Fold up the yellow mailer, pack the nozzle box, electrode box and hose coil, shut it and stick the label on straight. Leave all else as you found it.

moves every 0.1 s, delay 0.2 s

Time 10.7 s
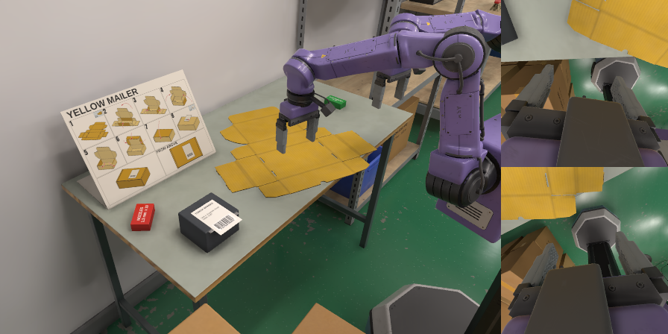C536 R605642532500600500582500558094e687593549 L530650482500600501582499558094e604572448

hold
R500498500 L500498500
R500495500e500495500 L500495500e500495500
R500489500e500489500 L500489500e500489500
R500483500e500482500 L500483500e500482500
R501477500e500477500 L500477500e500477500
R501472500e500474499 L500472500e501474500
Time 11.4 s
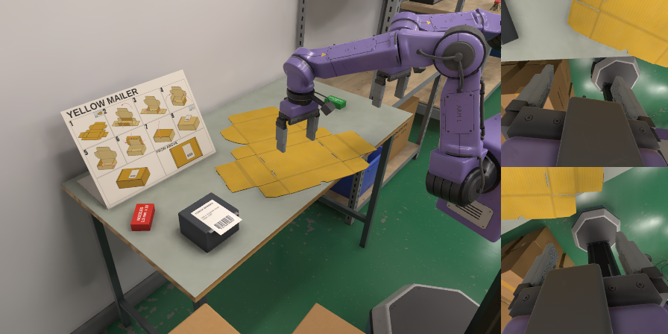C536 R605642532500600500582500558094e687592549 L530649482500600500582499558094e604571448

R500468500e500472498 L500468500e501473499
R500468500e500472498 L501468500e501473499
R500470499e500472499 L501470500e501473499
R500472499e500473500 L500472500e500473500
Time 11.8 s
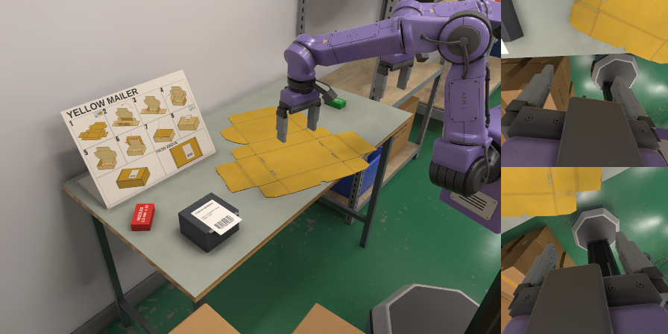C536 R605632532500600500582500558094e687584549 L530640482500600500582499558094e604563448

R500474500e500473501 L500474500e500473500
R500474500e500473500 L500473500e500473500
R500474500e500473501 L500474500e500473500
R500473500e500473500 L500473500e500473500
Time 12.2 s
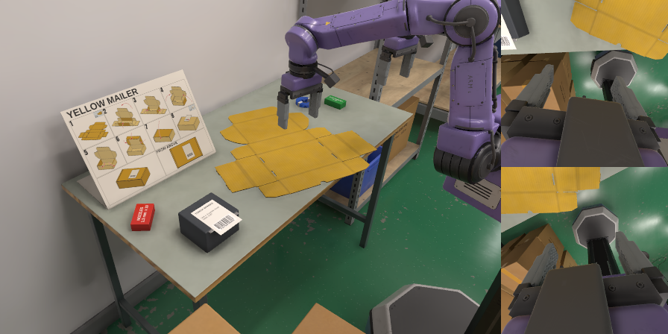C536 R605623532500600500582500558094e687574548 L530630482500600501582499558094e604554448

R500473500e500473501 L500474500e500473500
R500473500e500473500 L500473500e500473500
R500472500e500473500 L500472500e500473500
R500473500e500473500 L500473500e500473500
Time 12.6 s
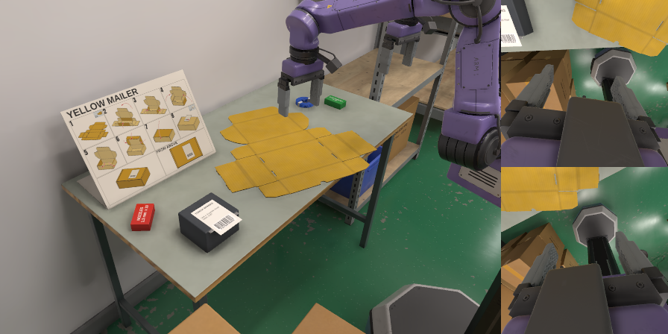C536 R605614532500600500582500558094e687566548 L530622482500600501582499558094e604545448

R501473500e500473500 L500473500e500473500
R501473500e500473500 L501473500e500473500
R501473500e500473500 L501473500e500473500
R500473500e500473500 L501473500e500473500
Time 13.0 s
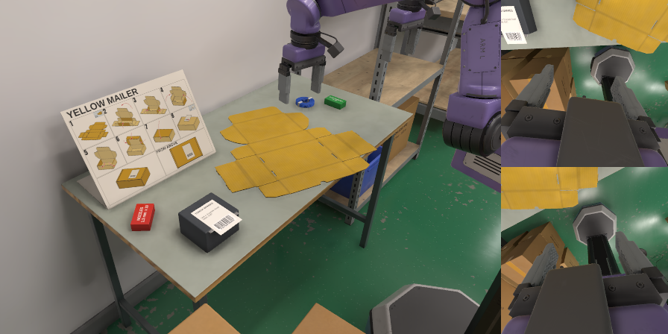C536 R605605532500600500582500558094e687557548 L530612482500600501582499558094e604536448

R500473500e500473500 L500473500e500473500
R500474500e500473500 L500474500e500473500
R500474500e500473500 L500473500e500473500
R500474500e500473500 L500474500e500473500
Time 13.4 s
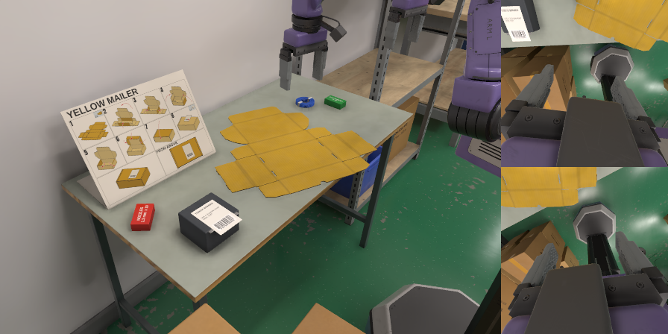C536 R605596532500600500582500558094e687548548 L530604482500600500582499558094e604527448

R500476500e500474501 L500476500e499473501
R500480500e500476503 L500481500e499475501
R500487500e500483502 L500487500e499481501
R500493500 L500493500
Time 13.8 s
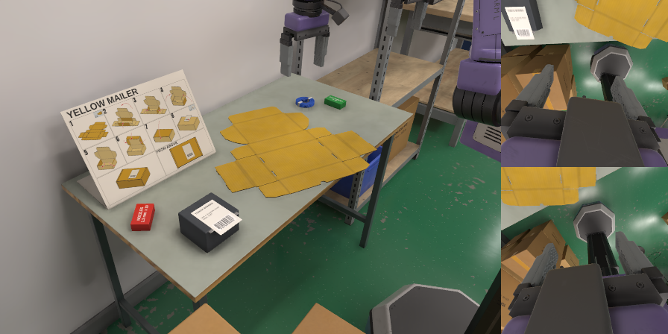C536 R605588532500600500582500558094e687539548 L530596482500600501582499558094e604518448

hold
hold
hold
L501500500
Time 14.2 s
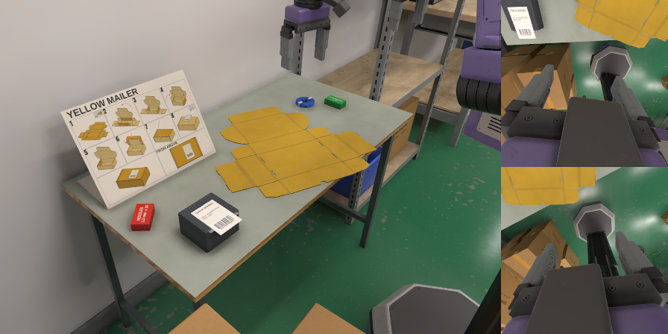C536 R605584532500600500582500558094e687534549 L530592482500600501582499558094e604513448

L504505502499500498500
L511514505496499495500e491502502
L519525508493498491500e484504503
L528535511490497487500e476507504
L536542512488497484500e470510505
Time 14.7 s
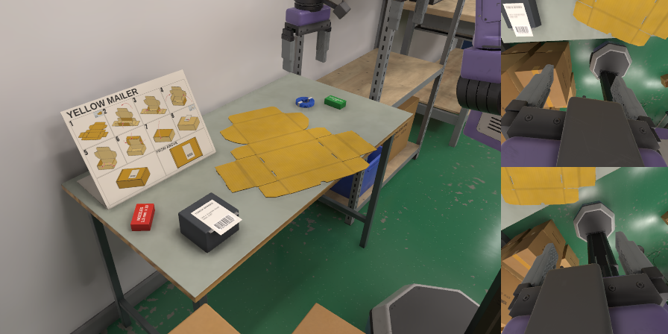C536 R605584532500600500582500558094e687534549 L532594483503600498581498558094e603514449

L545547512484497482500e463513506
L553549511481496481500e458517506
L560548509479497482500e453522506
L563543507477497483500e450527504
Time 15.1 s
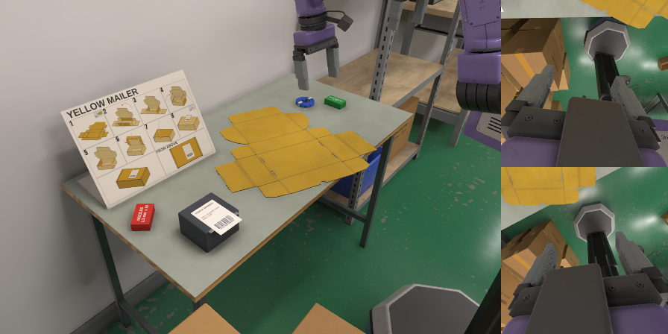C536 R605584532500600500582500558094e687534549 L544608487522596484578493562094e594517450

L564536504477498486500e448532502
L561528502477499490500e448537500
L555521501479499495500e449541496
L547513502482499500500e450545492
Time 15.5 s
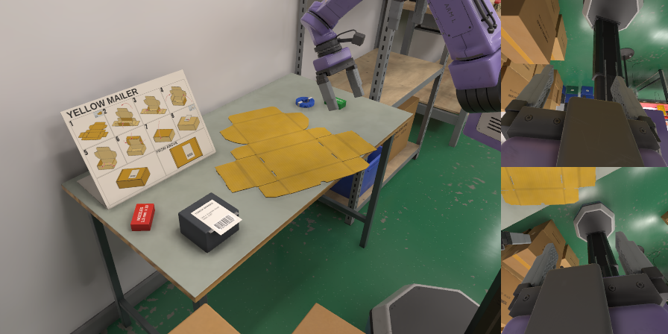C536 R605584532500600500582500558094e687534549 L565623489539583461575495566094e578525452

L537507503487497505500e453548487
L526502505491494510500e457550482
L514498507495491514500e462550478
L503495508499487517500e468548475
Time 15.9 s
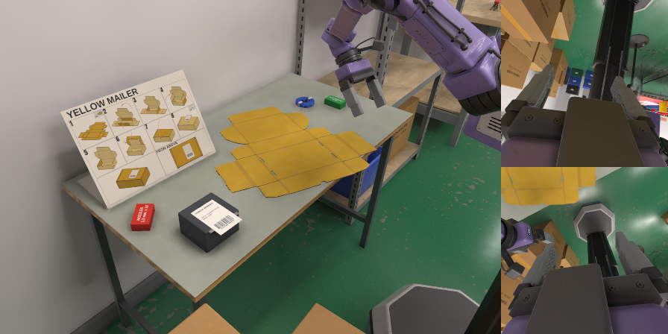C536 R605584532500600500582500558094e687534549 L580627490540573445575509566094e562539451

L493493508502482519500e473547471
L484492508504478520500e478544469
L476491506505475521500e483541468
L471491505506473521500e488535468
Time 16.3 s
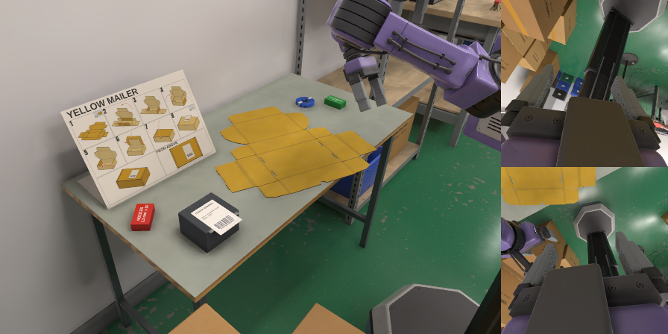C536 R605584532500600500582500558094e687534549 L582626492534578448564522574094e550555443

L468491502506473520500e492530469
L468491500506473519500e495525471
L469491498505475517500e497521474
L473492497504478514500e499515480
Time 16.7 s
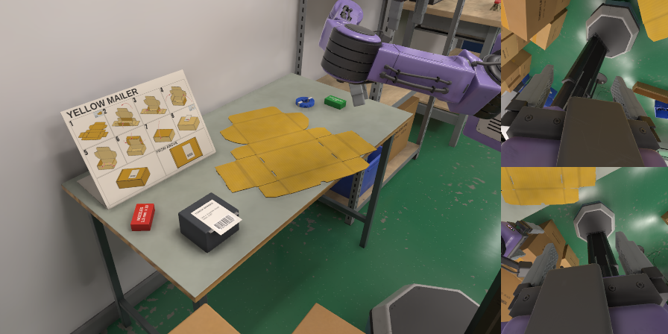C536 R605584532500600500582500558094e687534549 L572623494526589464529529591094e546567432

L478494496503483511500e500511484
L484496497502488507500e500508488
L491497498501493504500
hold
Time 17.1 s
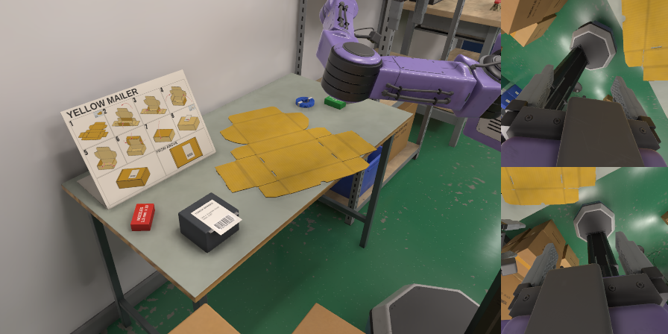C536 R605584532500600500582500558094e687534549 L563620493519594473501527596094e545573425

hold
hold
hold
B500500505
B500500513
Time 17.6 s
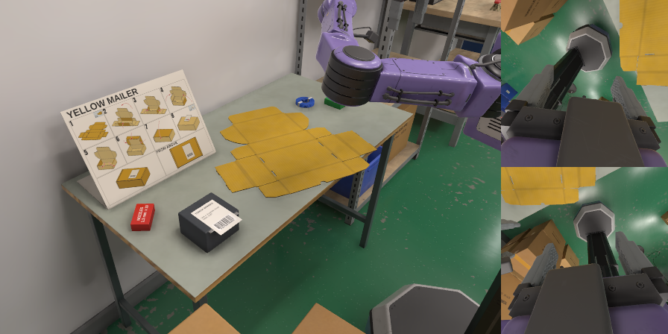C536 R605584532500600500582500558094e687534549 L561620492518595475496526596094e545574423

B500500524
B500500534
L499500498 B500500543
B500500551
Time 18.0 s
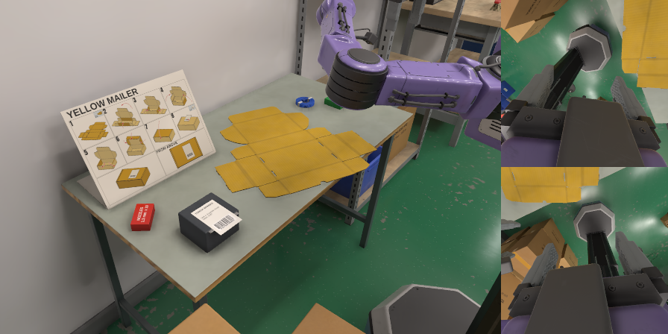C536 R602584529500600500579500561094e684534549 L560620487519595475492527596094e546574419

B500500559
R500500499 L500500499 B500500566
B500500572
B500500577
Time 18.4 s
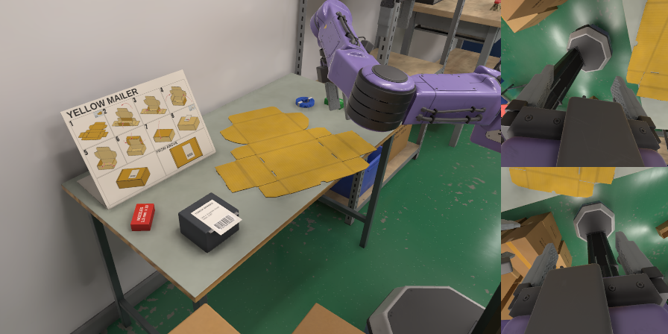C536 R592584519500600500571500571094e671534549 L556620472522595478480526594094e552574401

B500500581
R500499499 B500500584
B500500585
B500500586
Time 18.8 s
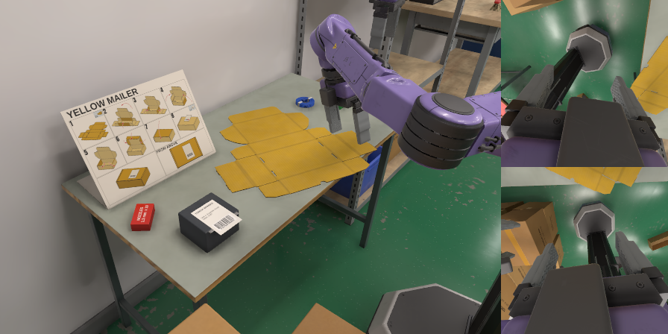C536 R579584496500600500551500586094e650534546 L556620441527595484457526587094e567574375

B500500585
B500500584
B500500580
B500500576
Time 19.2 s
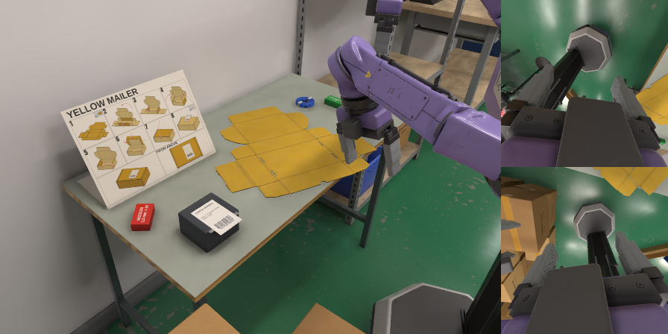C536 R572584474500600500531500595094e629534536 L561620416530595490440526575094e590574351

B500500571
B500500565
B500500557
B500500549
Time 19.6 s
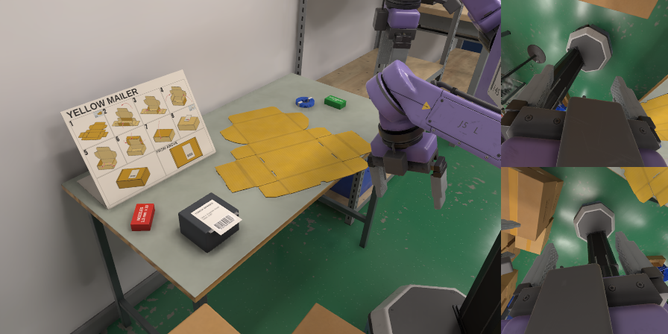C536 R571584448500600500507500600094e612534524 L574620389531595498423526559094e615574334

B500500540
R500500502 B500500531
B500500522
L499500502 B500500512
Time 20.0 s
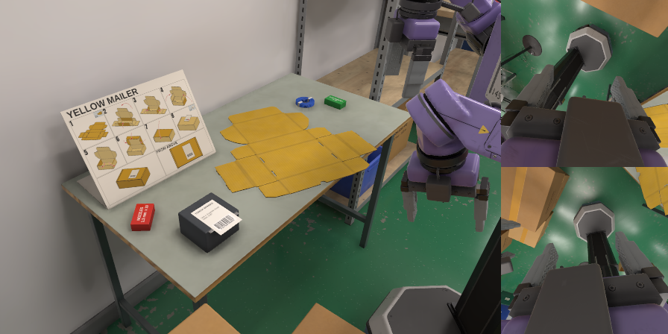C536 R573584434500600500494500600094e603534513 L584620375531595502416526548094e633574326

R499500502 B504500504
B514500500
B529500500
B544500500
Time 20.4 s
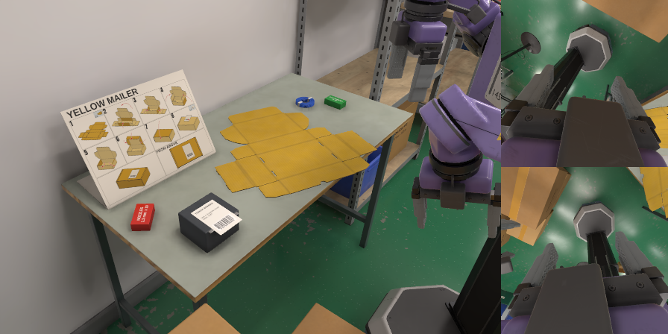C536 R573584431500600500491500600094e600534510 L586620373531595503415526545094e638574324

R493503499 B555500501
B561500501
B561500502
B557500501
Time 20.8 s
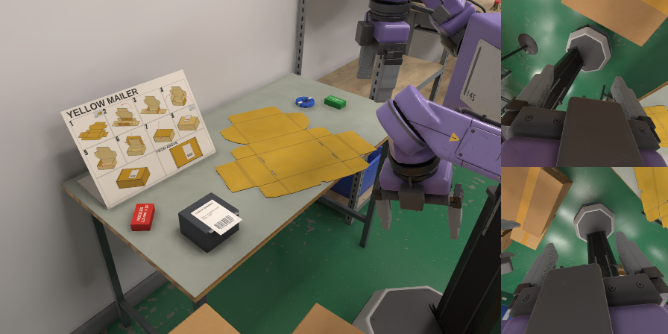C536 R554584429500600500491500600094e584534509 L567620371531595503415526545094e622574323

B548500501
B535500501
B520500501
B507500498
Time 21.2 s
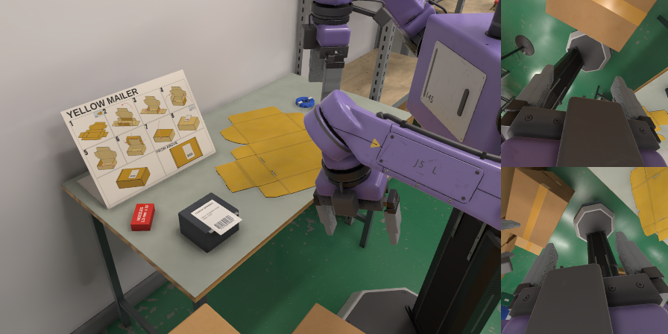C536 R531584426500600500490500600094e560534506 L544620369531595503415527545094e599574321

B501500491
B500500481
L501499502 B502500470
R496501502 B503500459
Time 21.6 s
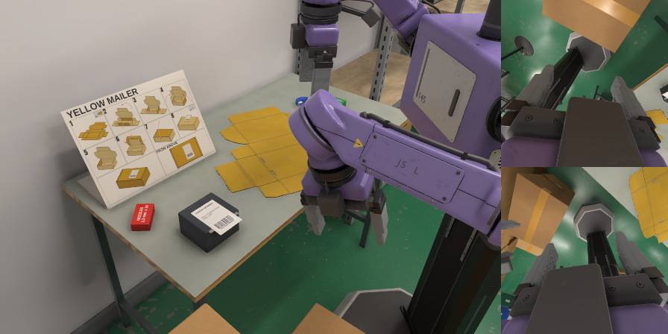C536 R529584427500600500492500600094e555534506 L541620369531595503415526546094e593574320

L496501502 B504500450
L498500502 B505500442
R502499502 B506500436
B506500429
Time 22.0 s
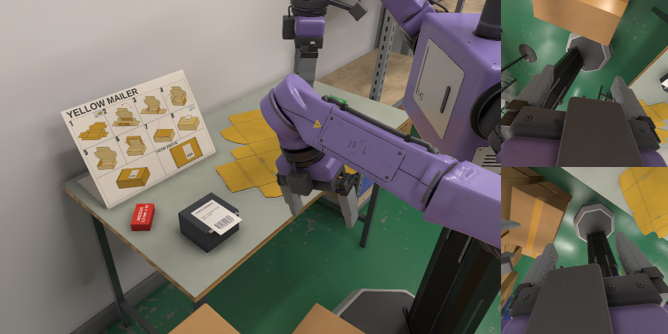C536 R525584440500600500504500600094e561534514 L530620381531595499421526556094e578574325

B506500424
L499500501500501500500 B507500419
B507500416
R500500501 B507499414
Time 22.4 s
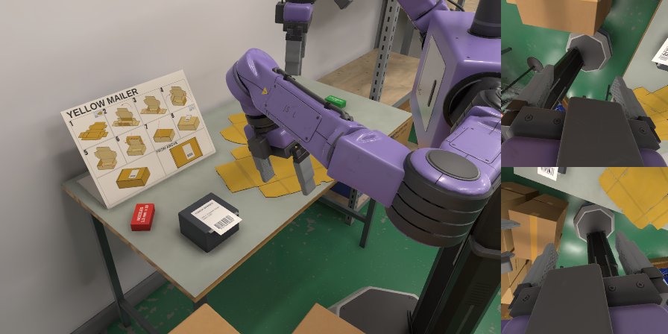C536 R523584462500600500524500597094e573534527 L516620404530595493434526571094e552574338

B507499414
B507499416
B507499418
B507500422
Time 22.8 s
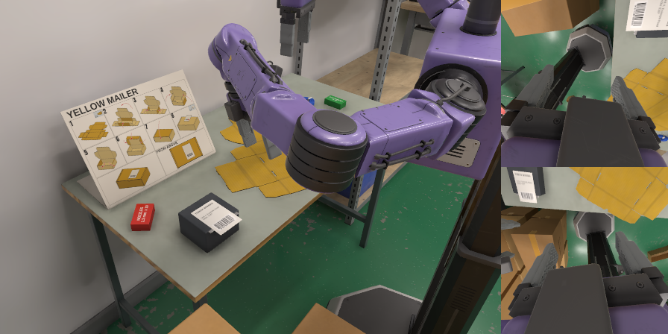C536 R525584486500600500544500590094e590534540 L506620430528595486452526584094e524574361

B507500427
B506500433
B505500439
B504500447
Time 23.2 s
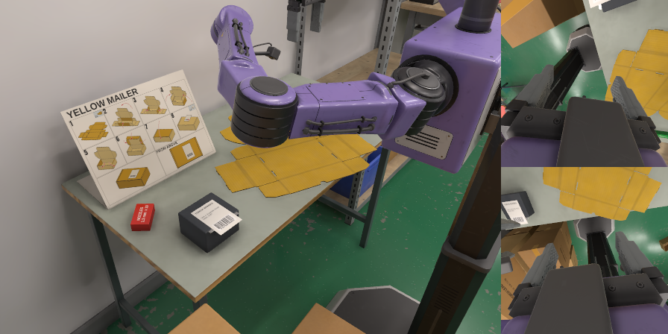C536 R534584511500600500565500576094e608534547 L502620462524595480474526593094e505574388

B503500456
R500500498 B503500466
L500500498 B502500477
R499500498 B501500487
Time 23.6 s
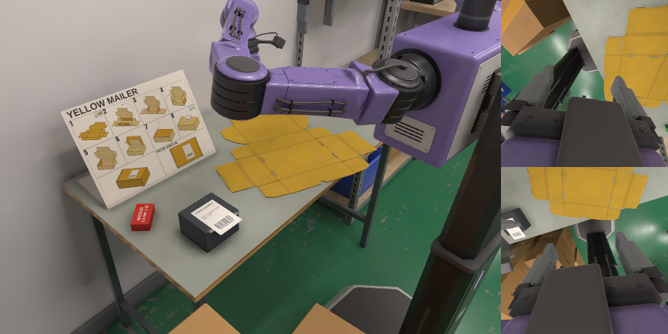C536 R542584524500600500575500567094e622534549 L503620479521595477486526595094e495574409

L499500498500499500500
hold
R500499499
hold
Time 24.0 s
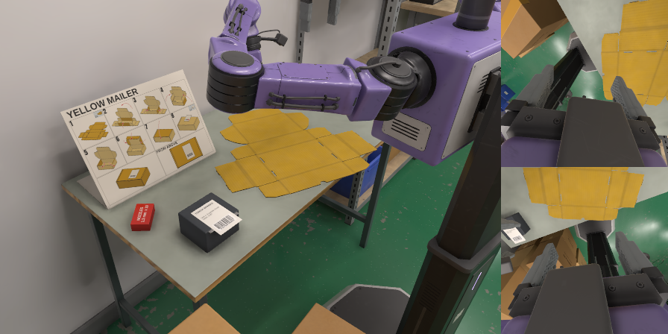C536 R545584527500600500578500563094e626534549 L504620485520595476491527596094e492574415

hold
hold
hold
hold
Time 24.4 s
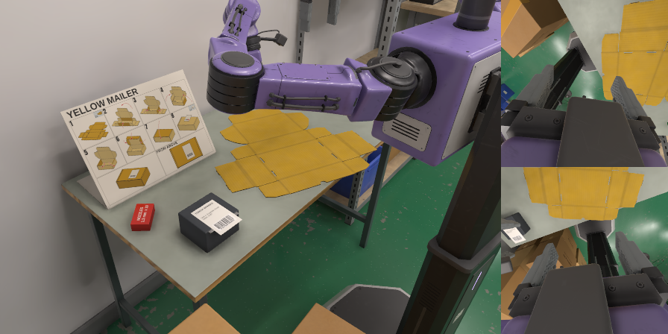C536 R545584527500600500578500563094e626534549 L504620484520595476490526596094e492574414

R500500500
R499503503501501500500
R497509509502502501500
R495518516503504501500
R493527523504505502500e497513512
R491537530506507502500e496519516
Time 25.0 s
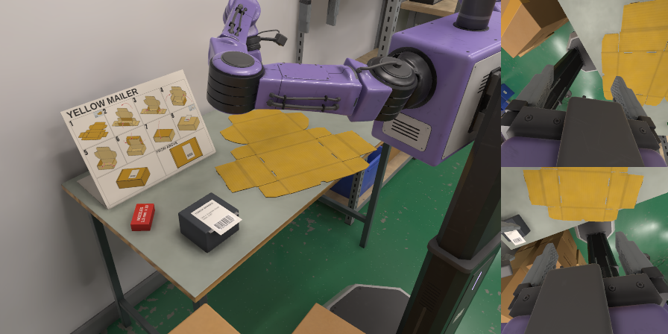C536 R544585529499600501578500562094e625534550 L504620484520595476490526596094e492574414

R490547536507508503500e495524519
R490557541508509504500e495528521
R490566544509510505500e496533523
R492576544510509506500e497538525
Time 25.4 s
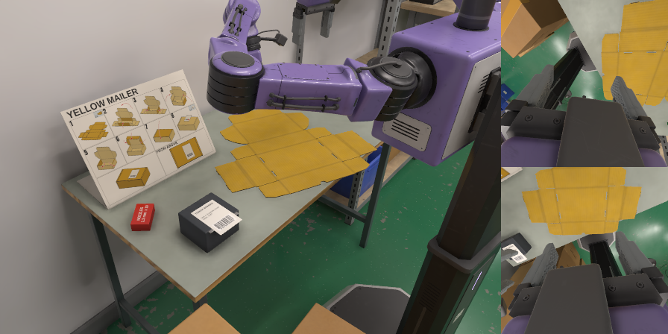C536 R542596537498600507582498557094e624540554 L504620484520595476490526596094e492574414

R494585542510508508500e497544525
R495593537510506510500e499550525
R494598529509503514500e501555524
R489596516508500520500e503559522
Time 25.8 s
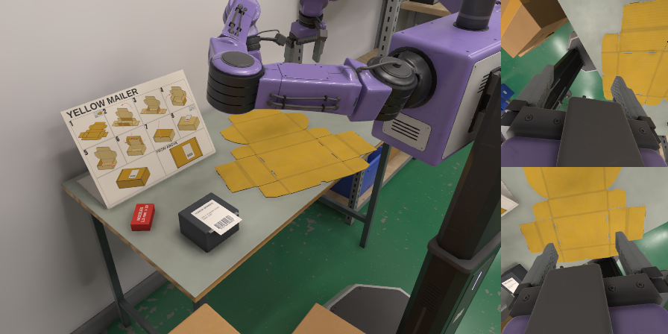C536 R538623553492598519589498546094e623552562 L504620484520595476490526596094e492574414

R479585498504496527500e505557518
R467563480499493534500e508551514
R455534462493490540500e508546510
R448505449486488544500e509537508
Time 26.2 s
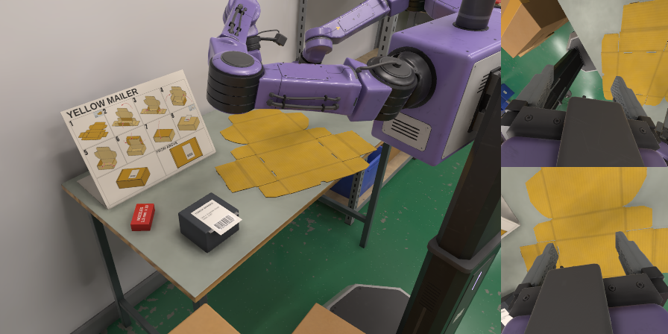C536 R534654558471592527587514547094e623570569 L504620485520595476490526596094e492574414

R448480439479486544500e509531505
R454462433473484542500e509527504
R465450430469481537500e511525504
R479446429467478531500e512523504
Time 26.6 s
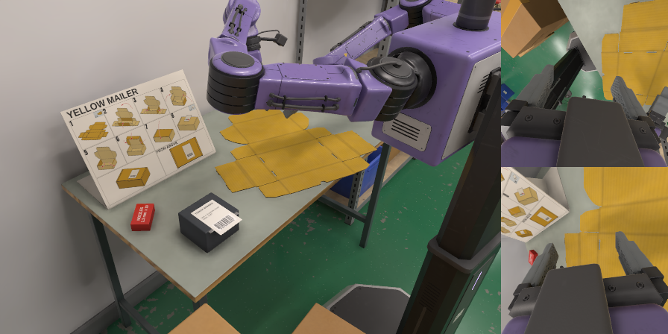C536 R517656542429570507563559550094e625583572 L504620484520595476490526596094e492574414

R495446429467474524500e511521503
R511452431469471516500
R525462434473468508500e512521502
R537475442478467501500e512519502
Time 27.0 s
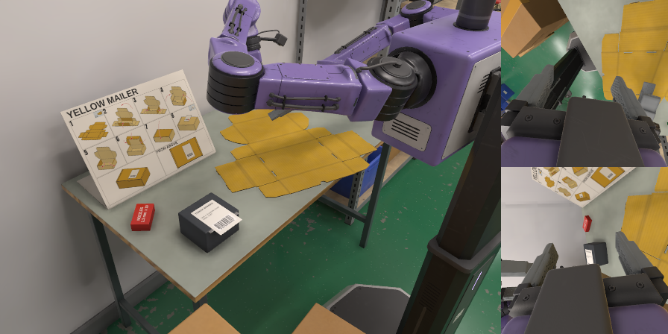C536 R510639519413538467527590533094e628590573 L504620484520595476490526596094e492574414

R546490450484466493500e512520501
R553505460491467486500e512518501
R556517472498470481500e511518500
R557529485505474477500e511516500
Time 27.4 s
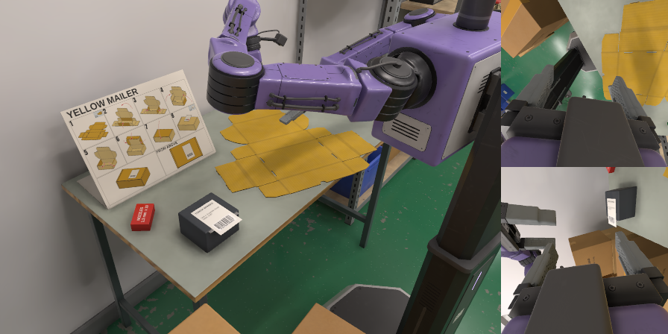C536 R520632502428525435517597518094e632596573 L504620484520595476490526596094e492574414

R554538498512480474500e511517499
R551545511517485472500e511516499
R546549524522491471500e510514499
R540550536526496471500e510513499
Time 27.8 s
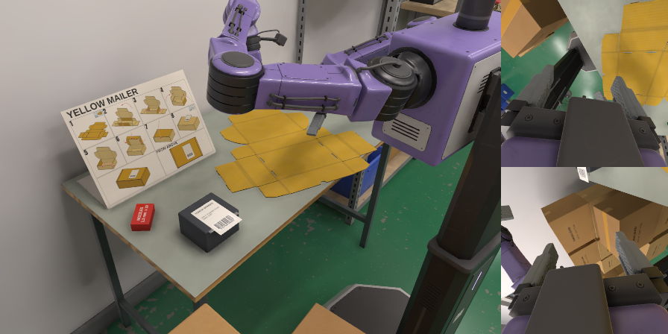C536 R540641495463542418535589530094e636602574 L504620484520595476490526596094e492574414

R535548545528502473500e509513498
R529544552530506476500e509511498
R525539557531510479500e509509499
R521533559531512482500e507508499
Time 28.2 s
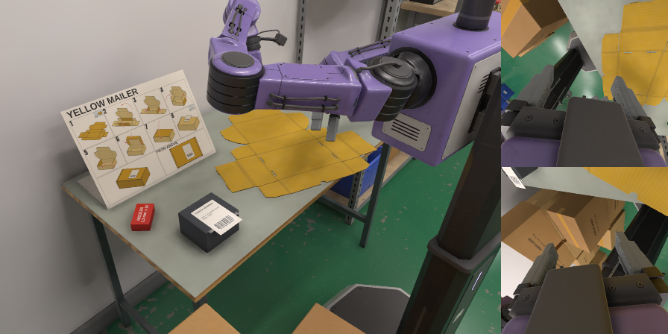C536 R554657506484572432558562553094e640607573 L504620484520595476490526596094e492574414

R517526559530514485500e506507499
R514520557528515487500e506506499
R512515554526515490500e506505499
R510510550524515492500e505505499
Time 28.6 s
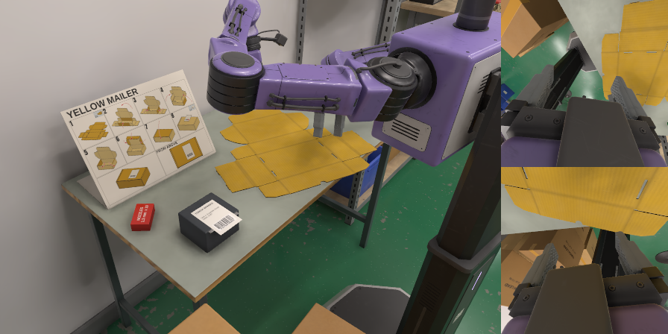C536 R561668525494592462575529559094e643610573 L504620484520595476490526596094e492574414

R509506544521513495500e505505499
R507503537518511496500e504504499
R505501529514509498500e503503499
R504501521511507498500e501502499
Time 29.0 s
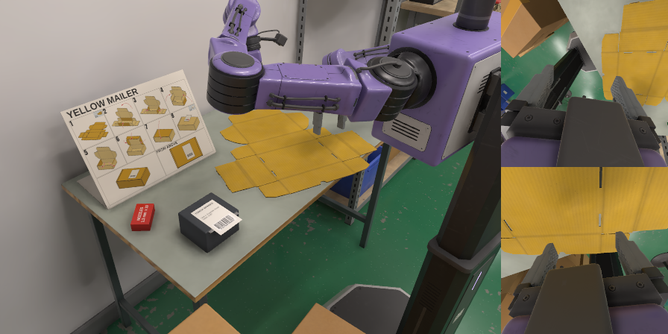C536 R564672539498599485585509552094e645612572 L504620484520595476490526596094e492574414

R502500513
hold
hold
hold
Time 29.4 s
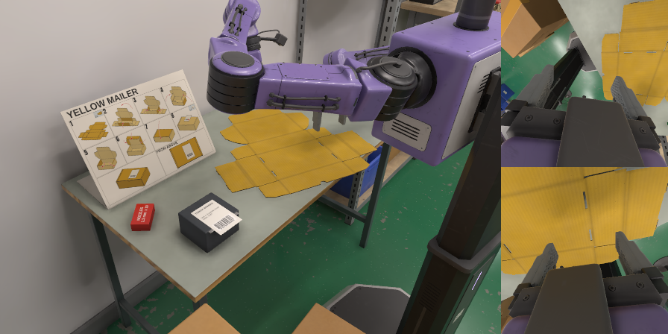C536 R566672547500600499590500544094e646613572 L504620484520595476490526596094e492574414

R498501499 L500502500500501500460
R489509495 L502516502503508500460
R477520489 L503533503506517499460
R465533484e466519481 L505553505510527499478
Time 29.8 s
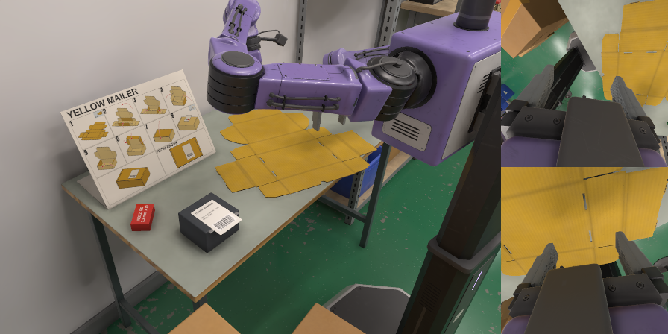C536 R565672547500600500590500544094e645613572 L504620484520595476491526596077e492574414

R459541481e461523474 L505566506513535499500
R465543483501500501500e467523474 L506574508515539499500
R476541488e477519477 L507576509515541499500
R488539494e488517483 L509577509515541499500
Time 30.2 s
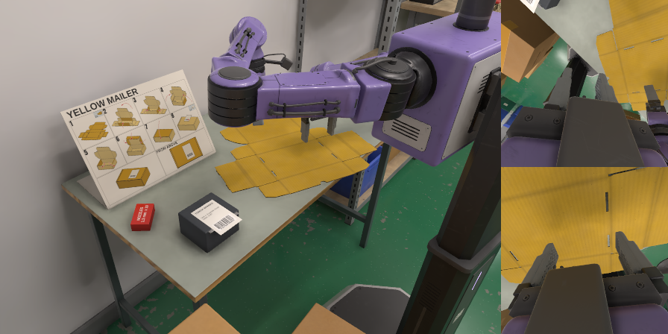C536 R556681543501600499590500544094e636617567 L505634486515597480515518597040e492580413

R496537497e494515486 L510577509515541499500
R499531499e498513490 L510577509516541499500
R500524500 L508576509516540499500
L507570507514534499500
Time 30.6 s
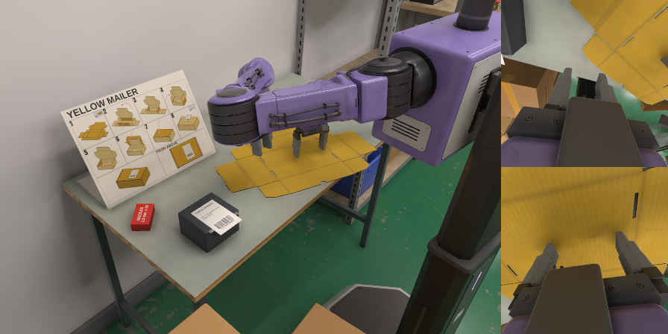C536 R550694540500600500590500544094e630623560 L508660489510599490558503582040e492590413

R500512500 L506562506511527500500
L503552505507517500500
L501544504504509500500e503518507
L499536503502504500500
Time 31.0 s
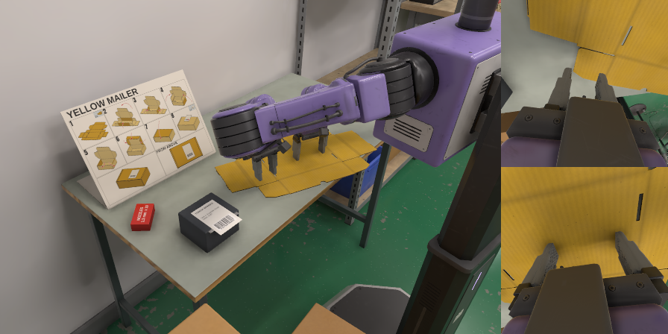C536 R550697540500600501590500544094e629625559 L511685491509600503587491549040e493598413

L498530501
L498520501
hold
hold
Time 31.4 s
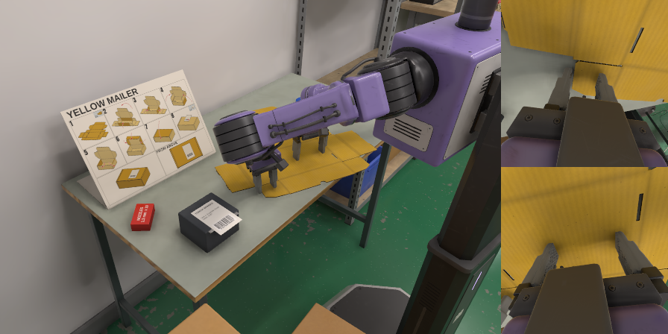C536 R550697540500600501590500544094e629624559 L511696491509599505589490544040e494603416

hold
R500513500 L498504501
L499502502
R500514500 L500502502
L502502503
L503502504
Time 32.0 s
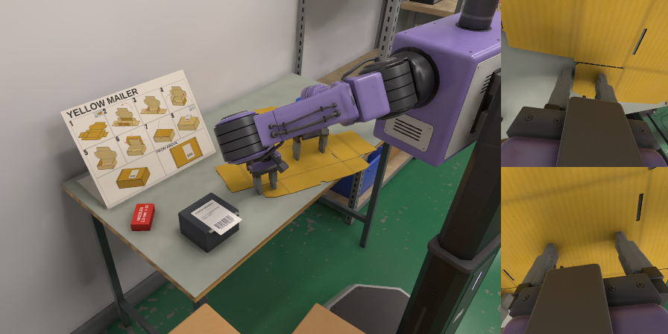C536 R550697540500600501590500544094e629624559 L511697491508600504589491544040e494604417

L505502504
L505501505
L503501504
hold
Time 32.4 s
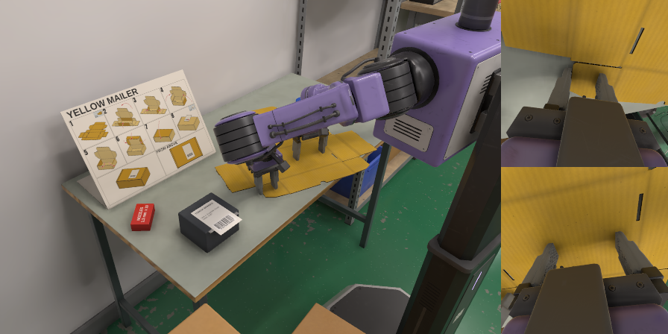C536 R550698540500600501590500544094e629624559 L512697492508600505589491544041e494604417

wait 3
L502499503
L502497503
L503492503
L503488504
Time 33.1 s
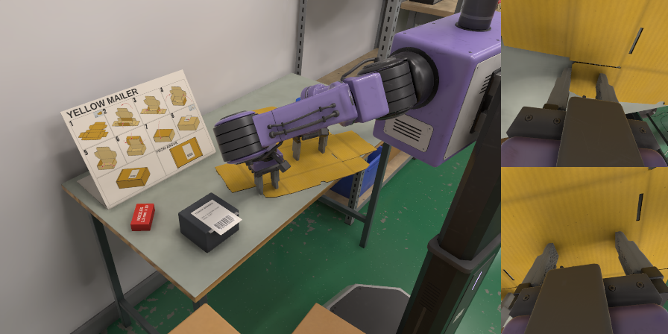C536 R550698540500600501590500544094e629624559 L512697492508600504589491544042e494604417

L505483504501500496500
L506480505502500494500
L509477507505501490500
L513476508507500485500
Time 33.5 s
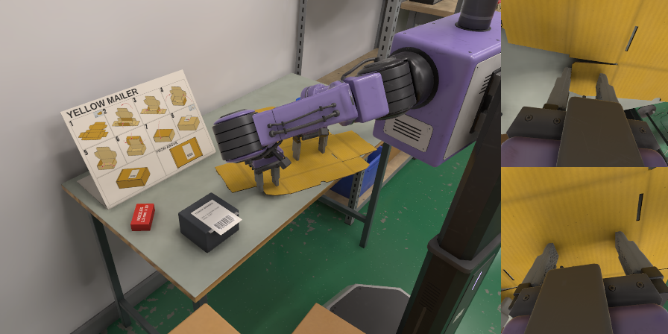C536 R550698540500600501590500544094e629624559 L512694492508600505589491544042e494602417

L517475510509500480500e503496483
L522475512511500476500e503496485
L527477515511500475500e503500488
L531482517511500475500
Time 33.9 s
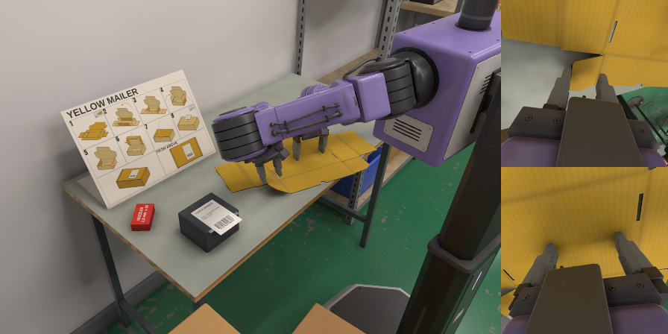C536 R550698540500600501590500544094e629624559 L515686494521597511587477543042e494599412

L534490519509500479500
L536499519507500484500
L535511519503500493500
L533524518498500503500
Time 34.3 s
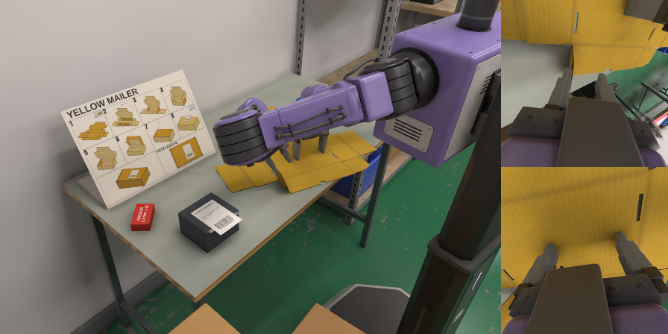C536 R550697540500600501590500544094e629624559 L524677498544587522578451538039e495599409

L528535515494500512500
L523536513492500518500e500519539
L516535510493500516500
L510530508495500511500
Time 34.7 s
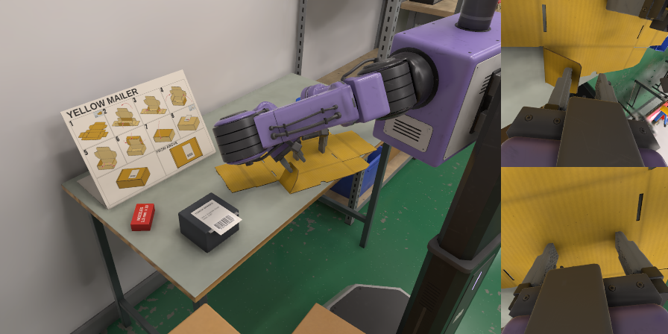C536 R550698540500600501590500544094e629625559 L535683503545587521578450538040e494603417

L504520505
L499510505499500502500
L490499513
L479491525
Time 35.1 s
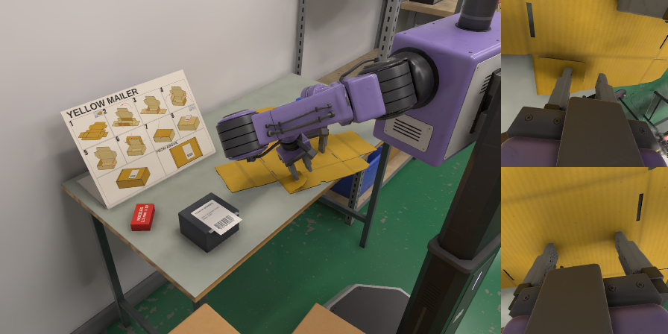C536 R550698540500600501590500544094e629625559 L540693506531594515585465541040e495608426

L465487536499500501500e499496521
L454487542499500502500e500497525
L446490542498500504500e501497527
L440494539498499505500e502497529
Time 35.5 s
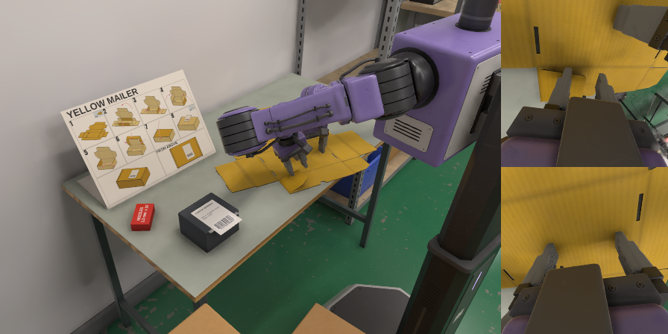C536 R550698540500600501590500544094e629625559 L535691512530594515585466541040e494607430

L437498536497499506500e504498531
L434501534497500507500e506499533
L434506532496500508500e509501538
L434511530495500510500e512502541
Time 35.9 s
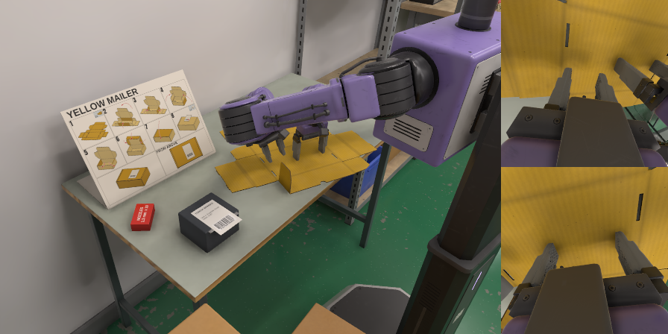C536 R550698540500600501590500544094e629624559 L517688524526596513586471542040e495607440

L439516527495500511500e516505543
L447520523495500511500e519507541
L463523515
L480524508498500505500
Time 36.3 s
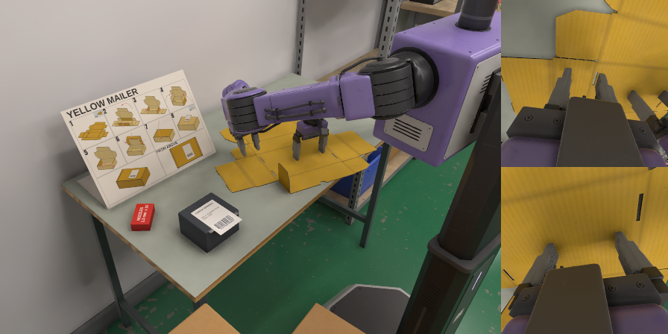C536 R550698540500600501590500544094e629624559 L496690534516598508588482543040e499607453

L493519504
L501512503
L503505504
L504503504
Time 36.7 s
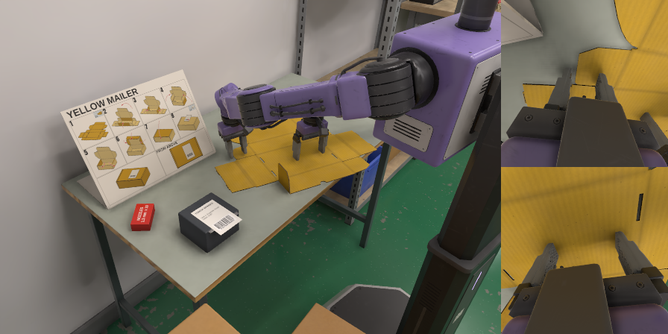C536 R550698540500600501590500544094e629625559 L487697538510599505589489543040e504610462

L504502504
L504502504
L503502503
L503502504
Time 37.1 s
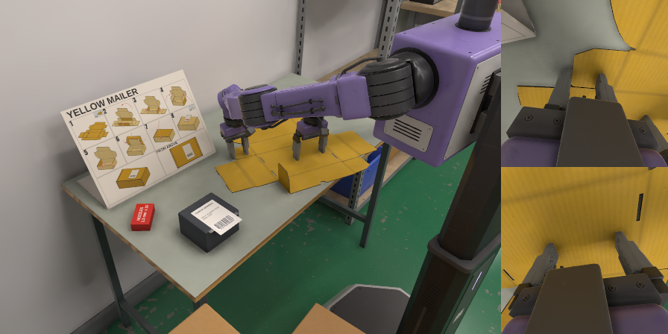C536 R550698540500600501590500544094e629625559 L489697538509599505590490543040e504610462

hold
hold
R500513500 L503500503
L503497503
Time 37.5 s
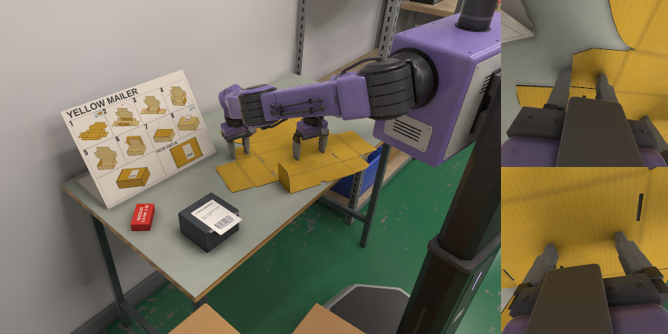C536 R550698540500600501590500544094e629625559 L489697539508600504590491544042e504610463

R500512500 L503493502
L503489503
L505484503501500497500
L507481505502500494500e495495491
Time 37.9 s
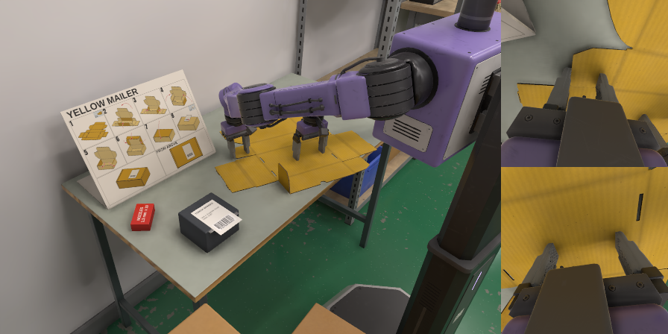C536 R550698540500600501590500544094e629625559 L489696539508600504590491544042e504609462

L510478506505500490500
L512477508507500485500
L517476510509500480500
L521476512511500476500
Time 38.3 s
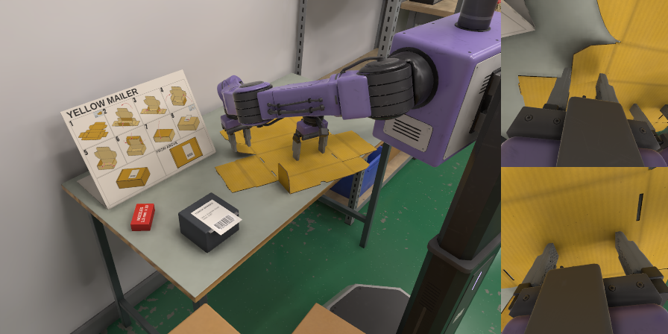C536 R550697540500600501590500544094e629624559 L491689539514599507589485543042e501607460

L526479514512500475500
L530483516511500476500
L534491518509500479500e506514499
L536499519507500484500e507514504
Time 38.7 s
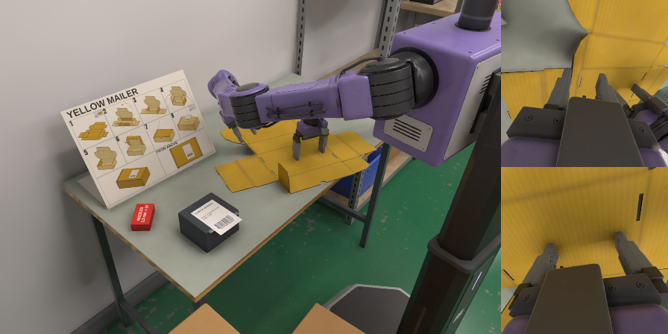C536 R550697540500600501590500544094e629624559 L496681542534593517583462541041e500607456

L535512518503500494500e508513508
L532524517498500504500e510509513
L527536515493500513500e513507519
L522537514492500518500
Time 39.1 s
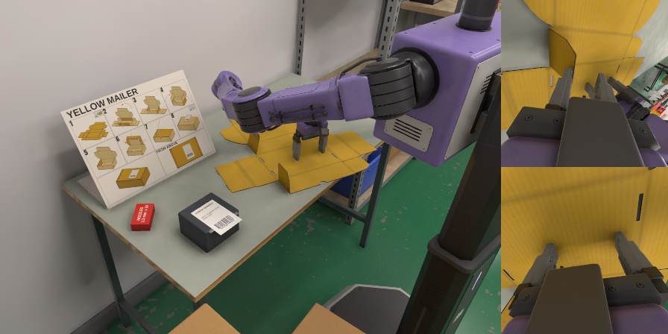C536 R550697540500600501590500544094e629624559 L509678548549584524575445537040e501610457

L516536510493500516500
L511532507495500511500
L505521504
L502511500
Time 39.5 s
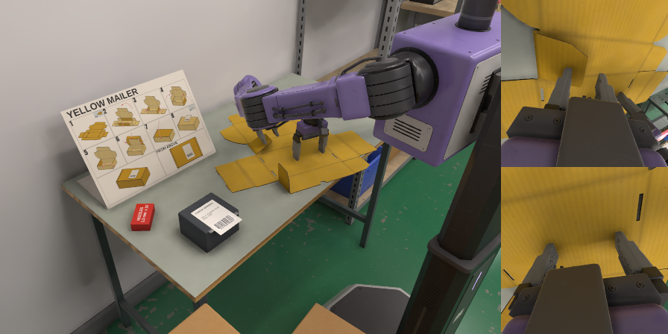C536 R550697540500600501590500544094e629624559 L516688552535592518583461540040e506612464

L503499486499500501500
L504491469
L499487452499500501500e470489450
L489486441499500502500e470488441
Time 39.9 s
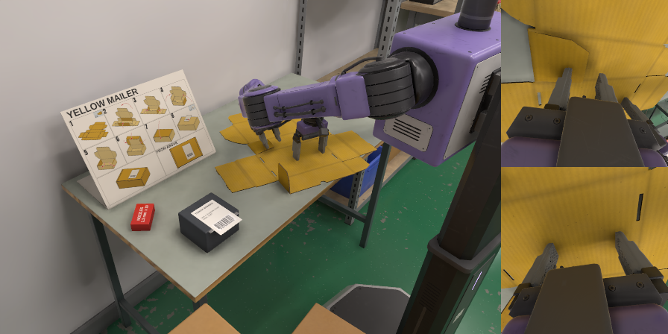C536 R550697540500600501590500544094e629624559 L518693550530594515585466541040e507612465

L474490438497500504500e475486442
L460494441497500505500e480485447
L449499446496500506500e486486455
L443503450495500507500e490487462
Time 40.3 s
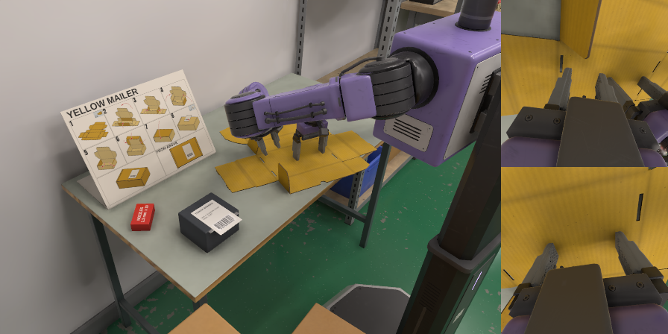C536 R550697540500600501590500544094e629624559 L514688531527595514586470542040e497608448

L439507455495500508500e494491469
L437512459494500509500e497494477
L438516465495500509500e499498484
L445518471495500508500e500501491
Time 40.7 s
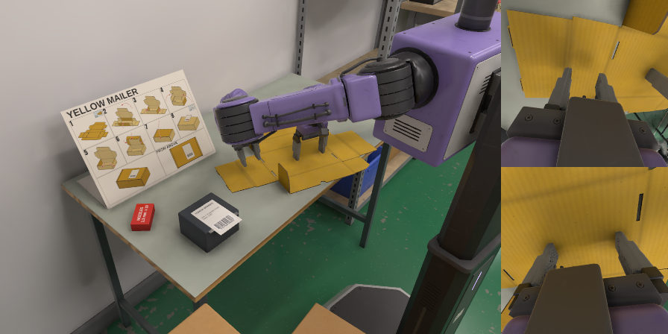C536 R550697540500600501590500544094e629624559 L497689515519598510588479543040e493604434

L462522481497500506500
L479524491
L494519498
L501511502
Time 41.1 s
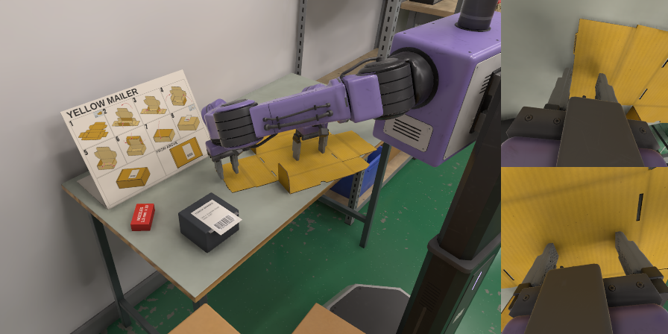C536 R550697540500600501590500544094e629624559 L480694505510599505589488544040e493604430

L504504504
L505503504
L506502505
L506502505
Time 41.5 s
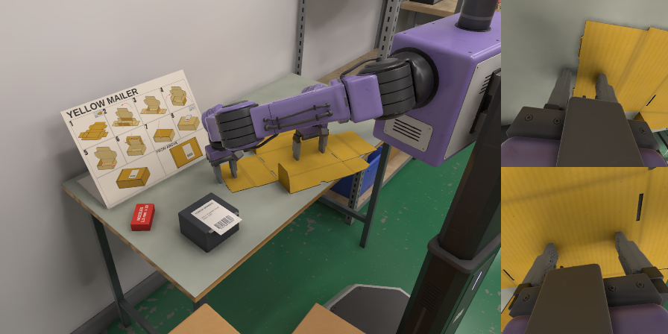C536 R550697540500600501590500544094e629624559 L480697505509599505589490544041e494605431

L506502505
L505502504
L503502504
hold
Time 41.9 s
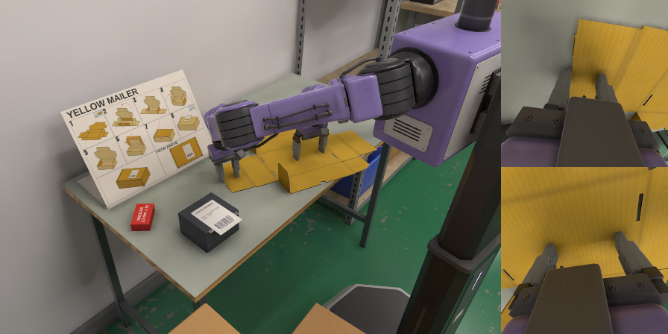C536 R550697540500600501590500544094e629624559 L482697506509600505589490544041e494605431

hold
L502500504
L502498505
L502494505
L503491505
L504487505
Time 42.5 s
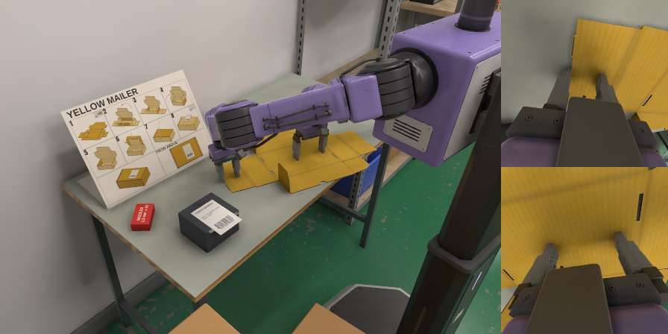C536 R550697540500600501590500544094e629624559 L482697506508600505589491544042e493605431

L505485506
L507482507502501496500
L509479508503501493500e499496493
L512476509506500488500
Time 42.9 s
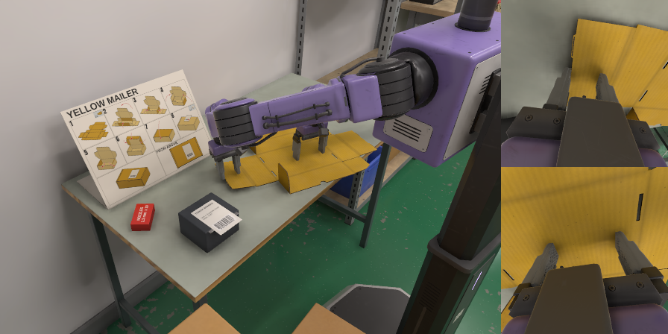C536 R550697540500600501590500544094e629624559 L482694506508600504589491544042e493603431

L516474511508500483500
L521475514510500479500
L524476515511501477500
L526480515511500477500
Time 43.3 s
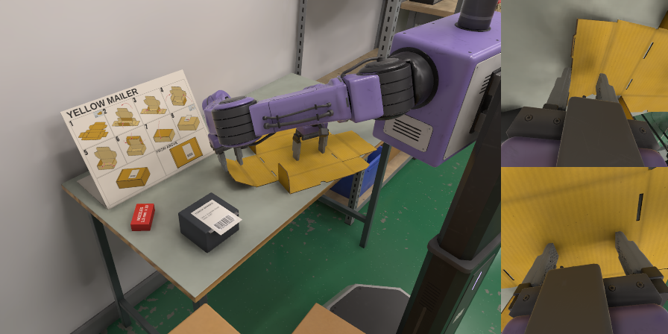C536 R550697540500600501590500544094e629624559 L486685508518598509588480543040e492601428

L527486515510500478500
L525494514509500482500
L522500513507500486500e503512502
L519504511505500490500
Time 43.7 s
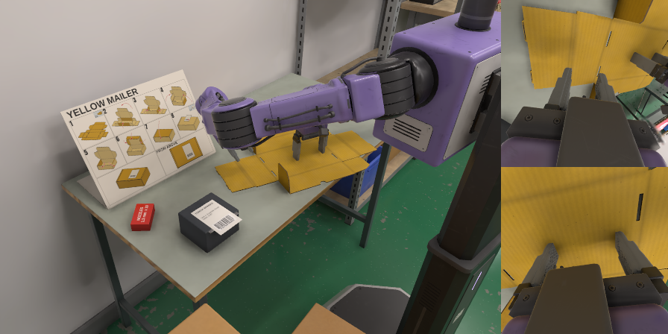C536 R550697540500600501590500544094e629624559 L495678513542589520580454539040e493601426

L515507509502500495500
L509510506497500505500
L502513503492500516500
L497515501486500527500e497490513
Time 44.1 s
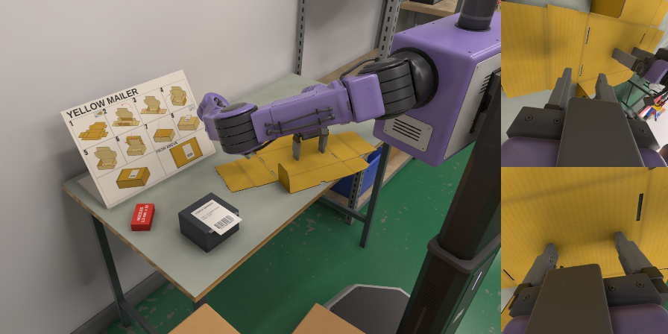C536 R550697540500600501590500544094e629624559 L502678516553581526573441535040e493605427

L492516498483500534492e497488519
L487512497483500535500e498489521
L481509494485500532500e499490520
L478507493487500529500e500493519
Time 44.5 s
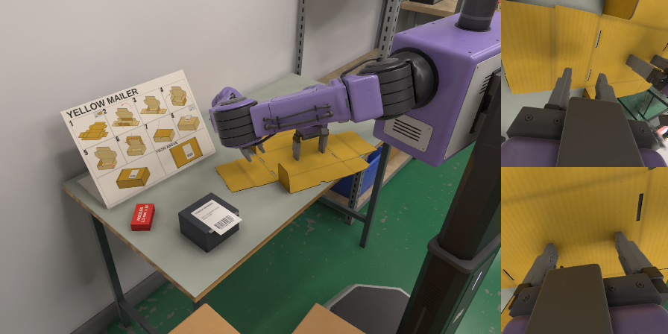C536 R550697540500600501590500544094e629624559 L503683516532594515584465541040e493602431

L478506492488500526500
L484504495492500518468
hold
L496502500498500503500
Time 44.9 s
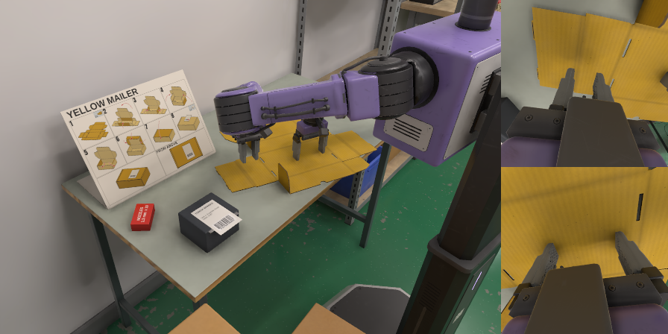C536 R550697540500600501590500544094e629624559 L497685513497600499590503544032e493599437

hold
hold
hold
hold
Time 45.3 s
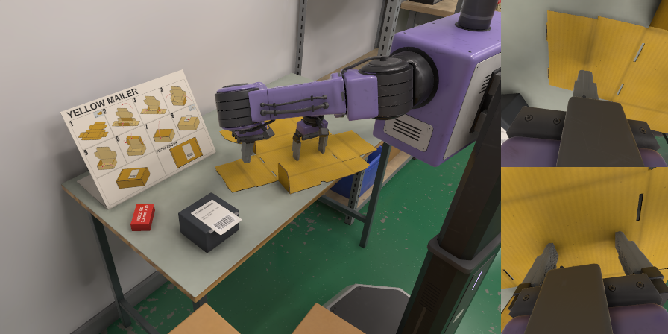C536 R550697540500600501590500544094e629624559 L495685513489599495589512543000e493599439

hold
L498503502
hold
L498503502
L498502502
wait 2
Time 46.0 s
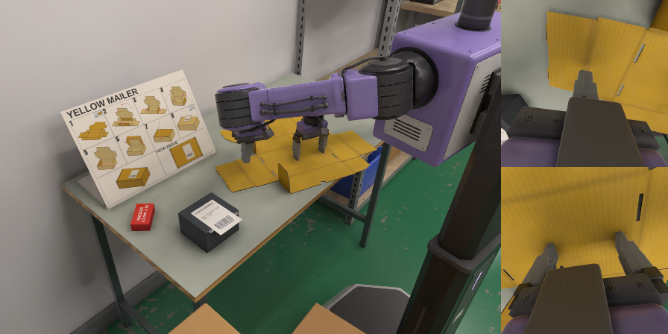C536 R550697540500600501590500544094e629624559 L495686513489599495589512543000e493599439

L485503495502500495540
L471505488505500490500
L458508481507500485500
L456513480508500483500e500507472
L465520485506500487500
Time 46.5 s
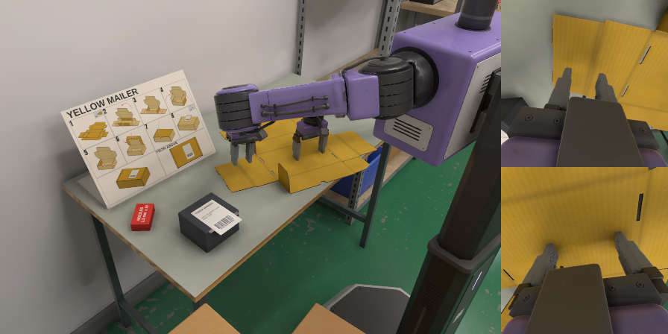C536 R550697540500600501590500544094e629624559 L490686511495600498590506544040e492599437

L478527491504500492500
L490530497
L496528500
L500519502
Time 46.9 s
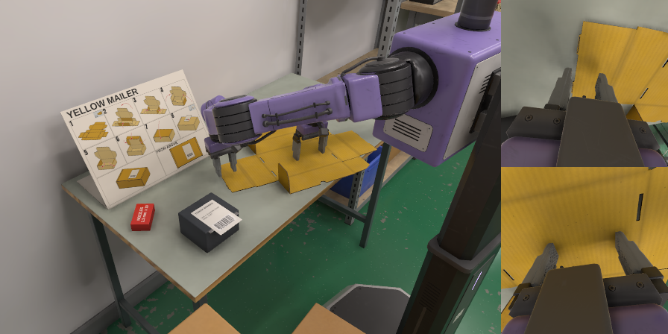C536 R550697540500600501590500544094e629624559 L480691506509600504590490543040e493601430

L503510503
L504504504
L506504505
L507504505
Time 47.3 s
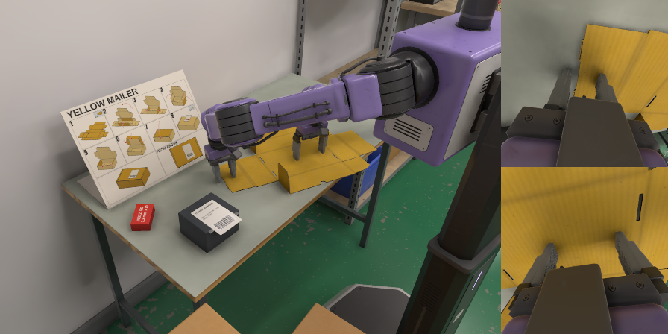C536 R550697540500600501590500544094e629624559 L479697505508600505590490543041e493604432

L508504506
L509504506
L510503506
hold
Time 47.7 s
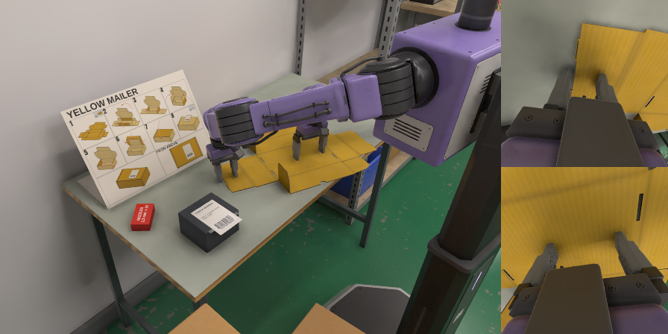C536 R550697540500600501590500544094e629624559 L481697506508600504590491543041e493604433

hold
L505503504
hold
hold
L505501505
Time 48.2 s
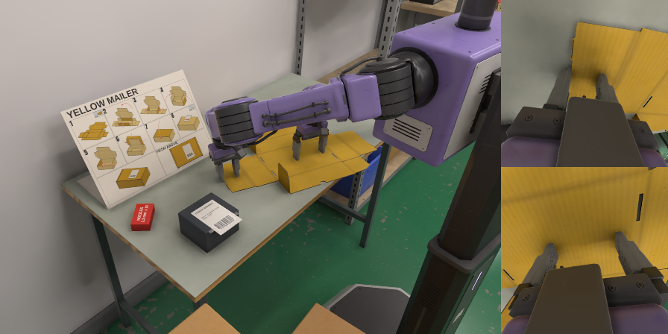C536 R550697540500600501590500544094e629624559 L482697507507600504590492544042e493604433

L505499505
L505496505
L506492505e500501496
L506488506e499498496
L507486506e499497496
L509483507502500495500
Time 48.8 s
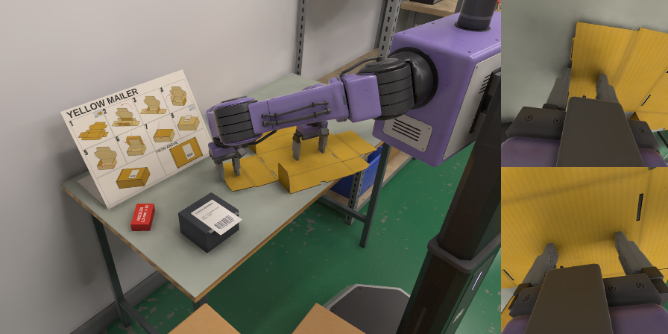C536 R550697540500600501590500544094e629624559 L482696507507600504590491544043e493603433

L511480508503500492500
L514476509506500487500
L517473511508500482500
L522474513510501478500
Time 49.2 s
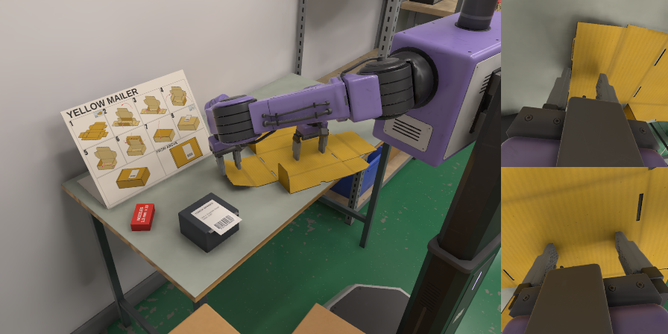C536 R550697540500600501590500544094e629624559 L483691507510599505589489544043e493601431

L527476515511501476500
L531482517511500476500
L533489518511500477500e503511496
L531497517509500480500
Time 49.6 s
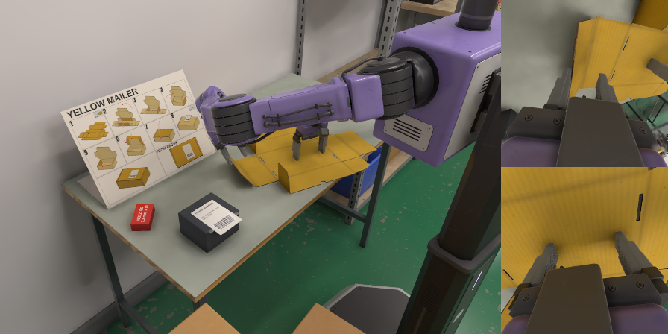C536 R550697540500600501590500544094e629624559 L488681510529595514585468541041e492599427

L527503515507500484500
L521508513505500489500
L516512510
L510514507498500505500
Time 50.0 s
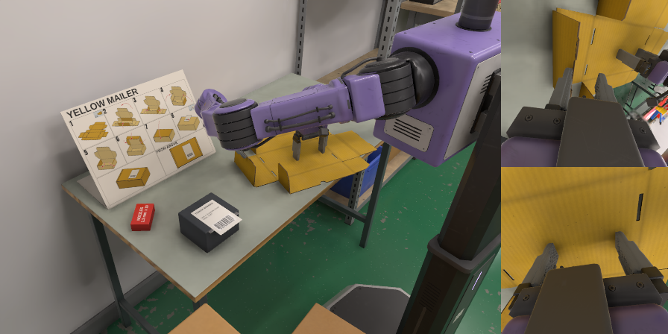C536 R550697540500600501590500544094e629624559 L498677515549584524575446537039e493602427

L504513503492500516500
L499514501486500527500e497489513
L494515499483500534492e497487520
L487512497484500534500e498489521
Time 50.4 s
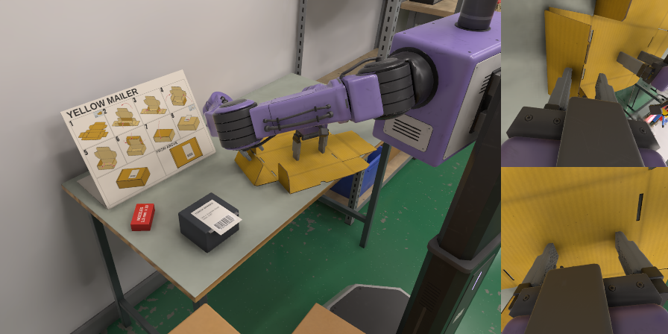C536 R550697540500600501590500544094e629624559 L502681517544587522578451538040e493603429

L482509494485500532500e499490520
L478507492487500529500e500492519
L479506492488500526468e501494519
L483504495491500519500e501495514
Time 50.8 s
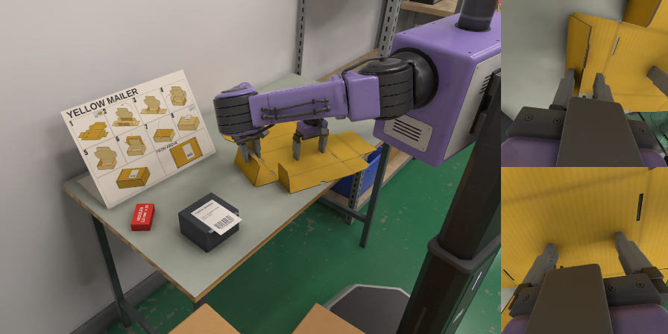C536 R550697540500600501590500544094e629625559 L499685515509599504589490544032e492599435

Le501498509
hold
hold
hold
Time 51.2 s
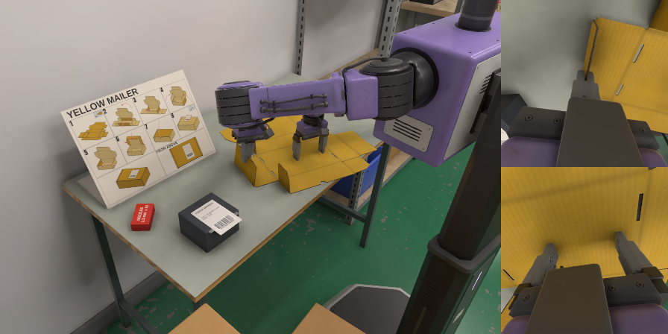C536 R550697540500600501590500544094e629624559 L495685513489599495589512544002e493598440

L499493502499500500500
L502484503499500502500
L506475505498500504500
L510472507497500505500
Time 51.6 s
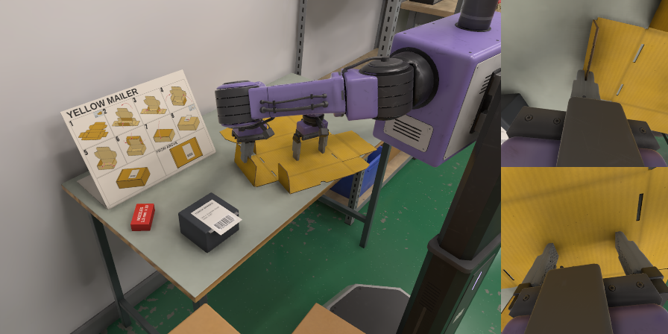C536 R550697540500600501590500544094e629624559 L495684513488599495589513544002e493598440

L514472510497500505500e500488511
L518474511497501505500e502491515
L521477513497501504500
L524480514498501504500
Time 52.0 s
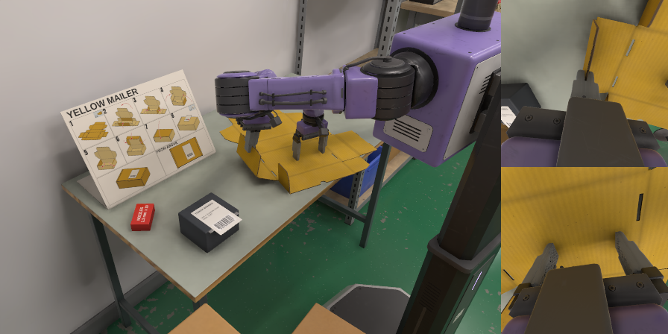C536 R550697540500600501590500544094e629624559 L498675515482598492588520543002e492593443

L526485515498500504500
L528489516498500504500
L529493516498500504500
L527497515498501503500e510499526
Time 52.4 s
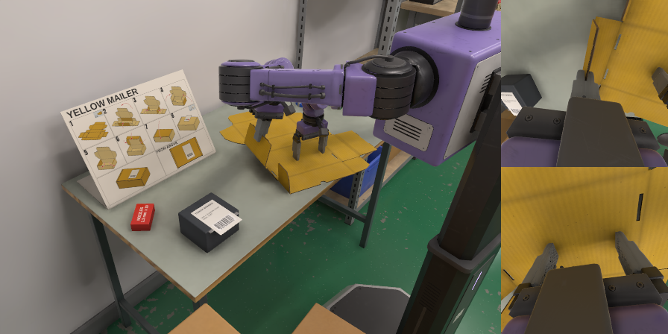C536 R550697540500600501590500544094e629624559 L506668519475596488586528543002e493590449

L519500512e507501517
R500510500 L510502507500501500538
R500497500
R503482499499501500460e506495507 L499500502501500498500
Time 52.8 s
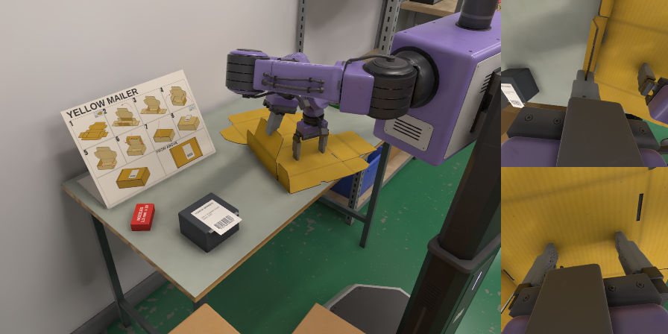C536 R550697540500600501590500544094e629624559 L514666523470594485585533541002e497588459

R519475496499501501460e521493515 L498486501502500496500
R538473492499501502460e538494520 L501474500504500493540
R557483488499500503500e554496522 L514482505506500488500
R565491486498500504500e562497519 L529503512508500484500
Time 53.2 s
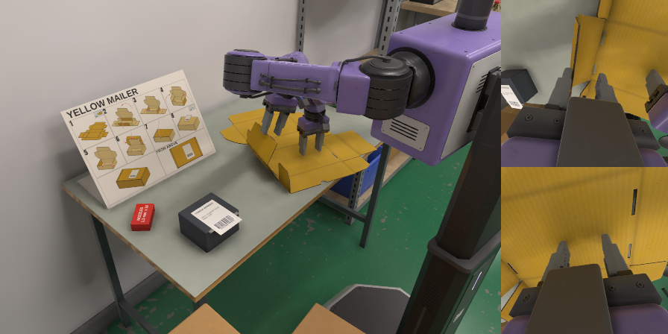C536 R551694540500600500590500544053e631623561 L514666523472595486585531542040e497588459

R568496486498500504500e566496515 L538529518508500482500
R568498487497500503500e567494510 L538545520508500484512
R567500487498500503500e566492505 L532552516506500487500
R563503487498500503500e562491500 L524553511505500491500
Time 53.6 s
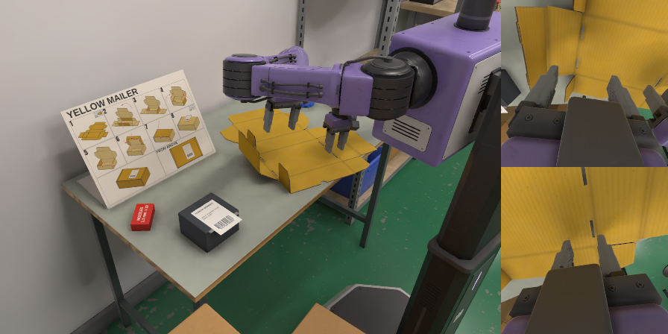C536 R573689536494600498590506543040e650622568 L523666527489599495589512543091e496589456

R549511489e548495497 L515552506
R532519493499500501500e530500494 L508552503
R515525497e513505494 L503551501501500499500
R506525499e504507494 L500549501
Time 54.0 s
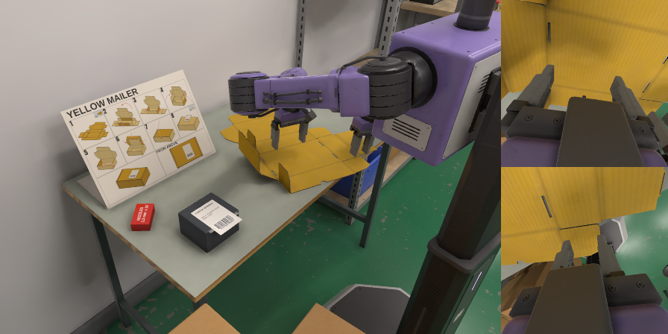C536 R592690532490599496590510543040e670620569 L530683531499600499590501544092e499600458

R501518500 L499539500
L500528500
L500515499
hold
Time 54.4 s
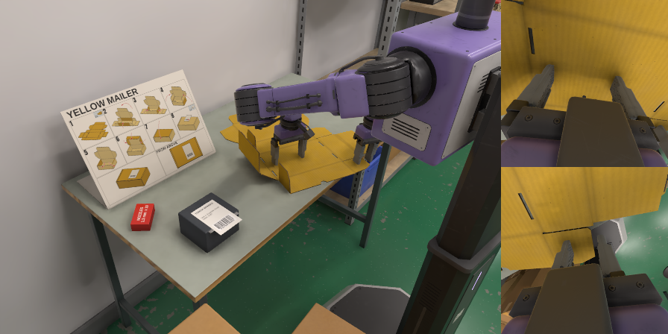C536 R594698531491599496590510543040e674621567 L530698531500600500590500544092e502608460

hold
hold
R499501502
hold
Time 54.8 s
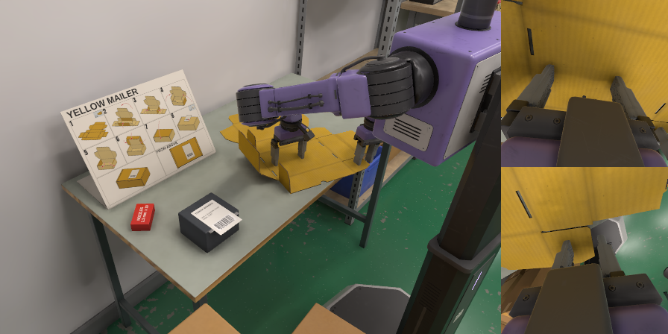C536 R595698531490599496590510543040e673622567 L530698531500600500590500544092e503609461

R498501501 L500512499
R496501501499499500500 L500513499
R495500500
R494500499
R493500499
R494501499
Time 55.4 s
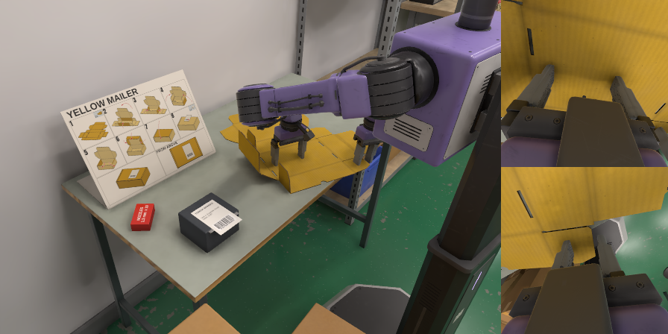C536 R594698531490599496589511544041e673622567 L530698531500600500590500544092e503609461

R494501500
R495500500500500500500
R495500500
hold
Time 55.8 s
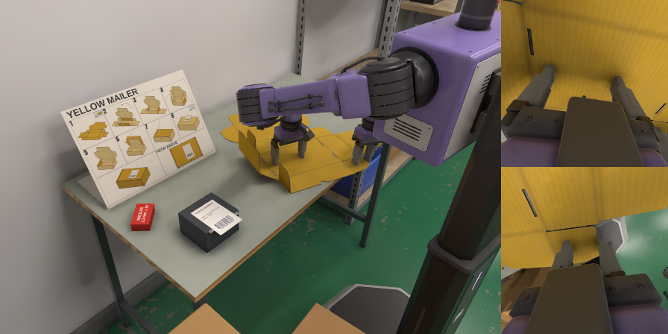C536 R593698530491599496589510544041e671622567 L530698531500600500590500544092e503609461

hold
hold
R495498500
R495496500
R495492500
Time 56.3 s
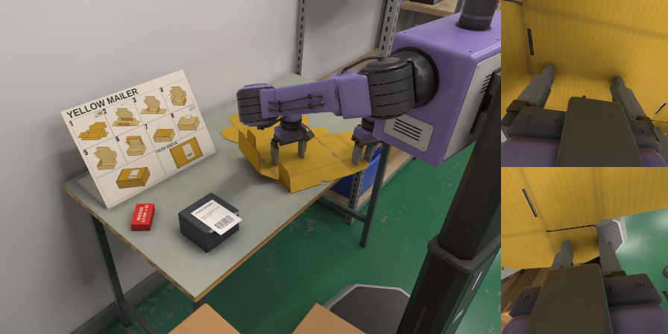C536 R593698530491600496589510544042e671622567 L530698531500600500590500544092e503609461

R495487500
R493483499499500503500
R491479498497500505500
R488477497495500510500e514494501
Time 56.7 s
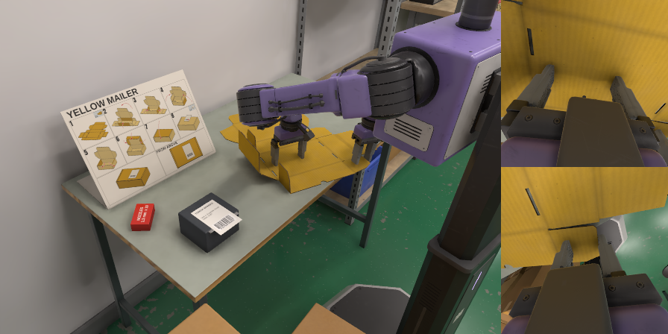C536 R593696530491600496589510544042e671621567 L530698531500600500590500544092e503609461

R485475495493500514500
R480475493490500520500
R476474491489500523500
R472477489488500524500
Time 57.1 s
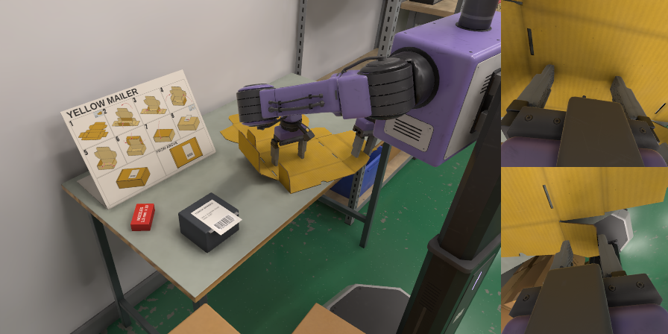C536 R591688529484598492588518543043e674619568 L530698531500600500590500544092e503609461

R470479488489500523500
R468486486490500519500e505507494
R465494485493500514500
R465506485497500505500
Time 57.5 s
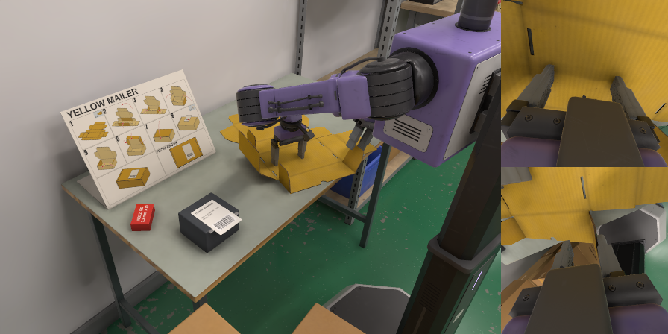C536 R583680525460589481580545539041e681617568 L530698531500600500590500544092e503609461

R466517486502500496500
R471529488506500487500
R475536491509500482500e439524492
R482536494508500483500e449520489
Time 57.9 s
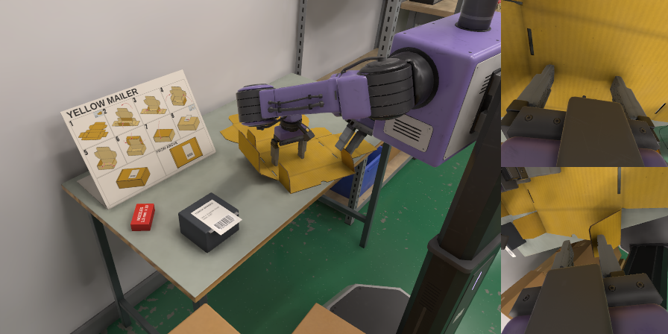C536 R572680520451584477575554537041e675622566 L530698531500600500590500544092e503609461

R487531496506500488500
R493520498
R497510500502500498494
R502497504508501500500
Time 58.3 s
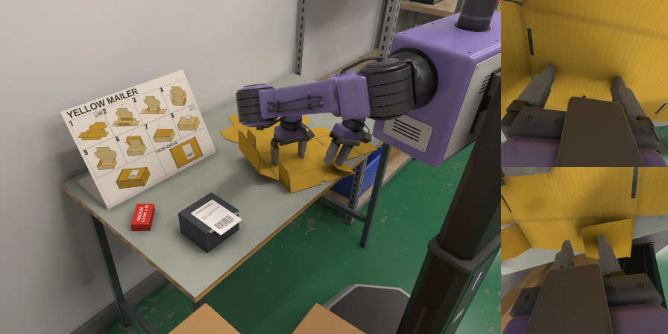C536 R565691517467593484584536541040e657629563 L530698531500600500590500544092e503609461

R507489508516503500488
R514484511526505501500
R521482513532506501500e496507494
R529486513536507502500e499514488
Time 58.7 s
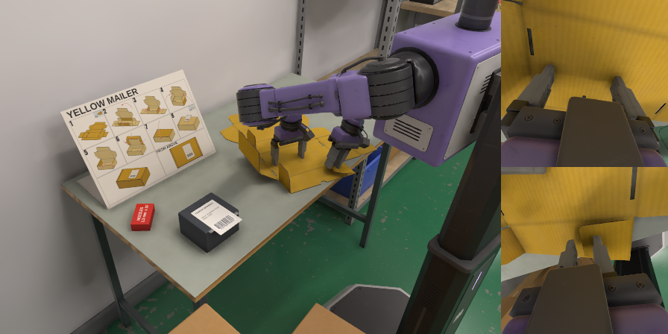C536 R566692517469595493585531543028e655630563 L530698531500600500590500544092e503609461

R534490512537507502500e502520481
R533494510534507502500
R528496508528505501500
R518498505518504501500
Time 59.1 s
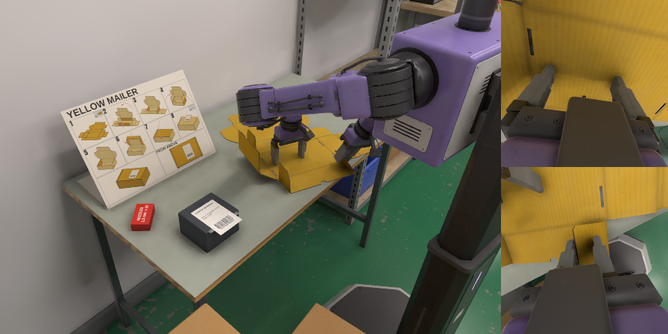C536 R575687521468590530588515546028e654633560 L530698531500600500590500544092e503609461

R509500504509502500472
hold
hold
hold
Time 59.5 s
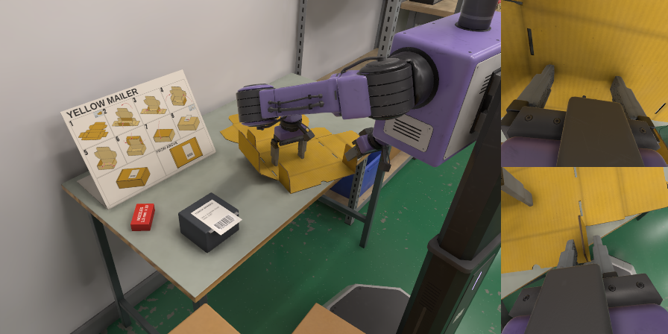C536 R582686522469579553589506544028e656638555 L530698531500600500590500544092e503609461

hold
hold
R498501504495500497505 L500512499
R496499506489500494500 L500511499
R495496510481500490500
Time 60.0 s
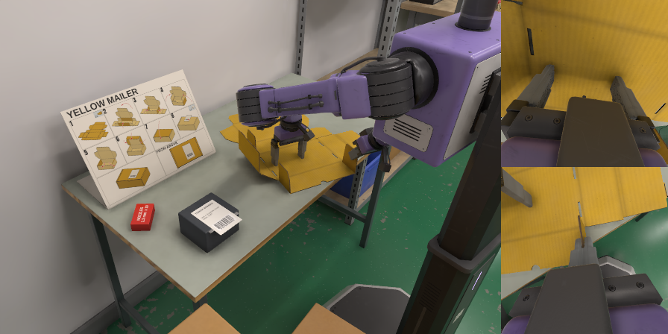C536 R582686522469578554590505544002e656638554 L530698531500600500590500544092e503609461

R493495512475500488500
R492494515472500486500e505480520
R491494518471500486500e504481517
R490496519470501486500e502484514
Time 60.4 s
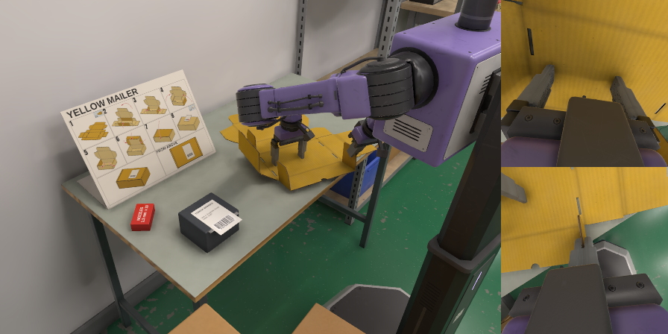C536 R581684524478591536590504543003e657634559 L530698531500600500590500544092e503609461

R490497521470501486500e500485512
R490499521470501486500e496488509
R489501521471501486500e491492506
R489504521471501486500e486495504
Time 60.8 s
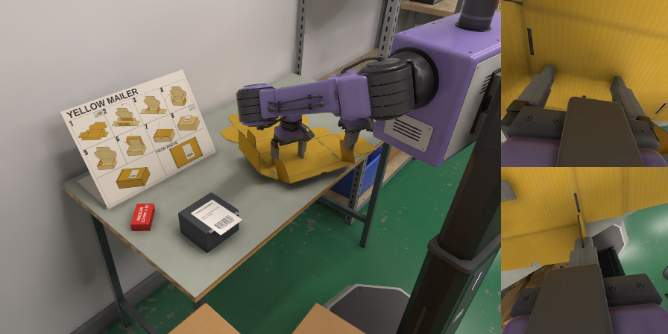C536 R579682529495600502591503542003e657629564 L530698531499600500590500544092e503609461

R490506520471501486500e481497501
R490508519471501486500e477499499
R491510518472501486500e473500496
R491511516474501487500e470501494
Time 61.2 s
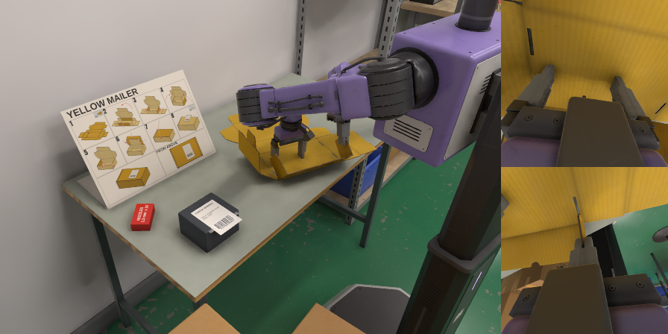C536 R576682534512594468591502541003e653626566 L530698531500600500590500544092e503609461

R493511514477501489500e471501492
R495509509484501493500
R497507505492501497527
hold
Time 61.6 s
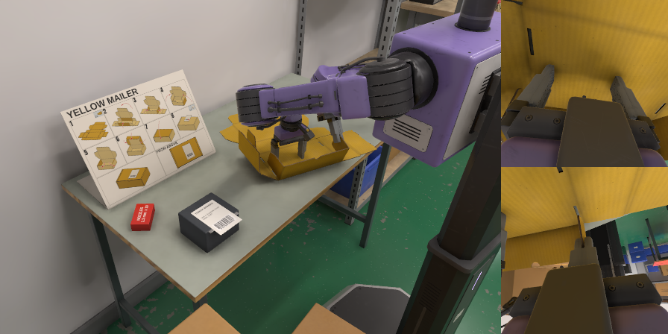C536 R574684539525577442592501540003e643626564 L530698531500600500590500544092e503609461

hold
hold
R498499503501500500510
R497493508507500504500
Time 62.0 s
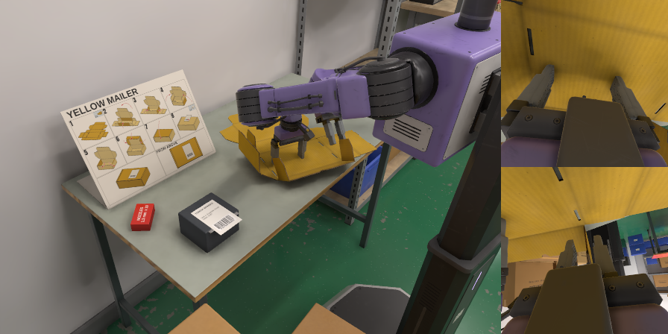C536 R574685540526574438592501540030e641626563 L530698531500600500590500544092e503609461

R495488517515500508500
R494493530523501514500e526495510
R493503542528501519500e531500506
R493512550531500521500e535506502
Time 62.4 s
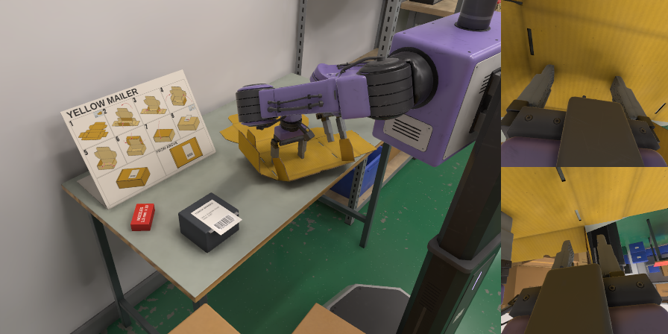C536 R573682543521582446592502540040e643625565 L530698531500600500590500544092e503609461

R492516556531500522500e535506500
R494519561529500519500e530506498
R497521564524500515500e524504498
R501523560516500508500e513503498
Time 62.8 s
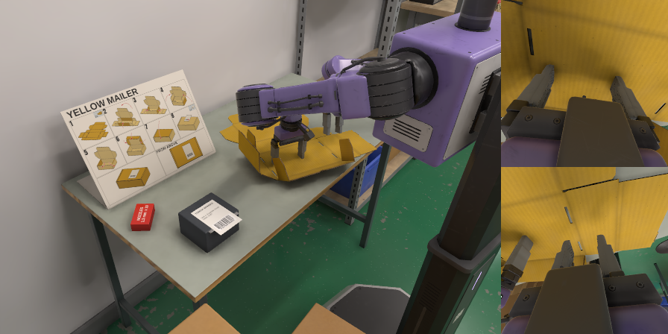C536 R571685558500597477591510541040e653625566 L530698531500600500590500544092e503609461

R503525551509500503500e503503498 L501512499
R502526533
R501525517
R498519505
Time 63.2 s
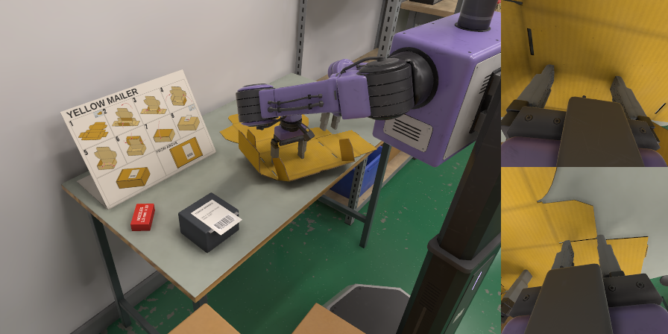C536 R571692577490599495589511543040e659626566 L530698531500600500590500544092e503609461

R496510500
R494504498
R493502498
R492502498
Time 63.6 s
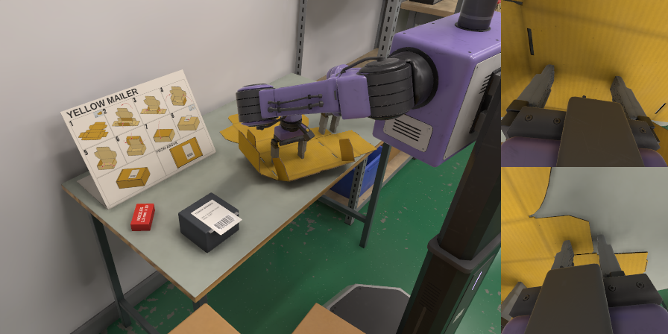C536 R571697579490599496589511543040e657627565 L530698531500600500590500544092e503609461

R493502499
R494502499
R495501500
hold
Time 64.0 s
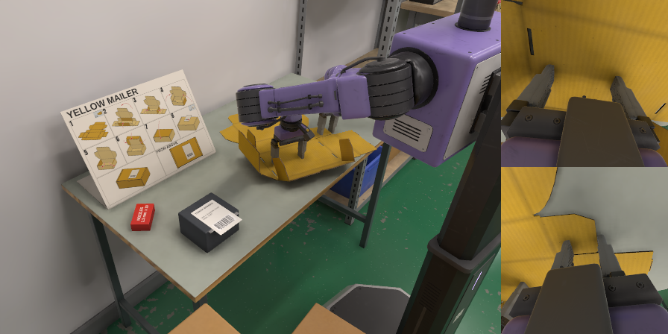C536 R570697578491599496589510543041e655628564 L530698531500600500590500544092e503609461

R495501500
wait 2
R495500501 L501513499
R494497502
R494492502 L501514499
R494488501499499501500e500499501
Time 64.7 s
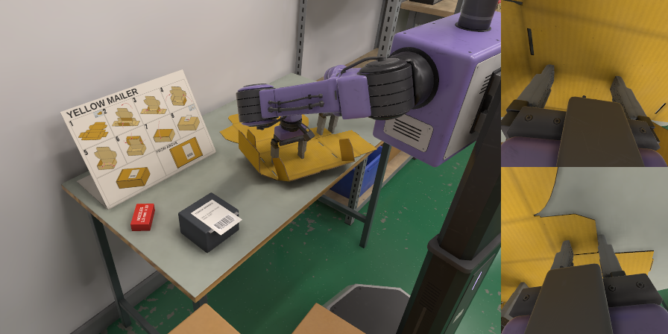C536 R569697578491600496590510543042e655627564 L530698531500600500590500544092e503609461

R493483500499499502500e502498502
R491480499497499505500e505498502
R488477497495500509500e510497503
R485476496493500514500e515498502
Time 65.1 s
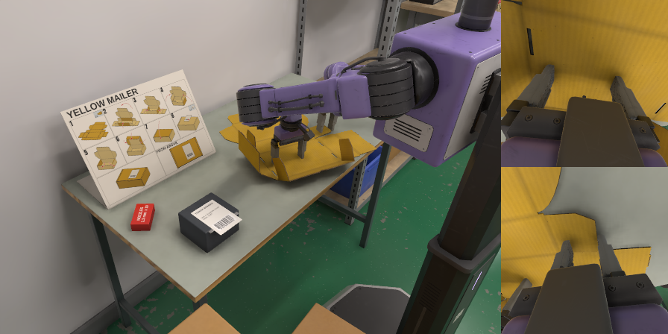C536 R569695578491600496589510544041e655627565 L530698531500600500590500544092e503609461

R480475493491500520500e519500500
R476475491489500523500e520499500
R471478488488500525500e516499500
R467482486488500524500e510501499
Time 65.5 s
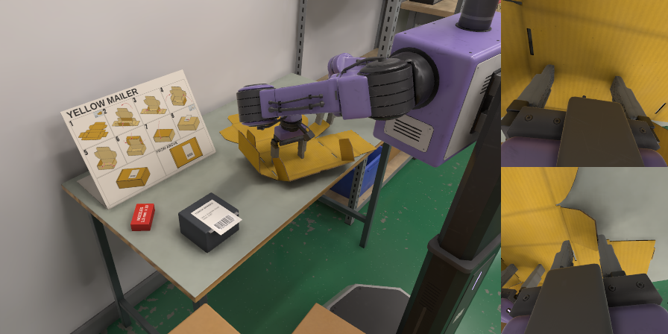C536 R566686577479597490587524543042e659626566 L530698531499600500590500544092e503609461

R464490485490500520500e500503498
R462499484492500514500e490504498
R463512485497500505500
R466525486501500496500
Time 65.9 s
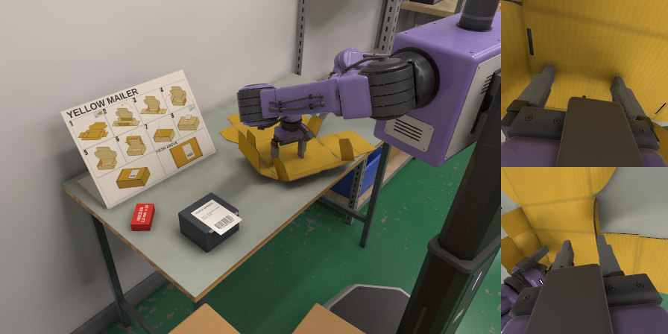C536 R557677572454586479577550539039e663625566 L530698531499600501590500545092e503609461

R470536488506500487500
R474537490509500482500
R481536493508500483500e454501489
R488531496506500488500
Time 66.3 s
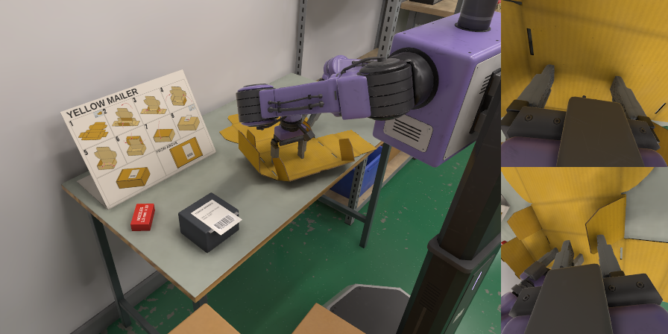C536 R546683567455586478577551538040e653626565 L530698531500600500590500545092e503609461

R493521499
R497510501501500497494
R505495505499500493500
R513484509498499487495
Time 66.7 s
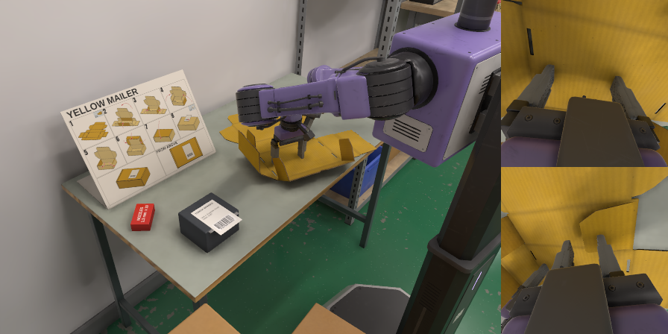C536 R541692565468594485584535542040e640627562 L530698531500600500590500545092e503609461

R524480520496498480500e487481509
R532483528495497476500e483479508
R533488531495497476500e482481505
R529493528496497480500e484484503
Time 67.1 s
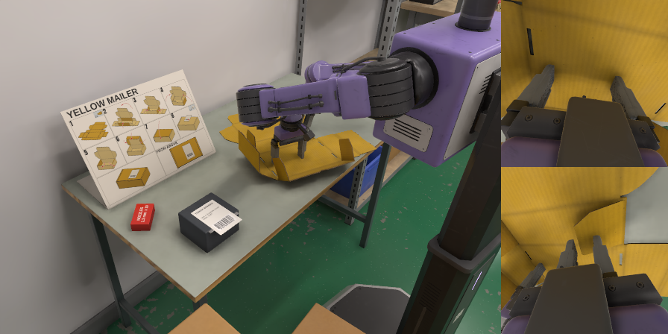C536 R545689567480597484587525542028e637623564 L530698531500600500590500545092e503609461

R519497519497498487500
R509499511498499493472
hold
hold
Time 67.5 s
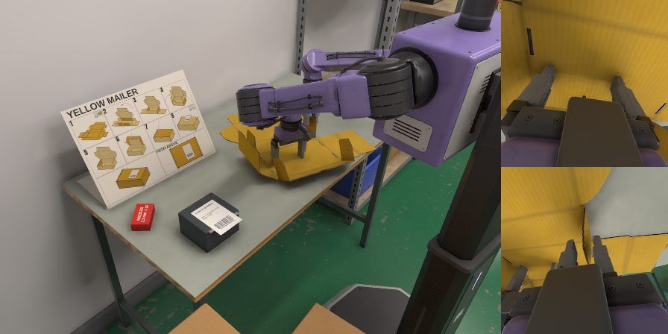C536 R555686575503598479590507544028e632618565 L530698531500600500590500545092e503609461

hold
hold
hold
R499500501505500503505 L501512498
R500498499511500505500 L501511498
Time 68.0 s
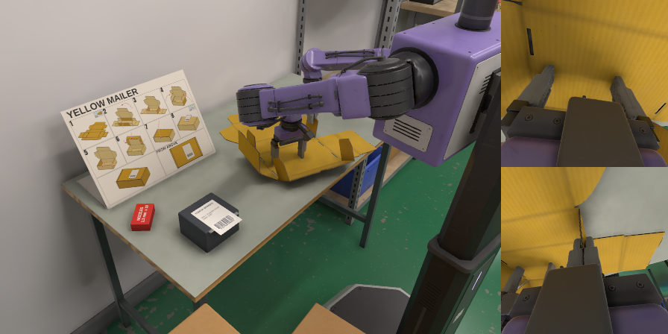C536 R556686576505597478590505544006e632617565 L530698531500600500590500545092e503609461

R502495495519499509500e534504510
R504493491524499512500e538504510
R505492488527499514500e539505508
R506493486528500514500e535504505
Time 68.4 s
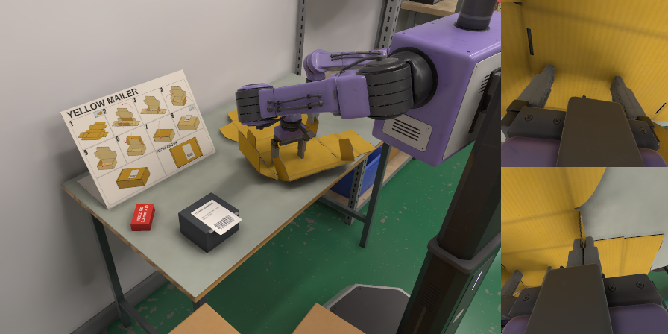C536 R556685575499600492589504545007e637618567 L530698532500600500590500545092e503608461

R506494485528500515500e530506502
R506495484529500515500e525508499
R506496483529499515500e520511496
R507498483529499514500e514513493 L499511499
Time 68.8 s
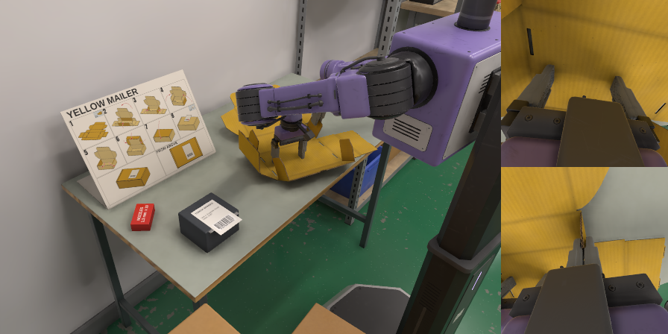C536 R559683571483595525588504547007e649620569 L531698531500600500590500543092e503608461

R506500484527500513500e510515490
R505501486524500512500e506516489
R503502490516500508500
R501503494508500504526
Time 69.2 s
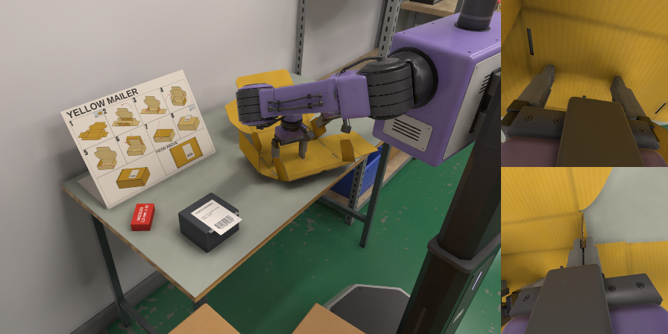C536 R561682566468578554588503548006e655623567 L531698531500600500591500542092e503609461

hold
hold
hold
R500501501499500499505
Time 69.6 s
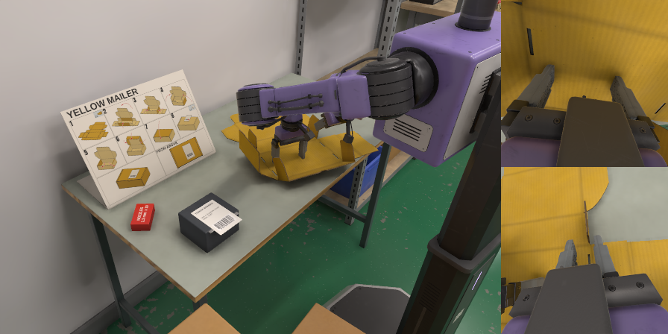C536 R562682563464570562588503548030e656627565 L531698531500600500591500543092e503609461

R504493497493500496500
R510486492486499493505
R519489490477499490500
R527499490470499488500
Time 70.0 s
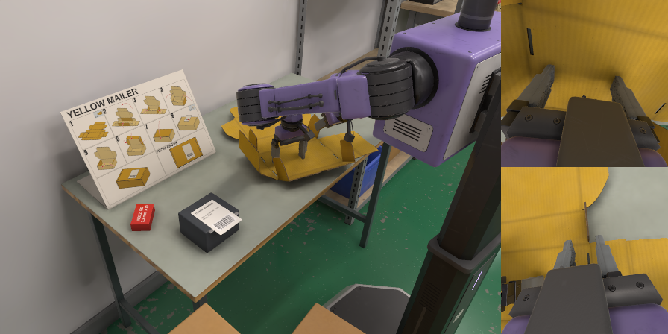C536 R563681563465573559588503548041e656626565 L531698531500600500591500543092e503609461

R533510492465499487500e530482510
R537516494463499487500e532484507
R543520498464499487500e536485504
R549522503467499488500e538485501
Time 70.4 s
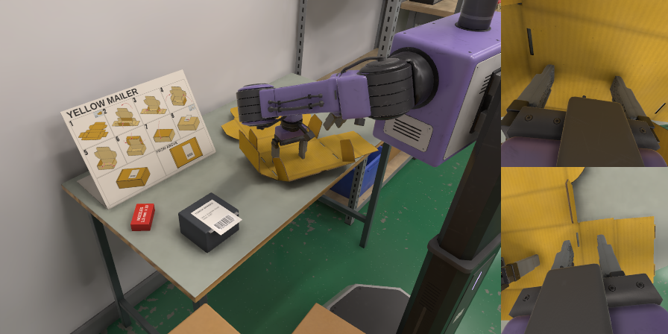C536 R572680559475592531588507548040e663621569 L531698531500600500591500543092e503609461

R554524511476500490500e540485498
R554525519485500493500e540486495
R548525522
R540525520498500497500 L498512499
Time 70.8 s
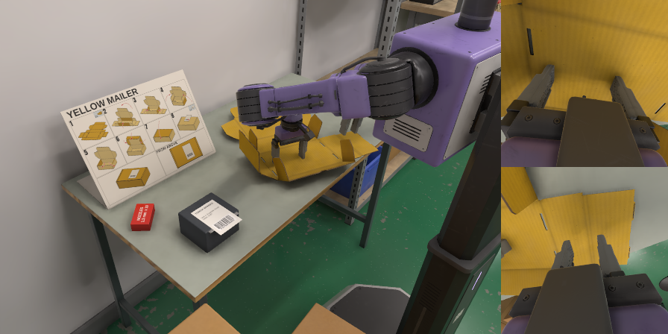C536 R588687560487599499588512545040e675616570 L531698531500600500591500543092e503609461

R525524514
R512523508
R501517503
R496510499
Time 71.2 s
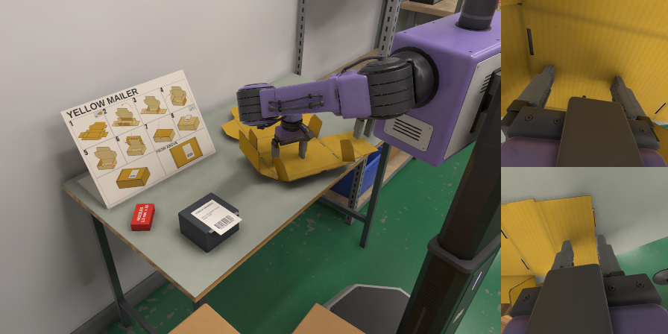C536 R601695566490599496589511545040e685612568 L531698531500600500591500543092e503609461

R494504499
R492502498
R491502497
R490502497
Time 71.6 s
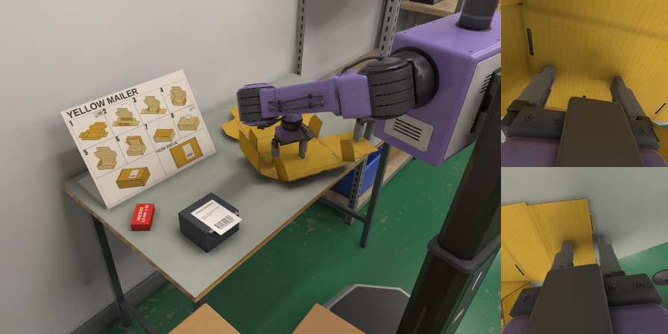C536 R601697566491600496589510545042e684613568 L531698531500600500591500543092e503609461

R490502498
R489502498
hold
R490502498
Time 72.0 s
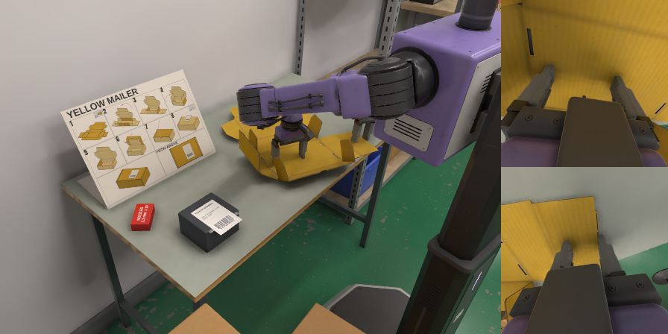C536 R599697565492600496589509545042e682614568 L531698531500600500591500543092e503609461

R491501498499500502507
hold
hold
hold
hold
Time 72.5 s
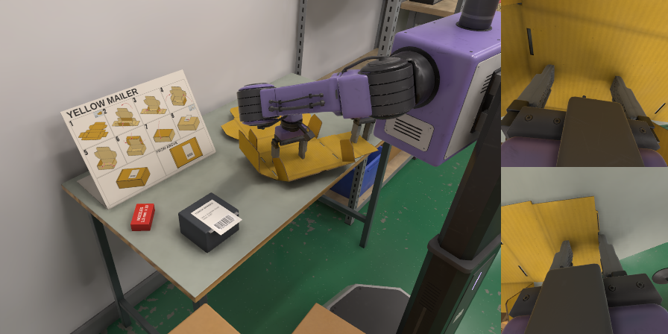C536 R599698565492600497589508544044e681615568 L531698531500600500590500543092e503609461

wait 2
R493500498499501502500e502504498 L499513499
R493498499499502502500 L499514499
R493494499
R493490498
R492487498
R491485497499500502500
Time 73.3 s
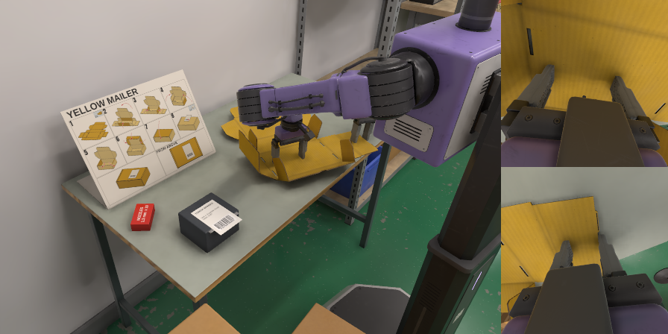C536 R599697565492600497590509543043e682615568 L531698531500600500590500543092e503609461

R489481496498500504500
R486478495496500507500
R483475494494500512500
R480473492491500517500
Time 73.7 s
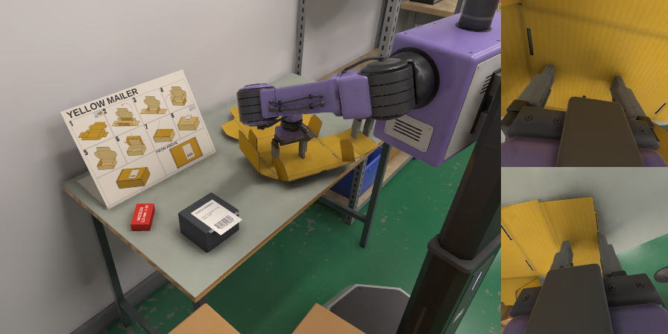C536 R598692565491600497590509542043e683613569 L531698531500600500590500543092e503609461

R476473489489500522500e521490494
R472476485488500524500e520495492
R469482482488500524500
R468488480489500522500
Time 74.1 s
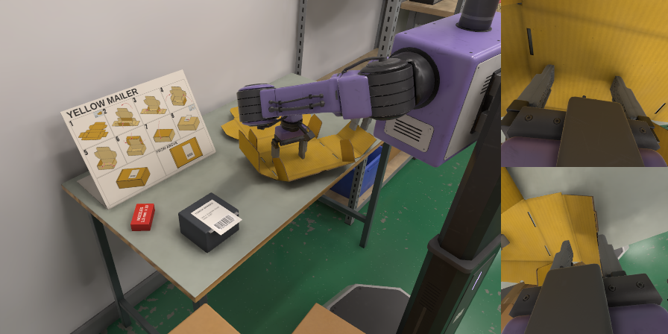C536 R594683563476597490587526541042e688609568 L531698531500600500590500543092e503609461

R470496480490500518500
R474502482492500514500
R478508485494500510500 L498514499
R483511488496500505500
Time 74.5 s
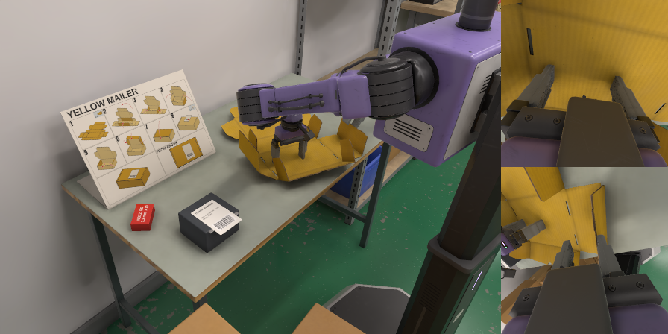C536 R585677558453586479577551538040e691609567 L531698531500600500590500543092e503609461

R488512493501500495500
R494513498507500483500e474512506
R499515502512500472500e459513510
R503515505516501465492e448512512
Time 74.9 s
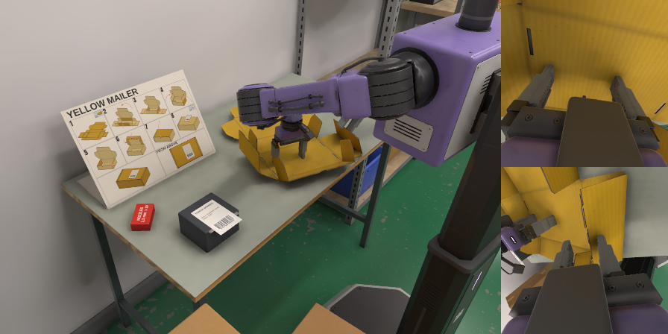C536 R580679553448582476574558535041e689612566 L531698531500600500590500543092e503609461

R509512508517501465500e448507512
R513508511516500468500e454502510
R517506513514500471500e461499508
R517505512513500474467e465497506
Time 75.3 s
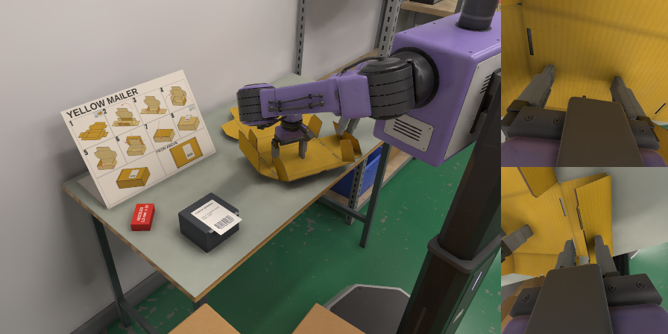C536 R581684553478597489588524541033e674616570 L531698531500600500590500543092e503609461

R512504510509500481500
hold
hold
hold
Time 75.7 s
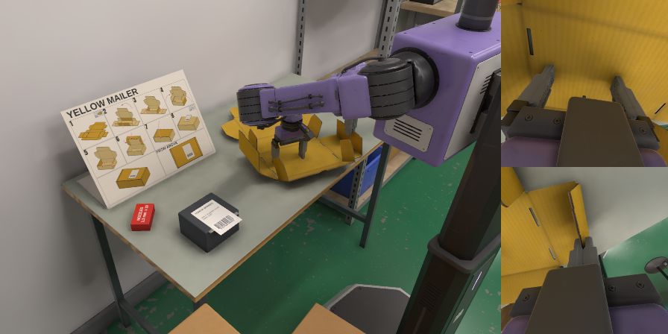C536 R586685556505600503590494542005e663615572 L531698531500600500590500543092e503609461

hold
R497493502500500499500
R495484501501500498500
R490475499502500496500
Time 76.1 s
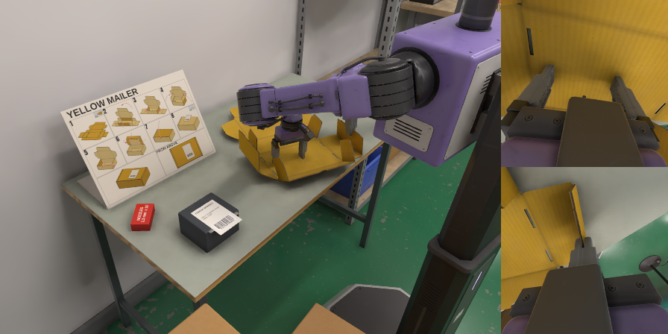C536 R587685556511599505590488542002e661615572 L531698531500600500590500543092e503609461

R486472497502500495500e479489505
R481472495503500495500e472489504
R478473493502500495500e469489502
R474477491502500496500e464488500
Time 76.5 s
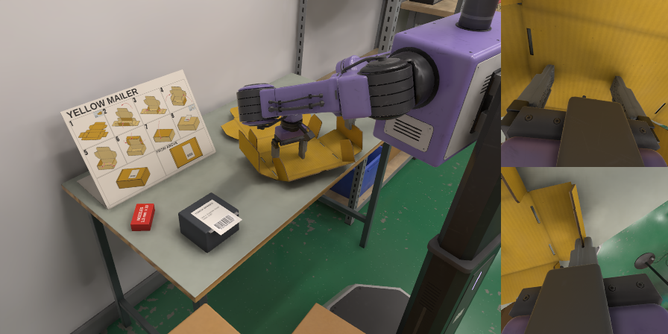C536 R585677555516598508589482542002e657612574 L531698531500600500590500543092e503609461

R472480490502500496500e463488498
R470484489502500496500e461490495
R468488488502500496500
R467492488502500496500
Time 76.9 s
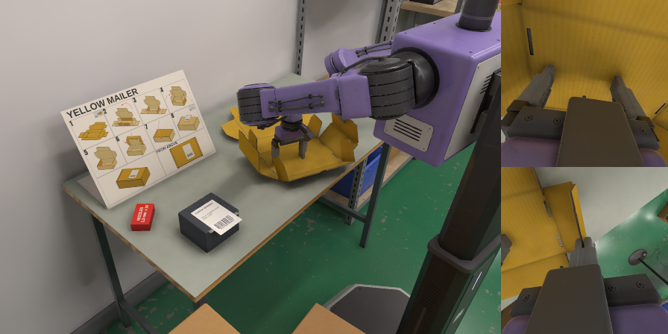C536 R579670553522597510588475541002e645608574 L531698531500600500590500543092e503609461

R469496489502500497500
R477500493
R486502497501500500538
hold
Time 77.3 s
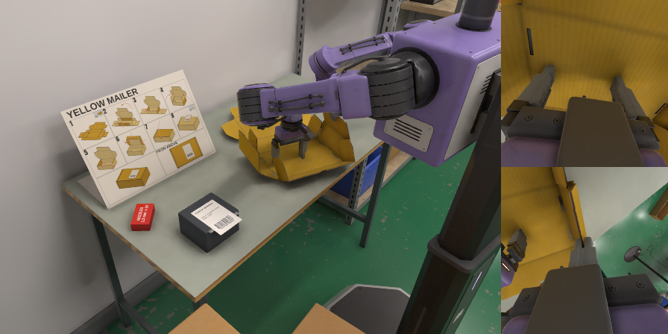C536 R569666548529595513586468540002e631604571 L531698531500600500590500543092e503609461

hold
hold
R498499502500500501500
R499486503498500503500e508496505
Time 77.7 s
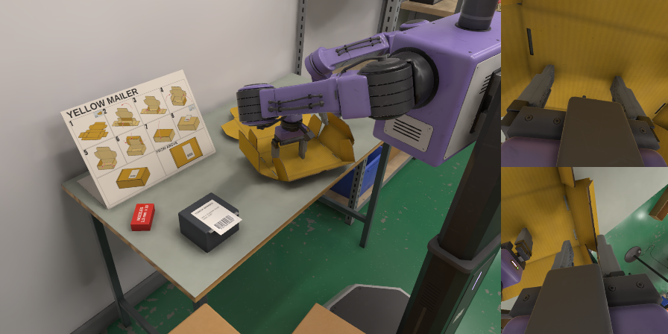C536 R567666547529595514586468540040e628603570 L531698531500600500590500543092e503609461

R499474506497500506460e514491509
R494474521496500509500e521496510
R487485538496500512500e524504508
R480500554495500512500e521515503
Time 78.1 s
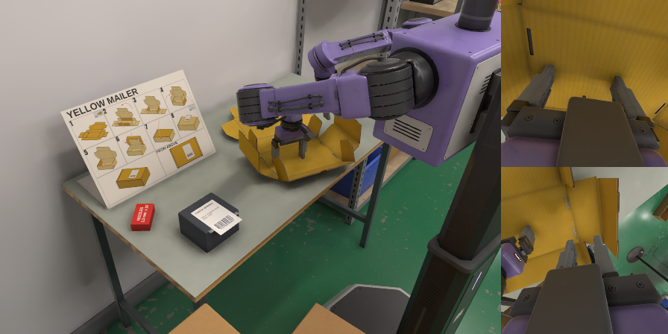C536 R567661548525596512587472541015e630602571 L531698531500600500590500543092e503609461

R476511562496500512500e515520499
R475517565496499511500e510521496
R474521564497499511500e504518495
R475527561497499511500e499516493
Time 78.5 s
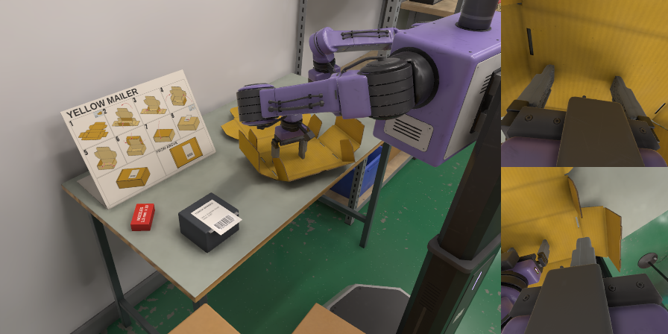C536 R561659564512599507590486542000e637605573 L531698531500600500590500543092e503609461

R477535556498500509500e493516491
R482545544499500506500e489517488
R487552530500500504500e487518487
R492549514e490516489
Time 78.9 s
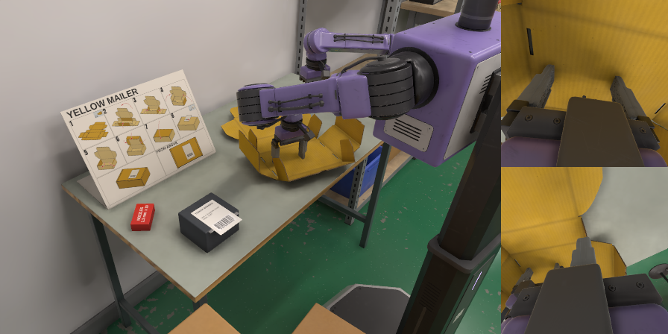C536 R554668583500600504591498542000e637610571 L531698531500600500590500543092e503609461

R497541504e496515491
R498526499
R499514499
hold
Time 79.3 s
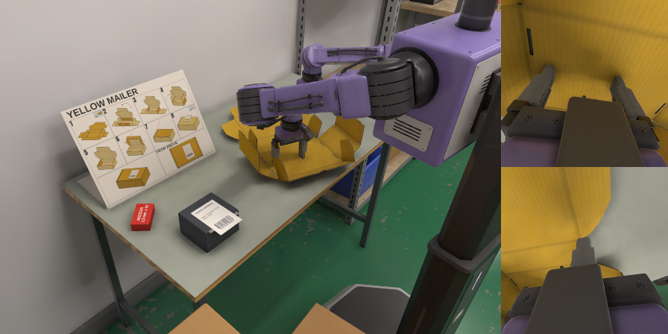C536 R552683588498600504591500542000e633616567 L531698531500600500590500543092e503609461

hold
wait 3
R497503502
R496504503
R496504504
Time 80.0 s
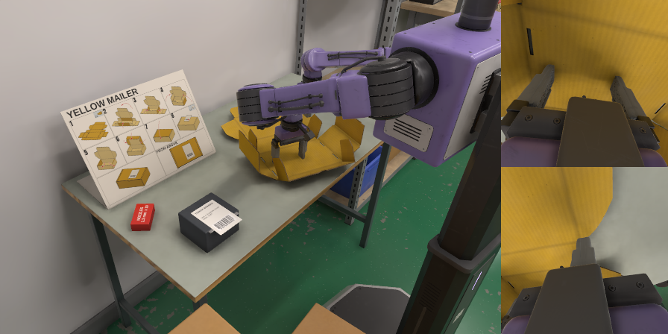C536 R552684587498600504591500542000e634617566 L531698531500600500590500543092e503609461

hold
hold
hold
R501503497 L499513499
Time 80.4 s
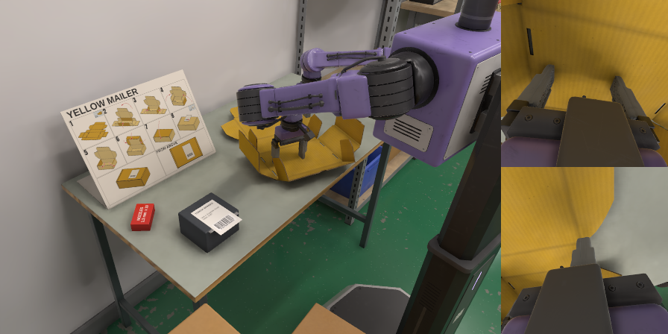C536 R552685588498600504591500542000e633617566 L531698531500600500590500543092e503609461

R503503492 L499512499
R505501489502500500500
R505496488504500501500
R506492488506500502500
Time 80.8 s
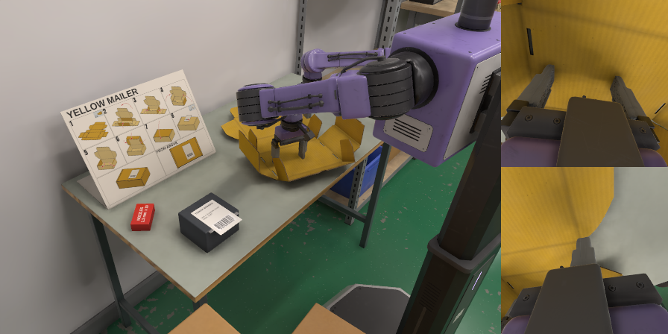C536 R552685586498600504591500542000e634617566 L531698531500600500590500543092e503609461

R506489487507500503500
R506489484508500504500e520501505
R507489482508500504500e520502504
R508490479509500504500e519503503
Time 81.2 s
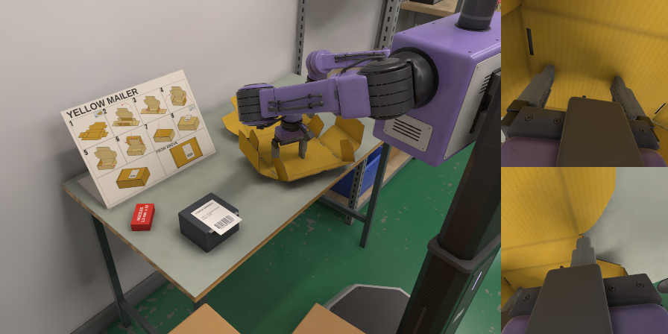C536 R555682582495599512591500542000e639617568 L531698531500600500590500543092e503609461

R509492477509500504500
R510496474508500504500
R511500473507500503500
R511504472
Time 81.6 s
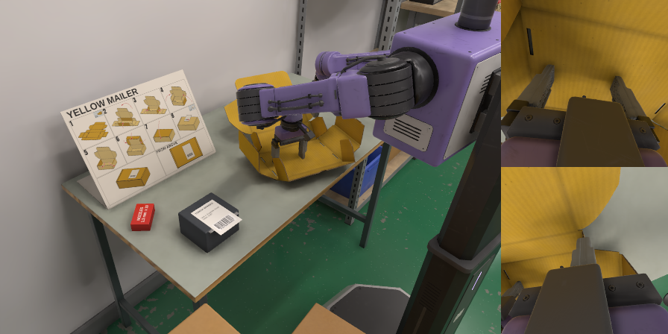C536 R557677575489597523591500542000e646617570 L531698531500600500590500543092e503608461

R511507472502500500500e508507497
R510511474e506509496
R509513477e506509496
R507514483e504507497
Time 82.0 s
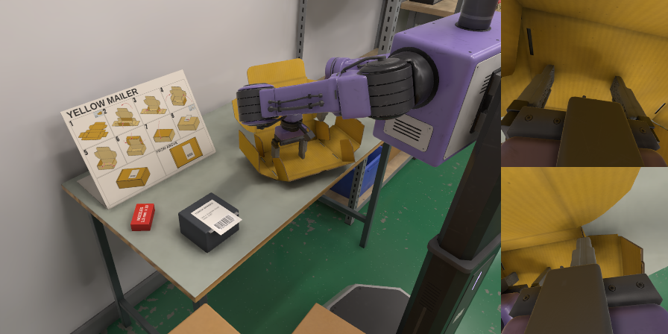C536 R561677566486595529591500542000e650618570 L531698531500600500590500543092e503609461

R505514488e502506497
R502511493
hold
hold
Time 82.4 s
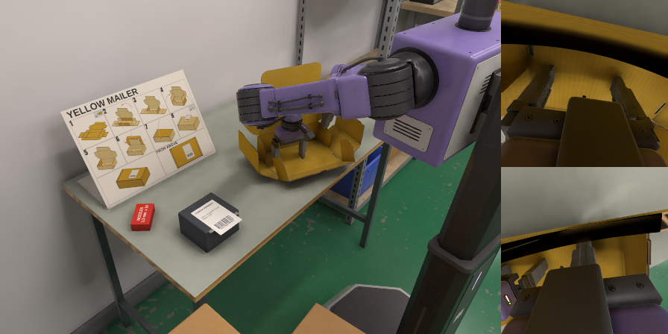C536 R564679560486595529591500542000e651620569 L531698531500600500590500543092e503609461

hold
L497497498500488500500e497499495
L495481496500476500500
L493462495500463500500
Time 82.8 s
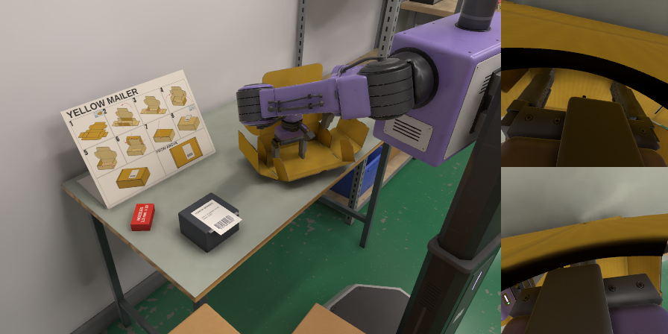C536 R564679560486594530591500542000e651620569 L531698531500600500590500543092e503609461

L493445494500459500500e484470487
L492442489499471500500e484469483
L491447484498488500500e485473479
L490461481498513500500e488480479
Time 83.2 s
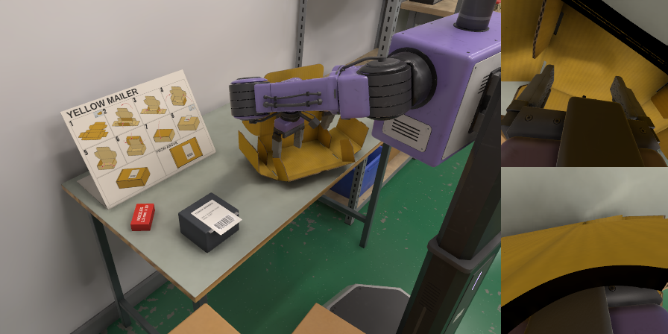C536 R564680559487595529591500542000e651621569 L529685529500600501568500574092e499603458

L491477480497531500500e491488481
L493489481497543500500e494496483
L494496482497547500500e496500486
L494498482497548500500e496502484
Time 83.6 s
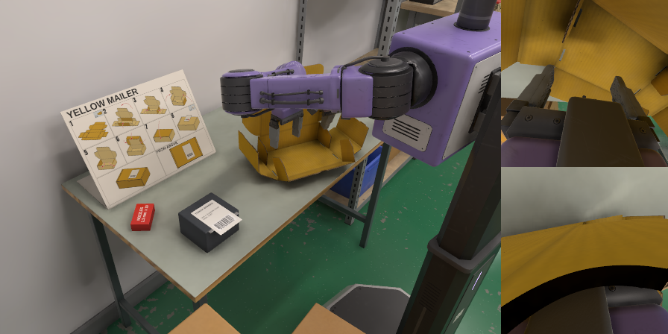C536 R564680559486595529591500542000e651620569 L526673523499600499577501564092e495596451

L493499483497548500500e496502484
L493499483497548500500e497503485
L493500483497548500500e497502484
L494500483498548500500e497501483
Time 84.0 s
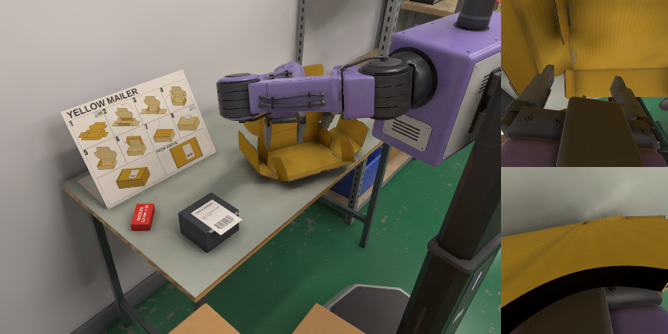C536 R564680559486595529591500542000e651620569 L524672517498600497599503514092e493596446

L494500483498548500500e497501482
L494499484498548500500e498501484
L494499484498548500500e498501483
L493501484498547500500e499501484
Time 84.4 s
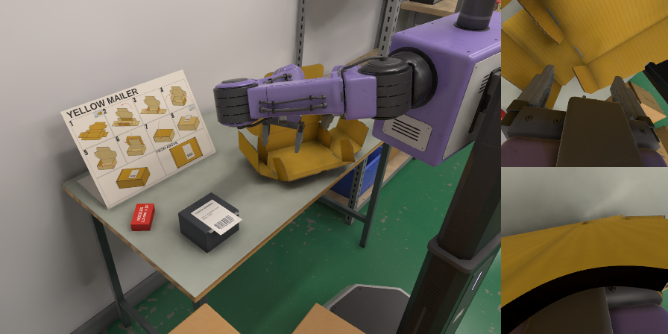C536 R564680559486595529591500542000e651620569 L522672511496600496592502460092e492597440

L494504485498544500500e499503483
L495510488498536500500e500505487
L496517491498527500500e501508491
L498522495499516500500
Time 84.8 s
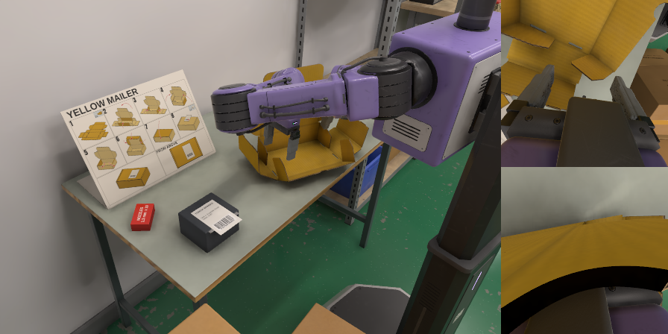C536 R564680559486595529591500542000e651620569 L520672506494600497559501419092e492597434

L499524498
L500518500
hold
hold
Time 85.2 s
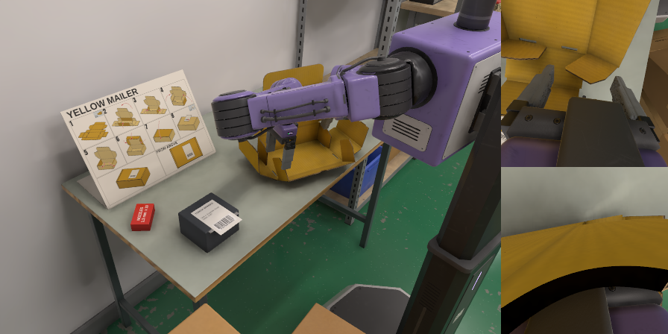C536 R564680559487595529591500542000e651620569 L520679504493600497543500410092e492600432

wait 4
L500499500
hold
hold
hold
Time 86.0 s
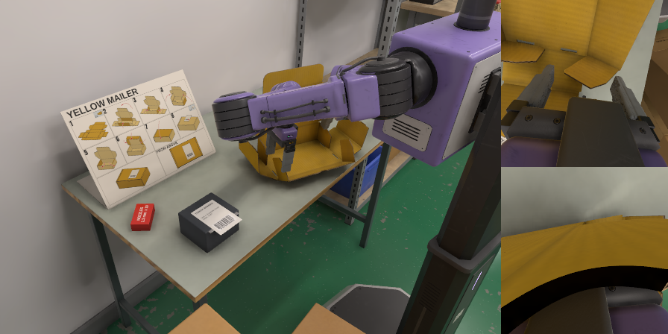C536 R564680559486595529591500542000e651620569 L520680504493600497543500410092e492600433

L498498507
L495497512
L493495517
L491495519
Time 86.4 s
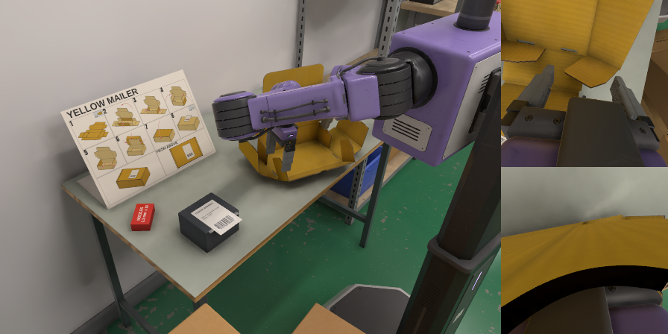C536 R564680559486595529591500542000e651620569 L520680505493600497543500410092e492600433

L491495520e502502514
L490496520
L491498519
L491501518500500501491
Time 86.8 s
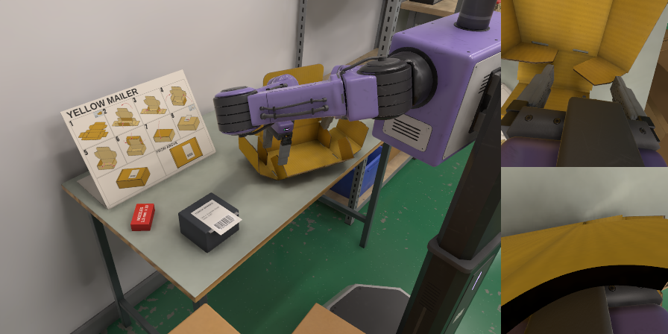C536 R564680559486595529591500542000e651620569 L517678510493600496543500410092e493600437

L492502518
L492504517
L492506517501500500500
L492508515501500500489
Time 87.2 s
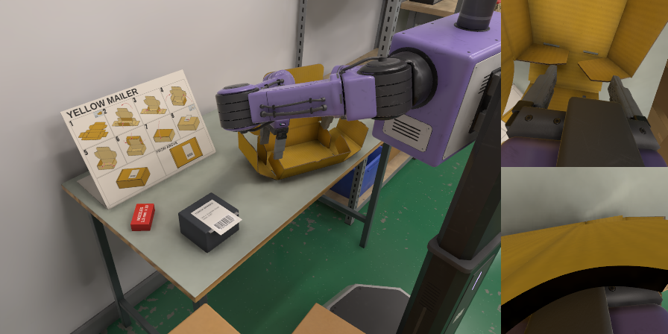C536 R564680559486595529591500542000e651620569 L514677516493600496543499410084e493600442

L493511513
L494513511501500500493
L496514508
L497514505e503509503
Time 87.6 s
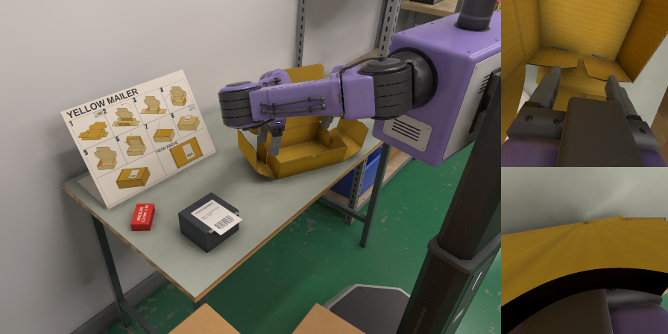C536 R564680559486595529591500542000e651620569 L512679521493600496543499410066e494601446

Le502508499
R501504501499500499540
R501491499496499499500
R503475497493499499540e504490506
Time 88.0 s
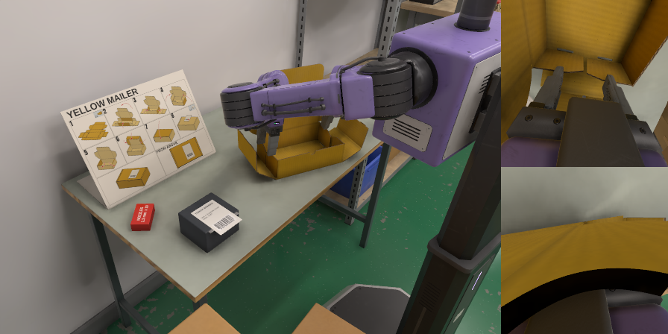C536 R564680559486595529591500542000e651621569 L511680523493600496543500410065e495602447

R505454495490499500540e509482511
R512446494488499500540e516479512
R528458501489499503519e538480510
R544476510491500506500e562483505
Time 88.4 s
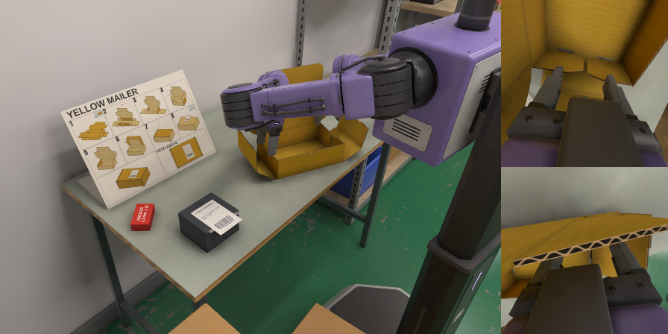C536 R566671558486597521590503543087e652618571 L511680523493600497543500410066e495603447

R558493516494500508500e582483497
R563501520496500510500e589479488
R564504520497500510500
R561506519497501509500
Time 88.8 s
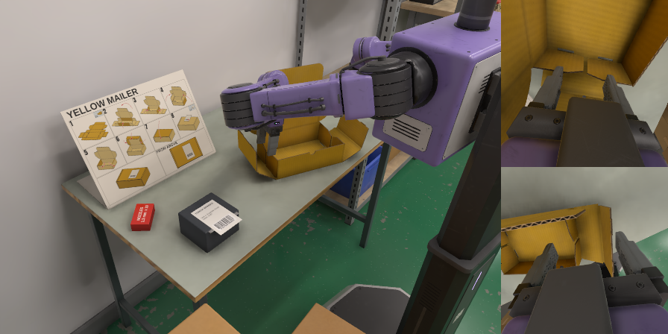C536 R580662561479597512589514543094e669612573 L511680523493600497543500410066e495602447

R553513517497501508500
R542521514498500506500
R526533509498500504500
R512539505
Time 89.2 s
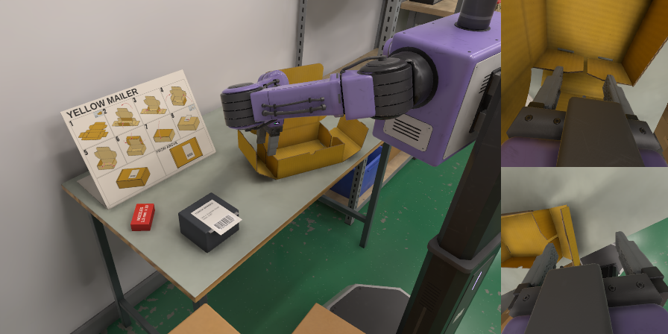C536 R600665566469595508588525541094e697600566 L511680523493600497543500410066e495603447

R503542502
R500539500
R499527500
hold
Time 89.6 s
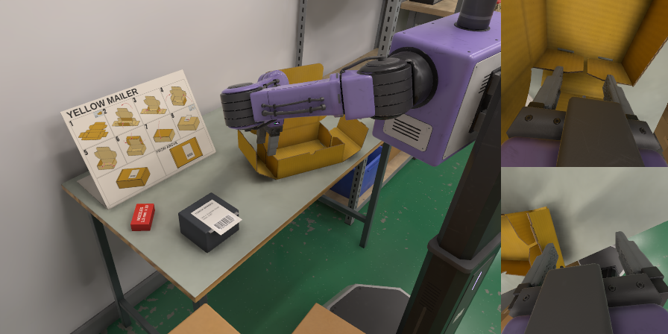C536 R605677568466594507587528541094e703598563 L511680523493600497543500410066e495602447

hold
R499501500
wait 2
R491497496500501502500
R483495492499501505500e496508500
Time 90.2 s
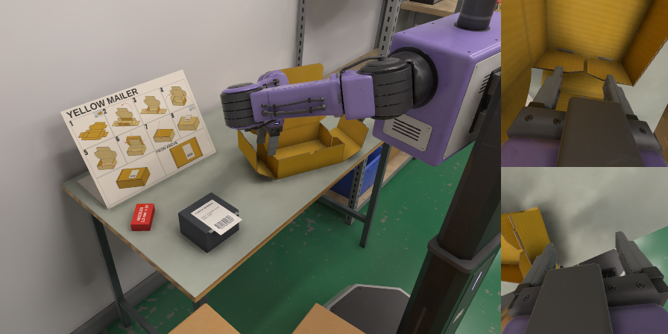C536 R605683568466594507587528541094e701601563 L511680523493600497543500410066e495602447

R476492489499502507500e495511500
R474492488498502508500
R474492488499502508500
R474493487498502508500
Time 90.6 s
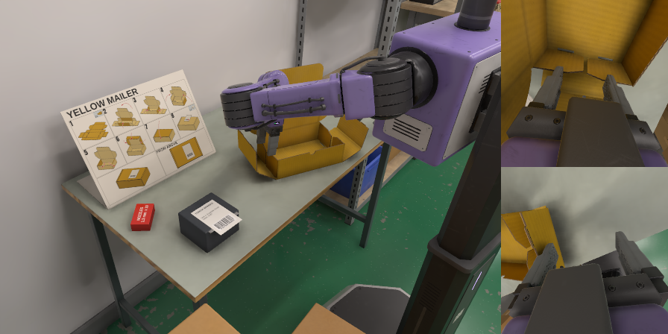C536 R601681566463592507586532540094e700602563 L511680523493600497543500410066e495602447

R473494488499502509500
R473497488499502510500
R473499489499502511500 L501510497
R474500489499502511500
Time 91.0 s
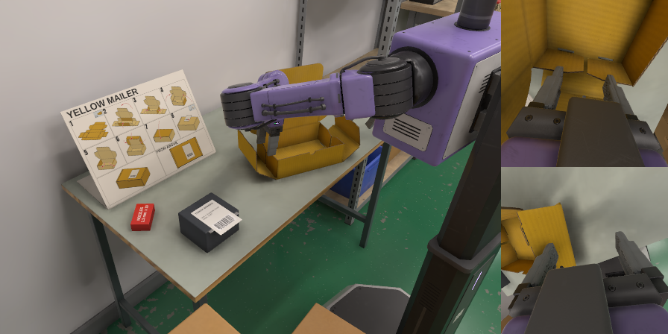C536 R593679562454589507584540537094e698606564 L511680523493600497543500410066e495602447

R475501490499502511500
R477503490500502511488
R478504491500502510500
R478505491500502510500
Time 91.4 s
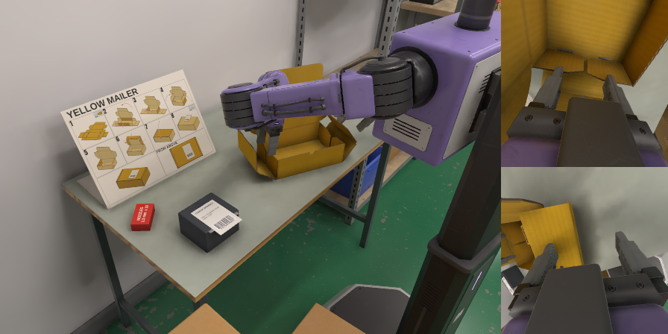C536 R584678558444582507579551535094e695610564 L511680523493600497543500410066e495602447

R473504489500503511500e491525491
R468504487501504511468
R468504487506505503500
R470505488511505494500
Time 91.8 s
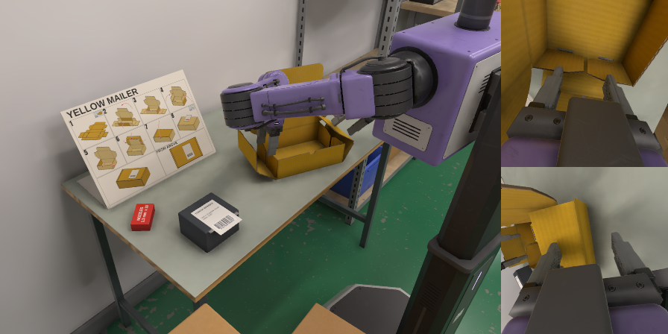C536 R577679555434575509573560532082e693616562 L511680523493600497543500410065e495602447

R475505490514505485500
R479506492515504480505
R486507495513502479500
R491508497511501479497
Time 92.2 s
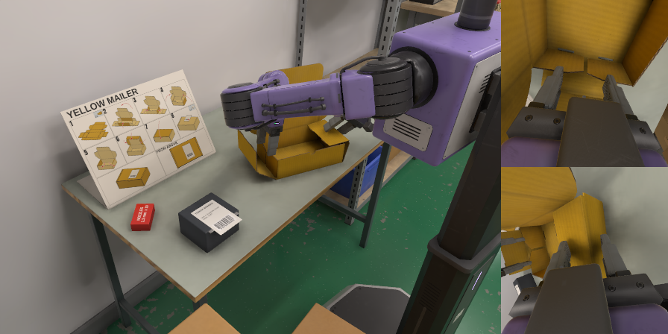C536 R567681551436574520575556534050e683628559 L511680523493600497543500410065e495602447

R495508499510500479500e461517492
R497507499509500479497
R498508500508500480500
R498508500508500482497
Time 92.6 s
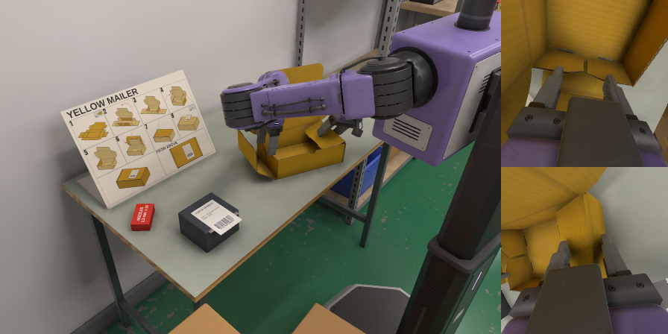C536 R564682549453583531586535538051e668635557 L511680523493600497543500410065e495602447

R500508501507500482500
R500509501507499483500
R502511502505500487500
R503514503503500492491e493505494
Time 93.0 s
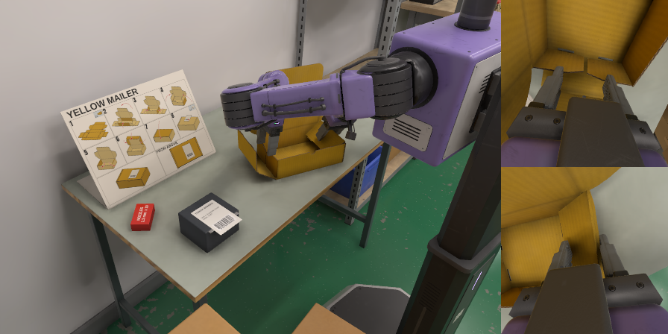C536 R564685549475588541591508540046e657639554 L511680523493600497543500410065e495602447

R505515503501500497500
R504515503499500500490
R505512504499500502490
R505513503498500502490
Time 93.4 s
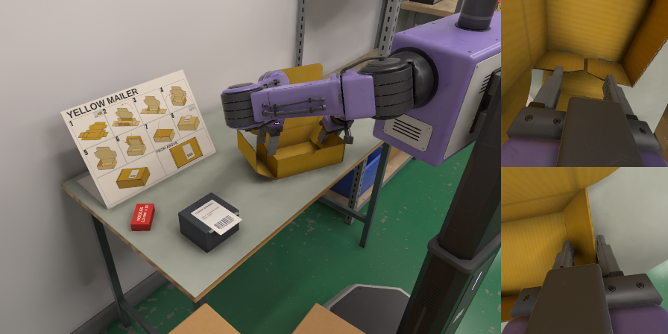C536 R565688550485588545591495540038e653640552 L511680523493600497543500410065e495603447

R505515504498500502490
R504516504499500502485
R503514504
hold
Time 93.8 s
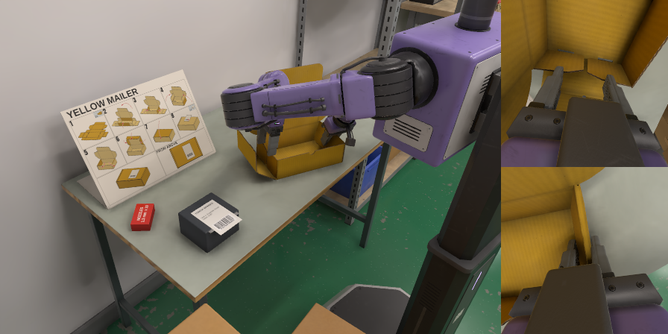C536 R566690550481588544591499540022e656640553 L511680523493600497543501410065e495603447

R501513503
R500516502499500499495
R500518502
R500519502
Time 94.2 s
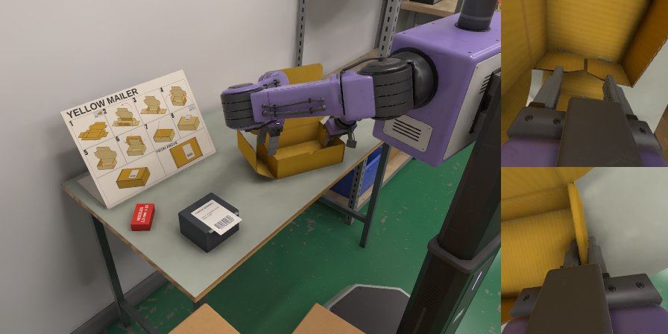C536 R567691551480588544591501541015e657639554 L511680523493600497543501410065e495603447

R500519502
R500519502
R500519502 L500510498499500500500
R500519503
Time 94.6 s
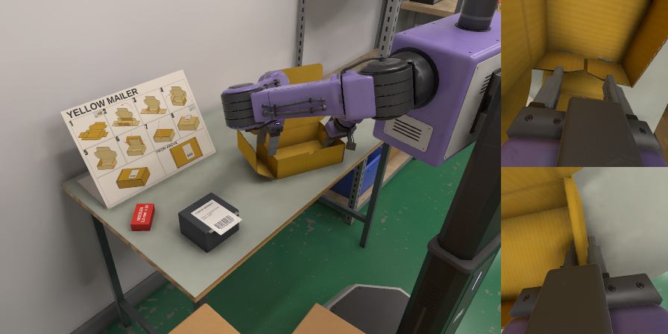C536 R567694551481588543591500540015e657639553 L511680523493600497543501410065e495603447

R499518503 L500510498
R499518503502500501506
hold
hold
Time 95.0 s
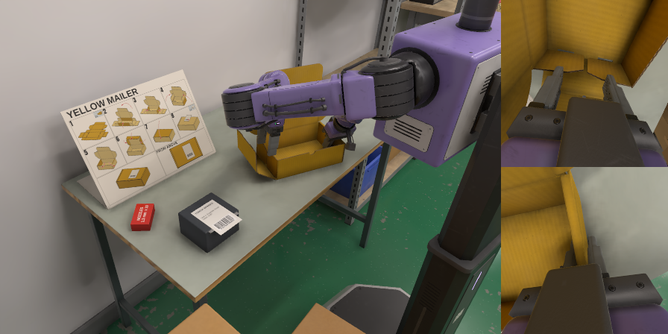C536 R567695551482589541592500540014e657639553 L511680523492600497543501410065e495603448

hold
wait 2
R499516504503500501510
R499516504503500501503 L500507498500498499504
R499514504 L500493496500491499500
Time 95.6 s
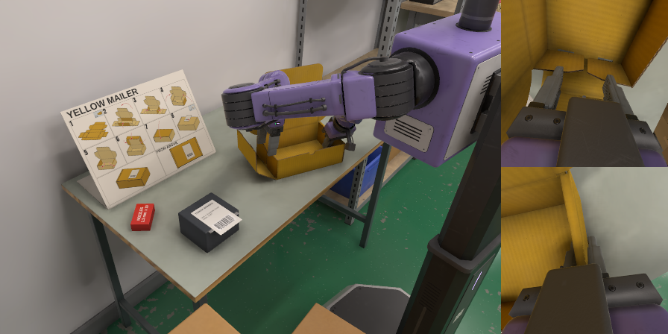C536 R567695550482589541592500540014e657639553 L511680523492600497543501410065e495603448

R500513504504500500486 L501476495501483499500
R500511504e502503496 L501455495501474499500e492477489
R500508504e502503496 L499441495502467499525e491471487
R500505504e502502497 L492446493503462496500e492473481
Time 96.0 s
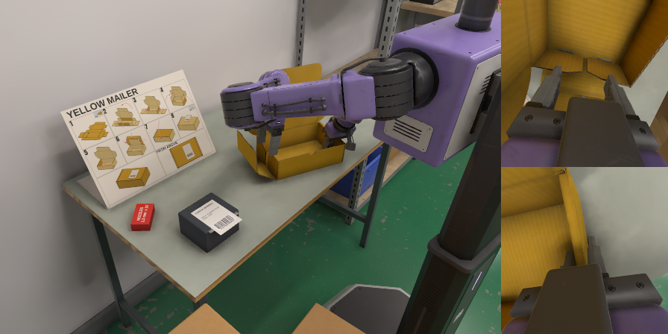C536 R567696550481590540591501541014e657639554 L512678522493600497550500413069e495601446

R500503504e502500498 L481458491504458493500e492478473
R499502504e502500499 L469477488506456489500e494488465
L460491487507455487500e496495461
R500503503 L455500487508455486500e498500459
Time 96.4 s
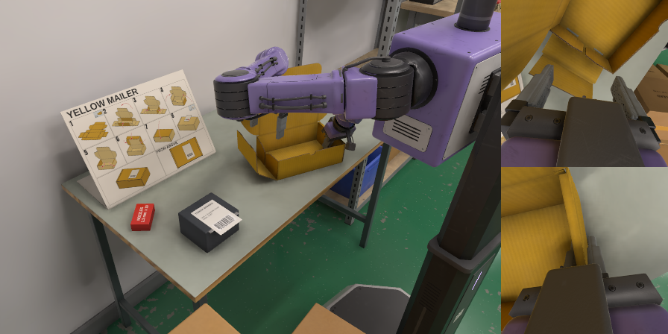C536 R567696550482590541591500541013e657640553 L511662520496600498576502435094e492592440

L452503487509456486500e500501460
L451504488509456487500e502502461
L452505488509457487500
L456512489508460488500
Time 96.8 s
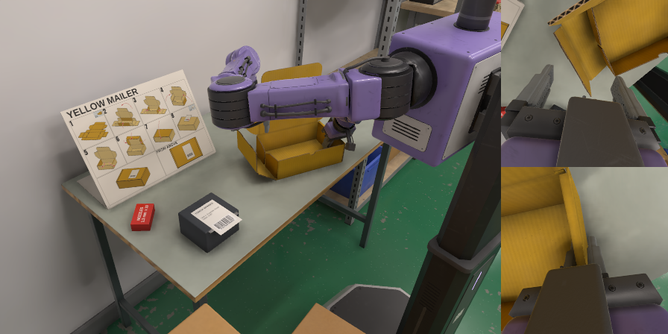C536 R567695551481589542591500541013e657640553 L498658516510599508598492481094e491591428

L462520491508466490500
L475532494505478493500
L487540497503489497500
L496543499
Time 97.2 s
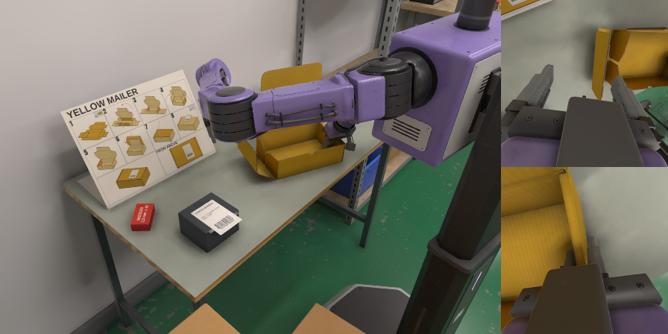C536 R567695551481589542591500541013e657640553 L482661511516595526592476531094e492592418

L500540500
L500527501
L500515500
hold
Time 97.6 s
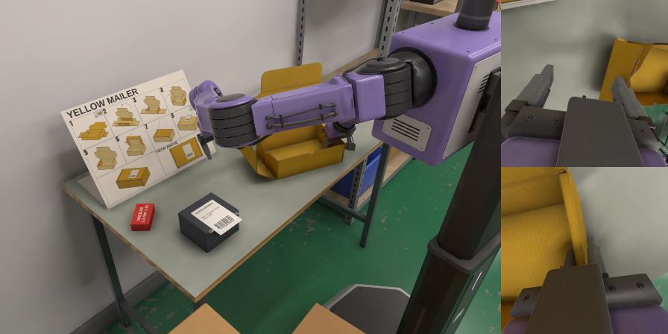C536 R567695551482589542591500541013e657640553 L478674510516594530588472539094e492595418

hold
hold
L508501504502499497500e501504498
L516501507505498493500e502506495
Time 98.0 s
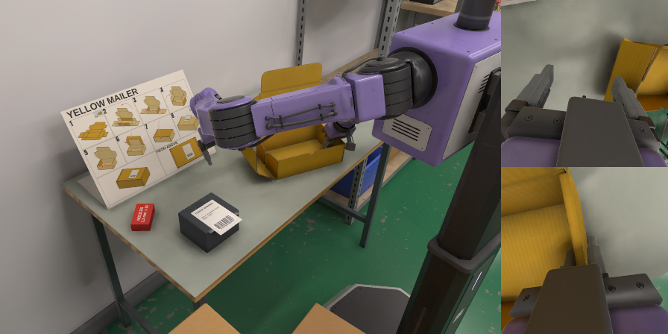C536 R567695551482589542591500541013e657640553 L478678510516594530588472539094e492597419

L523501508507498491500
L524500509507498490500
L525500510508498491500
L525500511508498491500
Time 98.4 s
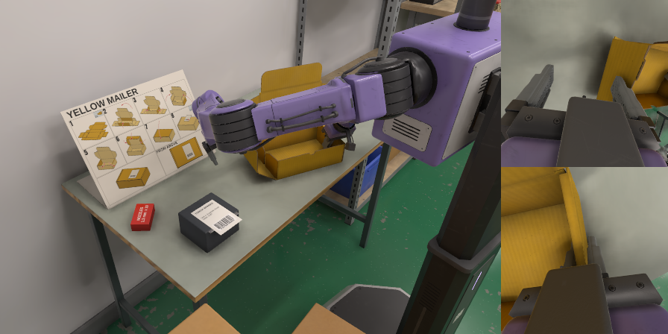C536 R567695551482589542591500541013e657640553 L483678512522591535585464539094e493598418

L525500511508498492500
L525500512508498492500
L523501511507498492500
L522503511507498492488
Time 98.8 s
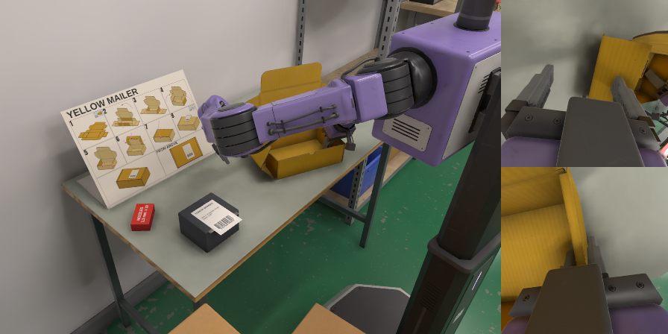C536 R567695551482589542591500541013e657640553 L492678516530585544580453537094e493599417

L521504511507498493500
L522505511508497493500
L526504512509496493500e504512497
L530504514509496494468
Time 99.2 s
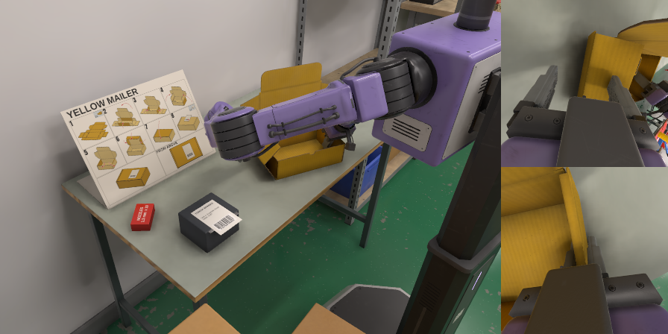C536 R567695551482589542591500541013e657640553 L499678519535578552575443535082e494601416

L530504514506495502500
L528505513502495512500
L525506511498496520500
L521506510496497524505e496496515
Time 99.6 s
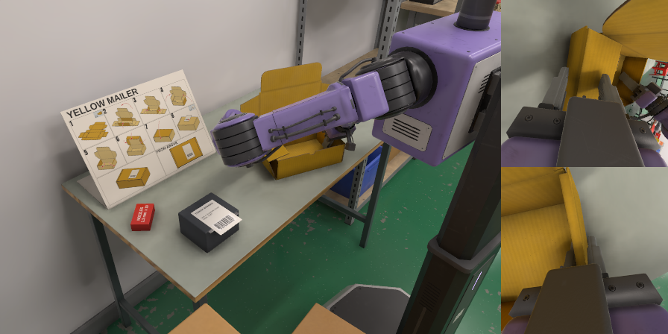C536 R567695551482589542591500541013e657639553 L508680523535572560571438533050e495604415

L513506508494499524500
L506507505493499523495
L501507503491499521500
L500507502491499520500
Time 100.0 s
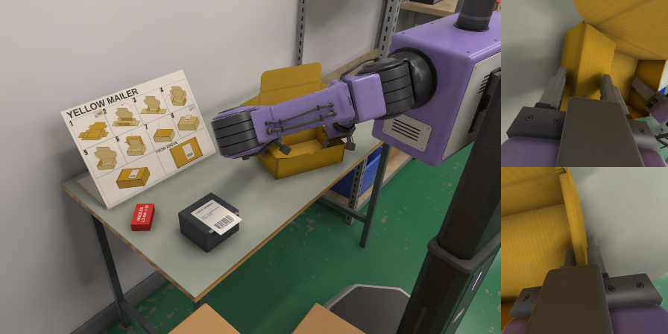C536 R567695551482589541591500541013e657640553 L515682526514581557583459538055e493602420

L500507502491500519500
L499508501492500519495
L498508500492500518500
L498509500492500517500
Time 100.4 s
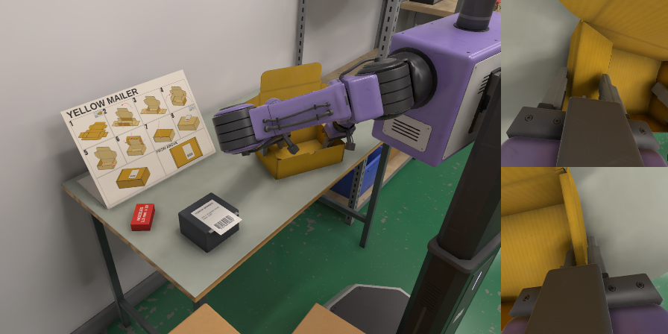C536 R567695551482589541592500540013e657640553 L515684527494587549590484541047e493604426

L496511499494500512500e504510515
L495514499496500508491
L493515498498500503500
L495516497499500499490
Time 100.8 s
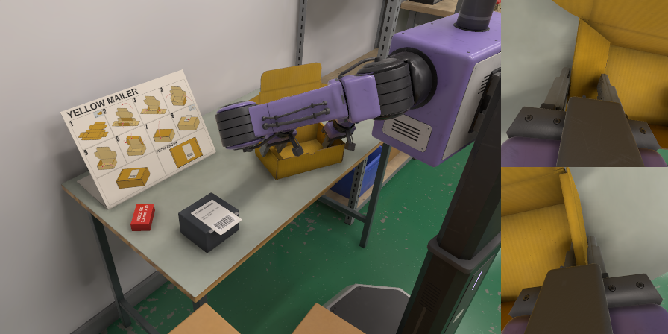C536 R567695551482589541592500540013e657640553 L514686526477588542591503542040e494606433

R499503502503500502500 L493513497500500497489
L494513497501499497490
L494515497501499497490
L494516498500499498484
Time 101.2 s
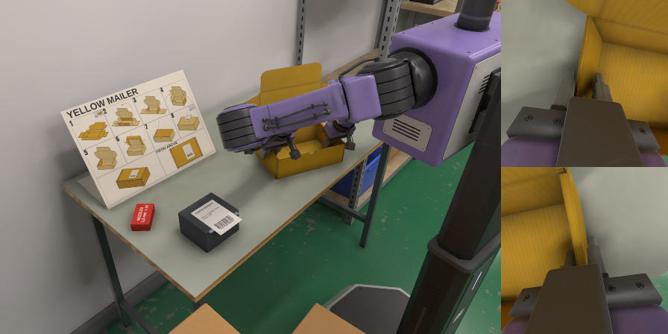C536 R568696551482590541592500540013e657640553 L512688526478588542591503541028e494607432

L495515498
L498513500
L498515500
L498517500
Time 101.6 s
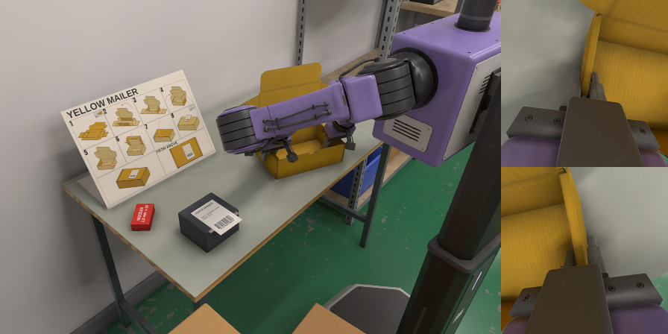C536 R568696551482590540592500540013e657640553 L511690525480588543591500542015e494607431

L498519499
L499520499
L499520499500500499505
L499520499
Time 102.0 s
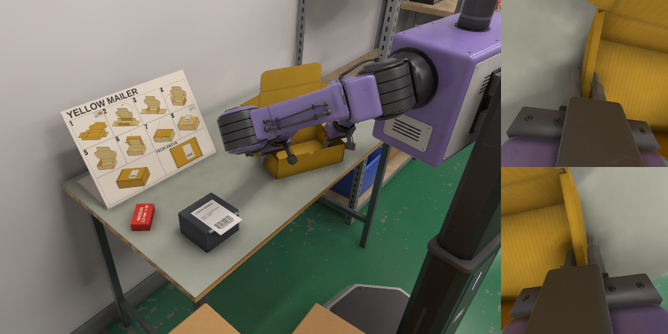C536 R568696551482590540592500540013e657640553 L511693525480588543591500542015e495608432

L499519499
L499519500
hold
L499518500
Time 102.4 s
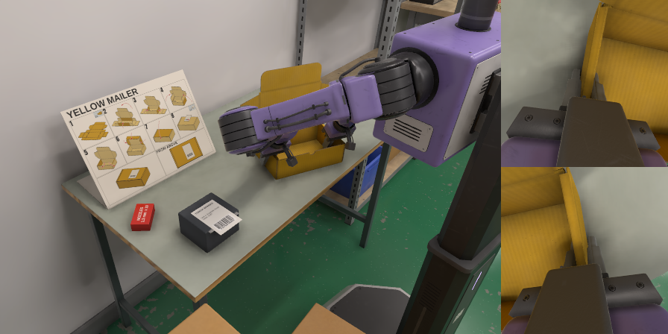C536 R568696551482590540592500540013e657640553 L511695525480589542591500542015e495609432

hold
hold
hold
L498518500
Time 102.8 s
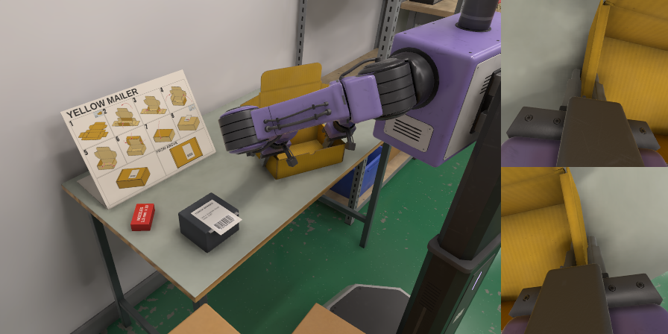C536 R568696551482590540592500540013e657640553 L511695525480589541590500543015e495609433

L498519501
hold
L498519501
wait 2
L498513501502501501490
L498508500
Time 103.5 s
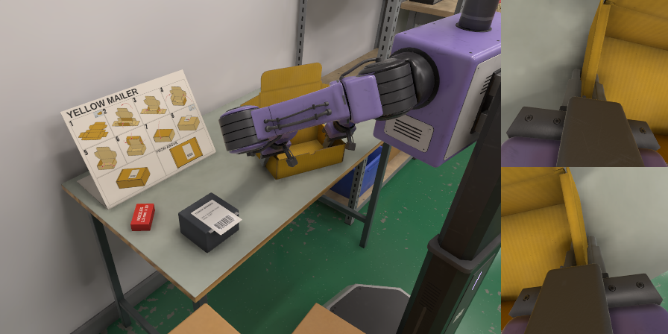C536 R568696550482590540592500540013e657640553 L511695525481589541591500542015e495609433

L498502500
L498497501
L498496501
L499497501502501500510
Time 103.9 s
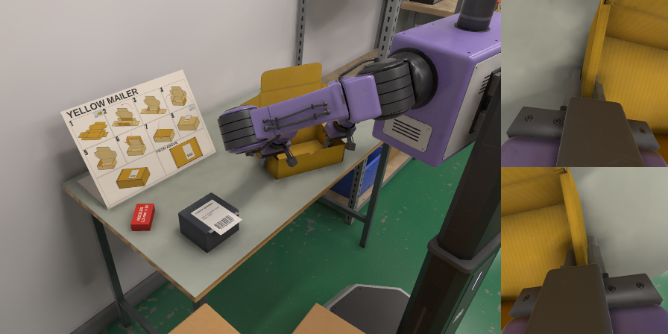C536 R568696550482590541592500540013e657640553 L511695525481589541591500542014e495609433

L499498501501500500504e501502496
hold
hold
hold
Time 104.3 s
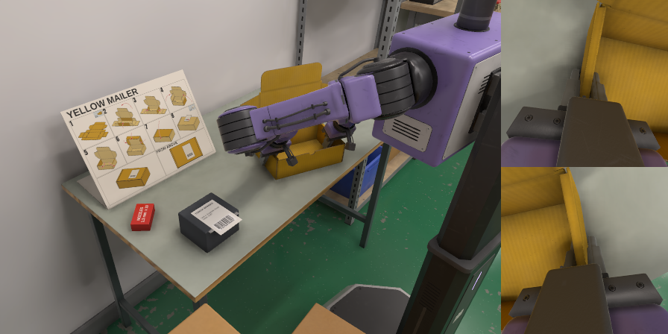C536 R567695551482589541592500540013e657640553 L511694525480588542591500542017e495608432

L498501500500500500497
hold
L499502501500501500494
hold
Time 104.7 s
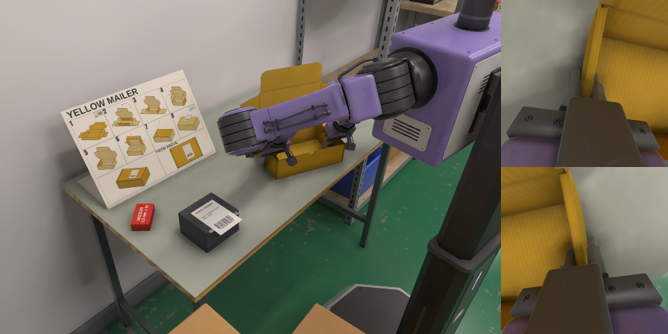C536 R567695551481589541591500540013e657640553 L511694525480588542591500542015e495609431

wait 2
L499504501
L498506501
L498508500
L497511500
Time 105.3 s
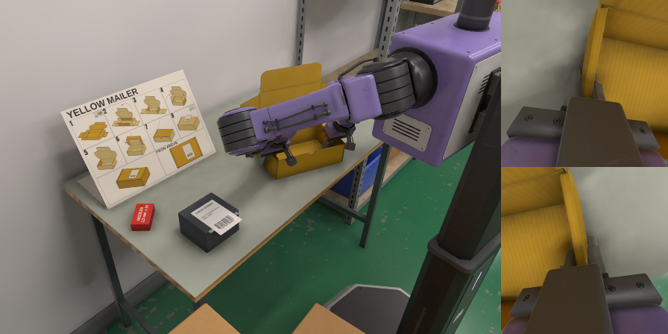C536 R567695551482589541591500540013e657640553 L511694525481589542591500542013e495609432

L497513500501499500500
L496515499
L496517499
L496518498
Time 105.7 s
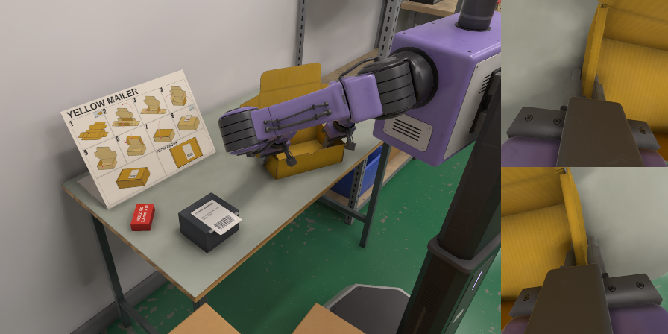C536 R567696551482590540592500540013e657640553 L511694525480588542591500542014e495609432

L496518498
hold
hold
R499500503504500501513 L495515499501500501512
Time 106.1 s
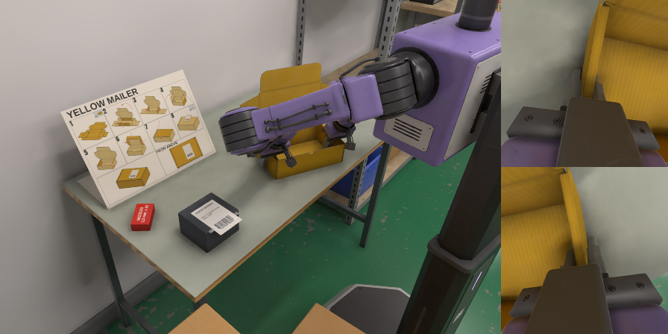C536 R567696551482590540592500540013e657640553 L511695525481589542591500542014e495609432

R500496503502500501500 L495512499500500500500
R500486501496499498500 L496500497494500498500
R501474499488499494500 L496483496488500495500
R500459496479499490500e492492508 L498462496481500491500e494476513
R504449493473499488500e487489510 L502445493475500488500e493469518
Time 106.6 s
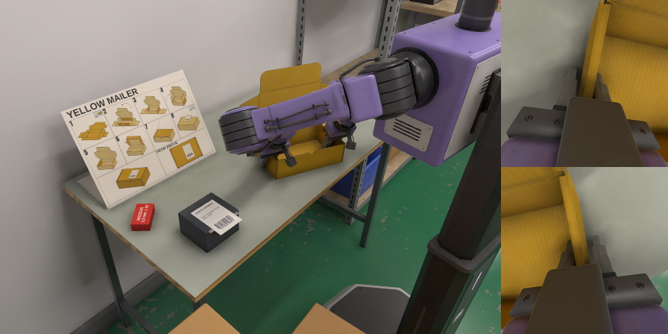C536 R568694551482590540592500540026e657639553 L511696524482590539591500542026e495609433

R512445488472499488500e490485514 L505437486473500487500e494467516
R520448485475499489500e496481519 L504439478475501488500e494468510
R526460484483499492500e507483517 L500452471482501491500e494474494
R528473484e515487513 L498468467e495482481
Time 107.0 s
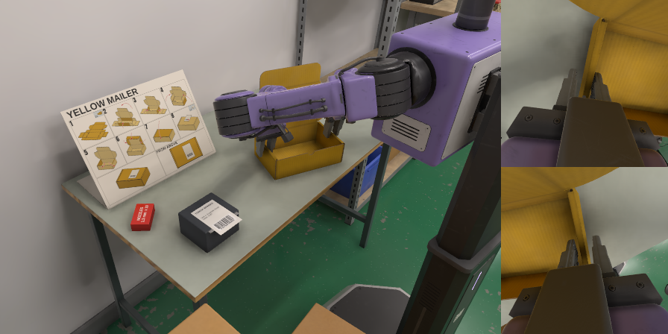C536 R569680549493599515591500541026e654636557 L510681522492598516590500543026e493600437

R522486488 L498483474
L499492484
L500498494
L499500499499500500500
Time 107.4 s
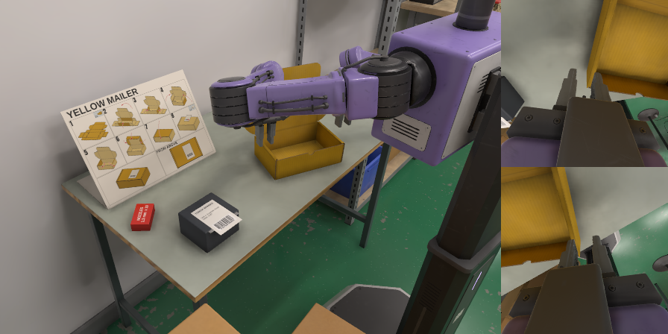C536 R577669544500600501591500542026e657632561 L510668513500600501591500542026e491593433

L500501501
hold
hold
hold
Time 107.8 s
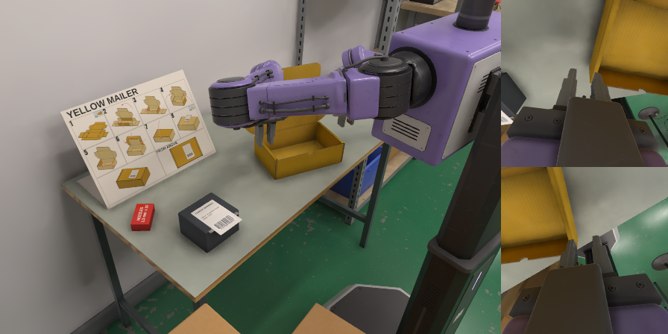C536 R578668544500600501591500542026e658631562 L510668511500600500591500542026e491593432

R501499499
R502499498 L500500499
R502498498
hold
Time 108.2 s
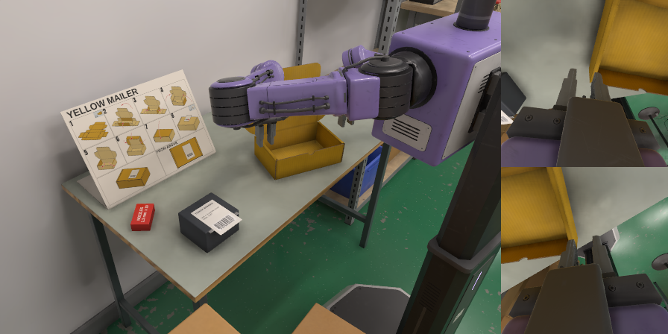C536 R578668543500600501591500542026e658631562 L510668511500600500591500542026e491593432

hold
L501500500
hold
hold
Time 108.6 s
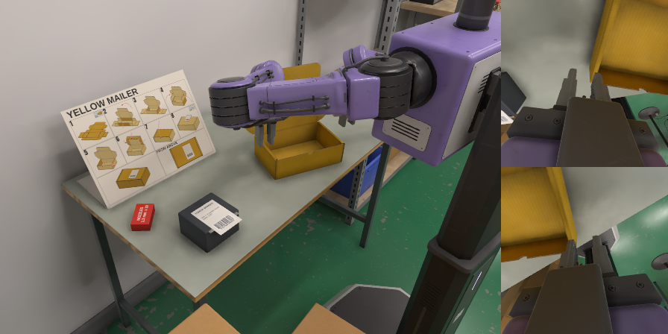C536 R579668543500600501591500542026e658631562 L510668511500600500591500542026e491592432

B504500500
B515500502
B527500504
R498502503499500500500 B531500504
B522500503
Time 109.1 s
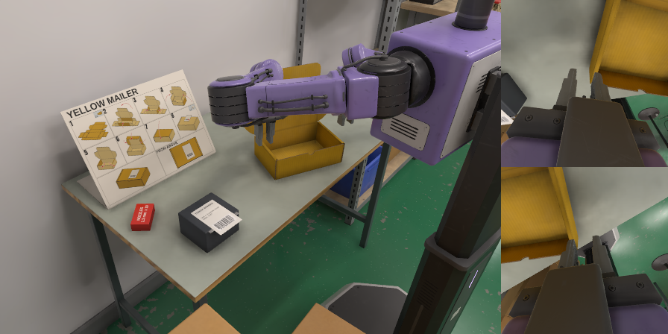C536 R577667545500600501591500542026e657631564 L508667513500600501591500542026e490592434

hold
hold
hold
hold
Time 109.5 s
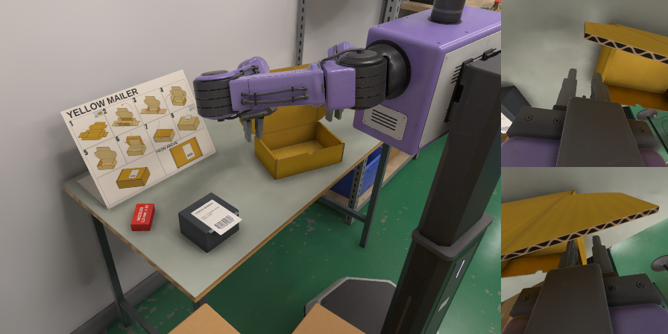C536 R570669553500600499590500543026e650631571 L501669520501600499590500543026e484592440

hold
hold
hold
hold
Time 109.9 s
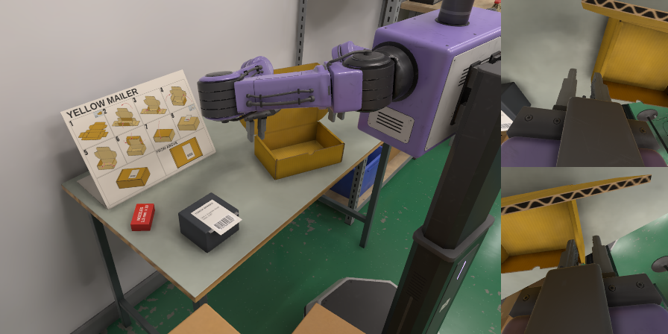C536 R571668551500600500590500543026e651631571 L502668518500600500590500543026e484592439

hold
hold
hold
R509501505500493500514 L487502492500502500540
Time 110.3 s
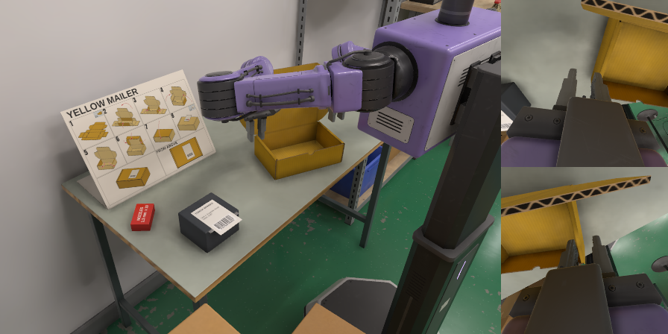C536 R571668551500600500590500543026e651631571 L503668518500600500590500543026e484592439

R521501509500485500500 L475502481500504500540
R535501514500475500500e539487507 L461502469500505500540
R543501518500470500500 L454503463500507500519
R547502520500466500500e552474508 L449504460500507500500
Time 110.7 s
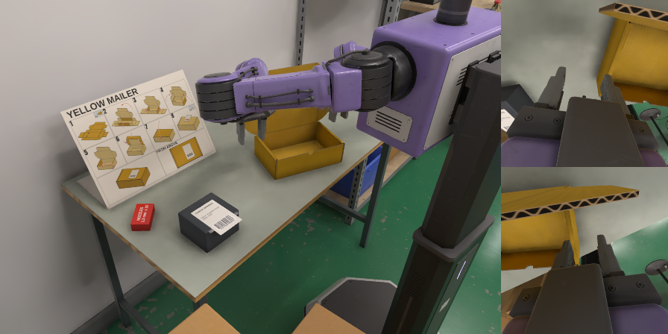C536 R575668553500600500586500551040e654630571 L498668515500600500591500541067e484592437

R548503521500465499500e553468507 L447505459500508500500
R548503521500465499500e552461506 L446505458500508500500
R547502520500466499500e550458503 L446504458500508500500
R541502518500470500500e543460500 L446504458499507501500
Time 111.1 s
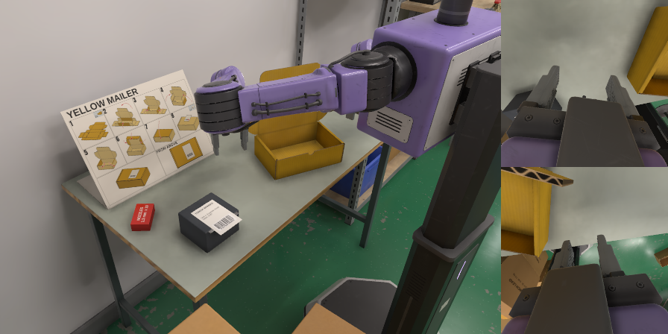C536 R588669558499600500565500576040e670623573 L483669504500600500594499534077e485591423

R533501515500475500500 L446504459499507501500
R521501510500484500500 L446504459499508501500
L446505459500508500500
R503500502 L446505458500508500500
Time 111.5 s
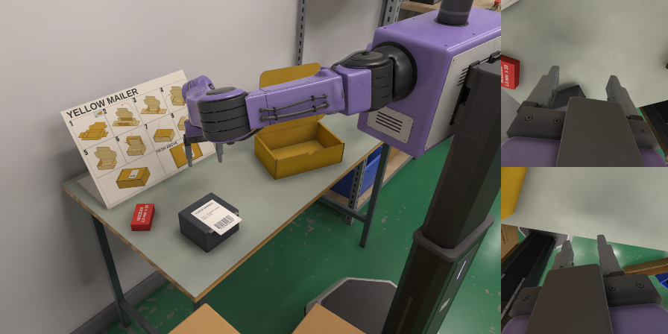C536 R603669565499600500531500595040e685610574 L464671488500600500597500524077e488590414

L446504458500508500500
R500500500500500499500 L446504458500508500500
L447505459500508501500e500506501
L448509460500507501500
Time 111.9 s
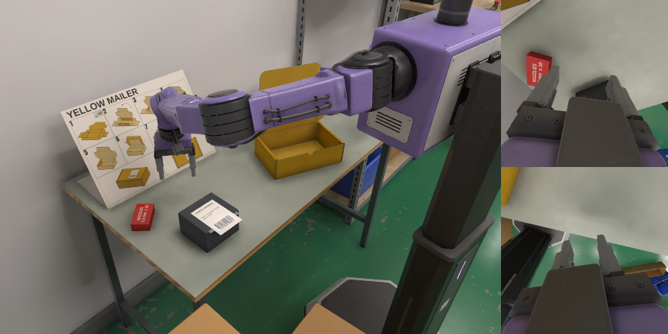C536 R604669566500600500527500596040e688607573 L446673474501600500599499515077e489589409

L452515463500507501500
L461524470500506501500
L473532479
L486537489
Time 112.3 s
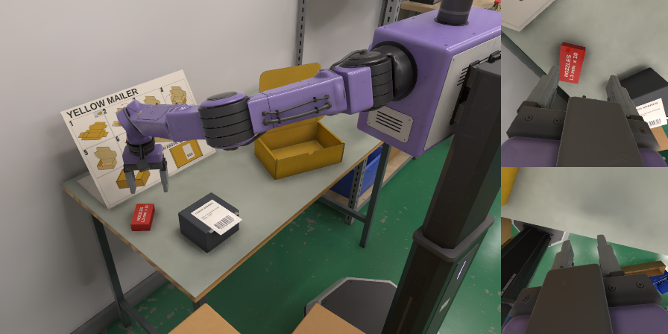C536 R604669566500600500527500596040e688607574 L429676461501600500600499507077e489591411

L494536496
L499526499
hold
hold
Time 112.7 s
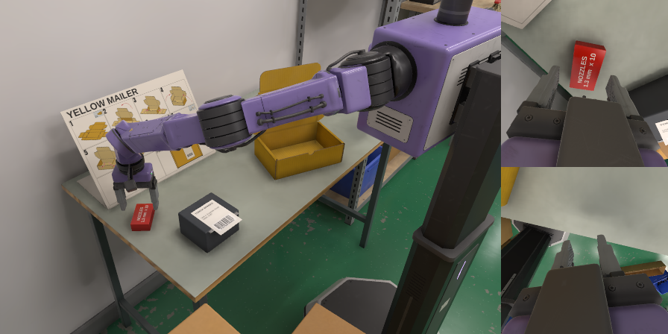C536 R604669566500600500527500596040e688608574 L423687457500600500600500504077e487595417

hold
hold
L500501501
L500504501
L501506500
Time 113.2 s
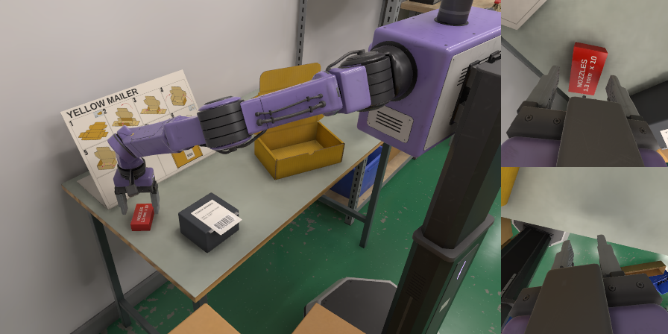C536 R604669566500600500527500596040e688608574 L424689457500600500600500505077e487596418

L501507500
L501507500500500500496
L501507500
L500507500500500500496
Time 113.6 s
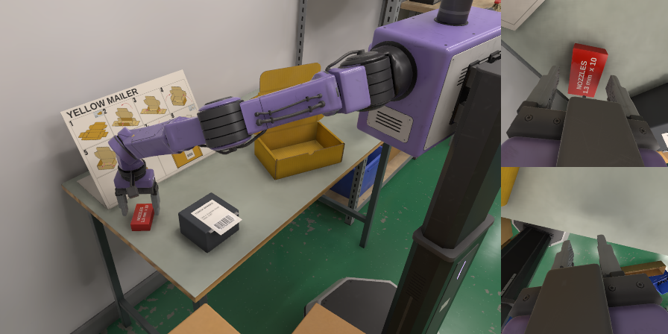C536 R604669566500600500527500596040e688608574 L424691457500600500600500505077e487597419

L500507500
L500508500500500500496
L500508500
L500508500500500500496
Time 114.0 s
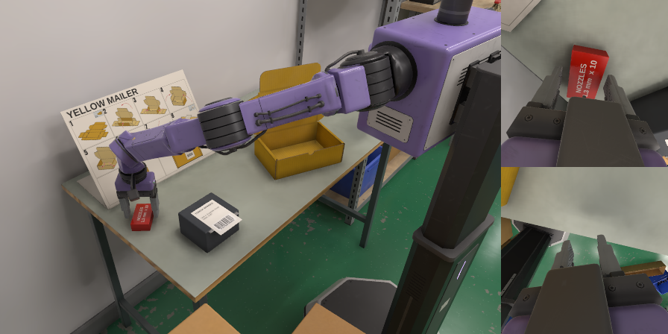C536 R604669566500600500527500596040e688608574 L424693457500600500600500505068e487598420

L500507500
L501506500
hold
hold
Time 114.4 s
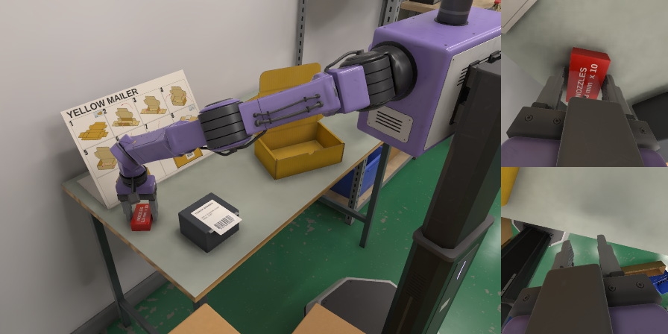C536 R604669566500600500527500596040e688608574 L424696457500600500600500504060e487599421

hold
L500500500500500500496
hold
L500500500500500500496
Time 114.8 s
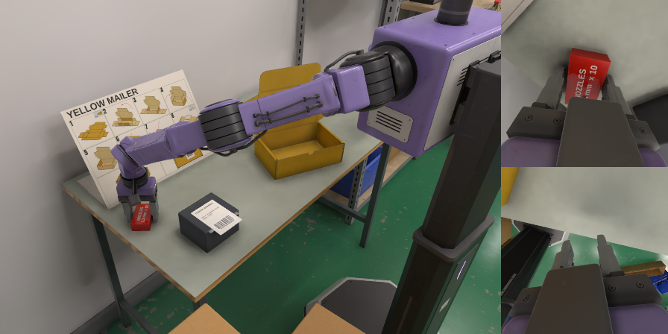C536 R604669566500600500527500596040e688608574 L424697457500600500600500505060e487600422

hold
L500500500500500500496
hold
L500500500500500500496
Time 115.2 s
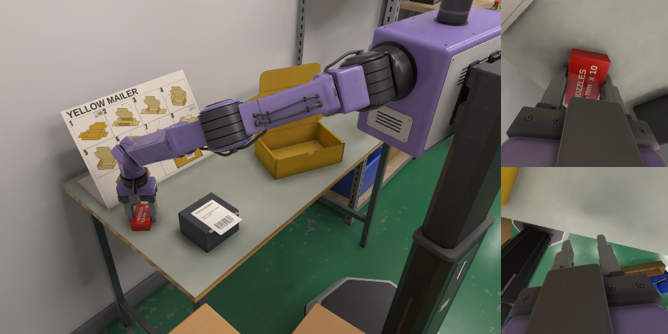C536 R604669566500600500527500596040e688608574 L424697457500600500600500505054e487600422

hold
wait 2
L500484500
L500467500
L501447501
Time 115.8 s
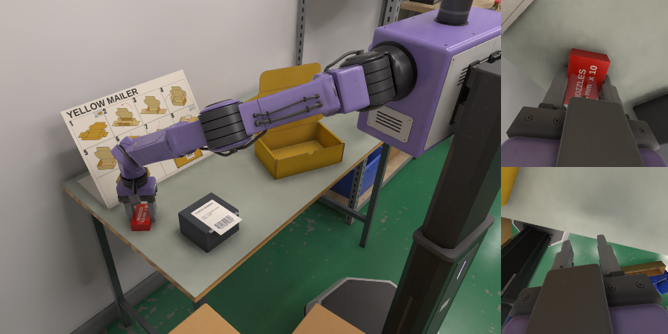C536 R604669566500600500527500596040e688608574 L424697457500600500600500504049e487600422

L506439504500499500500e504476473
L518443513500498500500e506480472
L532454523500496500500
L545471533500495499500
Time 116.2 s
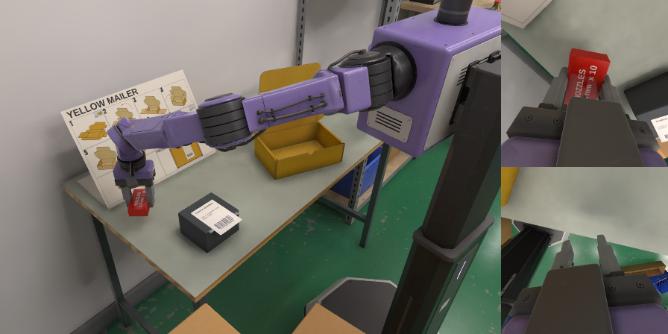C536 R604669566500600500527500596040e688608574 L425681458500600500600500505049e488593415

L553485538500494499500
L557494541500494499500
L558497542500493499500
L558497542500493499500
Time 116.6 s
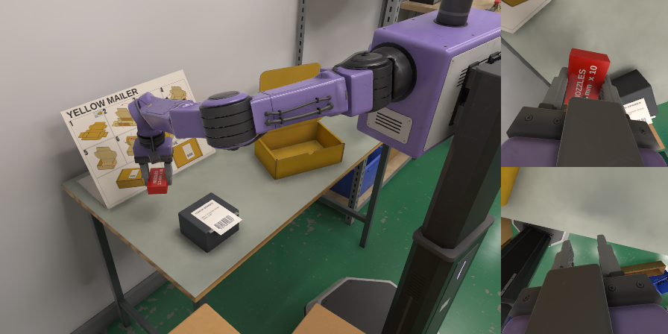C536 R604669566500600500527500596040e688608574 L439672468500600500599500511049e490589408

L558498542500493499500
L558498542500494500500e496506513
L558498541500494500500e494505517
L558498541500494500500e493506522
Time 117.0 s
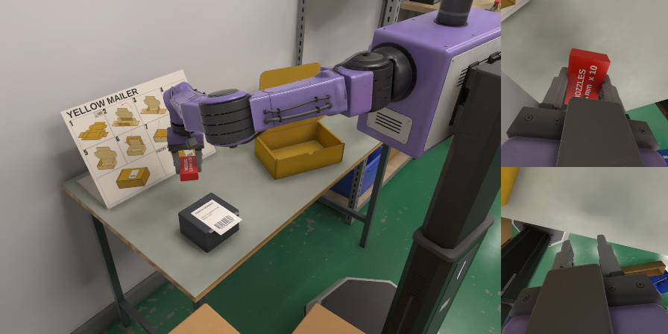C536 R604669566500600500527500596040e688608574 L458671482500600500598500519049e489588409

L557498541500493499500e492504526
L557498541500493499500e492506530
L557498541500493499500e492505534
L557498541501494500500e493505538
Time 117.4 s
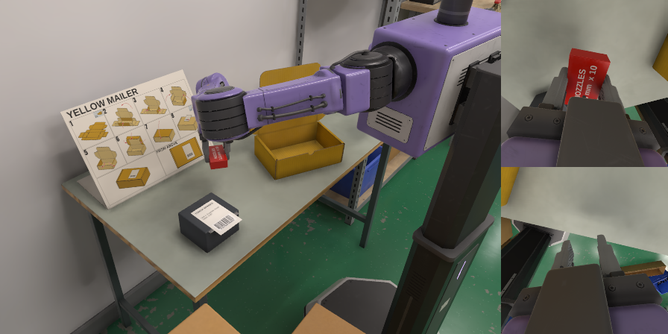C536 R604669566500600500527500596040e688608574 L476670496500600499597500526049e487590416

L557497541501494500500e495507542
L557497540500494500500
L558498540500493500500
L558499539500494500500
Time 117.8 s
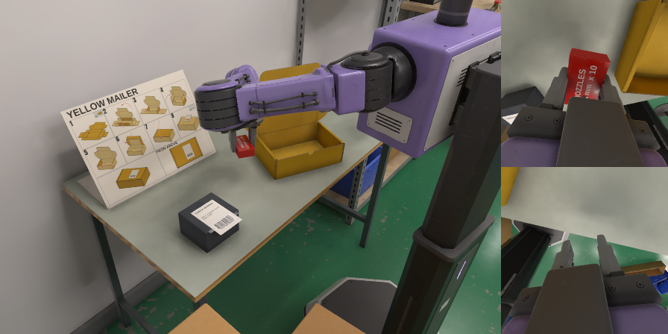C536 R604669566500600500527500596040e688608574 L495670509500600500594500533049e485592428

L559499538501495500500e505506552
L561501534e509508552
L562502532501498499500e512508551
L563503529e516507552
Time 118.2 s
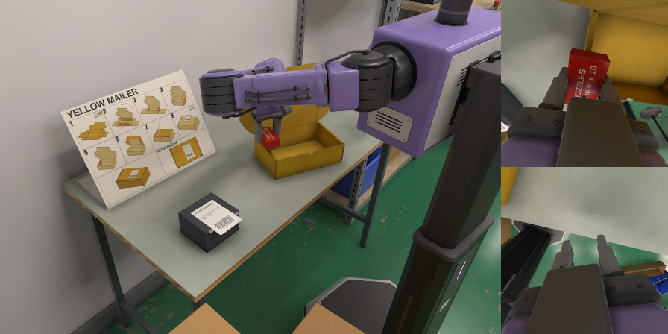C536 R604670566500600500527500596040e688608574 L514670522500600499592501539049e485593445

L564504528500499499500e520507553
L565505527e524508552
L563505526e528509551
L557504523e528506545
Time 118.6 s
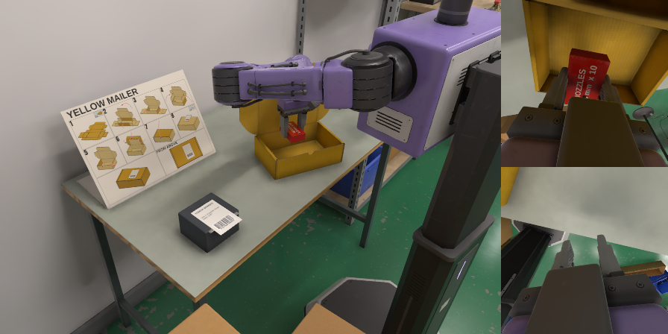C536 R604669566500600500527500596040e688608574 L535671533500600499591500541049e489596463

L547503519e525505536
L530502512e517503523
L515500506e509502511
hold
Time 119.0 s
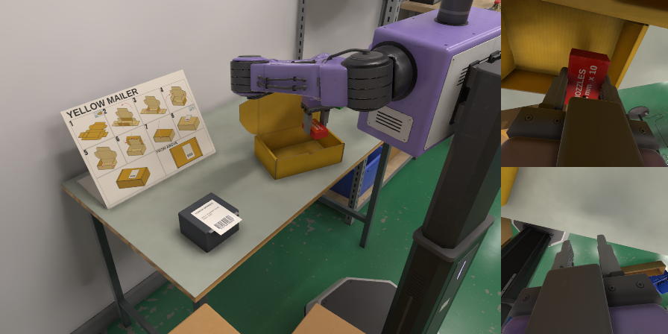C536 R605670566500600500527500596040e688608574 L553673540500600499591500541049e499598478

hold
hold
hold
L500500500
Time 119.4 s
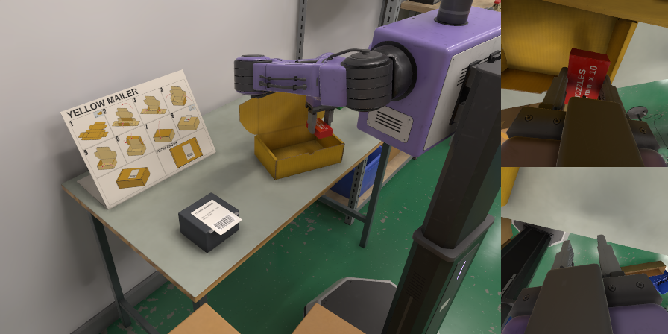C536 R604669566500600500527500596040e688608574 L556673541501600500591500541049e501599481

hold
L499500500
L499500500
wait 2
L500513500
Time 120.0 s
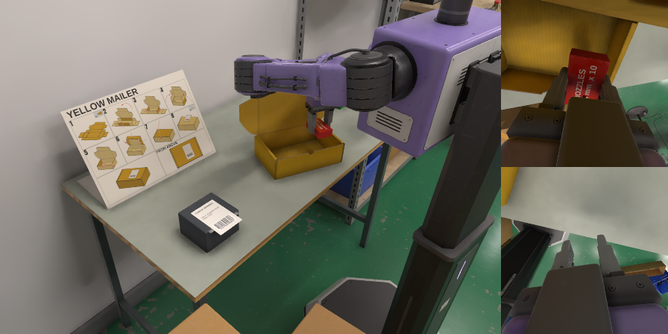C536 R604669566500600500527500596040e688608574 L555673541501600500591500541049e501599481

L500526500
L500537500e507522500
L501540500e508524499
L501539500e509524499
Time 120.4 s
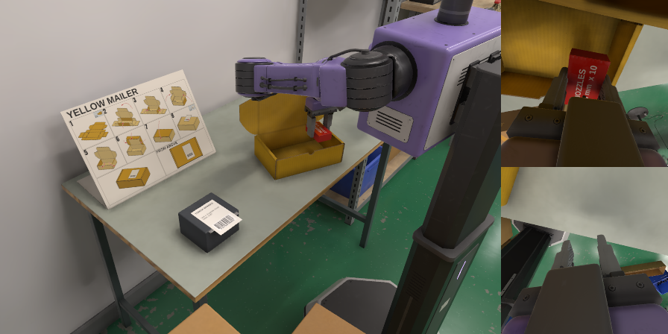C536 R604669566500600500527500596040e688608574 L555678541501600499591500541049e501600481

L501536500e509521499
L500530500
L500522499
L500513499
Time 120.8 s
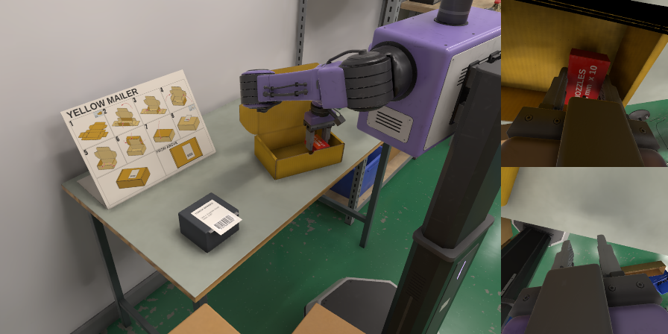C536 R604669566500600500527500596040e688608574 L555691542500600499591500541049e504608481

L500506499501500500510
L500502500500500500509
hold
L500500500
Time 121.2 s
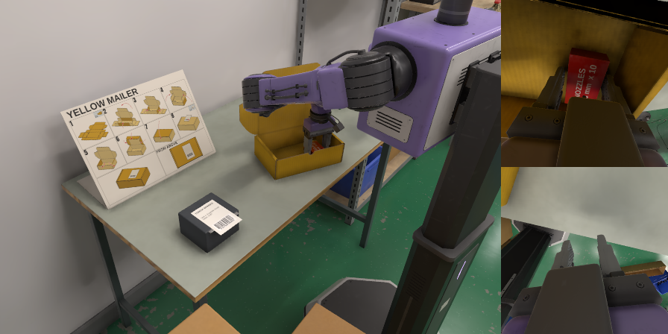C536 R604669566500600500527500596040e688608574 L555696541500600500591500541060e506611481

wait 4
L500499500
hold
hold
R496501516500503500532 L500484500
R492502534500506500500 L500468500e491484499
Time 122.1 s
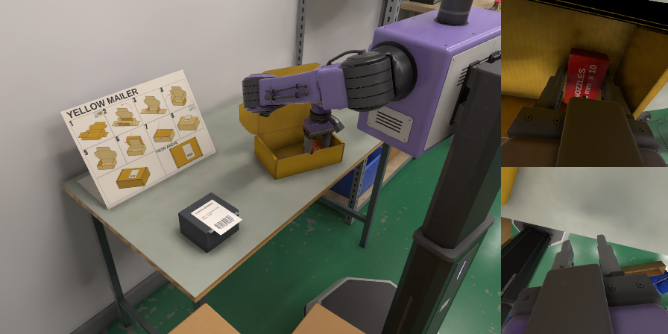C536 R604669566500600500527500596040e688608574 L555696541500600499591500541058e506611481

R488503553500510500500e489498508 L500449500e487474499
R485504563500512500500e484500509 L497442498500501500500e485470497
R484504569500513500500e480503509 L485446489500505500500e478471486
R484505570500513500500e476508509 L472457478500511500500e474474473
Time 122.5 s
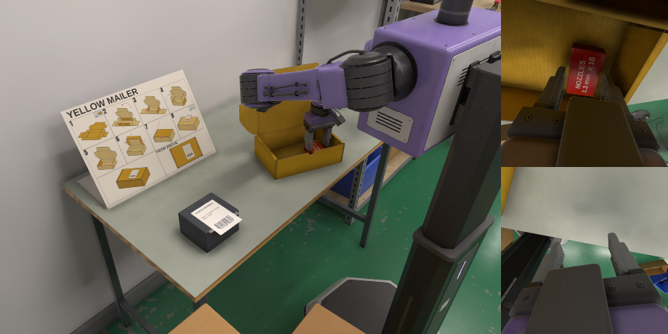C536 R602670574500600500532500595072e686608575 L556688541501600500591500541058e503607481

R484505570501513500500e472510508 L458473467500516500500e468483458
R483505570501513500500e468511508 L450484462500519500481e469489448
R483504570501513500500e464506510 L446492458499520500500e472493441
R483505571501513501500e460501512 L445495457499520501500e476494438
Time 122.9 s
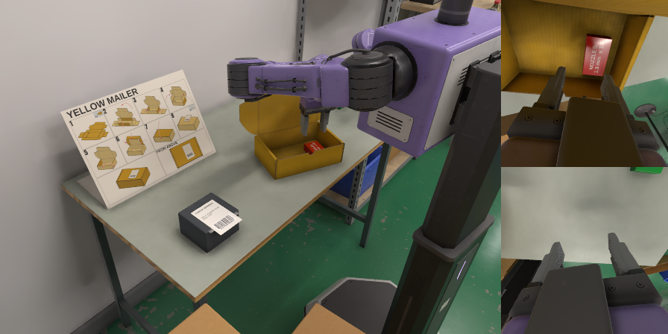C536 R598672594501600499545501590072e678610578 L550673538501600500594499534058e495598474

R484508570501513500500e455500511 L445496457499520501500e481494436
R484512568501512500500e450503508 L445496457499521500500e487493434
R487522555501510500500e452507503 L445495457499521500500e491492435
R490532539501507500500e459509499 L445496457499521500500e497491435
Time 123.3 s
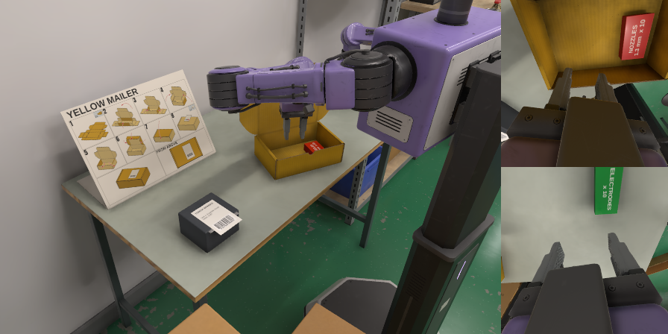C536 R592674620500600499559501581072e665611581 L531669522500600500600500510039e487596454

R495539522e470510496 L445496457500520501500e501491437
R498538511502502500500e480511494 L445496457500520501500e505490439
R500528504 L446495457500520501500e509491443
L447495458499520500500
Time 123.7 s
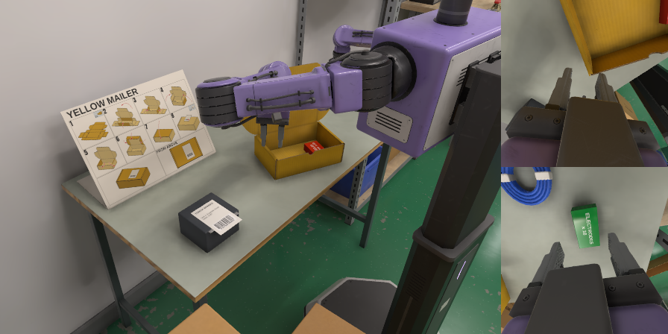C536 R588682636500600498566501575072e650613582 L513668508501600500599499486039e484593432

L453496462499518500500
L460496468499515500500
L474498480500510500500
L487499490
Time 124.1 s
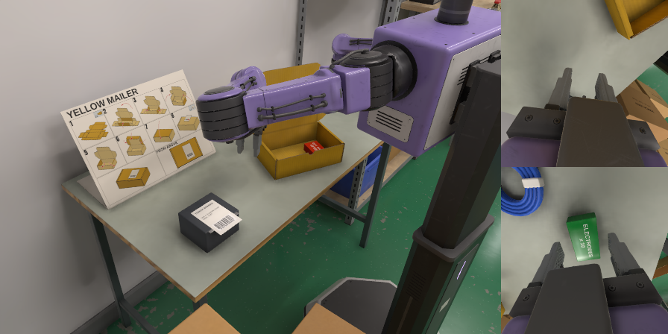C536 R588689637500600500567500574072e647615581 L496666495501600500593499464039e488590414

hold
hold
hold
hold
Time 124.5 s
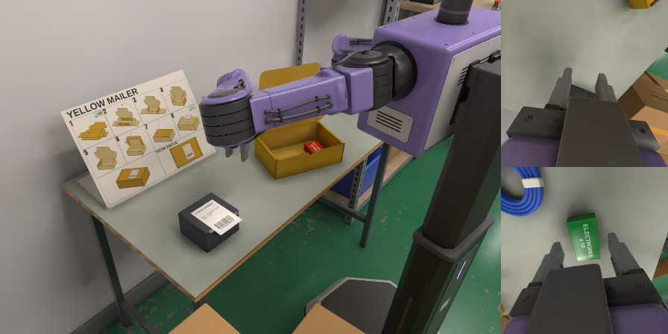C536 R588689637500600500567500574072e647615581 L489666489501600500590499456039e489588409

R501501499
R501504500
R501506500
R500507500
R500507500500501500496
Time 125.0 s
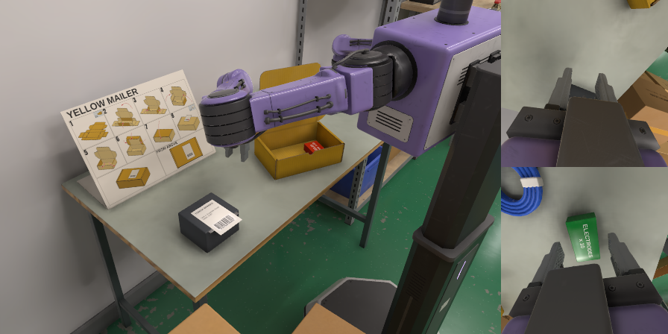C536 R588690637500600500567500574072e647615581 L489666489501600500590499456039e489588409

R500507499
R500507500500500500496
R500508500
R500508500500500500496
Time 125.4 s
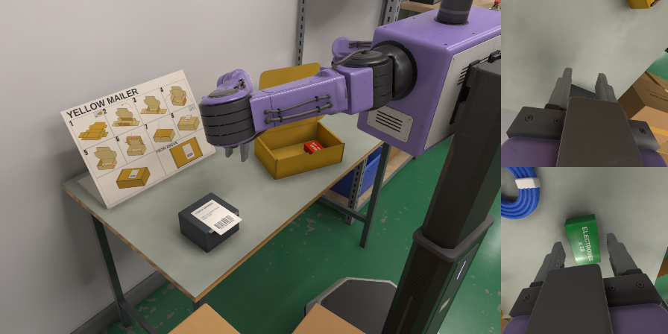C536 R588692637500600500567500574064e646616580 L489666489501600500590499456039e489588409

R500508500
R501507500500500500496
R501507500
R500506500
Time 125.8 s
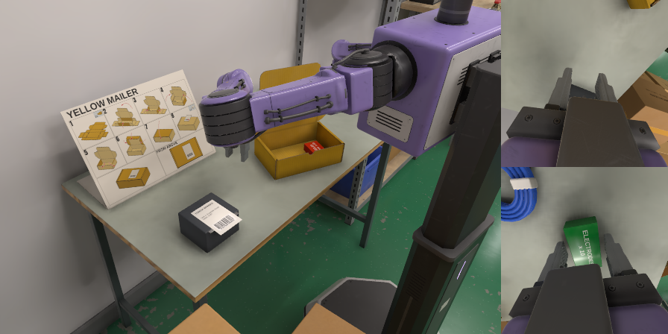C536 R588695637500600500567500574056e645617580 L489666489501600500590499456039e489588409

hold
hold
hold
R500500499500500500496
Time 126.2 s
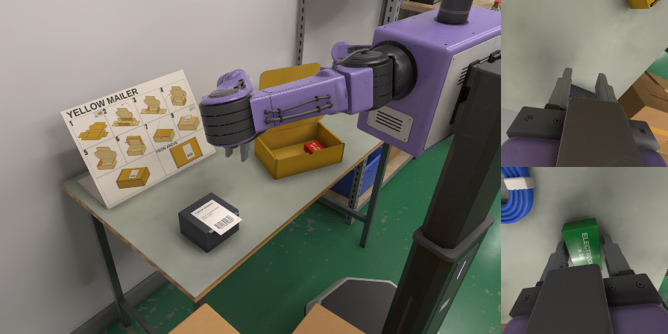C536 R588697637500600500567500574056e644617579 L489666489501600500590499456039e489588409

hold
R500500500500500500496
hold
R500500500500500500496
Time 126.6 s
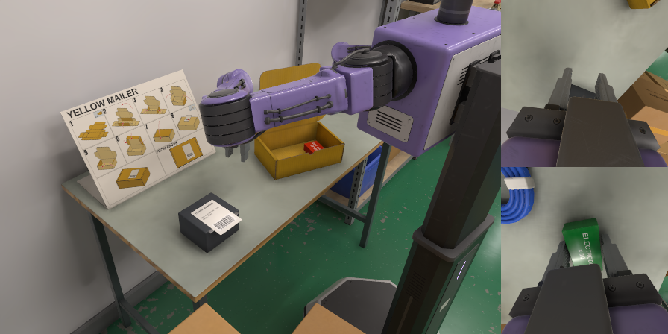C536 R588697637500600500567500574048e644617579 L489666489501600500590499456039e489588409

hold
R500500500500500500496
hold
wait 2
R500483500e510498502
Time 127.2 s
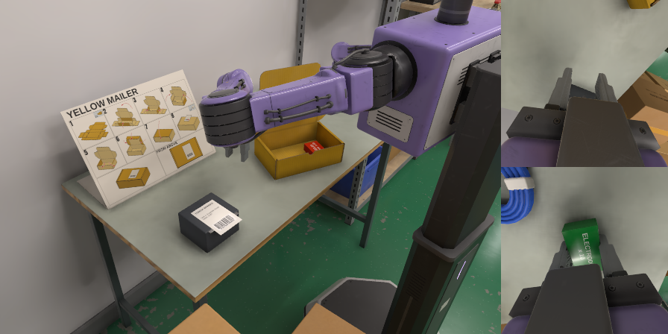C536 R588697637500600500567500574045e644617579 L489666489501600500590499456039e489588409

R500465499e517493506
R501445497e525487509
R502437491500501500500e528482509
R505443475500503500500e537484506
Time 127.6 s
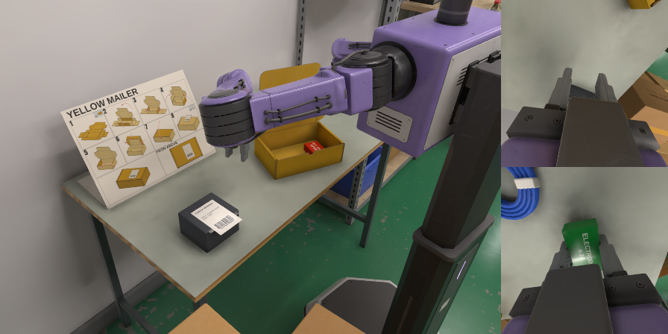C536 R588691637500600500567500574045e646617580 L489666490501600500590499456039e489589409

R508456457499504500500e544486502
R512474441499506500500e548490498
R514486433499507500500e546492495
R515494428499507500500e542492493
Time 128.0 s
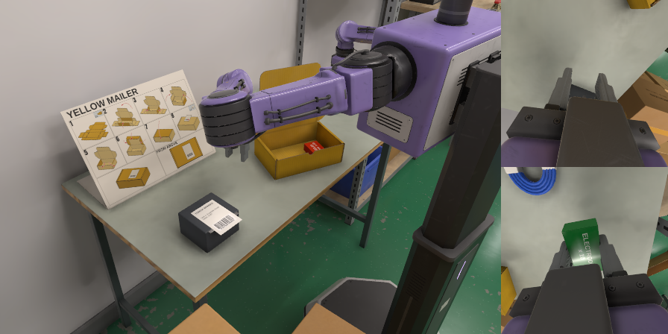C536 R589673628500600501569499572045e658612582 L489666489501600500590499456039e489589409

R514497427499507500500e537492492
R514498427498507500500e532491492
R514498426498507500500e527492492
R514498426499507499500e523493493
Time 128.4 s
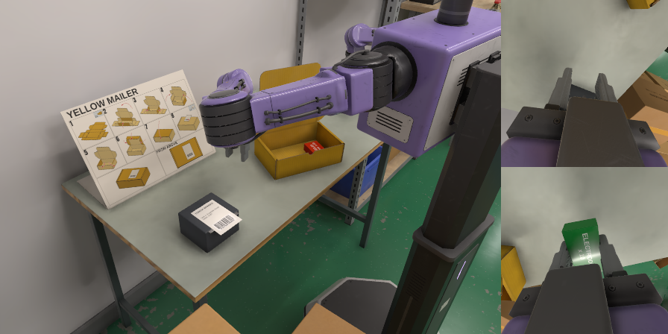C536 R594671605500600501575499566045e673609580 L489666489501600500590499456039e489589409

R513497427499507499500e518494494
R510498427499508500500e511498495
R503498428499508500500e502505497
R489498431499509500500
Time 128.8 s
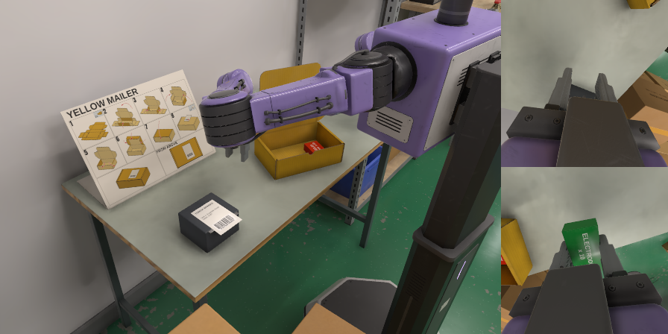C536 R598670581500600501580499560045e681606578 L489666489501600500590499456039e489589409

R472498438499509500500
R455498450499509500500e444528508
R442499461499508500500e432529506
R435500469500507500500e425525502
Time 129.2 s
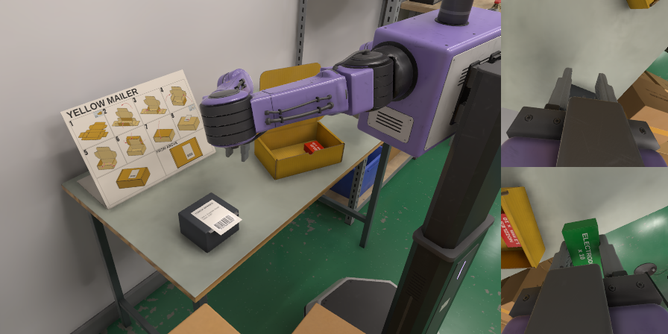C536 R594670559500600500586500552045e678609578 L489666489501600500590500456039e489589409

R432500473500506500500e424519498
R432501474500506501500e425514493
R433503473500505501500e428512487
R433505472e431510481
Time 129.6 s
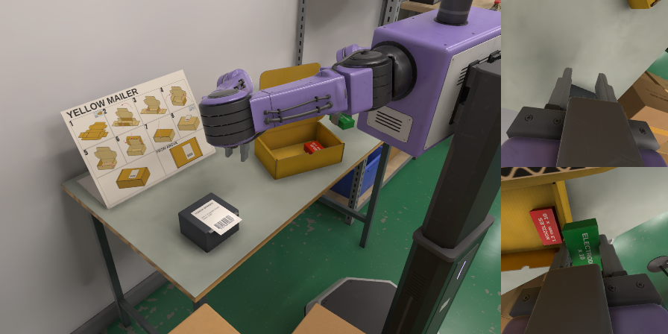C536 R573670549501600500590499545045e654618579 L489666489501600500590499456039e489589409

R435507471e435508476
R442508473e443505474
R452507478e455503476
R469505485e472502483
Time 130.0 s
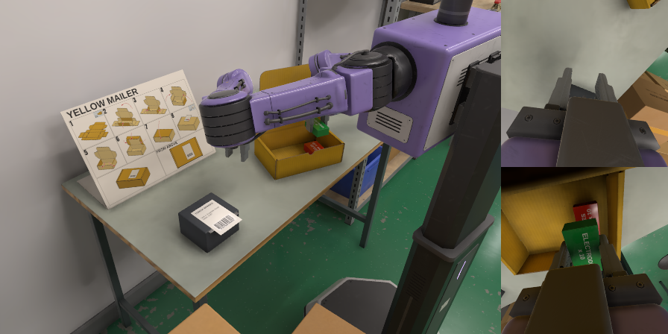C536 R551672540501600500591499541045e630622574 L489666489501600500590499456039e489589409

hold
hold
hold
hold
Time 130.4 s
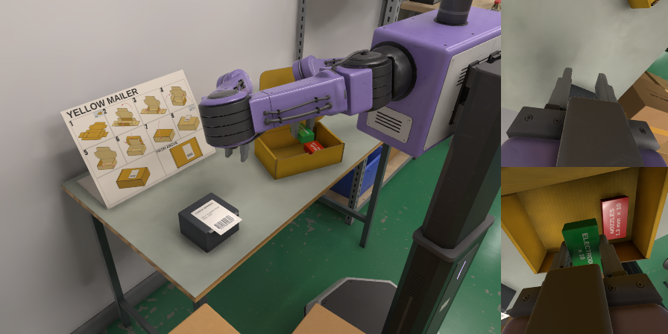C536 R541673535500600500591500541045e618622568 L489666489501600500590499456039e489589409

hold
hold
hold
R499499501
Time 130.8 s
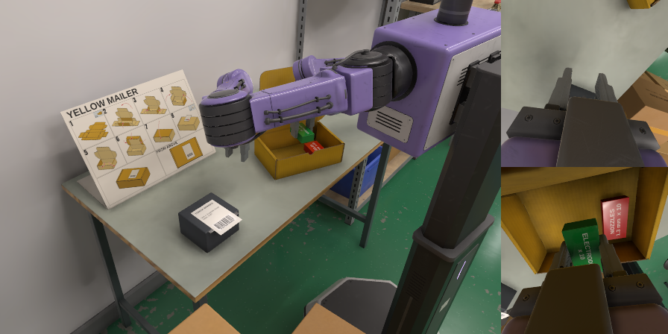C536 R541673535500600500591500541045e618622567 L489666489501600500590499456039e489589409

hold
hold
R500500500
hold
hold
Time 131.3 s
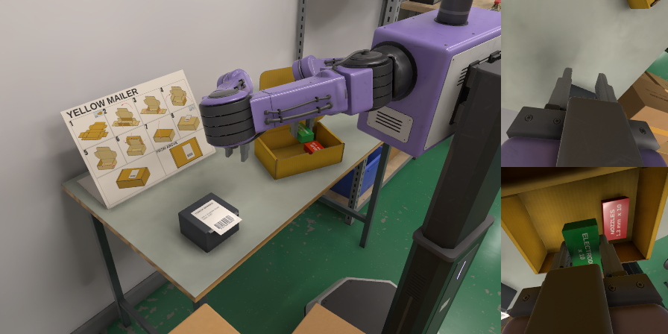C536 R541673535500600500591500541045e618622567 L489666489501600500590499456039e489589409

R500513501
R500526501e503512492
R500537501e504517489
R500540500e504517488
R500539500e503515489
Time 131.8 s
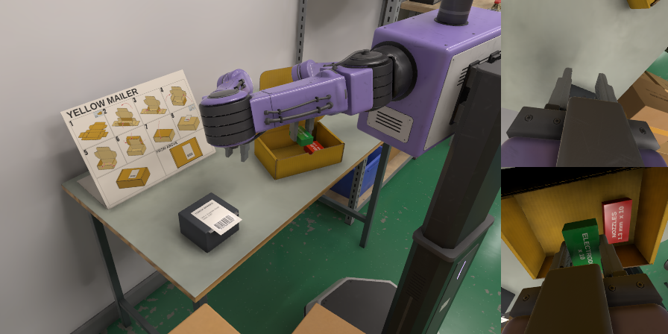C536 R541677535500600500591500541045e618624567 L489666489501600500590499456039e489589409

R500537500e503513489
R500530500e502511491
R501523500
R501513500
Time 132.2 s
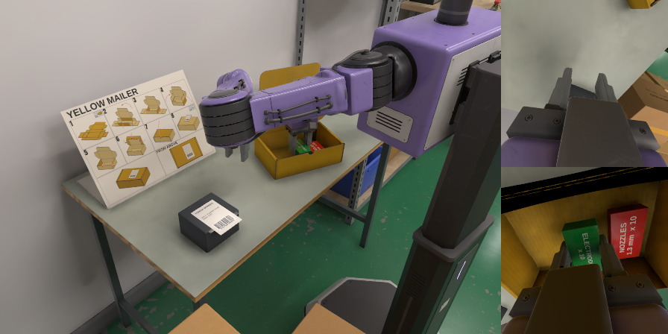C536 R540691535500600500591500541045e620629563 L489666489501600500590499456039e489589409

R501506500500501500510
R500501500500501500509
R500500500
hold
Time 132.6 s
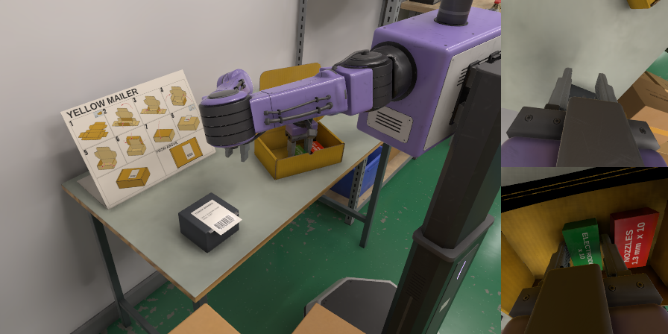C536 R541696535500600500591500541055e620631561 L489666489501600500590499456039e489589409

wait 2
R500484500
R500467500e499490509
R500447501e498483514
R504440502e499480517
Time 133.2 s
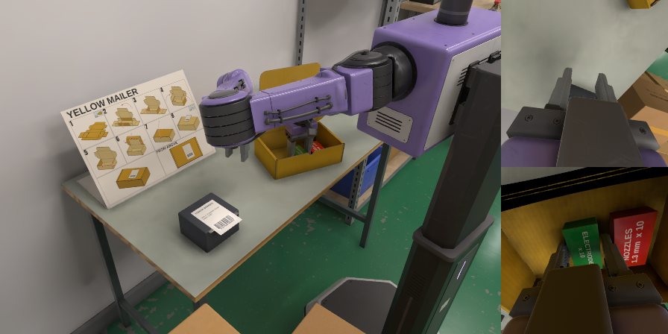C536 R541694535500600500591500541054e620631561 L489666489501600500590499456039e489589409

R518446508502500501500e512480524
R536459515504500501500e529484528
R552476522506500502500e547489529
R562488525506500502540e558492526
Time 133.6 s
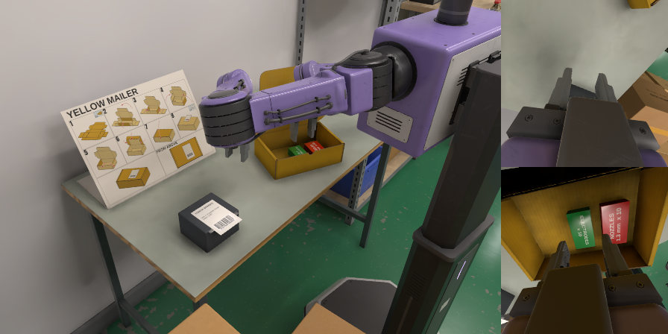C536 R543676537499600501591501541054e620625567 L489666489501600500590499456039e489589409

R566495527507500502500e565493522
R567497527507500502500e569491517
R566498527507500502500e572489512
R566498527507500502500e574484507
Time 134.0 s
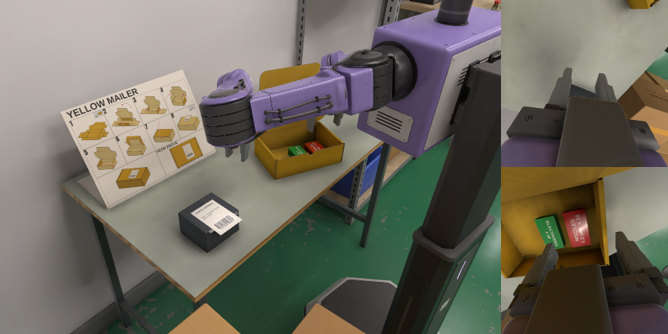C536 R563671545496600508591501541093e638622576 L489666489501600500590499456039e489589409

R566498529507499502500e577479502
R563497533507497502500e578472497
R552497543507493503500e574466493
R537498554507488504500e564463490
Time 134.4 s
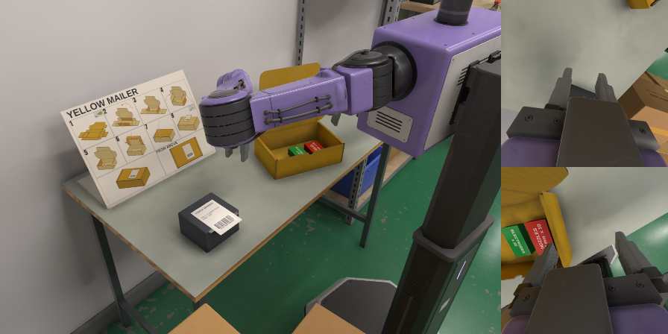C536 R584670554492598516591501541094e662617579 L489666489501600500590499456039e489589409

R515499562506483505500e544468492
R496499566505479505500e525478495
R482499567504477505500e508488500
R475499567504476505500e497495503
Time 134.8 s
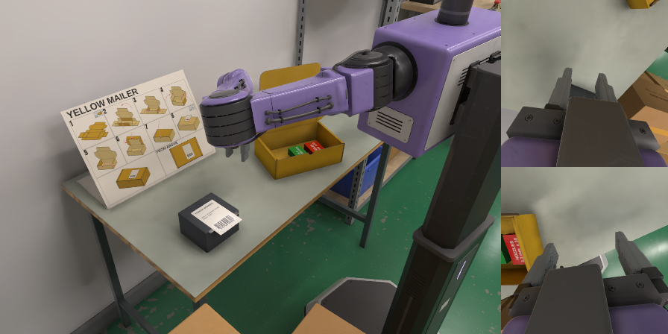C536 R595669571485597521584502553094e684606577 L489666489501600500590499456039e489589409

R472499566504476505500e490501505
R471499566504476505500e485505506
R471499565503476505500e480509507
R471499564503476505500
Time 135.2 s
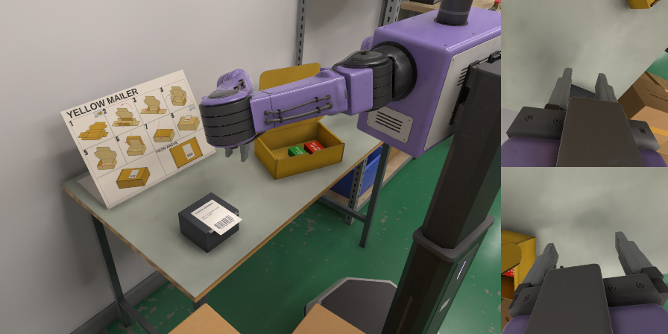C536 R588669591475595520569503572094e685603577 L489666489501600500590499456039e489589409

R470499564503475505500
R470500563504475505500
R467501562504475505500e455515509
R464505559504475505500e445517507
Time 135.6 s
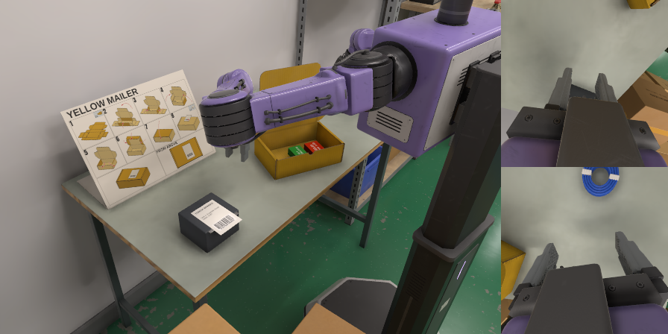C536 R578669615464592514544504590094e677606580 L489666489501600500590499456039e489589409

R457512550503476505500e434518504
R454522538503477505500e427515500
R460533523502482504500e434514495
R471540512502488503500e446513491
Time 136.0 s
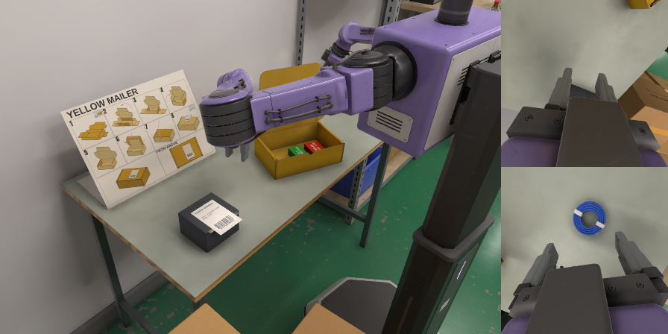C536 R566671634456590506517502599094e661611582 L489666489501600500590500456039e489589409

R484542503e461513490
R493539500
R498528498
hold
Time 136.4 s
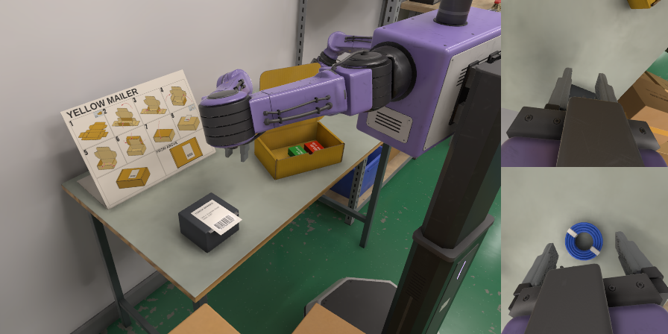C536 R557683639453588501503500600094e641615580 L489666489501600500590499456039e489589409

hold
hold
hold
hold
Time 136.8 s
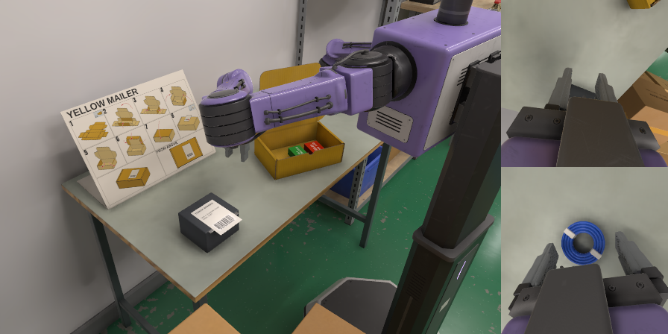C536 R557689639453588501503500600094e637617579 L489666489501600500590499456039e489589409

R499502499
R498504499
R498505498
R497506498
R497506497500500500496
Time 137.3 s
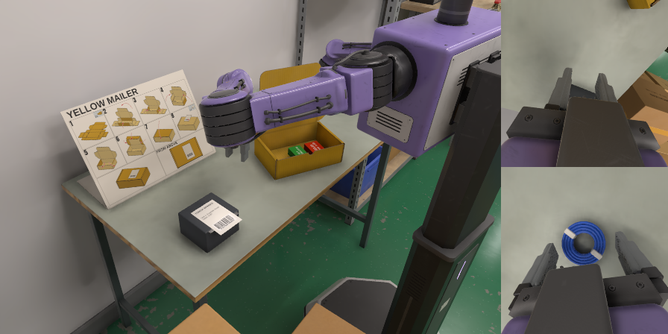C536 R557689639453588501503500600094e637617578 L489666489501600500590499456039e489589409

R498507498
R499507499
R500507500
R500507500
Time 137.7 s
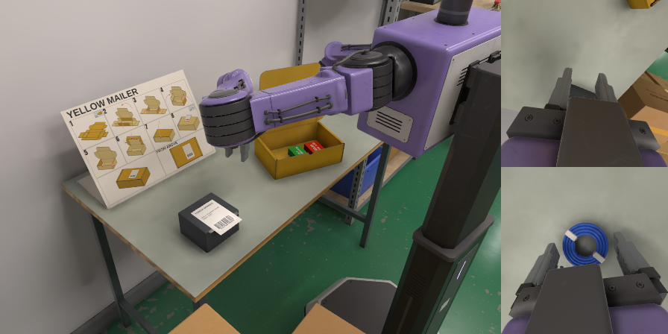C536 R556691638453588501503500600089e635617578 L489666489501600500590499456039e489589409

R501507500
R500507500
R500508500
R500507500
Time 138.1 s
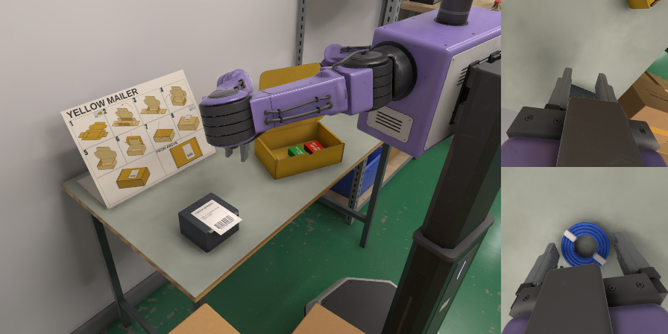C536 R555694638453588501503500600090e633618577 L489666489501600500590499456039e489589409

R500505500
hold
hold
R500500500500500500496
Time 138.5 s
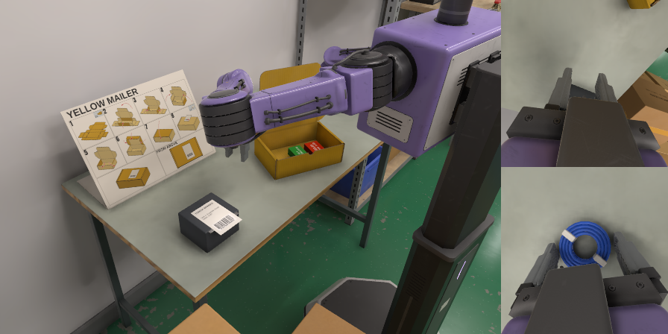C536 R555696638453588501503500600090e631618576 L489666489501600500590499456039e489589409

hold
R500500500500500500496
hold
R500500499500500500496
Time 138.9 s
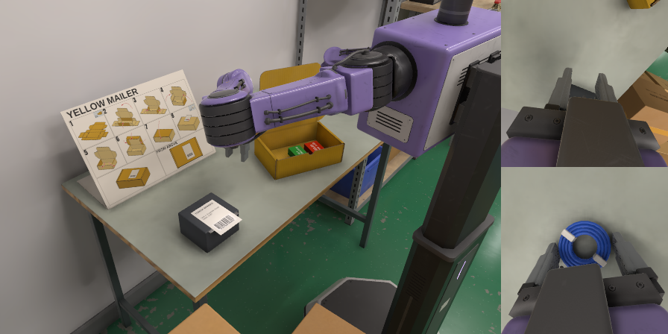C536 R556696638453588501503500600086e631618576 L489666489501600500590499456039e489589409

hold
R500500500500500500496
hold
hold
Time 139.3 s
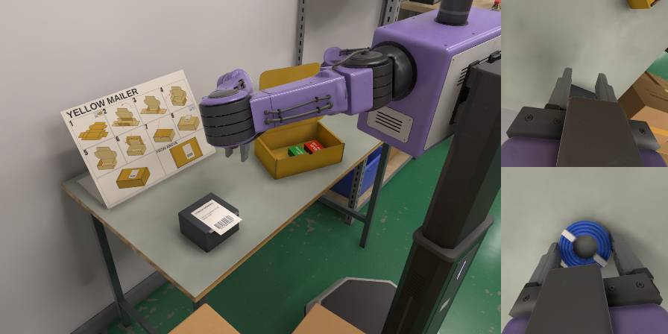C536 R555696638453588501503500600079e631618576 L489666489501600500590499456039e489589409

hold
R500484500
R500467500
R502448500e535490514
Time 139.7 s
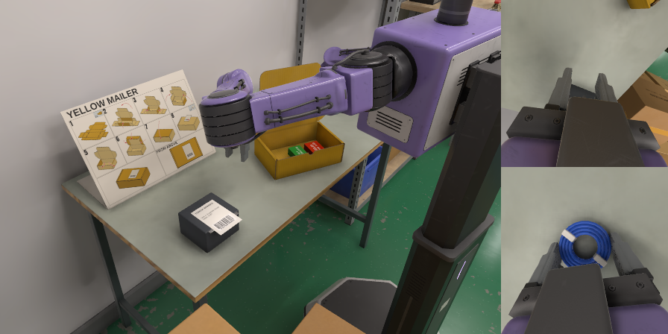C536 R555696638453588501503500600079e631618576 L489666489501600500590499456039e489589409

R506439497500499500500e537487514
R518441493500497500500e546487512
R531449486500495500500e555487510
R541466472499492500500e564490504
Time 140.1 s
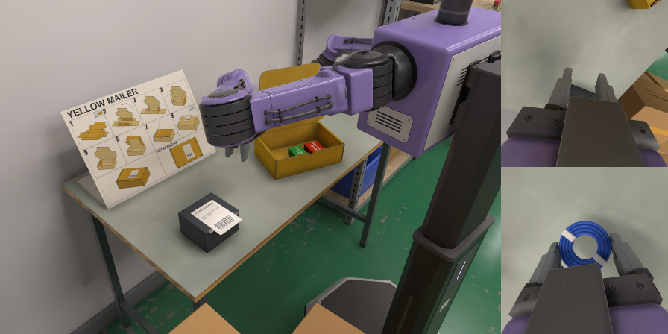C536 R556683638453588502503500600079e640615580 L489666489501600500590499456039e489589409

R544480459499491500500e567491497
R541491446499490500500e565491492
R536496439499489500500e559489489
R531499434499489500500e552488488
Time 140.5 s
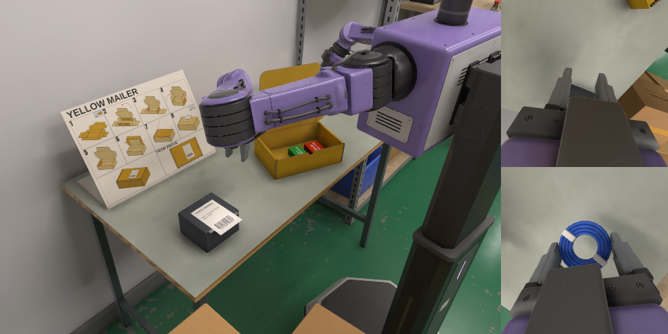C536 R567670631453588499496499600079e660612582 L489666489501600500590499456039e489589409

R528500433499489500500e547485487
R527500433499490500500e542483487
R527500433499490500500e539481486
R527500433499490500500
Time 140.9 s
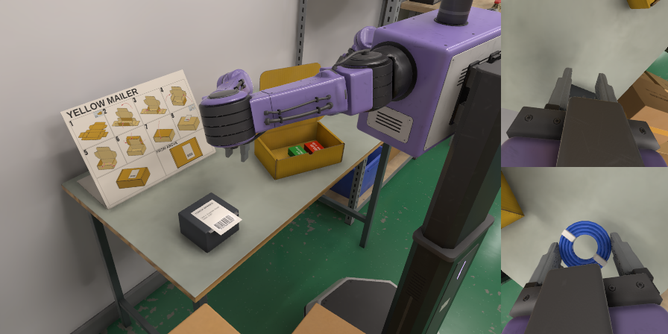C536 R579669608454588493483499599079e679608578 L489666489501600500590499456039e489589409

R527500433499490500500
R526500433499490500500
R524500432499490500500
R516500432499490500500
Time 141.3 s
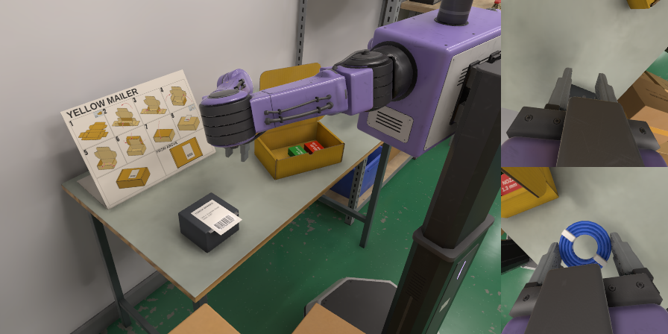C536 R588669586455588488473499596079e691601574 L489666489501600500590499456039e489589409

R505500432499490500500
R484500439499492500500e489522503
R465500449
R448500460500497500500
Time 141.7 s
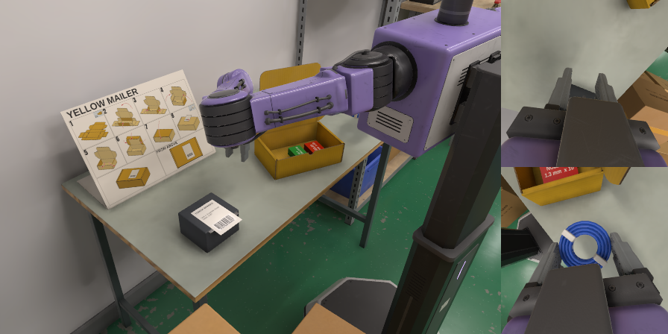C536 R593669563456588483462500593079e697595571 L489666489501600500590499456039e489589409

R439499470
R435499475e435549511
R435500476e432543506
R435501474e430537501
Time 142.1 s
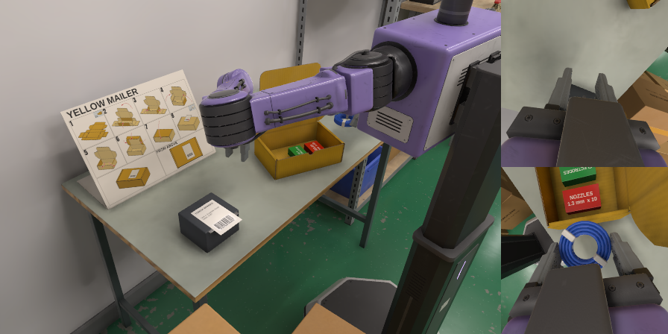C536 R576669550458588480459500591079e685609575 L489666489501600500590499456039e489589409

R435503473e430530497
R436504472e430525493
R436505472e431520488
R437505471e433516484
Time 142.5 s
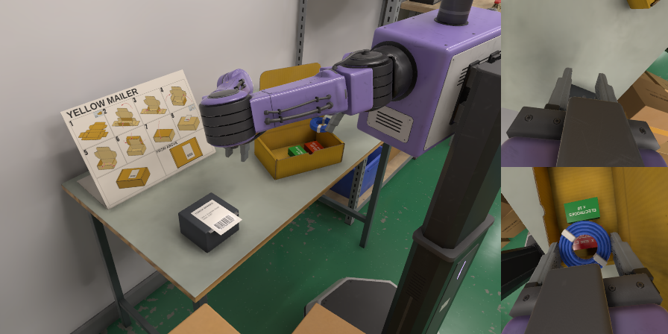C536 R555669542458589481459500591079e662623576 L489666489501600500590499456039e489589409

R438506472e436512481
R445505474e444508480
R454504479e454504481
R471502486
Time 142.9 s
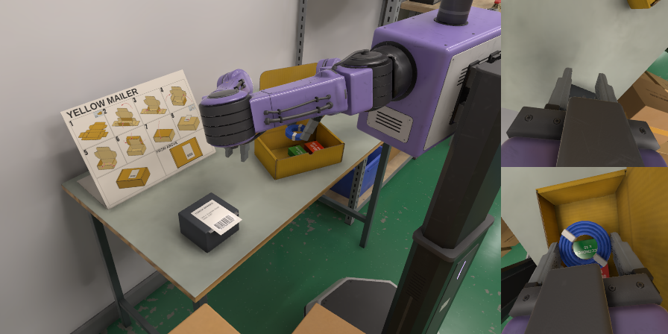C536 R534671532458589481459500591079e639629571 L489666489501600500590499456039e489589409

hold
R496501499
hold
hold
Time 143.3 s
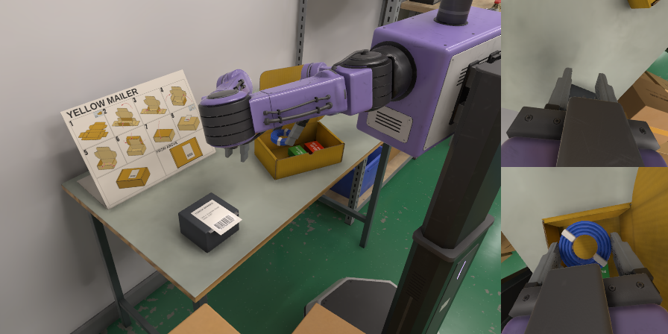C536 R524672527457588481459500591079e627629566 L489666489501600500590499456039e489589409

hold
R500513501
R501526502
R501538502e505512491
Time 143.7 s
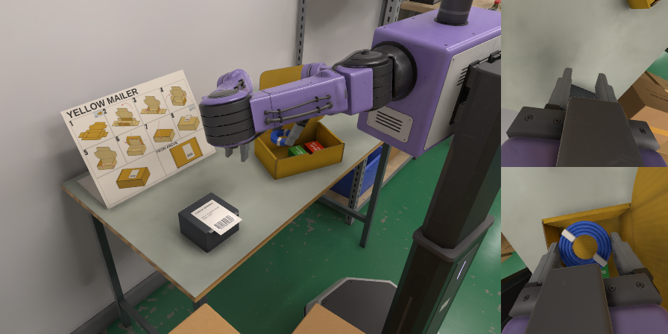C536 R524672527457588481459500591079e627630566 L489666489501600500590499456039e489589409

R501541501e505514489
R501541501e504514488
R501538500e503511489
R501531500e502508491
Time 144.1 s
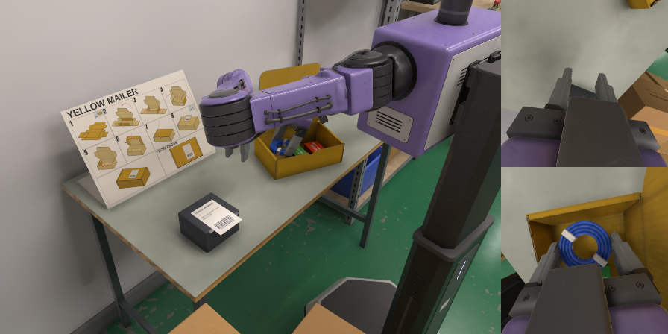C536 R524682528457588481459500591079e628632564 L489666489501600500590499456039e489589409

R501523500e501506493
R500513500
R500506500500500500510
R500502500500500500509
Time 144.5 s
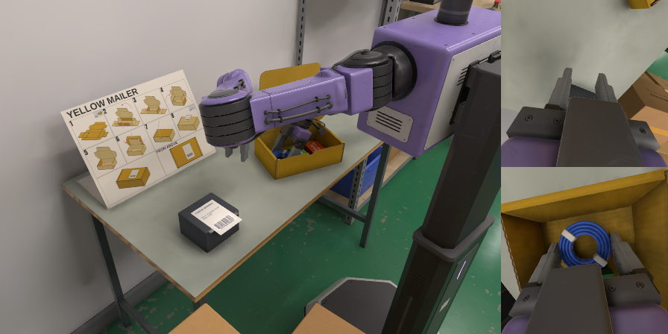C536 R524694528457588481459500591079e628636561 L489666489501600500590499456039e489589409

hold
hold
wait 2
R500484500 L501495504496493497505
R500468500e500492509 L503489509492484493500
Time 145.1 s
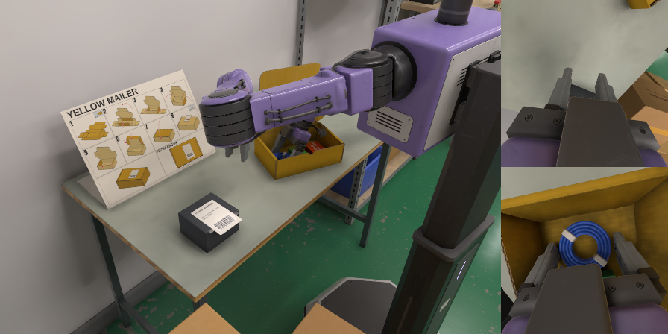C536 R524695528457588481459500591088e628636560 L489666489501600500590499456039e489589409

R500447501e499486515 L505482515487474489500
R504438502e499483518 L507478519484467486500
R520439508501500498500e509481523 L509475522482464484500
R538447513502500495500e522480527 L509474523482462483500
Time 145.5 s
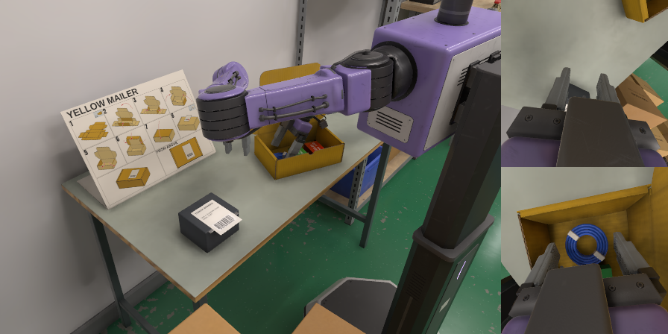C536 R524684528457588481459500591088e628634562 L490662492510599492596488475044e488589414

R556461519502500493500e537480529 L510473523482462483500
R566470522503500492460e546479528 L510472524482461483500
R571476524503500492460e552477525 L510472525482462482500
R573478524503499492467e555474522 L509472526482461482500
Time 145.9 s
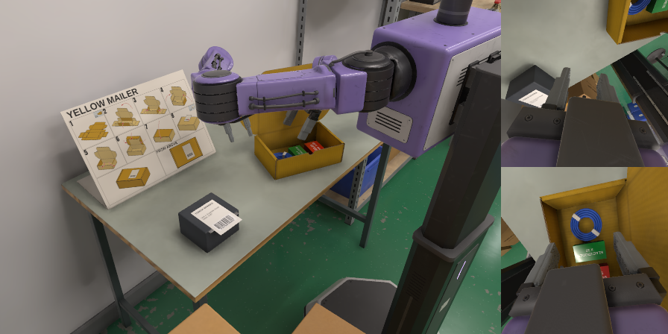C536 R534669531460590482459500591088e634628571 L492655499531593482595471515044e484587427

R573478524503499491500e557471518 L508472527482462482500
R572477524504500491500e557468514 L508472527482461483500
R568473528504500490500e554464511 L508471528482462483500
R560469532504500490500e546462508 L508472528482461483500
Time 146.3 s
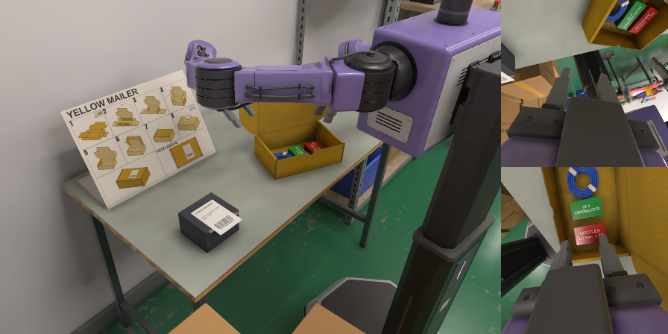C536 R560660540469594486459500591045e652620579 L496644509560579485566462564044e484585437

R537460539504500489500e523464510 L507472530482462483500
R512455545504500489500 L506473530482461482500
R489459551503500490500 L504472531482461482500
R476469554501499491500e467482511 L502473532482461482500
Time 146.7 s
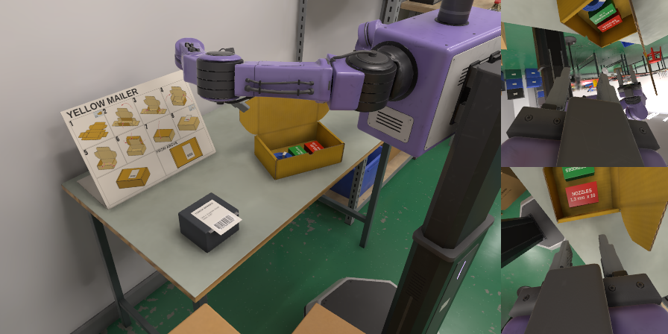C536 R578649551479597491459500591045e668608582 L499635518577564501524470592044e484583441

R474486550499499494500 L503475538482462483500
R478499541498500496500 L504479544482465484500
R487505527 L505488547485474488500
L504497545490484492500e502505528
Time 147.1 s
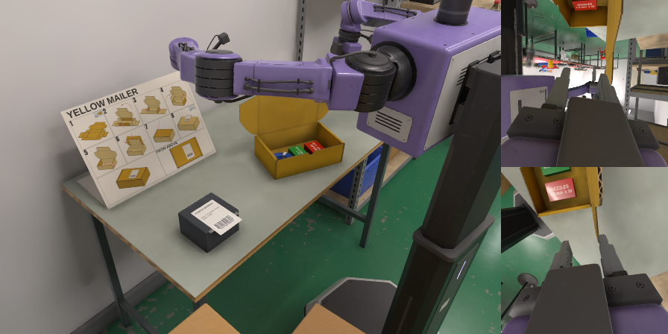C536 R571640568488599492459503591045e660601586 L499626529583550525477490597044e484581440

L503502531495493496500e502506525
L502503517
hold
hold
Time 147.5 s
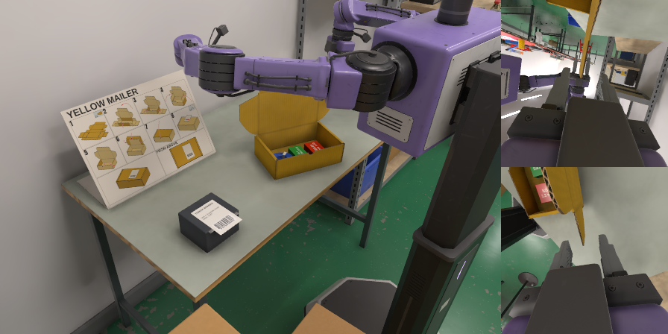C536 R569641573489599491459504591045e657601586 L500625543582545535459504591044e484581447

hold
hold
R500511498 L509505502
R500521496e501514496 L519509505
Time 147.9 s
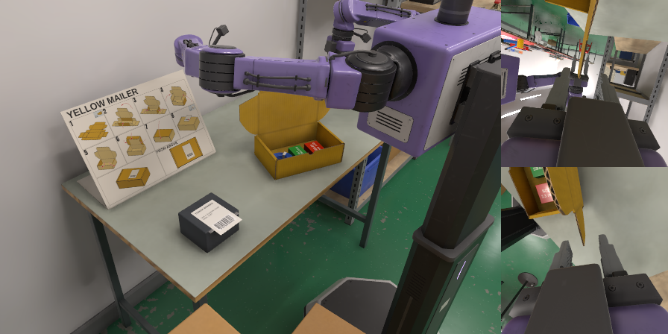C536 R568641573489599491459504591045e657601586 L501625543582545535459504591044e484582448

R499528495 L526513507
R498527496 L526513508
R498518498 L518509507
R499510499
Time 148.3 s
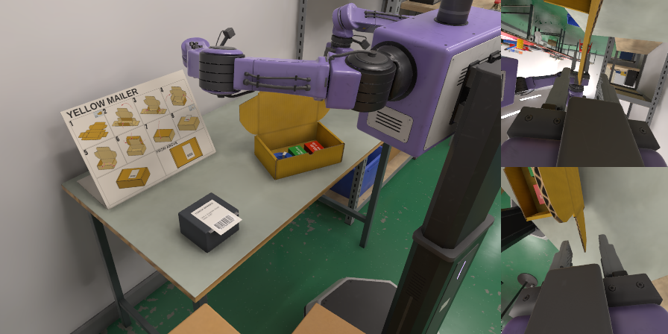C536 R568646572489599491459504591045e657604585 L505627545582545535459504591044e484582448

hold
hold
L500500499
R500500500500500500460 L500500499501500500460
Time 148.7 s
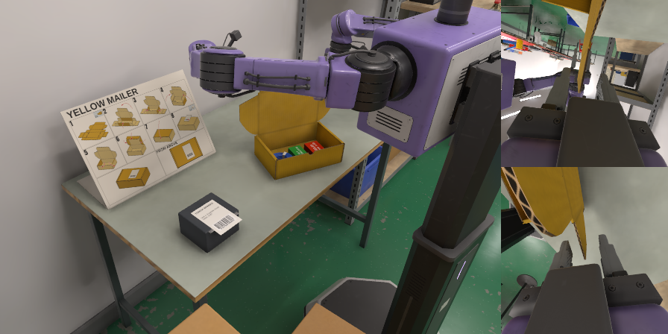C536 R568651572489599491459504591045e657607584 L510630546582545535459504591044e485583449

R500500500500500500460 L500500500500500500460
R500500500500500500472 L500500500500500500460
L500500500500500500484
hold
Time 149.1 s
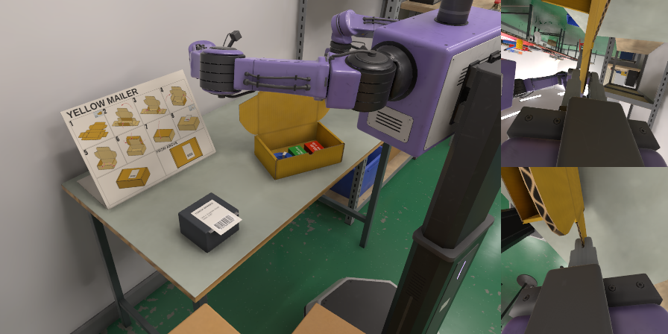C536 R568651572489599491459504591002e657607584 L510630546582545535459504591003e485583449

hold
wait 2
L502501497509500504504
L503501493519500509500
L505503489529500513500
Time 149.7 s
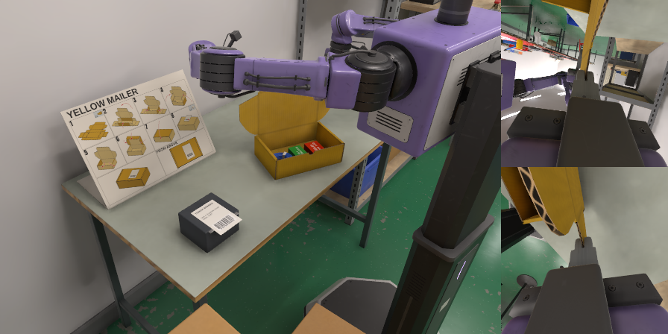C536 R568651571489599491459504591002e657607584 L510630546582545535459504591002e484583449

L506504487535500515500
L506506487538500516500e501517453
L506508487539501517500e503520457
L505510488539501517500e506523460
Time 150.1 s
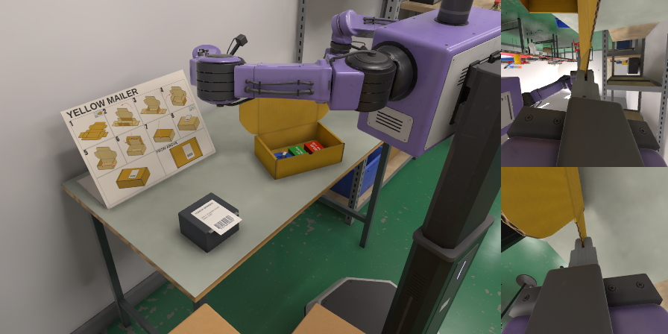C536 R568651571489599492459503591002e657607584 L511630544576544547460475588002e484584438

L505511490539500517500
L504512491538500517500
L504514492538500517500
L504514493538500518500
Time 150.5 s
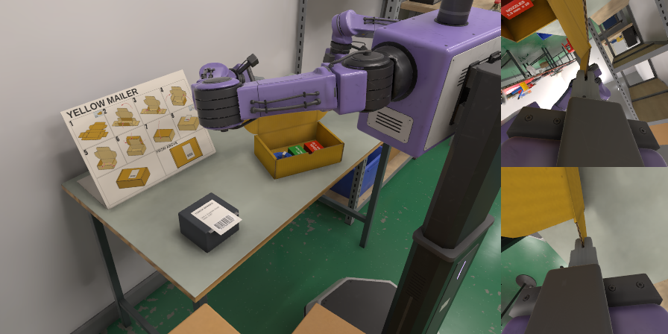C536 R568651572489599492459503591002e657607584 L513632540569533565469433567002e485591425

L503515494538499518500
L502516496538499518500
L501516499539499517500
L500516500539499517500
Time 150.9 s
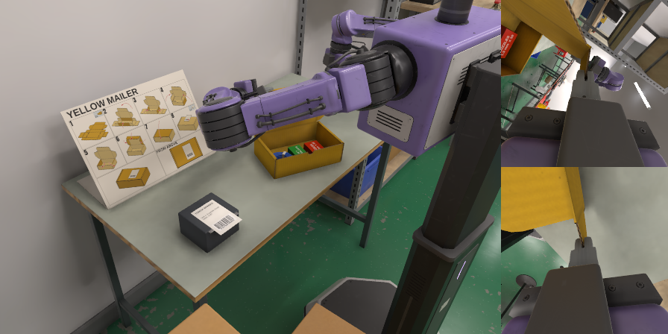C536 R568651572489599492459503591002e657606584 L514636537565518574483408536002e488598418

L500516501539499517500
L499515503538499518500
L499514505538499517500e512539522
L498513506534499515500e513536523
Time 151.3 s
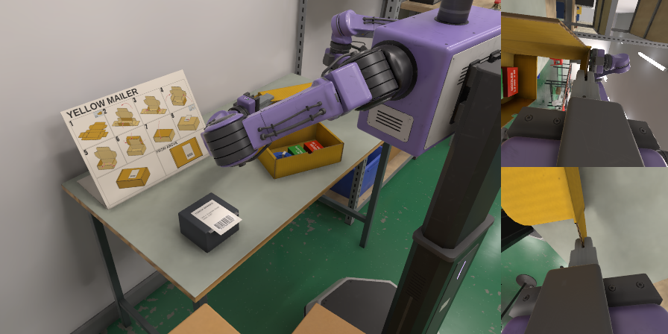C536 R568651572489599492459503591002e657606584 L514642536563493577505401488002e490608420

L499511505529499513500
L500507503519499508500
L501503502508499504500
L501497499492499497500
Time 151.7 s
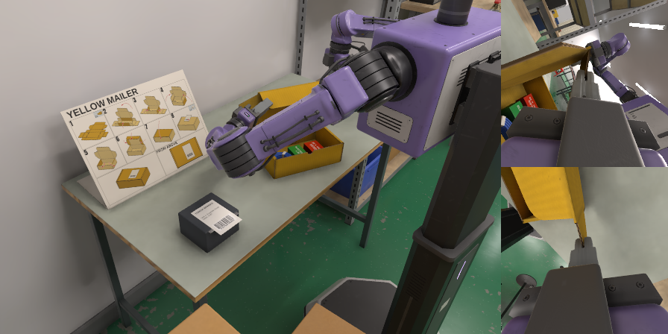C536 R568651572490599492459503591002e657607584 L513646538566475571521416451002e494620427

L502491497478500490520
L502486495465500484500
L502483494457500481500
L501482495452500479500
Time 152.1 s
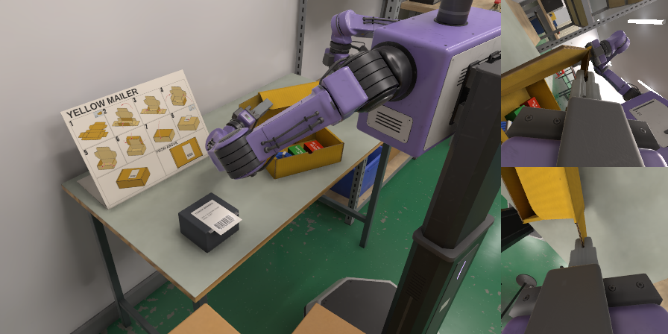C536 R568651572489599492459503591002e657607584 L513646538565476572521414453019e494619427

L497480494451501480500
L487479486457503485500
L476479477466508493523
L475485478481518508500e495479502
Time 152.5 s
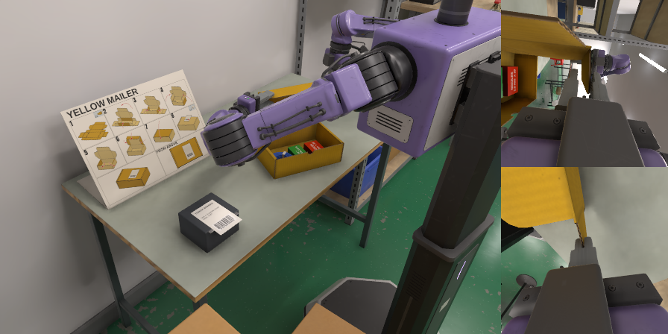C536 R568651572489599492459503591002e657607584 L514640536563501578499400502022e489604418

L480491485496529521500
L487498493507537531500
L490501499512540534500
L491503501515541535500
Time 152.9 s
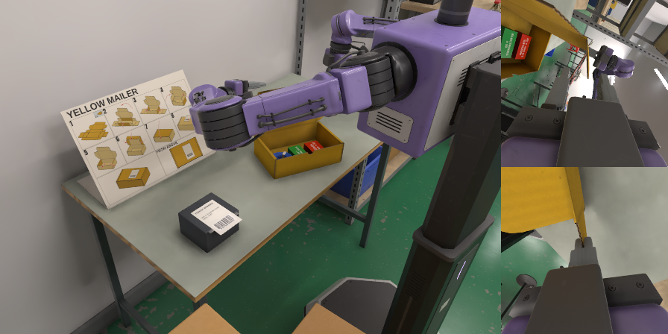C536 R568651571489599492459503591002e657607584 L507634530573523564505405529045e487595418

L491503501515541535500
L490503501516541535500e497492544
L489503502516541535500e499490540
L487503503516541535500e501491533
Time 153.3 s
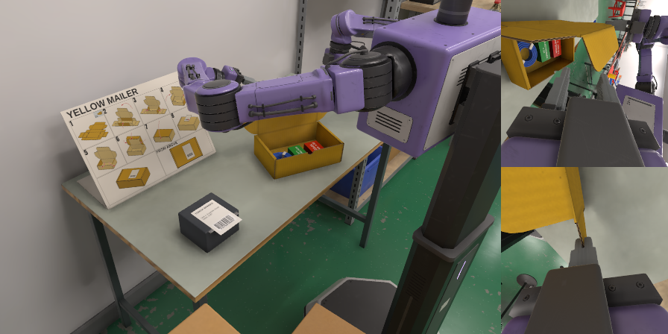C536 R568651572490599491459504591002e657607584 L504635529582547533549413503045e484594433

L486503504515541535500
L485503504515541535500
L484503506515541535500
L484503509516540535500
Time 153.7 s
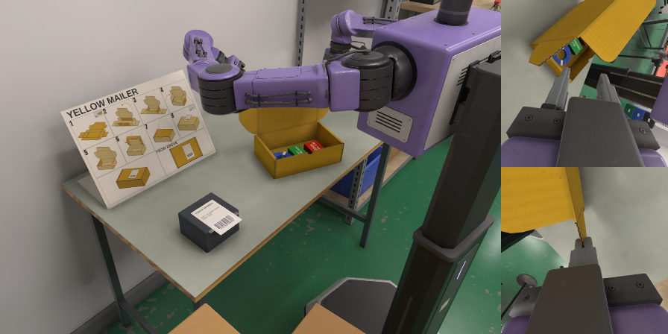C536 R568651572489599491459504591002e657607584 L500636530567574509570441461045e484590445

L484504512515539533500e502500510
L487507517513533529500
L491511519510526522500
L496510516506516514500
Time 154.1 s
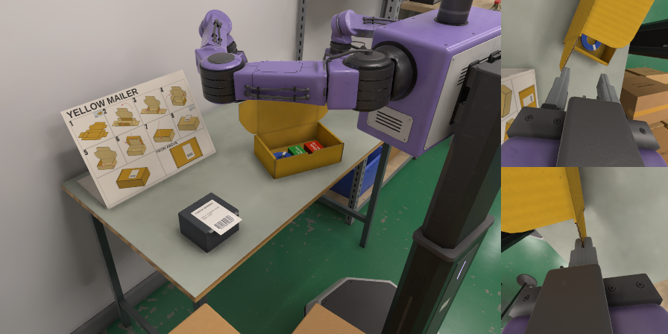C536 R568651572489599491459504591002e657606584 L494637533534594500559478422045e485587450

hold
hold
hold
hold
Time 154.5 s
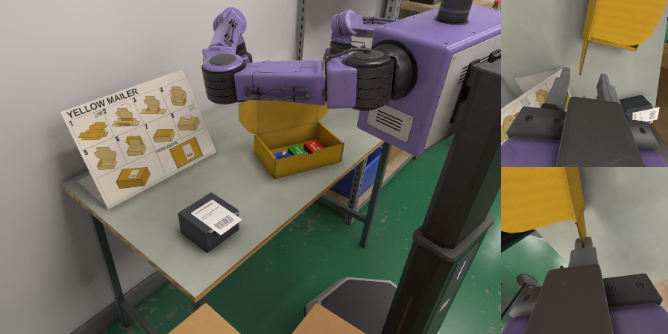C536 R568651572489599491459504591002e657606584 L492640538515599502542495409045e486589453

hold
L500511503500500500500
L500522506500501500500
L502530506
L503529504
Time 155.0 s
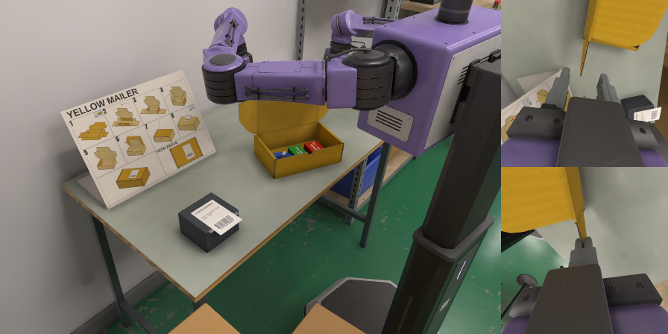C536 R568651572489599491459504591002e657606584 L492641538514599502541496409045e486590453

L503520502
hold
hold
hold
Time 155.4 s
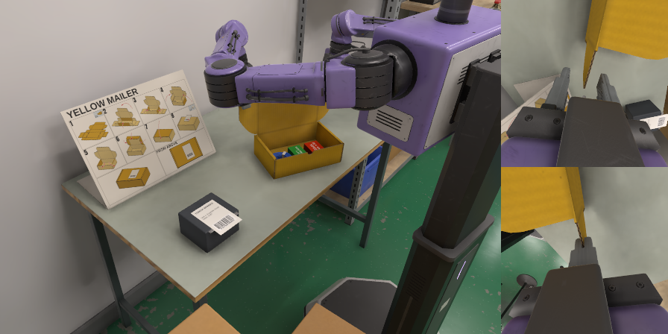C536 R568651572489599491459504591002e657606584 L493650540514599502540496408045e487593455

L500500499
L500500499500500500460
L500500499500500500460
L500500500500500500460
L500500500500500500486
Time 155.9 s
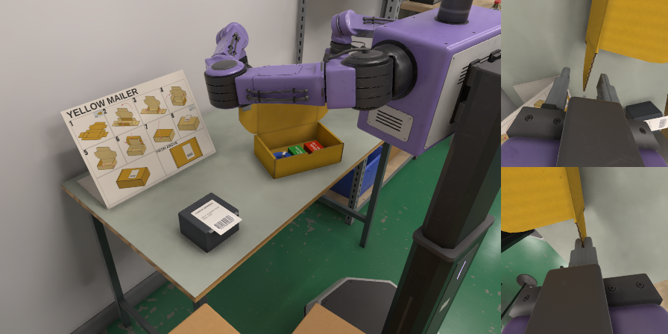C536 R568651572489599491459504591002e657606584 L493651540514599502540496408044e487593455

hold
hold
hold
hold
R501499496500511500505 L502500496500489500505e498502493
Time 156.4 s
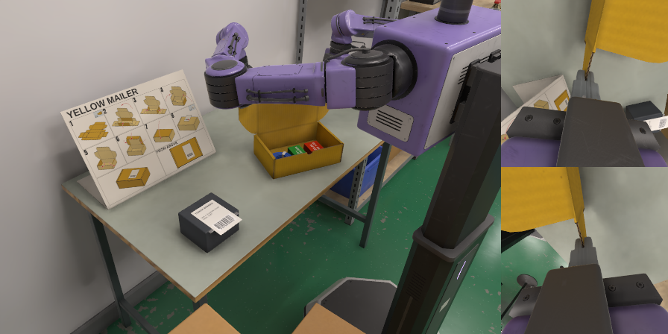C536 R568651572489599491459504591002e657606584 L493651540514599502540496408002e487593455

R501499492501523500500 L505500492500477501500e496499485
R502499488501533500500 L508499489500467501500e495497481
R501499486501537499500 L510499488500463501500e496496483
R499499486500538499500 L511499490499462501500
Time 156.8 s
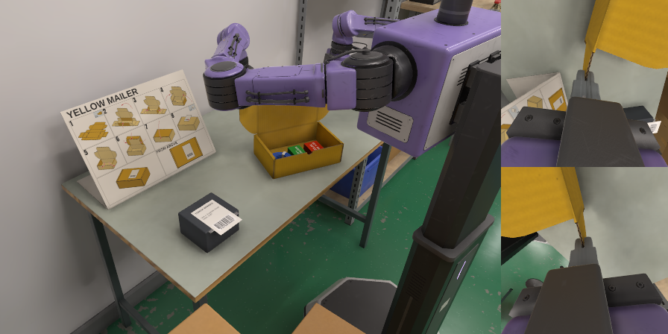C536 R568651570488599493473503596002e657606584 L493651538513599504553497415002e486594453

R498499485500539499500e492495502 L512499491499462501500
R497499485500539499500e489497502 L514499492499462501500
R496499485500539499500 L515499493499462501500
R494499485500539499500 L515499494499462500500
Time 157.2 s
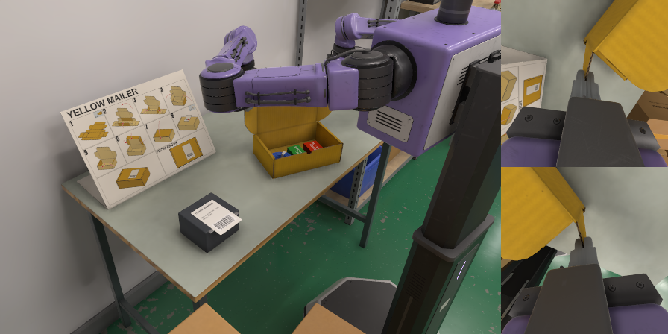C536 R568651566488599500516502599002e657604585 L497651535509599509583498445002e485592447

R492499486500538499500 L515499496499462500500
R491499487500537499500e479493502 L515500497499464500500e500494502
R491499488500534499500e479495501 L514500498499467501500e500496504
R493499492500524500500 L510500499499477500500
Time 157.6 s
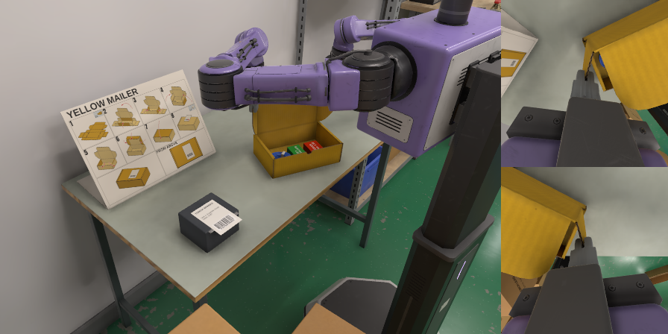C536 R566651561490599505557501582002e652602586 L502651533503599511599498485002e484589445

R497500496500511500500 L505500500500489500500
R502499502500492501500 L498500500500507499500
R506500507500477501514 L491500500500522499514
R510500511500463501500e523508498 L485500500500536499500e499507496
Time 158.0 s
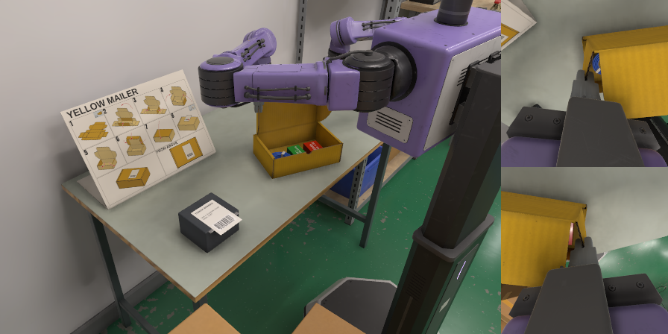C536 R564651559492599507575501566002e646601586 L505650533500599511600499509002e484588446

R516500513499457501500e530509497 L479500497500543499500e500509494
R532500510498461501500e543505496 L471500484499539498500e500507483
R545501506496472499500e550500494 L465502472497528497500e498503477
R541506504489496495500 L470506474489505495500e499498493
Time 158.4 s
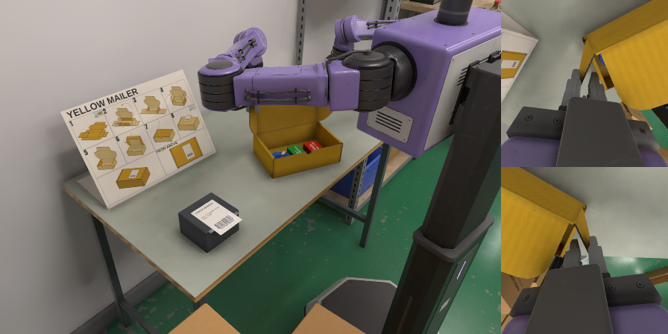C536 R568651562489599503544502590016e652602586 L499651532506599510596497471016e484590445

R526510505482517489500 L479510485480483494500e502497522
R510514508477533485500 L487513499473467494500
R501515512475539482500 L491515507470461494500
R497515512474541482500e489501502 L493515510469459494500
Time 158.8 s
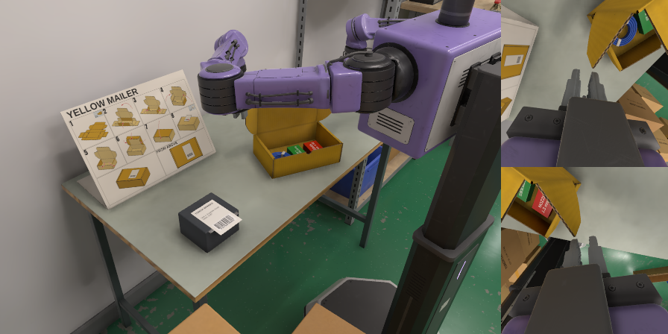C536 R580652563495599489541512591016e665603584 L490652525512599496594487468016e484590442

R497513509475541483500e490504501 L496512509470460495500
R497510507478537485500e493505500 L497510507473464496500
R497508506481531487500e495503500 L498507507478470496500
R498505505488520492500e497502500 L498505505486480498500
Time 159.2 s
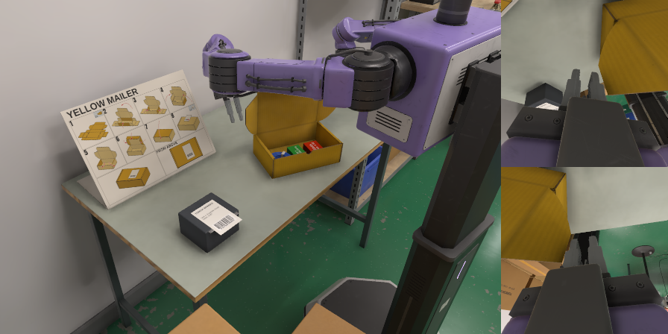C536 R579657567503592461579522557016e662602585 L488658528528592471596477519016e488589461

R499503503494510496500 L498503503493489499500
hold
hold
R500500499500500500500
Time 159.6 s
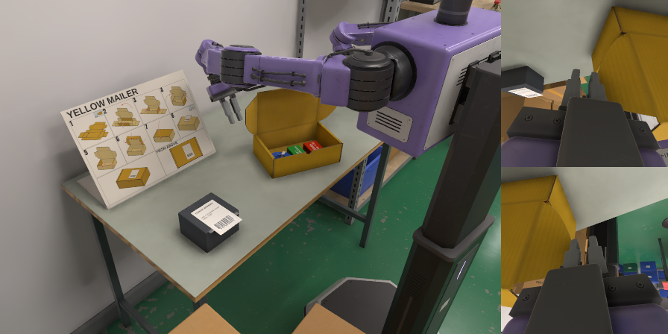C536 R579659569501585448592520534016e661603585 L487659530537585464588480544016e493590473

hold
hold
hold
R494498496502501501484 L508497502502501501484
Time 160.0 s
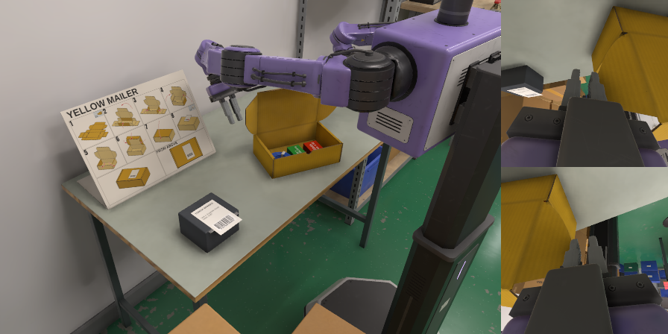C536 R579659569501585448592520534016e661603585 L487659529538585464588480544016e493590473

R488496491504502501500 L515494503503501501500
R485493484 L522490500503501501500
R487489480 L524487495
R488487478 L526485493501500500500
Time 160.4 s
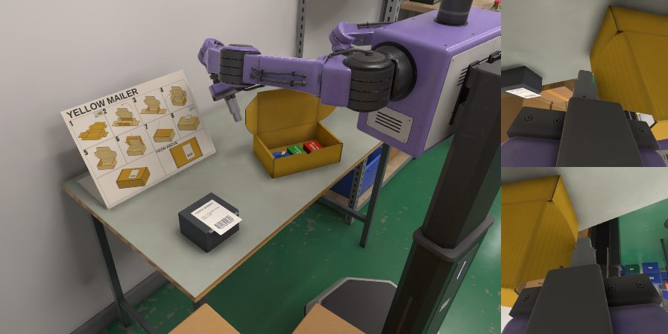C536 R577659568500586449592520534000e660603585 L489659530537586465588480543000e493589472

R488485477e491500501 L528485494e494492487
R485486478500500501500 L530489498
R482488479 L530494501501500500500
R479494482 L527505500505499502500
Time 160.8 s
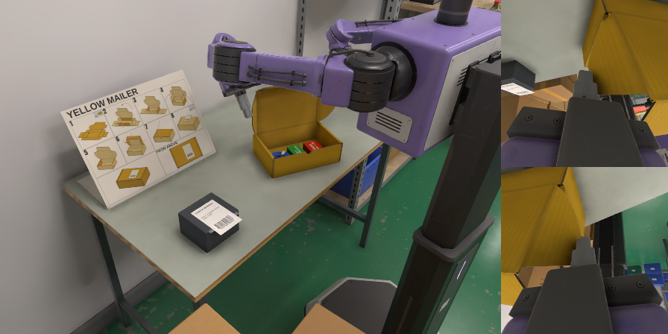C536 R572655560499587451592519533000e657602586 L499654528536587466588480542000e490586467

R479502483502500501500 L523515495510499504500
R486512483508501503500e490507498 L517524489517498507500
R494521481515502506500e502510497 L513529484522497509500e486515448
R502527481521502509500e510512496 L510531482526497510500e488518439
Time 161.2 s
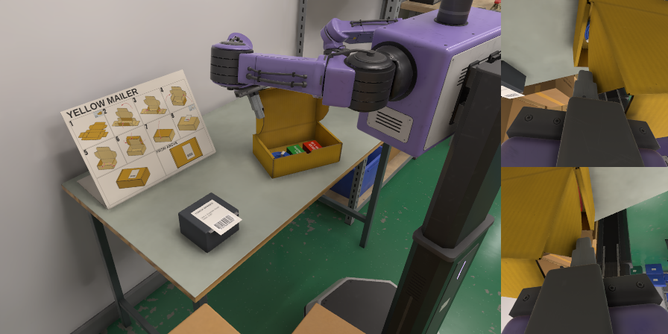C536 R566653554499588452592520534000e651602586 L507656528533590472589480542000e489585463

R505530482524503510500e512512496 L509533482529497511500
R506531483526503511500e510512496 L507535484530497512500
R505530485527503512500e507514495 L504536486530496512500
R505530486528503512500e503517494 L500535488527497511500
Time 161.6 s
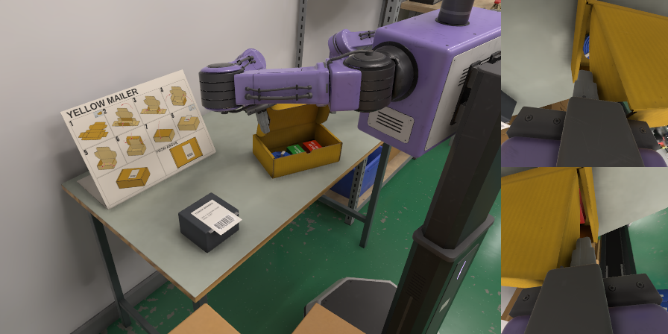C536 R567662548489596474591520536000e652606585 L511665522522598502590479539000e484590445

R505530489528503512500e500520492 L494528490522498509500
R506528494525503511500 L486509490514502506500
R507525498520502509500 L480486491506507505500
R506521501513501506500 L482461492500520507500
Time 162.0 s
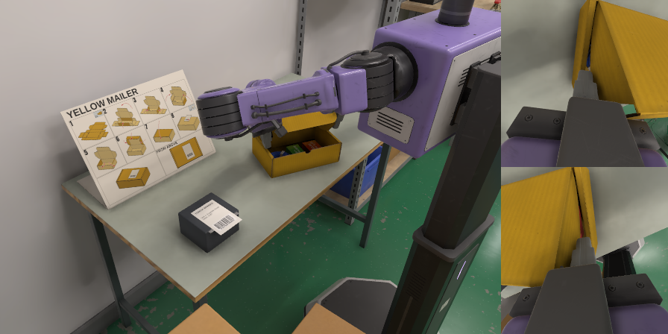C536 R569672543476597505590520539000e654611583 L511675518509594532592480535000e485595426

R504517502 L489445494496533510500
L497437496494543512500
R501507504 L505437498493548514500e497483510
L521448502493551515500
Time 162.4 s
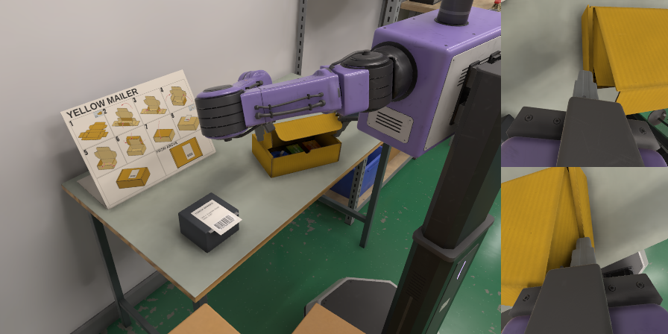C536 R570678542469593520589521541000e654615581 L506663515508594532599487512000e486591419

L538463506493552515500
L552479510493550515500
L559491514493547514540
L557500515494543513540e499497563
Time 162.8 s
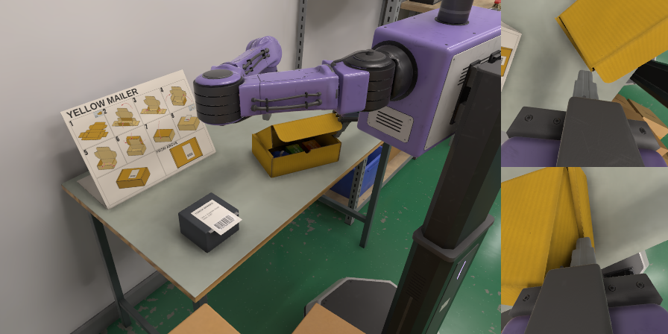C536 R570678542469593520589521541000e655615581 L513646516507598520590503456000e485585424

L552505516495538511540e504500563
L545508516496533510523e508503558
L538508515496528508500e509504550
L526506510498519505500e509502535
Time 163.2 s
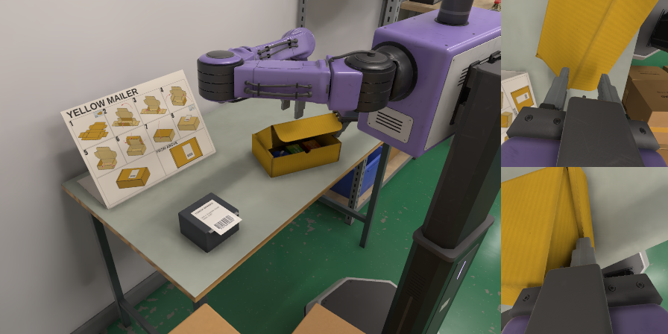C536 R570678542468593520589521541000e655616581 L532646521500599512558509419060e484584444

L513503506499510503500e505501518
L504501502
L500500501500501500500
hold
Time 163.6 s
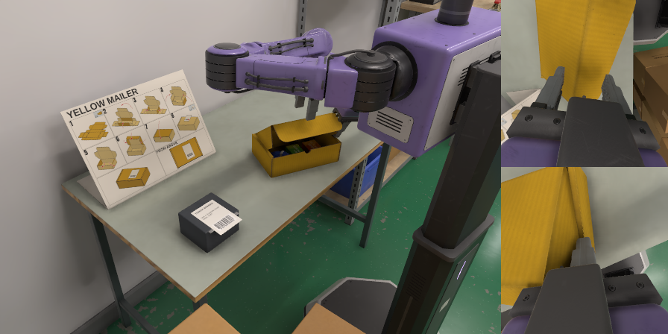C536 R570678542468593520589521541000e655616581 L540648524496599509539510408061e486584457

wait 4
L500501501
L500501502
hold
hold
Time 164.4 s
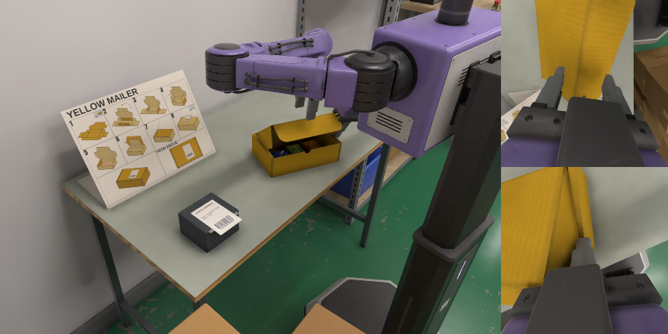C536 R570678542468593520589521541000e655616581 L540648524496599509539510408061e486584457

hold
L499511502
L498522503
L497532503
L497533503e502520501
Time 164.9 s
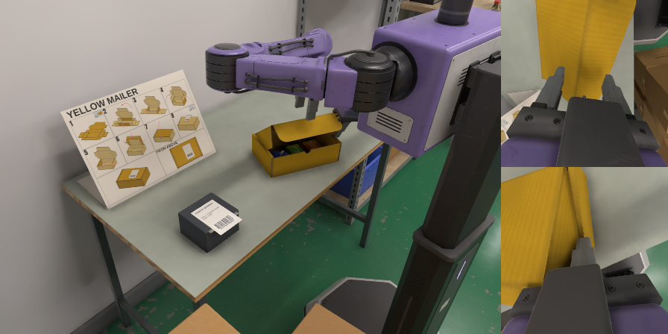C536 R570678542468593520589521541000e655616581 L540648524496599509539510408061e487585458

L498529503502500501500e501520498
L498525504505500502500
L497521506509500503500
L496519508512500504500
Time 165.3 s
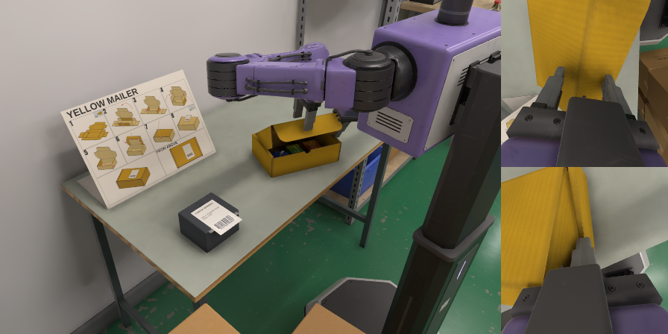C536 R570678542468593520589521541000e655616581 L539658525496599509538510408061e487591458

L496517511511500505500
L496516512509500504500
L496516511506500503500
L497517508
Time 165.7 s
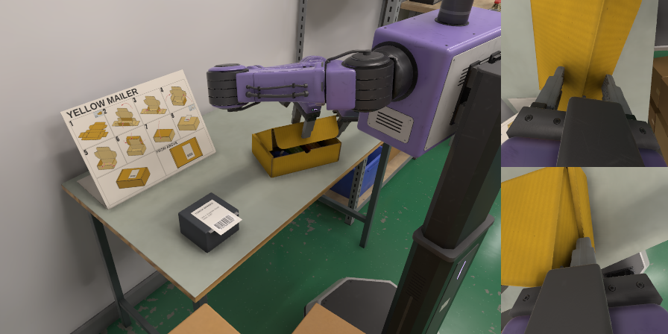C536 R570678542468593520589521541000e655616581 L538665527492598520538522410062e487595456

L499516502
L501515498
L502512496e500509495
hold
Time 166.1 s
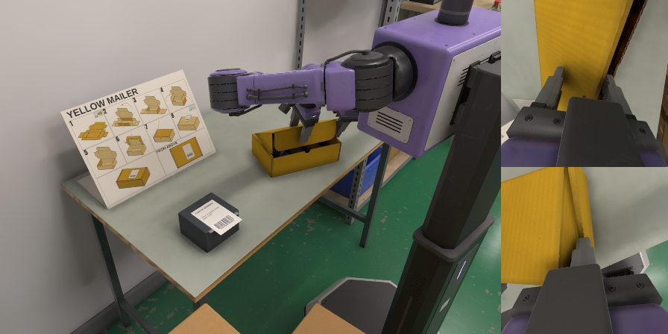C536 R570678542469593520589521541000e655615581 L537670530489596525537527411063e488598456

L500504500499500499500
hold
hold
hold
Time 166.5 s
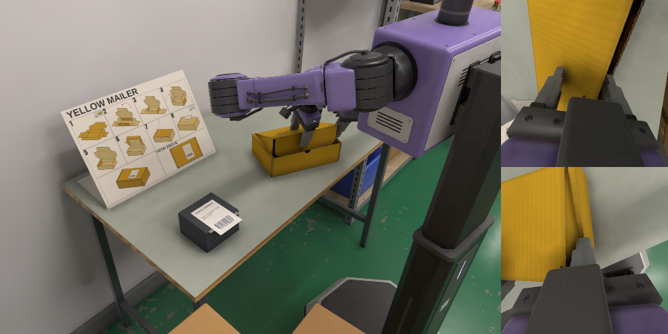C536 R570678542469593520589521541000e655616581 L538672528489596526537528412063e488600455

L503501493492500497513
L506501486486500494500
L507507485486500494500
L506515487
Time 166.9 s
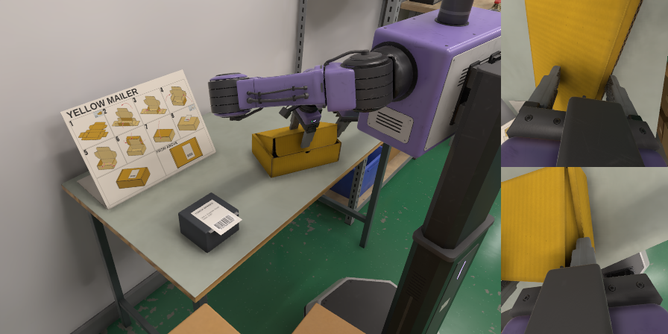C536 R570678542469593520589521541000e655616581 L538672528490597523538525411077e488600455

L505521491
L503522494e503513499
L502520496
L501516497
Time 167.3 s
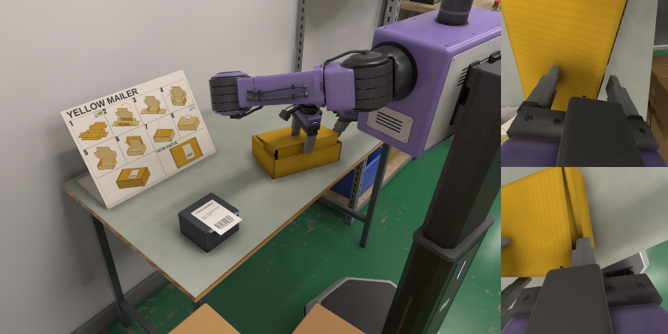C536 R570678542469593519589521541000e655616581 L539676524495599514539515409076e488599457

L501511498
hold
hold
hold
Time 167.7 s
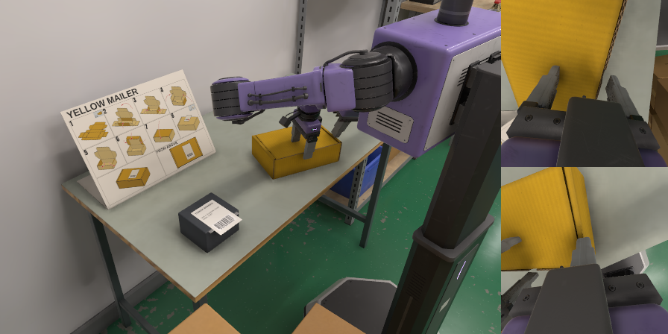C536 R570678542469593519589521541000e655616581 L540681523495599514538515409076e489603456

R504492504 L496486497
R506479506501499498530 L491471492500498498460
R503466509503492495500e500483508 L486461479504488494460e487480458
R498461511505485491500e491479509 L485464464508477489460e487484430
R489468511507477487500e478481508 L481479459513467484489
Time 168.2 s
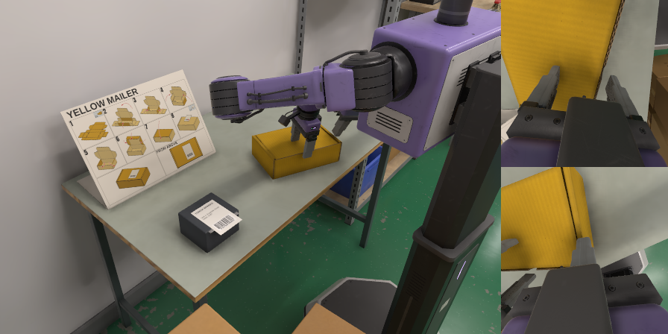C536 R571676543469593520589521541005e655614581 L539678523495599513539514409072e488601455

R482477510508472484500e468483506 L476494461515461481500
R478486510508470482500e462486504 L468510467516459480500
R478489511508470483500e462487501 L461519468516458479500
R481492511507474485500e467489500 L458523460516459480500
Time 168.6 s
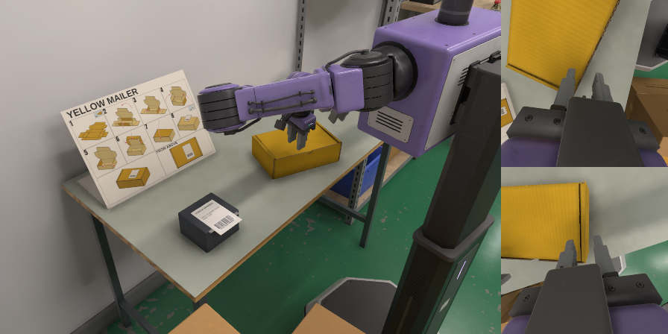C536 R569665547476595520579507560030e651608584 L533669511504597525567516428030e485596430

R485493509506478488500e474491499 L458522448516460481500
R490496505504486492500e483495499 L463517436515463482500
L469511430515465483500
L478504425514466484500
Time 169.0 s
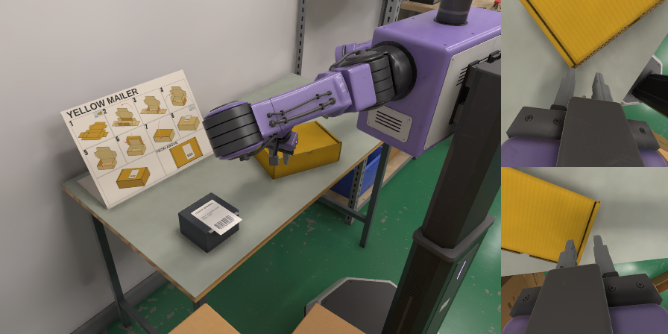C536 R563662550486597522559490580030e639604584 L521675501509590543593508464030e494591401

L486497424514466484500
L494489423514465483500
L498482424514464483500
L502475426515462482500
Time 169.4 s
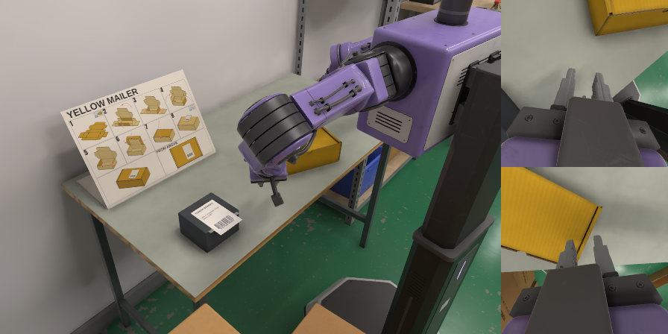C536 R561661551489597523550485585030e637604584 L511678474503578562599490509030e511577380

L503470431516460481500
L504466440517460479500e529452507
L502464451519461477500e515460513
L498467466521464474500e499472517
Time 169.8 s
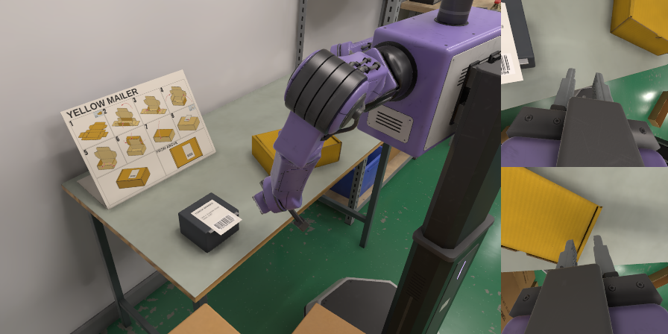C536 R561661550489597523551485585030e637604584 L511672452491569572586470541030e526557376

L492473477524468471500
L481487481527473469500
L472500480530477467500
L465510479532481467500
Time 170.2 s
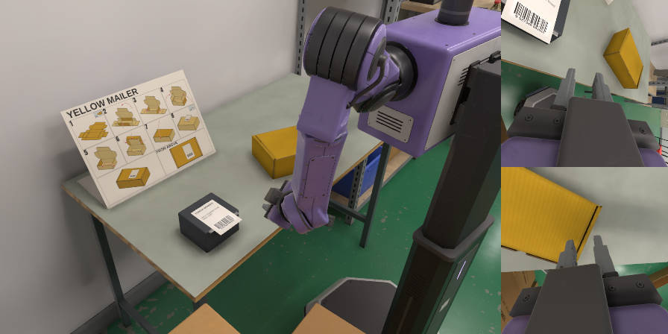C536 R561661551489597523551485585030e637604584 L512660435473556578546436562030e529546381

L463514481533484467500
L466513485530487472500
L473511490524490477500
L483507495515494486500
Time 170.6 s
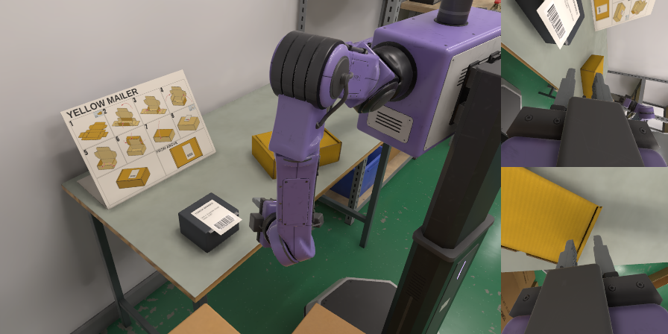C536 R561661551489597523551485585030e637604584 L502661428471537588503408540030e518556381

hold
L497501500
L499501500501499500500
hold
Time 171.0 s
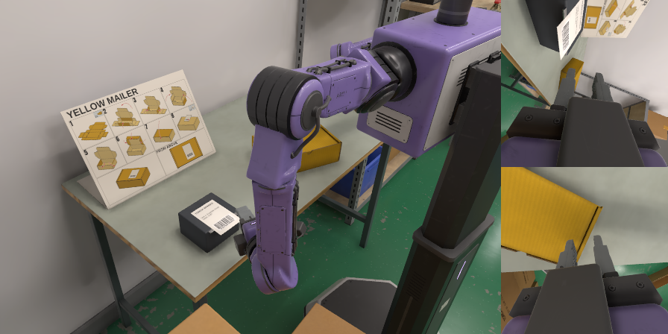C536 R561661551489597523551485585030e637604584 L495664425470524592481404519030e512567382

hold
hold
L497511504
L494523508
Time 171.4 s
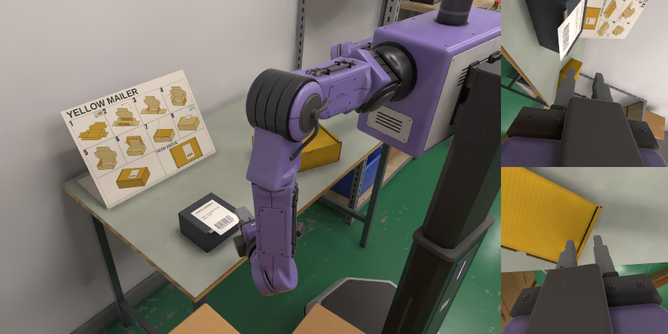C536 R561661551489597523551485585030e637604584 L494664425469523592481403518030e512568382

L490533512
L488534514
L486527515
L486518515
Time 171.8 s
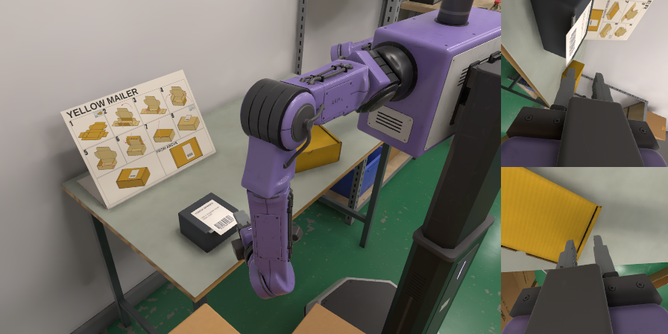C536 R561661551489597523551485585030e637604584 L493669427469523592481403517030e509574383

L486510514499500500500
L488505512
L492503508
hold
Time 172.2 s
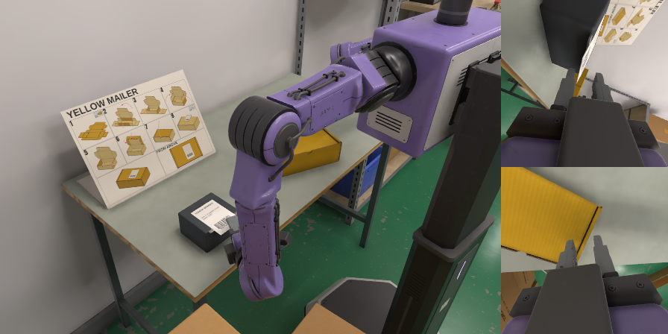C536 R561661551489597523551485585030e637604584 L488677432469523592481403517030e505581385

R500499500
hold
L500499500500500500470
hold
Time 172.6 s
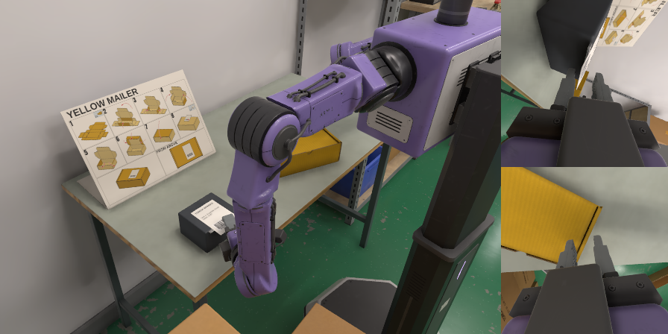C536 R561661551489597523551485585030e637604584 L486678434469523592481403518030e505581386

hold
hold
L500501500
hold
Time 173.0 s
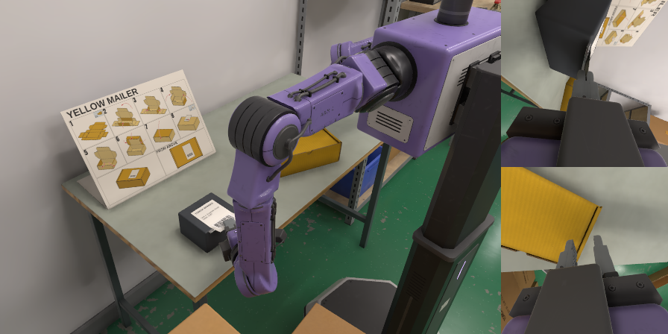C536 R561661551489597523551485585030e637603584 L486677434469523592481403518000e505581385

hold
L501490499
L503478498
R500500500 L505466499
L509462502500501500500
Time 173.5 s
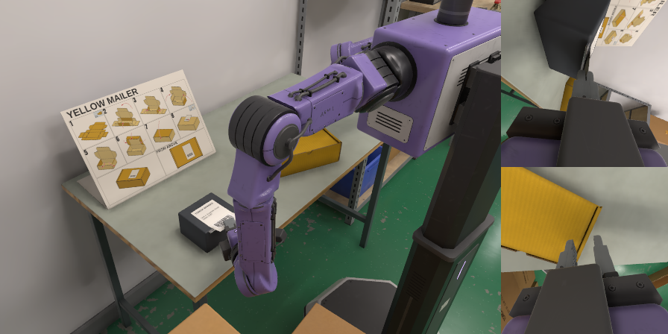C536 R561661551489597523551485585030e637604584 L486676434469523592481403518000e505581385

L514466517500503500500
L519474534500505500500
L523483551500507500500
L526489562501508500500
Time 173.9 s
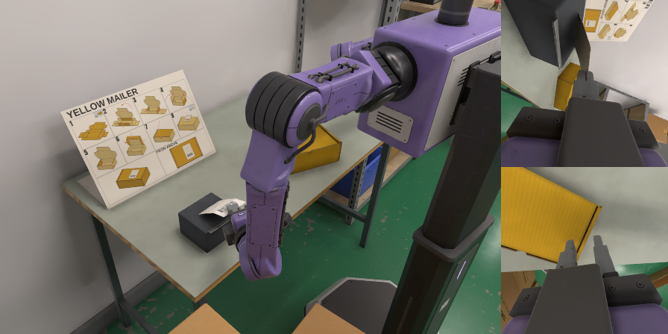C536 R561661551489597523551485585030e637604584 L489665436470524593481404519000e511570381

L528493567501509500500e491505505
L530494568501509500500e489510505
L530495568500509500500
L530495568500509500500
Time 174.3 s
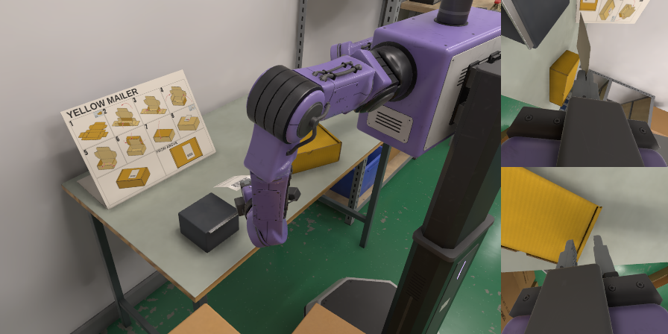C536 R561661551489597523551485585030e637604584 L497661456479523595483403520000e512568381

L530495568500509500500
L530494568500509500500
L530494568500509500500
L530495568500510500500
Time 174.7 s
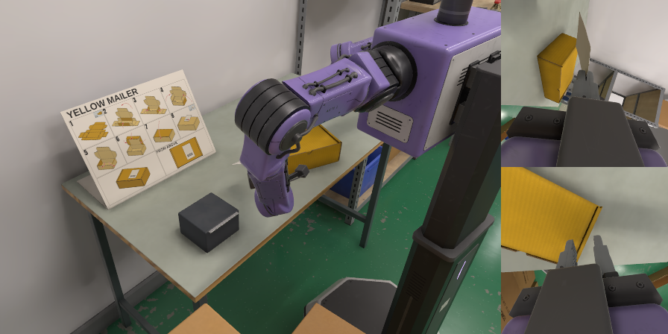C536 R561661551489597523551485585030e637603584 L507660479488523597485403521000e508574384

L531496567499509500500
L533497566499509500500
L538499563499507500500
L543502560500506500500e480547546
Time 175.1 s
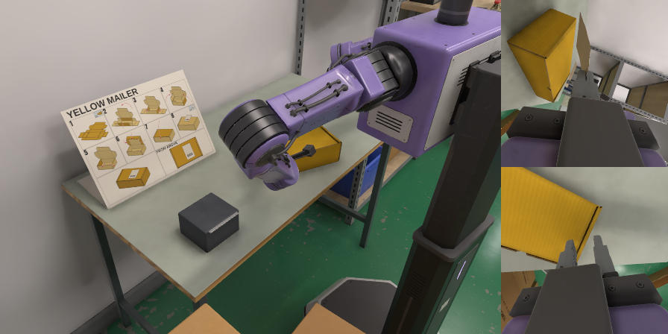C536 R561661551489597523551485585030e637603584 L516658499497523597487403522000e501585390

L549506554500504500500
L553510547
L551512538499501500500
L545511529
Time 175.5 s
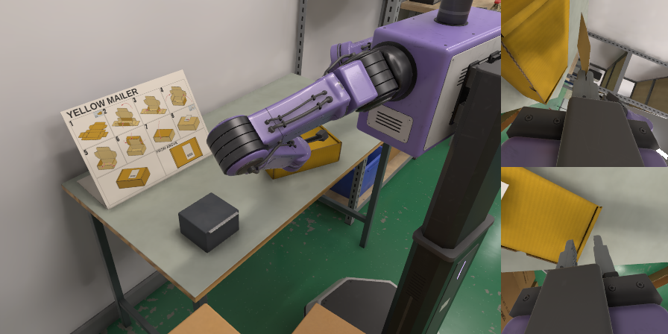C536 R561661551489597523551485585030e637603584 L531659521505523597489403523000e494600404

L529509518
hold
L504502502
hold
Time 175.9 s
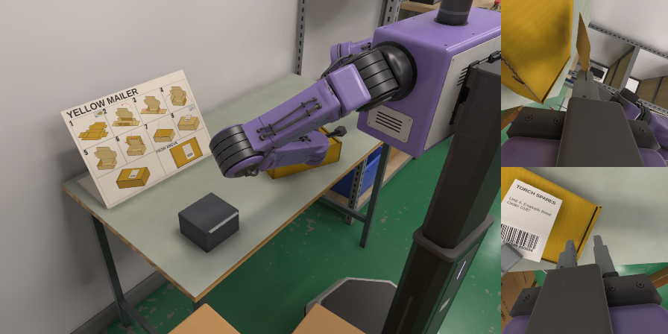C536 R561661551489597523551485585030e637603584 L544662531506523597489403524000e493613419

hold
hold
hold
R488503500500509503500 L501511500e504507499
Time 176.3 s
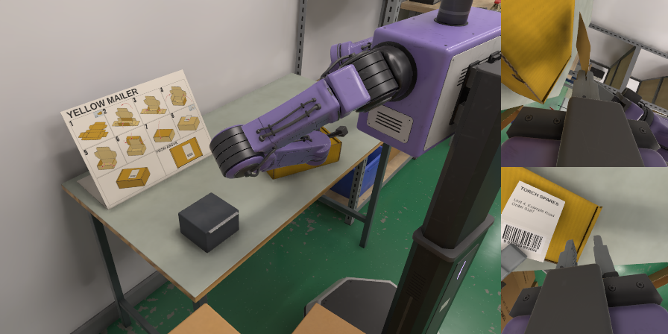C536 R561661551489597523551485585030e637603584 L545662531506523597489404524000e493614420

R474506500500518506500 L501521499
R459510499500528510500e467508488 L502528497
R451512499500533512500e461510484 L502528495
R449515499500534512500e460512481 L502525494
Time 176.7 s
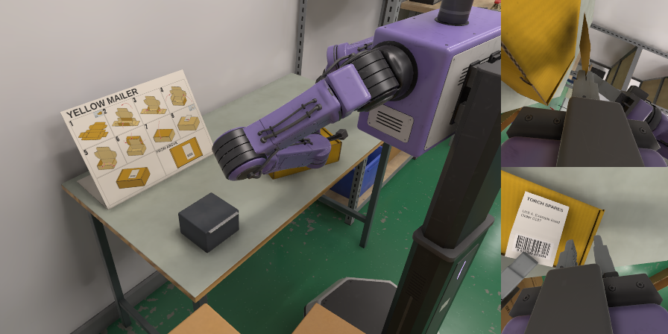C536 R557662551488596525561487578030e634604583 L546666531506523597489404524000e494616420

R453518499500532512500e463513479 L503522493
R466522500500523509500e474514482 L503514495
R480525499500514506500e485514486
R492525500e495513491
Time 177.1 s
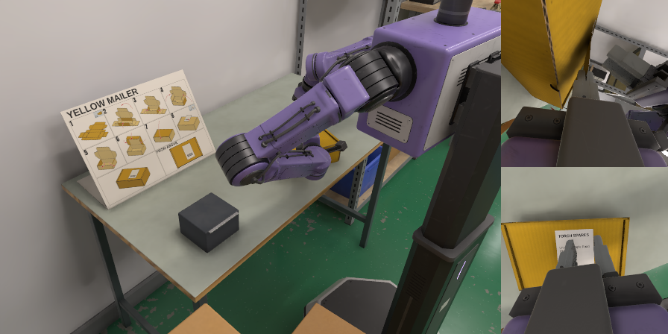C536 R540668550486595529586497551030e621607578 L546674529506523597489404524000e495620421

R498523500
R500520501500501501500
R500516500
R500511500
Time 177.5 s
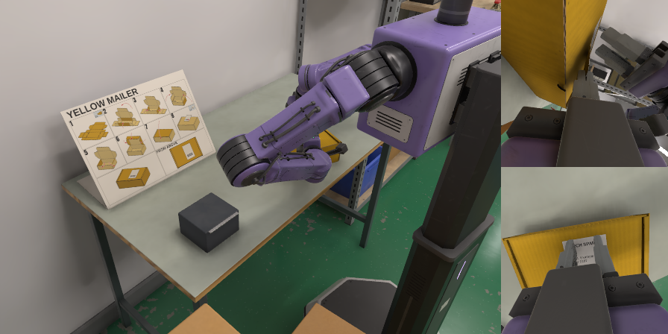C536 R537676550486594531590500543030e618612574 L547676529506523597489404524000e496620421

hold
hold
hold
hold
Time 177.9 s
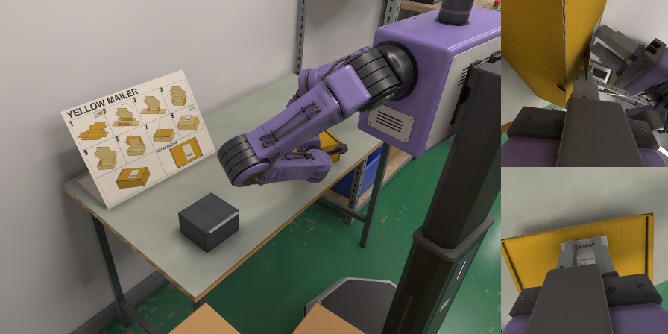C536 R537678550485594531590500543030e618613573 L547675529505523597489404524000e496620421

L500498500
L500496500500500500512
L500496500
hold
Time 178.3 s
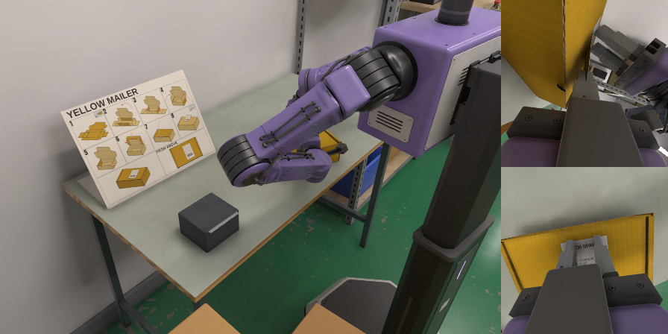C536 R537678550485594531590500543030e618613573 L547676529505523597489404524000e496620421

hold
L500499499
L503498491
L506495481
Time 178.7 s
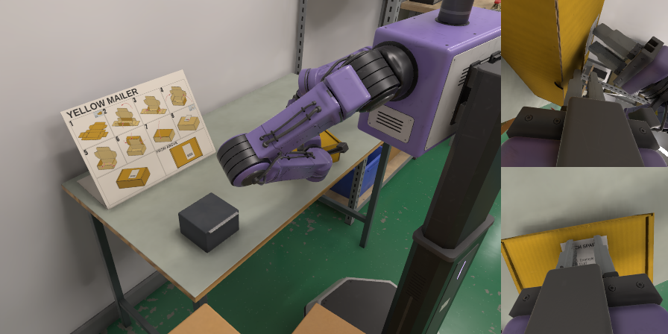C536 R537678550485594531590500543030e618613573 L547674529505523597489404524012e496620421

L501491472
R500504499 L492485466
R500498499 L479480462
R501492498 L470476460
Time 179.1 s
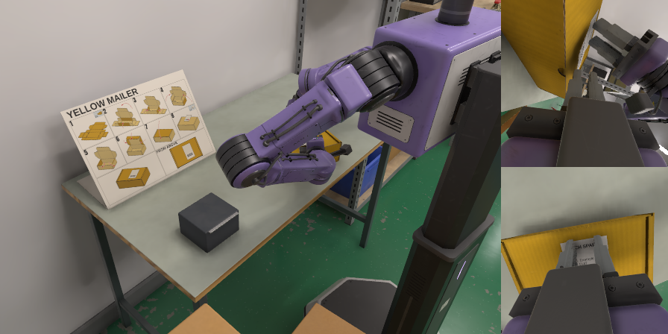C536 R537678550485594531590500543030e618613573 L548672522505523597489404524012e496618418

R505488488e500498501 L465473459
R510488478e499499500 L465473459
R513495474e498502498 L469475463
R511503478e498504497 L475480469501501500538
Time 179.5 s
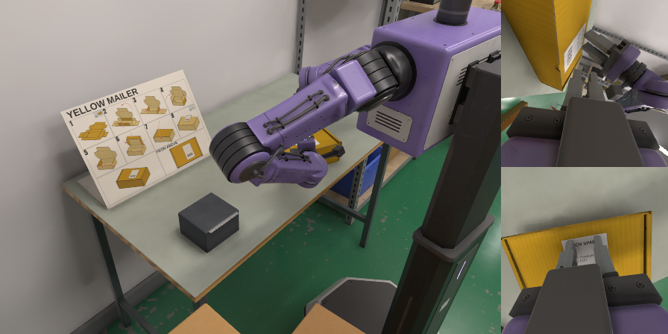C536 R537675549486594530590500543030e617612574 L538665509505524597489404524012e495604404

R507509487 L484487481
R503512494 L491494491
R501511499 L497498498500500500500
R500509500
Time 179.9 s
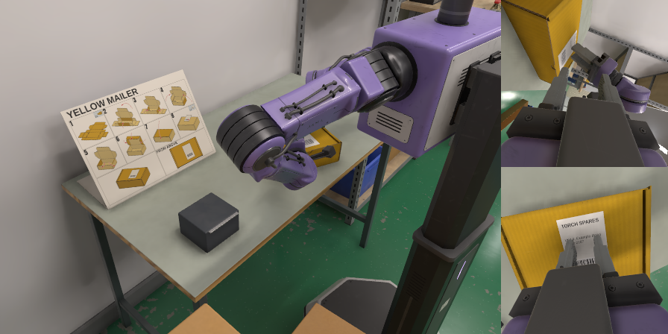C536 R541676542485594531590500543030e617613573 L531658499506523597489403524050e499589392

hold
R500504500
hold
R500503500
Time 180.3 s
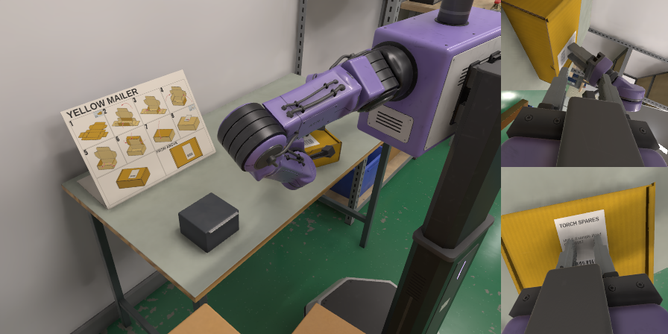C536 R541678542485594531590500543030e617614572 L531658499506523597489403524050e500588391

R500497500
R501491498
R506487489e499497501
R510488479e497499498
R513497474e496503496
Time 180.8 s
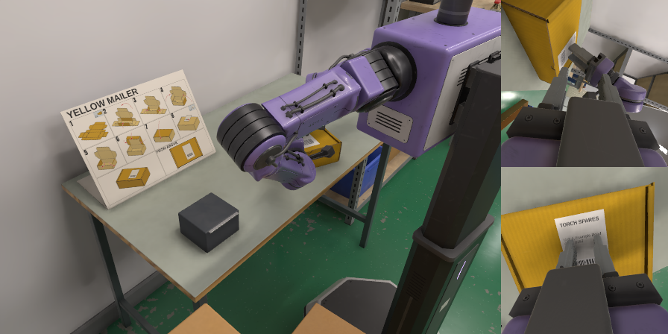C536 R541677541486594531591500543030e617613573 L530658499506523597489404524050e500588391

R510504478e496505495
R506510487
R502512494
R501511498
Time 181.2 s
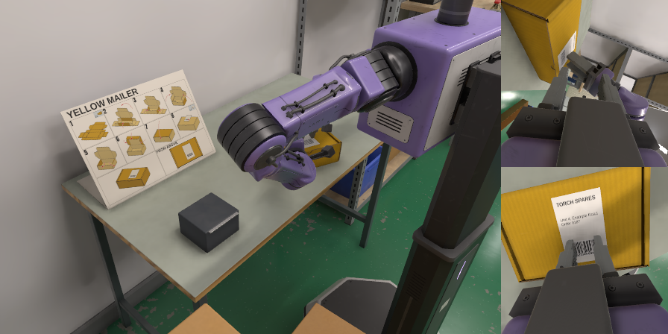C536 R545676534485594531590500543030e616613572 L530658499506523597489403524050e500588391

R501509499
R501505500
hold
hold
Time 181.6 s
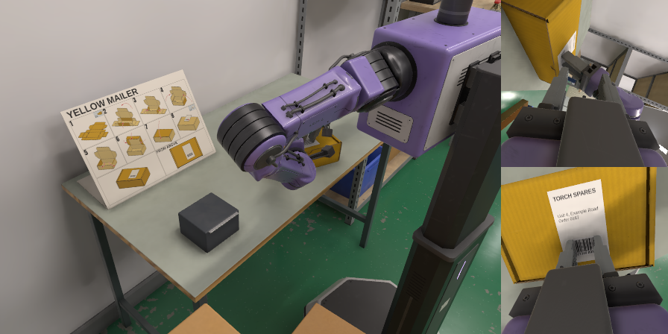C536 R545678533485594531591500543030e616615571 L530658499506523597489403524050e500588391

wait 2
R502488501500499499500
R505473503500497499530e503488508
R516461513500491497500e516481518
R530460524500484494500e532479526
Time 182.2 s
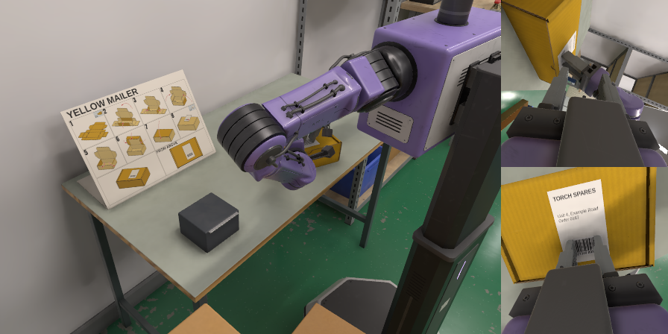C536 R545678533485594531591500543030e615614571 L530658499506523597489403524050e500588391

R542466534500477492500e548478531
R548470539500474491500e559480530
R551473541500472490500e564480525
R551474540500472490500e566482518
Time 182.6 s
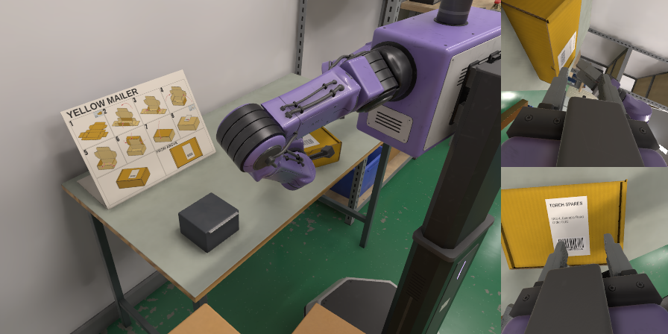C536 R551667538486595529585497553060e624608578 L530658499506523597489403524050e500588391

R546477536501475490500e561483513
R538480530501479492500
R525488520500486494500
R513494511500493497500
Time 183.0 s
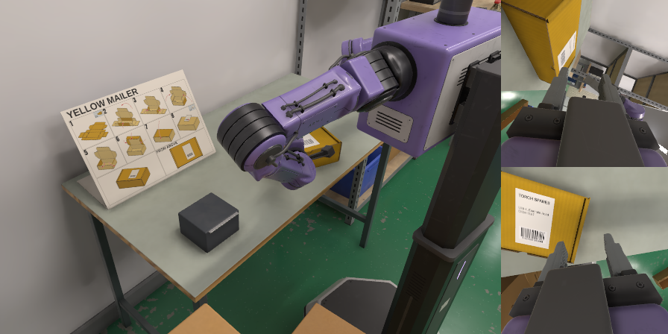C536 R569657552487596524561488578060e645602586 L530658499506523597489404524050e500588391

hold
hold
hold
R500500500
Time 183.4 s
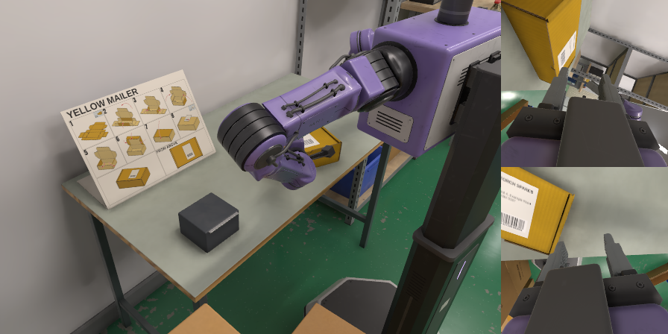C536 R575654557489597523550486585060e654599587 L530658499506523597489404524050e500588391

hold
hold
hold
hold
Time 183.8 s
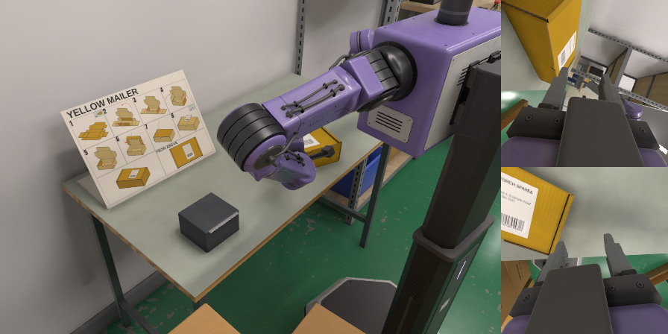C536 R575654557489597523550485585060e654599587 L530658499506523597489404524050e500588391

hold
hold
hold
hold
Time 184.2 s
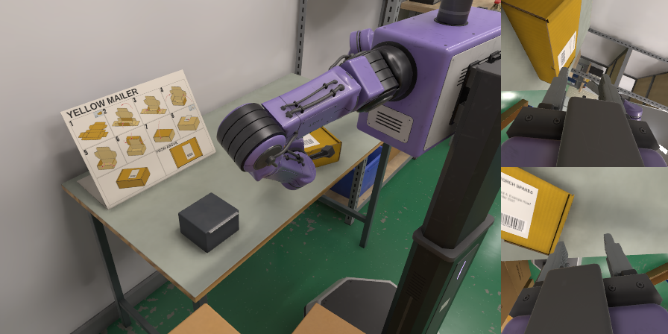C536 R575654557489597523550485585060e654599587 L530658499506523597489404524050e500588391

done
